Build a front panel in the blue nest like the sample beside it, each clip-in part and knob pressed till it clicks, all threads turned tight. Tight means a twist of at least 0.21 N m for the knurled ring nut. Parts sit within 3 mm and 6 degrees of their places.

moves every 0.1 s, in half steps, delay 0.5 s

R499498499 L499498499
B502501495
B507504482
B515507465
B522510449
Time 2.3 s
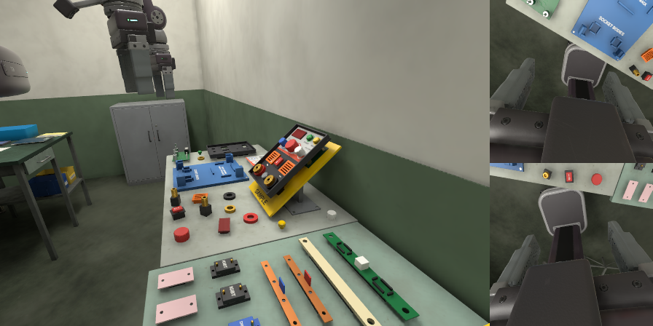C521 R445510372500600500560500420094e423392345 L429519460499600500559500419094e393409432

B526512439
B528514434
B528513434
B525512440
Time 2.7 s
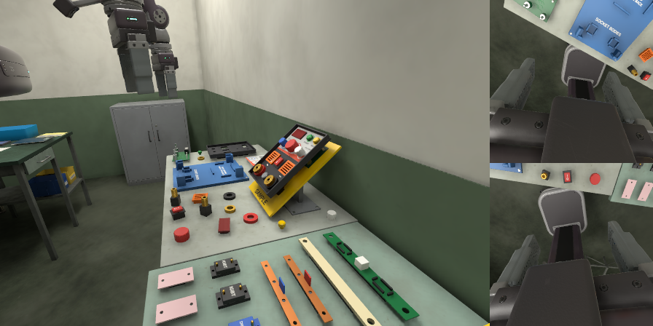C521 R447510370500600500555500417094e425392345 L435519459499600500555500416094e399409433

B521510450
B515507465
B507503483
hold
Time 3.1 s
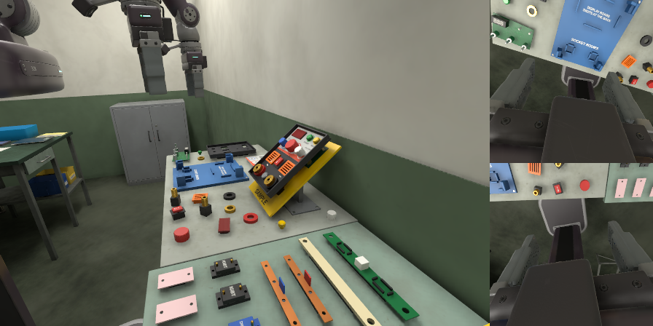C521 R458510366499600499539500408094e430392344 L463520455499600500538500408094e421409436

hold
hold
hold
hold
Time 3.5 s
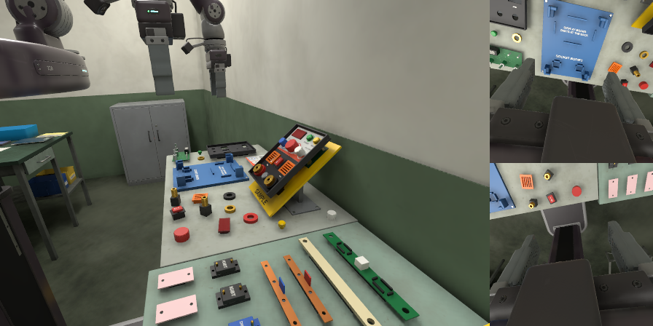C521 R462510362499600500529500404094e432392343 L477520450499600500528500404094e433409435

hold
hold
hold
hold
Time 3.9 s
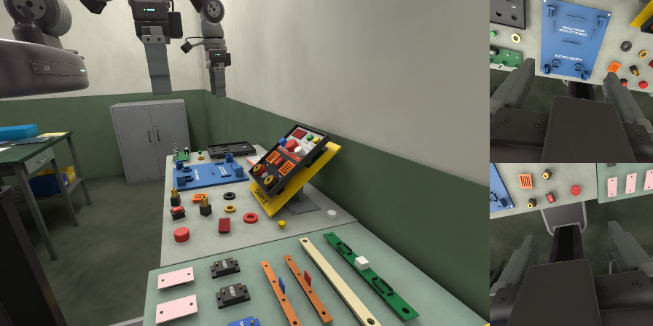C521 R461510361500600500529500404094e432392343 L476519449499600500528500404094e433409435

R498504499 L498502499
R500514500e502516501 L500512500e502516501
R500524500e498528499 L500526500e500528500
R498534499e498538499 L498536499e500540500
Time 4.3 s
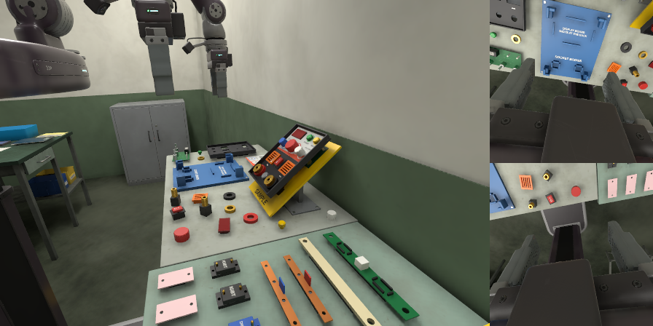C521 R462510361499600500529500404094e432392343 L477520450499600500528500404094e433409435

R496544498e504544502 L496544498e502546501
R496554498e509550504 L496552498e506550501
R496550498e507548504 L498548499e504548500
R498542499e502544501 L498542499e500544500
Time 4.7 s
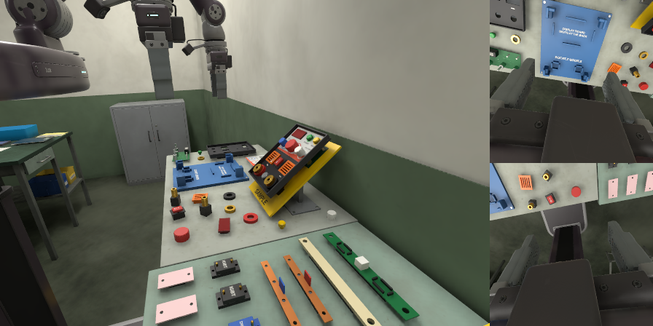C521 R462513361499600500529500404094e432395343 L477523450499600500528500404094e434412435

R498538499e498542499 L498538499e500542500
R498540499e502544501 L496540498e500544500
R498542499e502544501 L498540499e500544500
R498544499e502546501 L498542499e500546500
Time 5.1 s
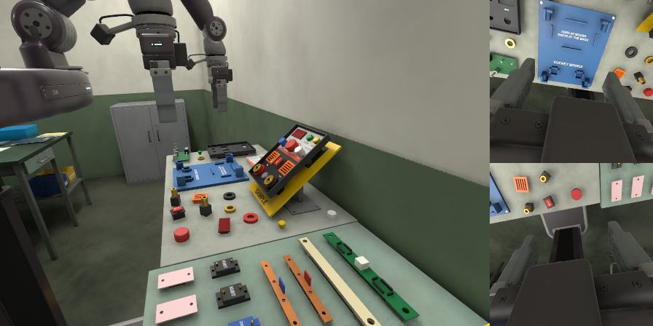C521 R462524361499600500529500404094e434405344 L477533450499600500528500404094e434422435

R498540499e498544499 L498542499e500544500
R498542499e502544501 L498542499e502544501
R498542499e502544501 L498542499e502544501
R499540497e500542500 L498538499e500542500
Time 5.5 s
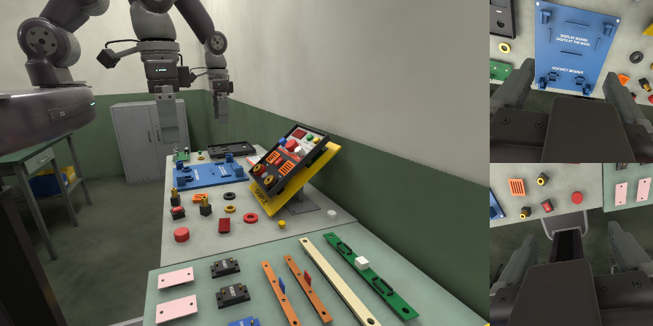C521 R462533361499600500529500404094e434414344 L477542450499600500528500404094e434431435

R499538497e498542499 L498538499e500542500
R498540499e500542500 L498540499e500542500
R498540499e502542501 L499540497e500544500
R498538499e498542499 L498536499e498542499
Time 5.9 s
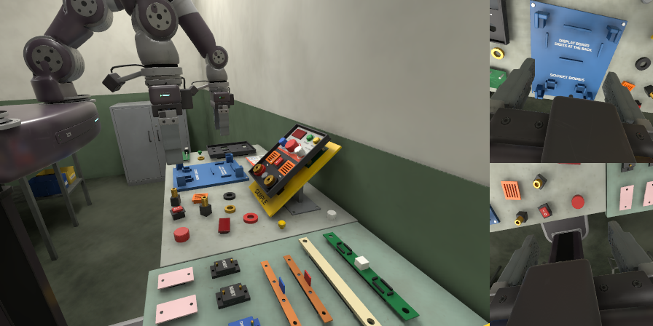C521 R462541361499600500529500404094e433421344 L477551450499600500528500404094e434438435

R498530499e491538496 L498528499e495536497
R498518499e493526496 L498518499e496526498
hold
R498500499 L498500499
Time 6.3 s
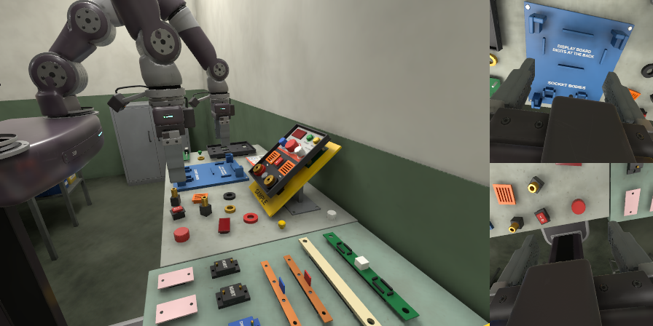C521 R462551361499600500529500404094e433432344 L477561450499600500528500404094e434450435

hold
hold
hold
R497498483 L487500507
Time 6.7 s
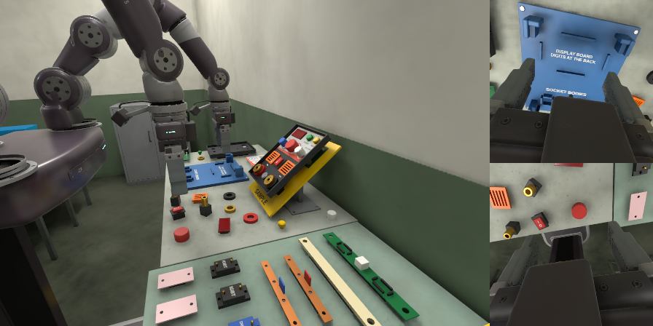C521 R462555361500600500529500404094e432438343 L477565450499600500528500404094e433455435

R498498463 L476500517
R502496434 L458500530500502500500
R505494411 L440500544500504500478
R504494394 L427500553
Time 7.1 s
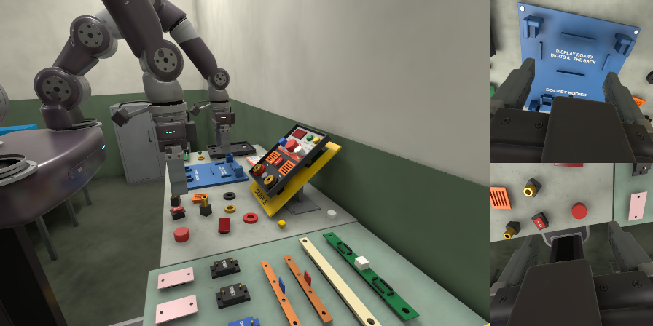C521 R462555361499600500529500404094e432438343 L477565450499600500528500404094e433455435

R505492388 L421500559501502498460
R506492386 L420502561502502501470
R504494386 L419502562502504501491
R505494384 L419502562
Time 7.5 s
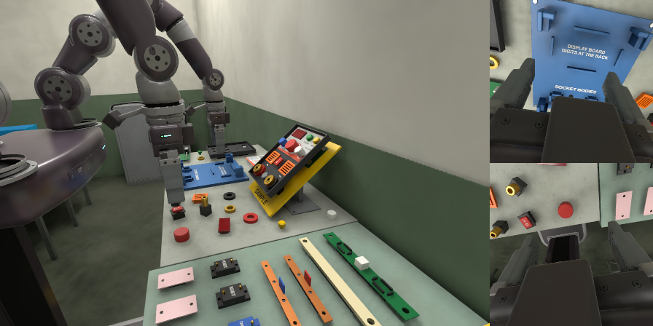C521 R463555349499600501529501404094e432436336 L468565456499600499527500404082e429452439

R504492386496500498500 L419502562502504501500
R504492390 L418502560
R505494402 L418500560502502501500
R502496425 L425502556502502501500
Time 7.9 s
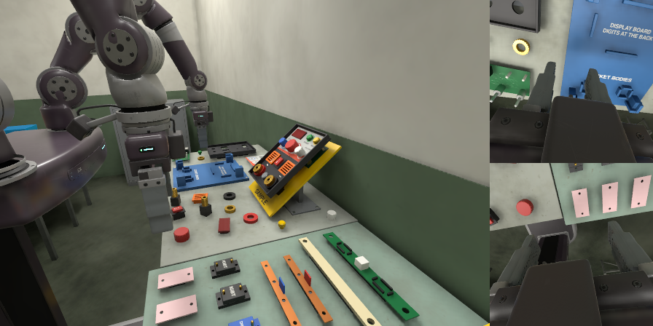C521 R464553326499600501529502404094e431435325 L452566469500600499525499403034e421449447

R499496453 L432502551502504501500
R500498478 L450500537
L467500526
L485500512
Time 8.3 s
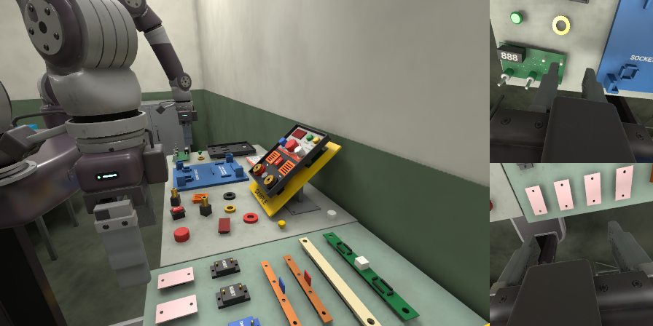C521 R466552303500600502529501404094e431436315 L435566481501600499523499403034e411448455

hold
L498498499
hold
hold
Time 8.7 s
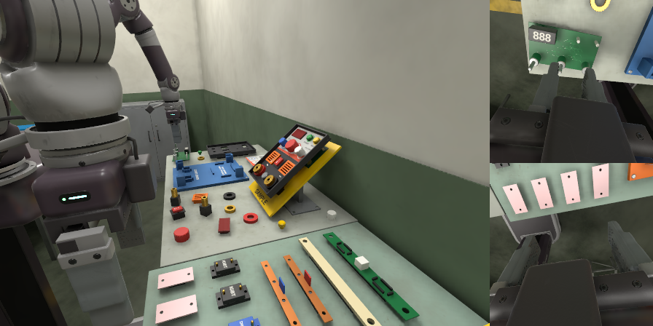C521 R466552297500600501529501404094e431436312 L425567489501600499521499402034e406448460

hold
R498498499 L498498499
R496498498
hold
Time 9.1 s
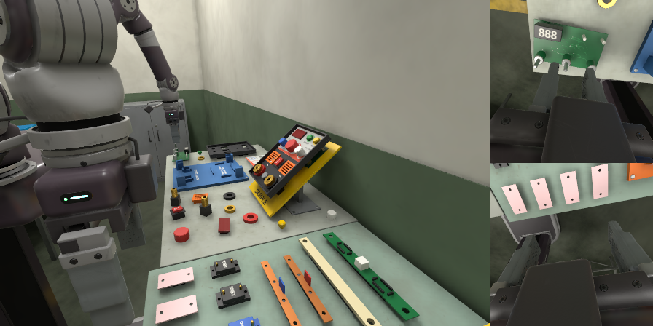C521 R466552297500600500529500404094e431436313 L424567490500600500521500402034e405449461

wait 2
L488518505
L480538508
L483548507
L492546503
L498544499502502501500
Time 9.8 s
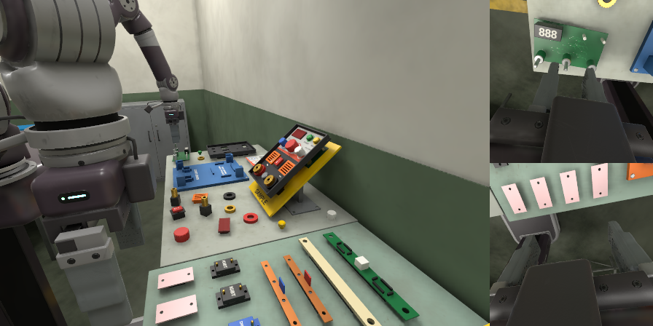C521 R466552297500600500529500404094e431436313 L424567490500600500521500402034e405448461

L499542497
L498528499
hold
L498500499
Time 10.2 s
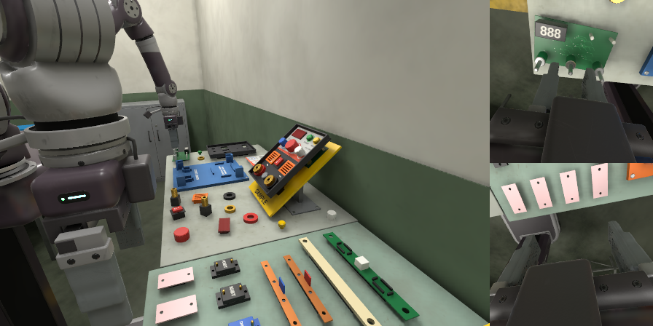C521 R466552297500600500529500404094e431436313 L421575491500600500521499402034e406455466

R499498497 L499498497500500500466
hold
hold
hold
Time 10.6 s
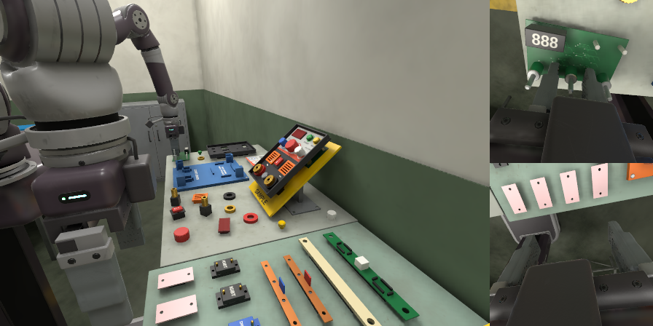C521 R466552297500600500529500404094e431436313 L421582491500600500520500402034e408459469

hold
hold
L499484497
L503468495
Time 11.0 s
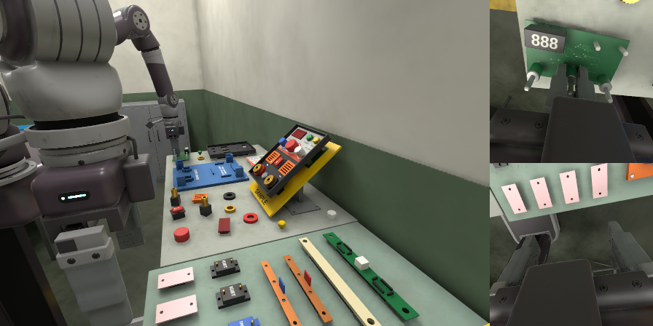C521 R466552297500600500529500404094e431436313 L421582491500600500520500402015e408459469

L518456482500498500500
L535452466
L555464445500498500500
L571478430498496499500
L580486421498496499500
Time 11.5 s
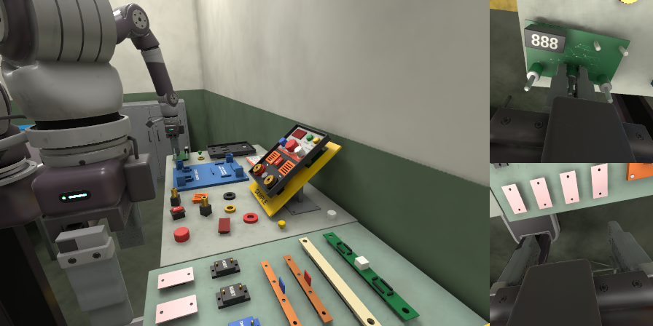C521 R466552297500600500529500404094e431436313 L421580491500600500520500402014e408459469

L582486421499496497500
L582486421499496497500
L580488421496496498500
L580488421496496498500
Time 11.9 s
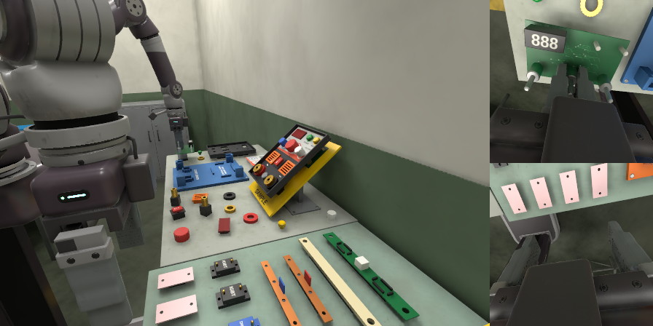C521 R466552297500600500529500404094e431436313 L430572483499600501522501402014e410452460

L582488422
L577494427499496497500
L570504432
L552526450
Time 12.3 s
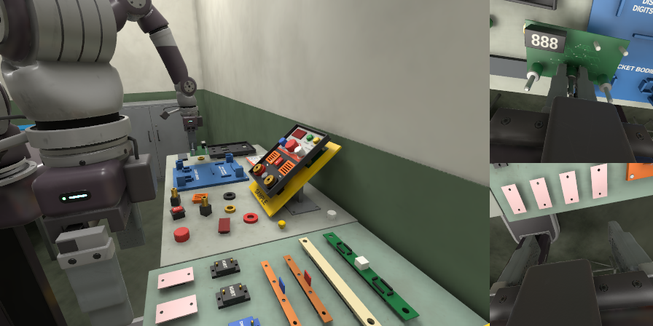C521 R466552297500600500529500404094e431436313 L450569465499600501525501403014e422450446

L531548469498498499500
L514552485
L504540497
L497520501
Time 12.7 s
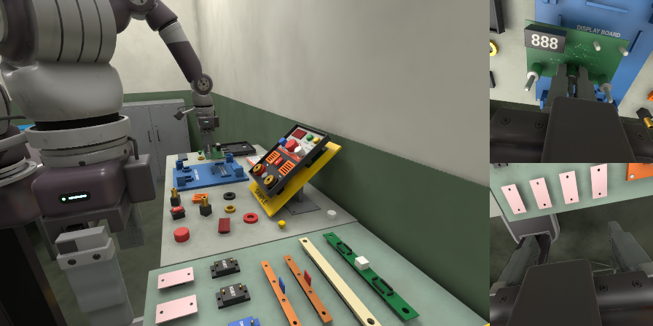C521 R466552297500600500529500404094e431436313 L464568451499600501528501404014e428452438

L497506501
hold
hold
L496502503
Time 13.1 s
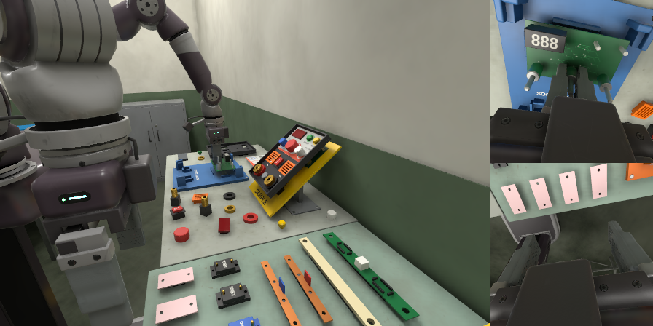C521 R466552297500600500529500404094e431436313 L471577445499600500529501404014e436459434

L494504504
L494504504
L496504503
L499506502
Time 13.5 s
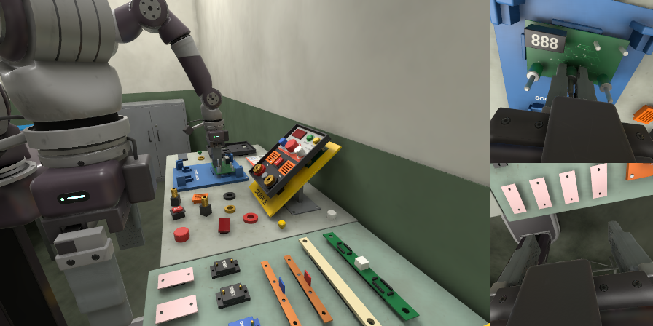C521 R466552297500600500529500404094e431436313 L471579445500600500529500404014e437461435

L500508500
L498506499
L497504501
L497504501
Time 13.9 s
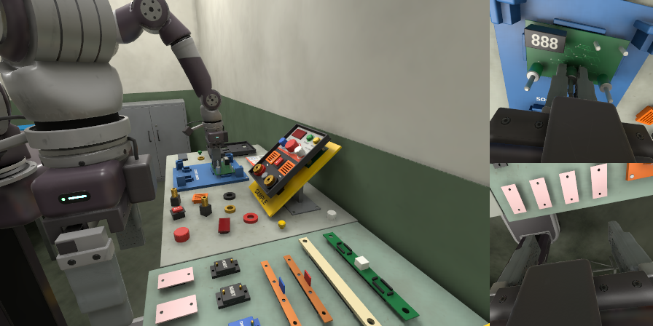C521 R466552297500600500529500404094e431436313 L470580446500600500528500404014e437461435

hold
hold
L498500499498500499512
hold
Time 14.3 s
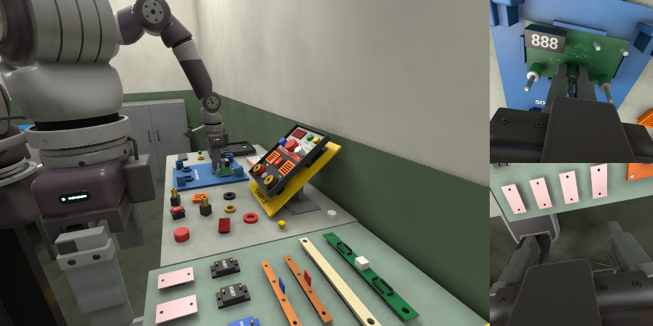C521 R466552297500600500529500404094e431436313 L470582446500600500528500404014e438463435

hold
hold
hold
hold
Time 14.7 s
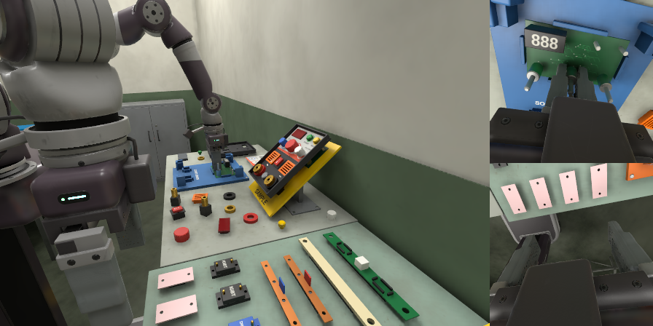C521 R466552297500600500529500404094e431436313 L470582446500600500528500404014e438463436

L497496501
L497484501
L498466499
L496444496
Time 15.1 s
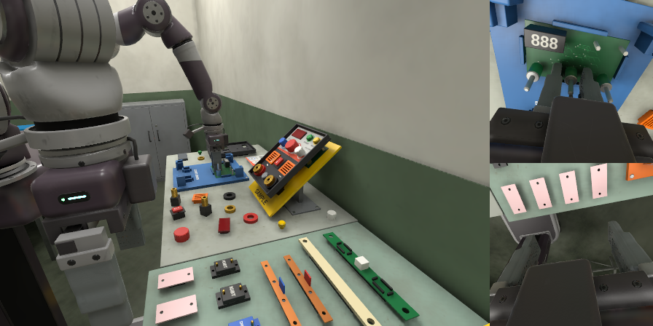C521 R466552297500600500529500404094e431436313 L470582446500600500528500404026e438463436

L493430487
L484442465500502500500
L471464441
L462488420500502500500
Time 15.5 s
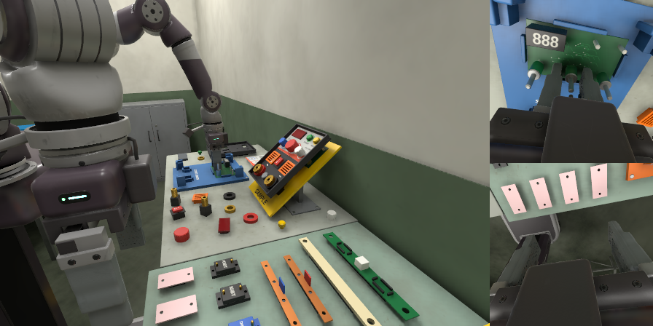C521 R466552297500600500529500404094e431436313 L470579446500600500529500404026e437461435

L457504407500502500503
L455512402
Re500502500 L455512402499504502500e502492443
L454512401
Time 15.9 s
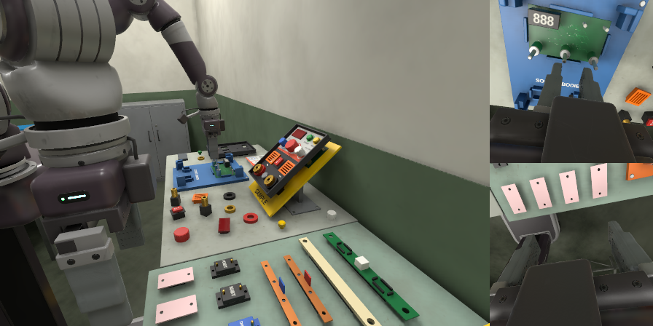C521 R466552297500600500529500404094e431436313 L468569441500600500528500404026e432453432

L455512403497502501500
L454512405497502501500
L458510414
L470506436498502499500
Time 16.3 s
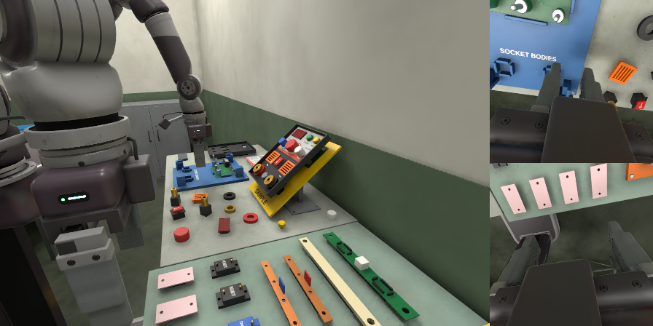C521 R466552297500600500529500404094e431436313 L458570419500600501526501403029e429449417

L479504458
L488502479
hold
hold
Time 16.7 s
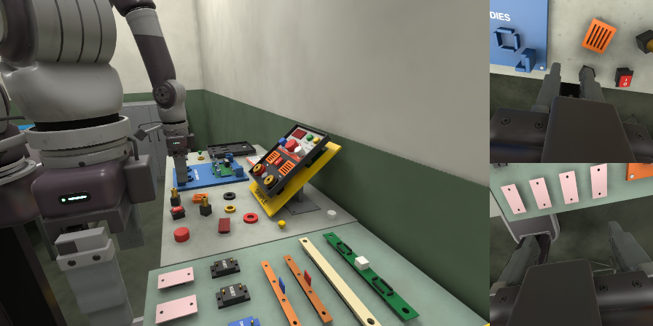C521 R466552297500600500529500404094e431436313 L450572399500600501525501403029e427448404

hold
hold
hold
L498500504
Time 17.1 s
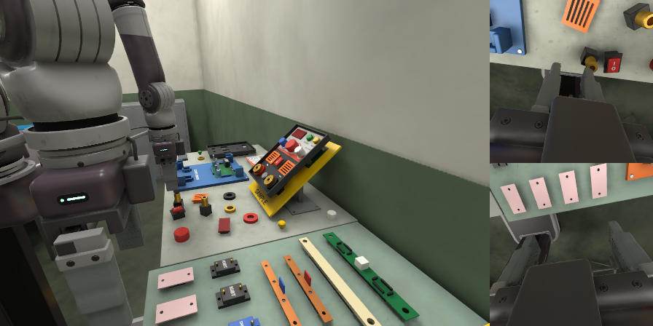C521 R466552297500600500529500404094e431436313 L447573393500600501524501403029e426449400

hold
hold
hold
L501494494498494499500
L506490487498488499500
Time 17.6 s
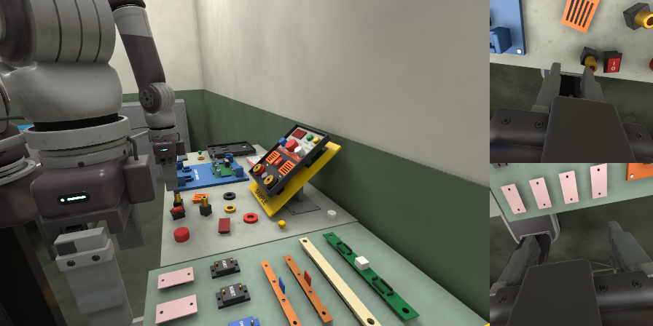C521 R466552297500600500529500404094e431436313 L447573393500600501524501403029e426449400

L512486481500482500500
L513484478500478500500
L511486479500480500500
L508488484499484502500
L504494491
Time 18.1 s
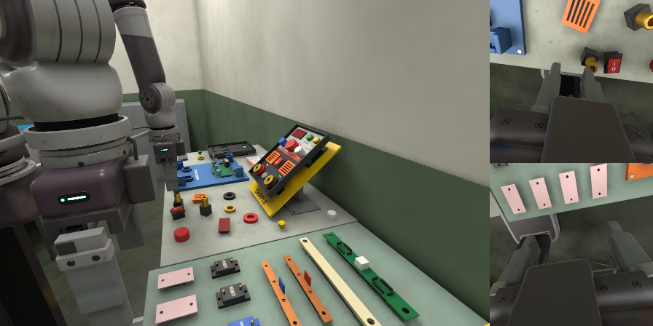C521 R466552297500600500529500404094e431436313 L447572393500600500527500404029e425448400

L501496498498496499500
L497498501
hold
L497502501
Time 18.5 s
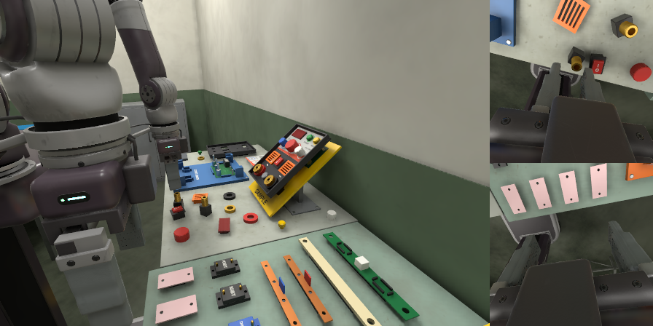C521 R466552297500600500529500404094e431436313 L450569388500600501540500408029e424448398

L499518502
L499536502
L498544504
L496542503
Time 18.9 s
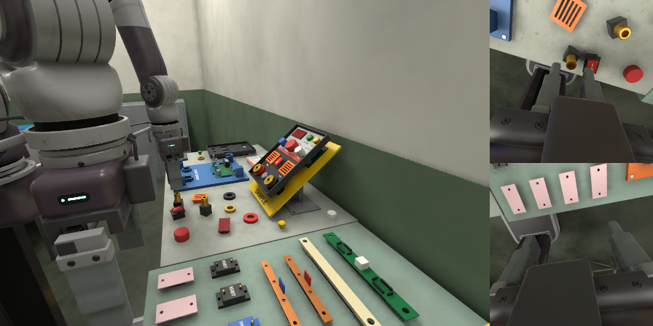C521 R466552297500600500529500404094e431436313 L451569387500600500543500410029e424448398

L497528501
L497512501
hold
hold
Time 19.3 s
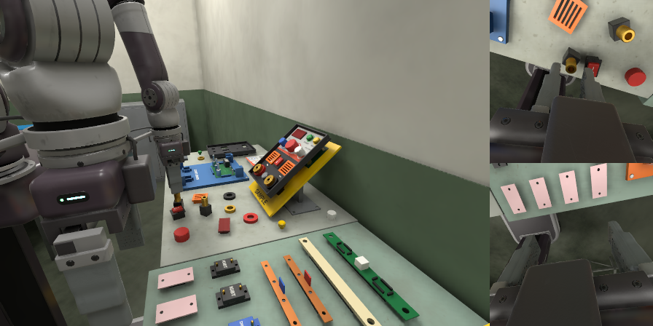C521 R466552297500600500529500404094e431436313 L451574387500600500543500410029e428452396

L499500502500500500470
hold
L497498501
hold
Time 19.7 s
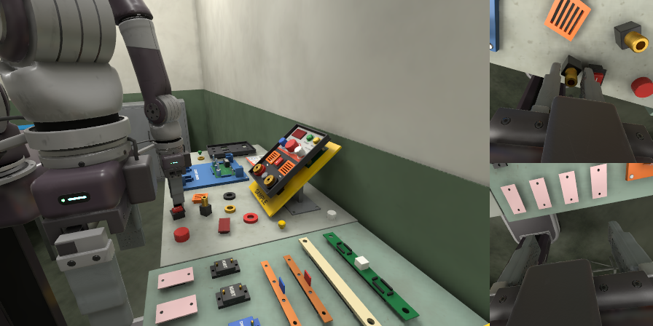C521 R466552297500600500529500404094e431436313 L451579387500600500543500410029e431455395

hold
hold
L496488507
L496474516
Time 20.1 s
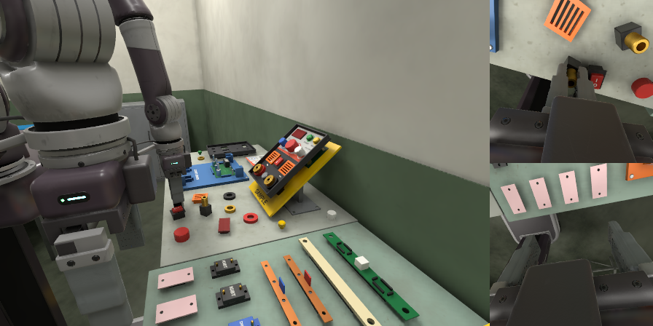C521 R466552297500600500529500404094e431436313 L451580387500600500543500410014e431455395

L493462537500498500500
R496498503 L490456560500494500500
L487458583501492498500
L485462597503492499500
L483468606502492501500
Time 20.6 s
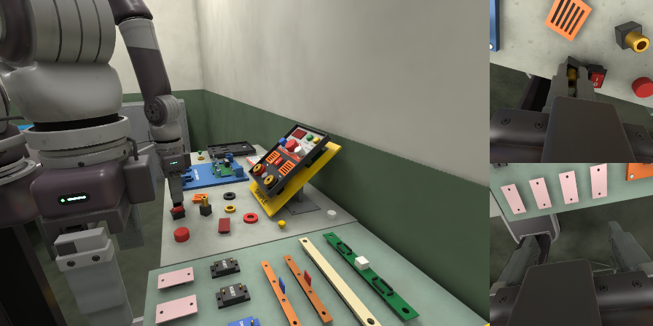C521 R466552297500600500529500404094e431436313 L451578388500600500543500410014e429453397

L484474604502490501500
L485484606502490501500
L484496608504490502500
L483508610504490502500
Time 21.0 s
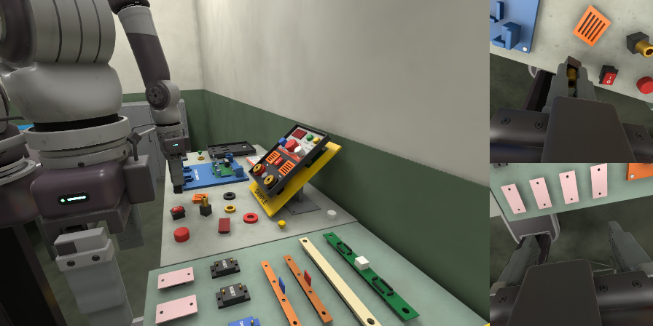C521 R466552297500600500529500404094e431436313 L449569402501600499546499411014e424445409

L482514607503492499500
L484522595503492499500
L486528578
L493530550502496501500
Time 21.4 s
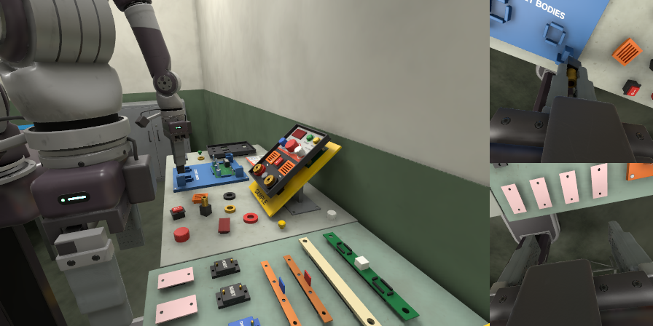C521 R466552297500600500529500404094e431436313 L446565420500600499551499414014e421443419

L496524525
L497514510503498499500
hold
hold
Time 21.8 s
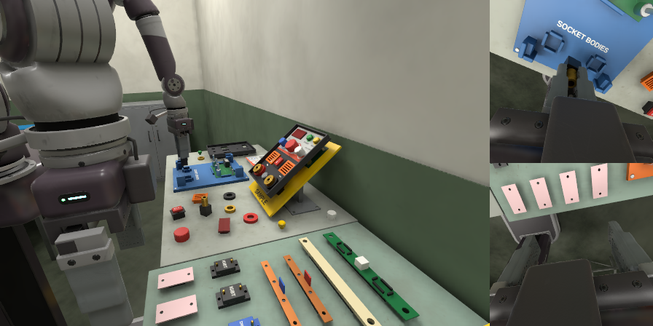C521 R466552297500600500529500404094e431436313 L443569444500600499557499418014e421446436

hold
L498500499500504500500
L499502497500506500500
L499506497
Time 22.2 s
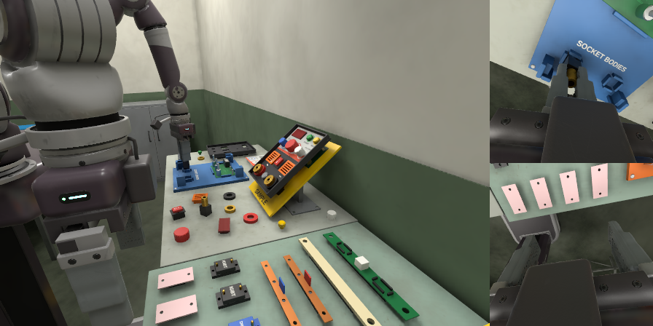C521 R466552297500600500529500404094e431436313 L442573449500600500559500419014e423449439

L498508499
L497512501
L498514499
L498510499
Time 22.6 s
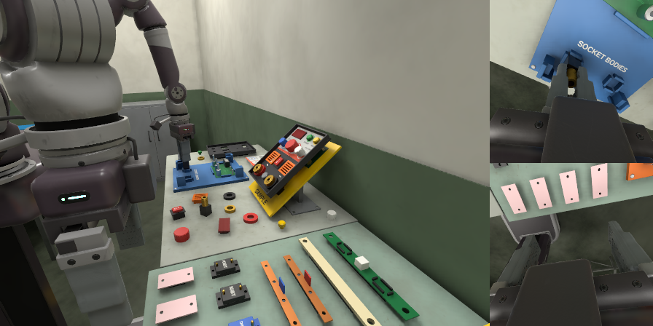C521 R466552297500600500529500404094e431436313 L442574449500600500557500418014e423449439

hold
L498500499
hold
hold
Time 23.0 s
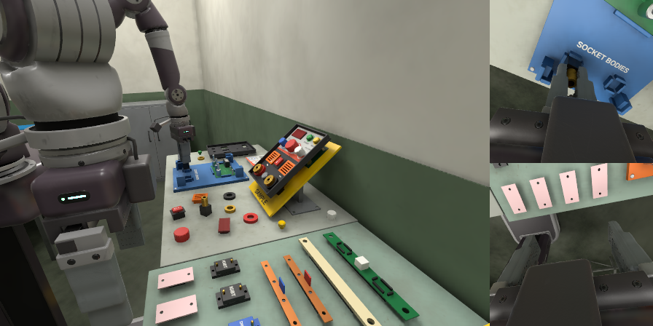C521 R466552297500600500529500404094e431436313 L442576448500600500557500418014e425452440

L498498499500500500510
hold
hold
hold
L497496501
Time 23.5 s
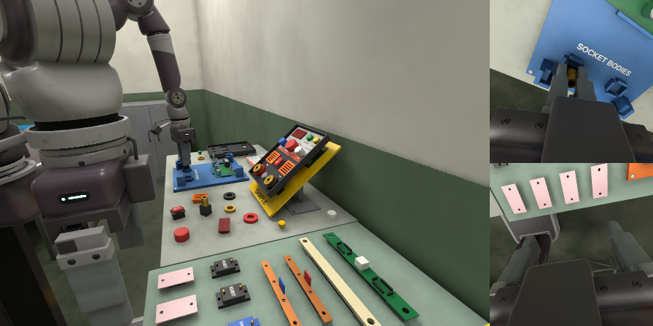C521 R466552297500600500529500404094e431436313 L442577448500600500557500418014e425452440

L497486501
L498470499
L500446496
L502434487
L509442469
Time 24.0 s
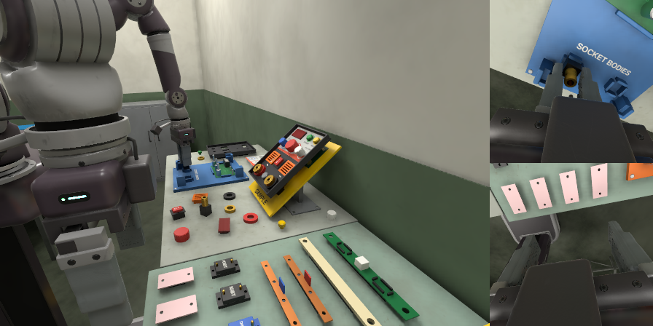C521 R466552297500600500529500404094e431436313 L442577448500600500557500418024e425452440

L519464449
L529488429
L537506413497500501504
L537514404
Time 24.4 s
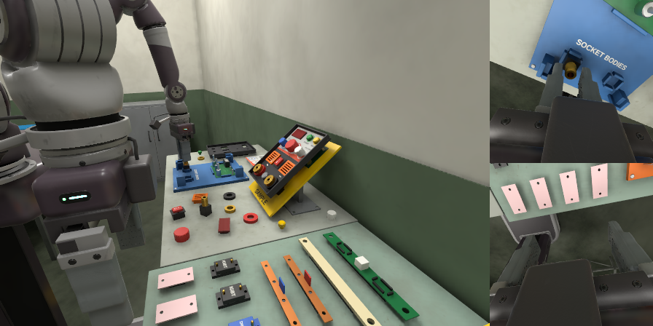C521 R466552297500600500529500404094e431436313 L442569448500600500557500418024e419445436

L537516404498498499500
L538516403
L537516404
L535516403
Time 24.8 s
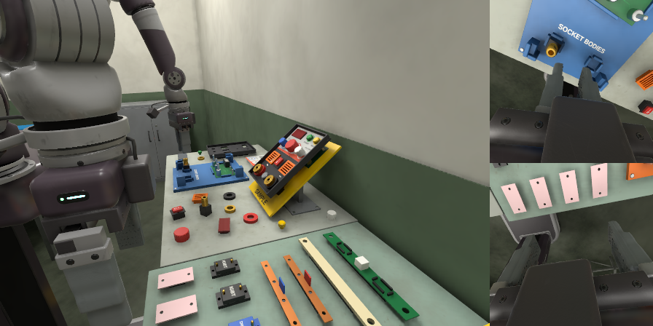C521 R466552297500600500529500404094e431436313 L447563436500600501557501418025e420443426

L538516403496500498503
L538516403
L536516406
L533514412497498501500
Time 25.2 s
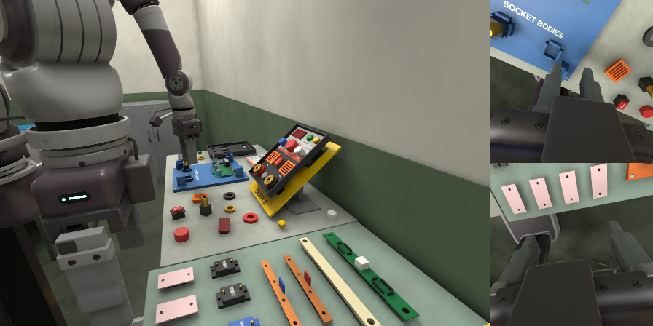C521 R466552297500600500529500404094e431436313 L455566416499600501557501418028e426447414

L529512420
L521510441
L512506463
L505502485
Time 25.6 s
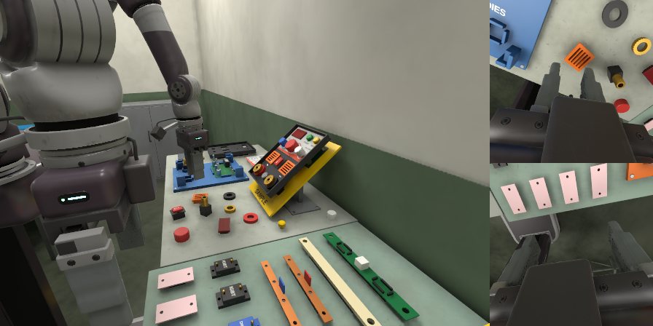C521 R466552297500600500529500404094e431436313 L463569399500600501557501418031e430451405

hold
L498498499
hold
L497502501
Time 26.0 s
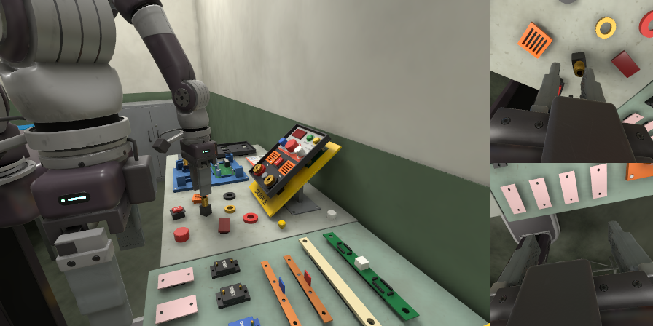C521 R466552297500600500529500404094e431436313 L469572382499600501558501418031e433457395

L498524504
L498542504
L498534504
L499514502499500497500
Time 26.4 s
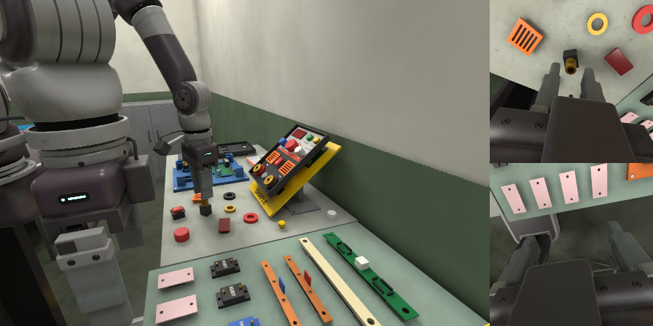C521 R466552297500600500529500404094e431436313 L470573380499600500558500419031e433457394

hold
hold
hold
L497498501500500500469
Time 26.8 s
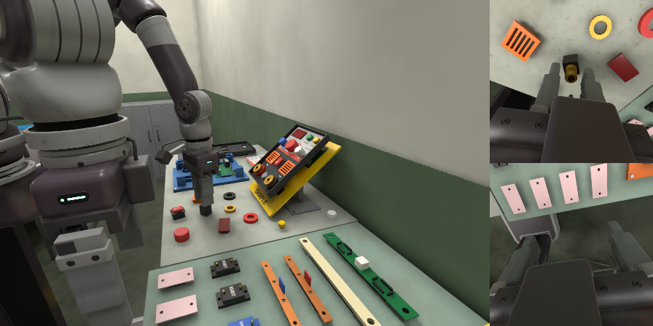C521 R466552297500600500529500404094e431436313 L470579380499600500558501419031e436462393

hold
hold
hold
hold
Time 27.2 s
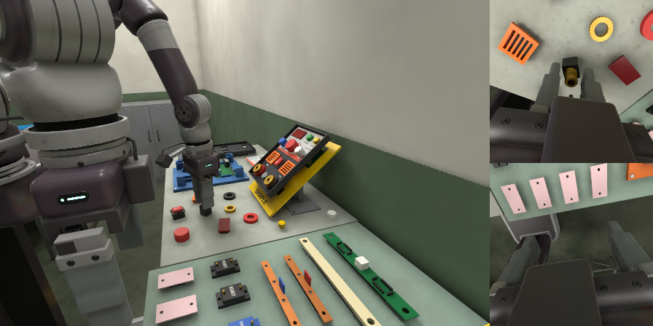C521 R466552297500600500529500404094e431436313 L470580380500600500558500419031e436462393

hold
L497488505500502500500
L495474511500504500500
L486460529500510500500
L476452548500518500500
L467450566500524500500
L462454580502530501500
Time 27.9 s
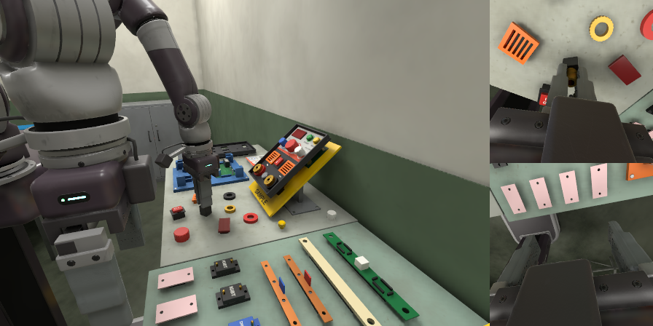C521 R466552297500600500529500404094e431436313 L470580380500600500558500419014e436462393

L459460587502534501500
L457468590502534501500
L457482590502534501500
L455494594503536499500
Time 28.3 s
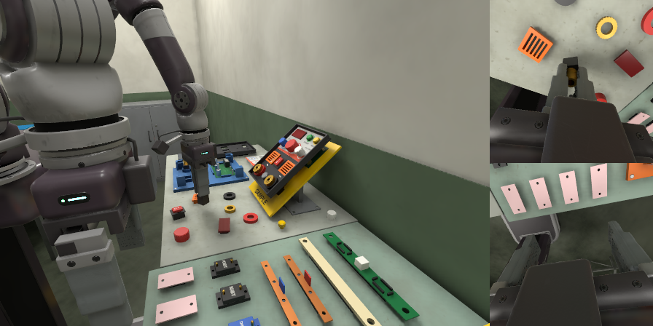C521 R466552297500600500529500404094e431436313 L467571388500600499550499413014e430452400

Re500502500 L456506592504536500500e494488548
L460516585504532502500
L469530567502526501500
L476540548502518501500
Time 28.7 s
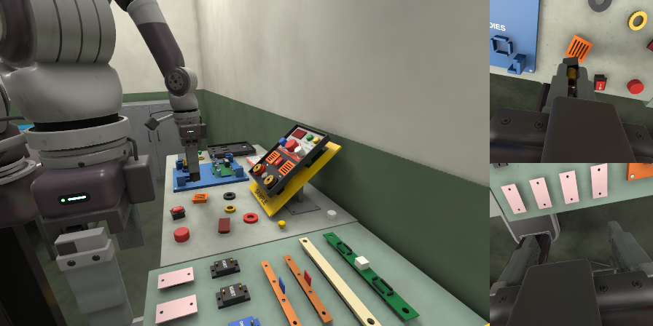C521 R466552297500600500529500404094e431436313 L460564403501600499530499405014e425446409

L486540529503510499500
L495530511
L496516503
hold
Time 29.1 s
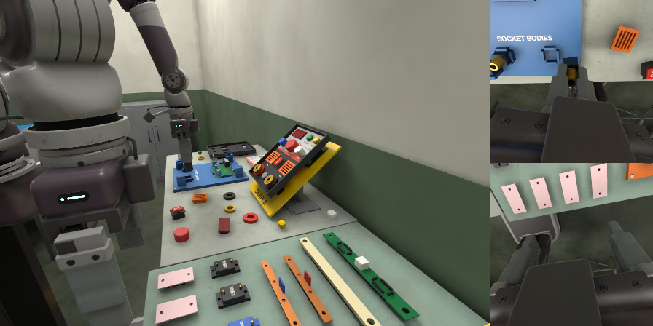C521 R466552297500600500529500404094e431436313 L450565423500600499503499400014e423444422

L497500501500500500500
hold
hold
L498500499500504500500
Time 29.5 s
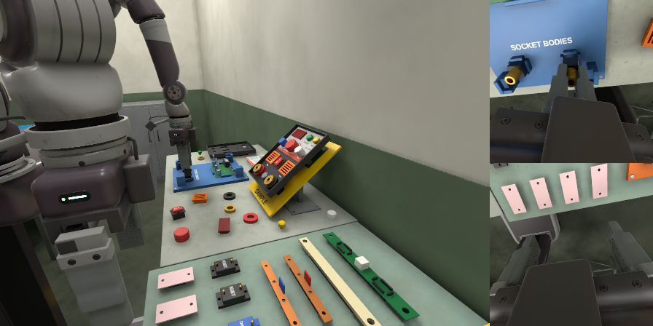C521 R466552297500600500529500404094e431436313 L448573428500600500497500400014e427448424

L497502501500506500500
L497506501
L497508501500502500500
L497510501
L497512501
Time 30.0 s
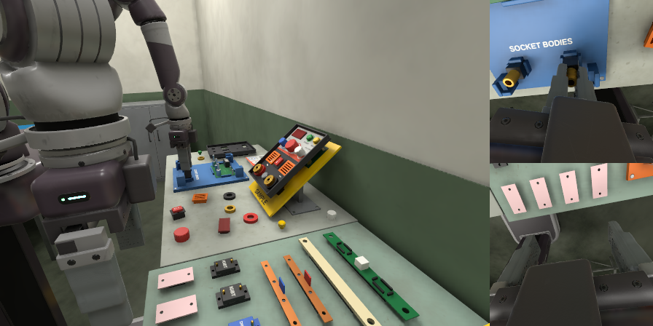C521 R466552297500600500529500404094e431436313 L448573428500600500496500400014e428449425

L498510499
hold
hold
L497500501500500500510
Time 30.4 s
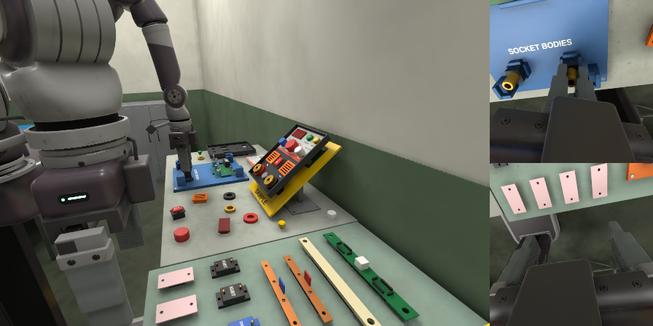C521 R466552297500600500529500404094e431436313 L448575428500600500494500400014e429450425

hold
hold
hold
L499496502
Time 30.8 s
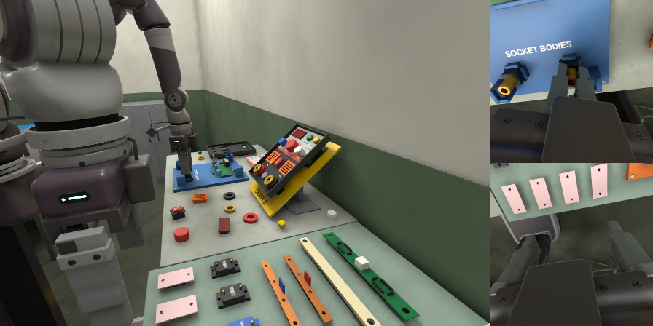C521 R466552297500600500529500404094e431436313 L448577428500600500494500400014e430452425

L499482502
L497466501
L500444504
L502432514498498499500
L510446538498496499500
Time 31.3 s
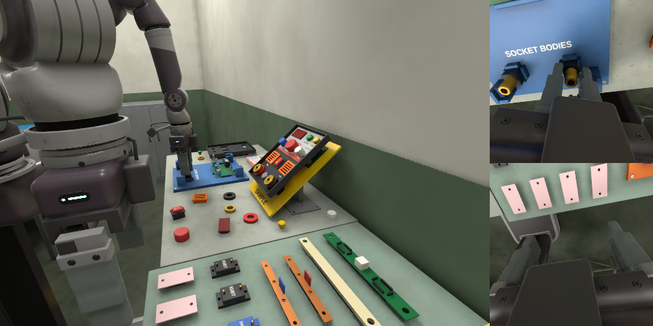C521 R466552297500600500529500404094e431436313 L448577428500600500494500400024e430452425

L520474564500492500507
L528500586501490503500
L533516599502488501519
L534522607500488500500
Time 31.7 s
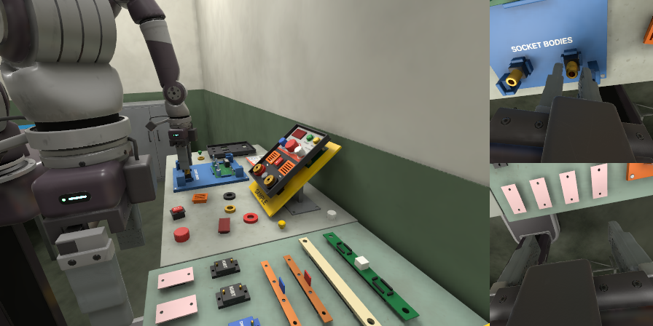C521 R466552297500600500529500404094e431436313 L448568429500600500494500400024e422444425

L533524604500488500512
L533522604503488499500
L533522604503486499500
L533522604503486499500
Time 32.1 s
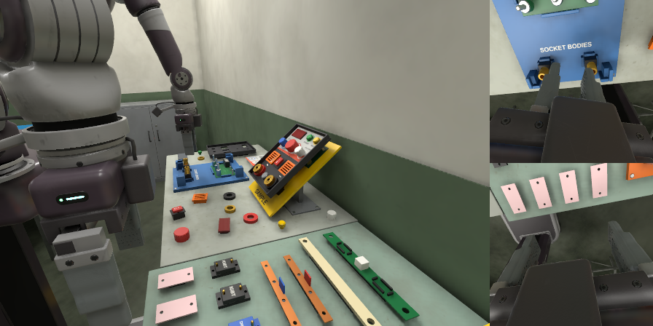C521 R466552297500600500529500404094e431436313 L452564440500600500499499400031e422444431

L532524606503488499500
L532524606503488499500
L533524604503488499500
L532522597503488499500
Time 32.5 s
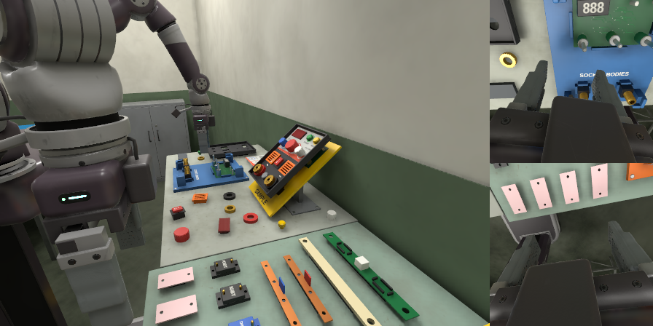C521 R466552297500600500529500404094e431436313 L460569462500600499507499400062e426452444

L529520589501488498500
L521514564501492498500
L512508539503496499500
L504504518
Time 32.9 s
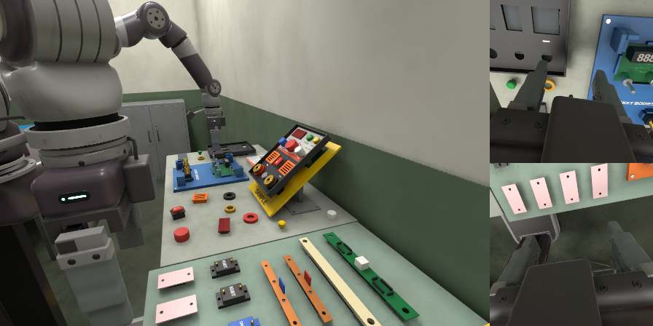C521 R466552297500600500529500404094e431436313 L467574484499600499517499401062e430464456

L502500505
hold
hold
hold
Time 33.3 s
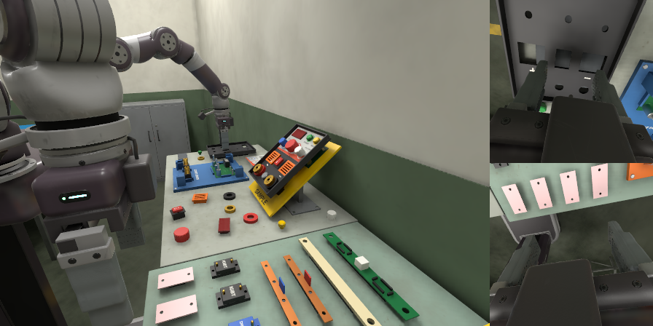C521 R466552297500600500529500404094e431436313 L473578502500600499524499403062e432477466

hold
hold
L499498497
hold
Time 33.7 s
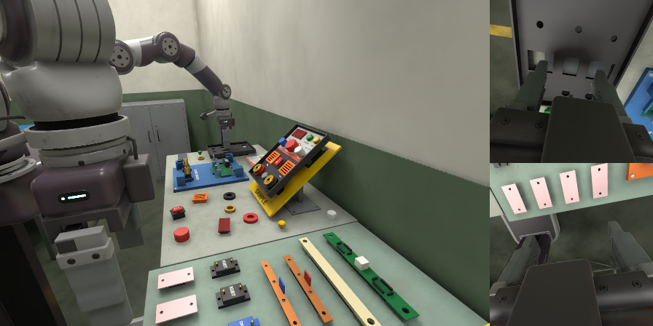C521 R466552297500600500529500404094e431436313 L474579504500600500525500403062e432479467

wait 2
L496512498500498500500
L496524500
L496526500
L498518499
L498510499
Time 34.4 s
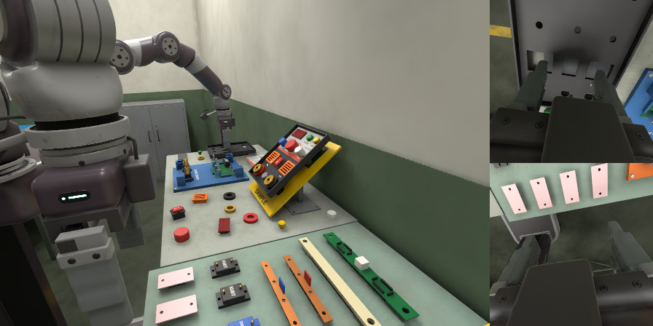C521 R466552297500600500529500404094e431436313 L474579504500600500525500403062e432479466

L498504499
hold
hold
L498498499500500500460
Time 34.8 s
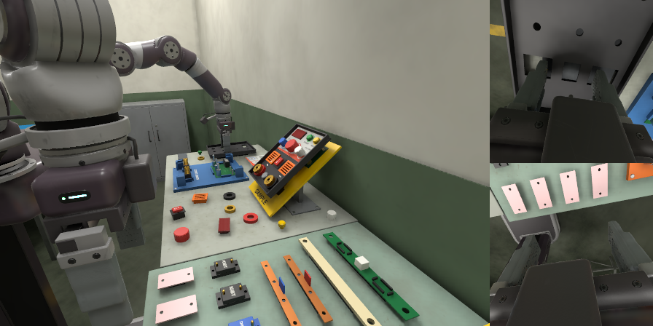C521 R466552297500600500529500404094e431436313 L473584504499600500526500403062e433483467

L498498499500500500460
L498498499501500498460
L498498499501500498490
L498500499500500500490
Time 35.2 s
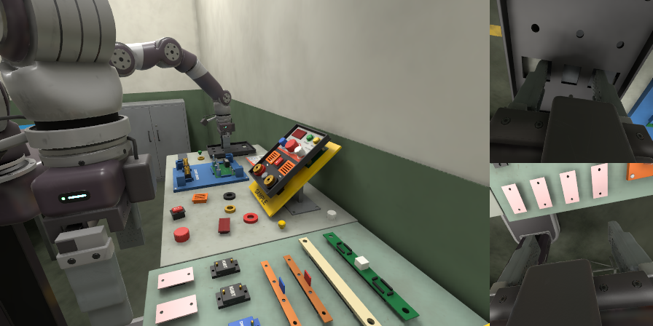C521 R466552297500600500529500404094e431436313 L473584504500600500526500403062e433483467

L498500499500500500490
hold
hold
hold
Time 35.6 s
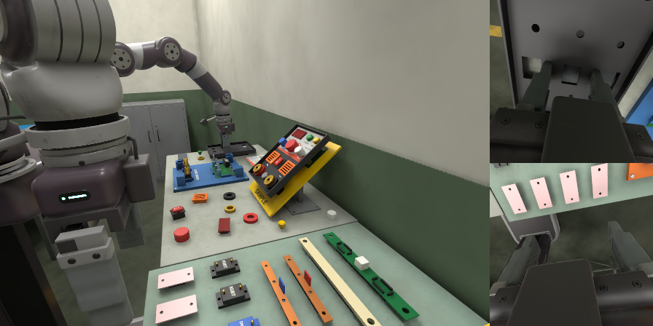C521 R466552297500600500529500404094e431436313 L473584504500600500526500403051e433483467

hold
L499486497
L498470495
L494452481
L488442462
L484442438
L480448420500498500500
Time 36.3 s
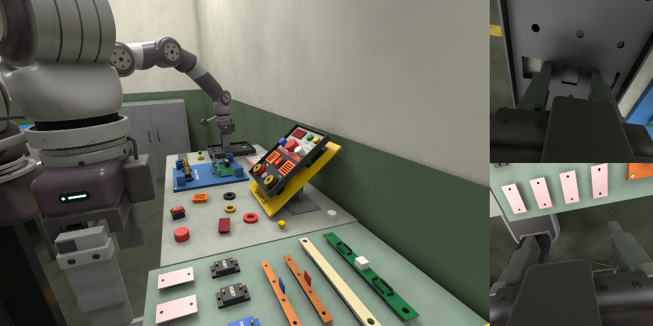C521 R466552297500600500529500404094e431436313 L473584504500600500526500403051e433483467

L474456409
L473460406
L474468404497498501500
L473476402
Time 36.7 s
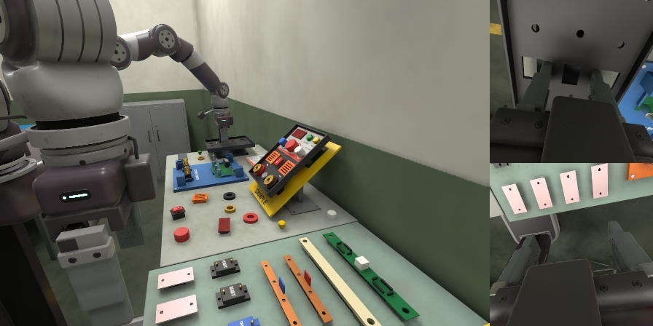C521 R466552297500600500529500404094e431436313 L472575499501600500526500403051e431474464

L472488401
L472496399
L472504399497498501500
L474508404
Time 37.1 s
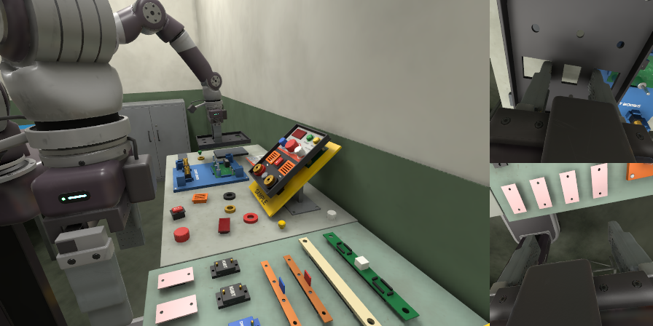C521 R466552297500600500529500404094e431436313 L466565477501600501527501404051e427456450

L477516417
L480524436
L488524461
L496520482
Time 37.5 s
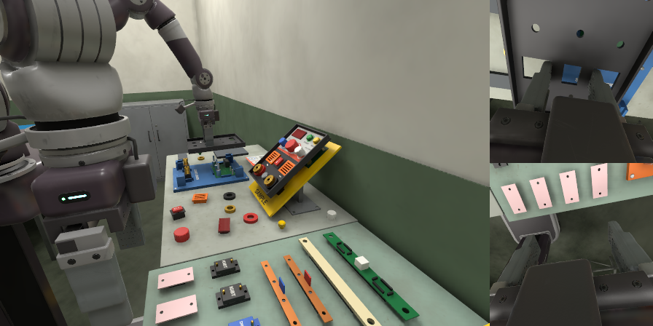C521 R466552297500600500529500404094e431436313 L462564459500600501528500404051e425450442

L496510494
hold
hold
L497498501
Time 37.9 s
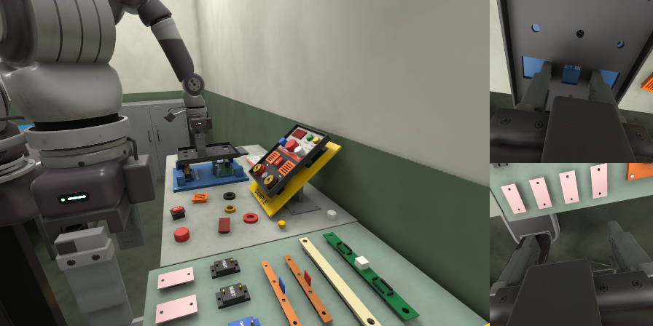C521 R466552297500600500529500404094e431436313 L457569442500600500528500404051e427450432

hold
hold
L499498502
hold
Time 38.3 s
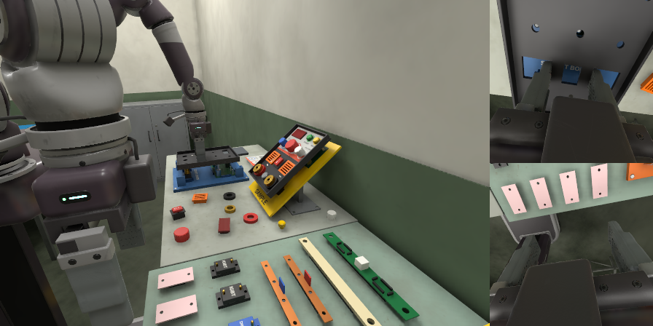C521 R466552297500600500529500404094e431436313 L457571442500600499528500404051e428450432

hold
L499502502
L498506504
L499508502501500498500
L497506501
L497502501
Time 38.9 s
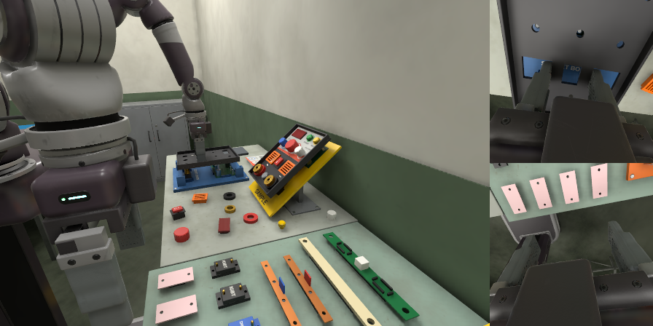C521 R466552297500600500529500404094e431436313 L457571442500600499528500404051e428451433

hold
hold
L498510499
L497522501
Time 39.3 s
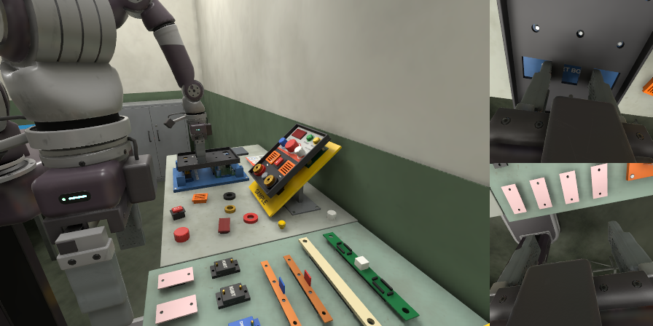C521 R466552297500600500529500404094e431436313 L457573442500600500528500404051e429452433

L497522501
L497514501
L497510501
L499504502500500500500
hold
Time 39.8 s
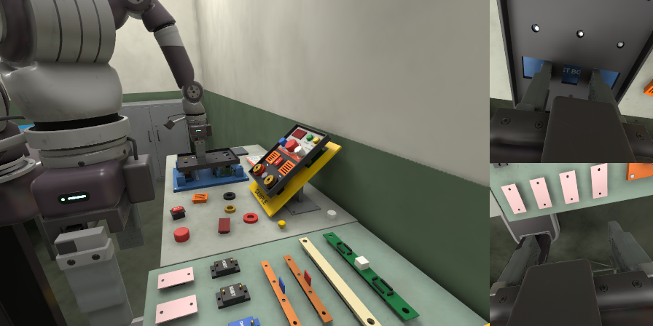C521 R466552297500600500529500404094e431436313 L457574442500600500528500404051e429453433

L497500501
hold
hold
L497500501502500501511
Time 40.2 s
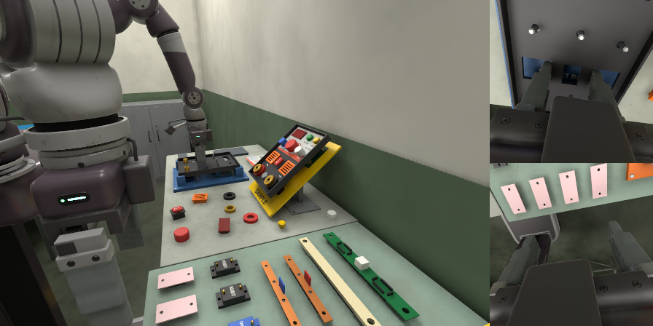C521 R466552297500600500529500404094e431436313 L457578442500600499528499404051e431455434

hold
hold
hold
L497490501
L497478501
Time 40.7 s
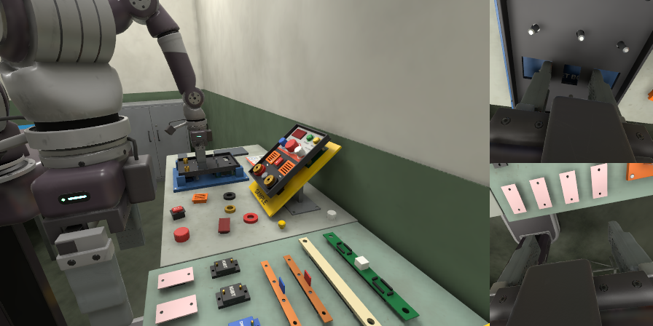C521 R466552297500600500529500404094e431436313 L457578442500600500528500404051e432455434

L503460499501502498500
L513446496499508497500
L536448491500518496500
L562462484501528494500
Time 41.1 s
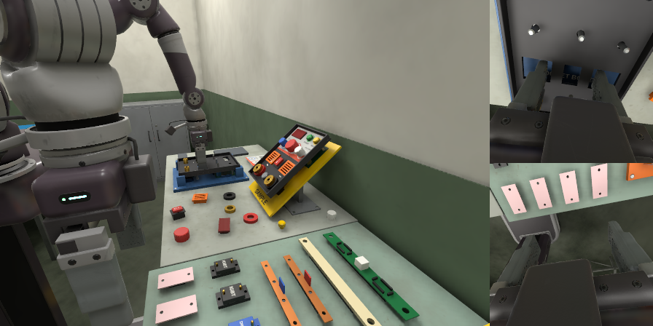C521 R466552297500600500529500404094e431436313 L457578442500600500528500404062e432456434

L582480479501538494490
L596494474500544491500
L598506473500546491485
L598518475498546490500
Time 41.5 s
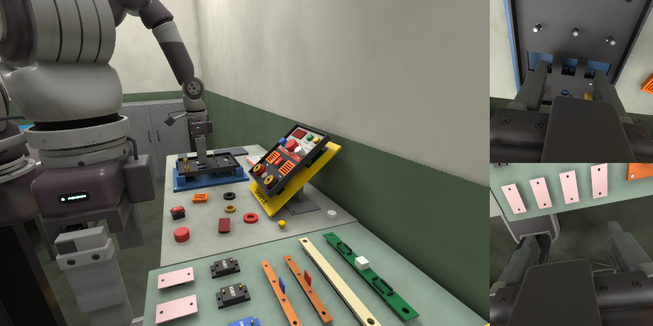C521 R466552297500600500529500404094e431436313 L461568441502600500522500402062e427449431

L595530476499546488496
L590542476497544487500
L586546476496542489500
L581546478496538491500
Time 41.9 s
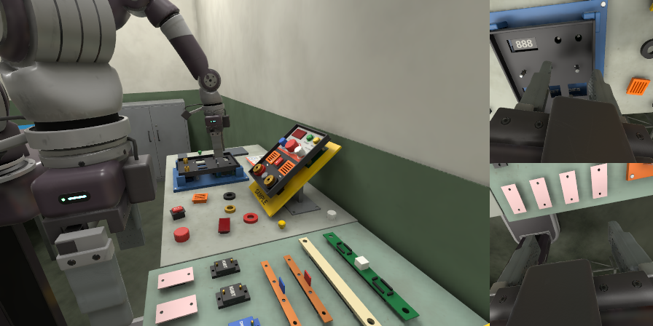C521 R466552297500600500529500404094e431436313 L478566437506600500496500400039e431452429

L564536483497530492500
L542524488498520495500
L521512493498512495500
hold
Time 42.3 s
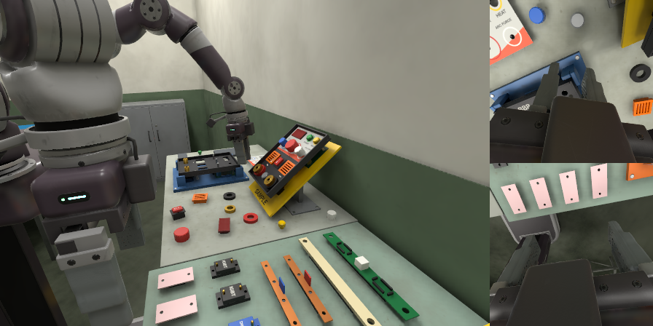C521 R466552297500600500529500404094e431436313 L498573432512599495464500407033e442463427

L500500500
hold
hold
L497512501
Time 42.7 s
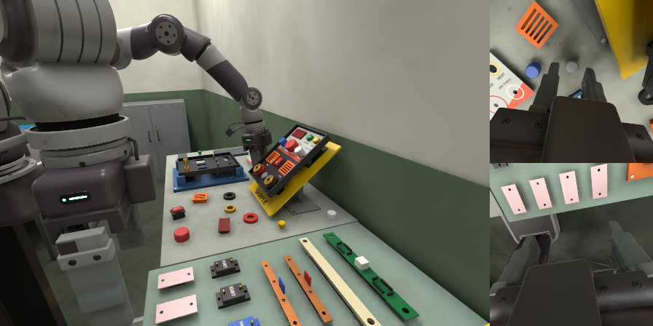C521 R466552297500600500529500404094e431436313 L510580428513599491446500416033e449477426

L497524501
L497522501
L500508500
hold
hold
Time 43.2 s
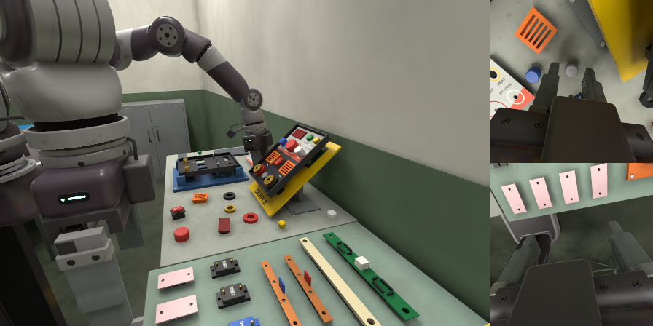C521 R466552297500600500529500404094e431436313 L511580428515598490445500416033e450478426

L497498501500500500467
hold
hold
hold
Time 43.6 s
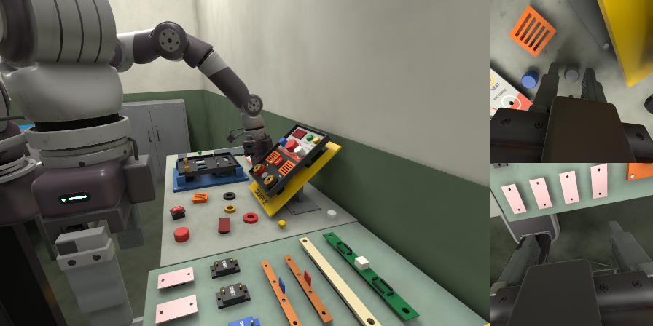C521 R466552297500600500529500404094e431436313 L511584428515598490445500416033e451481426

hold
hold
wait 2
L496484500
L491468500500502500500
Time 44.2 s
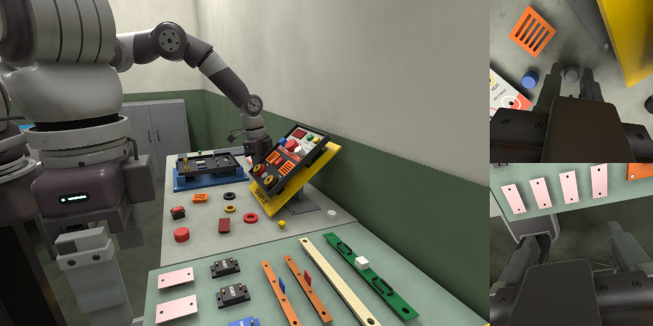C521 R466552297500600500529500404094e431436313 L511584428515598490445500416019e451481426

L477452502500504500500
L456442503500508500500
L433442504500516500500
L413450503501520503500
L402454504501522503500
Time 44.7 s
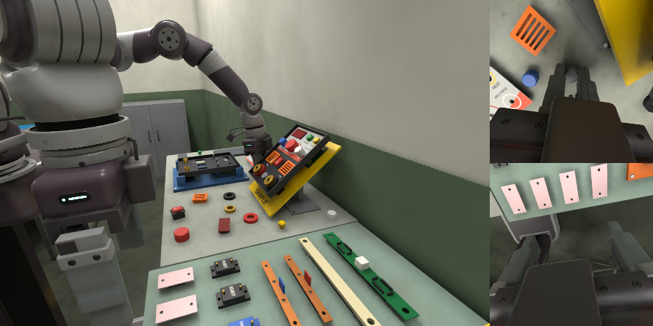C521 R466552297500600500529500404094e431436313 L510581428515598490445500417019e450478426

L397456504499522502500
L396456506499522502500
L396460506501524503500
L400472508501526503500
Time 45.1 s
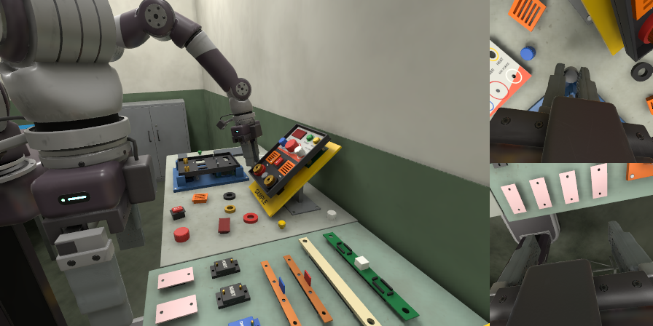C521 R466552297500600500529500404094e431436313 L500571428515598490438501421019e444467427

L403490514499528502500
L408516523499532502500
L414538528501534503500
L419550531502536501500
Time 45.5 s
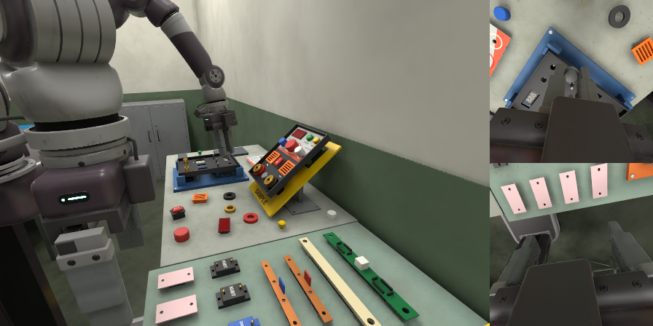C521 R466552297500600500529500404094e431436313 L479562429513598487427501432019e431452427

L427552530502534501500
L445540524502524501500
L462526517502516501500
L481512506502508501500
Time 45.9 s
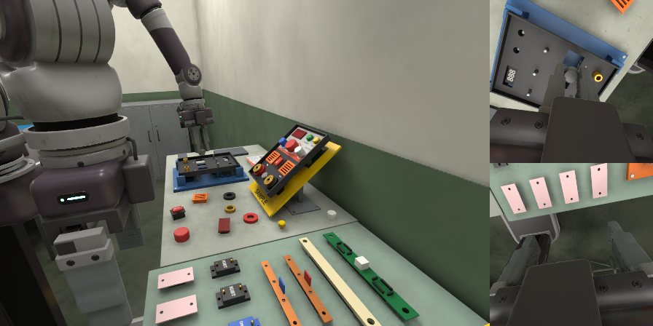C521 R466552297500600500529500404094e431436313 L458563433509598484412500452019e420446431

hold
hold
hold
L497500501498500499500
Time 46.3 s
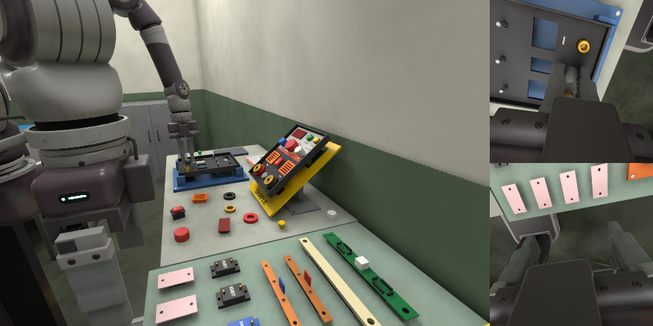C521 R466552297500600500529500404094e431436313 L446572438505598483405500469019e419450436

L497504501
L497506501498500499500
L498506499
L498504499
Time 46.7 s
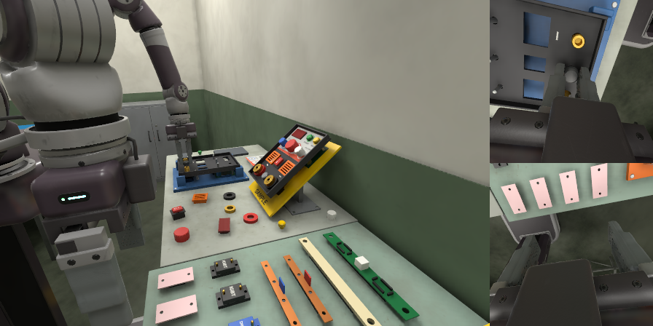C521 R466552297500600500529500404094e431436313 L445573438505599484404500471019e419451437

hold
hold
hold
L497502501
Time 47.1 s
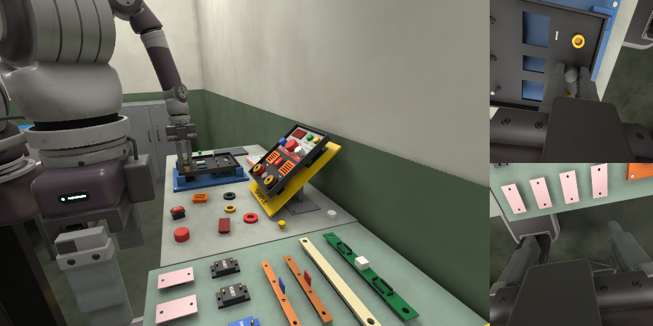C521 R466552297500600500529500404094e431436313 L445574438505598483404500471019e419452437

L497506501
L500510500
L498514499
L497518501
L497522501
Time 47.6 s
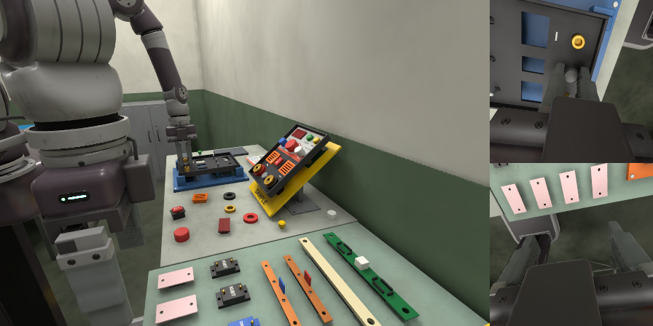C521 R466552297500600500529500404094e431436313 L445574438505598483404500471019e420452437

hold
L499520502
Re497502501 L497508501e510502503
L497494501
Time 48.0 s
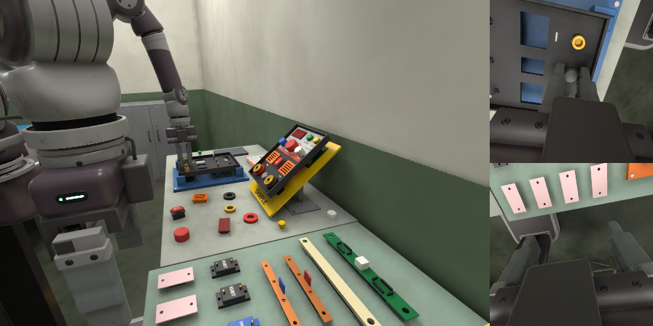C521 R466552297500600500529500404094e431436313 L445575438505598483404500471019e420453438

L497492501
hold
hold
hold
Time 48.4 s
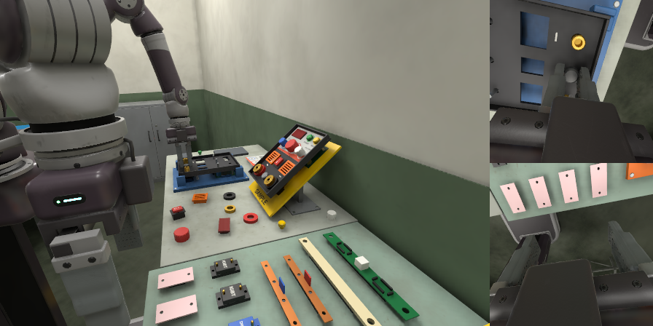C521 R466552297500600500529500404094e431436313 L445575438506598483404500471019e421453438

hold
L497500501
L497504501501500498510
L497502501501500498505
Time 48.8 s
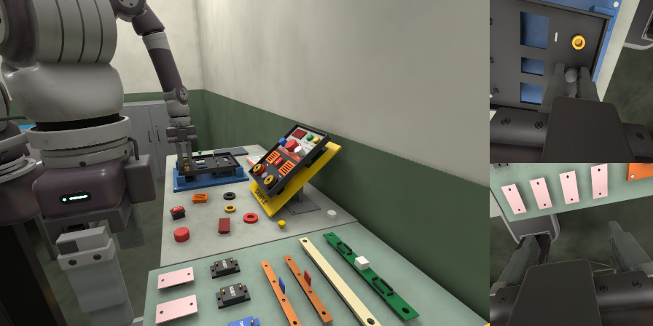C521 R466552297500600500529500404094e430436313 L445575438505598482404500471019e421453438

L497498501
L497484501
L499468497500498500500
L503452490500492500500
L507446481502482501500
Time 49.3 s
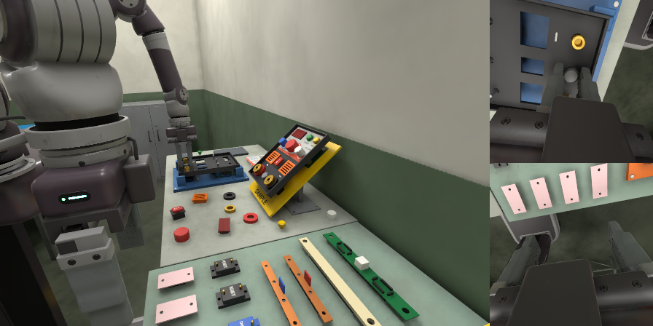C521 R466552297500600500529500404094e430436313 L445575438505598483404500471029e421453438

L516458463504464502500
L522480446504448504508
L530496437506438505500
L532506431506434505513
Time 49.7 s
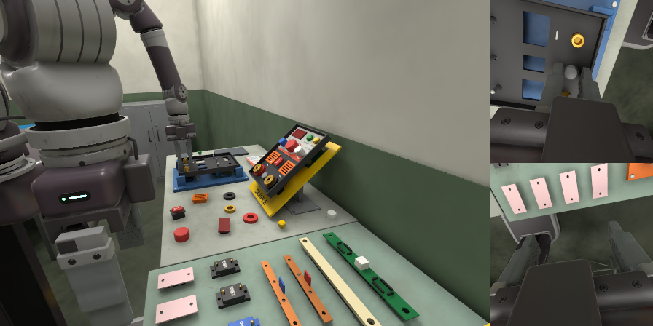C521 R466552297500600500529500404094e431436313 L445571438506598483405500470024e418448436

L531518429504432506500
L531528429501430507504
L531542429503430508500
L531552429503430508500
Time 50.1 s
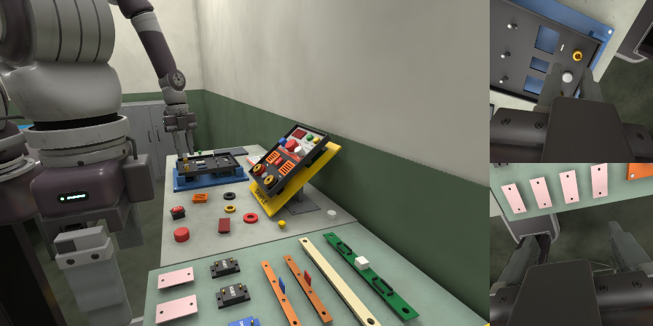C521 R466552297500600500529500404094e431436313 L448564431508599488414500448032e417443429

L528554431501434507500
L523550436499440506500
L518538451498454504500
L511524470498472504500
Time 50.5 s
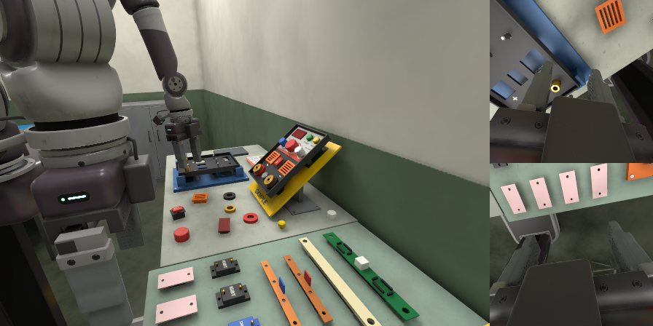C521 R466552297500600500529500404094e430436313 L455568417507600496449500414049e426445418

L503512486497486501500
hold
hold
hold
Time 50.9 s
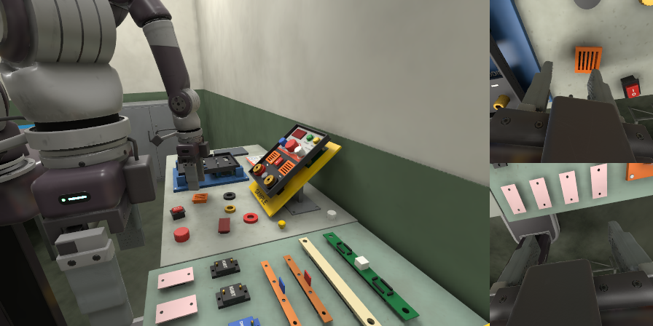C521 R466552297500600500529500404094e430436313 L462580401501600501499501400049e438457404

L499506502500504500500
L498514504500506500500
L498512504
L497506501
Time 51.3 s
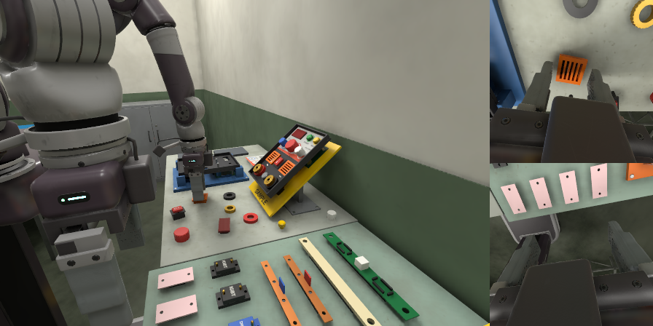C521 R466552297500600500529500404094e430436313 L463582398500600500509500400049e439459403

hold
hold
hold
L499498502500500500460
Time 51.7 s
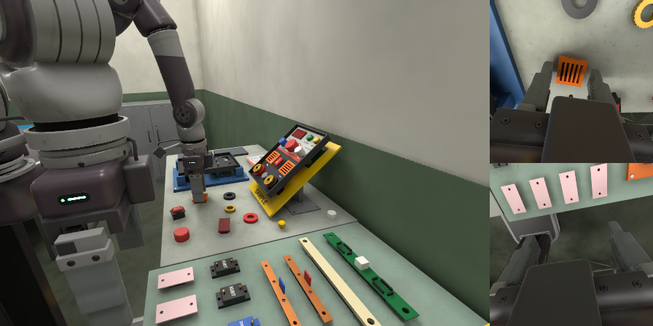C521 R466552297500600500529500404094e431436313 L463584398500600500506500400049e440460403

L499498502500500500460
L497498501500500500464
hold
hold
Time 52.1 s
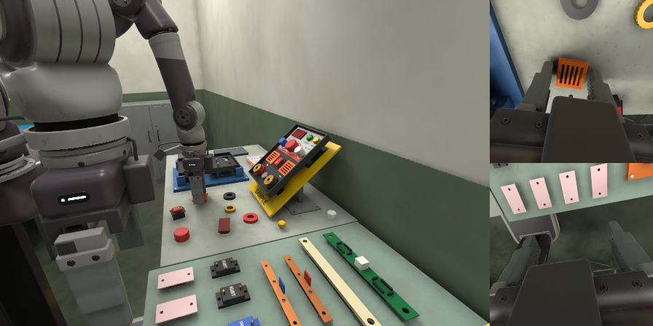C521 R466552297500600500529500404094e430436313 L463584398500600500506500400049e440461403

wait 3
L496486504500502500500
L492472507500508500500
L483450516500522500500
L473434527500536500500
L461422537500550500500
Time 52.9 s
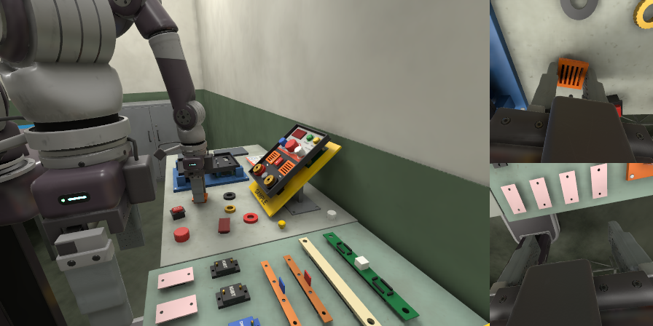C521 R466552297500600500529500404094e431436313 L463584398500600500506500400036e440461403

L455422545502560501500
L460430549502566501500
L470446555502568501500
L490474560502570501500
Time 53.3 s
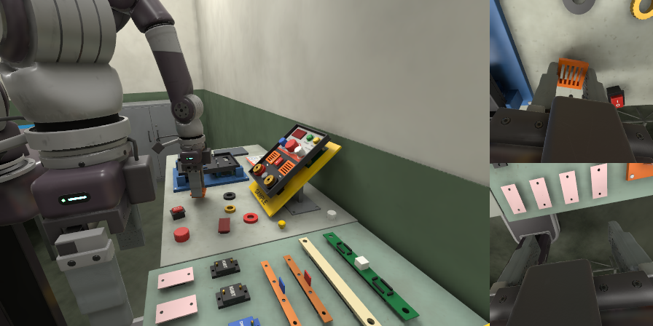C521 R466552297500600500529500404094e430436313 L461577400500600500495500400036e434452406

L510502565502568501500
L525524571502568501500
L533538573503566499500
L531544563503556499500
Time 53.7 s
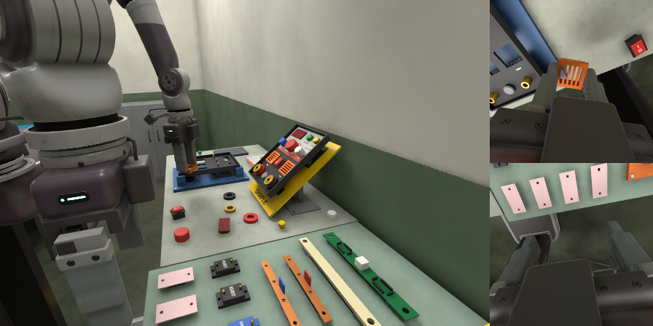C521 R466552297500600500529500404094e431436313 L454563408501600500459500409036e424442411

L525546548503546499500
L512538529501528498500
L504528515501514498500
L499514506
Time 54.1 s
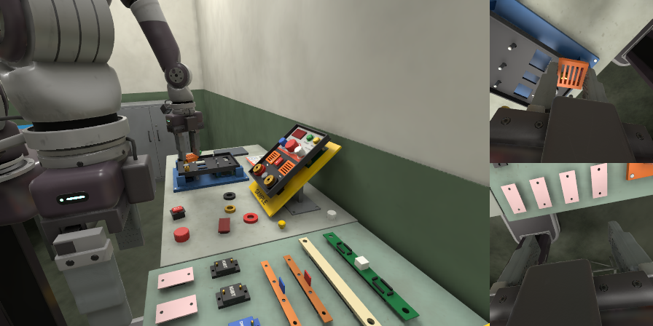C521 R466552297500600500529500404094e430436313 L456563423499600499416499445036e426444422

hold
L500500500
hold
hold
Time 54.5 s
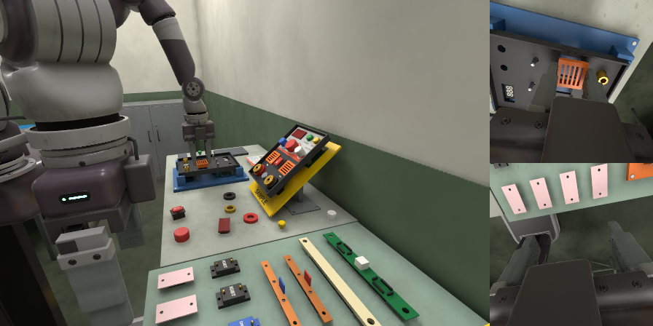C521 R466552297500600500529500404094e430436313 L461572431499600499405499470036e433451426

L497502501
L496506503501502498500
L497508501
L497508501500500500500
hold
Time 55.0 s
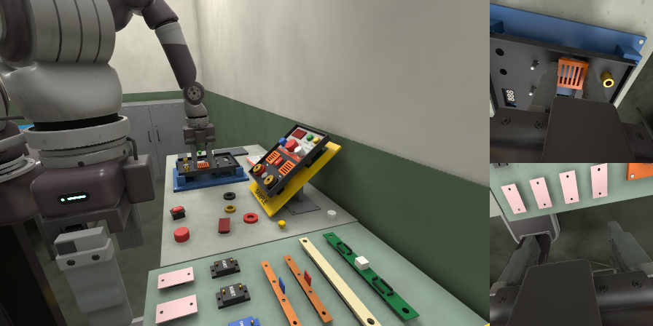C521 R466552297500600500529500404094e430436313 L461573431500600500404500471036e433452426

hold
hold
hold
hold
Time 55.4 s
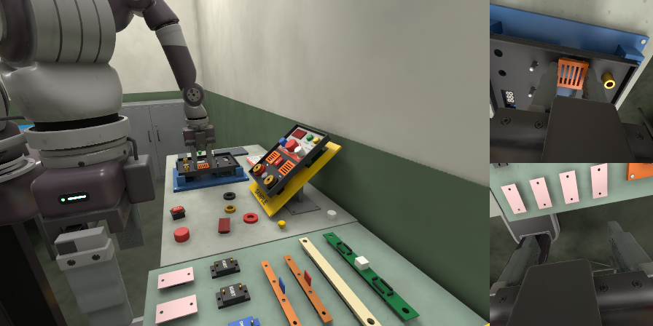C521 R466552297500600500529500404094e430436313 L461575432500600500404500472036e434453427

L499502502
L499506502
L500510500
L497512501
L497518501
L497524501
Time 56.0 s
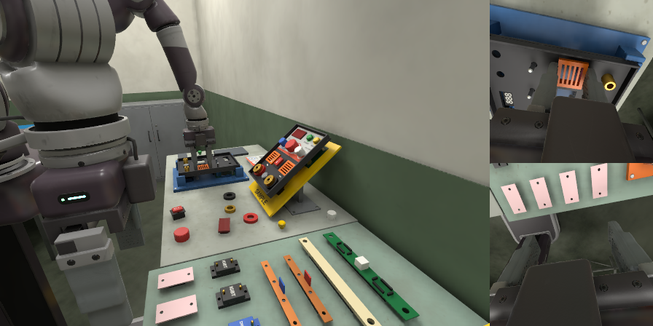C521 R466552297500600500529500404094e430436313 L461575432500600500404500472036e434453427

L497530501
L497532501
hold
L497530501
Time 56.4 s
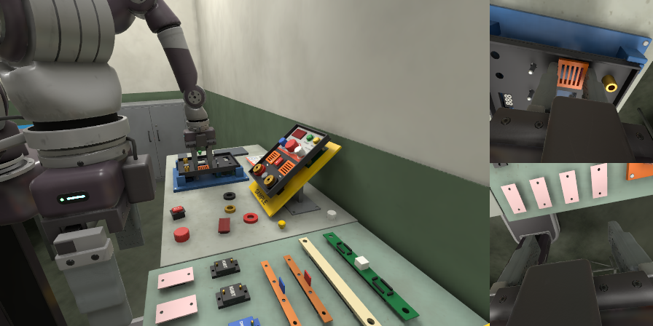C521 R466552297500600500529500404094e431436313 L461576432500600500404500472036e435454427

L497514501
L497496501
L497492501
hold
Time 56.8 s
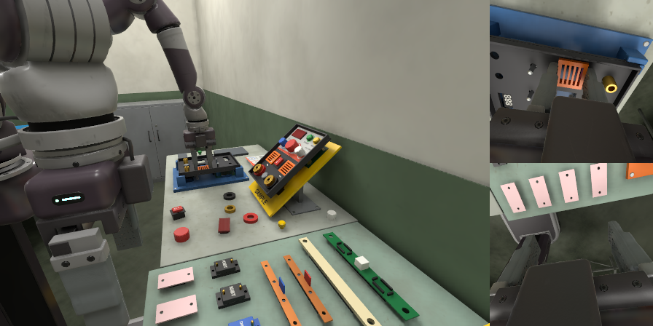C521 R465552297500600500529500404094e431436313 L461576432501600500404501472036e435454427

hold
hold
hold
L499502502
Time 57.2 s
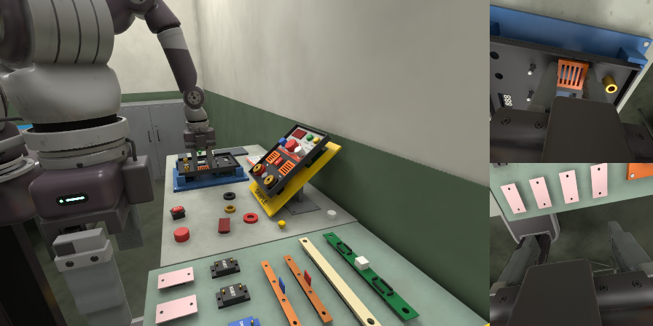C521 R466552297500600500529500404094e430436313 L461576432500600500404500472036e434454427

L500504500500500500510
L500504500500500500504
L497498501
L497488501
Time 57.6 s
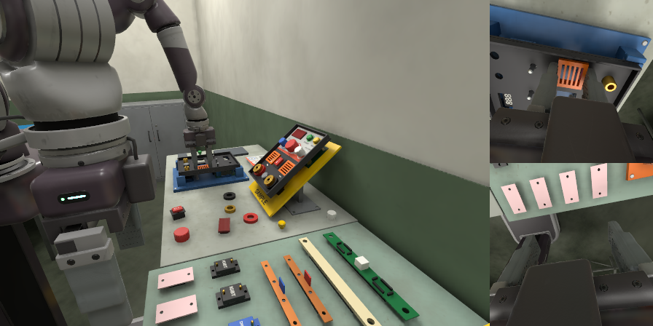C521 R466552297500600500529500404094e430436313 L461576432500600500404500472036e434453427

L499474497501498498500
L509462487500490500500
L519456471500482500500
L535464453500470500500
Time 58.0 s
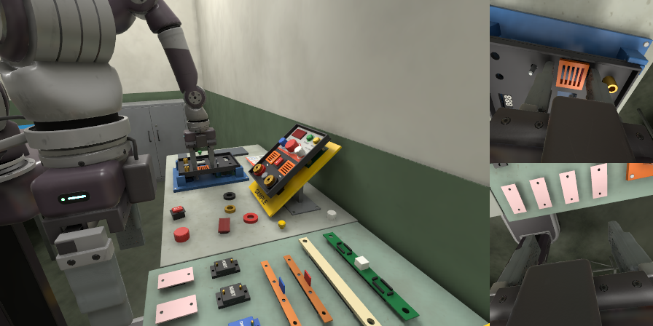C521 R466552297500600500529500404094e430436313 L461576432500600500404500472046e435454427

L546480436498458499504
L551500429498454499500
L552516428498452499504
L548534430497454501500
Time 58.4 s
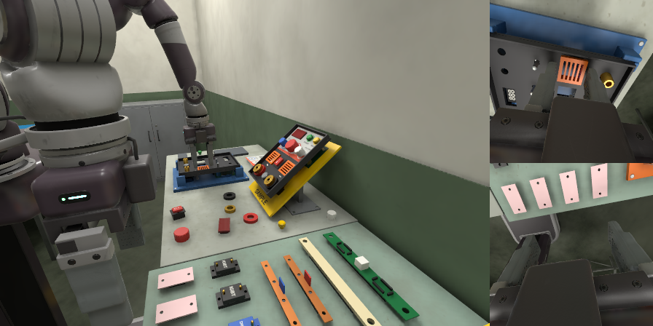C521 R466552297500600500529500404094e430436313 L462572431500600500405500469040e432451425

L546546436498458499500
L539552446498464499500
L530552459498472499500
L519544476498482499500
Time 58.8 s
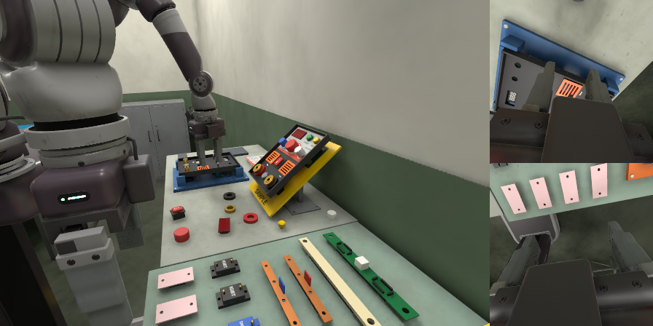C521 R466552297500600500529500404094e430436313 L471567418500600501417501444044e433451417

L508532488
L501516498499498497500
hold
hold
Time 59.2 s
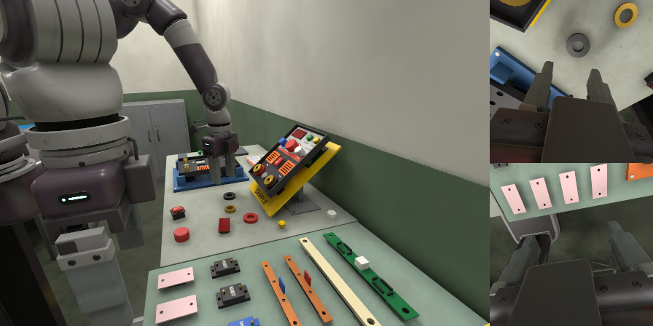C521 R466552297500600500529500404094e430436313 L482578404499600501440500420048e443464408

hold
L497510501
L498518499
L498516499
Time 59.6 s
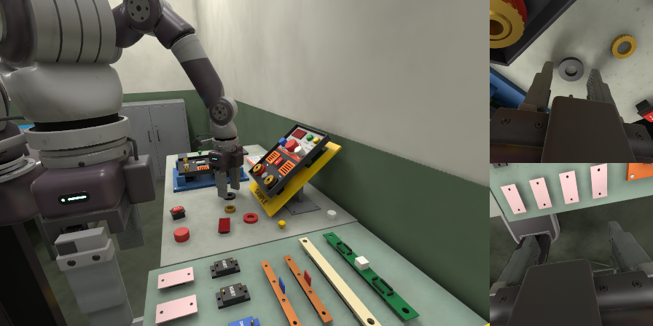C521 R466552297500600500529500404094e430436313 L484583401500600500445500417048e445468406

hold
L497502501
L496500503500500500460
L497498501500500500460
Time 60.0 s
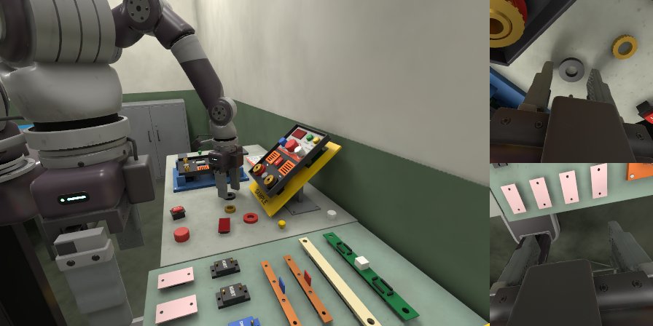C521 R466552297500600500529500404094e430436313 L484584401500600500445500417048e446468406

L499498502498500499460
L499498502498500499490
L497498501500500500490
L497498501500500500490
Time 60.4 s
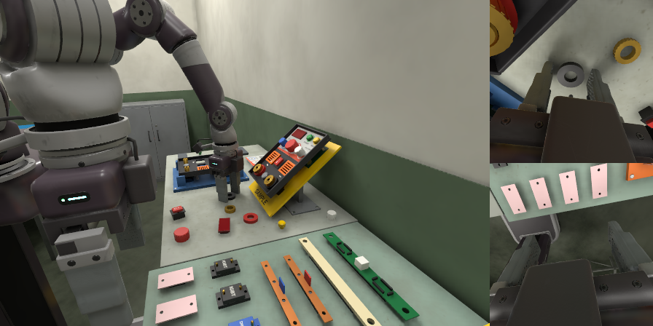C521 R466552297500600500529500404094e430436313 L484587401500600500445500417048e446470406

hold
hold
hold
hold
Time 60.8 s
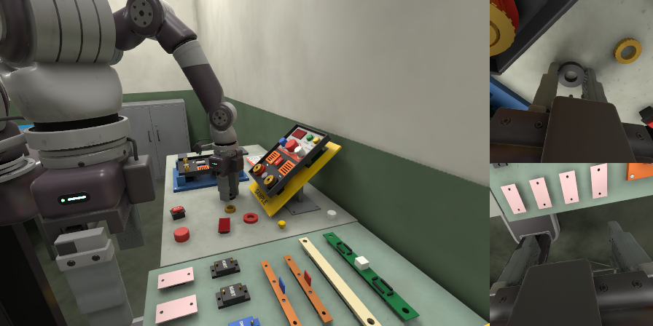C521 R466552297500600500529500404094e430436313 L484586401500600500445500417034e446470406

L494486504500498500500
L489472508500494500500
L475454519500484500500
L458444530500472500500
L443438543500462500500
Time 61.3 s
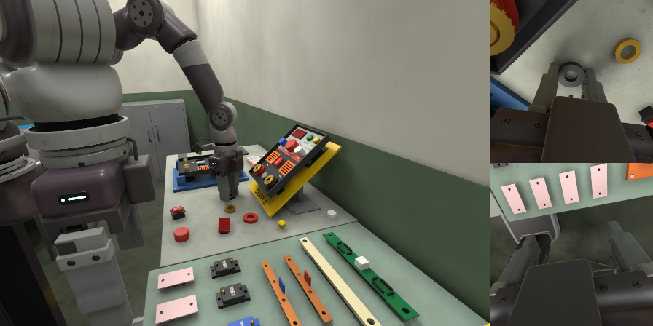C521 R466552297500600500529500404094e430436313 L484586401500600500445500417034e446470406

L432440551499454502500
L427448557501450503500
L423460560501448503500
L420476561499444502500
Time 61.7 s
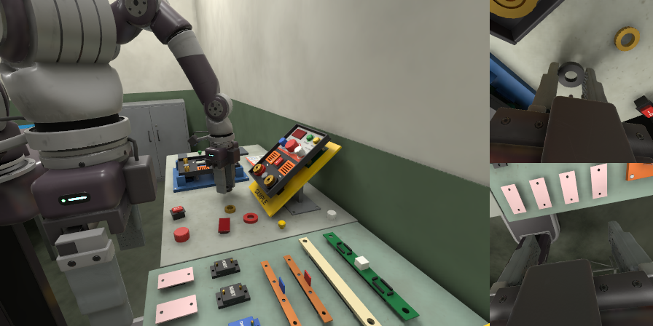C521 R466552297500600500529500404094e430436313 L481580404501600500452500412034e444465408

L418490562499444502500
L427506555501450503500
L443518543502462501500
L464522527502476501500
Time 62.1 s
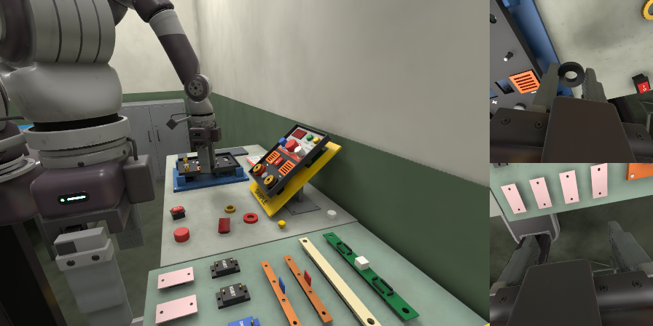C521 R466552297500600500529500404094e430436313 L467568414501600500483500401034e433451414

Re500502500 L483518512502488501500e517508511
L494510504
hold
hold
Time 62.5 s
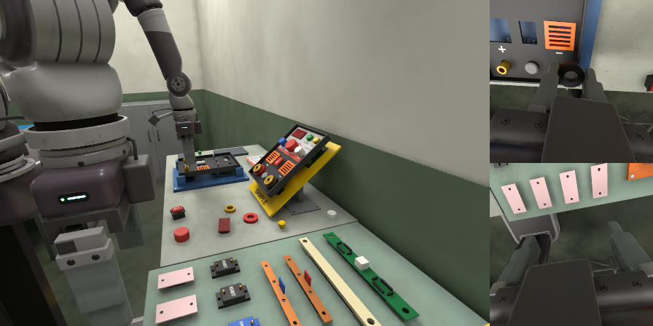C521 R466552297500600500529500404094e431436313 L450568427500600500524500403034e425445423

hold
L497502501
L497506501
L497508501
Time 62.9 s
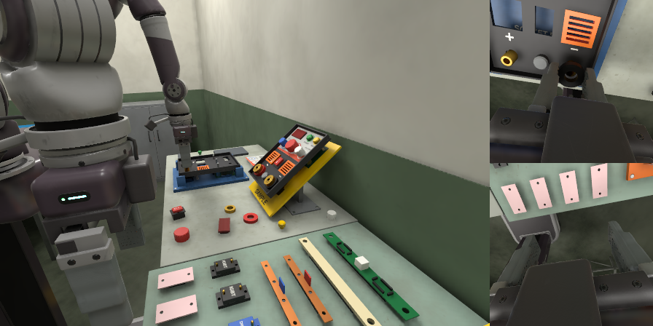C521 R466552297500600500529500404094e430436313 L448571428500600500529500404034e428446424

L497508501498500499500
hold
hold
hold
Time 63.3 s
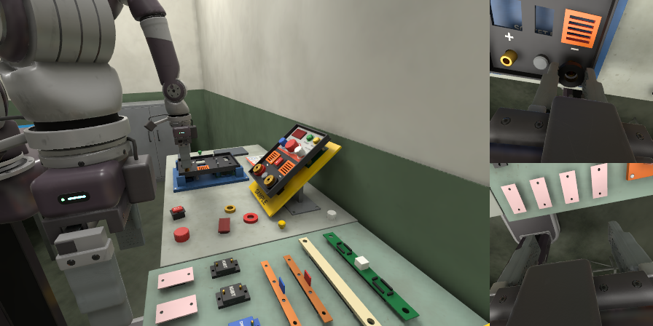C521 R466552297500600500529500404094e430436313 L448571428500600500529500404034e428447425

L497506501
L499514502
L499516502
L499512502
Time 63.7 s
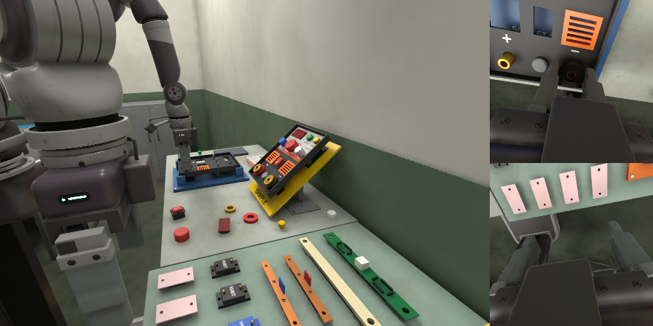C521 R466552297500600500529500404094e430436313 L448572428500600500529500404034e429448425

L497506501
L498502499
hold
hold
L497500501500500500510
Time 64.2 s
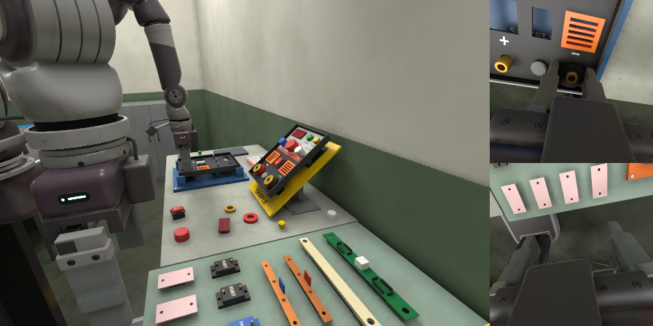C521 R466552297500600500529500404094e430436313 L448575428500600500529500404034e431450426

L497500501500500500504
L497498501
L498486499
L498470499
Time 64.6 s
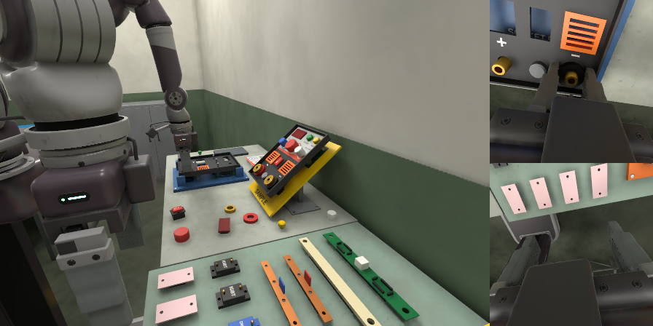C521 R466552297500600500529500404094e430436313 L448576428500600500529500404034e431451426

L500454491
L499446479500498500500
L500454455500494500500
L504470430500490500497
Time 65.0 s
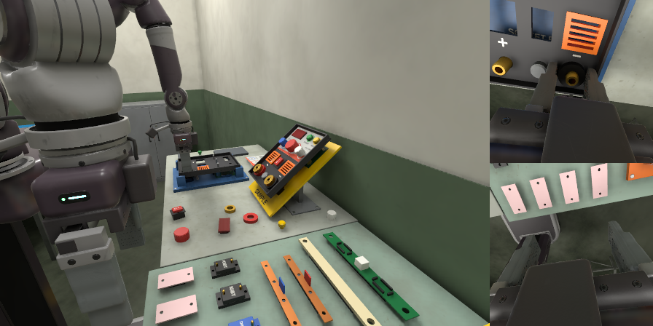C521 R466552297500600500529500404094e430436313 L448576428500600500529500404038e431450426

L506488413499488502500
L508500403497488501500
L506512403497488501500
L507524405498488499497
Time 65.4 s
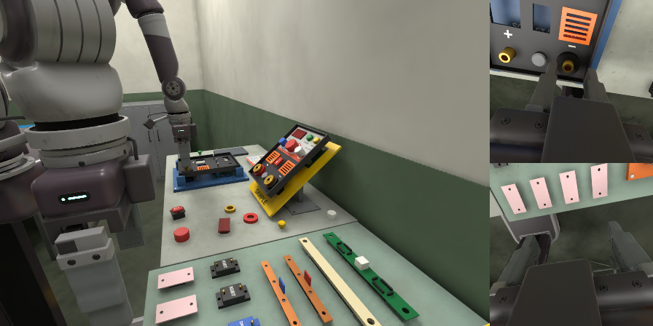C521 R466552297500600500529500404094e430436313 L448568426500600500529500404038e425444423

L506538409498488499500
L505546411496490500500
L506546418496490500500
L505542428498490499500
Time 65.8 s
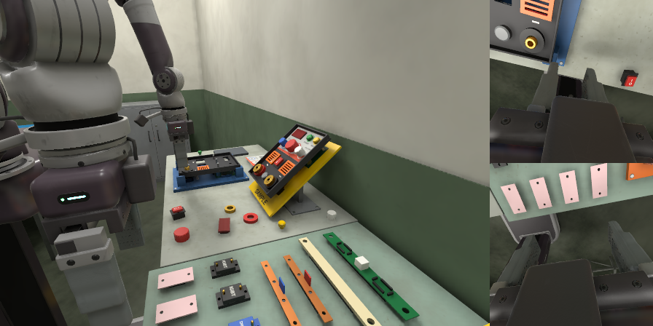C521 R466552297500600500529500404094e430436313 L450564407500600501538501407035e424443408

L502532447498494499500
L499520466498496499500
L498510486
hold
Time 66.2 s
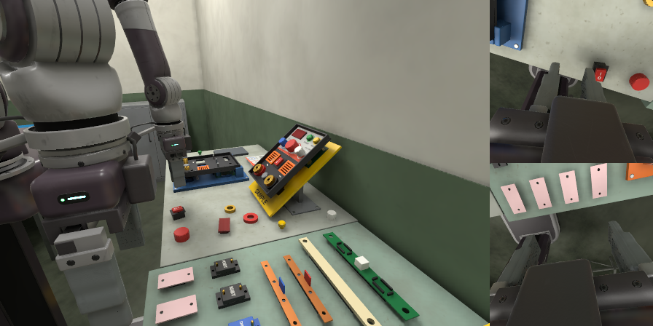C521 R466552297500600500529500404094e430436313 L452571390500600501544501410032e428448398

hold
hold
L500508500
L502518501498502499500
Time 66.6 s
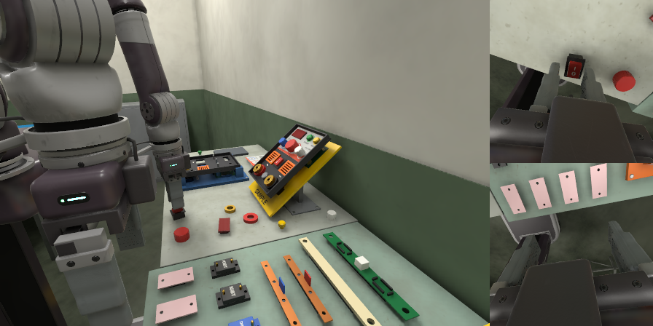C521 R466552297500600500529500404094e430436313 L453578378500600501549501413032e430455389

L499516502
L498508504
hold
L497500501
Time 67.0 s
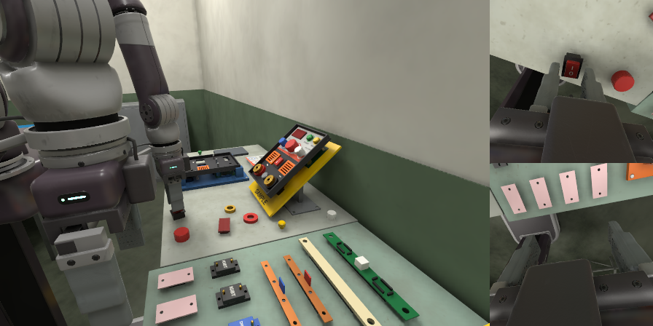C521 R466552297500600500529500404094e430436313 L453579378500600500549500413032e431456389

L498498499500500500468
hold
hold
hold
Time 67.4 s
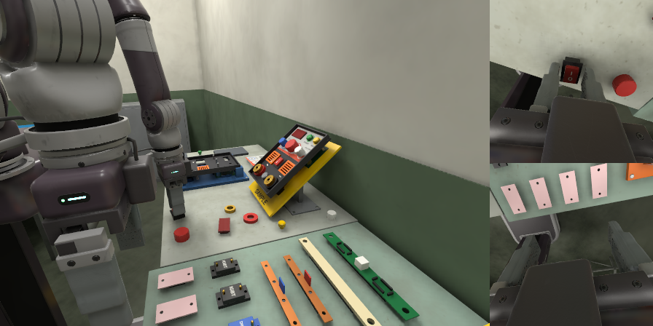C521 R466552297500600500529500404094e430436313 L453582378500600500548499412032e432458388

hold
hold
L496486503
L496470507500502500500
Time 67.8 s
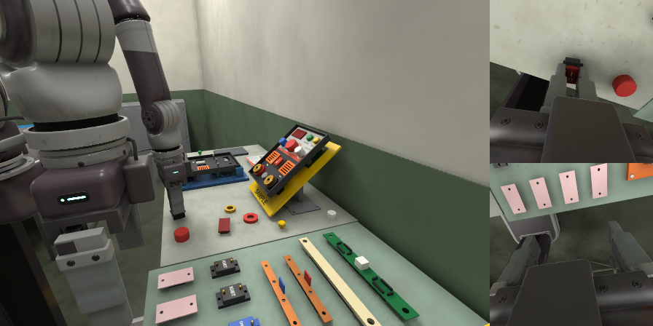C521 R466552297500600500529500404094e430436313 L453582378500600500548500412017e432458388

L498456521
L501446538500504500500
L503448564500506500500
L504456585502508501500
L505464597502508501500
L506468599502508501500
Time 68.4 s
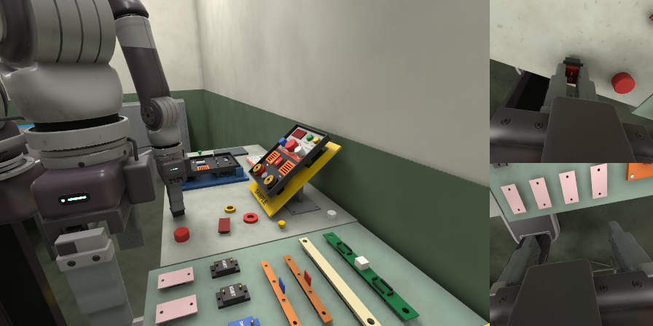C521 R466552297500600500529500404094e430436313 L453578379500600500548499412017e430454391

L507474602502510501500
L506480604503510499500
L506492604503510499500
L505504606503510499500
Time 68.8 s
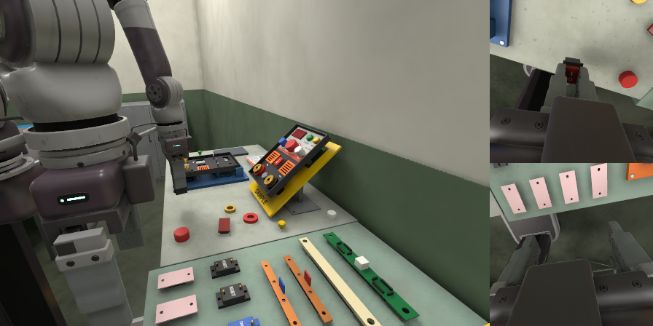C521 R466552297500600500529500404094e430436313 L454568390500600499544499410017e427447400

L505512606504510500500
L505514601504508500500
L504520585502508501500
L502528568502506501500
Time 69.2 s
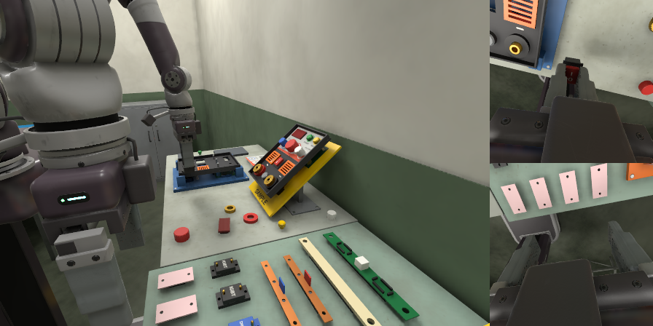C521 R466552297500600500529500404094e430436313 L456563411500600498538499408017e424443414

L500528540
L499522520
L499510506501502498500
L499502502
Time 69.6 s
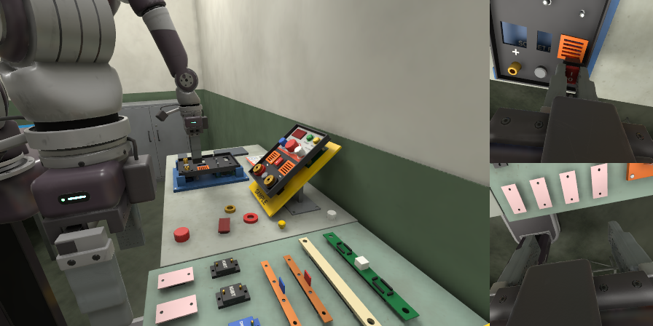C521 R466552297500600500529500404094e430436313 L457565435500600499531499405017e427446429

L497500501500500500500
hold
hold
L498500499
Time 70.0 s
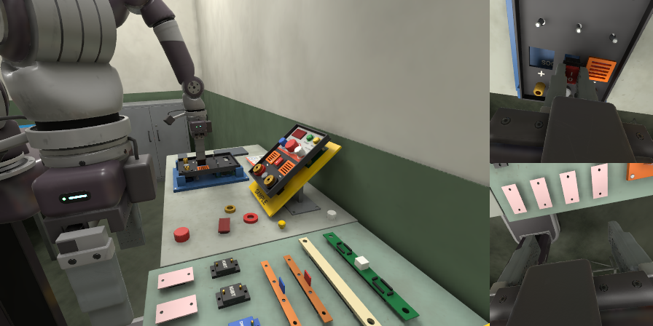C521 R466552297500600500529500404094e430436313 L458570442500600500529500404017e429449433

L499504497
L499506497
L498506499
hold
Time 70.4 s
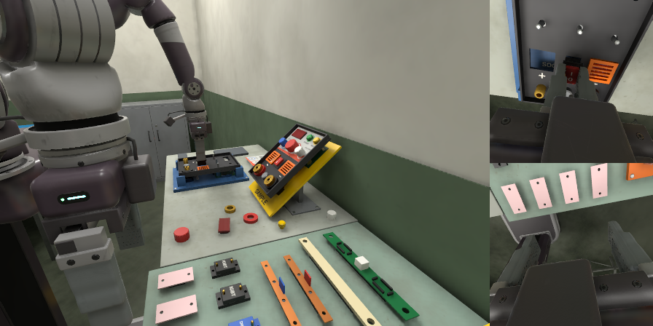C521 R466552297500600500529500404094e430436313 L458571442500600500528500404017e429450433

L497500501
hold
hold
L500510500
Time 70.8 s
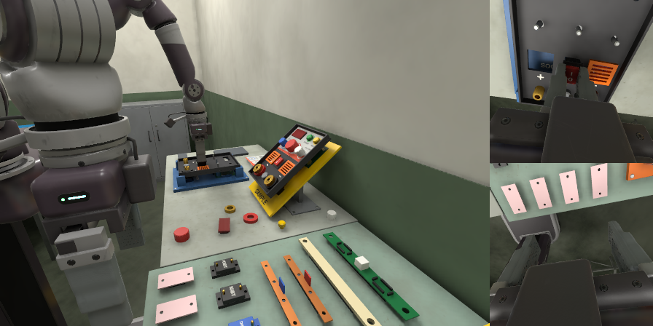C521 R466552297500600500529500404094e430436313 L458572442500600500528500404017e430451433

L500520500
L497522501
L497516501
L497518501
L497522501
L497528501
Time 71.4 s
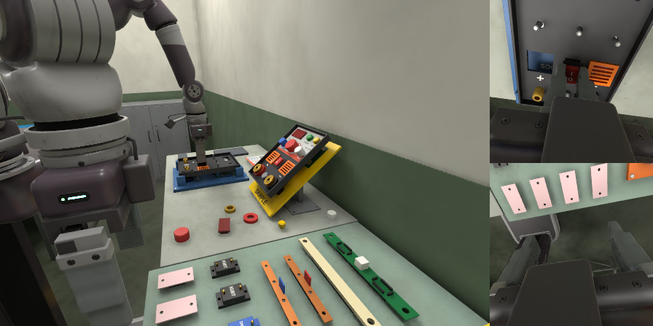C521 R466552297500600500529500404094e430436313 L458574442500600500528500404017e432453434

L497532501
hold
L500528500
L498512499
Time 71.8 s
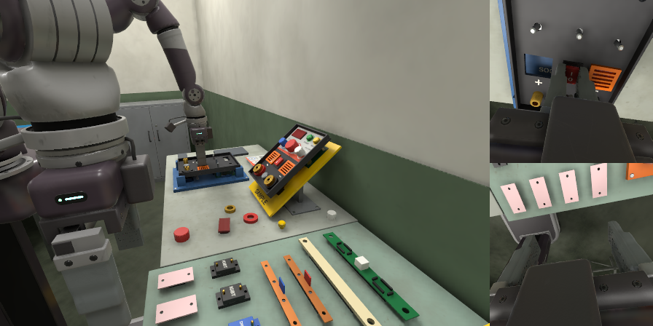C521 R466552297500600500529500404094e431436313 L458575442500600500528500404017e432453434

L498496499
L498492499
hold
hold
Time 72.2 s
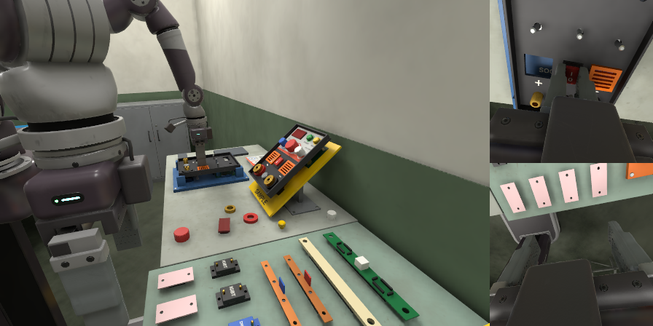C521 R465552296500600500529500404094e431436313 L458576442501600500528500404017e433454434

hold
L500500500
L500504500500500500510
L500502500501500498505
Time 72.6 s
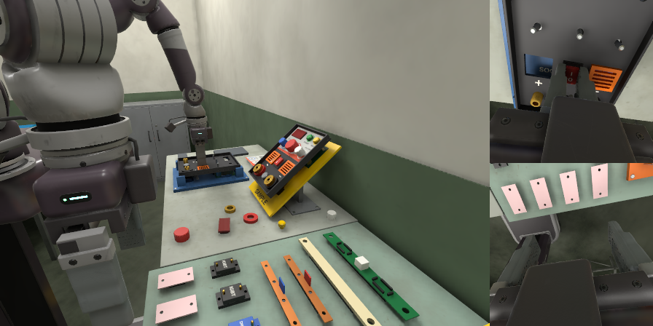C521 R466552297500600500529500404094e430437313 L458575442500600500528500404017e432453434

hold
hold
hold
L498486499
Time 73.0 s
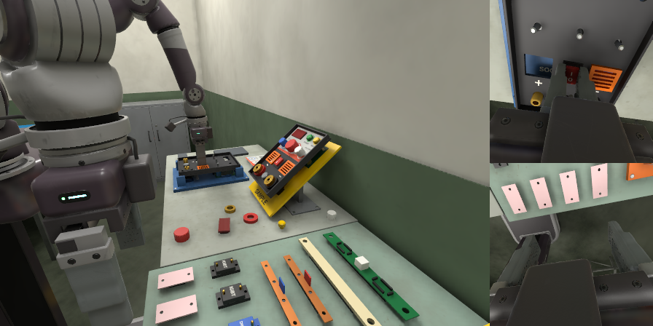C521 R466552297500600500529500404094e430436313 L458575442500600500528500404017e432453434

L500472496
L507462481
L518462464
L531472442
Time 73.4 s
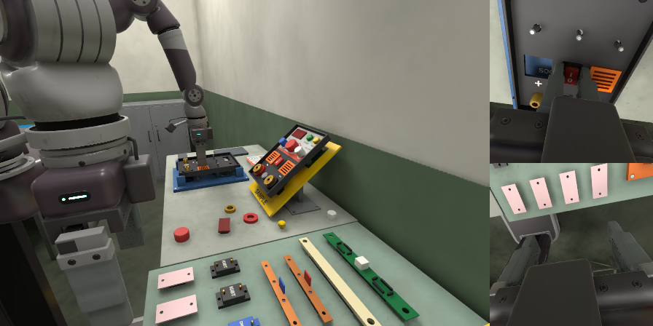C521 R466552297500600500529500404094e430436313 L458576442500600500528500404022e432453434

L543486423497500501514
L548496414
L552500410498500499524
L549502411
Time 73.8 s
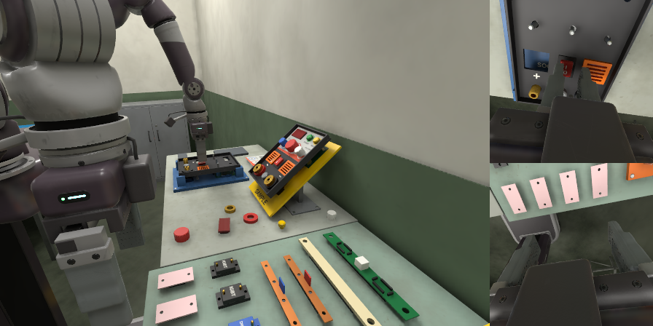C521 R466552297500600500529500404094e430436313 L460569438500600500529500404022e429449430

L550506409
L549514411
L548522412
L548530412
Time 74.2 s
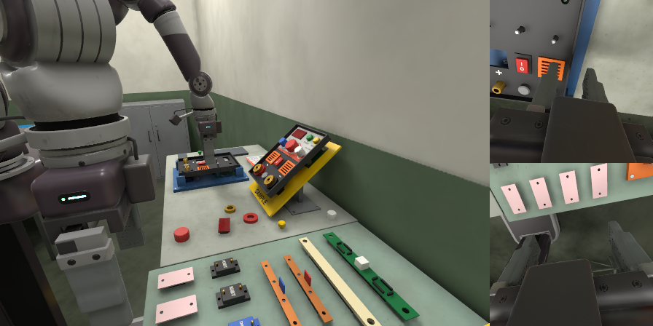C521 R466552297500600500529500404094e430436313 L469567423500600500529500404047e432449422

L548534414
L547536416498500499500
L546536418
L544536421
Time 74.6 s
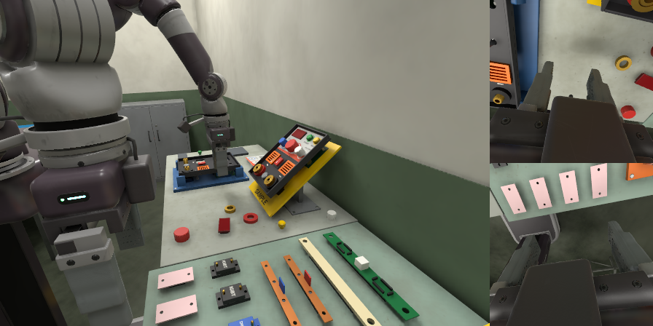C521 R466552297500600500529500404094e430436313 L481570402500600501529501404048e439457408

L539532430
L530524450
L517514471
L507506486
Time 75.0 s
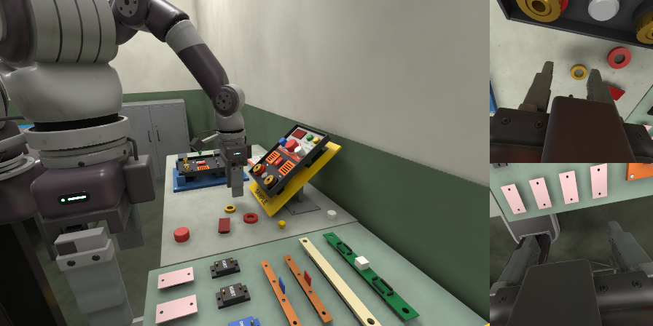C521 R466552297500600500529500404094e430436313 L490577387499600501529501404048e443466400

hold
hold
hold
hold
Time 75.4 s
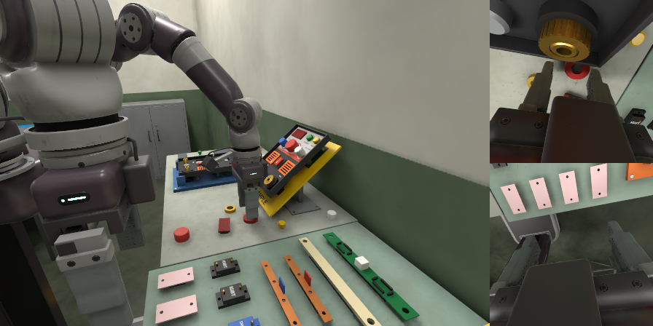C521 R466552297500600500529500404094e430436313 L498583374500600501529501404048e448479391

L499508502
L499518502
L496516503
L496508503
hold
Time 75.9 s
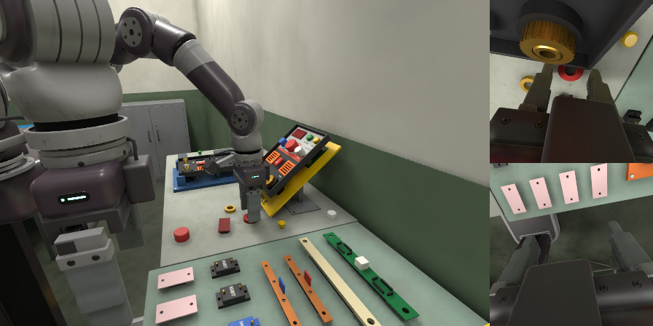C521 R466552297500600500529500404094e430436313 L499583372500600500529500404048e448481390

hold
L500498500500500500460
L500498500500500500460
L497498501500500500460
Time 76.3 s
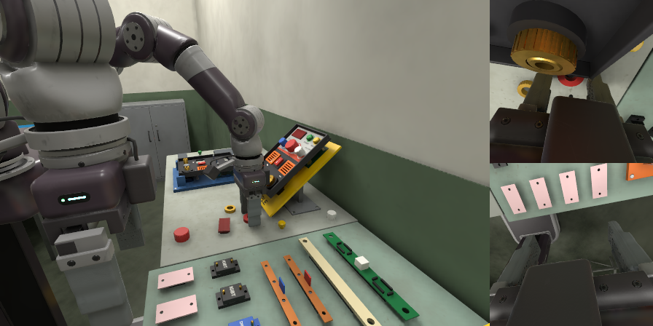C521 R466552297500600500529500404094e430436313 L499586373500600500529500404048e449483390

L497498501500500500490
L497498501500500500490
L497498501500500500490
hold
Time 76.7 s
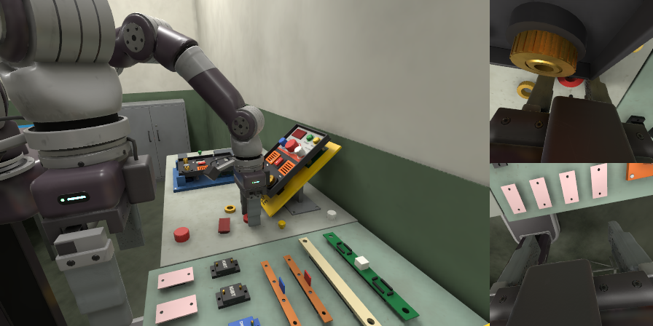C521 R466552297500600500529500404094e430436313 L499586373500600500529500404034e449484390

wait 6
L496498503
hold
hold
hold
L496482503
L495468506
L485456521
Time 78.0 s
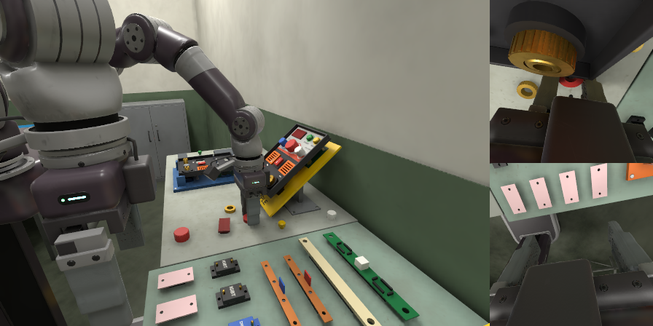C521 R466552297500600500529500404094e430436313 L499586373500600500529500404033e449484390

L470454537
L454462560
L442474576
L435480586
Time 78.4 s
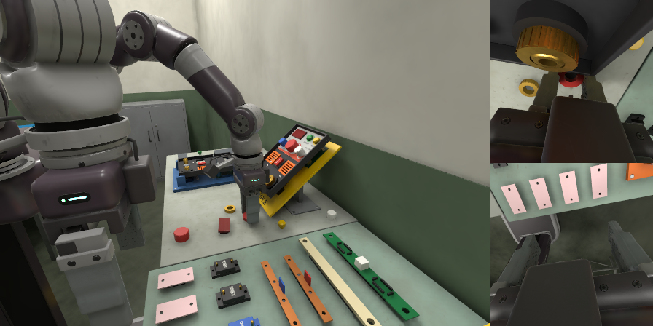C521 R466552297500600500529500404094e430436313 L499584373500600500529500404033e448483390

L434484588
L433486589
L435486590
L433486589
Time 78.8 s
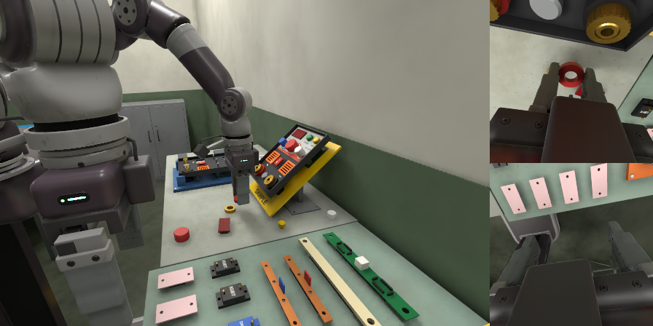C521 R466552297500600500529500404094e430436313 L492576382500600500529500404033e445471395

L432486591
L433486589
L432486591
L433486589
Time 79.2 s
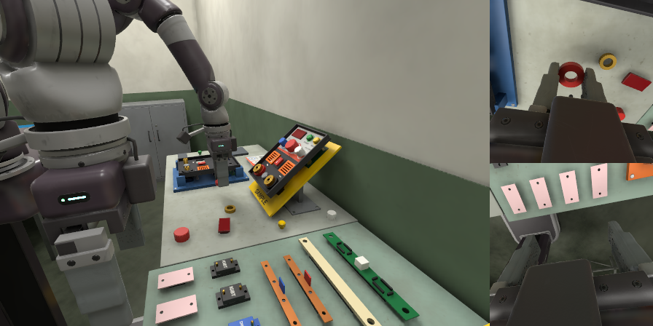C521 R466552297500600500529500404094e430436313 L477573402500600499529499404033e438457408

L433486589502500501500
L433486589e468476555
Re505498498 L434488588e469478554
L441498578
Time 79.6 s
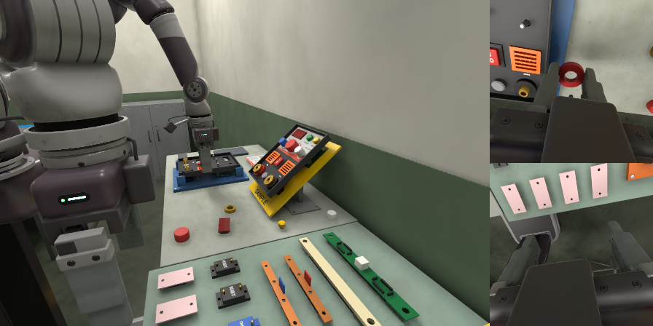C521 R466552297500600500529500404094e430436313 L464570419500600499529499404033e433451417

L450508564
L468516542
L485518521
L494512508
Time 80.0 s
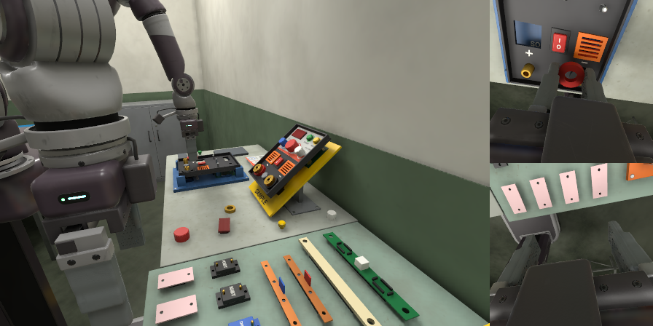C521 R466552297500600500529500404094e431436312 L449567439500600499529499404033e423445432

hold
hold
hold
hold
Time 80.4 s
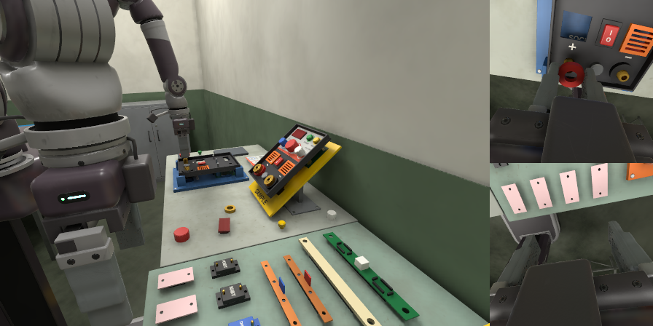C521 R466552297500600500529500404094e431436313 L442570448500600499529499404033e422446439

L498500499
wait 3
L500502500
L501506498
L500508500
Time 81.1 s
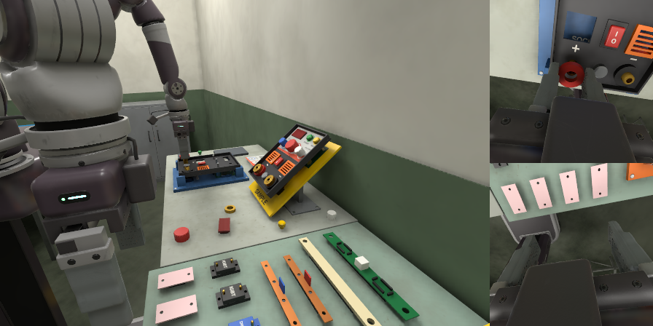C521 R466552297500600500529500404094e431436313 L442570449500600499529500404033e422446439

L500508500
hold
hold
hold
L498506499
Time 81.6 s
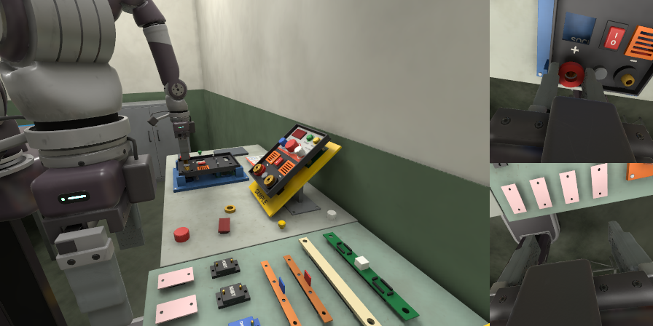C521 R466552297500600500529500404094e431436313 L442571448500600500529500404033e423447439

L498514499
L500516500
L499512502
L497506501
L498502499
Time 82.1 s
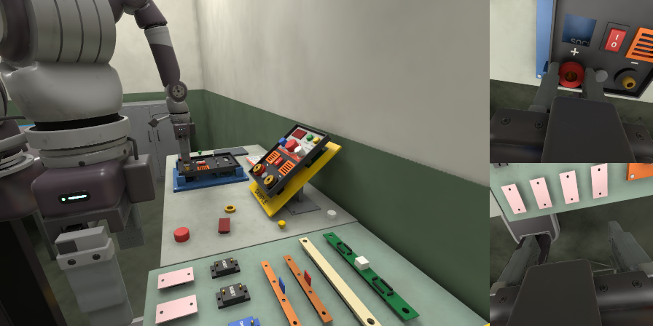C521 R466552297500600500529500404094e431436313 L442572448500600499529500404033e424448440

hold
L498500499
hold
hold
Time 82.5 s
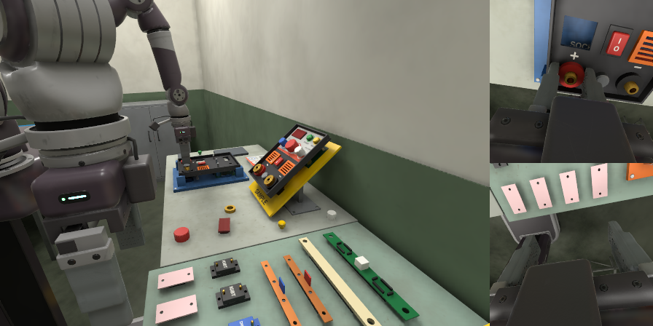C521 R466552297500600500529500404094e431436313 L443575448500600499528500404033e426451440

L497500501500500500510
L497500501500500500505
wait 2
R500500509500496500500 L497492501
R504506520500488500500 L498480499
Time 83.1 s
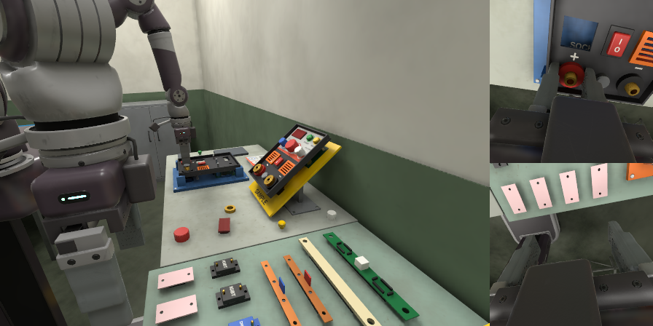C521 R466552297500600500529500404094e431436313 L443576448500600499529500404033e426451440

R506514541500474500500 L493462505
R512522564500458500500 L482444513
R516526584500446500480 L469436527
R519530595501440498500 L453434539
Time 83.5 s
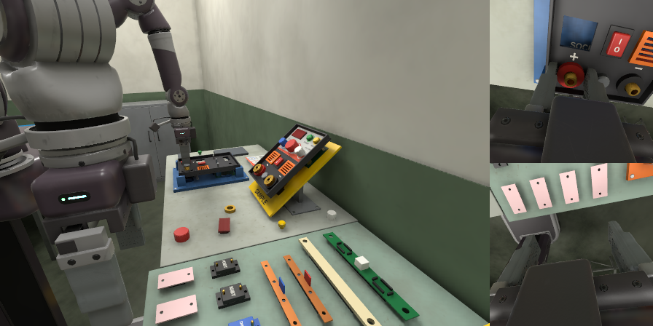C521 R466552298500600500530500404094e431436313 L442576448500600499528499404038e426451440

R521532600501436498467 L442438549502500501500
R521534600503436499500 L437446554
R522534598503436499494 L434458556
R522532598503438499500 L430470559
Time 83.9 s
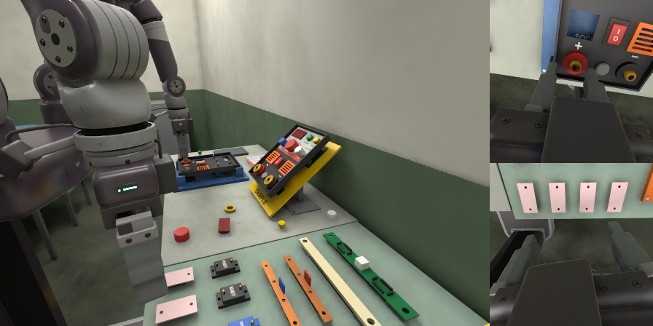C521 R468556307499600500550500413093e434437316 L440567450500600500529500404038e420445439

R521532600503438499500 L430482559
R521532600503438499500 L433492558
R522532598503436499500 L445498546
R522534598503436499500 L462498530
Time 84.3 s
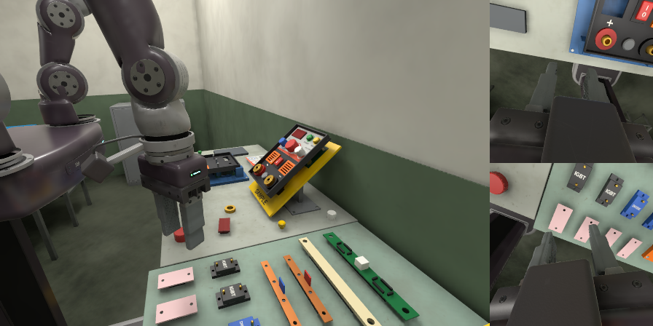C521 R473563328499600499583500445040e442442326 L429555461501600500529500404038e405436439

R522534598503436499500 L479498516
R523532597503438499500
R521532596503438499500
R519530588503442499500
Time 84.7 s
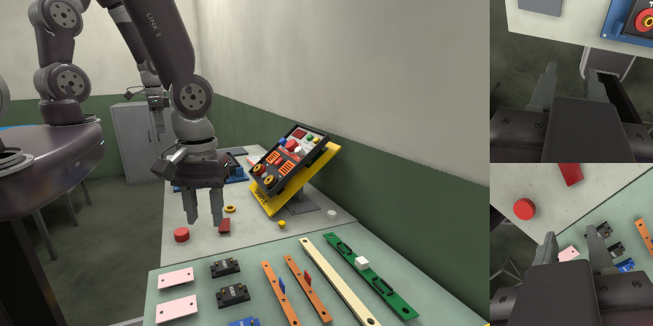C521 R478571351499600499600501493040e451450342 L414552473501600499529499404038e394434444

R516522571504454497500
R511514546501470498500
R505506525501484498500
R503502508503494499500
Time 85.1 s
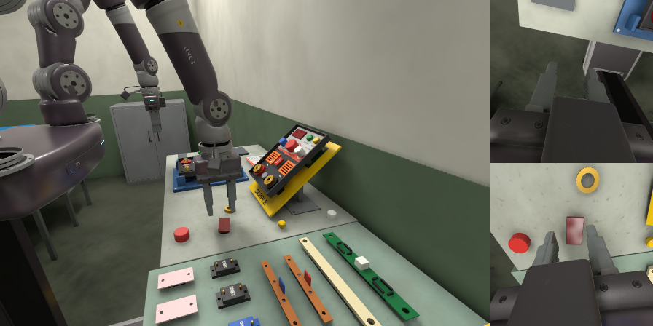C521 R483578372499600499593501538040e454460355 L411552476500600500529500404038e393434445

R500500500
R499498497
hold
hold
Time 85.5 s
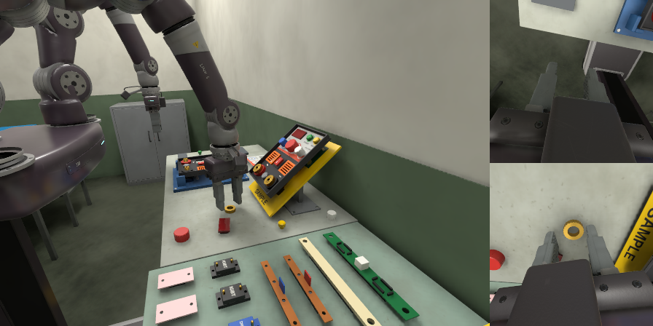C521 R485582383500600499581501559040e455465362 L411552476500600500529500404038e393434445

hold
R499498497
hold
hold
R498510495 L499498497
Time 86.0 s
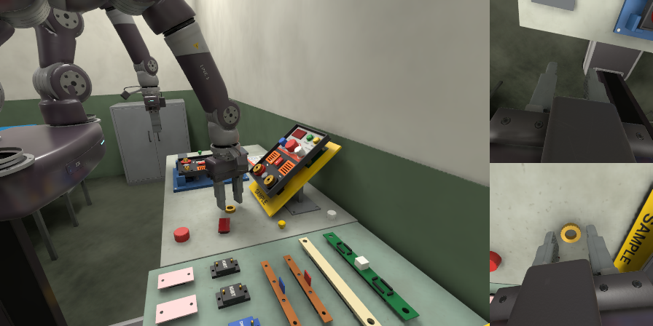C521 R485582383500600500580500559040e456465362 L411552476500600500529500404038e393434445

R499518493
R500516496
R501506498
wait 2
R498500499500500500460
hold
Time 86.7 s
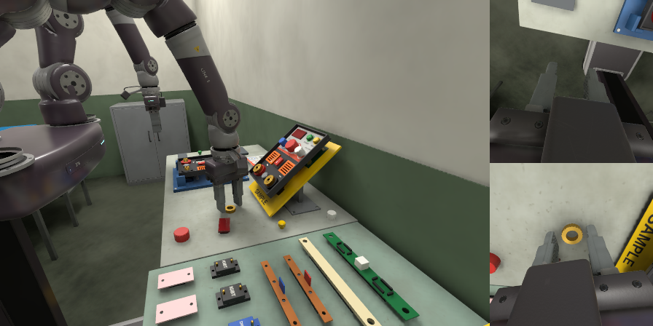C521 R485585383500600500580500559040e457467362 L411552476500600500529500404038e393434445

R499498497 L499498497
hold
hold
hold
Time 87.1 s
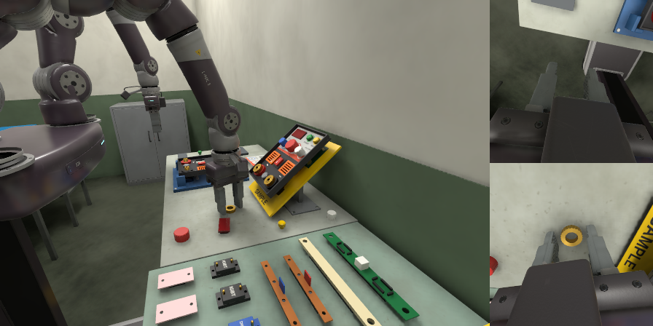C521 R485585383500600500580500559040e457467362 L411552476500600500529500404038e393434445

R495486502500496500500
R491472509500492500500
R479458523500480500500
R465448538500466500500
R452446556500452500500
R442448567500442500500
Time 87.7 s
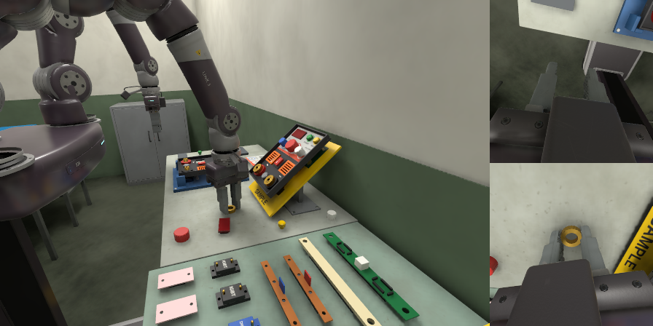C521 R485585383500600500580500560027e456467362 L411552476500600500529500404038e393434445

R440452571500440500500
R439456572501438503500
R435466575501436503500
R434478579502434501500
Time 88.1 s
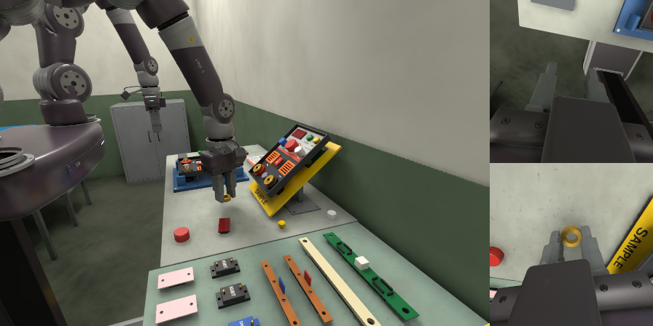C521 R480576389501600500568500574027e449460365 L411552476500600500529500404038e393434445

R433488580502432501500
R433496576499432502500
R442506567500442500500
R452518554502454501500
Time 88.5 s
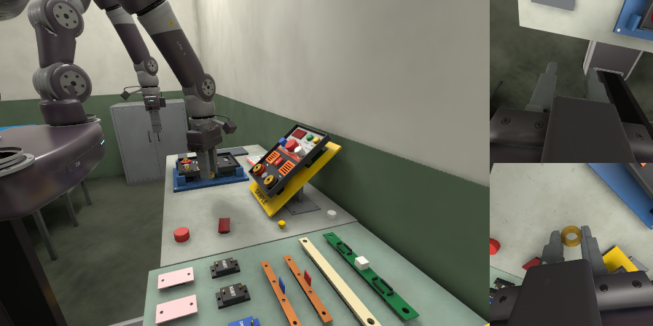C521 R468567404500600500529500596027e439455371 L411552476500600500529500404038e393434445

R470522534502470501500
R486520515502486501500
R496512504502494501500
hold
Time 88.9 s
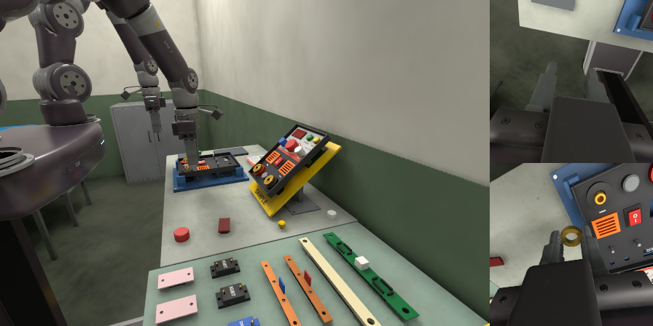C521 R455564419500600499486501599027e432456377 L411552476500600500529500404038e393434445

hold
R499498497
hold
R498504499
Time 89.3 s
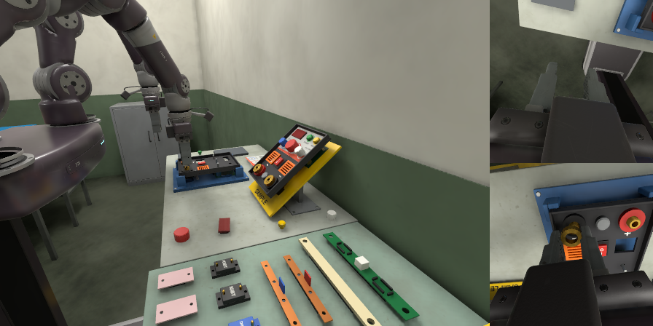C521 R448569427500600499463501593027e429461383 L411552476500600500529500404038e393434445

R498508499
R498508499
R498508499
R498508499
R499508497
hold
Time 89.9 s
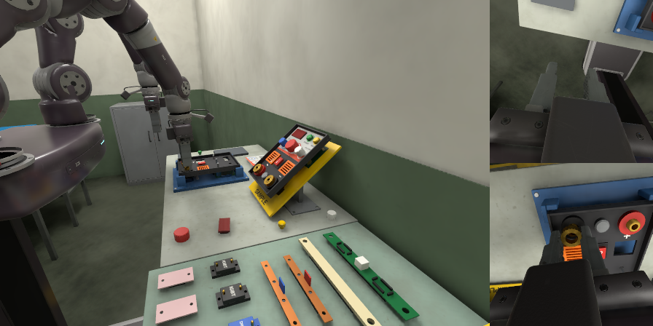C521 R448570428500600500463500593027e429462384 L411552476500600500529500404038e393434445

hold
R499500497
R499498497500508500500
R499498497500544500500
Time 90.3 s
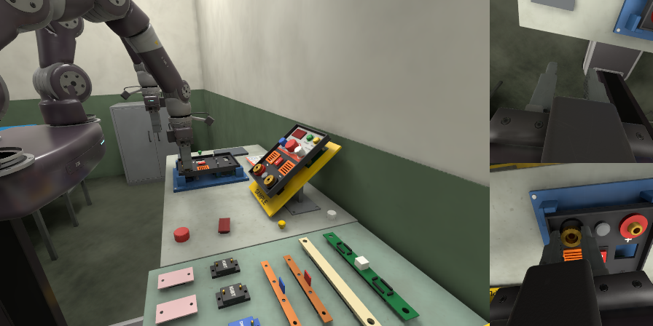C521 R448572428500600500463500593027e430464385 L411552476500600500529500404038e393434445

R499498497500584500500
R499500497501606498500
R499500497501608498500
R499498497502610501500
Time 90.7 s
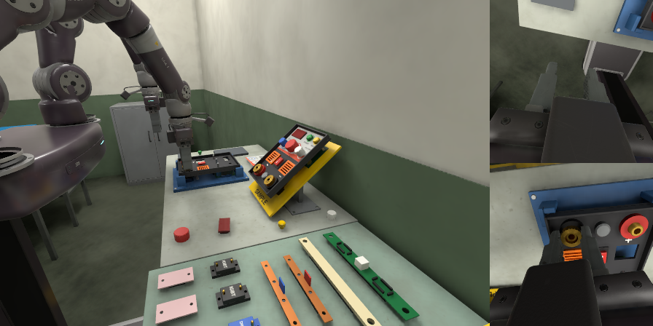C521 R448572428500600500465500594027e430464385 L411552476500600500529500404038e393434445

R499498497502610501500
R499500497502610501500
R499500497500610500500
R499500497500610500500
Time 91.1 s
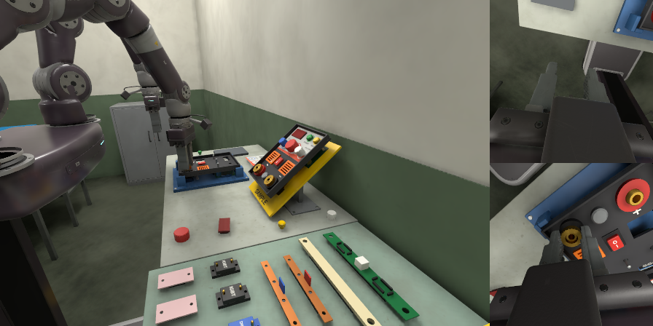C521 R448572428501600500533500595027e429463384 L411552476500600500529500404038e393434445

R498500499502610501500
R498500499502610501500
R498498499502610501500
R498498499500610500500
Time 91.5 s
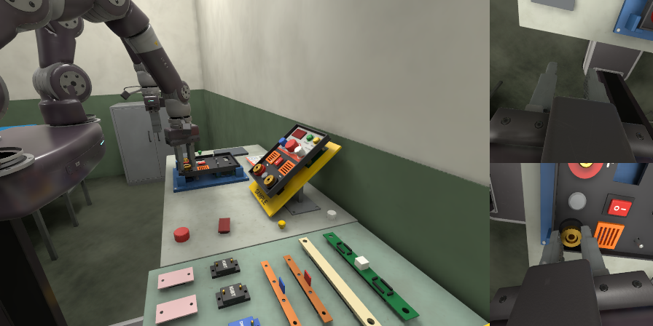C521 R448572427500600500586500551027e429463384 L411552476500600500529500404038e393434445

R498500499500612500500
R498500499502610501500
R498500499503610499500
R498498499502610501500
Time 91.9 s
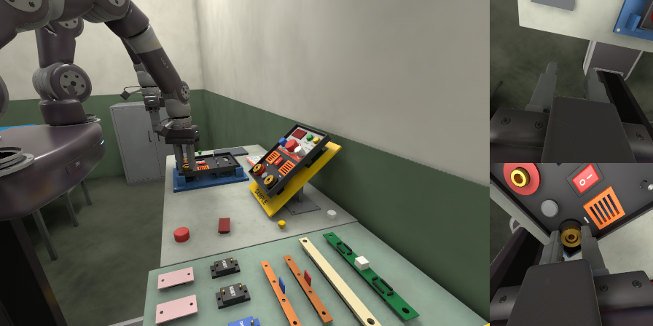C521 R448572428500600500593500463027e429463384 L411552476500600500529500404038e393434445

R498498499502610501500
R501500498502608501500
R501498498502608501500
R501498498502610501500
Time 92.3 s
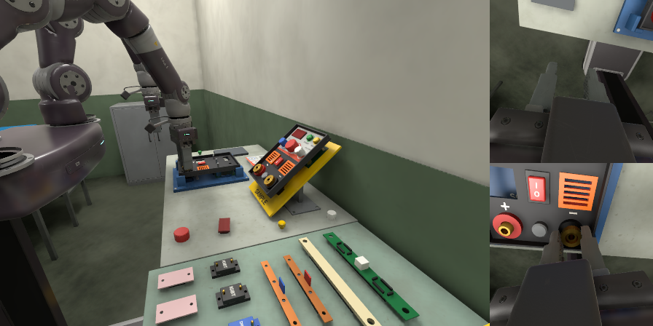C521 R448572428500600500547500412027e429464384 L411552476500600500529500404038e393434445

R500498500500610500500
R501500498500610500500
R501500498501608498500
R501498498501610498500
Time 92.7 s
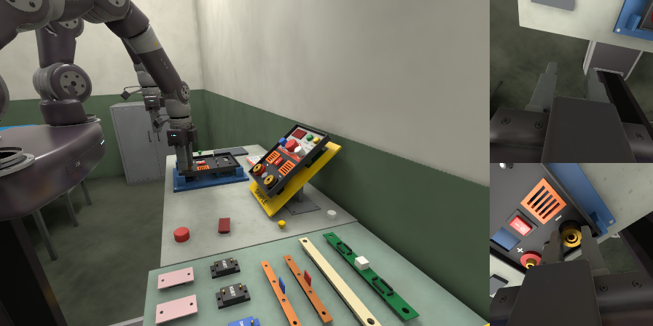C521 R448572428500600500468500405027e429464384 L411552476500600500529500404038e393434445

R501500498500604500510
R501500498500566500509
R499498497501516498500
R496496498501460498500
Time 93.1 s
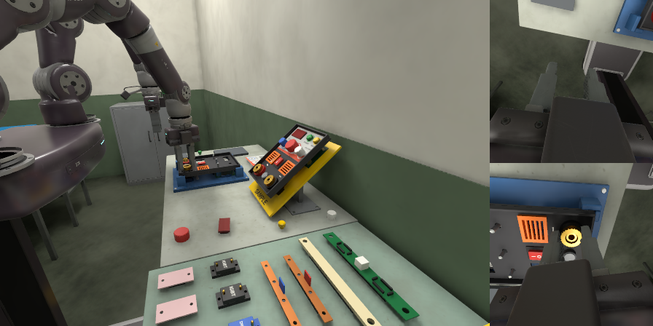C521 R448572428500600500406500467027e429464384 L411552476500600500529500404038e393434445

R496498498500416500500
R499498497500398500500
R499498497500394500500
R499498497501394498500
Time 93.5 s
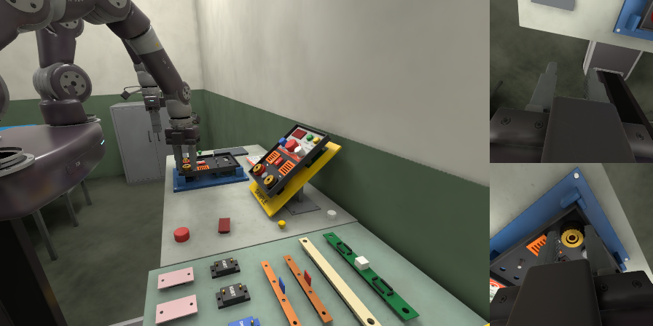C521 R448573428500600500401500514036e429464384 L411552476500600500529500404038e393434445

R497500496501394498500
R497498496500392500500
R499498497498392499500
R499498497500394500500
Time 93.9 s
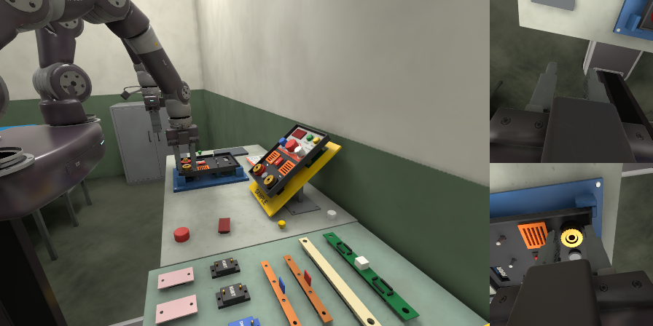C521 R448572428500600500414500448036e429464384 L411552476500600500529500404038e393434445

R499498497500394500500
R499498497500394500500
R499498497500394500500
R499498497500394500500
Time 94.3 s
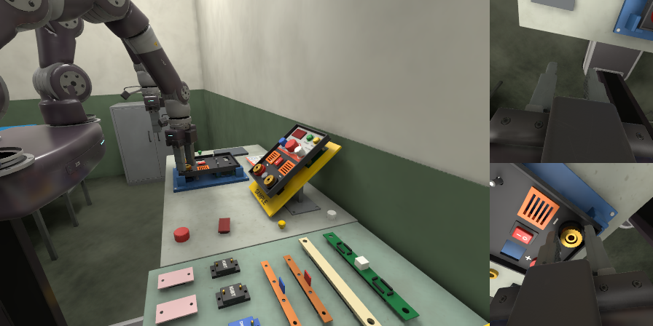C521 R448573428500600500467500406036e429464384 L411552476500600500529500404038e393434445

R499498497499392497500
R499498497499394497500
R499498497500394500500
R499498497500392500500
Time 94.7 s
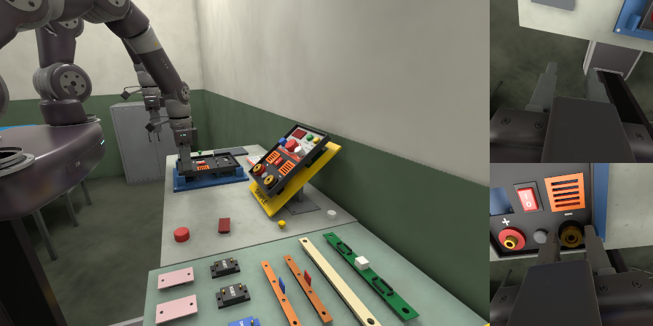C521 R448573428500600500552500414036e429464384 L411552476500600500529500404038e393434445

R499498497500394500500
R499498497500392500500
R501498498501392498500
R501498498501394498500
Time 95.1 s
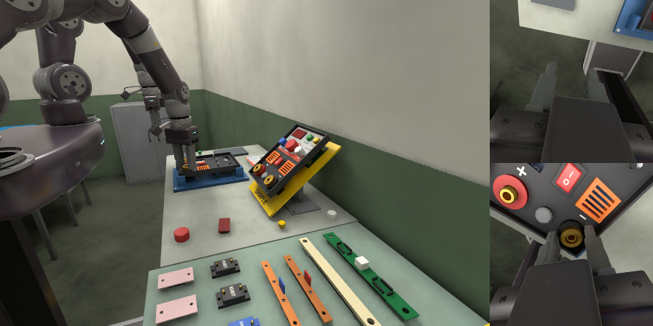C521 R448573428500600500597500476036e429464384 L411552476500600500529500404038e393434445

R498498499500396500500
R498498499498394499500
R501500498501392498500
R501500498501392498500
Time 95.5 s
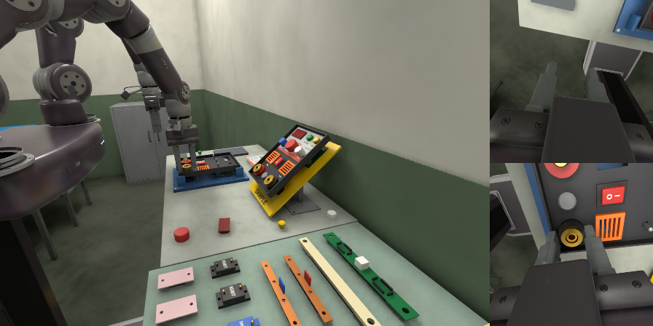C521 R448573428500600500585500552036e429464384 L411552476500600500529500404038e393434445

R499498497500394500500
R498498499500394500500
R498498499501402498500
R498498499501438498500
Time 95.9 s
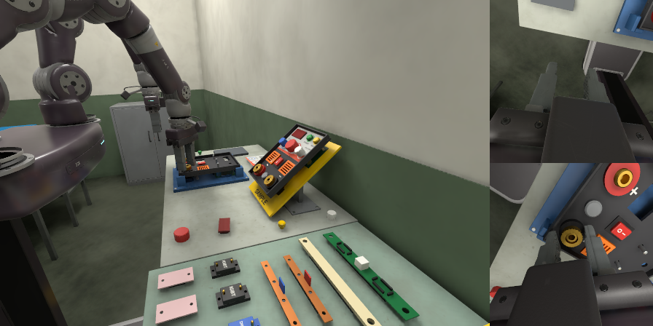C521 R448572428500600500533500594036e429464384 L411552476500600500529500404038e393434445

R499498497500476500500
R499498497
R499498497500500500464
hold
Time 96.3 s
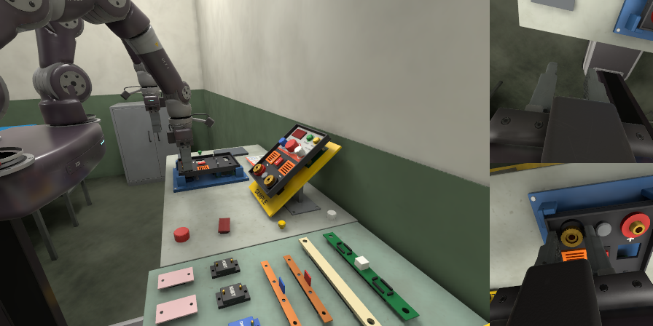C521 R448573428500600500450500587036e429464384 L411552476500600500529500404038e393434445

hold
hold
hold
hold
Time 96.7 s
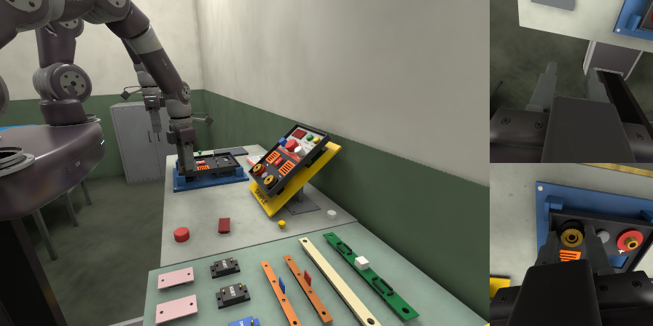C521 R448573428500600500441500581027e429464384 L411552476500600500529500404038e393434445

R499498497500544500500
R499498497500588500500
R499498497500606500500
R499498497502604501500
R499498497502606501500
R499498497500608500500
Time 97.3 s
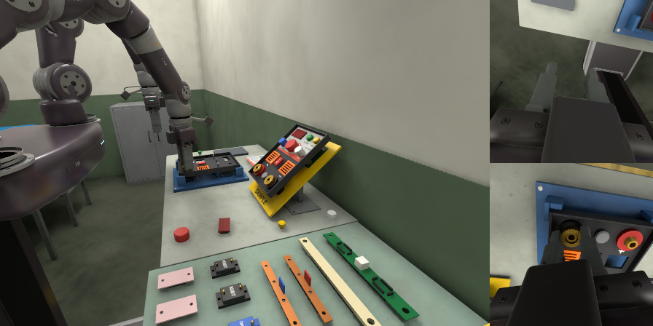C521 R448573428500600500444500583025e429464384 L411552476500600500529500404038e393434445

R499498497500608500500
R499498497500606500500
R499498497502606501500
R498498499502606501500
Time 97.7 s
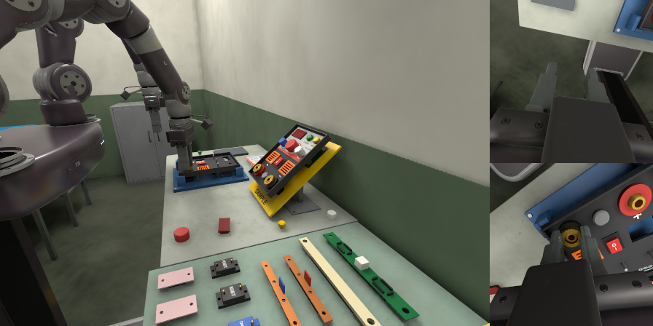C521 R448573428500600500516500599025e429464384 L411552476500600500529500404038e393434445

R498498499500608500500
R498498499500608500500
R498498499503606499500
R498498499503608499500
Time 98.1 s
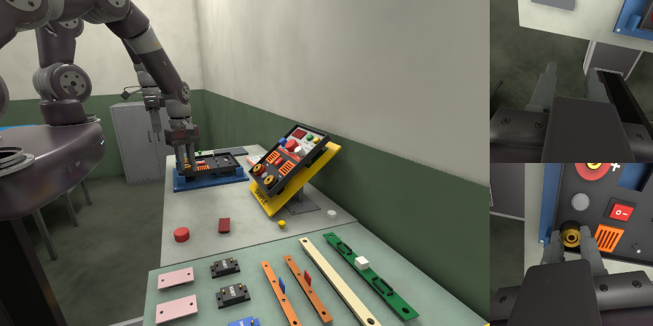C521 R448573427500600500586500550025e429464384 L411552476500600500529500404038e393434445

R498498499500606500500
R498498499500606500500
R499498497502606501500
R499498497502608501500
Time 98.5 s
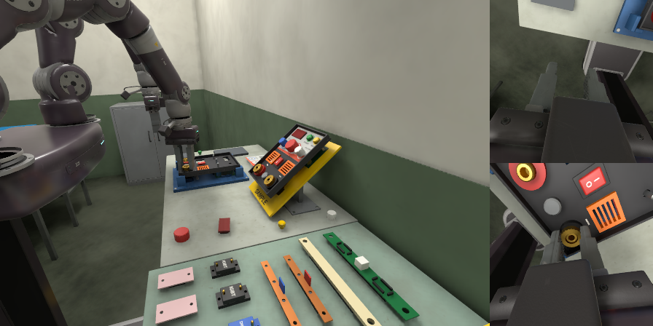C521 R448573427500600500596500473025e429464384 L411552476500600500529500404038e393434445

R499498497500606500500
R498498499500608500500
R498498499500606500500
R499498497500606500500
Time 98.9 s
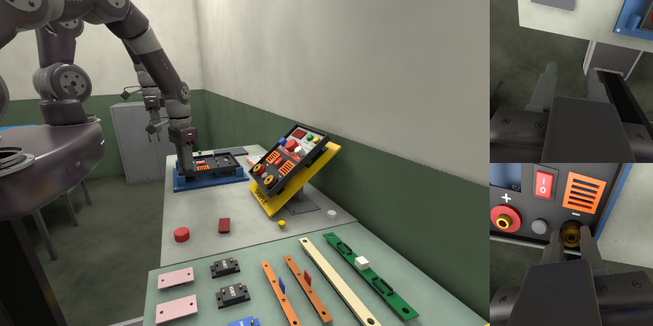C521 R448573428500600499558500419025e429464384 L411552476500600500529500404038e393434445

R499498497501606498500
R501498498501606498500
R501498498502608501500
R501498498502608501500
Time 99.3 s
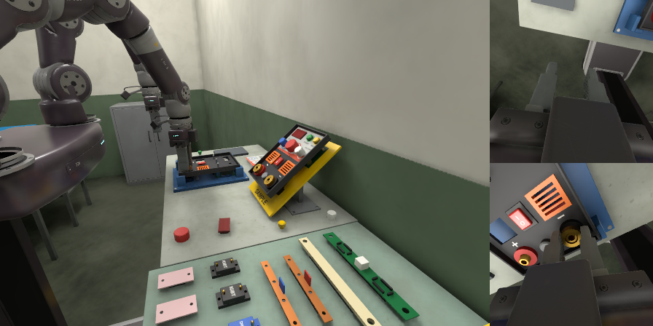C521 R448573428500600500474500404025e429464384 L411552476500600500529500404038e393434445

R499498497500608500500
R499498497500598500511
R499498497500564500500
hold
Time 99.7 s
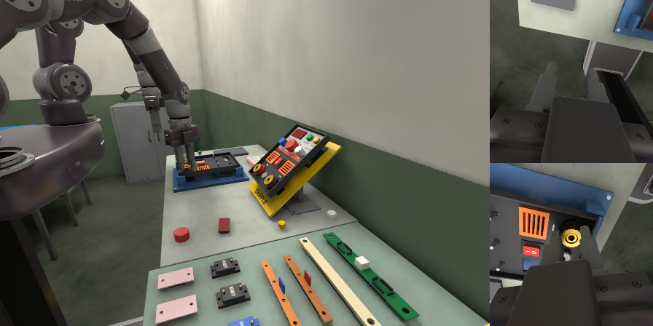C521 R448573428500600500419500442025e429464384 L411552476500600500529500404038e393434445

hold
R499500497501492498500
R498500499501456498500
R498498499500416500500
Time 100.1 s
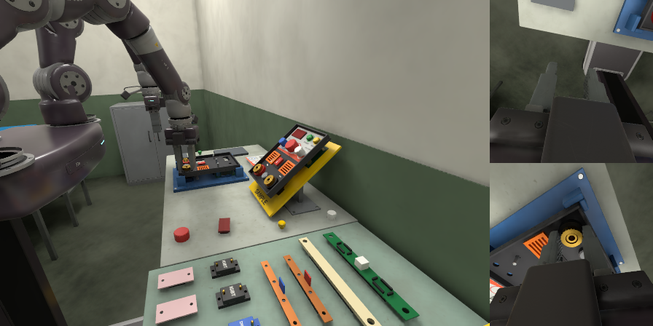C521 R448573428500600500401500511036e429464384 L411552476500600500529500404038e393434445

R499498497500398500500
R497498496500394500500
R497498496500394500500
R497498496500392500500
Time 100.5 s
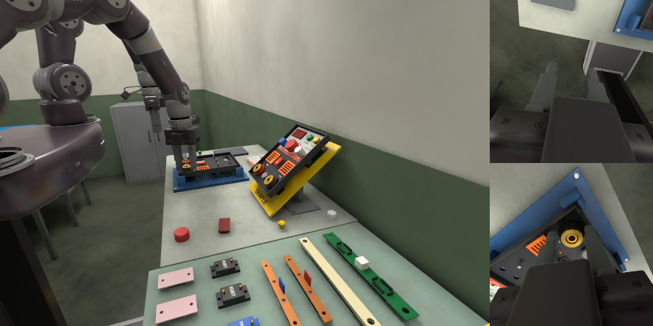C521 R448573428500600500400500503036e429464384 L411552476500600500529500404038e393434445

R499498497500394500500
R499498497499392497500
R499498497501394498500
R497498496500394500500
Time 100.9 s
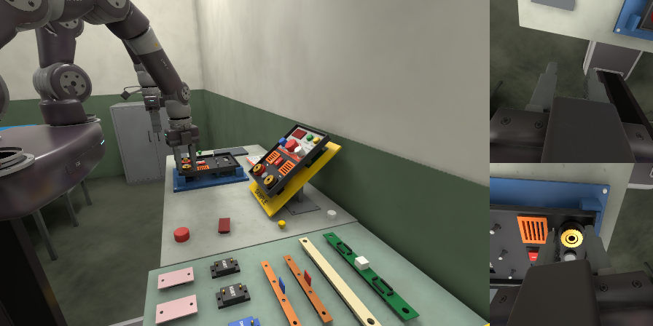C521 R448573428500600500426500433036e429464384 L411552476500600500529500404038e393434445

R499498497500394500500
R499498497500394500500
R499498497498394499500
R499498497499392497500
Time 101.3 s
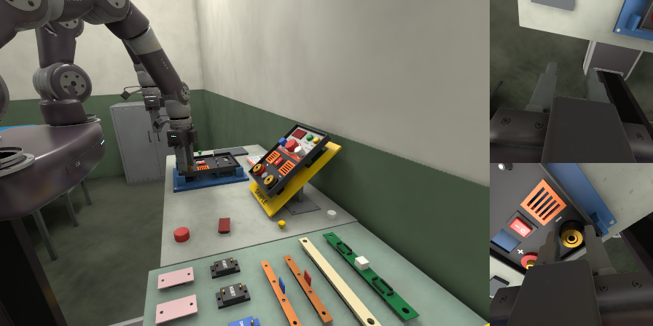C521 R448573428500600500486500401036e429464384 L411552476500600500529500404038e393434445

R499498497501394498500
R499498497500394500500
R501498498500394500500
R501498498500394500500
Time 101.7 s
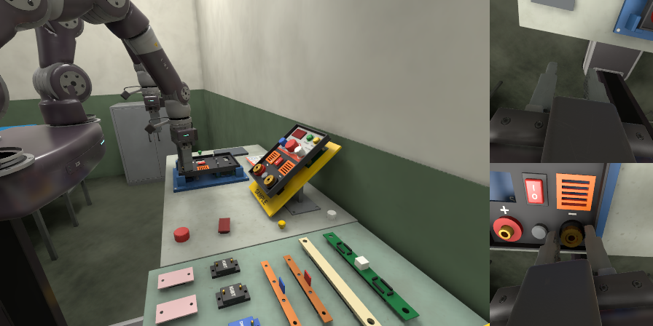C521 R448573428500600500568500426036e429464384 L411552476500600500529500404038e393434445

R501498498498394499500
R499498497499394497500
R499498497501392498500
R499498497500392500500
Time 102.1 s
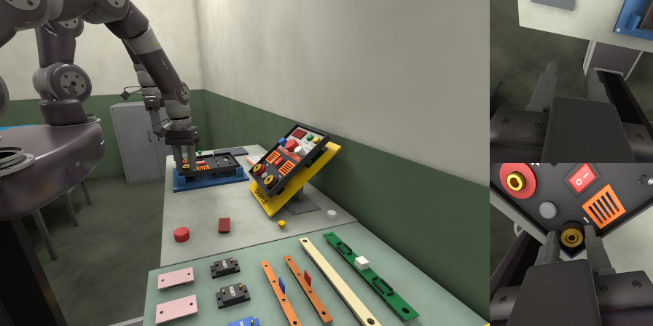C521 R448573428500600500599500486036e429464384 L411552476500600500529500404038e393434445

R499498497500394500500
R498498499500394500500
R500498500500392500500
R500498500501394498500
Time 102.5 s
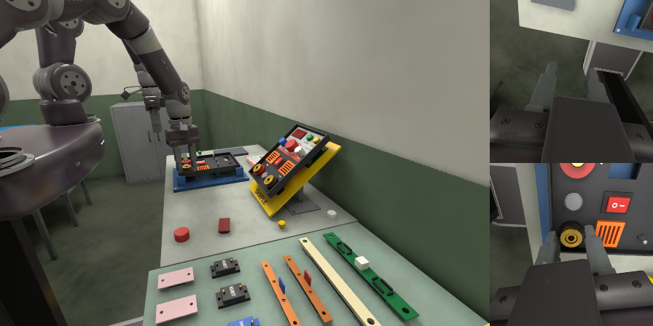C521 R448573428500600500574500568036e429464384 L411552476500600500529500404038e393434445

R499500497501394498500
R497498496500400500500
R498498499500438500500
hold
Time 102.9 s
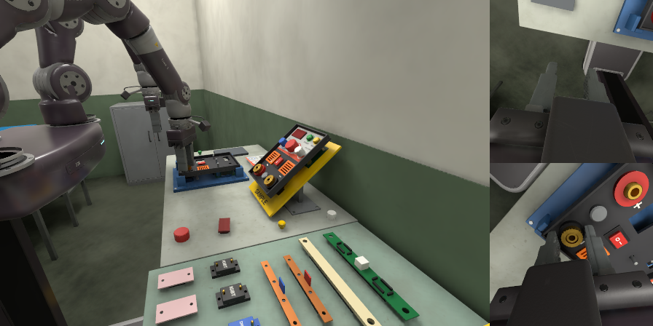C521 R448573428500600500514500599036e429464384 L411552476500600500529500404038e393434445

hold
R499498497500500500464
hold
hold
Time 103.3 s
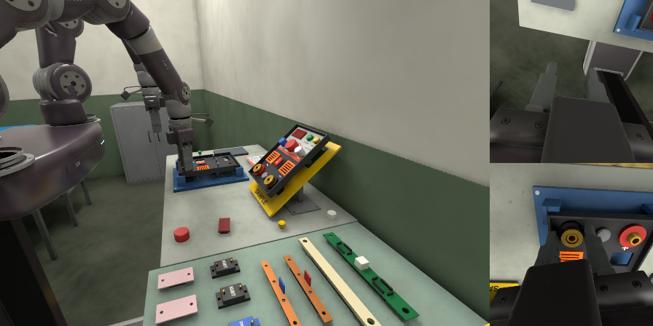C521 R448573428500600500442500582036e429464384 L411552476500600500529500404038e393434445

hold
hold
hold
R499498497500544500500
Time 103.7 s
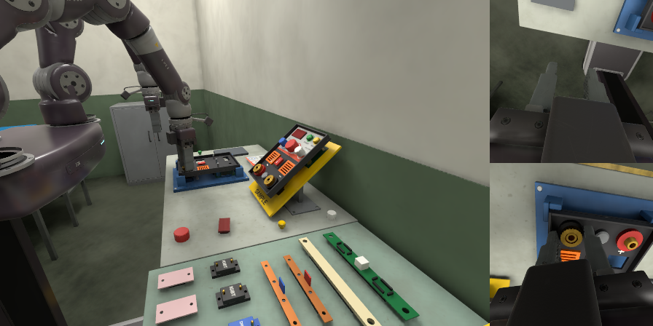C521 R448573428500600500441500581026e429464384 L411552476500600500529500404038e393434445

R499498497500588500500
R499498497500606500500
R499498497500606500500
R497498496500606500500
R497498496500606500500
R497498496502608501500
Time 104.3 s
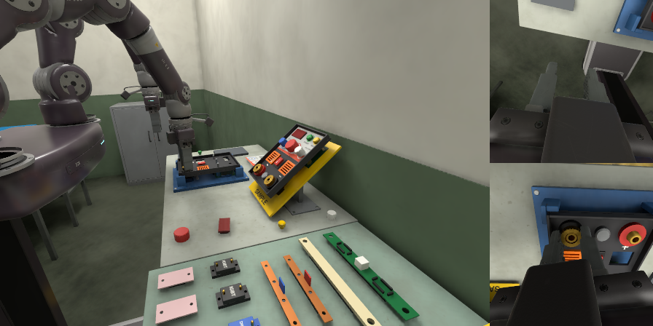C521 R448573428500600500469500595025e429464384 L411552476500600500529500404038e393434445

R499498497502608501500
R499498497500608500500
R499498497500606500500
R498498499500606500500
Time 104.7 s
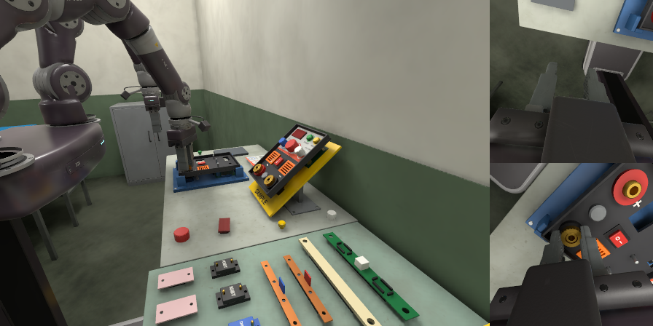C521 R448573428500600500544500590025e429464384 L411552476500600500529500404038e393434445

R498498499502608501500
R498498499502608501500
R498498499502608501500
R498498499500606500500
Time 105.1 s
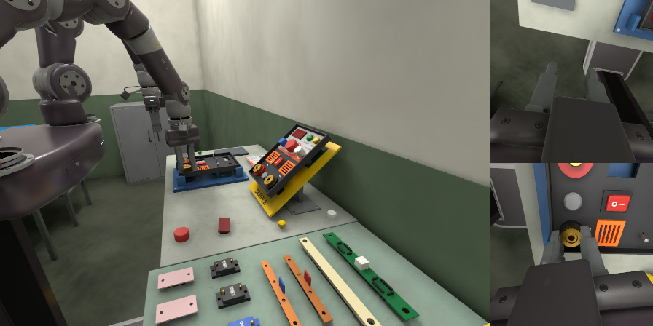C521 R448573427500600500591500541025e429464384 L411552476500600500529500404038e393434445

R498498499502606501500
R498498499502606501500
R498498499502608501500
R498498499502606501500
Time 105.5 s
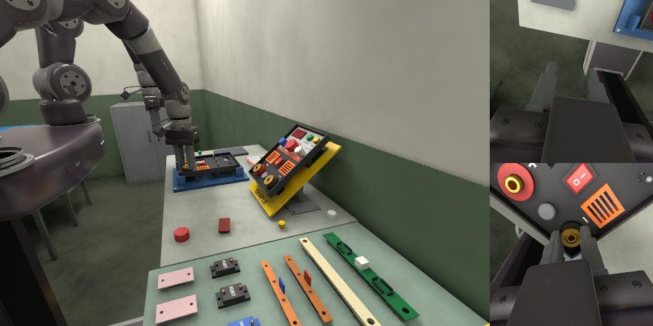C521 R448573428500600500589500455025e429464384 L411552476500600500529500404038e393434445

R498498499502608501500
R500498500502608501500
R500498500500608500500
R501498498500608500500
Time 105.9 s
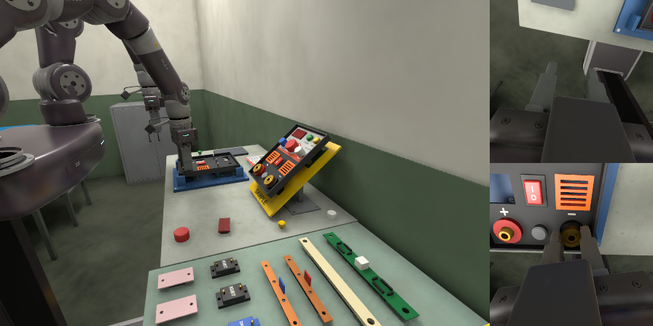C521 R448573428500600500532500405025e429464384 L411552476500600500529500404038e393434445

R501498498501606498500
R501498498503606499500
R501498498501606498500
R501498498500606500500
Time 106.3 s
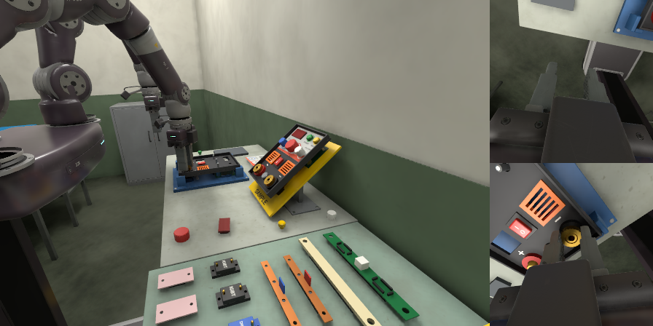C521 R448573428500600500464500407025e429464384 L411552476500600500529500404038e393434445

R499498497500600500510
R499498497501564498500
R499498497501524498500
hold
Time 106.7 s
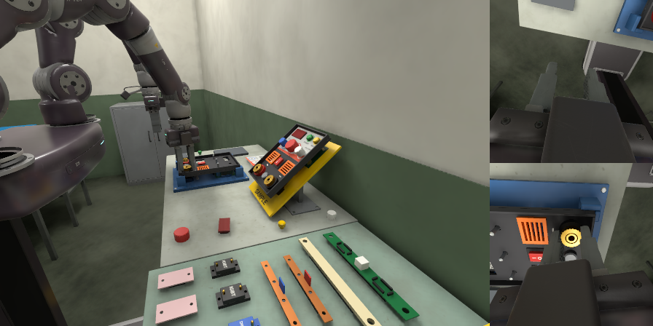C521 R448573428500600500409500459025e429464384 L411552476500600500529500404038e393434445

R499498497500492500500
R499498497500454500500
R499498497500416500500
R496498498500398500500
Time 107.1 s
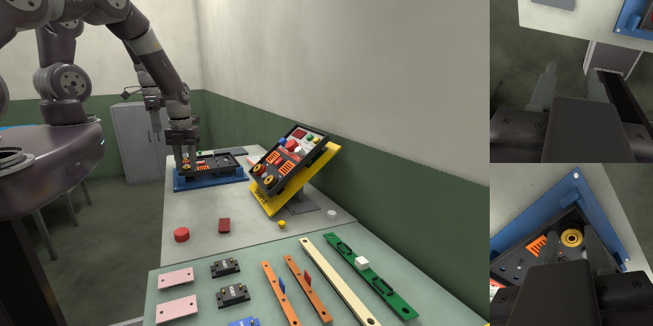C521 R448573428500600500401500516035e429464384 L411552476500600500529500404038e393434445

R496498498500394500500
R497498496500392500500
R499498497500394500500
R499498497501392498500
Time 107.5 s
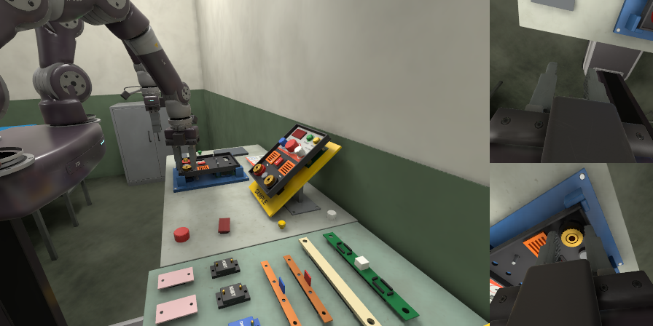C521 R448573428500600500401500485035e429464384 L411552476500600500529500404038e393434445

R499500497501394498500
R497498496498394499500
R499498497498392499500
R499498497500394500500
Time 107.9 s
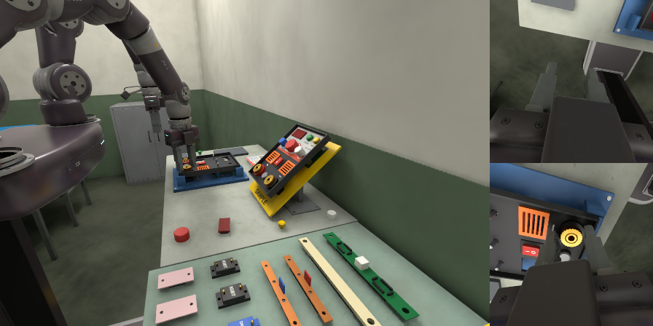C521 R448573428500600500440500420035e429464384 L411552476500600500529500404038e393434445

R499498497500392500500
R499498497500392500500
R499498497500394500500
R499498497500396500500
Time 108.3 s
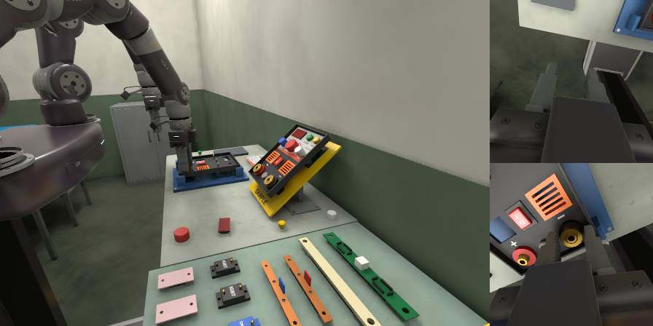C521 R448573428500600500505500400035e429464384 L411552476500600500529500404038e393434445

R499498497501394498500
R501498498501392498500
R499498497498392499500
R499498497498394499500
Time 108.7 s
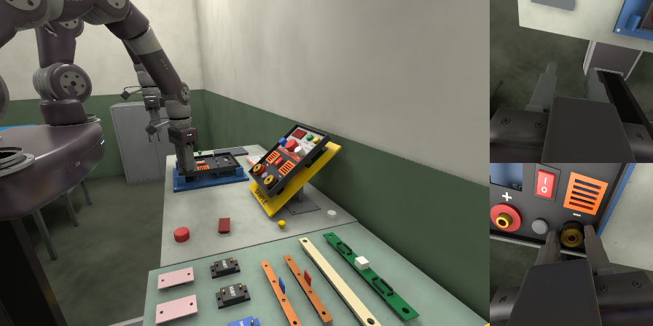C521 R448573428500600500574500433035e429464384 L411552476500600500529500404038e393434445

R499498497500400500500
R501498498501438498500
R501498498501476498500
hold
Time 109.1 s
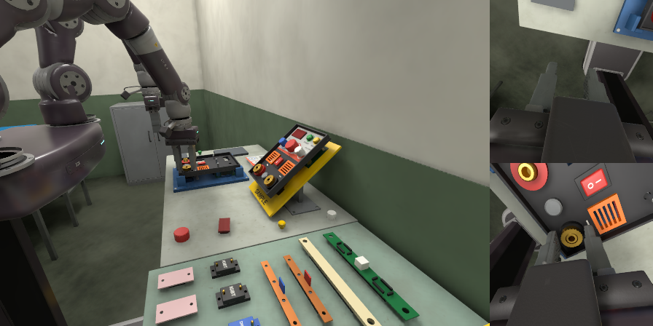C521 R448573428500600500599500515035e429464384 L411552476500600500529500404038e393434445

R499498497500502500465
hold
hold
hold
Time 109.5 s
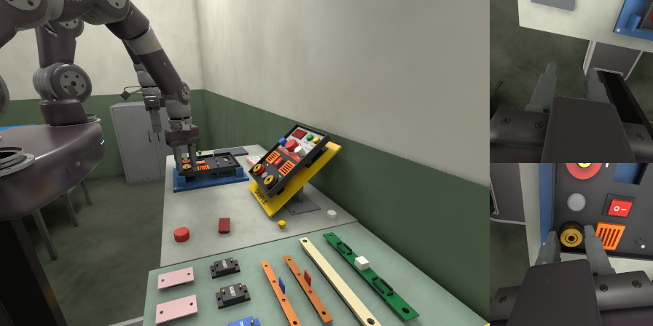C521 R448573428500600500581500558035e429464384 L411552476500600500529500404038e393434445

hold
hold
R499498497500542500500
R496498498502586501500
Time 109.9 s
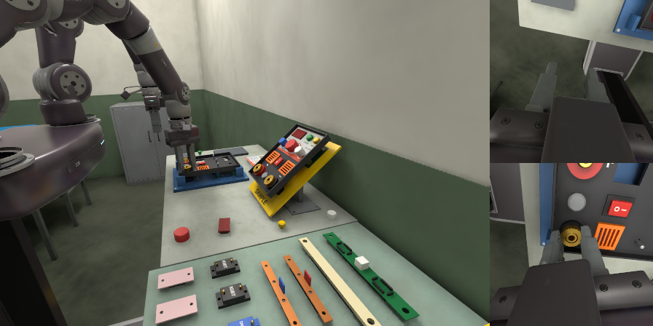C521 R448573428500600500581500558026e429464384 L411552476500600500529500404038e393434445

R496498498502602501500
R498498499502604501500
R498498499501604503500
R498498499502606501500
R498500499500604500500
R498500499502606501500
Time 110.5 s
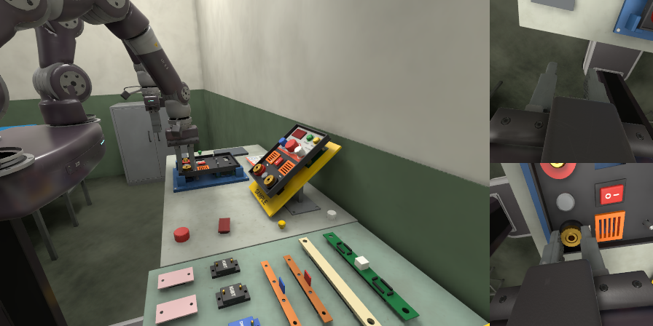C521 R448573427501600500599499513026e429464384 L411552476500600500529500404038e393434445

R498500499502606501500
R498498499502606501500
R498498499502604501500
R500500500502604501500
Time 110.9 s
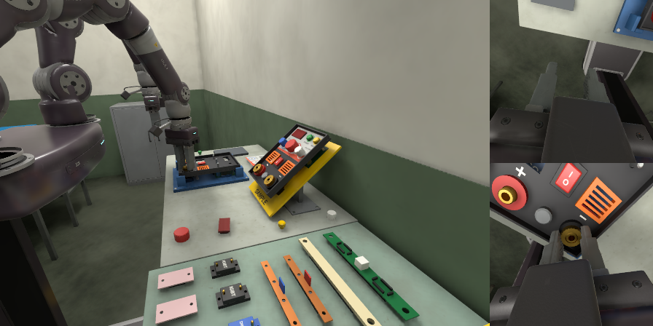C521 R448573428500600500580499440026e429464384 L411552476500600500529500404038e393434445

R500498500502604501500
R500498500503600499500
R501498498503562499500
R501498498503524499500
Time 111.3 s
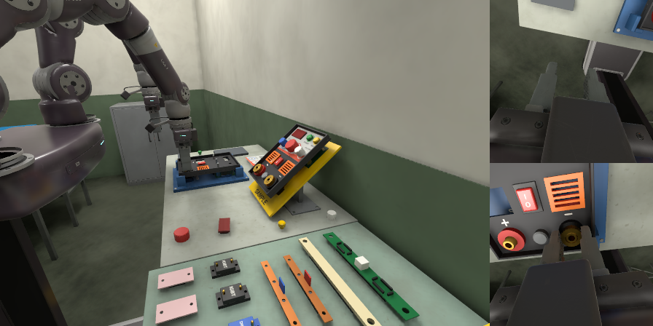C521 R448573428500600500516500401026e429464384 L411552476500600500529500404038e393434445

hold
hold
R501500498501526498500
R501500498501546498500
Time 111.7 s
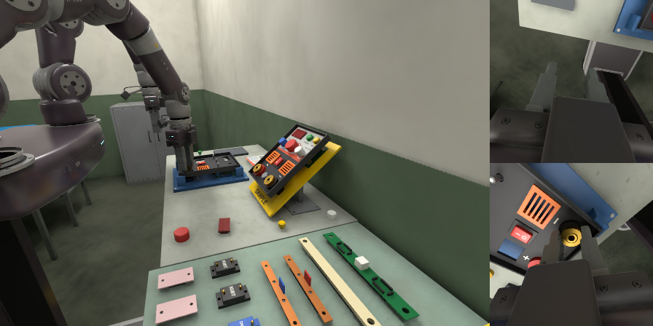C521 R448573428500600499455499411026e429465384 L411552476500600500529500404038e393434445

R501498498501534498500
hold
hold
R499498497
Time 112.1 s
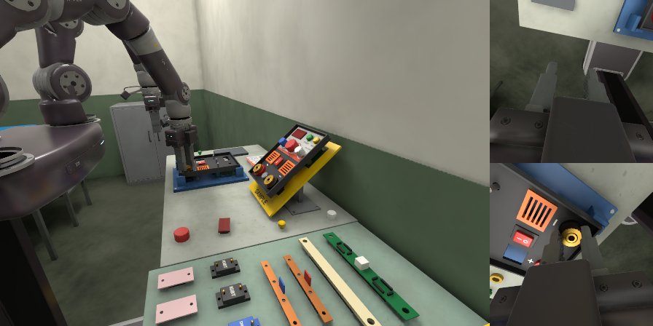C521 R448573428499600500450499414026e429465384 L411552476500600500529500404038e393434445

R499498497501506498500
R499498497501526498500
R501498498503544499500
R501498498501534498500
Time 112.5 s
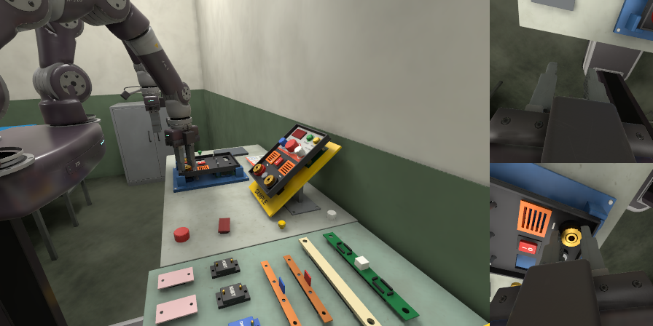C521 R448573428499600499433499425026e429465384 L411552476500600500529500404038e393434445

R499498497501514498500
hold
hold
R499498497501516498500
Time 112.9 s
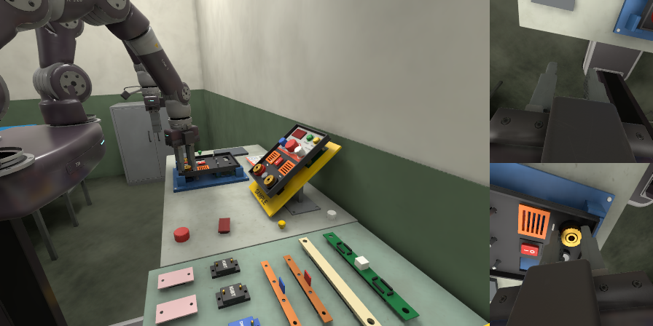C521 R448573428500600500425499434026e429465384 L411552476500600500529500404038e393434445

R499498497501528498500
R499498497501522498500
hold
hold
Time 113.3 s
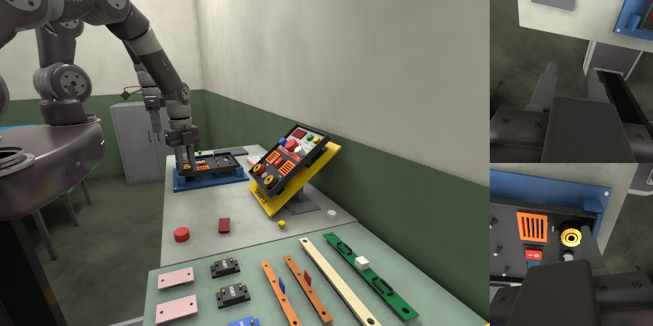C521 R448573428500600500418500442026e429465384 L411552476500600500529500404038e393434445

R499498497500504500510
R499498497500504500509
hold
hold
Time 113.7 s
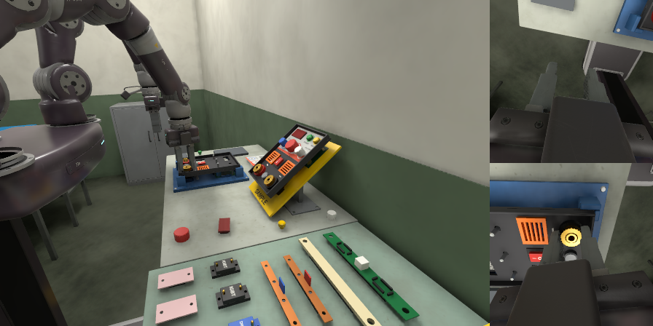C521 R448573428500600500412500452026e429464384 L411552476500600500529500404038e393434445

hold
R499488497
R499476497
R499464497
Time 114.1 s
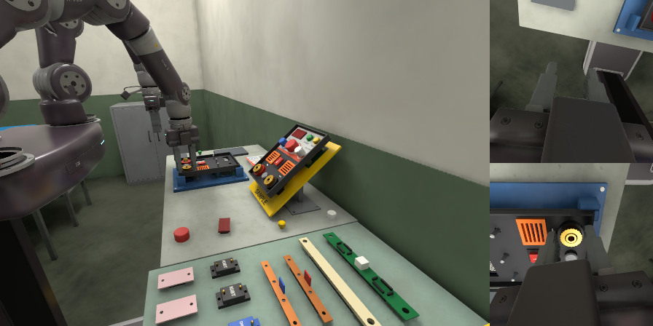C521 R448573428500600500411500454035e429465384 L411552476500600500529500404038e393434445

R499460497
R499464497
R499472497
R499484497
hold
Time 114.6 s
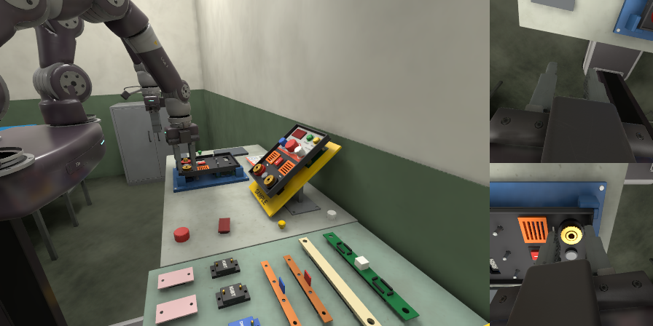C521 R448570428500600500411500454035e429462383 L411552476500600500529500404038e393434445

hold
B500501500
B500509500
R498498499 B500524501
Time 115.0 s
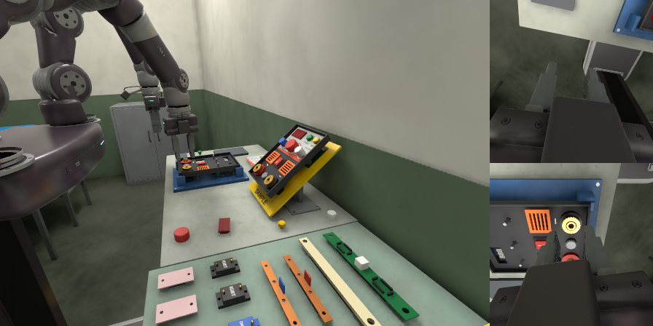C521 R448564428500600500411500454035e428459381 L411552476500600500529500404038e393434445

B500538501
B500546501
B500545501
B500536501
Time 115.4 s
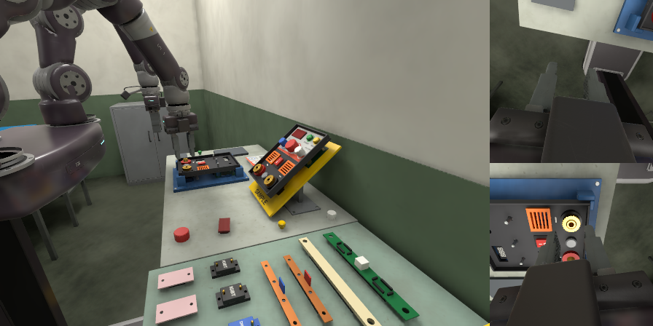C521 R448563428500600500411500454035e427458382 L411551476500600500529500404038e393434446

B500521501
B504507500
B517500500
B532498500
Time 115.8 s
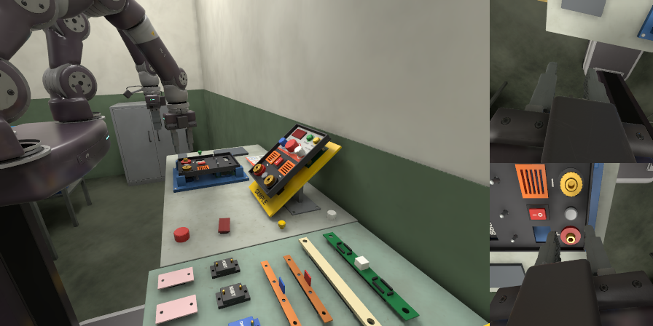C521 R443563444500600500411500454035e424459395 L406552492500600500529500404038e389434459

B542499500
B543500500
B534501500
R496496496501500498500 B516500500
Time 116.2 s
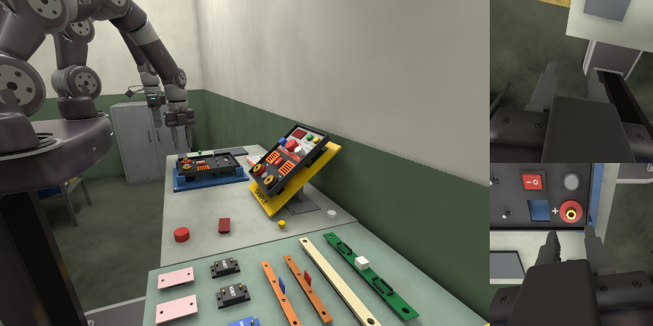C521 R441563452500600500411500454035e421458404 L404551499500600500529500404038e387433468

R487492491
hold
hold
hold
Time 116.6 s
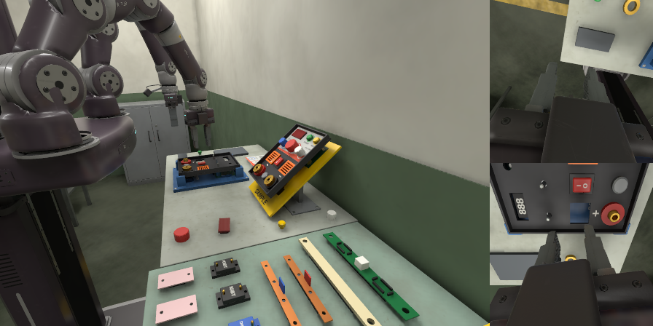C521 R461564458499600500411499453035e440458410 L424552505499600500529500404038e405434474

hold
hold
hold
hold
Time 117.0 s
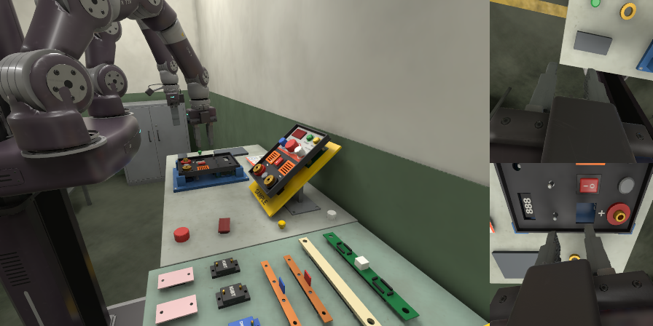C521 R459563456501600500412501453035e440458410 L422551504501600500529500404038e405434474

hold
hold
R502498483
R503496463
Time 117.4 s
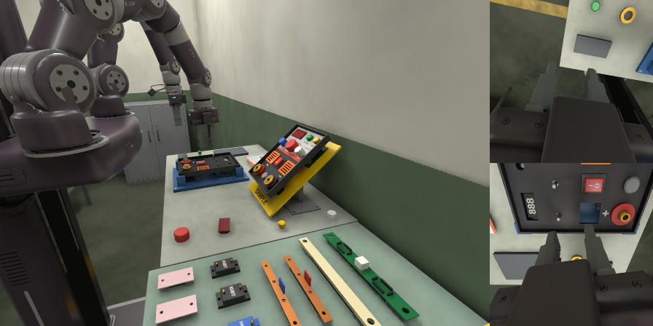C521 R460563457500600500411500454035e440458410 L424552505500600500529500404038e406434474

R506492436
R509490412 L500498496
R511490398 L511502492500494500500
R511490394 L527508487500484500500
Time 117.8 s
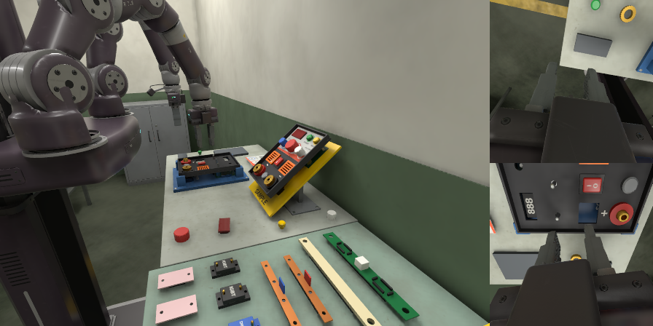C521 R460563456500600500411500454035e440458409 L423552505500600500529500404038e406434474

R512488392 L549518478500472500500
R513488390 L571524471501462498509
R512490387497500501500 L585530465501454498500
R511490389 L589532462501450498513
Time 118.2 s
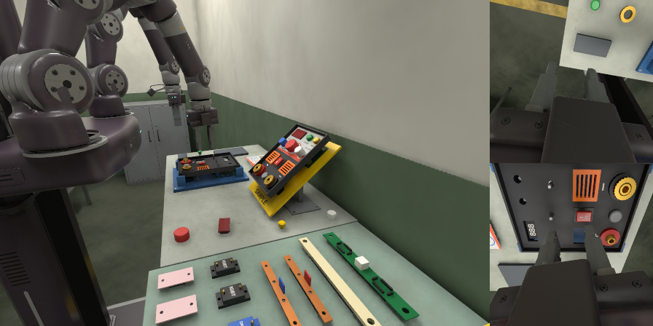C521 R462562443500600501411501454035e441453403 L424552504500600500529500404038e406434474

R513490390 L591532463499450497500
R511490389 L591532461499448497503
R511490391 L591532461499448497500
R512490392 L591532461499450497500
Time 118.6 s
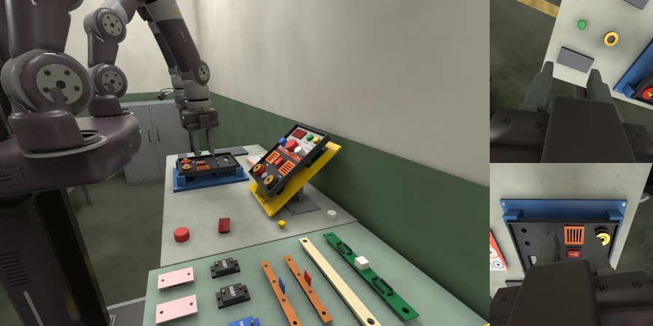C521 R465560420500600501411501454035e442445390 L436556500499600500550500414047e413436474

R512490387 L594532460499448497500
R511490389 L591532461499448497500
R511488389e500488451 L591532461499450497500
R511488386e504486453 L593534462499450497500e533526488
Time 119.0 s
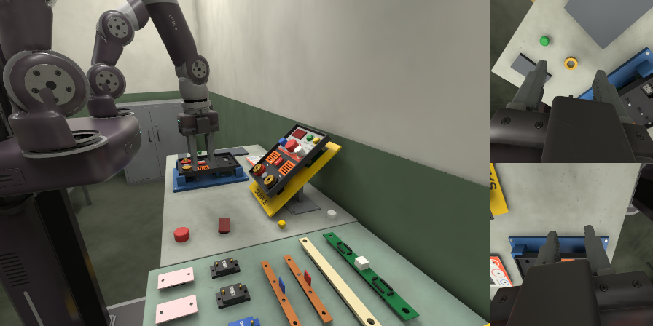C521 R468558395500600501411500454035e441439374 L457565491499600500581501442063e431445473

R511490389 L592534464499448497500e552556477
R511490389 L592534464499448497500e550560476
R512488387 L588530464499452497500e548558477
R511488389 L576526469499458497500e539554480
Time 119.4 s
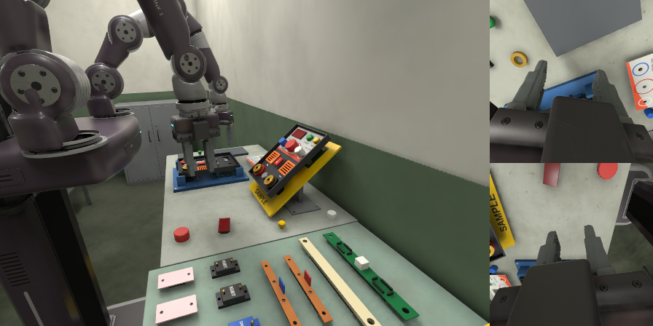C521 R471556375499600502411500454035e441437364 L474571485498600500596502472063e441452470

R511490395496500500500 L556518479499468497500e527540487
R510490406 L534512486499480497500e516526490
R505492433 L516504495e507512495
R501494458 L504500497501498498500e503504495
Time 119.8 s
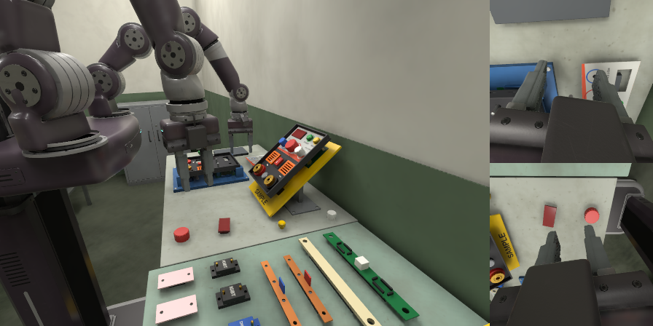C521 R474553349500600502411501454035e441435352 L496579476499600500599501512063e455467464

R499496479 Le500500500
R499498493
hold
hold
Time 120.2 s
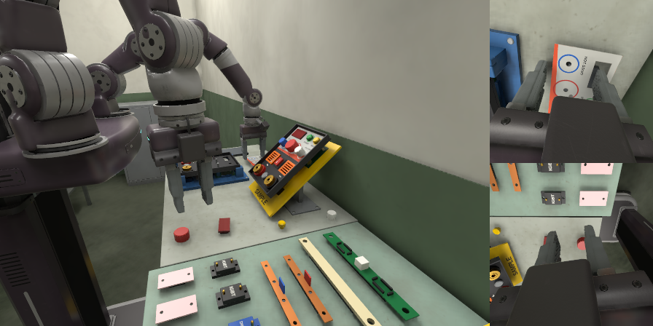C521 R476552331500600501411500454035e442435344 L505583473499600500596501528063e459473462

hold
hold
R497498501 L498498504
R498498504
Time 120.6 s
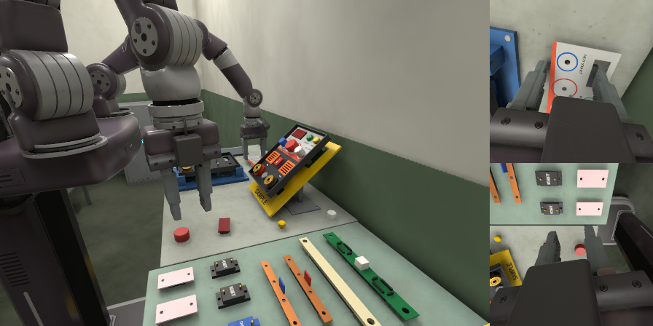C521 R477552328500600500411500454035e442436343 L505583473500600500596500528063e459473462

hold
hold
hold
L496502500
L496508498
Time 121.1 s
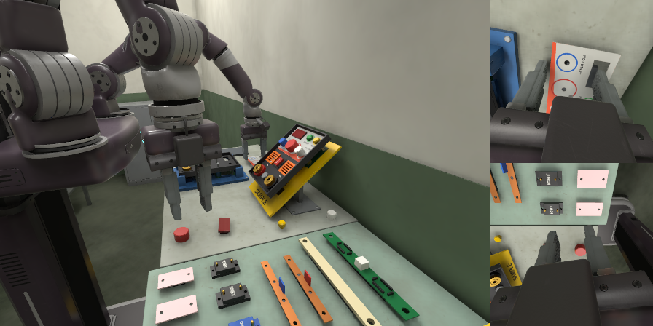C521 R477552328500600500411500454035e442436343 L505582473500600500596500528063e459473462

L496508498
L498504499
L497502501
L499504502498500499488
hold
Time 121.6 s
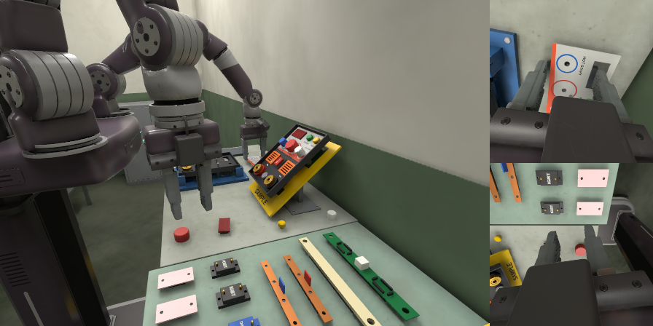C521 R477552328500600500411500454035e442436343 L504583473500600500596500528063e459473462

L497502501500500500500
hold
L497502501500500500496
hold
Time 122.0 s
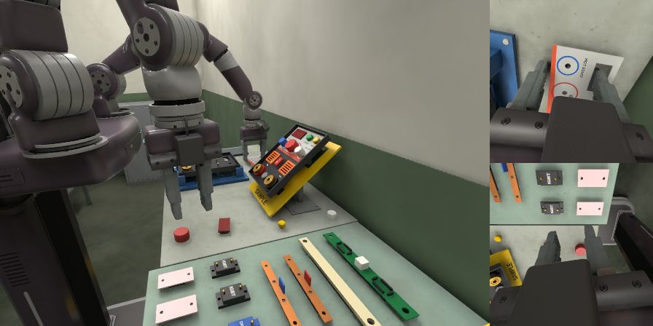C521 R477552328500600500411500454035e442436343 L504584473500600500596500528063e460474462

hold
L496488500
L494472499
L484452492
L468440484
L448436474
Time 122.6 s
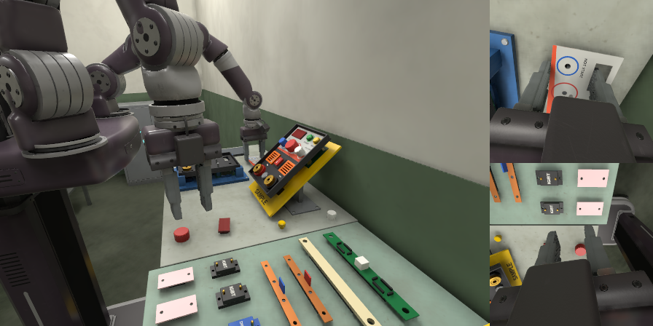C521 R477552328500600500411500454035e442436343 L505584473500600500596500528054e460474462

L434440466
L422450463
L417464460
L414482457
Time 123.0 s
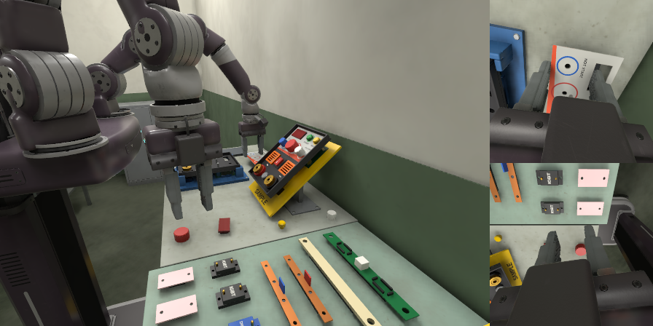C521 R477552328500600500411500454035e442436343 L501576471501600500596499528054e456466461

L413498456
L422514460
L438526471
L460528482
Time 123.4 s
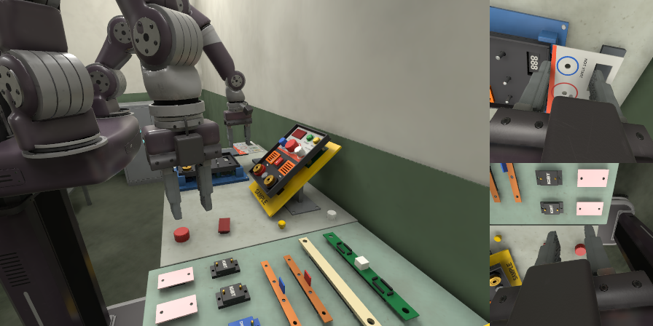C521 R477552328500600500411500454035e442436343 L489566465501600500596499528054e448454457

L479522492
L490512497
hold
hold
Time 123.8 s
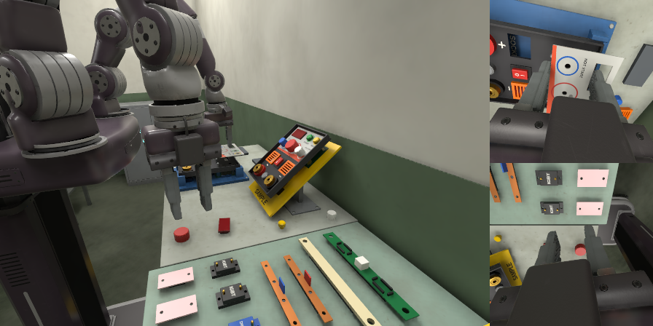C521 R477552328500600500411500454035e442436343 L472567456501600500596499528054e440447452

hold
L499502502
L501506503
L499508502
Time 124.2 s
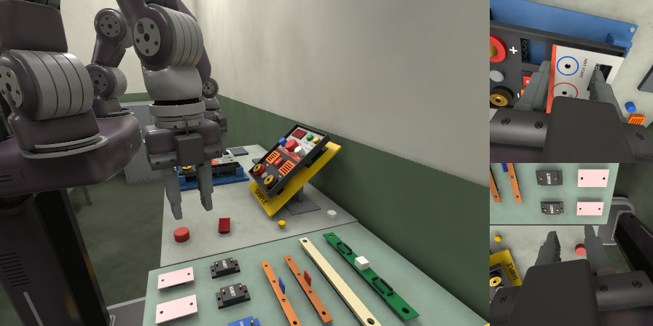C521 R477552328500600500411500454035e442436343 L468571454500600500596500528054e441449451

L499506502
hold
L497500501
hold
hold
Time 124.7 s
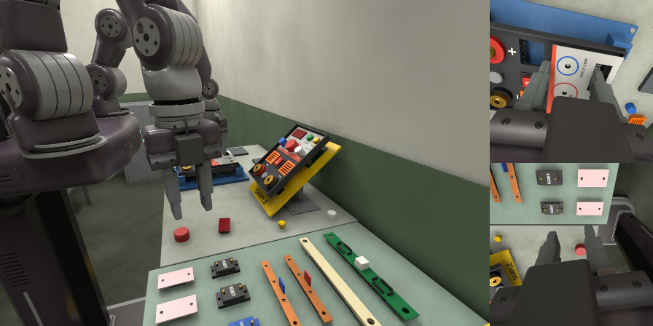C521 R477552328500600500411500454035e442436343 L469572454500600500596500528054e442450451

L498506499
L497514501
L499514502
L499510502
L497506501
L496504500
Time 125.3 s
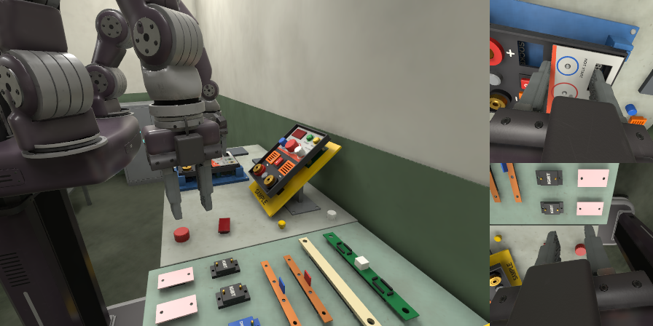C521 R477552328500600500411500454035e442436343 L469573454500600500596500528054e443451451

hold
hold
L498500499500500500510
L498500499500500500507
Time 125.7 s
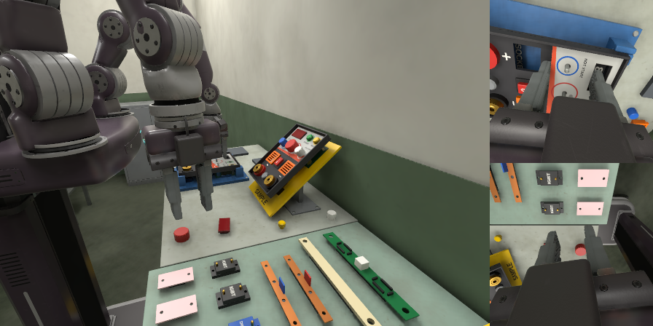C521 R477552328500600500411500454035e442436343 L469576455500600500596500528054e445453452

hold
hold
L499494502
L499482502
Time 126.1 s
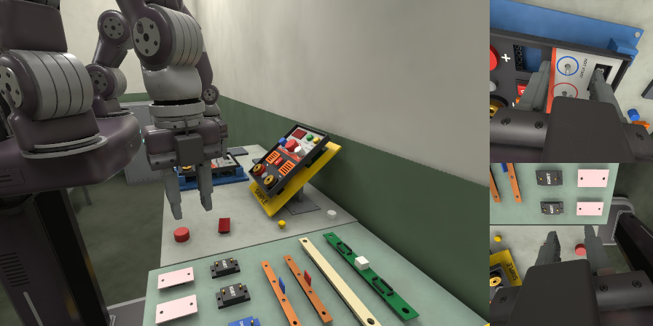C521 R477552328500600500411500454035e442436343 L469576455500600500596500528054e445453452

L495468511
L486460524
L476462544
L466474563
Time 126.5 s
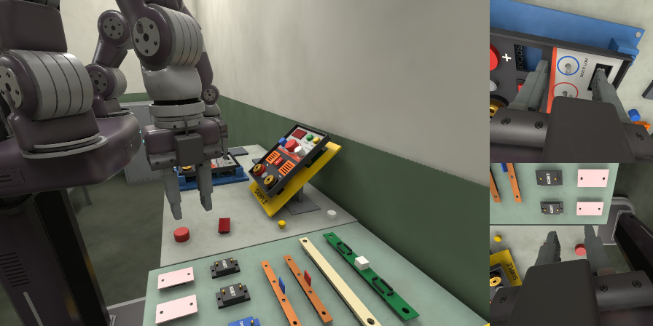C521 R477552328500600500411500454035e442436343 L469576454500600500596500528061e445453452

L457486579500500500484
L454496586
L454506586502498501470
L454518586
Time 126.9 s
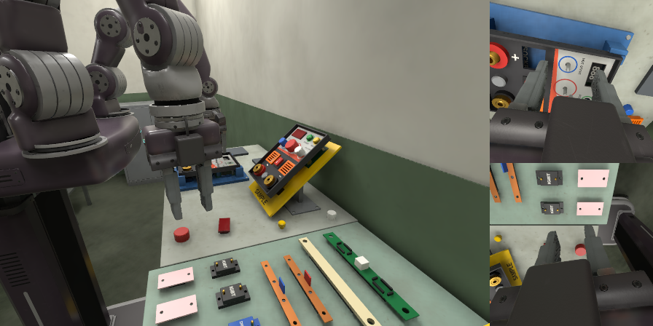C521 R477552328500600500411500454035e442436343 L466569459500600500596500528061e439447454

L455530585
L456540583
L458542578
L461540572
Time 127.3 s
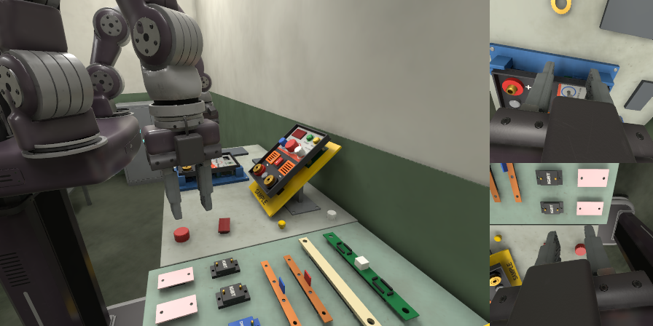C521 R477552328500600500411500454035e442436343 L459567474501600499596500529031e434445462

L468532558
L476522542
L486512522
L493506510
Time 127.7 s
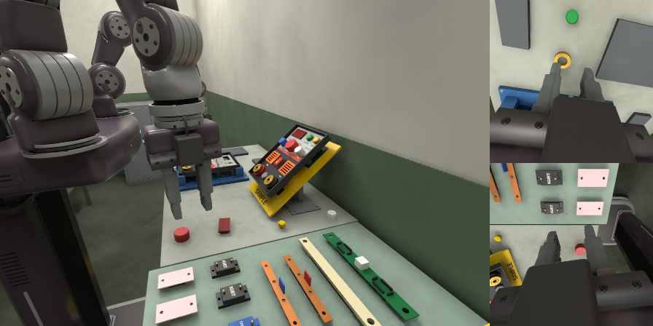C521 R477552328500600500411500454035e442436343 L449575493500600499596500529029e431452480

L497500501502500501500
L498498499
hold
hold
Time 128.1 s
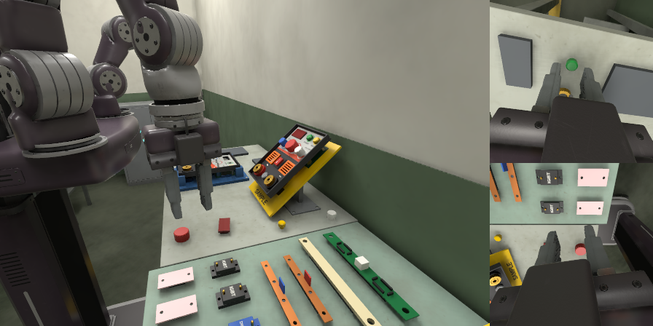C521 R477552329500600500411500454035e442436343 L444580502500600499596500529029e429456487

hold
hold
L499500497
hold
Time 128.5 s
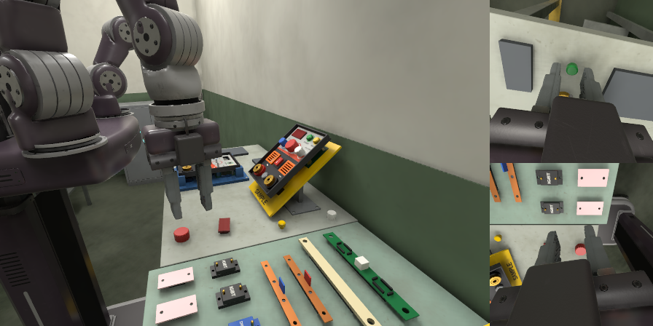C521 R477552328500600500411500454035e442436343 L444581503500600500596500529029e429456487

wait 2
Re500502500 L499510502e511506510
L499520502
L499518502
L500508500
hold
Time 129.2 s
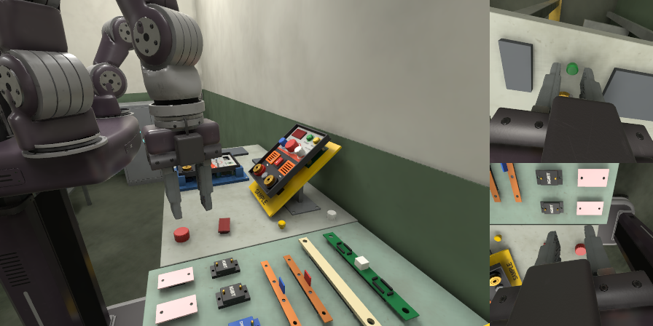C521 R477552329500600500411500454035e442436343 L444581503500600500596500529029e429457487

hold
L498498499500500500471
hold
hold
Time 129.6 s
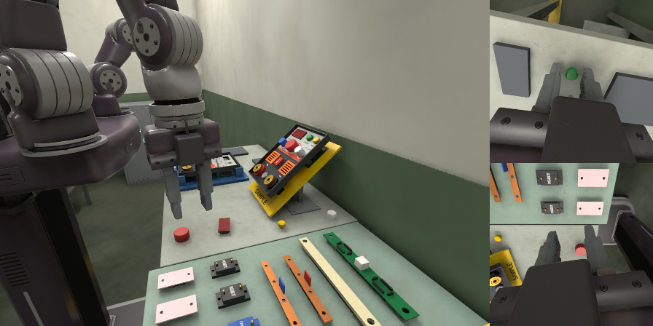C521 R477552329500600500411500454035e442436343 L444584503500600500596500529029e431459490

hold
hold
hold
L499484497
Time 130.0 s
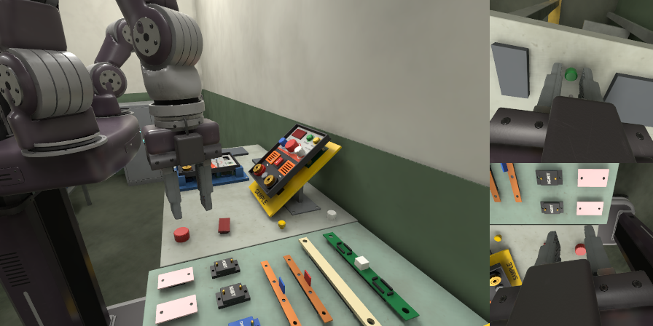C521 R477552328500600500411500454035e442436343 L444584503500600500596500529015e431459490

L501468494
L511452479
L522446462
L536448438
L549458422
L555462414
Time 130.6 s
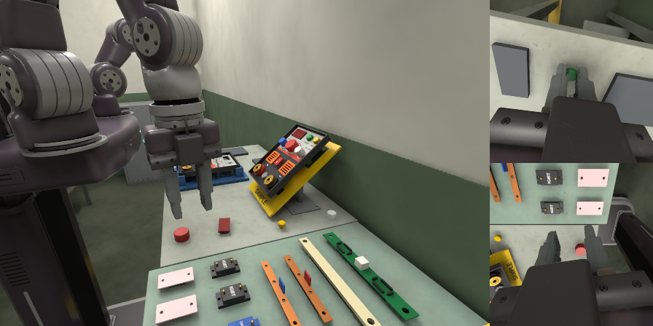C521 R477552329500600500411500454035e442436343 L444583503500600500596500529015e431458489

L557466410
L555472409
L558480408
L558492408
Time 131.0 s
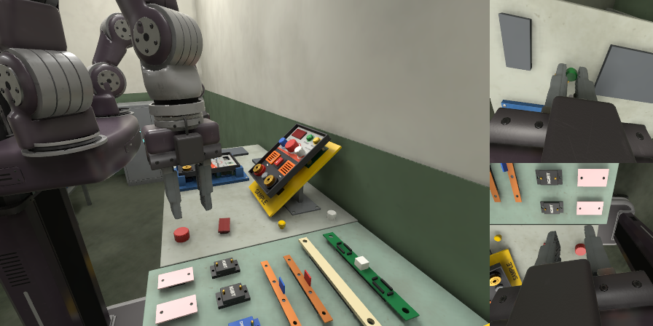C521 R477552328500600500411500454035e442436343 L450572493500600501596500529015e432448476

L559502406
L559508406
L557512410
L550520420
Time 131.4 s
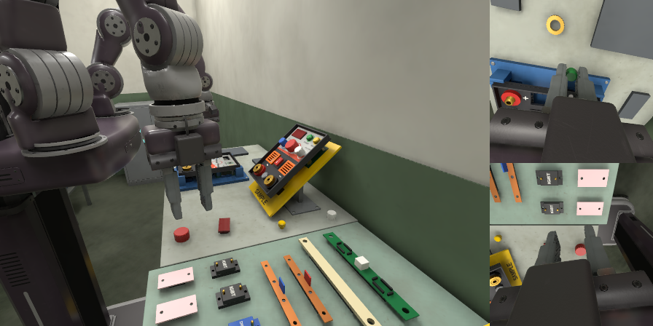C521 R477552328500600500411500454035e442436343 L462565475499600501596500529015e435445462

L539526437
L523526460
L510522480
L503514495
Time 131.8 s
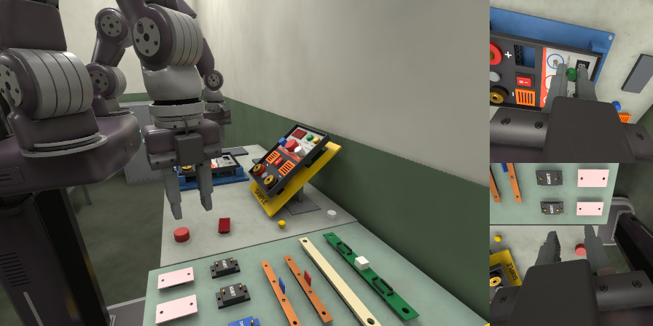C521 R477552328500600500411500454035e442436343 L473566458499600501596501529015e441447452

hold
hold
hold
hold
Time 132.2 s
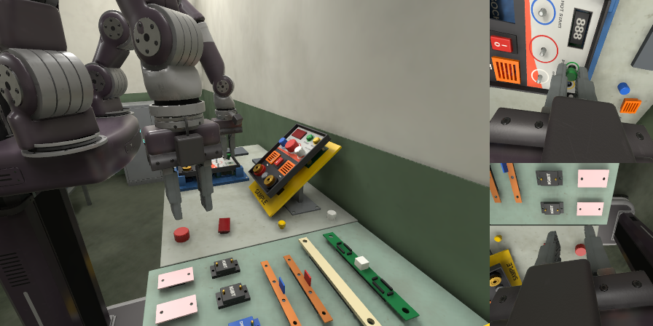C521 R477552328500600500411500454035e442436343 L482571445499600501596501529015e447453444

hold
L498498504
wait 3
L498504499
L498508499498500499500
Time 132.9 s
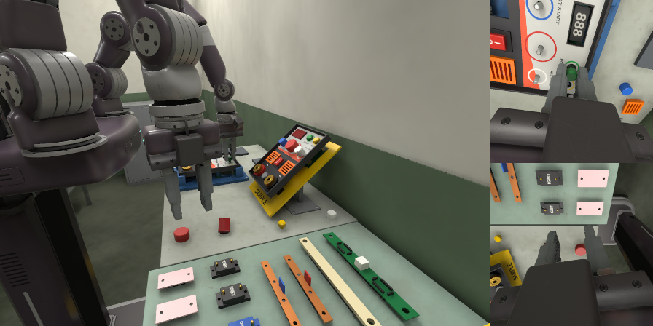C521 R477552328500600500411500454035e442436343 L482573444500600500596500529015e448454444

L497510501
L499508502
hold
L497500501
hold
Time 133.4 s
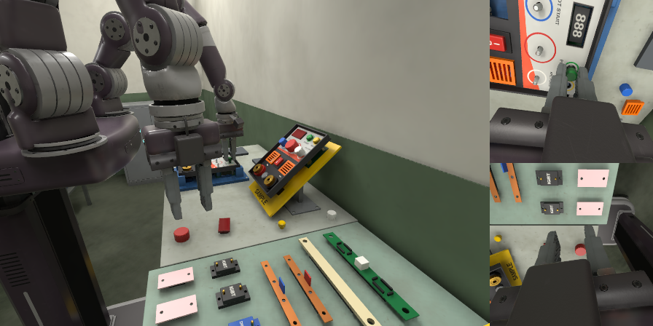C521 R477552328500600500411500454035e442436343 L482574444500600500596500529015e449455444

hold
hold
L497502501
L497508501
L499514502
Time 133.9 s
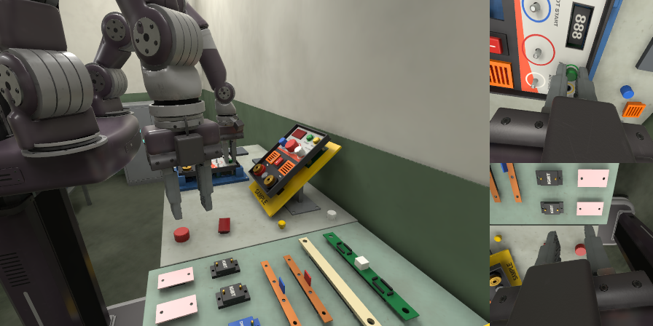C521 R477552328500600500411500454035e442436343 L482575444500600500596500529015e449456444

L499518502
L499522502
L499524502500500500500
L497520501
L497506501
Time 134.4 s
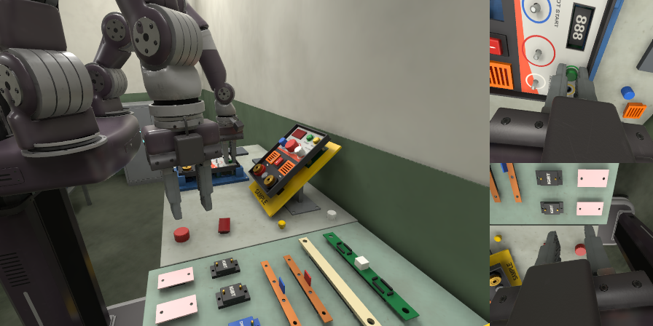C521 R477552328500600500411500454035e442436343 L482576444500600500596500529015e450456444

L497494501
L497492501
hold
hold
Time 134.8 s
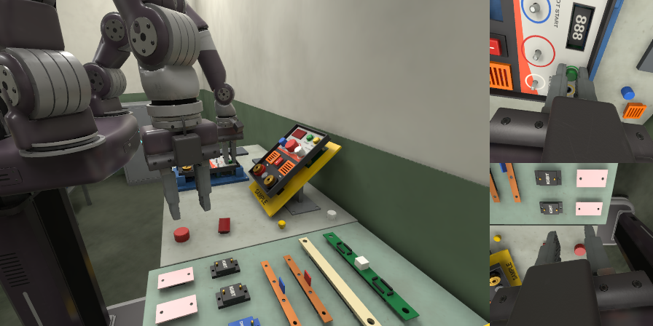C521 R476552328500600500411500454035e442436343 L482576444500600500596500529015e450457444

hold
hold
L499500502
L497502501500500500510
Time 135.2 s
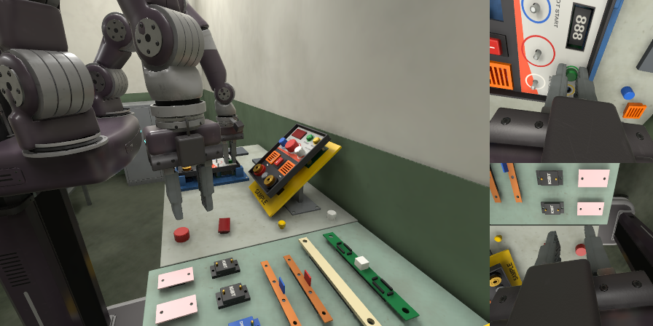C521 R477552328500600500411500454035e442436343 L482575444500600500596500529015e449456444

L497502501500500500504
L497498501
L499486502
L500470500
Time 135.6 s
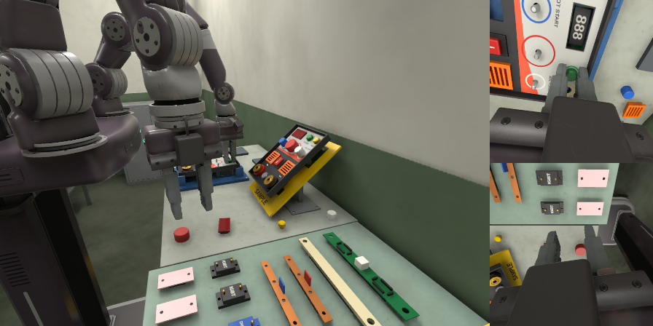C521 R477552328500600500411500454035e442436343 L482575444500600500596500529015e449456444

L507456499500496500500
L522452500499490497500
L550472499500478496500
L581496496501468494506
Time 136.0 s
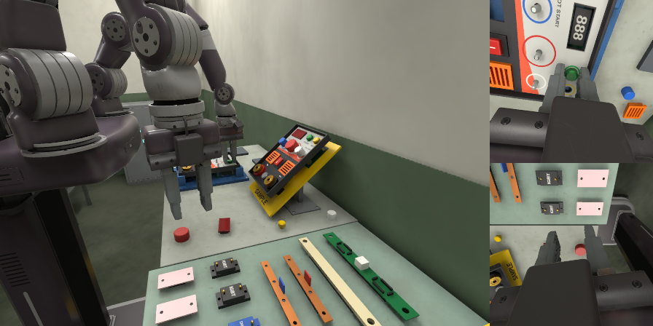C521 R477552328500600500411500454035e442436343 L482575444500600500596500529019e450456444

L581530494500462500500
L589544493498458499507
L586546494499460497500
L577542494499462497500
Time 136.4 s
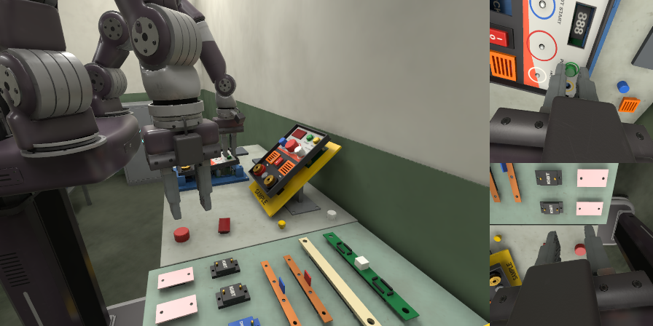C521 R476551328500600500411500454035e442436343 L487568444500600500593500537019e447453444

L555532497499472497500
L535520498499482497500
L516508499
L504502500501496498503
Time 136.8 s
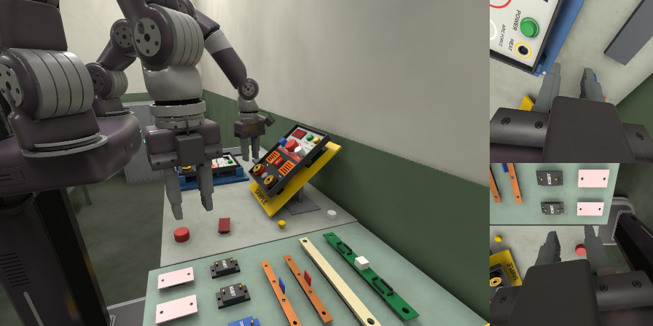C521 R477552328500600500411500454035e442436343 L505576443499600500579501561030e458467443

hold
hold
hold
hold
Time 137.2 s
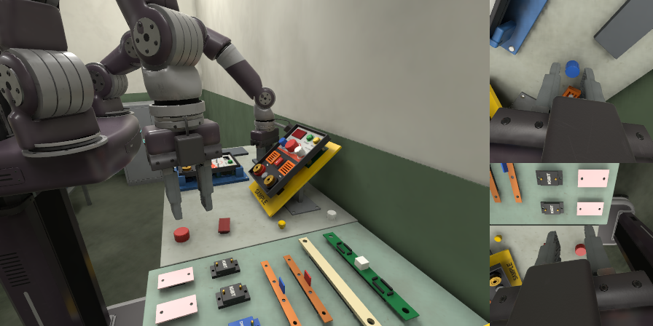C521 R477552328500600500411500454035e442436343 L514581442500600500569501572030e462475443

L499512502
L499524502
L497520501
L497508501
hold
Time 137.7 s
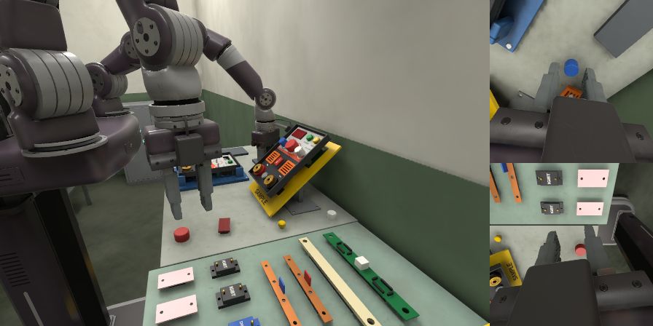C521 R477552328500600500411500454035e442436343 L514581442500600500568500573033e463476443

hold
L497498501500502500467
hold
hold
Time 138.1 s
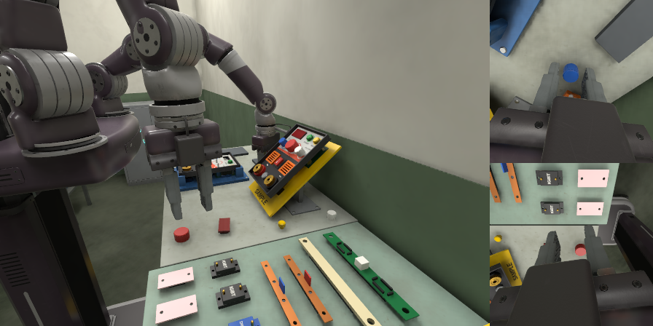C521 R477552328500600500411500454035e442436343 L514585442500600500568500573033e464479443

hold
hold
hold
L494484504
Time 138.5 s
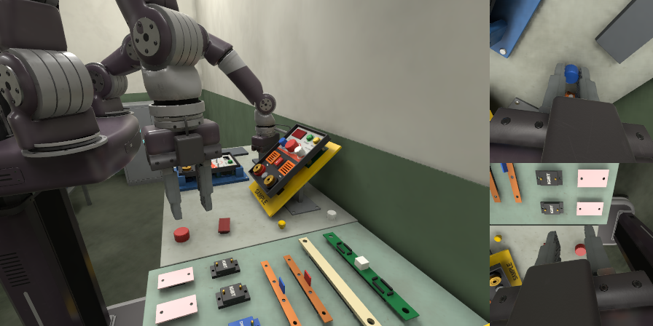C521 R477552328500600500411500454035e442436343 L514585442500600500569500572019e464479443

L486470506
L465452511
L442442518
L423438524
L411440529
L403450532
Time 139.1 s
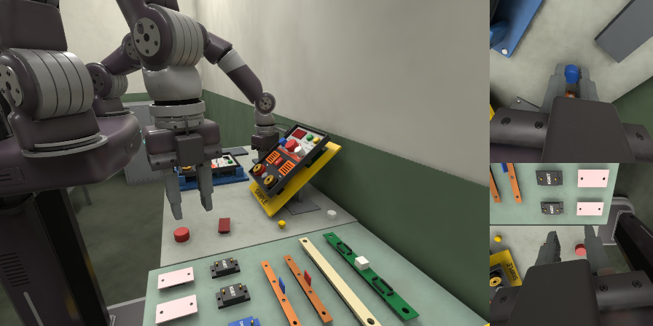C521 R477552328500600500411500454035e442436343 L514583442500600500569500572019e463478443

L401462532
L398478533
L396490532
L406506531
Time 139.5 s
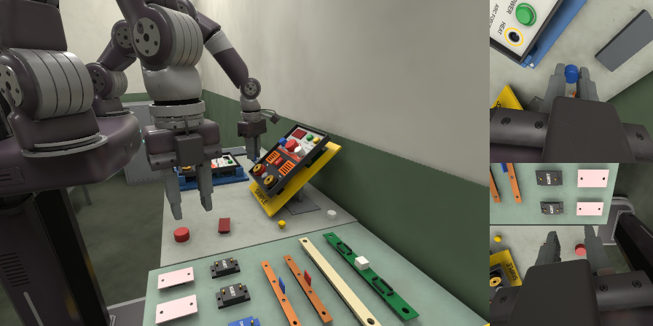C521 R477552328500600500411500454035e442436343 L499570447501600500569499572019e453459446

L423518524
L450522515
L476520508
L492512503
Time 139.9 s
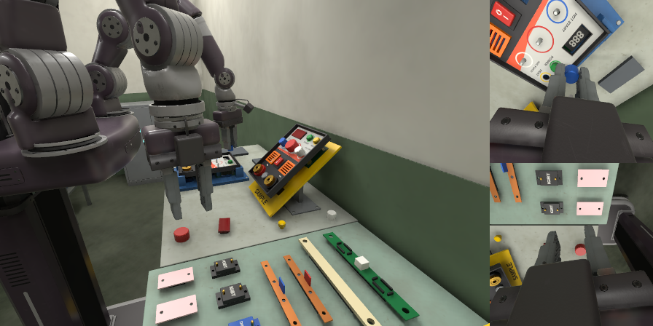C521 R477552328500600500411500454035e442436343 L480564453501600500569500572019e443449449

hold
L497498501
hold
hold
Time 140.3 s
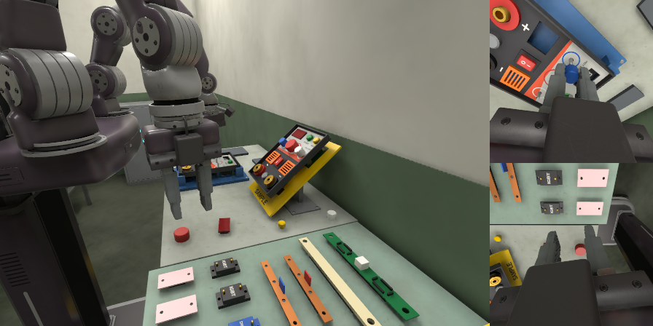C521 R477552328500600500411500454035e442436343 L467568457500600500569500572019e439447453

L497502501
L499504502
L499506502
L497506501
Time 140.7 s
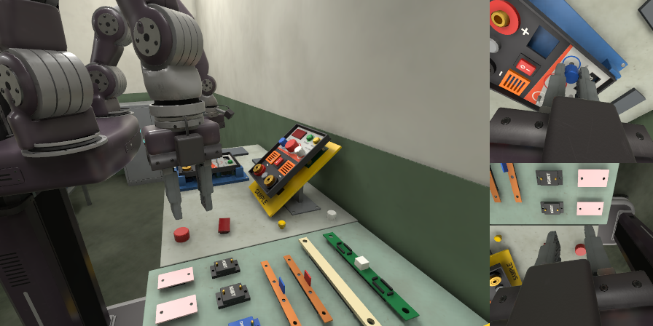C521 R477552328500600500411500454035e442436343 L466569457500600500569500572019e439447453

L497504501
hold
hold
hold
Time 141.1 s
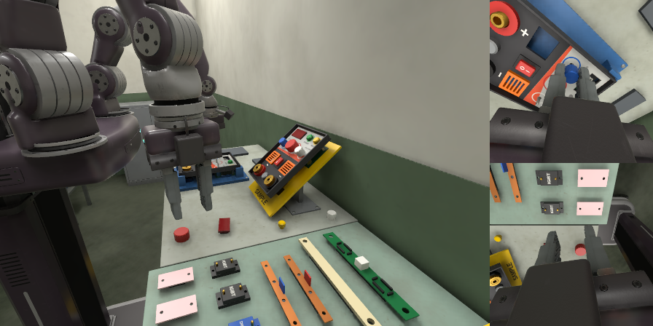C521 R477552328500600500411500454035e442436343 L466570457500600500569500572019e440448453

L497506501
L497512501
L497516501
L497516501
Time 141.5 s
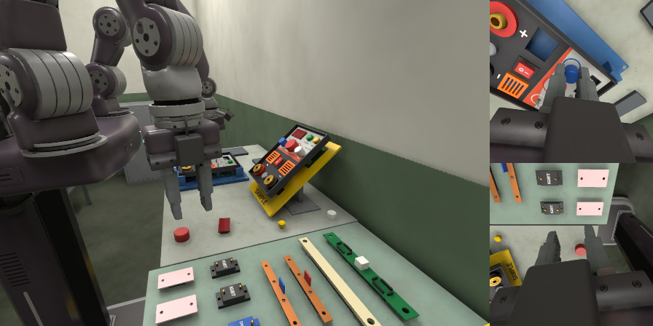C521 R477552328500600500411500454035e442436343 L466571457500600500569500572019e440448453

L497518501
L497522501
L499522502
L499520502
L497506501
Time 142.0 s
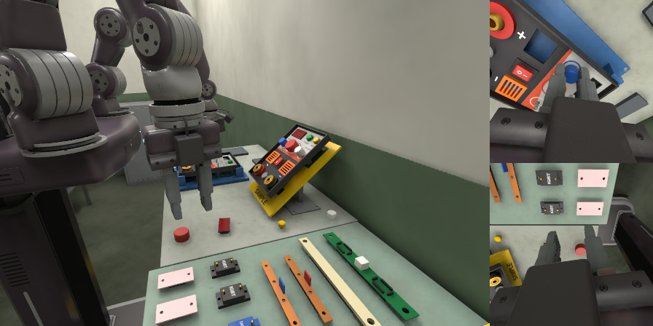C521 R477552328500600500411500454035e442436343 L466573457500600500569500572019e442450453

L496492503
L496490503
L497490501
hold
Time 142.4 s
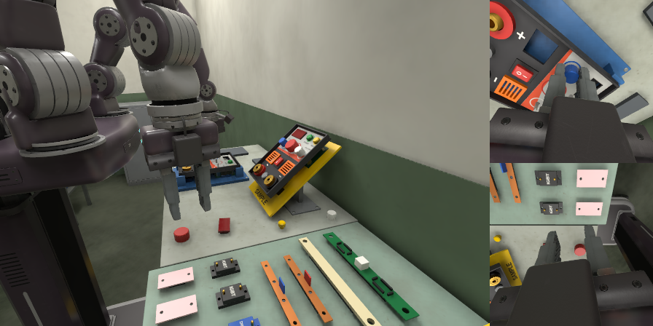C521 R476552328500600500411500454035e442436343 L466573457500600500569500572019e442450453

hold
hold
hold
L497502501
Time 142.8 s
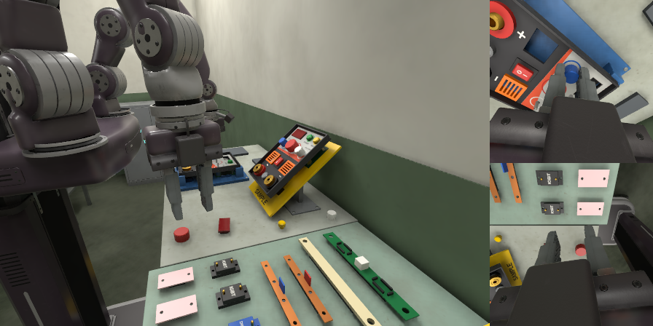C521 R477552328500600500411500454035e442436343 L466572457500600500569500572019e441450453

L497506501500500500510
L497506501500500500506
hold
hold
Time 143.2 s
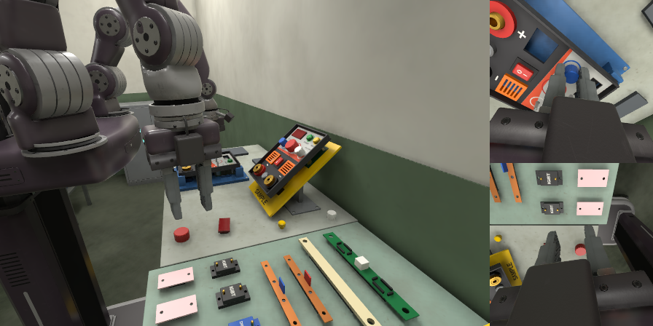C521 R477552328500600500411500454035e442436343 L466572457500600500569500572019e441449453

R499500502 L499496502
R507506508500498500500 L497484501
R518514518 L494470504
R536526534500496500500 L482456518500504500500
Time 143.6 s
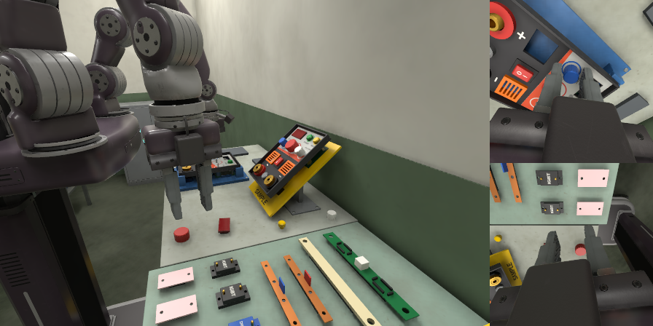C521 R477552328500600500411500454035e442436343 L466573457500600500569500572025e442450453

R554536548501494498497 L468450536500508500500
R563544557501492498500 L449458557500510500500
R568548559501492498500 L434470572500514500500
R569548562501492498500 L426476579502516501500
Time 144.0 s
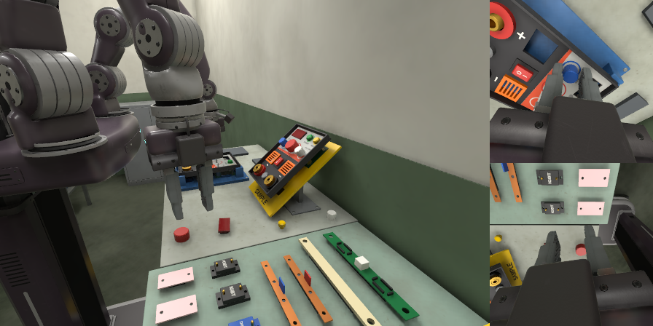C521 R477552329500600500412500453035e443436343 L466572457500600500569500572025e441449453

R569548562501492498497 L425478581502516501500
R570548560502492496500 L423478580502516501500
R570550560502492496500 L423478582502516501500
R566546556501492498500 L424478583501516503500
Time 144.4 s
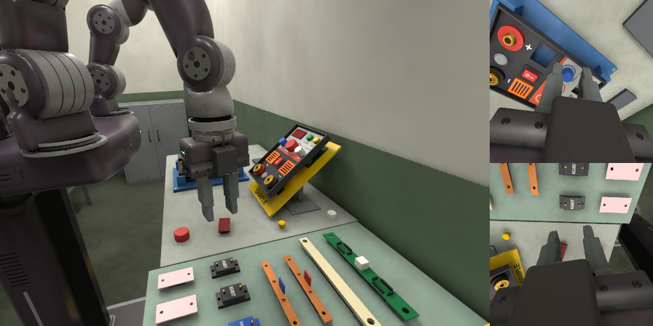C521 R490561339499600500414499449032e458445347 L458562466501600500573500568025e429440459

R560540550501492498500 L425480581503516504500
R544530538 L427480577504516502500
R526518524502496496500 L432480568504514502500
R512506511 L450484551501510503500
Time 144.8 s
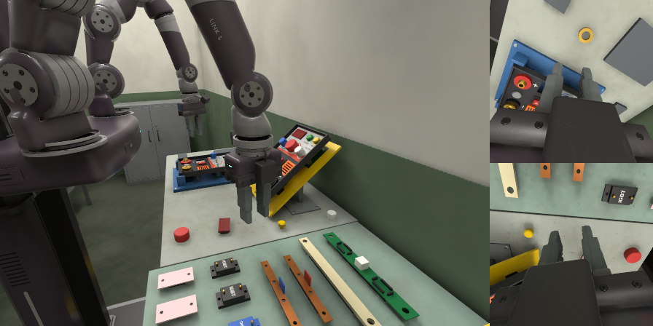C521 R503571351499600500416499445029e468453352 L445558480501600499580499560025e420437465

L466490532501506503500
L483496516
hold
hold
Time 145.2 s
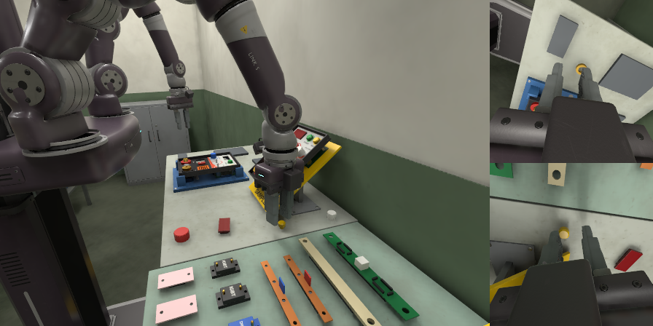C521 R515580361499600500419499441029e478463358 L430554497501600499586499551025e409435471

hold
hold
hold
hold
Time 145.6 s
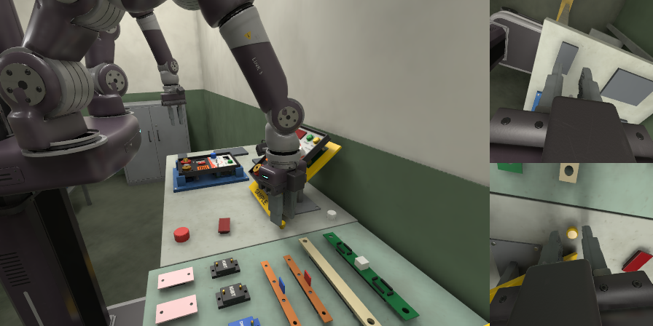C521 R516581363500600500420500440029e479465359 L423552505501600499589499546025e405434473

L499500497
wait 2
L498498499
hold
R496506498
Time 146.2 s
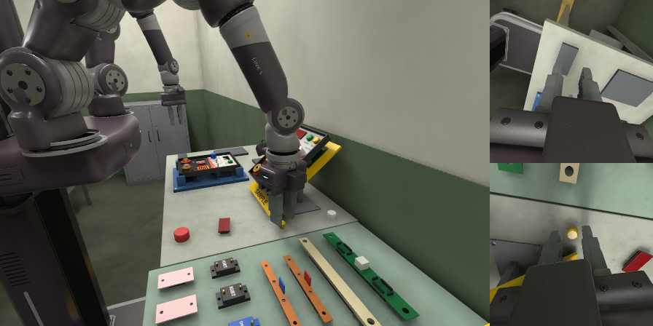C521 R516581363500600500420500440029e479465359 L423552505500600500589500546025e405434473

R496516500
R496520500
R498512499
hold
R498500499
R498500499500502500471
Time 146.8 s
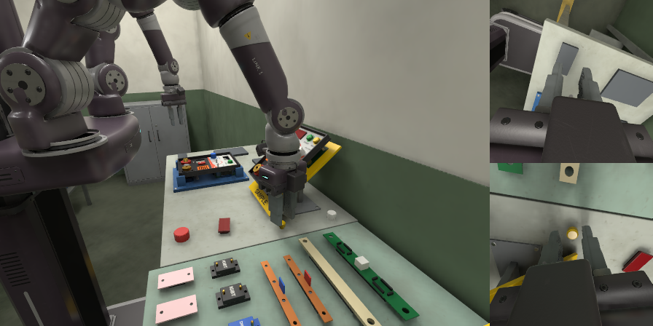C521 R516581363500600500420500440029e479465359 L423552505500600500589500546025e405434473

hold
R498498499
hold
hold
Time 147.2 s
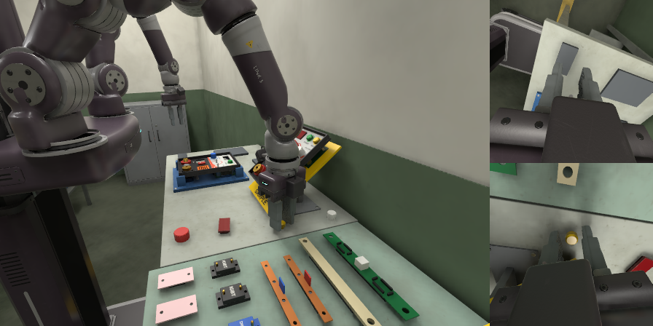C521 R516584363500600500420500440029e480467359 L423552505500600500589500546025e405434473

hold
R498484499
R498466499
R498440499
R497418501
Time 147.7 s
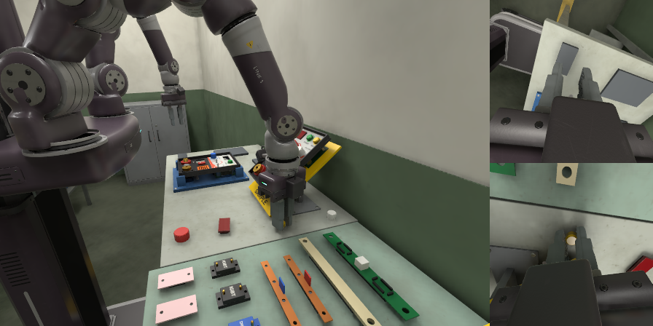C521 R516584363500600500419500441015e480467359 L423552505500600500589500546025e405434473

R495406504
R493406510
R487426529499504502500
R478448552499508502500
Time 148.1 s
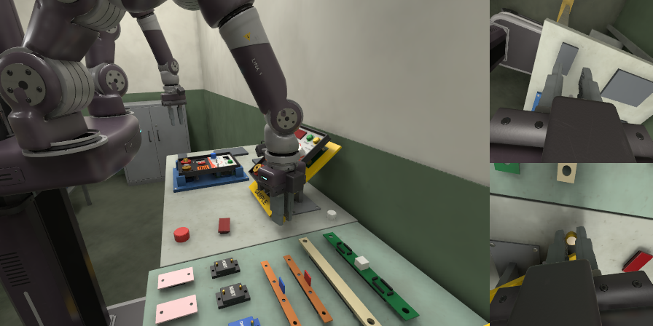C521 R516580363500600500419500441015e478465359 L423552504500600500589500546025e405434473

R466472575499510502500
R462486588502512501500
R458492595502512501500
R458494595502512501500
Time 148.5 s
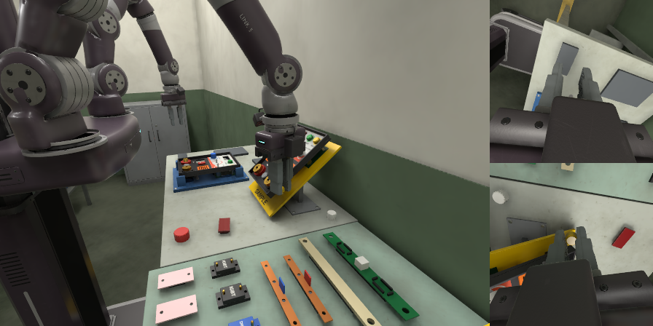C521 R515561365501600500419501441015e470453359 L423552504500600500589500546025e405434473

R458498595502514501500
R458502595503514499500
R456512595503512499500
R456522595502512501500
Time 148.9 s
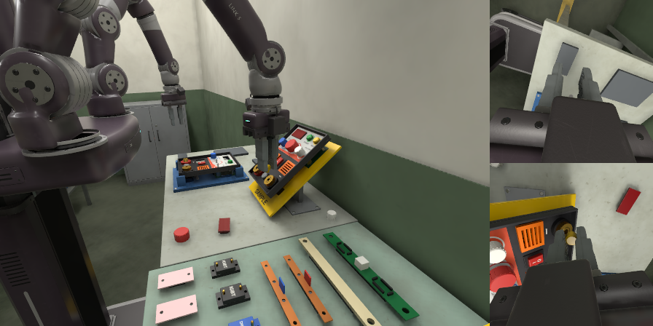C521 R508556381500600499415499448015e464447367 L423552505500600500589500546025e405434473

R459528594502512501500
R460530592502512501500
R461530590503512499500
R460532587503512499500
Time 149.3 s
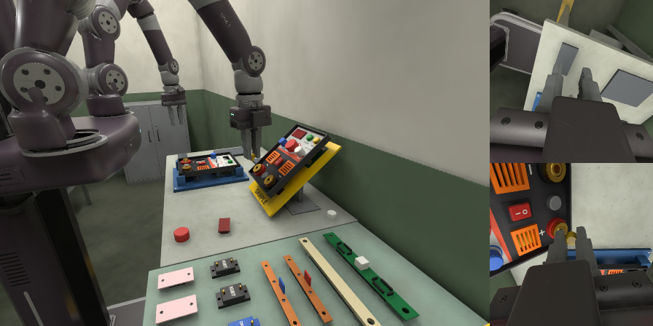C521 R499556403500600499410500457015e459447380 L423552505500600500589500546025e405434473

R465536574504512502500
R472540560502510501500
R484536537
R491528518503502499500
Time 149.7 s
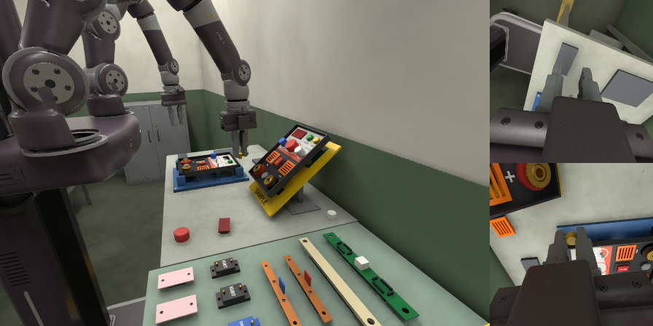C521 R491562421500600498407499464015e457451389 L423552505500600500589500546025e405434473

hold
hold
R499500497
hold
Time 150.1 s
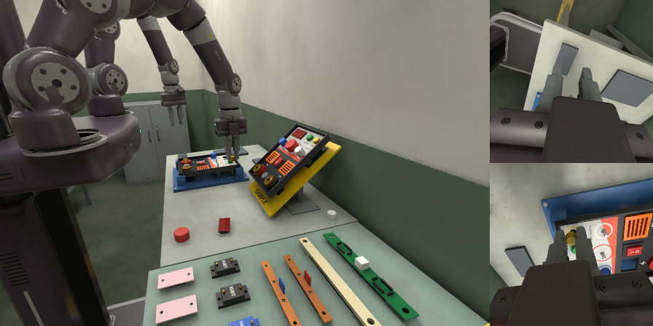C521 R485570435500600499404499471015e456459400 L423552505500600500589500546025e405434473

hold
R499502497
R499508497
R499510497
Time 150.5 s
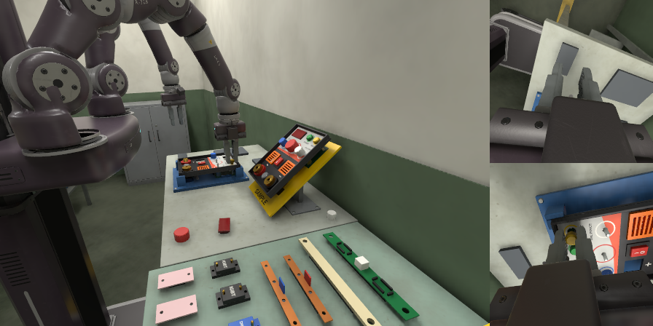C521 R484573437500600500404500471015e456462402 L423552505500600500589500546025e405434473

R499508497
hold
hold
R498502499
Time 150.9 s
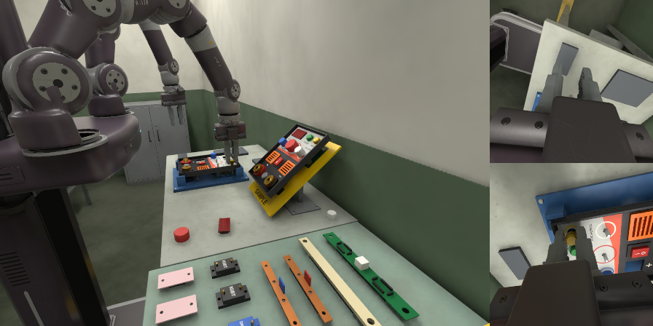C521 R484574437500600500404500472015e456462402 L423552505500600500589500546025e405434473

R499502497
R499506497
R498512499
R498518499
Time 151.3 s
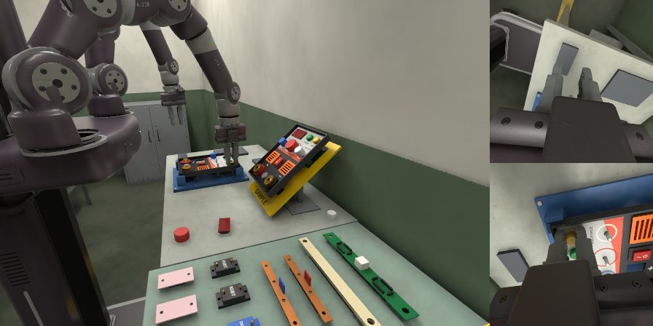C521 R484575437500600500404500472015e457463403 L423552505500600500589500546025e405434473

R498522499
hold
hold
R498506499
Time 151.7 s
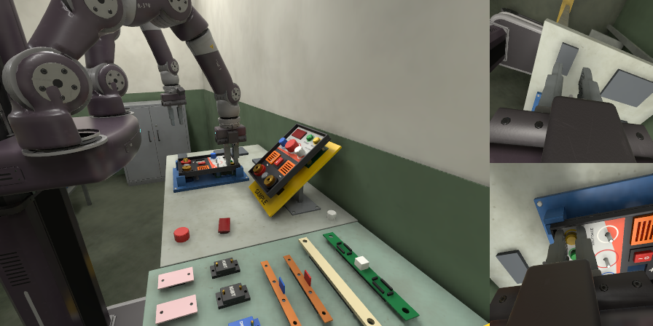C521 R484576437500600500404500472015e457464403 L423552505500600500589500546025e405434473

R498494499
R498490499
hold
hold
hold
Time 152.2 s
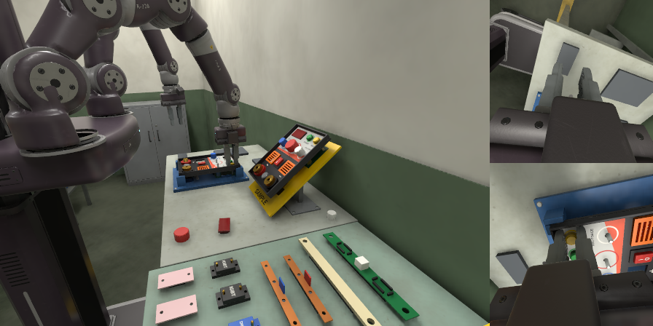C521 R484576436500600500404500472015e457464403 L422552504501600500589500546025e405434474

hold
hold
R498500499
R498504499502500501510
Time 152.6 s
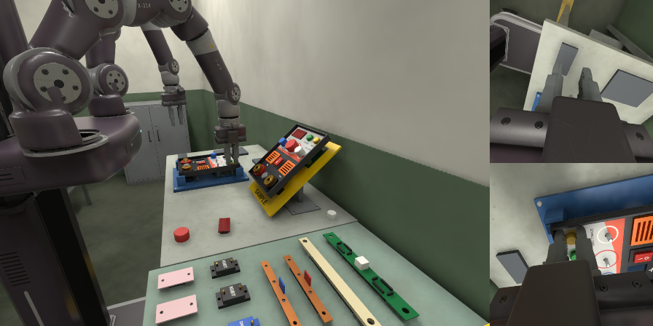C521 R484575437500600500404500471015e457463403 L423552505500600500589500546025e405434473

R498504499500500500503
R498498499
R501486498
R499466497
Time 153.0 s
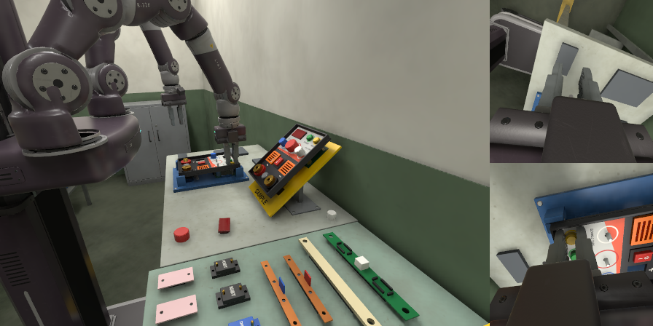C521 R484575437500600500404500471015e456463403 L423552505500600500589500546025e405434473

R499436497
R499410497
R499394497
R498392495
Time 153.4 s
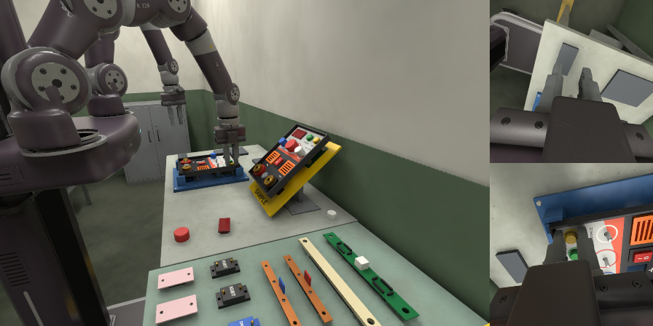C521 R484575437500600500404500472018e457464403 L422552505500600500589500546025e405434473

R497398487499494502500
R494406477497484501500
R489426452496466500500
R484444429495450497504
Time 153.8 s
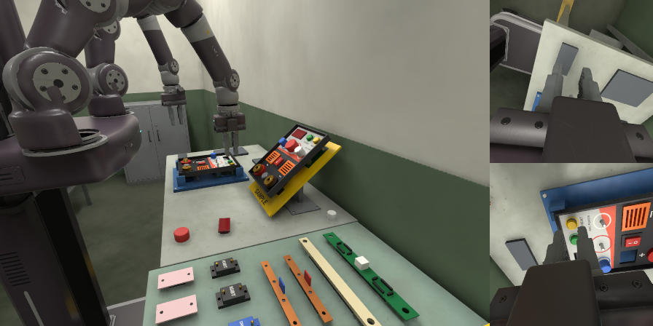C521 R484560437500600500404500471018e452453397 L423552505500600500589500546025e405434473

R482460412493438496500
R481468405491432495507
R480470402491428495500
R478470401492428494503
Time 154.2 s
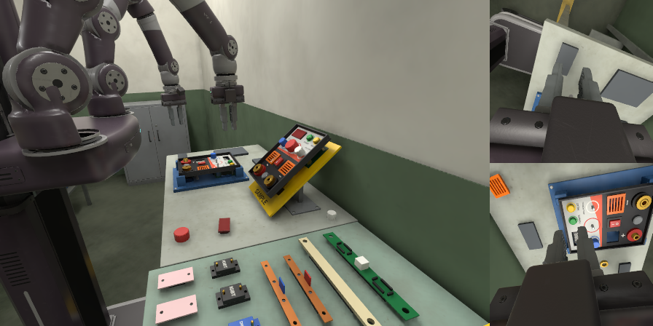C521 R484542435500600500406500467018e447444391 L423552505500600500589500546025e405434473

R480472402493428492500
R484474407495428493500
R502480416495432493500
R526492428496436494500
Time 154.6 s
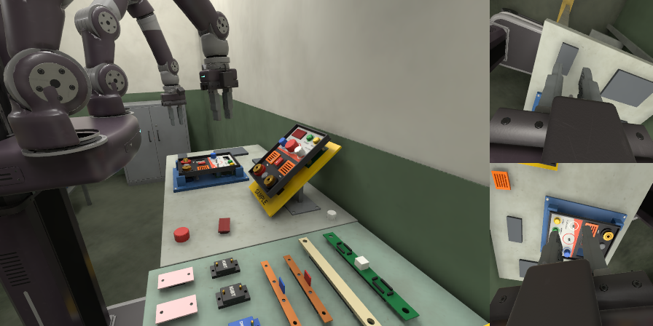C521 R481532416505600497432501426029e437433375 L423552505500600500589500546025e405434474

R558508444496442494500
R584520458496446494500
R599528465498448495500
R604530468499448493500
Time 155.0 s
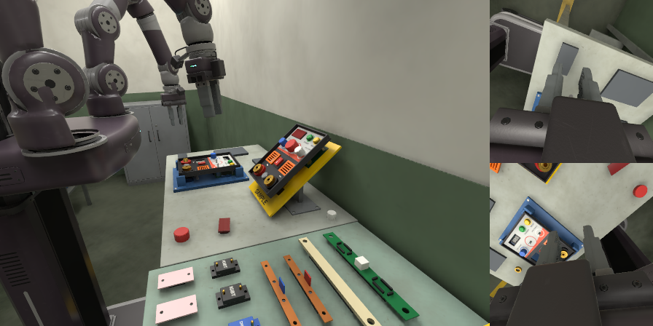C521 R478526397512599499478501402032e425428362 L422552505500600500589500546025e405434474

R604530468502450492500
R602528467502450492500
R601528468502450492500
R601530468502450492500
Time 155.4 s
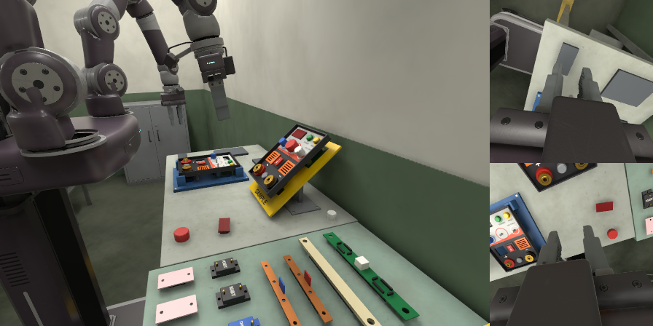C521 R491528386516599504520501402032e434430362 L422552505500600500589500546025e405434473

R601530468504450493500
R601530468504448493500
R596534470504450493500
R586540472505456496500
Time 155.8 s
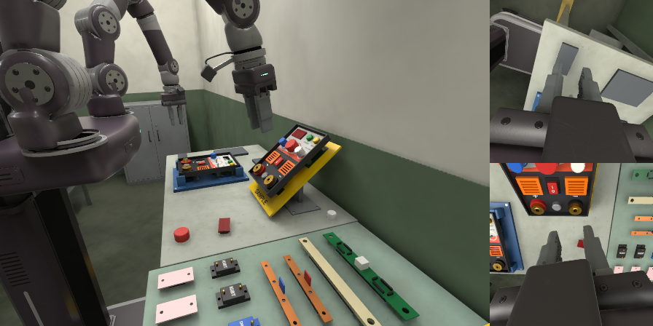C521 R513534380516598512554501416032e452437361 L423552505500600500589500546025e405434473

R565558479505468496500
R540578487502480496500
R520594492500490496500
R505604498
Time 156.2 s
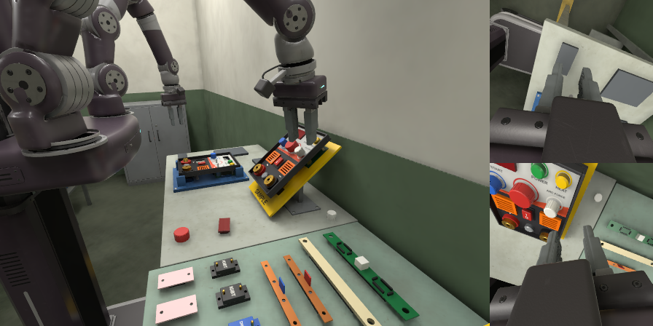C521 R534541374514597520581501441032e470449357 L423552505500600500589500546025e405434473

R500604500
R498596499500500500500
R496574498
R496548498
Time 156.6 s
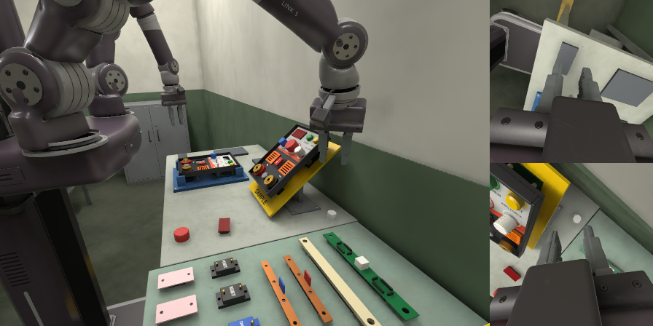C521 R546552371510596525591501459032e480461355 L423552504500600500589500546025e405434473

R497524501
R497506501
hold
hold
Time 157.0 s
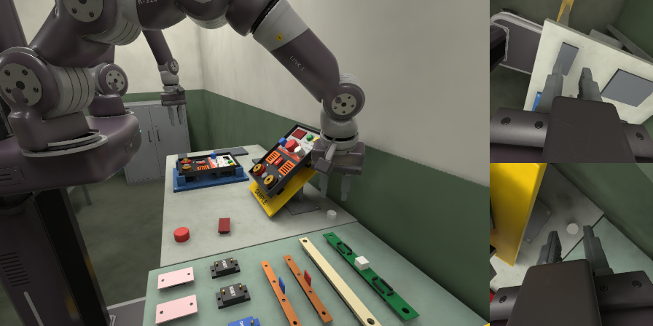C521 R547573371510596525592501460032e487475355 L423552504500600500589500546025e405434473

R498516499
R498530499
R498526499
R498510499
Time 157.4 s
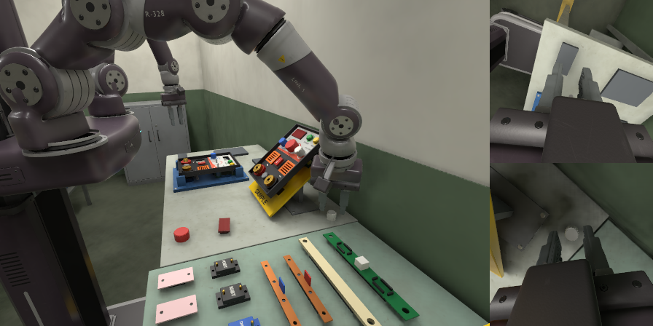C521 R547580371510596525592501460032e488479355 L423552504500600500589500546025e405434473

hold
R498498499
hold
R500498500501500498468
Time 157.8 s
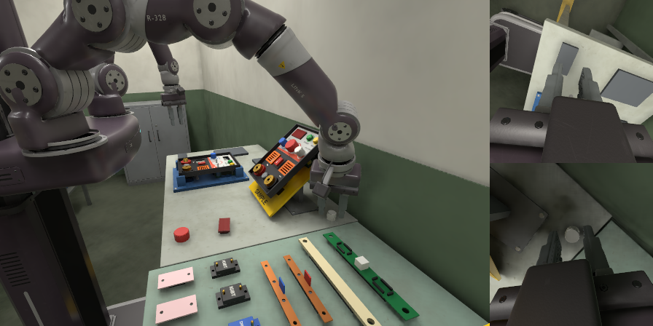C521 R547584371510596525592501460032e489482355 L423552504500600500589500546025e405434473

hold
hold
hold
hold
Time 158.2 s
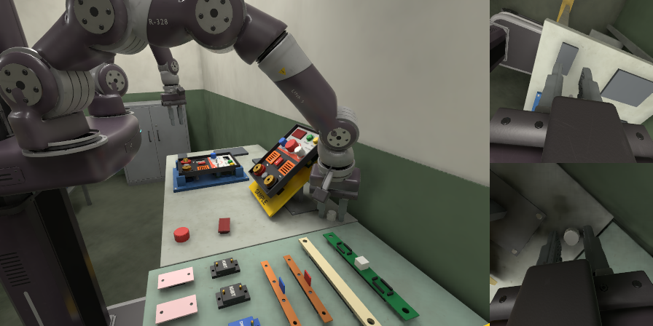C521 R547585371510596525592500460032e489483355 L423552504500600500589500546025e405434473

hold
R498484499
R498464499
R498434499
R496412500
R496398500
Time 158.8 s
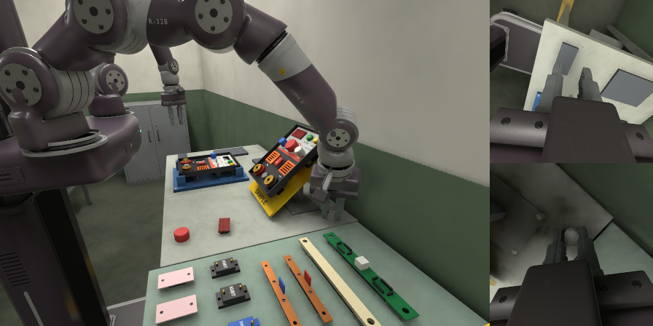C521 R547585371511596526592500460019e489482355 L423552504500600500589500546025e405434473

R496394500
R490396502499498502500
R478404504
R454422510499498502500
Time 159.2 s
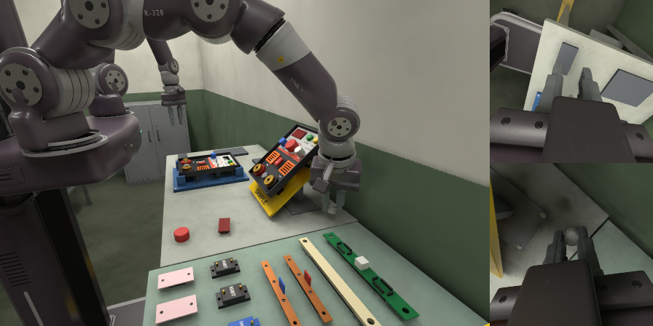C521 R547575371512596526592500460019e486473355 L423552504500600500589500546025e405434473

R428442517501496503500
R410456524501494503500
R400464525499494502500
R395466525499494502500
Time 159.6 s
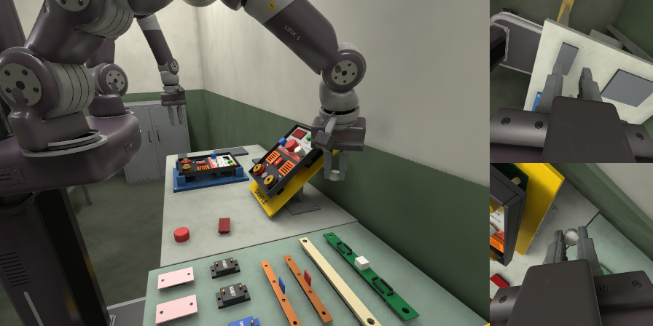C521 R546554371512596525592499460019e479460355 L423552504500600500589500546025e405434473

R395468525
R394468527501494503500
R395468525501494503500
R395468525501494503500
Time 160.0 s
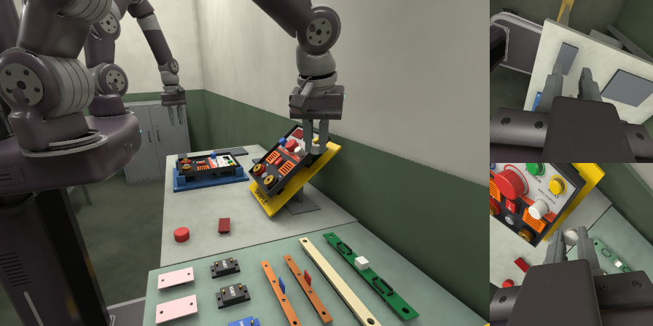C521 R533543374511596526593500462019e469449356 L423552504500600500589500546025e405434473

R393468524501494503500
R395468525501494503500e417460496 Le498500499
R397468526501494503500
R401472528501494503500
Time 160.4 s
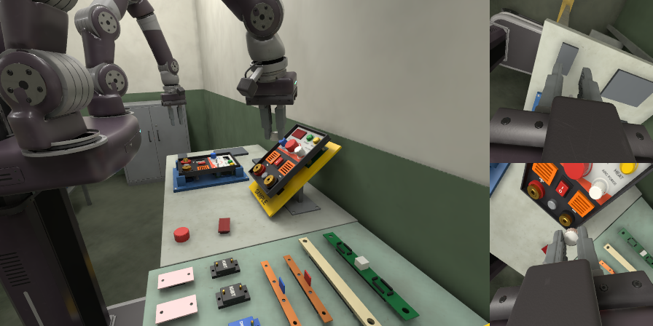C521 R509535380510596526594499466019e447436358 L423552505500600500589500546025e405434474

R410476535501494503500
R435488552501492503500
R459500571502492501500
R486514589502492501500
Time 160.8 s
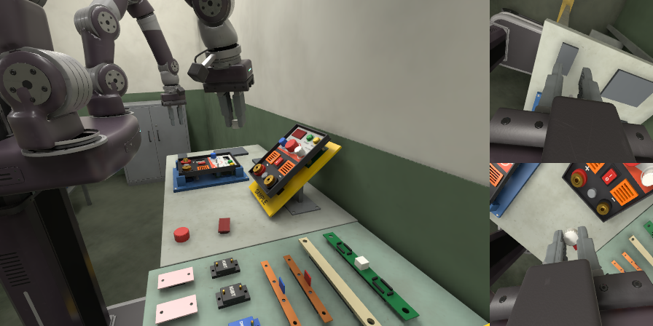C521 R490529385509596526595499469019e432430358 L423552505500600500589500546025e405434473

R502522602502490501500
R509524606502490501500
R509524606502490501500
R507528600503492499500
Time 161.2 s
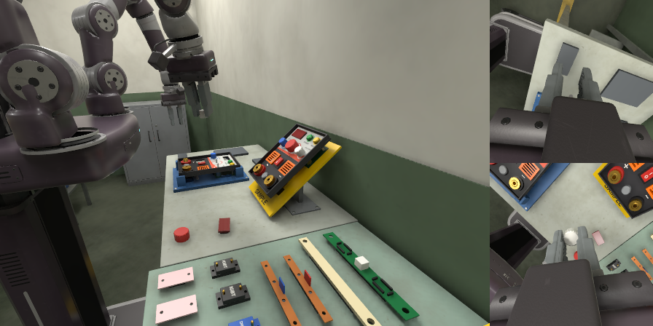C521 R471525395508596526596499474019e418427356 L422552504500600500589500546025e405434473

R507536591504492500500
R504554567504494500500
R503576542
R501592521
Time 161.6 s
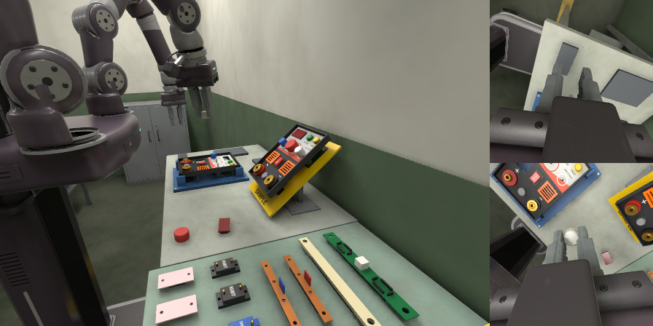C521 R471529416505597526598500480019e430429368 L423552505500600500589500546025e405434473

R499602506
R499602497
R500594496
R499572497
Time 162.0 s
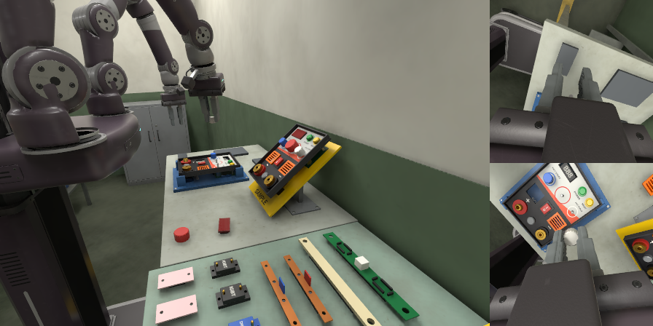C521 R472539433504596527599500485019e439436381 L423552505500600500589500546025e405434473

R499546497
R499522497
hold
hold
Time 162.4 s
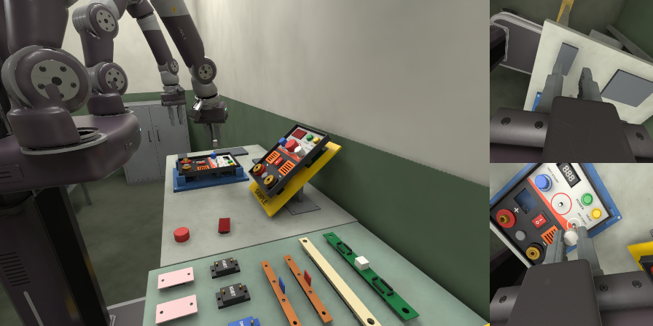C521 R472558435504596527599500485019e445445388 L423552505500600500589500546025e405434473

hold
hold
hold
hold
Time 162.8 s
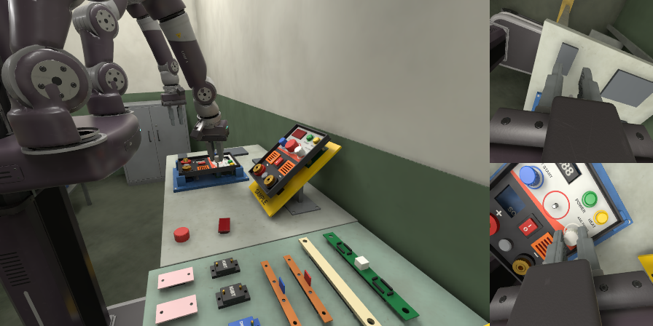C521 R473569435504596527599500485019e448453392 L423552505500600500589500546025e405434473

R500498496500498500500
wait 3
R497504496
R497508496
R498508499
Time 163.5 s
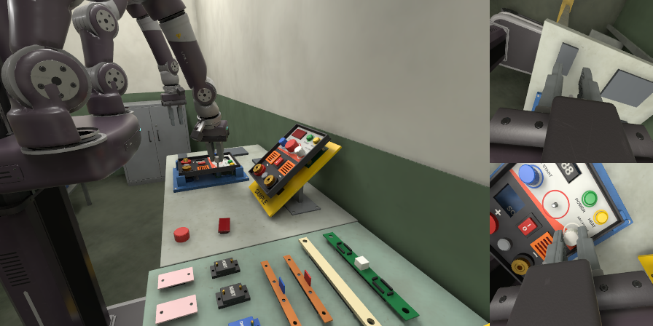C521 R473569434504596527599500486019e448454391 L423552505500600500589500546025e405434473

R498506499
hold
R499500497
hold
hold
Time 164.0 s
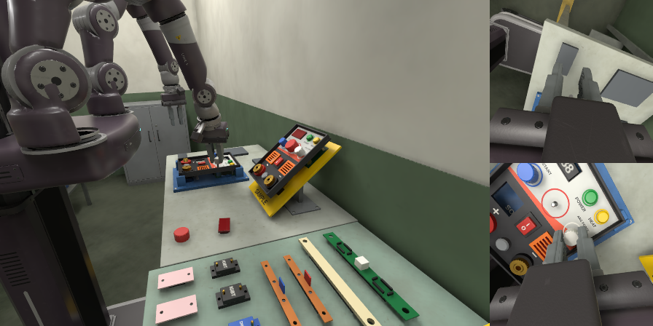C521 R473570434504596527599500486019e448455392 L423552505500600500589500546025e405434473

R499504497
R499512497
R499516497
R499516497
R499520497
R499524497500500500500
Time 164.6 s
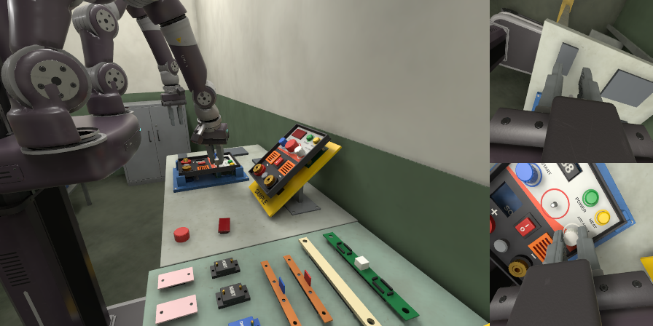C521 R472571434504596527599500486019e448456392 L423552505500600500589500546025e405434473

R499524497
R499520497
R499506497
R499494497
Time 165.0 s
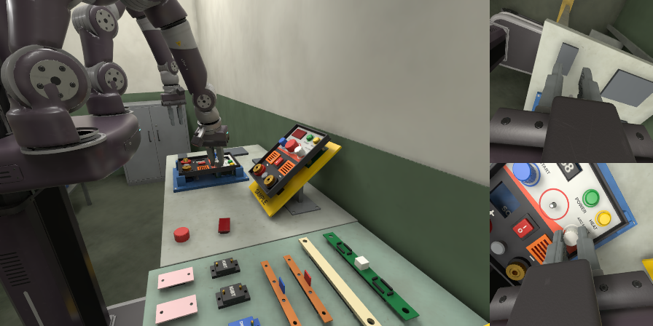C521 R473573434504596528599500486019e448458392 L422552504500600500589500546025e405434473

R499490497
R497492496
hold
hold
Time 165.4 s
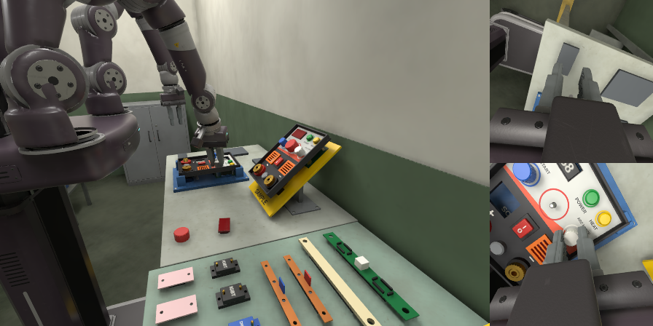C521 R472573434505596529599499486019e448458391 L422552504501600500589500546025e405434474

R499500497
R499506497500500500510
R499504497500500500506
R497498496
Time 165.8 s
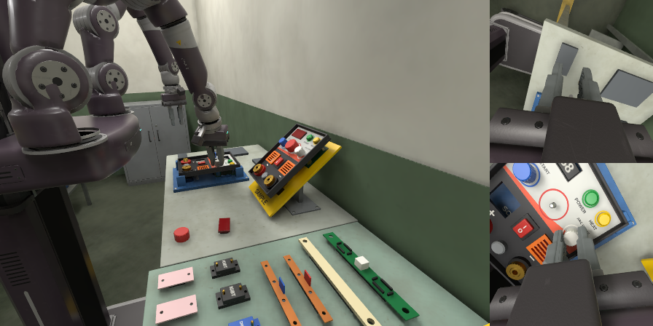C521 R473572434504596528599500486019e448457392 L423552505500600500589500546025e405434473

R498484495
R500472491500504500500
R504462475497514501500
R507458452495526502500
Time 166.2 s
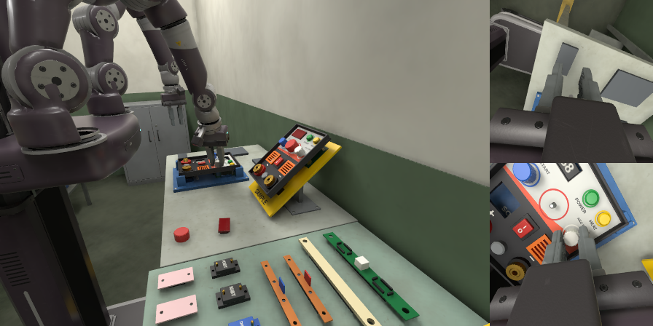C521 R473573434504596528599500486029e448457392 L423552505500600500589500546025e405434473

R512468423492542503500
R515484400489554504519
R516494389487560507500
R516500385489562508532
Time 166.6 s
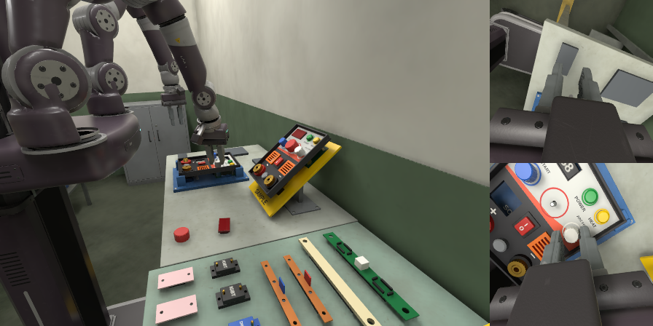C521 R473569433505596527599500483025e447452390 L423552505500600500589500546025e405434473

R513510386489562508500
R513518386489562508500
R511530389490560511500
R510540388492560512500
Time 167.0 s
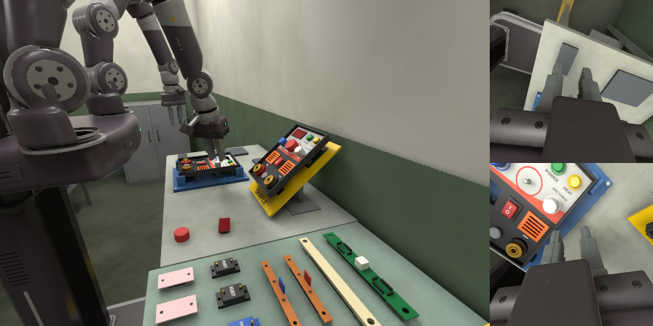C521 R475564419510597521591500458030e448445385 L423552505500600500589500546025e405434473

R510544388493560510500
R507546394493558510500
R506548409495550509500
R503550428496540507500
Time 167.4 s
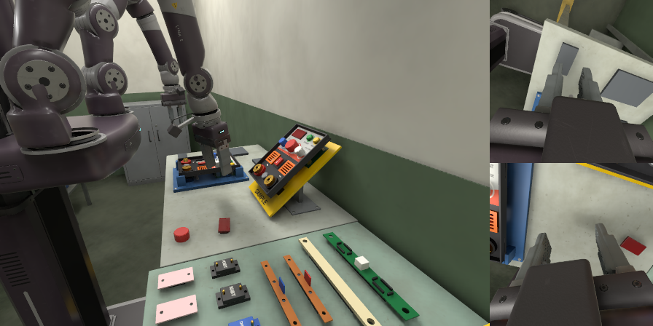C521 R479565394509599508560501420062e458442378 L423552505500600500589500546025e405434473

R501542453498526504500
R498532477499514502500
R497516492
hold
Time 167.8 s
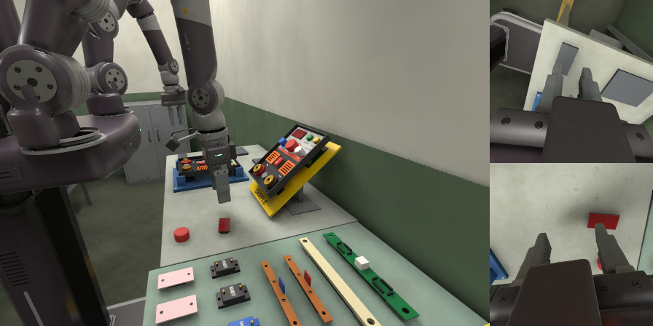C521 R482574372503600501522501402062e470449367 L423552505500600500589500546025e405434473

hold
hold
hold
R501508498
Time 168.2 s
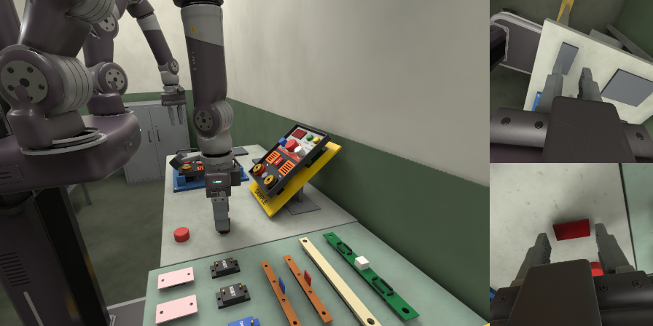C521 R482582364500600501505501400062e473455362 L423552504500600500589500546025e405434473

R504514497
R504512497
R501506498
R500502500
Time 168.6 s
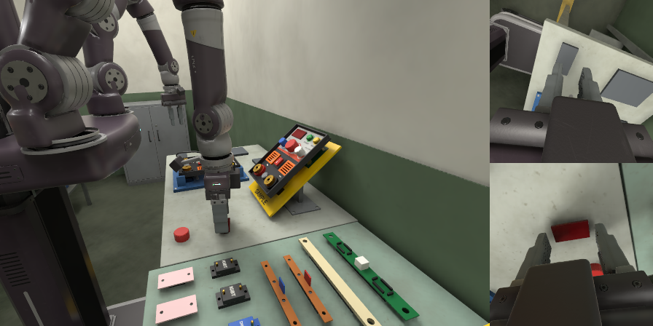C521 R482582364500600500505500400062e473455362 L423552505500600500589500546025e405434473

hold
hold
R498498499498498499460
R498498499498498499460
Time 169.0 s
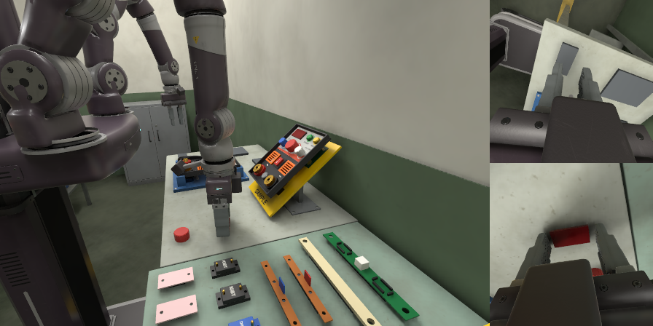C521 R483585364500600500506500400062e474458362 L423552505500600500589500546025e405434473

R498500499500500500460
R498500499502502501490
R498500499500500500490
R498498499500500500490
hold
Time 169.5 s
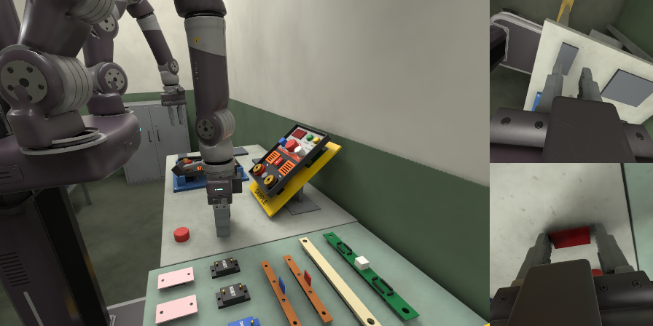C521 R483585364500600500506500400049e474458363 L423552505500600500589500546025e405434473

hold
hold
hold
hold
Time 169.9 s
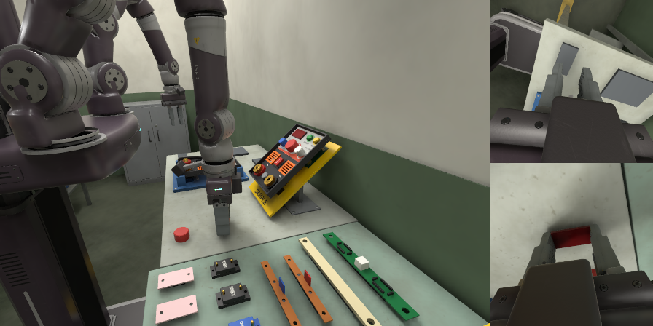C521 R483585364500600500506500400049e474458363 L423552504500600500589500546025e405434473

R500486500
R499472502
R497468510
R495472518500498500500
R498474521
R500474522500498500500
R496478525500498500500
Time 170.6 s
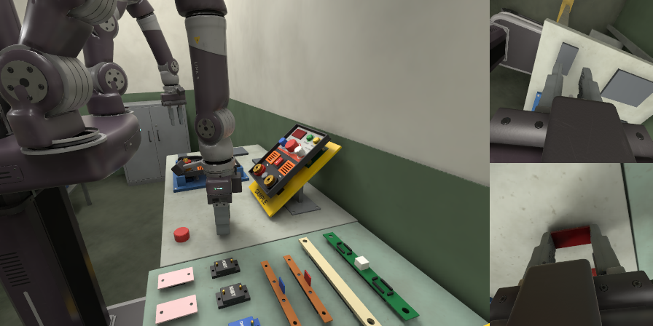C521 R483584364500600500506500400049e474457363 L423552505500600500589500546025e405434473

R494484533500498500500
R497484541500496500500
R498482544
R499482547499496502500
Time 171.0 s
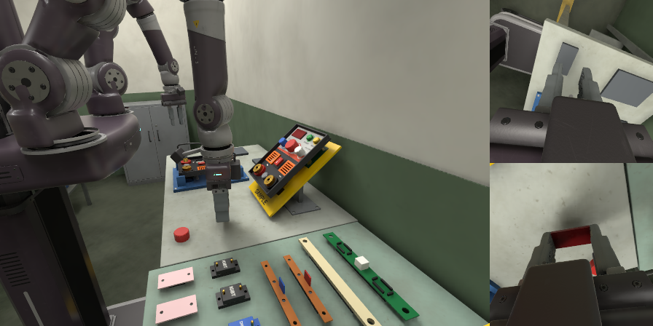C521 R483577368500600500507500400049e474451365 L423552505500600500589500546025e405434473

R499478564497496501500
R498474589497494501500
R495472603500494500500
R491472605502492501500
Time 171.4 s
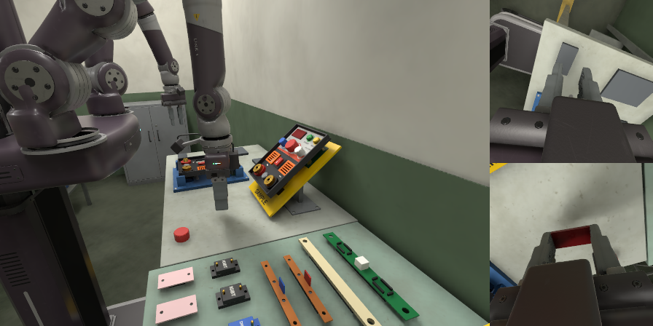C521 R482574374501600501509500400049e472448371 L423552505500600500589500546025e405434473

R492476604502492501500
R491484605502494501500
R491492605502494501500
R493500606504492500500
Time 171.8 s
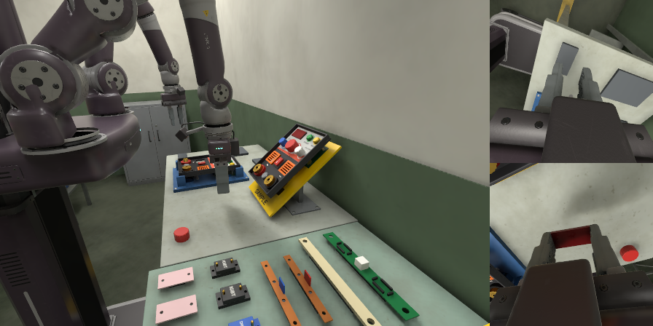C521 R482570388500600499512499401049e466445380 L423552504500600500589500546025e405434473

R493504606504492500500
R492506608502492501500
R493506606502492501500
R492508604504494500500
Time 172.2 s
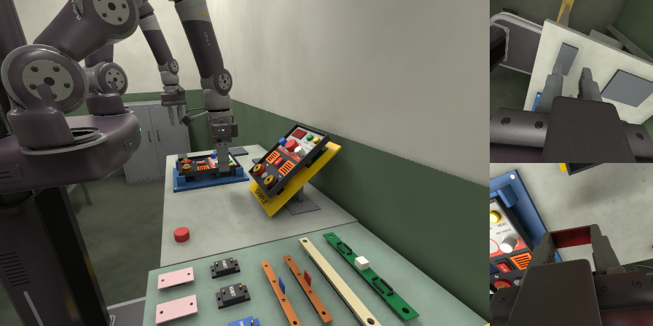C521 R480565411500600498517498402049e458445392 L423552505500600500589500546025e405434473

R492516590504494500500
R495524576502494501500
R497526550502496501500
R497522523
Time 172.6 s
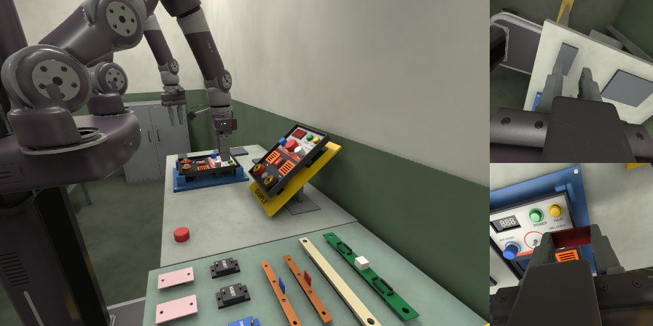C521 R479566433500600498523498403049e454451403 L423552505500600500589500546025e405434473

R498514508
hold
hold
hold
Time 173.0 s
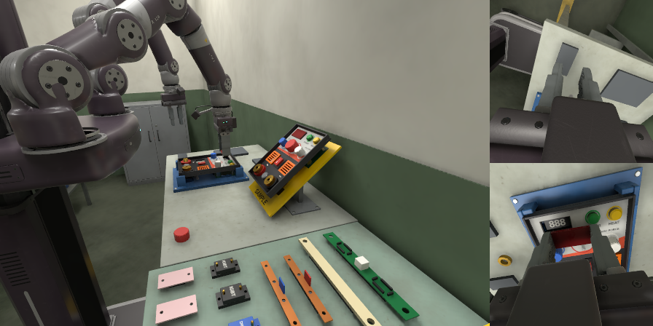C521 R477570453500600499528499404049e453461413 L423552505500600500589500546025e405434473

R501504498
R502510501
R500510500
R499508497
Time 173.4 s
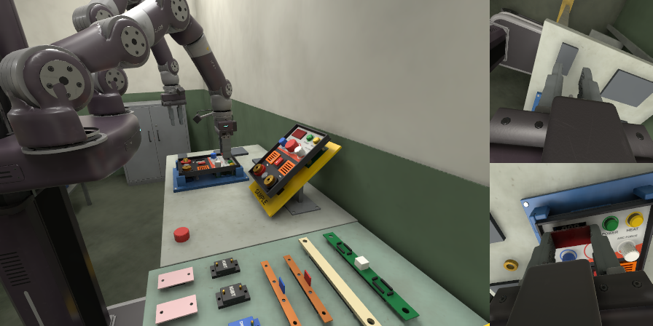C521 R477573456500600500528500404049e453465415 L423552505500600500589500546025e405434473

R499504497
hold
hold
hold
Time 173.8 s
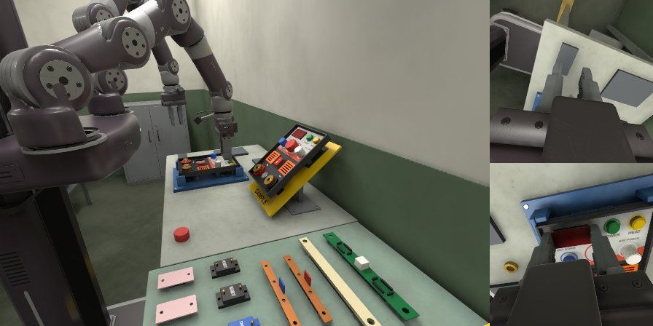C521 R478575457500600500528500404049e453466416 L423552505500600500589500546025e405434473

hold
R499504497
R499512497
R499518497
R499522497
R499528497
R499532497500500500500
R499532497
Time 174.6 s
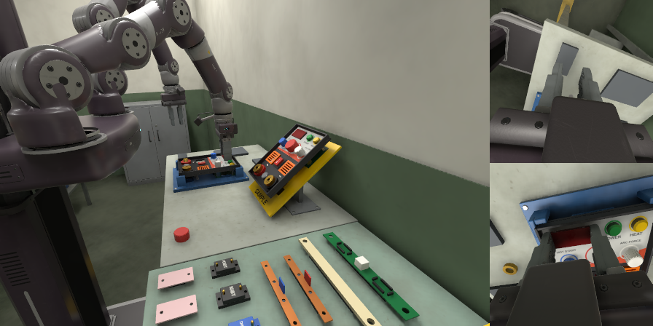C521 R478575457500600500528500404049e454467416 L423552505500600500589500546025e405434473

R499528497
R499512497
R499496497
R499492497
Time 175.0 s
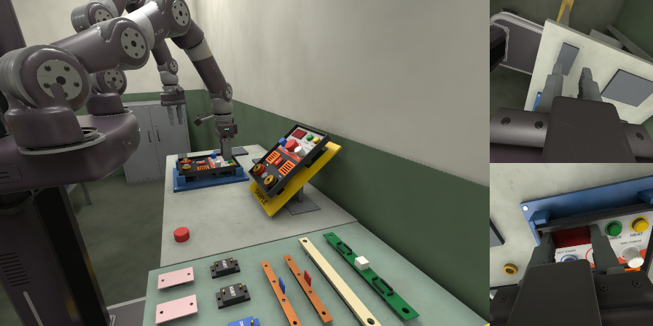C521 R478576457500600500528500404049e454468416 L422552504501600500589500546025e405434474

hold
R499492497
hold
hold
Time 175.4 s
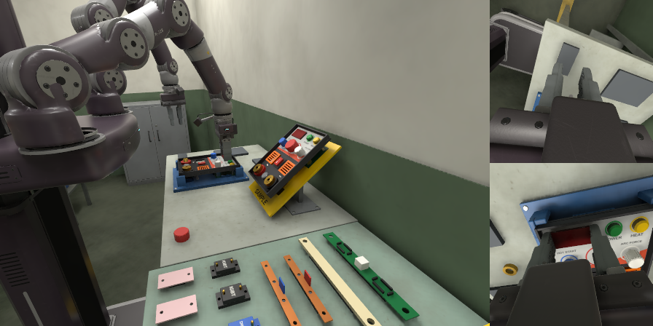C521 R478576457501600500528500404049e454468416 L422552504500600500589500546025e405434473

R499500497
R499504497499500502510
R499504497499500502504
R499500497
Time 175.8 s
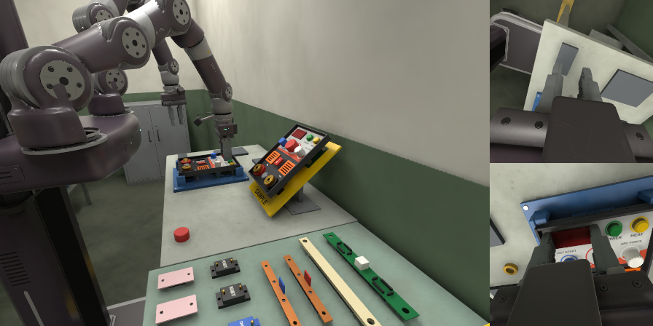C521 R478575457501600501528500404049e453467416 L423552505500600500589500546025e405434473

R496488498
R497470496
R496450487500504500500
R495442470500510500500
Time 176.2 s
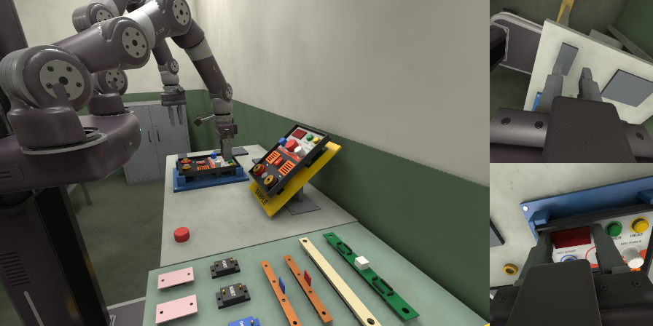C521 R478576457500600500528500404053e454467416 L423552505500600500589500546025e405434473

R490456445500520500500
R485474423500530500497
R483488406500538500500
R481496396500542500495
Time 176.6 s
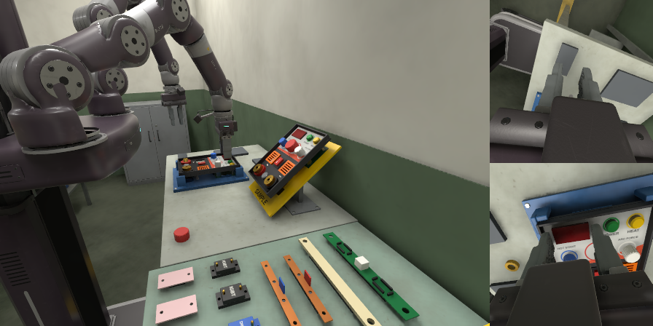C521 R478572457500600500528500404053e453465415 L423552505500600500589500546025e405434473

R480502393497542501500
R481502392497542501500
R481502392499542502500
R480504393500542500500
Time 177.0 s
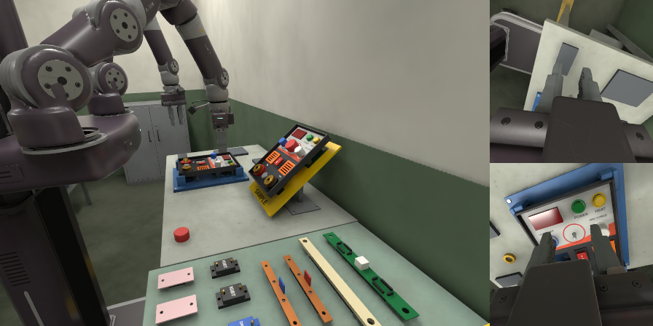C521 R475564442500600501508501400050e451451405 L423552505500600500589500546025e405434473

R480510393498542499500
R481514396497540501500
R481522396499540502500
R482528394500542500500
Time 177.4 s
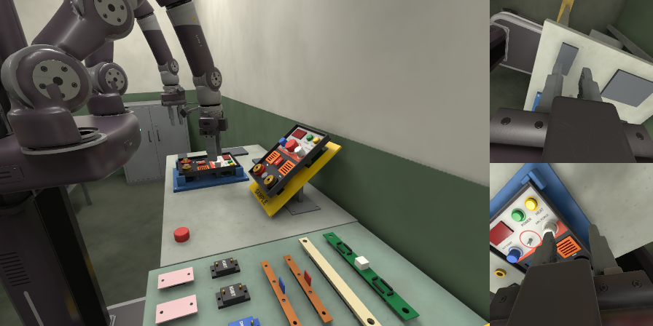C521 R471564420500600501477501403045e452444396 L423552505500600500589500546025e405434473

R483530397498540499500
R480534398500540500500
R478534397500540500500
R480532398498540499500
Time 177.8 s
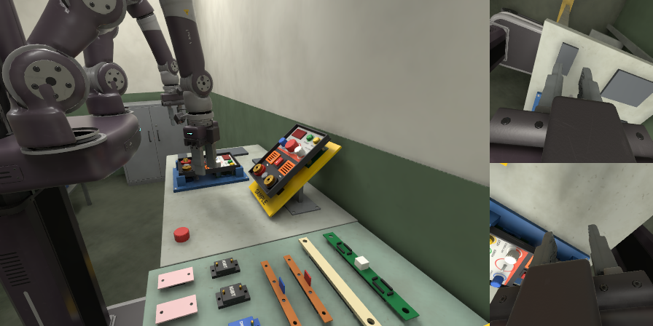C521 R468566401500600501453500412045e454441389 L423552505500600500589500546025e405434473

R484530404498538499500
R484528411498534499500
R487520433497526501500
R490512457497516501500
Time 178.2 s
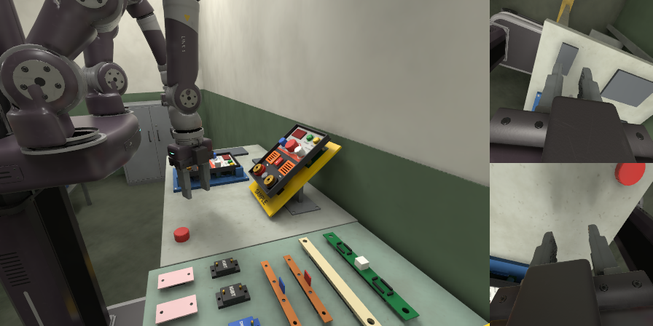C521 R464573379500600501429501430045e464445380 L423552505500600500589500546025e405434473

R495506479498508499500
hold
hold
hold
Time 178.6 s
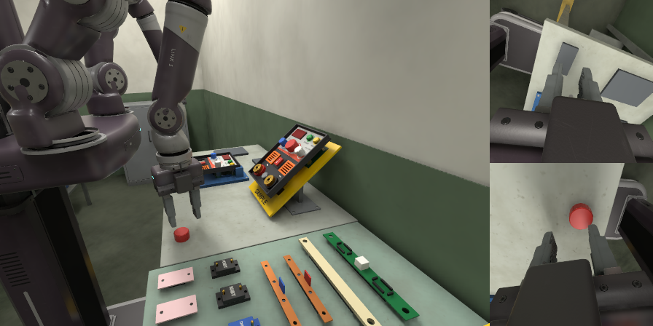C521 R461579361500600501413500451045e475453363 L423552504500600500589500546025e405434473

hold
hold
R498512499e503514499 Le502500501
R498524499e506528501 Le504500502
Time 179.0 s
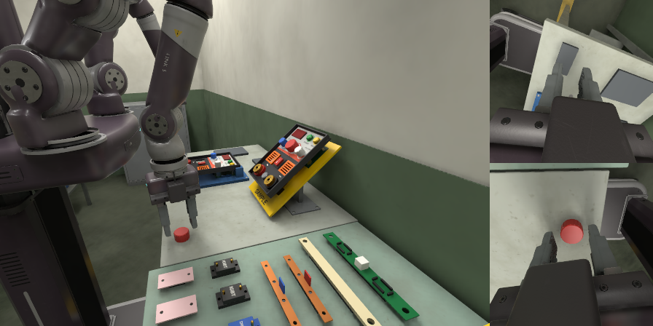C521 R461580357500600500411500455045e478455357 L423552505500600500589500546025e405434473

R498520499e504522500 Le504500502
R498508499e500510500 Le503498504
hold
R498500499
hold
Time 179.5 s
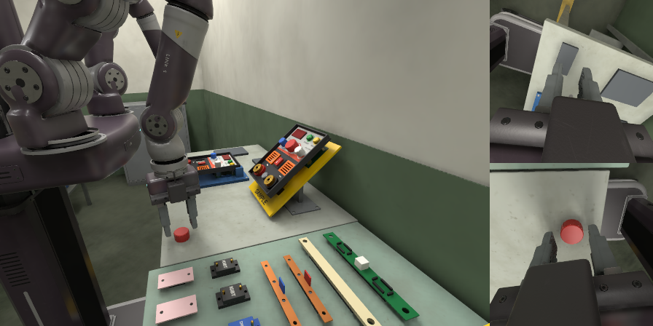C521 R461582357500600500411500455045e478458357 L423552504500600500589500546025e405434474

R498500499500500500460
R498498499500500500460
R498498499500500500469
hold
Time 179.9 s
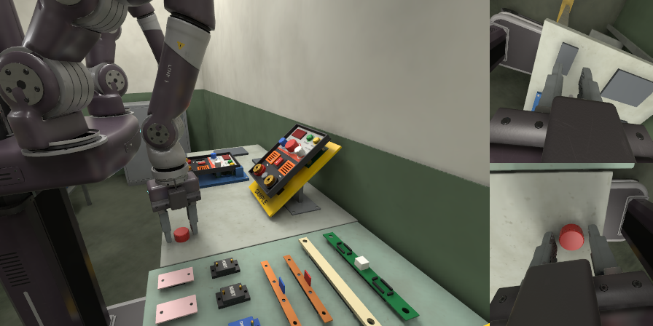C521 R460584357500600500411500455045e479459357 L423552505500600500589500546025e405434474

hold
hold
R501488503
R501476512
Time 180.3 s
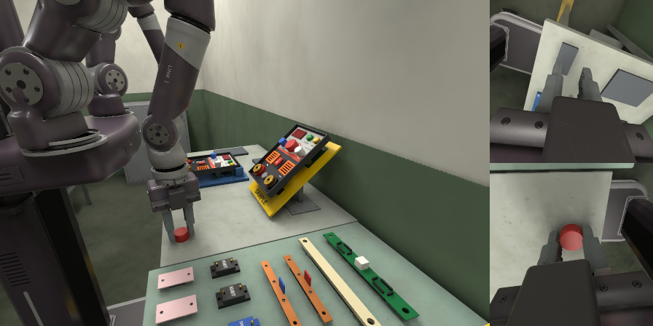C521 R460584357500600500411500455031e479459357 L423552505500600500589500546025e405434474

R500466531
R505460552
R508458573
R508462589
R509466597
R509466597
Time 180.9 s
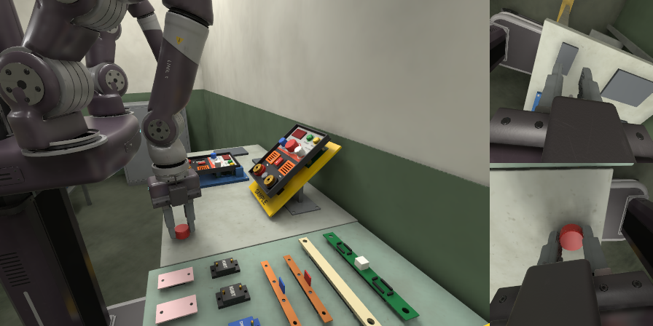C521 R461581359500600500411500455031e475454361 L423552504500600500589500546025e405434474

R509466597
R513468594
R514470597
R512476600
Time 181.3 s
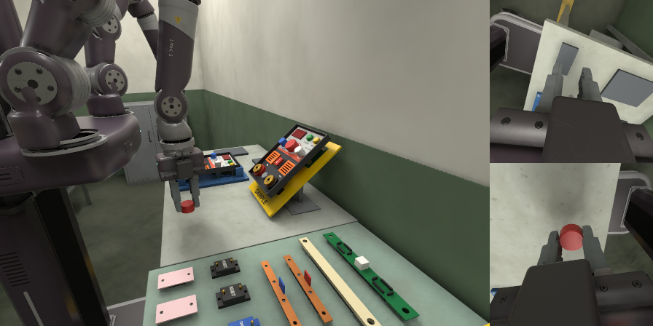C521 R462574372500600499411500455031e466447374 L423552505500600500589500546025e405434474

R509488601
R511494602
R512498600
R512498600
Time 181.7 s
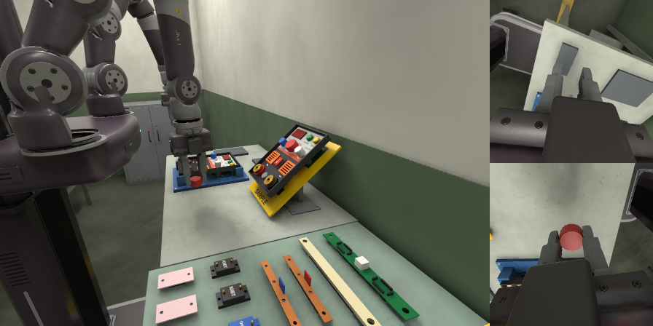C521 R465566395500600499411500455031e452440387 L423552505500600500589500546025e405434474

R512498600
R509502597
R508510585
R508520564
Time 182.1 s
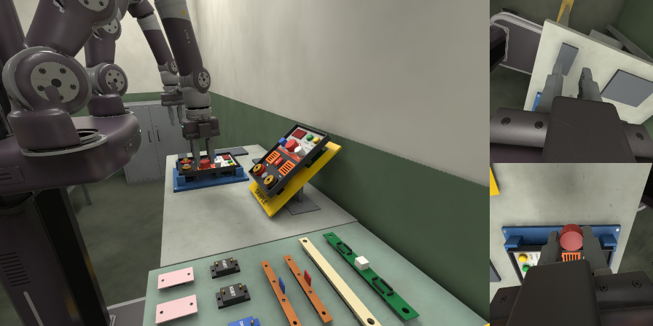C521 R467564417500600499411500455031e449444396 L423552505500600500589500546025e405434474

R506522541
R504520518
R503512504
hold
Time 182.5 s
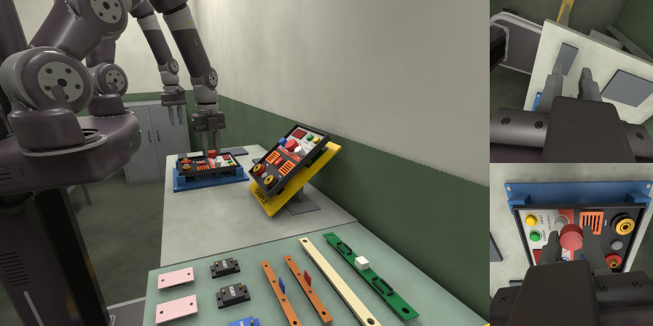C521 R469564438500600499411499455031e448451406 L423552505500600500589500546025e405434474

R499500497
hold
hold
R499502497502500501500
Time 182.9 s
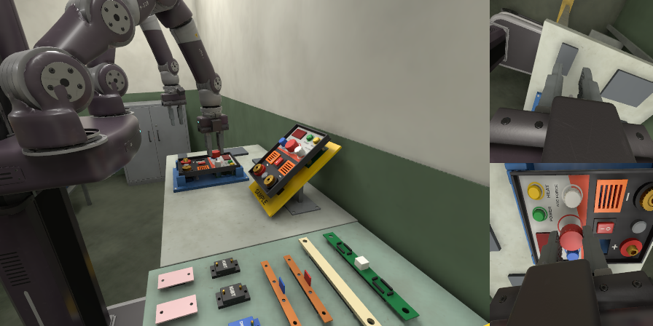C521 R470569446500600499411500455031e449456410 L423552505500600500589500546025e405434474

R499504497
R499506497
R498506499
hold
hold
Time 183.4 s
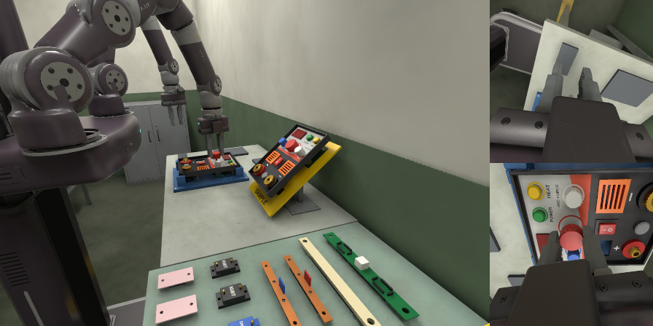C521 R470569446500600500411500455031e449456410 L423552505500600500589500546025e405434474

R499498497
hold
R499500497
R498506499
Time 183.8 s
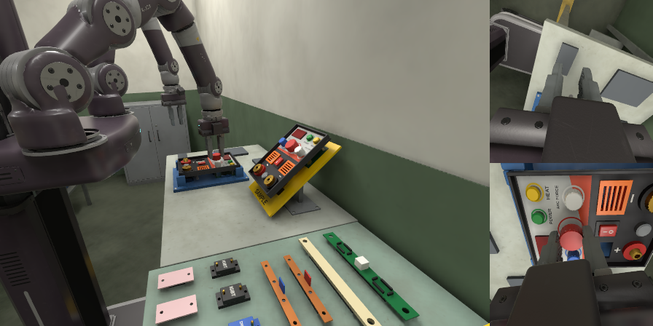C521 R470571446500600500411500455031e449457410 L423552505500600500589500546025e405434474

R498512499
R499514497
R499514497
R499514497
R499520497
R499524497
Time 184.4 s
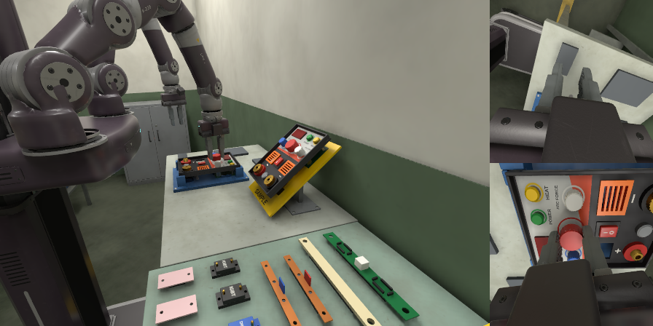C521 R470571446500600500411500455031e450457410 L423552505500600500589500546025e405434474

R499528497
hold
R499526497
R499508497
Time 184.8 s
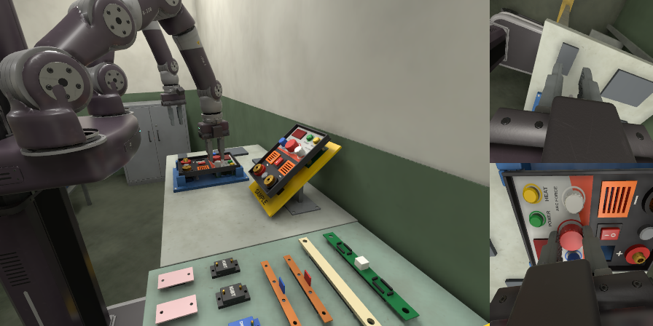C521 R470573446500600500411500455031e450458411 L422552504500600500589500546025e405434474

R499492497
R499488497
hold
hold
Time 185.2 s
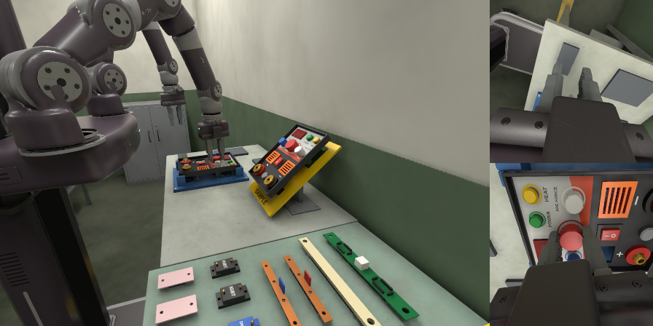C521 R470573446500600501410501455031e450459411 L422552504501600500589500546025e405434474

hold
hold
hold
R499502497
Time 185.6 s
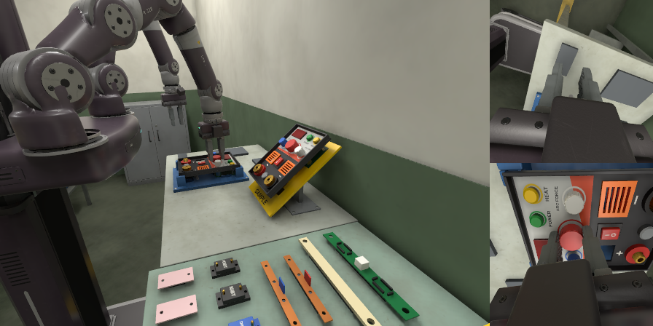C521 R470573446500600500411500455031e450458411 L423552505500600500589500546025e405434474

R499508497500500500510
R499506497500500500506
R499498497
R497486496
R497472492
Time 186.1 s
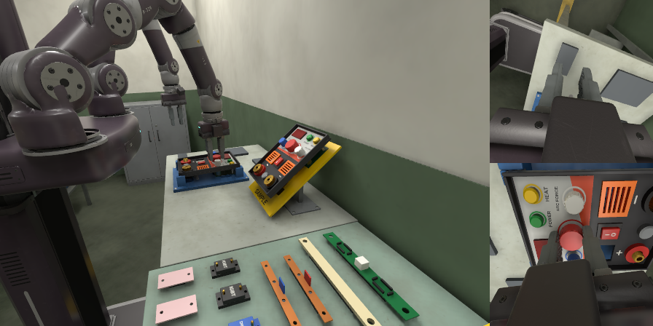C521 R470572446500600500411500455031e450458411 L423552505500600500589500546025e405434474

R498456477
R502448456 L500498496500502500500
R504454430 L510498489502510501500
R503466410 L522500482502522501500
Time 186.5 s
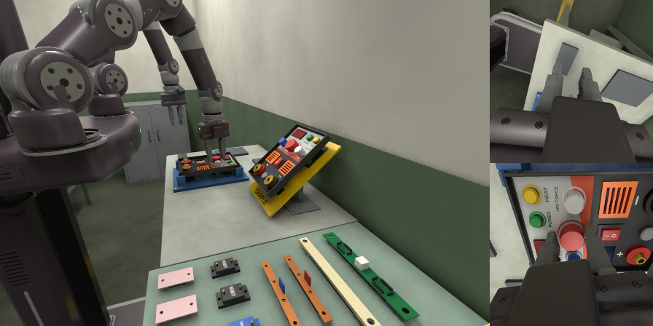C521 R470573446500600500411500455037e450458411 L423552505500600500589500546025e405434474

R502472398 L543504468502538501500
R504474394 L559508458503552499509
R505476393 L570510450504562500500
R504476394 L575508446504568500512
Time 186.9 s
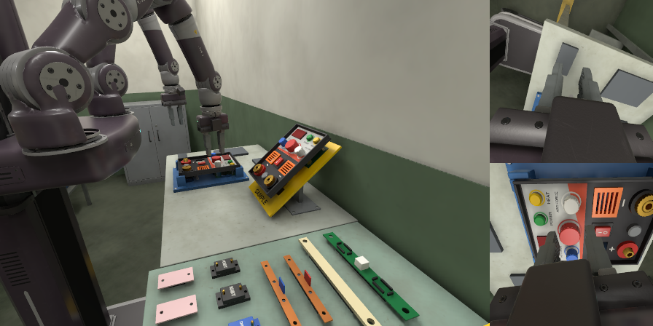C521 R470564440500600501411500455037e449449403 L423552504500600500589500545025e406434473

R501474393 L580508444504570497500
R503474392 L580508444502570496503
R503478392 L578510443504570497500
R503482392 L580510444504570497500
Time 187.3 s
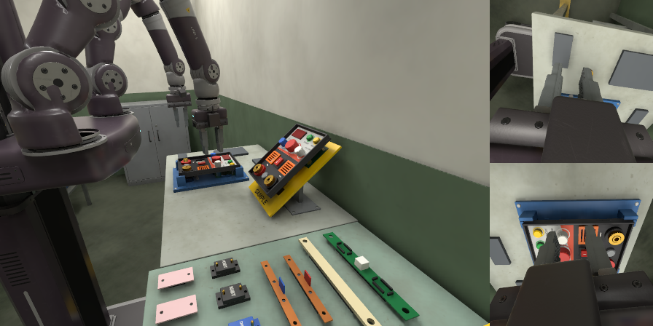C521 R471559421500600501411500455037e448441393 L431553499499600501598500521034e410434472

R503488392 L581508442502570496500
R504494390 L581508442502572496500
R502498389 L580512444503572495500
R502500389496500498500 L580514444501570494500
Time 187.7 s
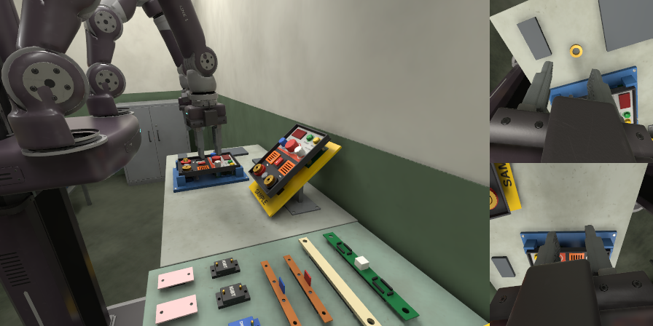C521 R473553400500600501411500455037e447434379 L447555488501600504596501472049e420436466

R502500391 L580518444500570496500
R503500392 L579524446500570496500
R503502392 L580528444499570493500
R503502392 L580530444499570493500
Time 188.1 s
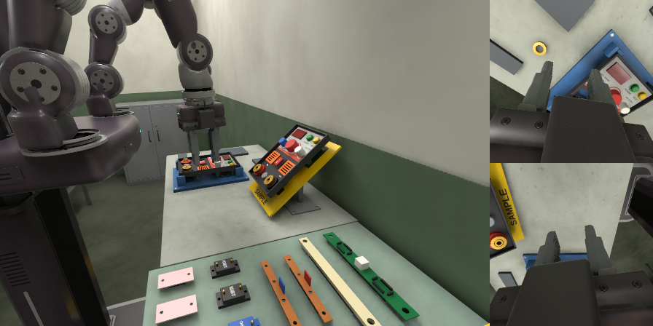C521 R474551377499600502411500455037e446431366 L465558477504600505570501428049e429440461

R502500395 L580530444499570493500
R501500406 L580532444498570495500
R500500430 L580532444498570495500
R501500458 L577532445498570495500
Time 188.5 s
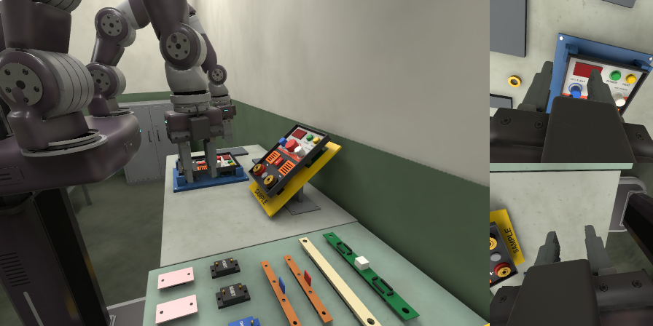C521 R475551355500600502411501455037e446430354 L482562465508600503525501403049e439446456

R499498479e493510496 L578532443496570494500e528538489
R498498495497500501500 L577530445496570494500
L573530449496566495500
L566526453496560495500
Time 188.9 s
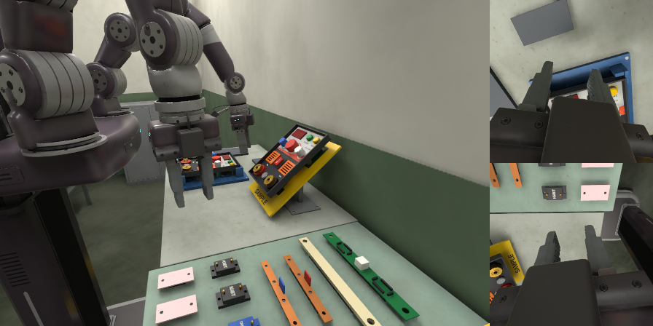C521 R476551332500600502410501455037e447432342 L501570452511599496469500405049e452459450

L550520463497546496500
L532512476497530496500
L514504489497514496500
L503500499499504497500
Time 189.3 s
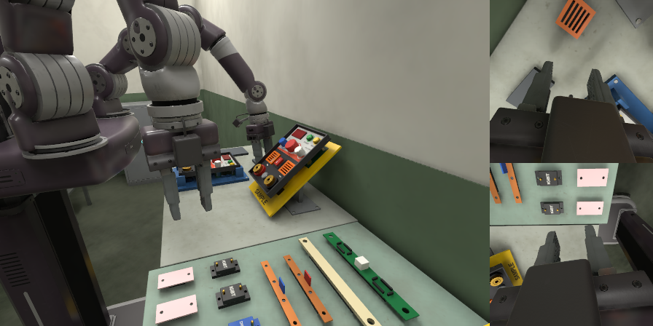C521 R476552328500600501411500455037e446433341 L515576442510599490431500428049e460469446

R497498501
hold
hold
hold
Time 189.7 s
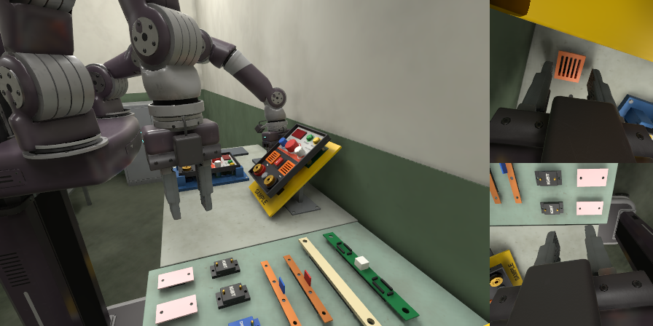C521 R477552328500600500411500455037e446433341 L526581434507599485410499456049e466483444

R496498503 L498496504
R495498504
hold
L499498502
hold
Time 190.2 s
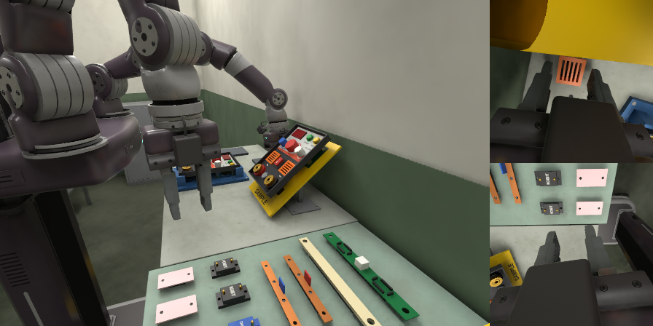C521 R476552328500600500411500455037e446433341 L527582433507598484410500457049e466484443

hold
L497510501
L496520500
L496518500
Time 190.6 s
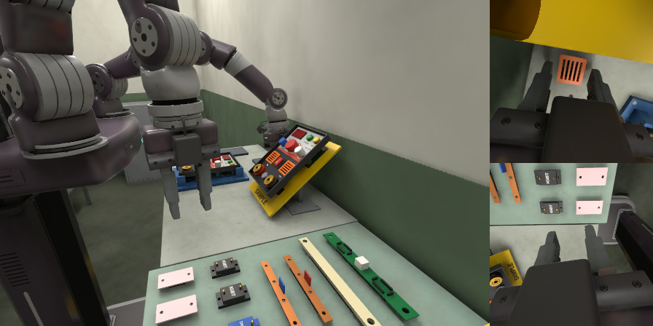C521 R476552329500600500411500455037e446433341 L527581434507598484410500457049e466484444

L497508501
hold
hold
L499498502500502500460
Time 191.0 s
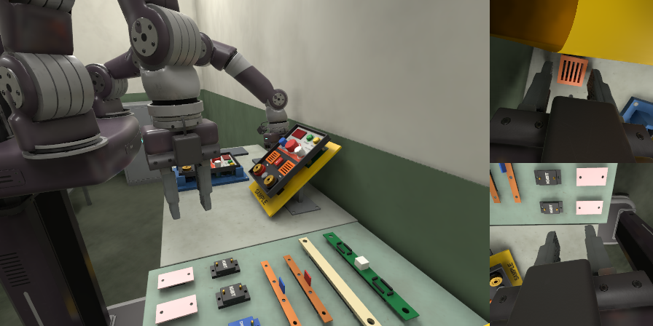C521 R476552329500600500411500455037e446433341 L527584434507598484410500457049e466485444

L499498502500502500460
L497498501501500498460
L497498501501500498490
L497498501500500500490
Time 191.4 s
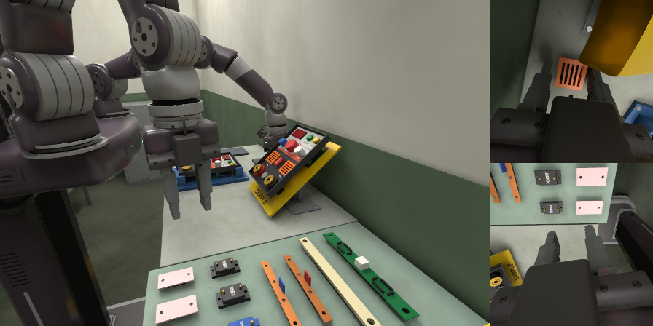C521 R476552329500600500411500455037e446433341 L527585434507598484410500457049e466486444

L497498501500500500490
hold
hold
hold
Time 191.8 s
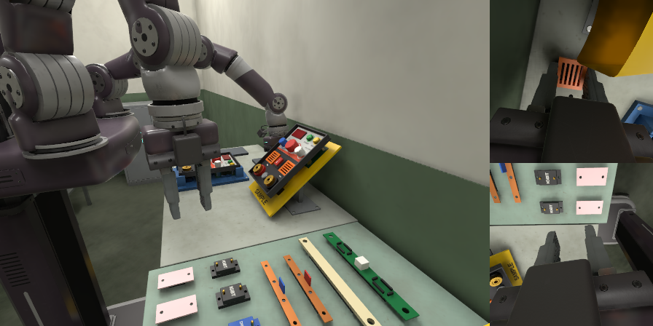C521 R476552329500600500411500455037e446433341 L527585434508599485409501458036e466486443

hold
L497486501
L495476502
L485472503
L472480506
L458496508
L450516510499500502500
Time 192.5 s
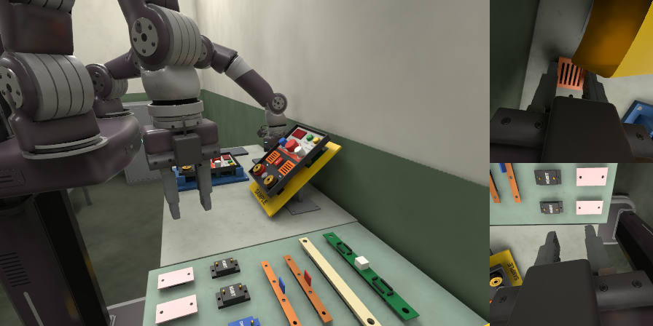C521 R476552329500600500411500455037e446433341 L527584434508599485409500458036e466485443

L460520509
L474514507
L487510504
L495508502
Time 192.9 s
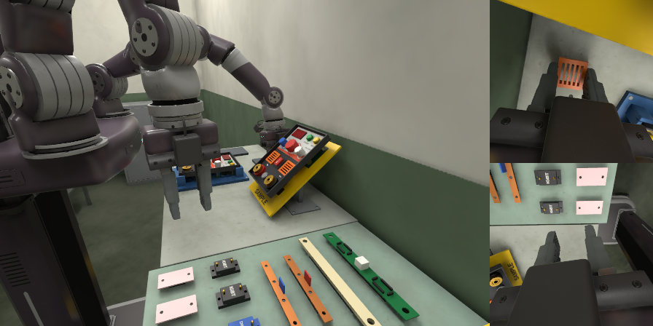C521 R476552329500600500411500455037e446433341 L523580434508598485409501458036e465480444

hold
hold
hold
L497500501500500500513
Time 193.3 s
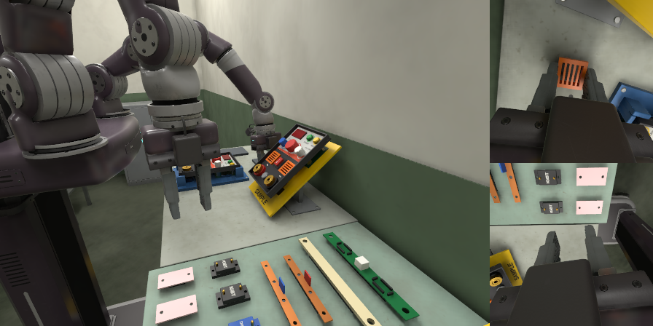C521 R476552329500600500411500455037e446433341 L516584436507598484409500458036e463477445

hold
hold
hold
L497496501502500501500
L497494501505500503500
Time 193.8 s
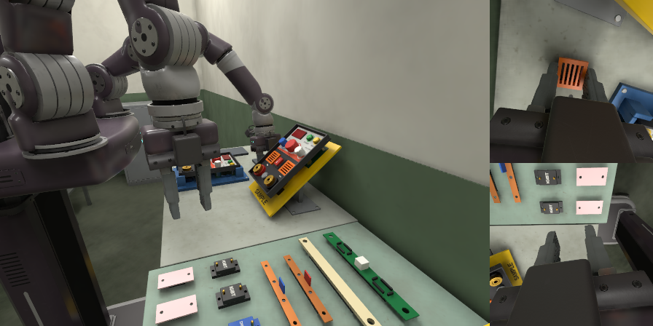C521 R476552329500600500411500455037e446433341 L516585436507598484409500458037e463477445

L497490501512500504500
L498488499519500507500
L498486499521500508500
L499488502514498507500
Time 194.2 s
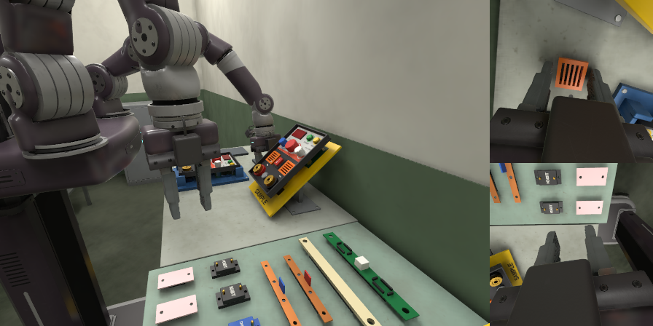C521 R476552329500600500411500455037e446433341 L516585436507599484409500458049e463478445

L499492502509498505500
hold
hold
hold
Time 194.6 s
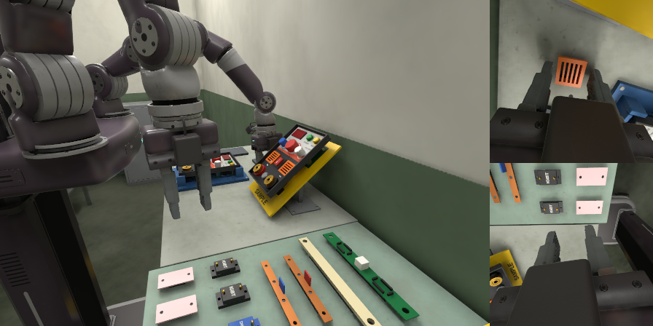C521 R476552329500600500411500455037e446433341 L516583435503600494409500458049e463477442

L497498501
hold
L496498500
hold
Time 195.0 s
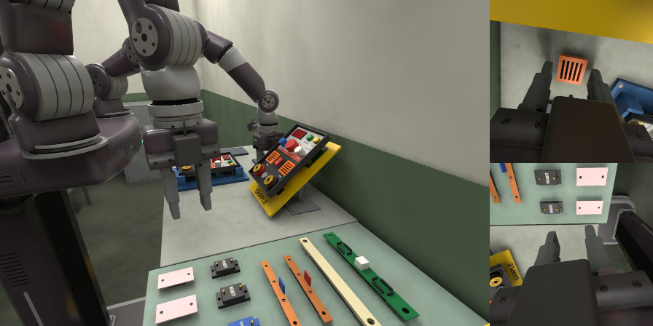C521 R476552329500600500411500455037e446433341 L516582436500600500410500457049e464478439

hold
hold
L499508502500502500500
L499514502
L499512502
L499506502
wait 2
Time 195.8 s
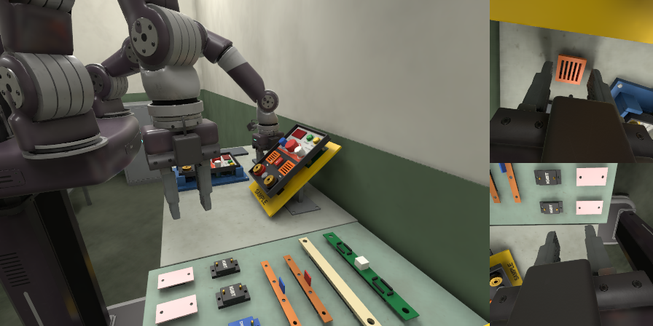C521 R476552329500600500411500455037e446433341 L516582435500600500410500457049e464478439

L497498501498500499460
L497498501498500499460
L497498501500500500460
L499498502500500500490
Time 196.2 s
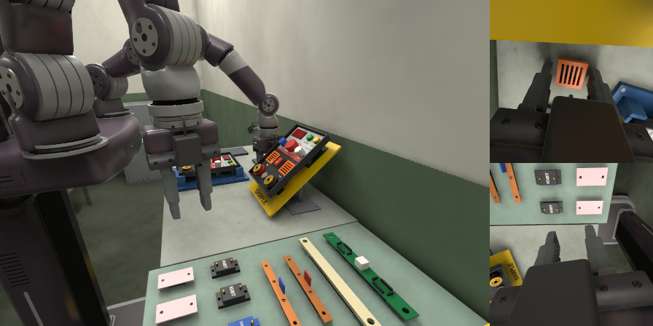C521 R476552329500600500411500455037e446433341 L516585436500600500409500458049e464480439

L499498502500500500490
L497498501500500500490
hold
hold
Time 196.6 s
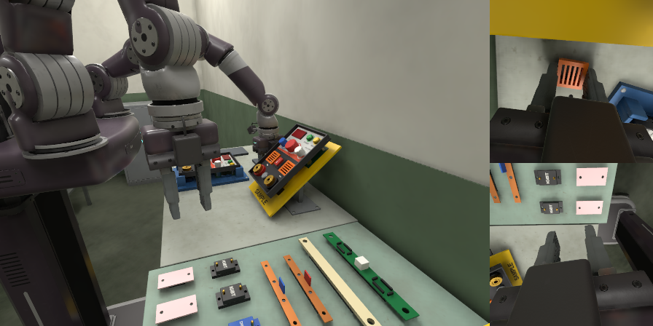C521 R476552329500600500411500455037e446433341 L516585436500600500409500458036e464480439

hold
hold
hold
L496484503
L492468503
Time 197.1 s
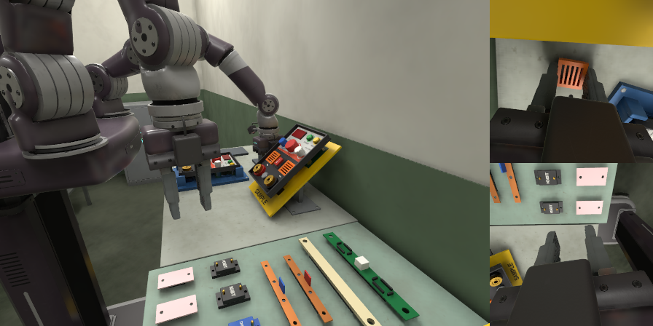C521 R476552329500600500411500455037e446433341 L516585436500600500409500458036e464480439

L477450506
L458442512500502500500
L435442521500506500500
L416452525
L406456526501506503500
L401460528501508503500
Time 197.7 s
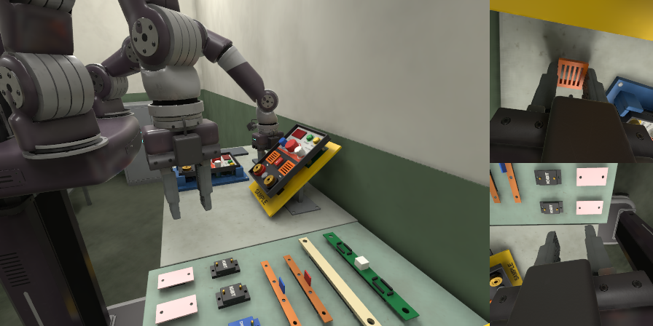C521 R476552329500600500411500455037e446433341 L515581436500600500409500458036e463477439

L400468530501508503500
L399478532502506501500
L394488532500506500500
L395498530499506502500
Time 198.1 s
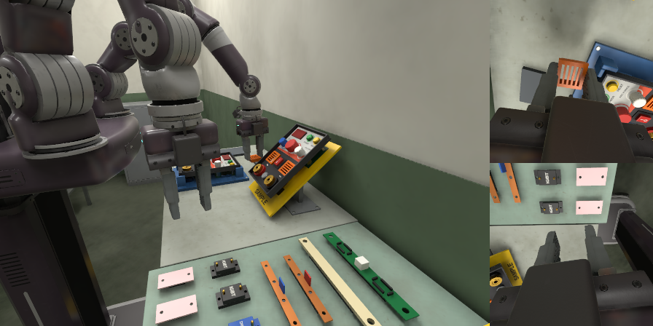C521 R476552329500600500411500455037e446433341 L498569440501600500408501462036e452458442

L398506529501506503500
L402514529501506503500
L421526523502506501500
L444538517502504501500
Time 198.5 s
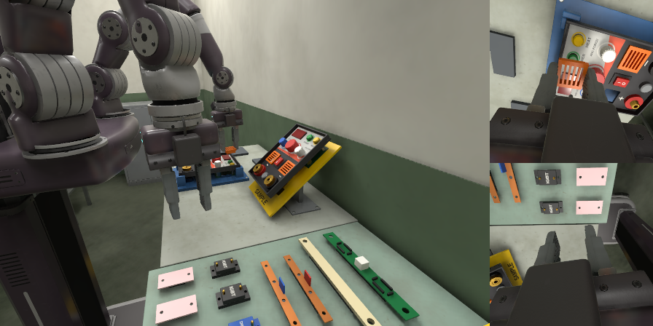C521 R476552329500600500411500455037e446433341 L477564446501600500406501466036e441446446

L469540509
L489530504
L497516501
hold
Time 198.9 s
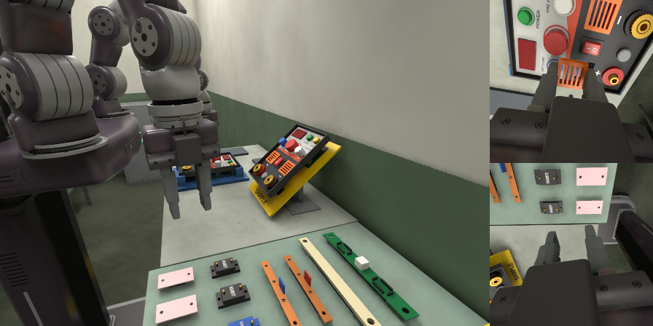C521 R476552329500600500411500455037e446433341 L458567452501600500404501470036e435443449

hold
hold
L499502502498502499500
L499504502
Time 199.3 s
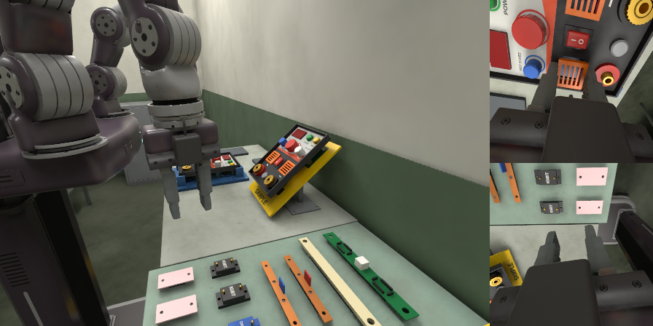C521 R476552329500600500411500455037e446433341 L454573453500600500404500471036e439447451

L499506502
L497506501
L497504501
hold
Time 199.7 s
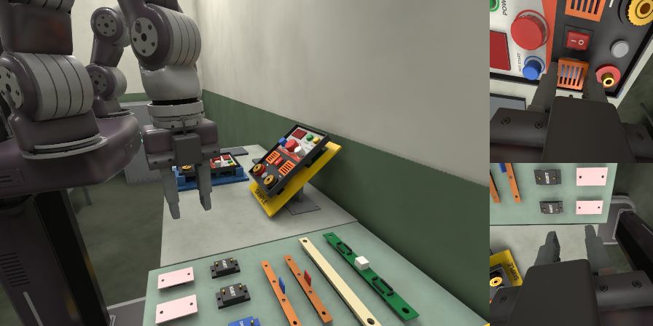C521 R476552329500600500411500455037e446433341 L454574453500600500404500472036e439448451

hold
L497502501
L497506501
L497510501
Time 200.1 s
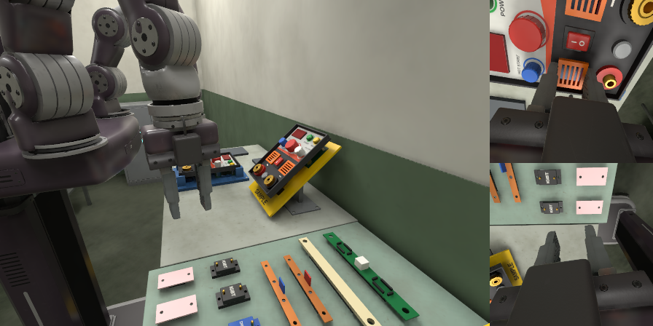C521 R476552329500600500411500455037e446433341 L454575453500600500404500472036e440449451

L497514501
L497518501
R499498502 L497522501
L497528501
L497532501
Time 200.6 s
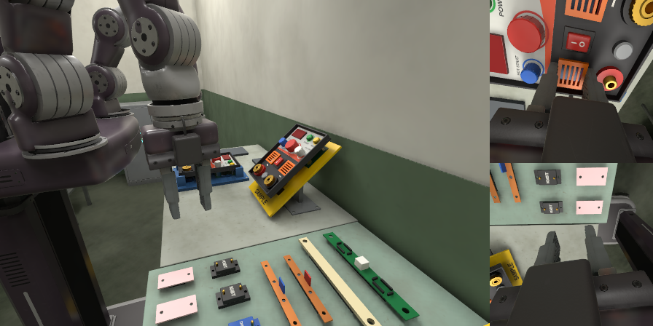C521 R476552329500600500411500455037e446433341 L454576453500600500404500472036e441450451

hold
L503502504
hold
L501502503
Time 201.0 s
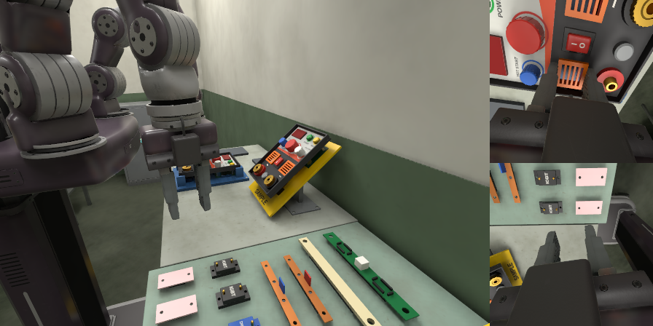C521 R476552328500600501411500455037e446433341 L454576453500600499404500472036e441450452

hold
hold
L501498503
L501496503
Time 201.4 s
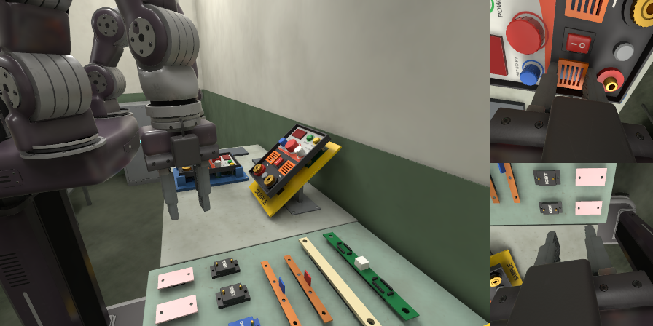C521 R476552329500600500411500455037e446433341 L455576453499600499404499472036e440450451

L501494503
hold
L501496503501500498500
hold
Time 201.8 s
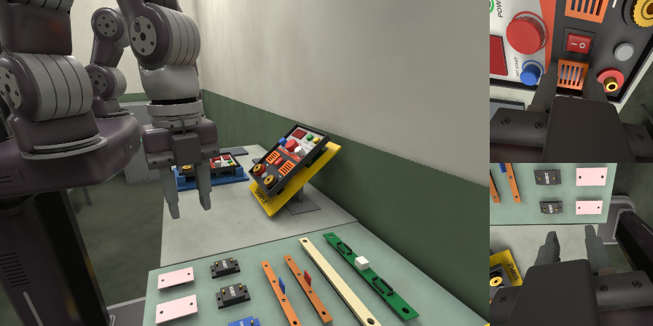C521 R476551328500600500411500455037e446433341 L455576453500600499404500472036e441450451

hold
hold
L500498504501500498510
L502498505501500498504
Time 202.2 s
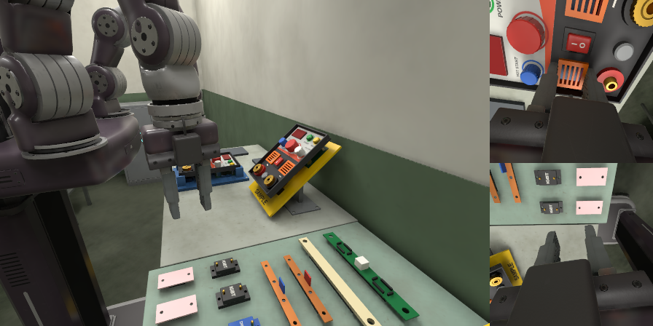C521 R476551328500600500411500455037e446433341 L455576453500600500404499472036e441450451

L504496505
L501490503
L500478500
L498466499
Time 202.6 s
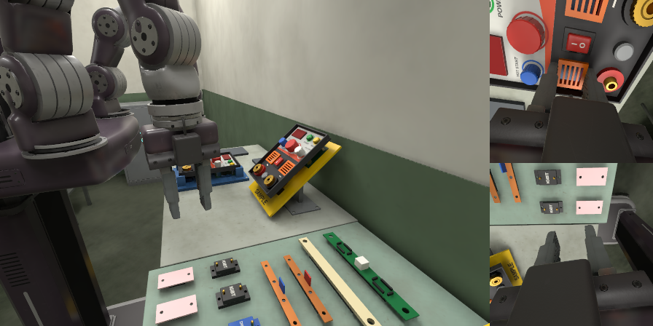C521 R476551329500600500411500455037e446433341 L455576453500600500404500472036e441450451

L496460500
L497464501
L499472502
L497484501
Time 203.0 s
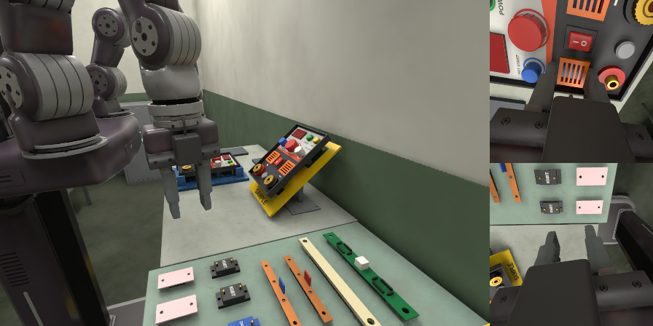C521 R476552329500600500411500455037e446433341 L455575453500600500404500472040e440449451

hold
hold
hold
hold
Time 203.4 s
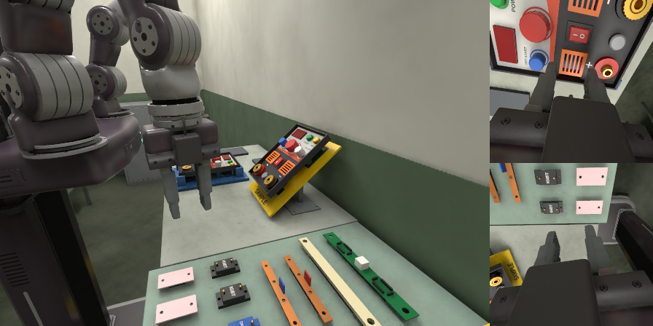C521 R476551329500600500411500455037e446433341 L455568453501600500404501472040e434443451

B499500500
B491502500
B476505500
B461508499
B452509499
B451509499
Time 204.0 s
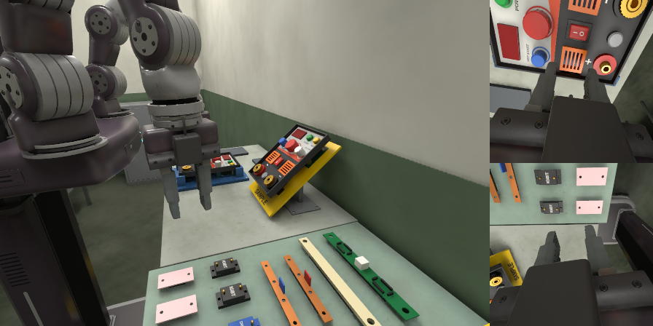C521 R476551329500600500411500455037e446433341 L455566453500600500404500472040e433442450

L500500500 B458508500
B472505500
B488502500
hold
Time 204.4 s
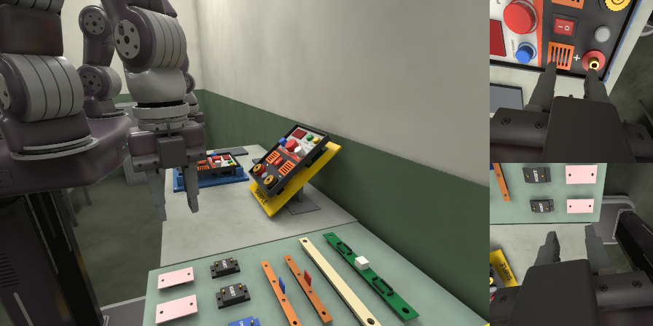C521 R468552328499600500411499455037e436432341 L447566452500600500404500472040e423442449

hold
hold
hold
hold
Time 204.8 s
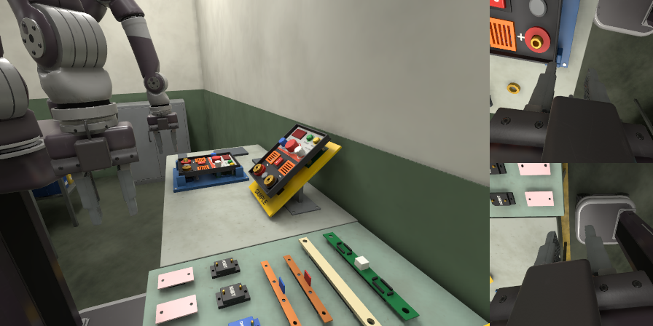C521 R447551326500600500410501456037e418433338 L426565450501600500404501472040e406442447

hold
hold
L501500503
L505504512500492500500
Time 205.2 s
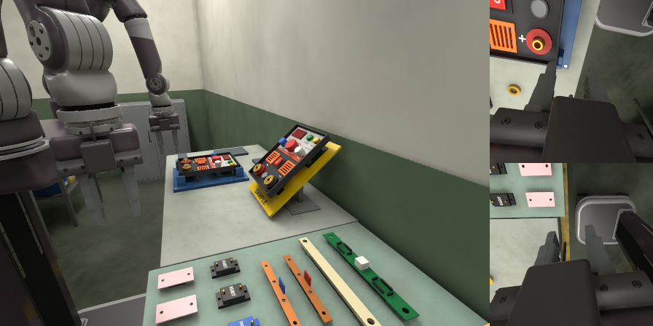C521 R449552326500600500410500456037e419433338 L428566450500600500404500472040e406442447

L511508523500484500500
L520518544500470500500
L534526562500458500500
L541532574501450498500
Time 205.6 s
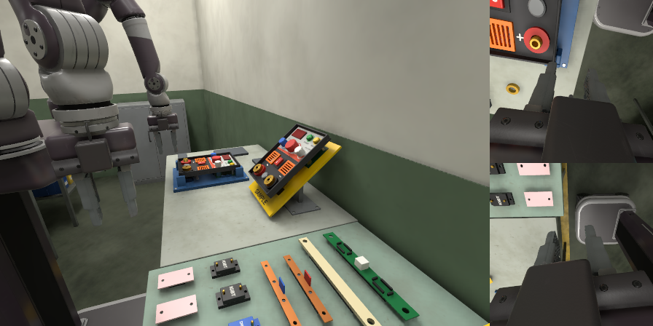C521 R449551326500600500410500456037e418433338 L428566450500600500404500472040e406442447

L543532580501446498500
L545534583501444498500
L543534582501444498500
L540530576501448498500
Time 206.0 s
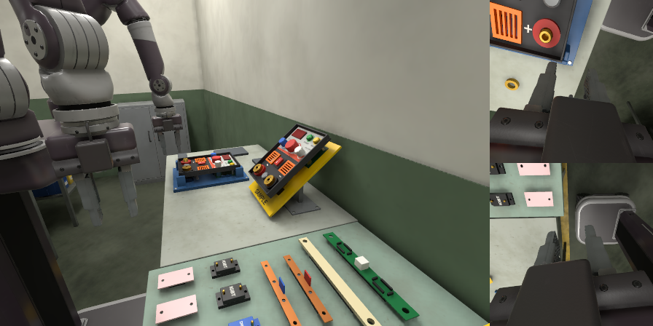C521 R449551326500600501410500456037e418433338 L431569457500600500410500457040e410446454

L536526567501452498500
L525520548501466498500
L515512532501478498500
L506504514
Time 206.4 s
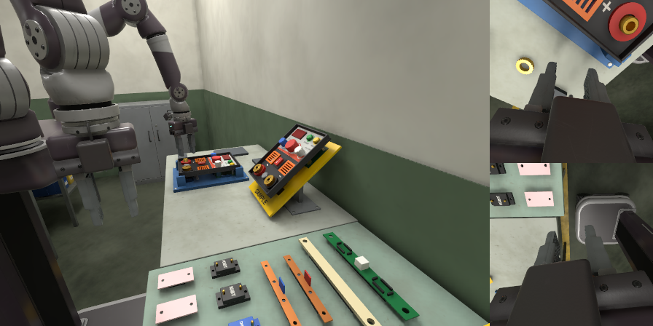C521 R449551326500600500410500456037e418433338 L441576473500600500433500426040e417456465

hold
L498498499502500501500
L498498499
hold
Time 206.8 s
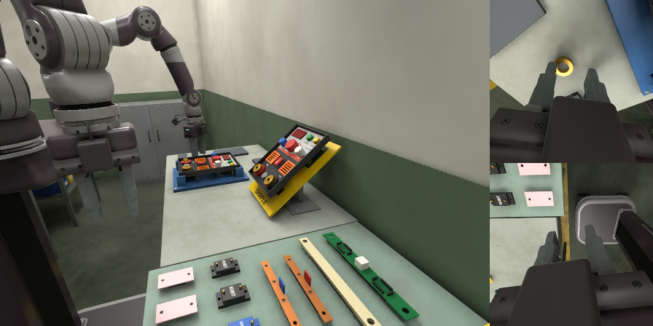C521 R449551326500600500410500456037e418433338 L447582485500600500456500410040e419461471

L498500499
L498510499
L496520498
L496516500
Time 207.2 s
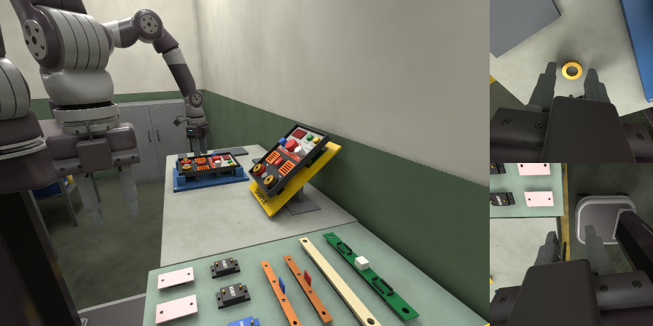C521 R449551326500600500410500456037e418433338 L448582487500600500460500408040e419463472

L497506501
hold
hold
L498500499500500500460
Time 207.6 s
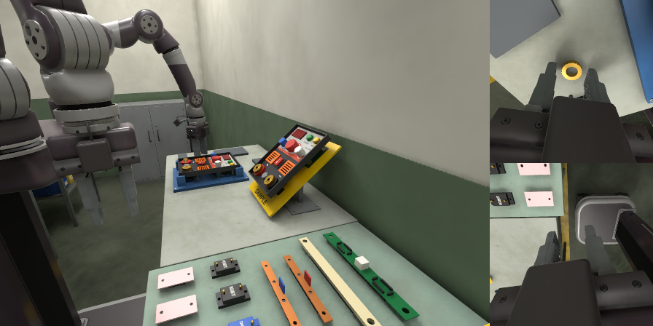C521 R449551326500600500410500456037e418433338 L448583487500600500460500408040e420463472

hold
hold
hold
hold
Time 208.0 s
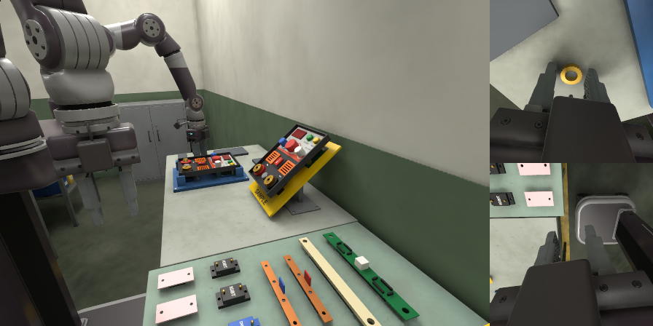C521 R449551326500600500410500456037e418433338 L448586487500600500460500408040e421465473

hold
L499488497498498499500
L497474492498494499500
L496458478500484500500
L491444460500476500500
L489438443500464500500
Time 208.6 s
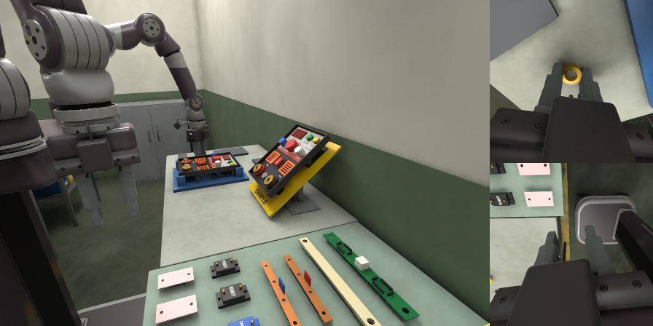C521 R449551326500600500410500456037e418433338 L448586487500600500460500408026e421465473

L486440430497456501500
L486448421497450501500
L486458417497446501500
L485474414497442501500
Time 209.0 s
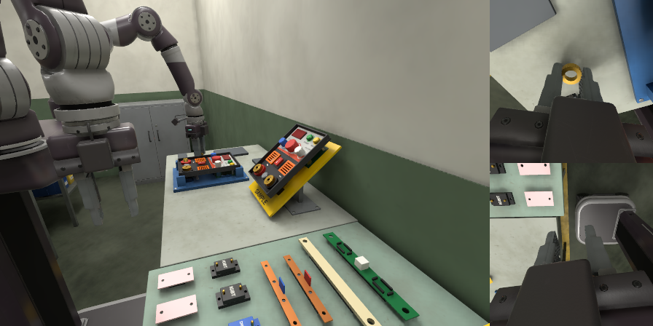C521 R449551326500600500410500456037e418433338 L447578482500600500470500405026e418458468

L485488414497442501500
L487504424498450499500
L488516440498462499500
L491520464497478501500
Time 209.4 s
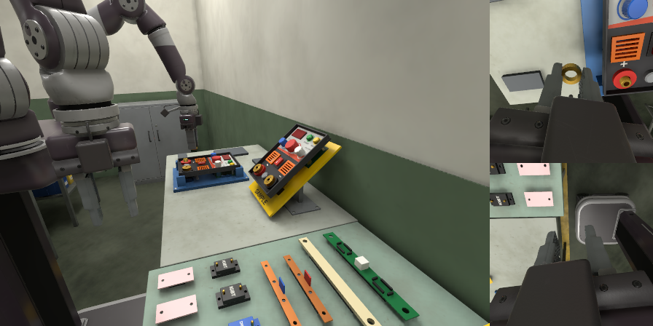C521 R449551326500600500410500456037e418433338 L445568469500600501500501400026e414450460

L495518484498490499500
L497510496498496499500
L498504499
hold
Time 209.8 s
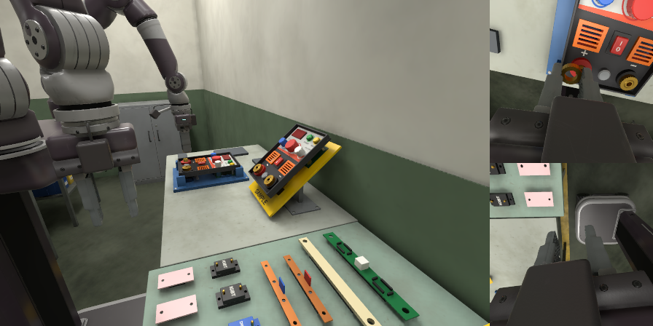C521 R449552326500600500410500456037e419433338 L442567451500600501540501409026e412446447

hold
L497504501
L496508503
L496508503
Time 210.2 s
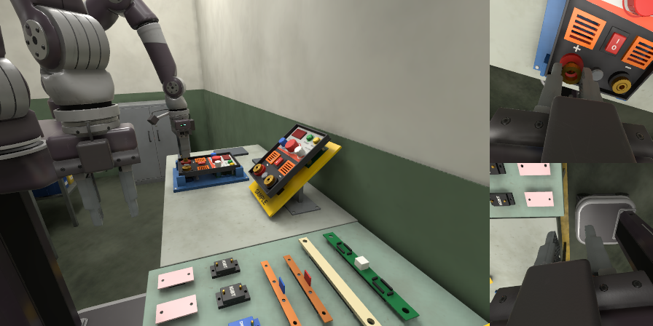C521 R449552326500600500410500456037e418433338 L442570449500600500545500411026e414448446

L497506501
L497508501
L497508501
hold
hold
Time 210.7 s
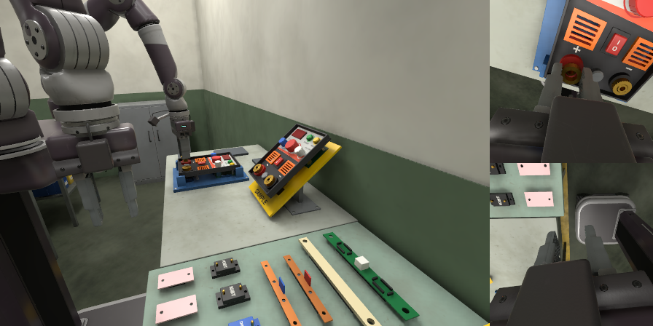C521 R449552326500600500410500456037e418433338 L442571449500600500545500411026e414449447

L497502501500500500500
L497500501500508500500
L497500501500544500500
L497500501500586500500
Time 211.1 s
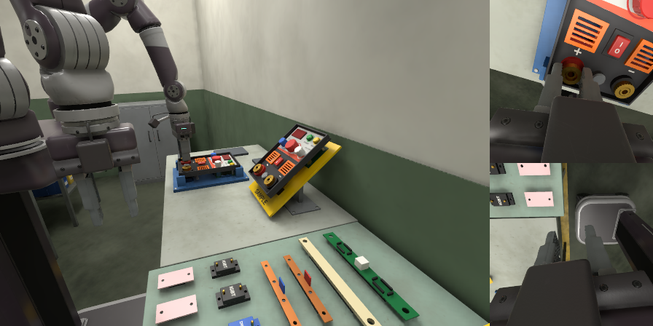C521 R449551326500600500410500456037e418433338 L442572449500600500545500411026e415450447

L497500501500608500500
L498500499503610499500
L498500499503610499500
L497500501500610500500
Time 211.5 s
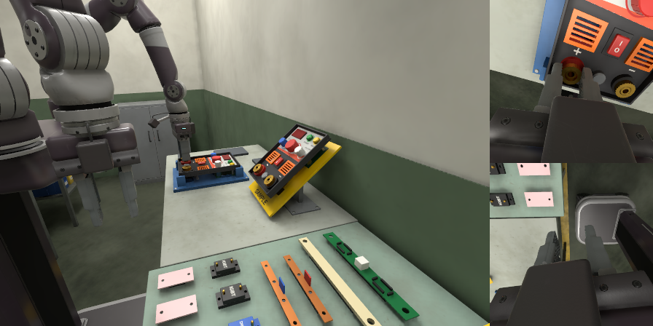C521 R449552326500600500410500456037e419433338 L442572449500600500533500406026e415450447

L497500501500612500500
L497500501500610500500
L497500501502610501500
L497500501502610501500
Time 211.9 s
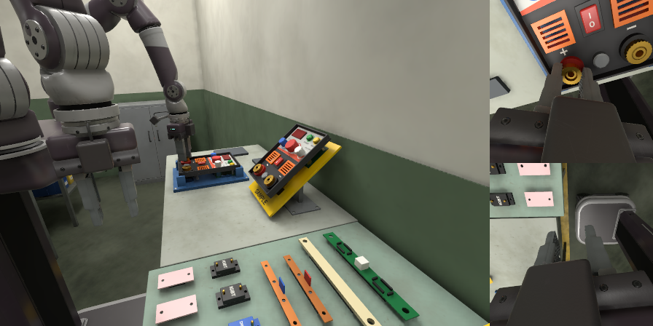C521 R449552326500600500410500456037e418433338 L442572449500600501456501410026e415450446

L497500501501610498500
L497500501501612498500
L497500501501612498500
L497500501502610501500
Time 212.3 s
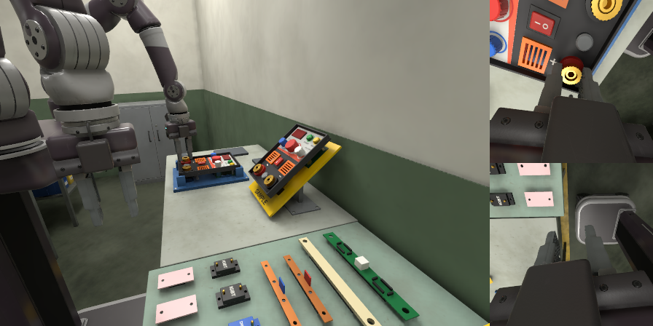C521 R449552326500600500410500456037e418433338 L442572449500600500408500461026e415450447

L497500501502610501500
L497500501500604500510
L497500501500564500500
L497500501500524500500
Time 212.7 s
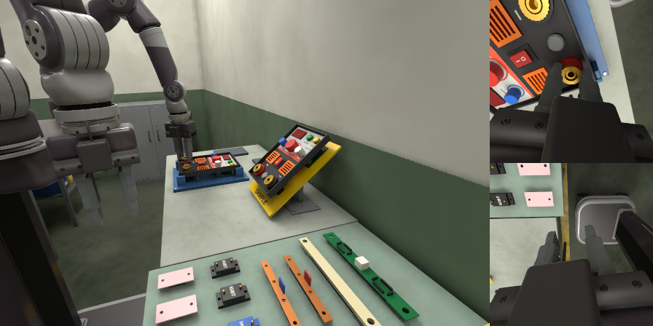C521 R449552326500600500410500456037e418433338 L442572449500600500409500541026e415450447

hold
L500498500500492500500
L500498500500456500500
L497498501498418499500
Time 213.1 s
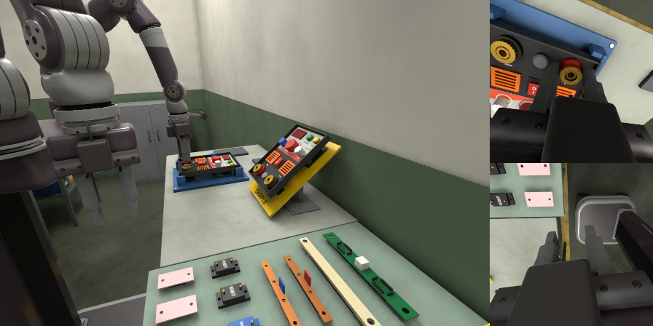C521 R449552326500600500410500456037e418433338 L442573449500600500461500592036e415450446

L497498501499396497500
L497498501500392500500
L497498501500394500500
L498498499498394499500
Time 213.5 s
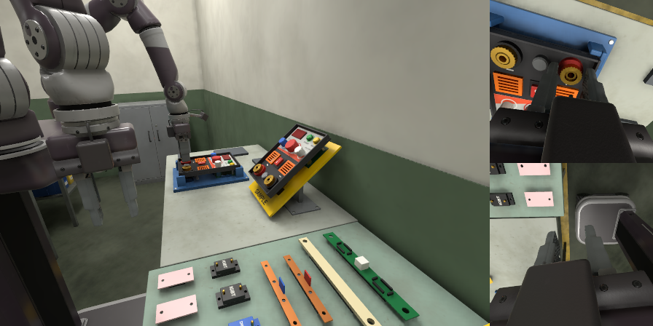C521 R449552326500600500410500456037e418433338 L442573449499600500460500592036e415451446

L498498499498392499500
L497498501500394500500
L499500502500394500500
L499500502498392499500
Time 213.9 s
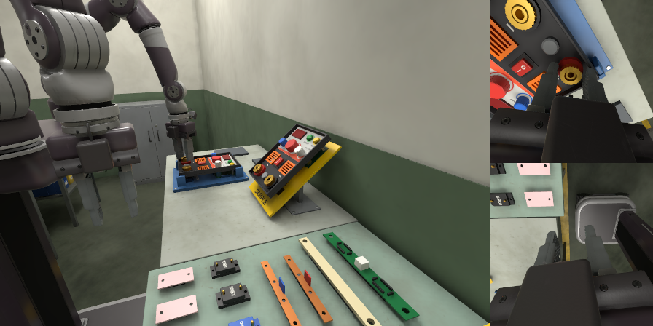C521 R449552326500600500410500456037e418433338 L442572449500600500405500532036e415450446

L497498501498392499500
Re499500502 L497498501497394501500e506496501
L497498501497392501500
L497500501500392500500
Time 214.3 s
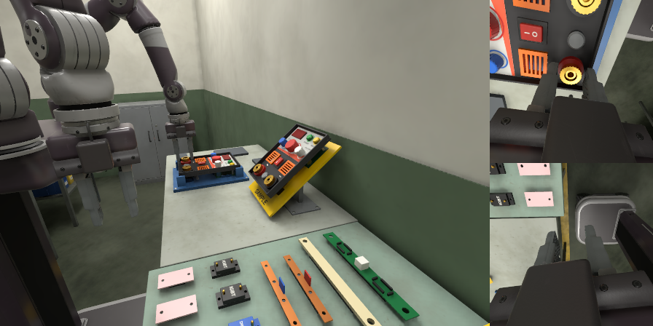C521 R449552326500600500410500456037e418433338 L442572449500600500410500456036e415450446

L497500501500394500500
L498498499498392499500
L498498499498392499500
L497498501498394499500
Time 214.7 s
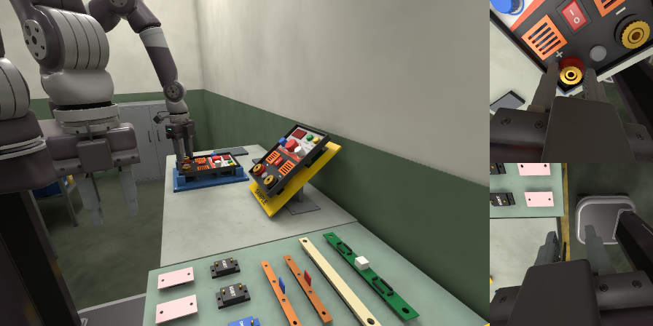C521 R449552326500600500410500456037e418433339 L442572449500600500468500405036e416450447

L497498501500394500500
L497498501500394500500
L497500501498394499500
L499500502498394499500
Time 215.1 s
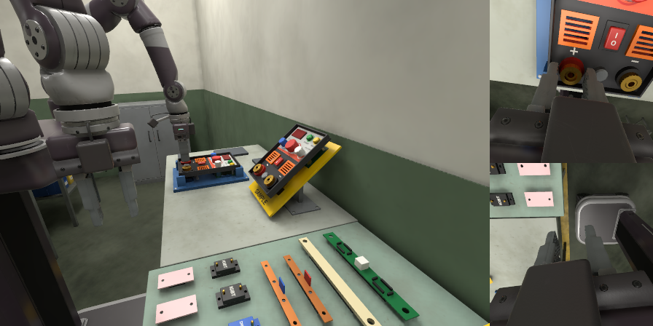C521 R449552326500600500410500456037e418433338 L442572449500600500545500411036e416450446

L499498502498392499500
L497498501498394499500
L497498501498394499500
L498498499500392500500
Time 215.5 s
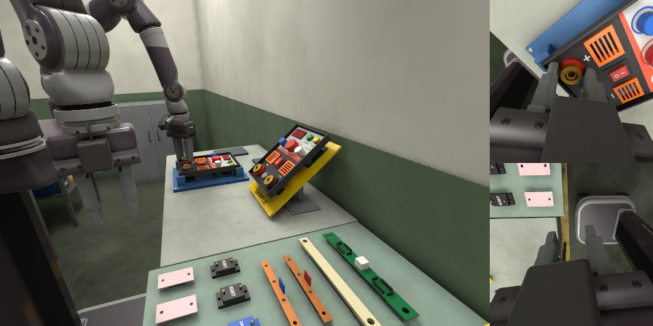C521 R449552326500600500410500456037e418433338 L442572449500600501591500459036e416450446

L498498499500392500500
L497498501498400499500
L497498501498438499500
L497500501500476500500
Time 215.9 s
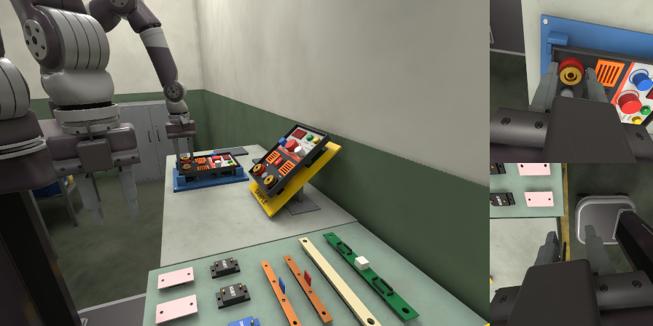C521 R449552326500600500410500456037e418433338 L442573449500600500590500544036e415450447

hold
L497498501500500500464
hold
hold
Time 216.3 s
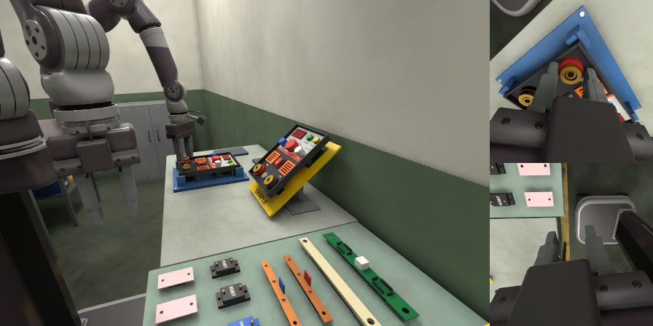C521 R449552326500600500410500456037e418433338 L442572449500600500546500589036e415450447

hold
hold
hold
L498498499500544500500
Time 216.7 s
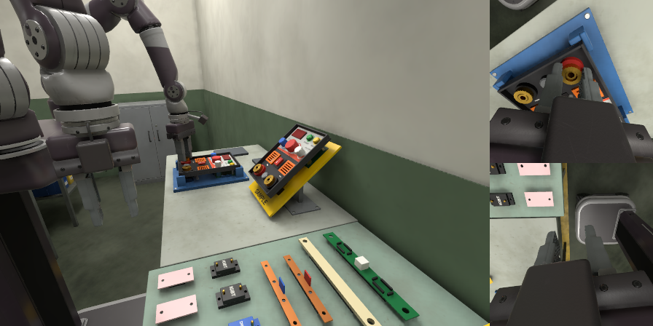C521 R449552326500600500410500456037e418433338 L442573449500600500542500591025e415450447

L498498499500588500500
L497498501500606500500
L497498501500606500500
L497498501501606498500
L497498501501606498500
L497498501502608501500
L499498502502608501500
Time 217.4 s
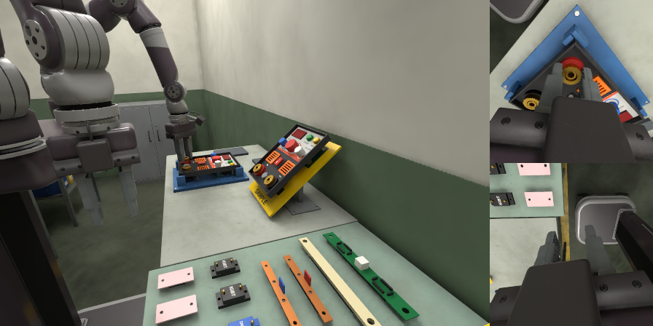C521 R449552326500600500410500456037e418433338 L442573449500600500574500567025e415450447

L499498502502606501500
L497498501500606500500
L497498501501606498500
L497498501501608498500
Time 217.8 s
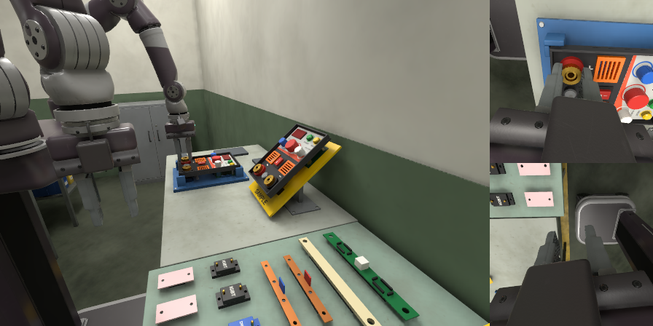C521 R449552326500600500410500456037e418433338 L442573449501600500600499505025e415450447

L499498502503610499500
L499498502502608501500
L499498502503606499500
L499498502501606498500
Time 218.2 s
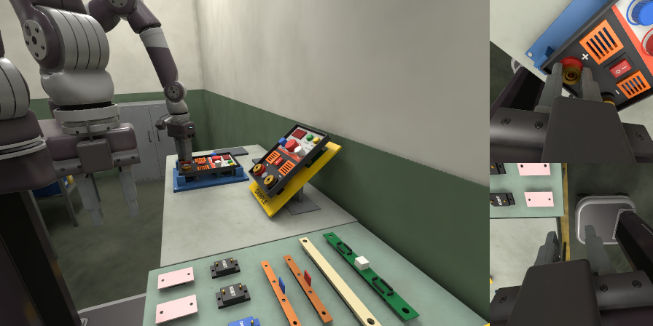C521 R449552326500600500410500456037e418433338 L442573449500600500574500433025e415451447

L497498501501608498500
Re499500502 L498498499503606499500e507496499
L498498499503606499500
L500498500500608500500
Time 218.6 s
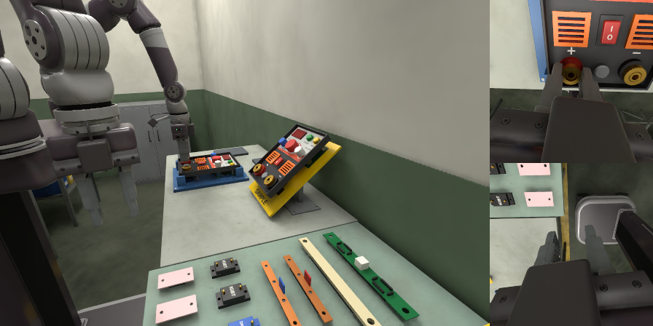C521 R449552326500600500410500456037e418433338 L442573449499600500495500400025e415451447

L499498502500608500500
L497498501501606498500
L497498501501608498500
L497498501501608498500
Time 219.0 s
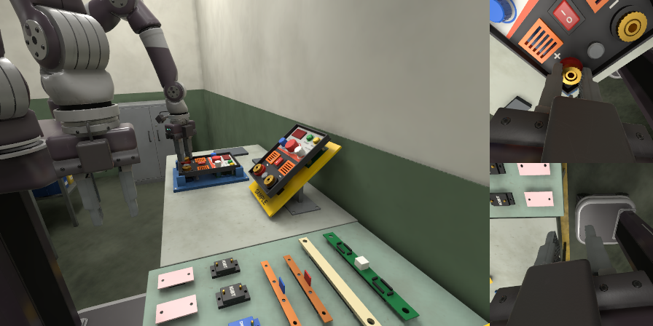C521 R449551326500600500410500456037e418433339 L442573449500600500425500433025e416450446

L497498501501608498500
L498498499500608500500
L498498499500608500500
L497498501500600500511
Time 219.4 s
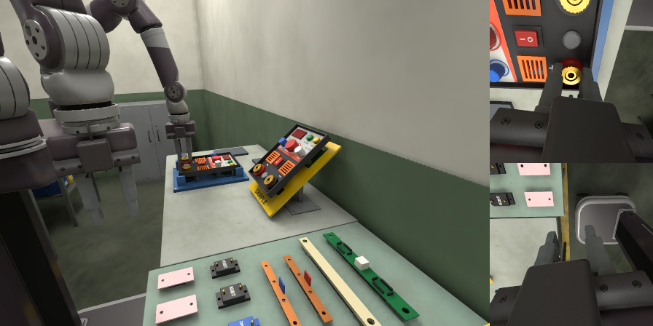C521 R449552326500600500410500456037e418433339 L442573449499600500400499496025e416450447

L497498501498564499500
L497498501498524499500
hold
L500500500500492500500
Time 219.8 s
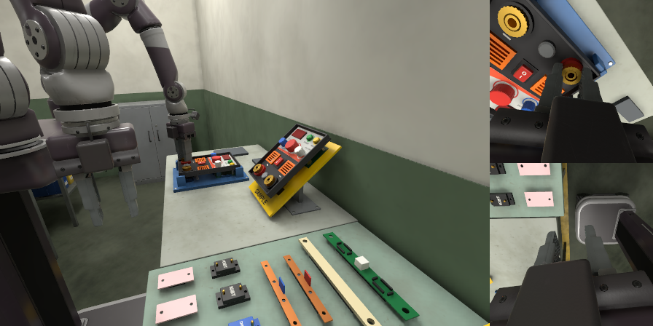C521 R449552326500600500410500456037e418433339 L442573449499600501434499575025e416450446

L498500499500456500500
L497498501500416500500
L497498501500396500500
L497498501498394499500
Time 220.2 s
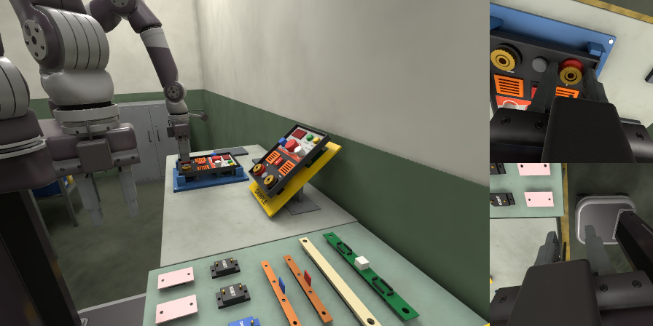C521 R449552326500600500410500456037e418433339 L442573449500600500467500594036e416450447

L498498499498392499500
L497498501500392500500
L497498501500394500500
L497500501500394500500
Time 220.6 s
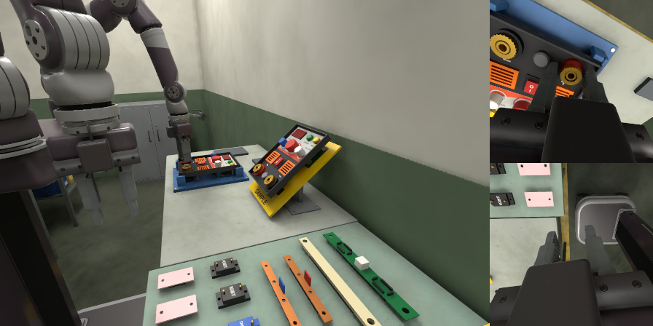C521 R449552326500600500410500456037e418433339 L442573449500600500432500573036e416450447

L498500499498394499500
L498498499498392499500
L497498501499394502500
L497498501499392502500
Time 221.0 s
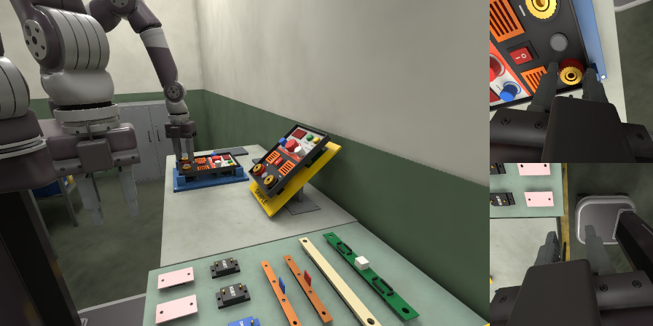C521 R449552326500600500410500456037e418433339 L442573449500600500400500504036e416450447

L499500502498394499500
L497500501498394499500
L497498501498392499500
L497498501500394500500
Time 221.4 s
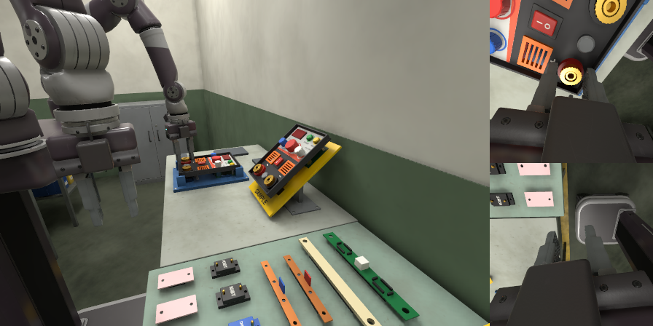C521 R449552326500600500410500456037e418433339 L442573449500600500427500432036e416450446

L497498501500396500500
L497498501498394499500
L497498501498392499500
L497498501498392499500
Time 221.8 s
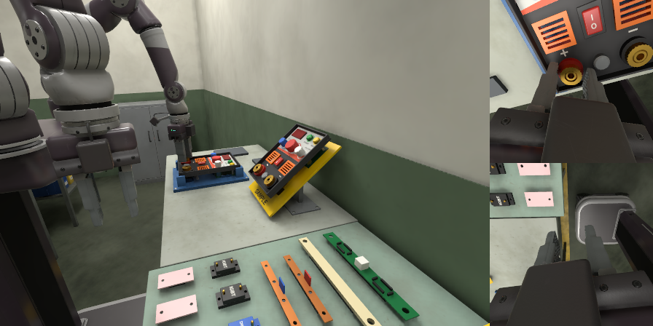C521 R449552326500600500410500456037e418433339 L442573449500600500487500401036e416451447

L500498500500392500500
L500498500500394500500
L497498501498394499500
L497500501498392499500
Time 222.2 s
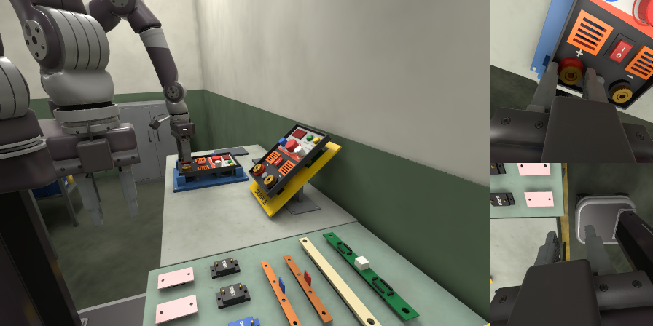C521 R449552326500600500410500456037e418433339 L442573449500600500568500426036e416450447

L497500501498394499500
L497498501498394499500
L497498501500392500500
L497498501500400500500
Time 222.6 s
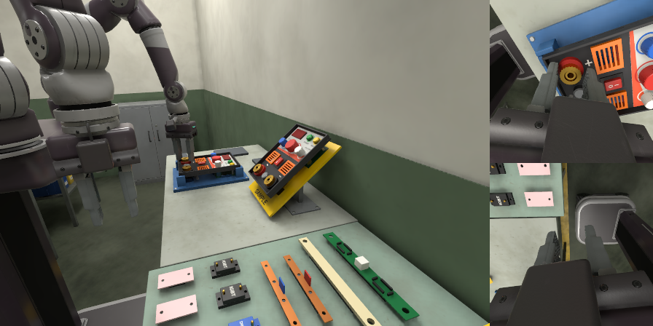C521 R449552326500600500410500456037e418433339 L442573449500600500600500496036e415451447

L498498499500436500500
hold
hold
L497498501500500500464
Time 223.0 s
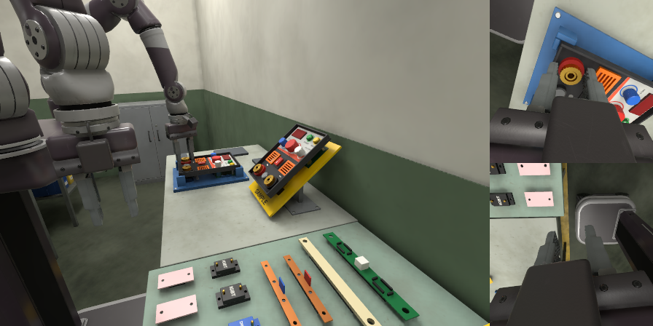C521 R449552326500600500410500456037e418433339 L442573449500600500580500560036e415451447

hold
hold
hold
hold
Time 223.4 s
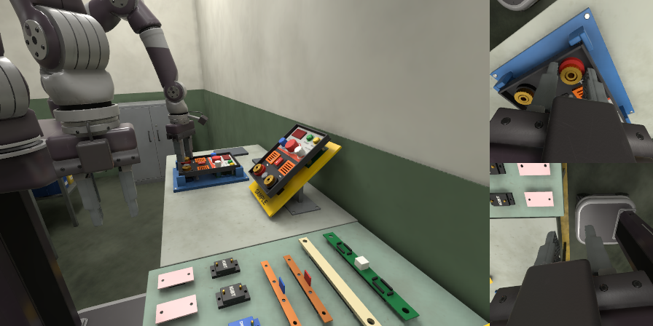C521 R449552326500600500410500456037e418433339 L442573449500600500543500590036e415451446

hold
L499498502501544498500
L499500502501588498500
L499500502500606500500
L499500502500608500500
L497500501501608498500
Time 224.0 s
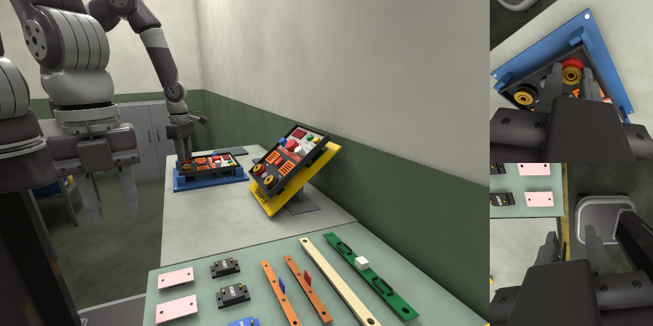C521 R449552326500600500410500456037e418433339 L442573449500600500543500590026e415451446

L497500501501608498500
L499500502502606501500
L500500500502606501500
L498500499501606498500
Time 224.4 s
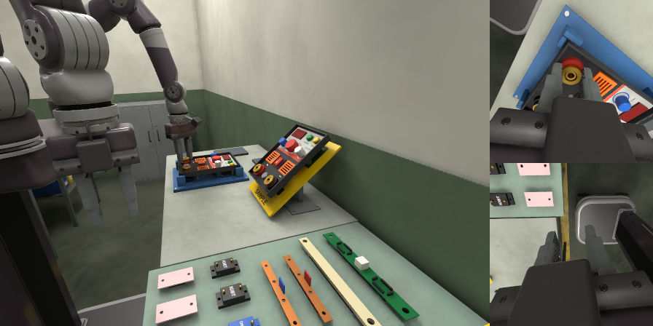C521 R449552326500600500410500456037e418433339 L442573449500600500586500550026e415451447

L497500501501610498500
L497500501500608500500
L498500499502606501500
L498500499502606501500
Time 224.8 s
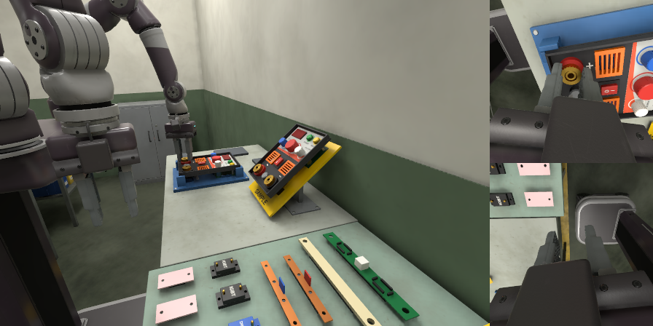C521 R449552326500600500410500456037e418433339 L442573449500600500597501475026e415451446

L497500501500606500500
L497500501500608500500
L497500501500608500500
Re499500502 L497500501502608501500e507498499
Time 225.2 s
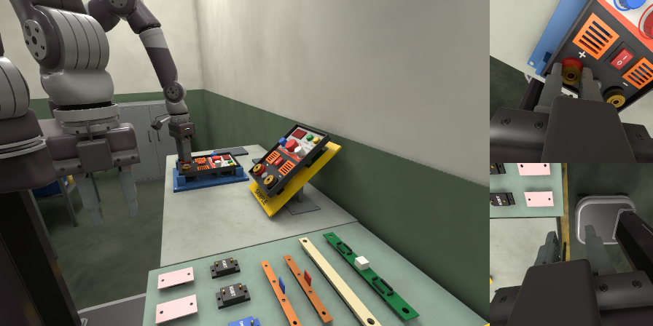C521 R449552326500600500410500456037e418433339 L442573449500600500558500418026e415451447

L497498501503606499500
L497498501501606498500
L497500501500606500500
L497500501503608499500
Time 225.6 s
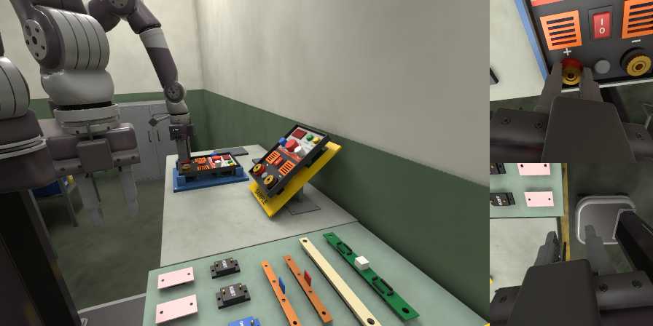C521 R449552326500600500410500456037e418433339 L442573449500600500484500401026e415451447

L497500501503610499500
L497500501500608500500
L497500501500606500500
L497500501501608498500
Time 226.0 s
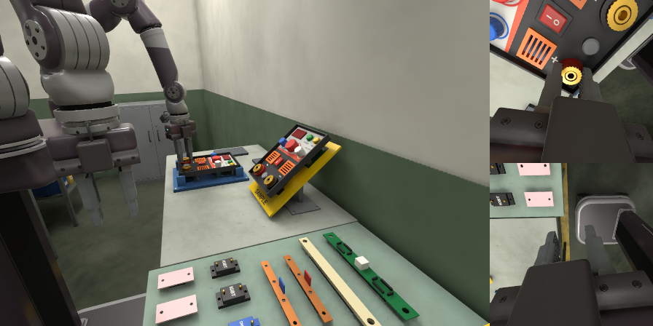C521 R449552326500600500410500456037e418433339 L442573449500600500414500450026e416451447

L497500501501606498500
L499500502500606500500
L499500502500600500510
L497498501501564498500
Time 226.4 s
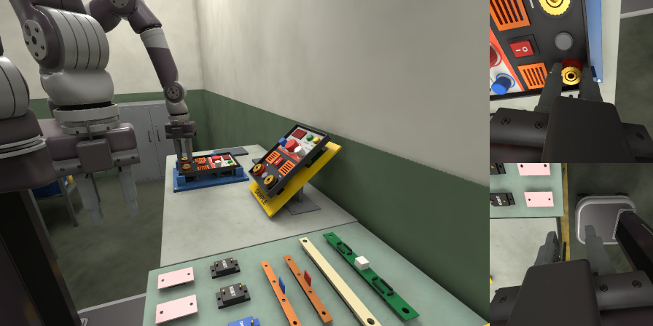C521 R449552326500600500410500456037e418433339 L442573449500600500404500527026e416451447

L497498501501522498500
hold
L500498500500492500500
L500498500500456500500
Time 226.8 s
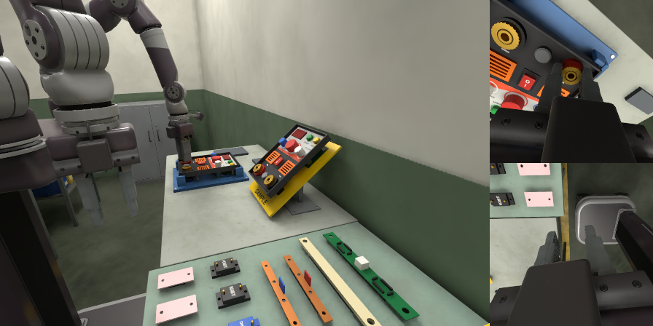C521 R449552326500600500410500456037e418433339 L442573449500600500442500582026e416451447

L497500501500418500500
L497500501498398499500
L497498501498392499500
L498498499500392500500
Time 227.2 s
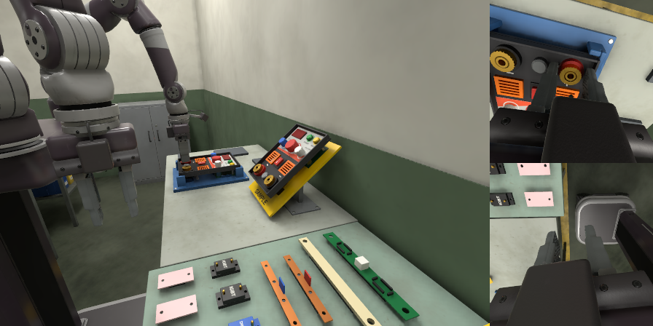C521 R449552326500600500410500456037e418433339 L442573449500600500467500594036e416451447

L498498499500394500500
L499498502498394499500
L499498502498392499500
L497498501500392500500
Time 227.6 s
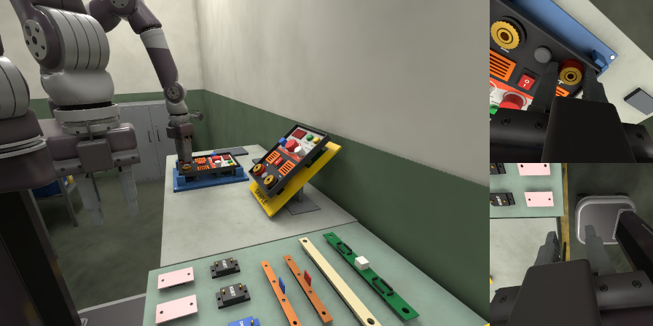C521 R449552326500600500410500456037e418433339 L442573449500600500420500560036e416451447

L497498501500394500500
L498498499498394499500
L498498499498394499500
L497498501497394501500
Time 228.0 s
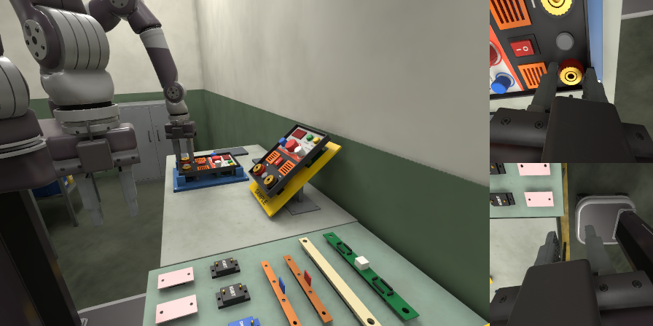C521 R449552326500600500410500456037e418433339 L442573449500600500400500496036e416451447

L497500501497394501500
L499500502500392500500
L499498502500392500500
L497498501498392499500
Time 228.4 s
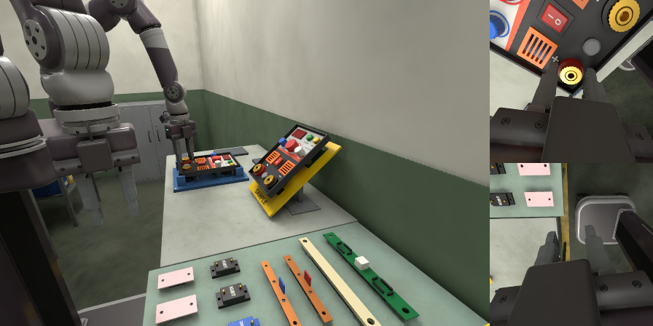C521 R449552326500600500410500456037e418433339 L442573449500600500433501426036e415451446

L497498501498394499500
L497498501500394500500
L497498501500392500500
L498498499498394499500
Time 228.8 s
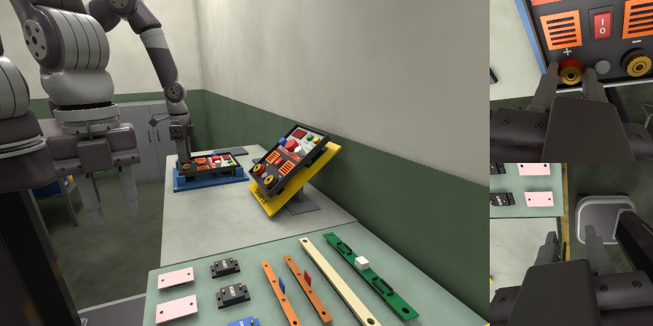C521 R449552326500600500410500456037e418433339 L442573449500600500504500400036e416451446

L498498499498394499500
L497498501498394499500
L497500501500394500500
L497500501500392500500
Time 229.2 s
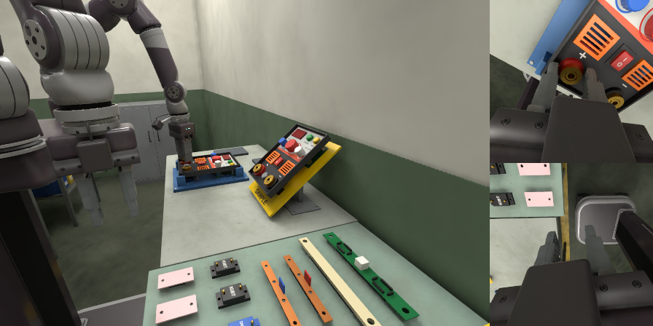C521 R449552326500600500410500456037e418433339 L442573449500600500574500433036e415451447

L497498501498394499500
L497498501498394499500
L497498501500402500500
L497498501500438500500
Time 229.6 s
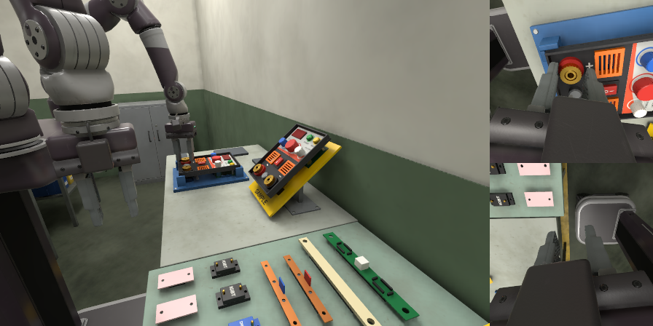C521 R449552326500600500410500456037e418433339 L442573449500600500599500515036e415451447

hold
L497500501500496500500
L497500501500500500464
hold
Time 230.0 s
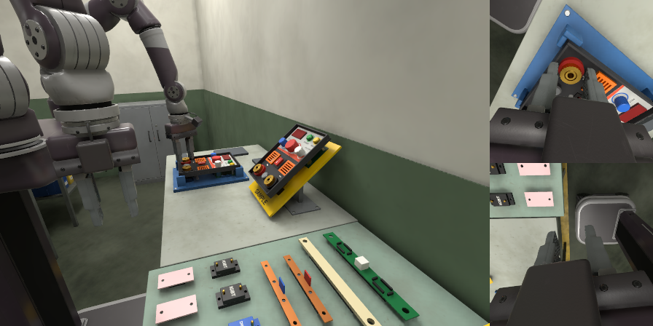C521 R449552326500600500410500456037e418433339 L442573449500600500567500574036e415451447

hold
hold
hold
hold
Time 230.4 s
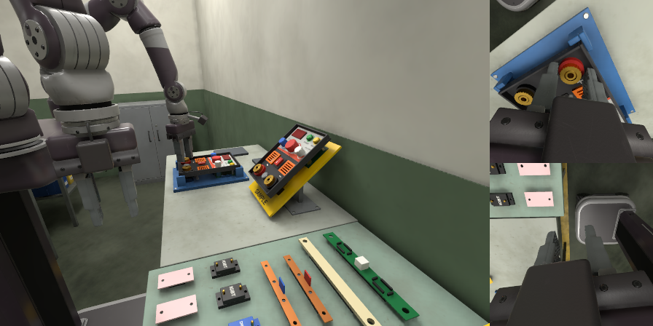C521 R449552326500600500410500456037e418433339 L442573449500600500544500590036e415451447

Re499500502 L498498499500544500500e507496499
L498498499500586500500
L498498499500606500500
L497498501500606500500
L497498501500606500500
L497498501500606500500
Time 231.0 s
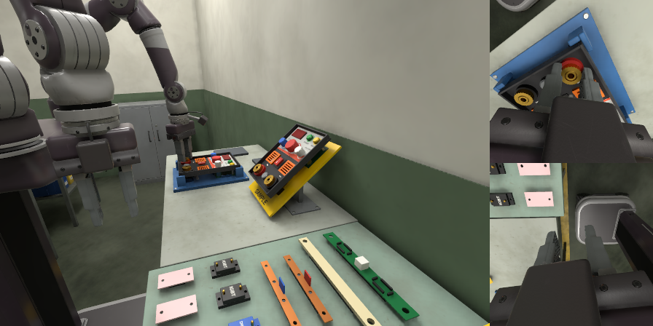C521 R449552326500600500410500456037e418433339 L442573449500600500547500589026e415451447

L497498501500606500500
L497498501500606500500
L497498501502606501500
L498498499503606499500
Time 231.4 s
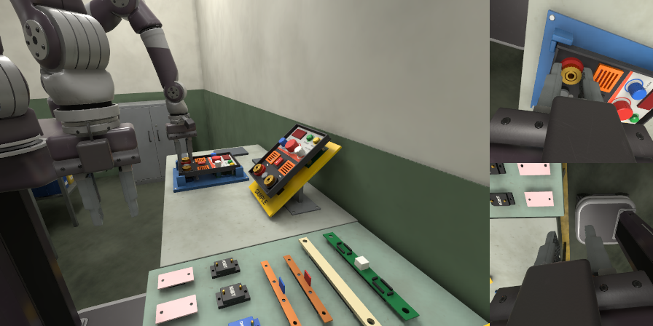C521 R449552326500600500410500456037e418433339 L442573449500600500595500531026e416451447

L497498501502606501500
L497498501500606500500
L497498501500606500500
L497498501502606501500
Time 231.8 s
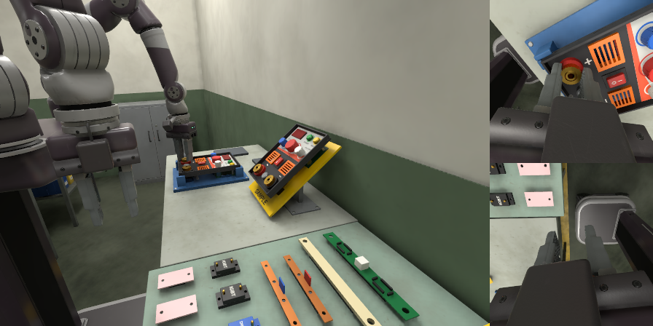C521 R449552326500600500410500456037e418433339 L442573449500600500590500456026e416451447

L497498501503606499500
L497498501501606498500
L497498501502606501500
L499498502502606501500
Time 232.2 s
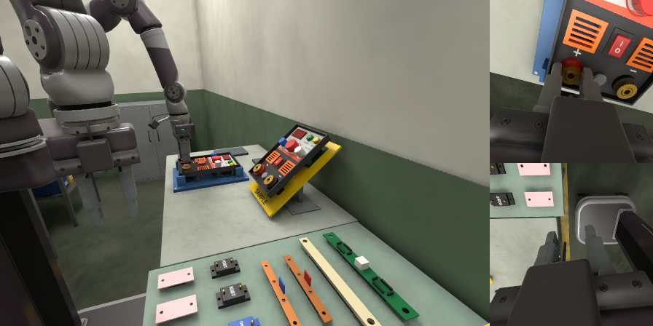C521 R449552326500600500410500456037e418433339 L442573449500600500533500405026e416451447

L497498501501606498500
L497498501501606498500
L497498501503608499500
L499498502503606499500
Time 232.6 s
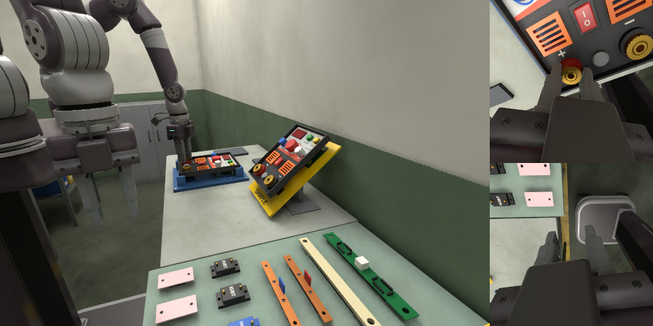C521 R449552326500600500410500456037e418433339 L442573449500600500449500414026e416451447

L499498502501606498500
L499498502501600498500
L497498501501564498500
L497498501499524497500
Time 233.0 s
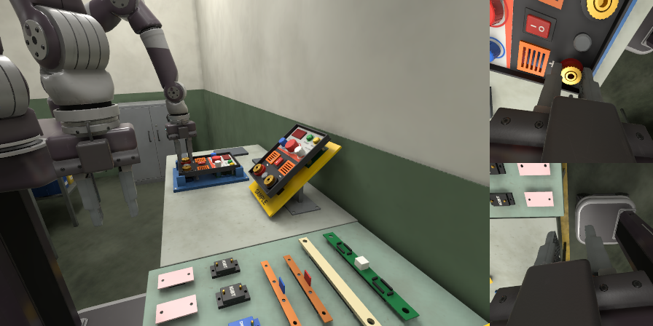C521 R449552326500600500410500456037e418433339 L442573449500600500406500466026e416451447

hold
hold
L497498501499526497500
L497498501501546498500
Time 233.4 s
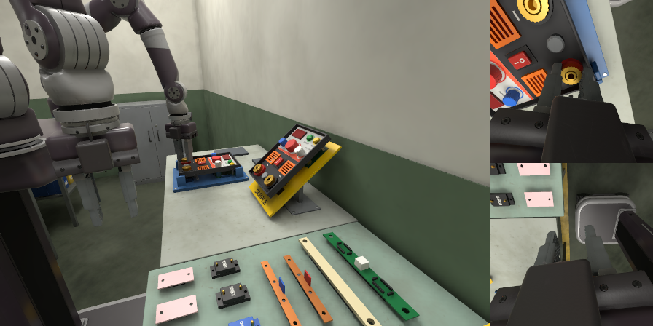C521 R449552326500600500410500456037e418433339 L442573449499600500407499537026e416451446

L497498501500536500500
L497498501498514499500
hold
hold
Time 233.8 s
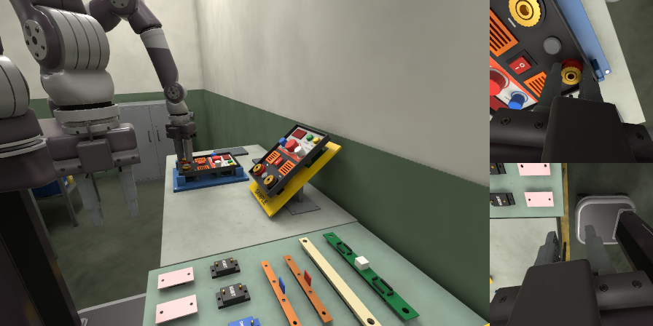C521 R449552326500600500410500456037e418433339 L442573449500600500412499547026e416451446

L497498501500522500500
L497498501500542500500
L497498501499534497500
hold
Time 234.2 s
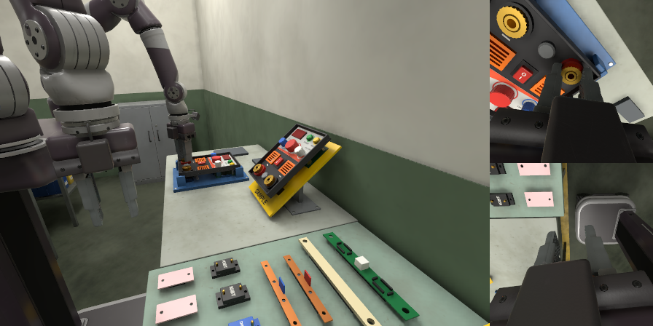C521 R449552326500600500410500456037e418433339 L442573449500600500420499561026e416451446

hold
hold
L497498501500502500510
L497498501500502500508
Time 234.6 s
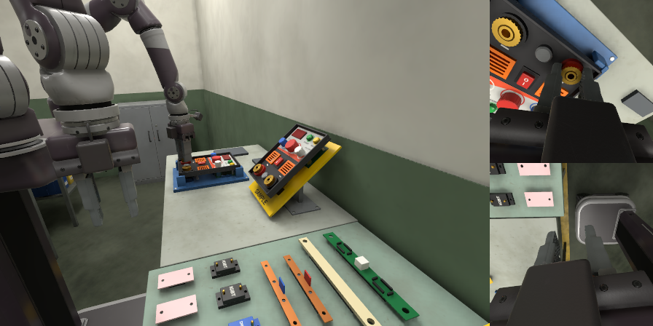C521 R449552326500600500410500456037e418433339 L442573449499600501432499574026e416451446

hold
hold
L499494502
L498484504
L493468514
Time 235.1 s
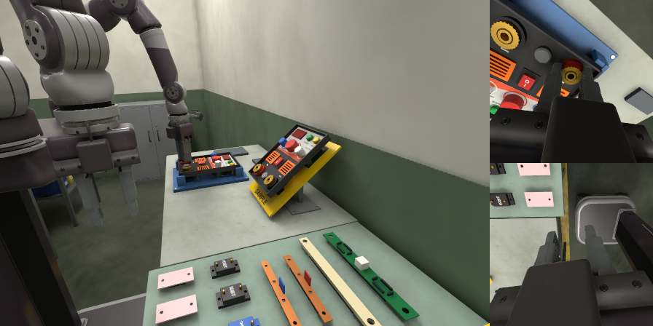C521 R449552326500600500410500456037e418433339 L442573449500600501434499575037e416451446

L488454528
L484444546500500500505
L480442562
L478442570499500502515
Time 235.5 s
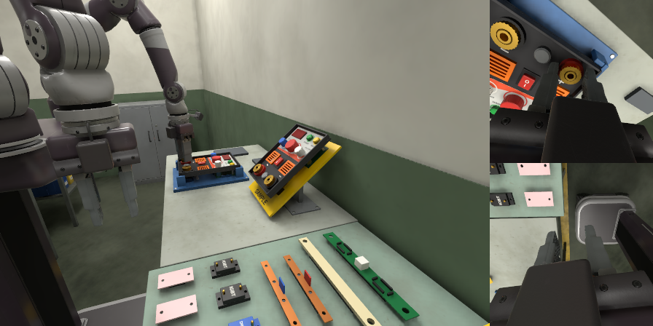C521 R449552326500600500410500456037e418433339 L442573449500600501434500576034e415450447

L476442573
L477444571502500501508
L478448565
L483460552
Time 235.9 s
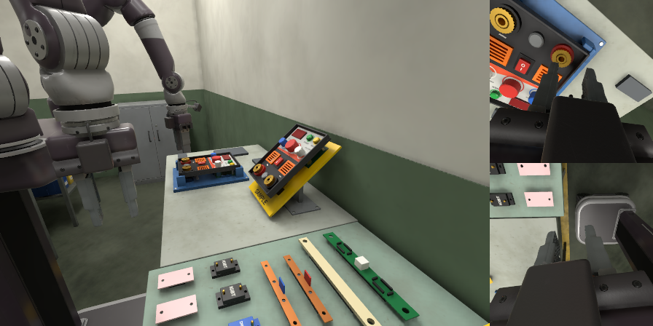C521 R449552326500600500410500456037e418433339 L440564454501600500434500575036e409444449

L489472535
L492484521
L495494509
hold
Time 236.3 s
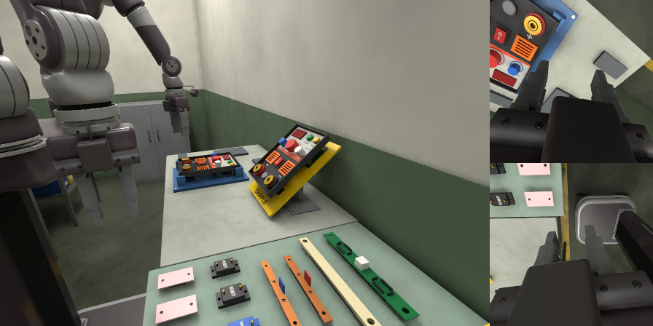C521 R449552326500600500410500456037e418433339 L435551471501600500435500576059e396436456

hold
hold
hold
hold
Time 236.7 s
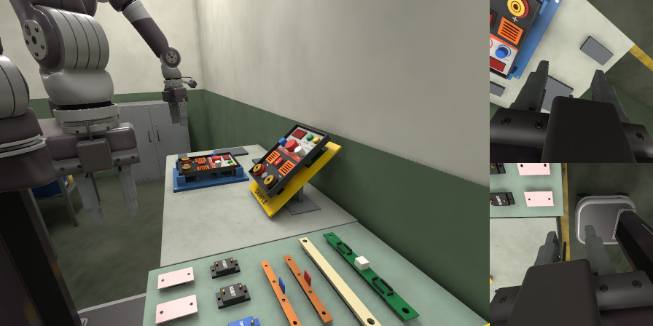C521 R449551326500600500410500456037e418433339 L433546477500600500434500576059e393434458

hold
hold
hold
hold
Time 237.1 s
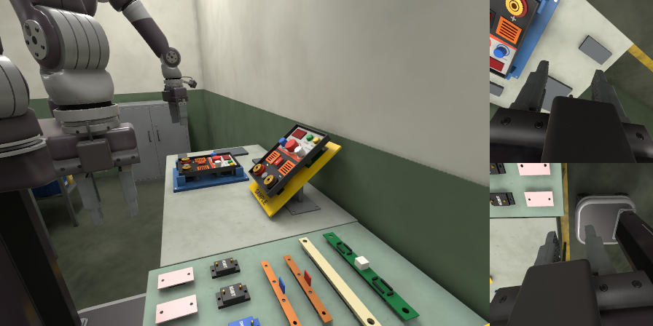C521 R449551326500600500410500456037e418433339 L433546477500600500434500576059e393435458

hold
hold
hold
hold
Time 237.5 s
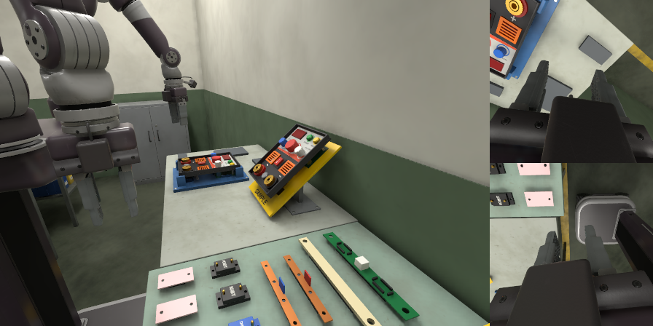C521 R449551326500600500410500456037e418433339 L433546477500600500434500576059e393435458

done
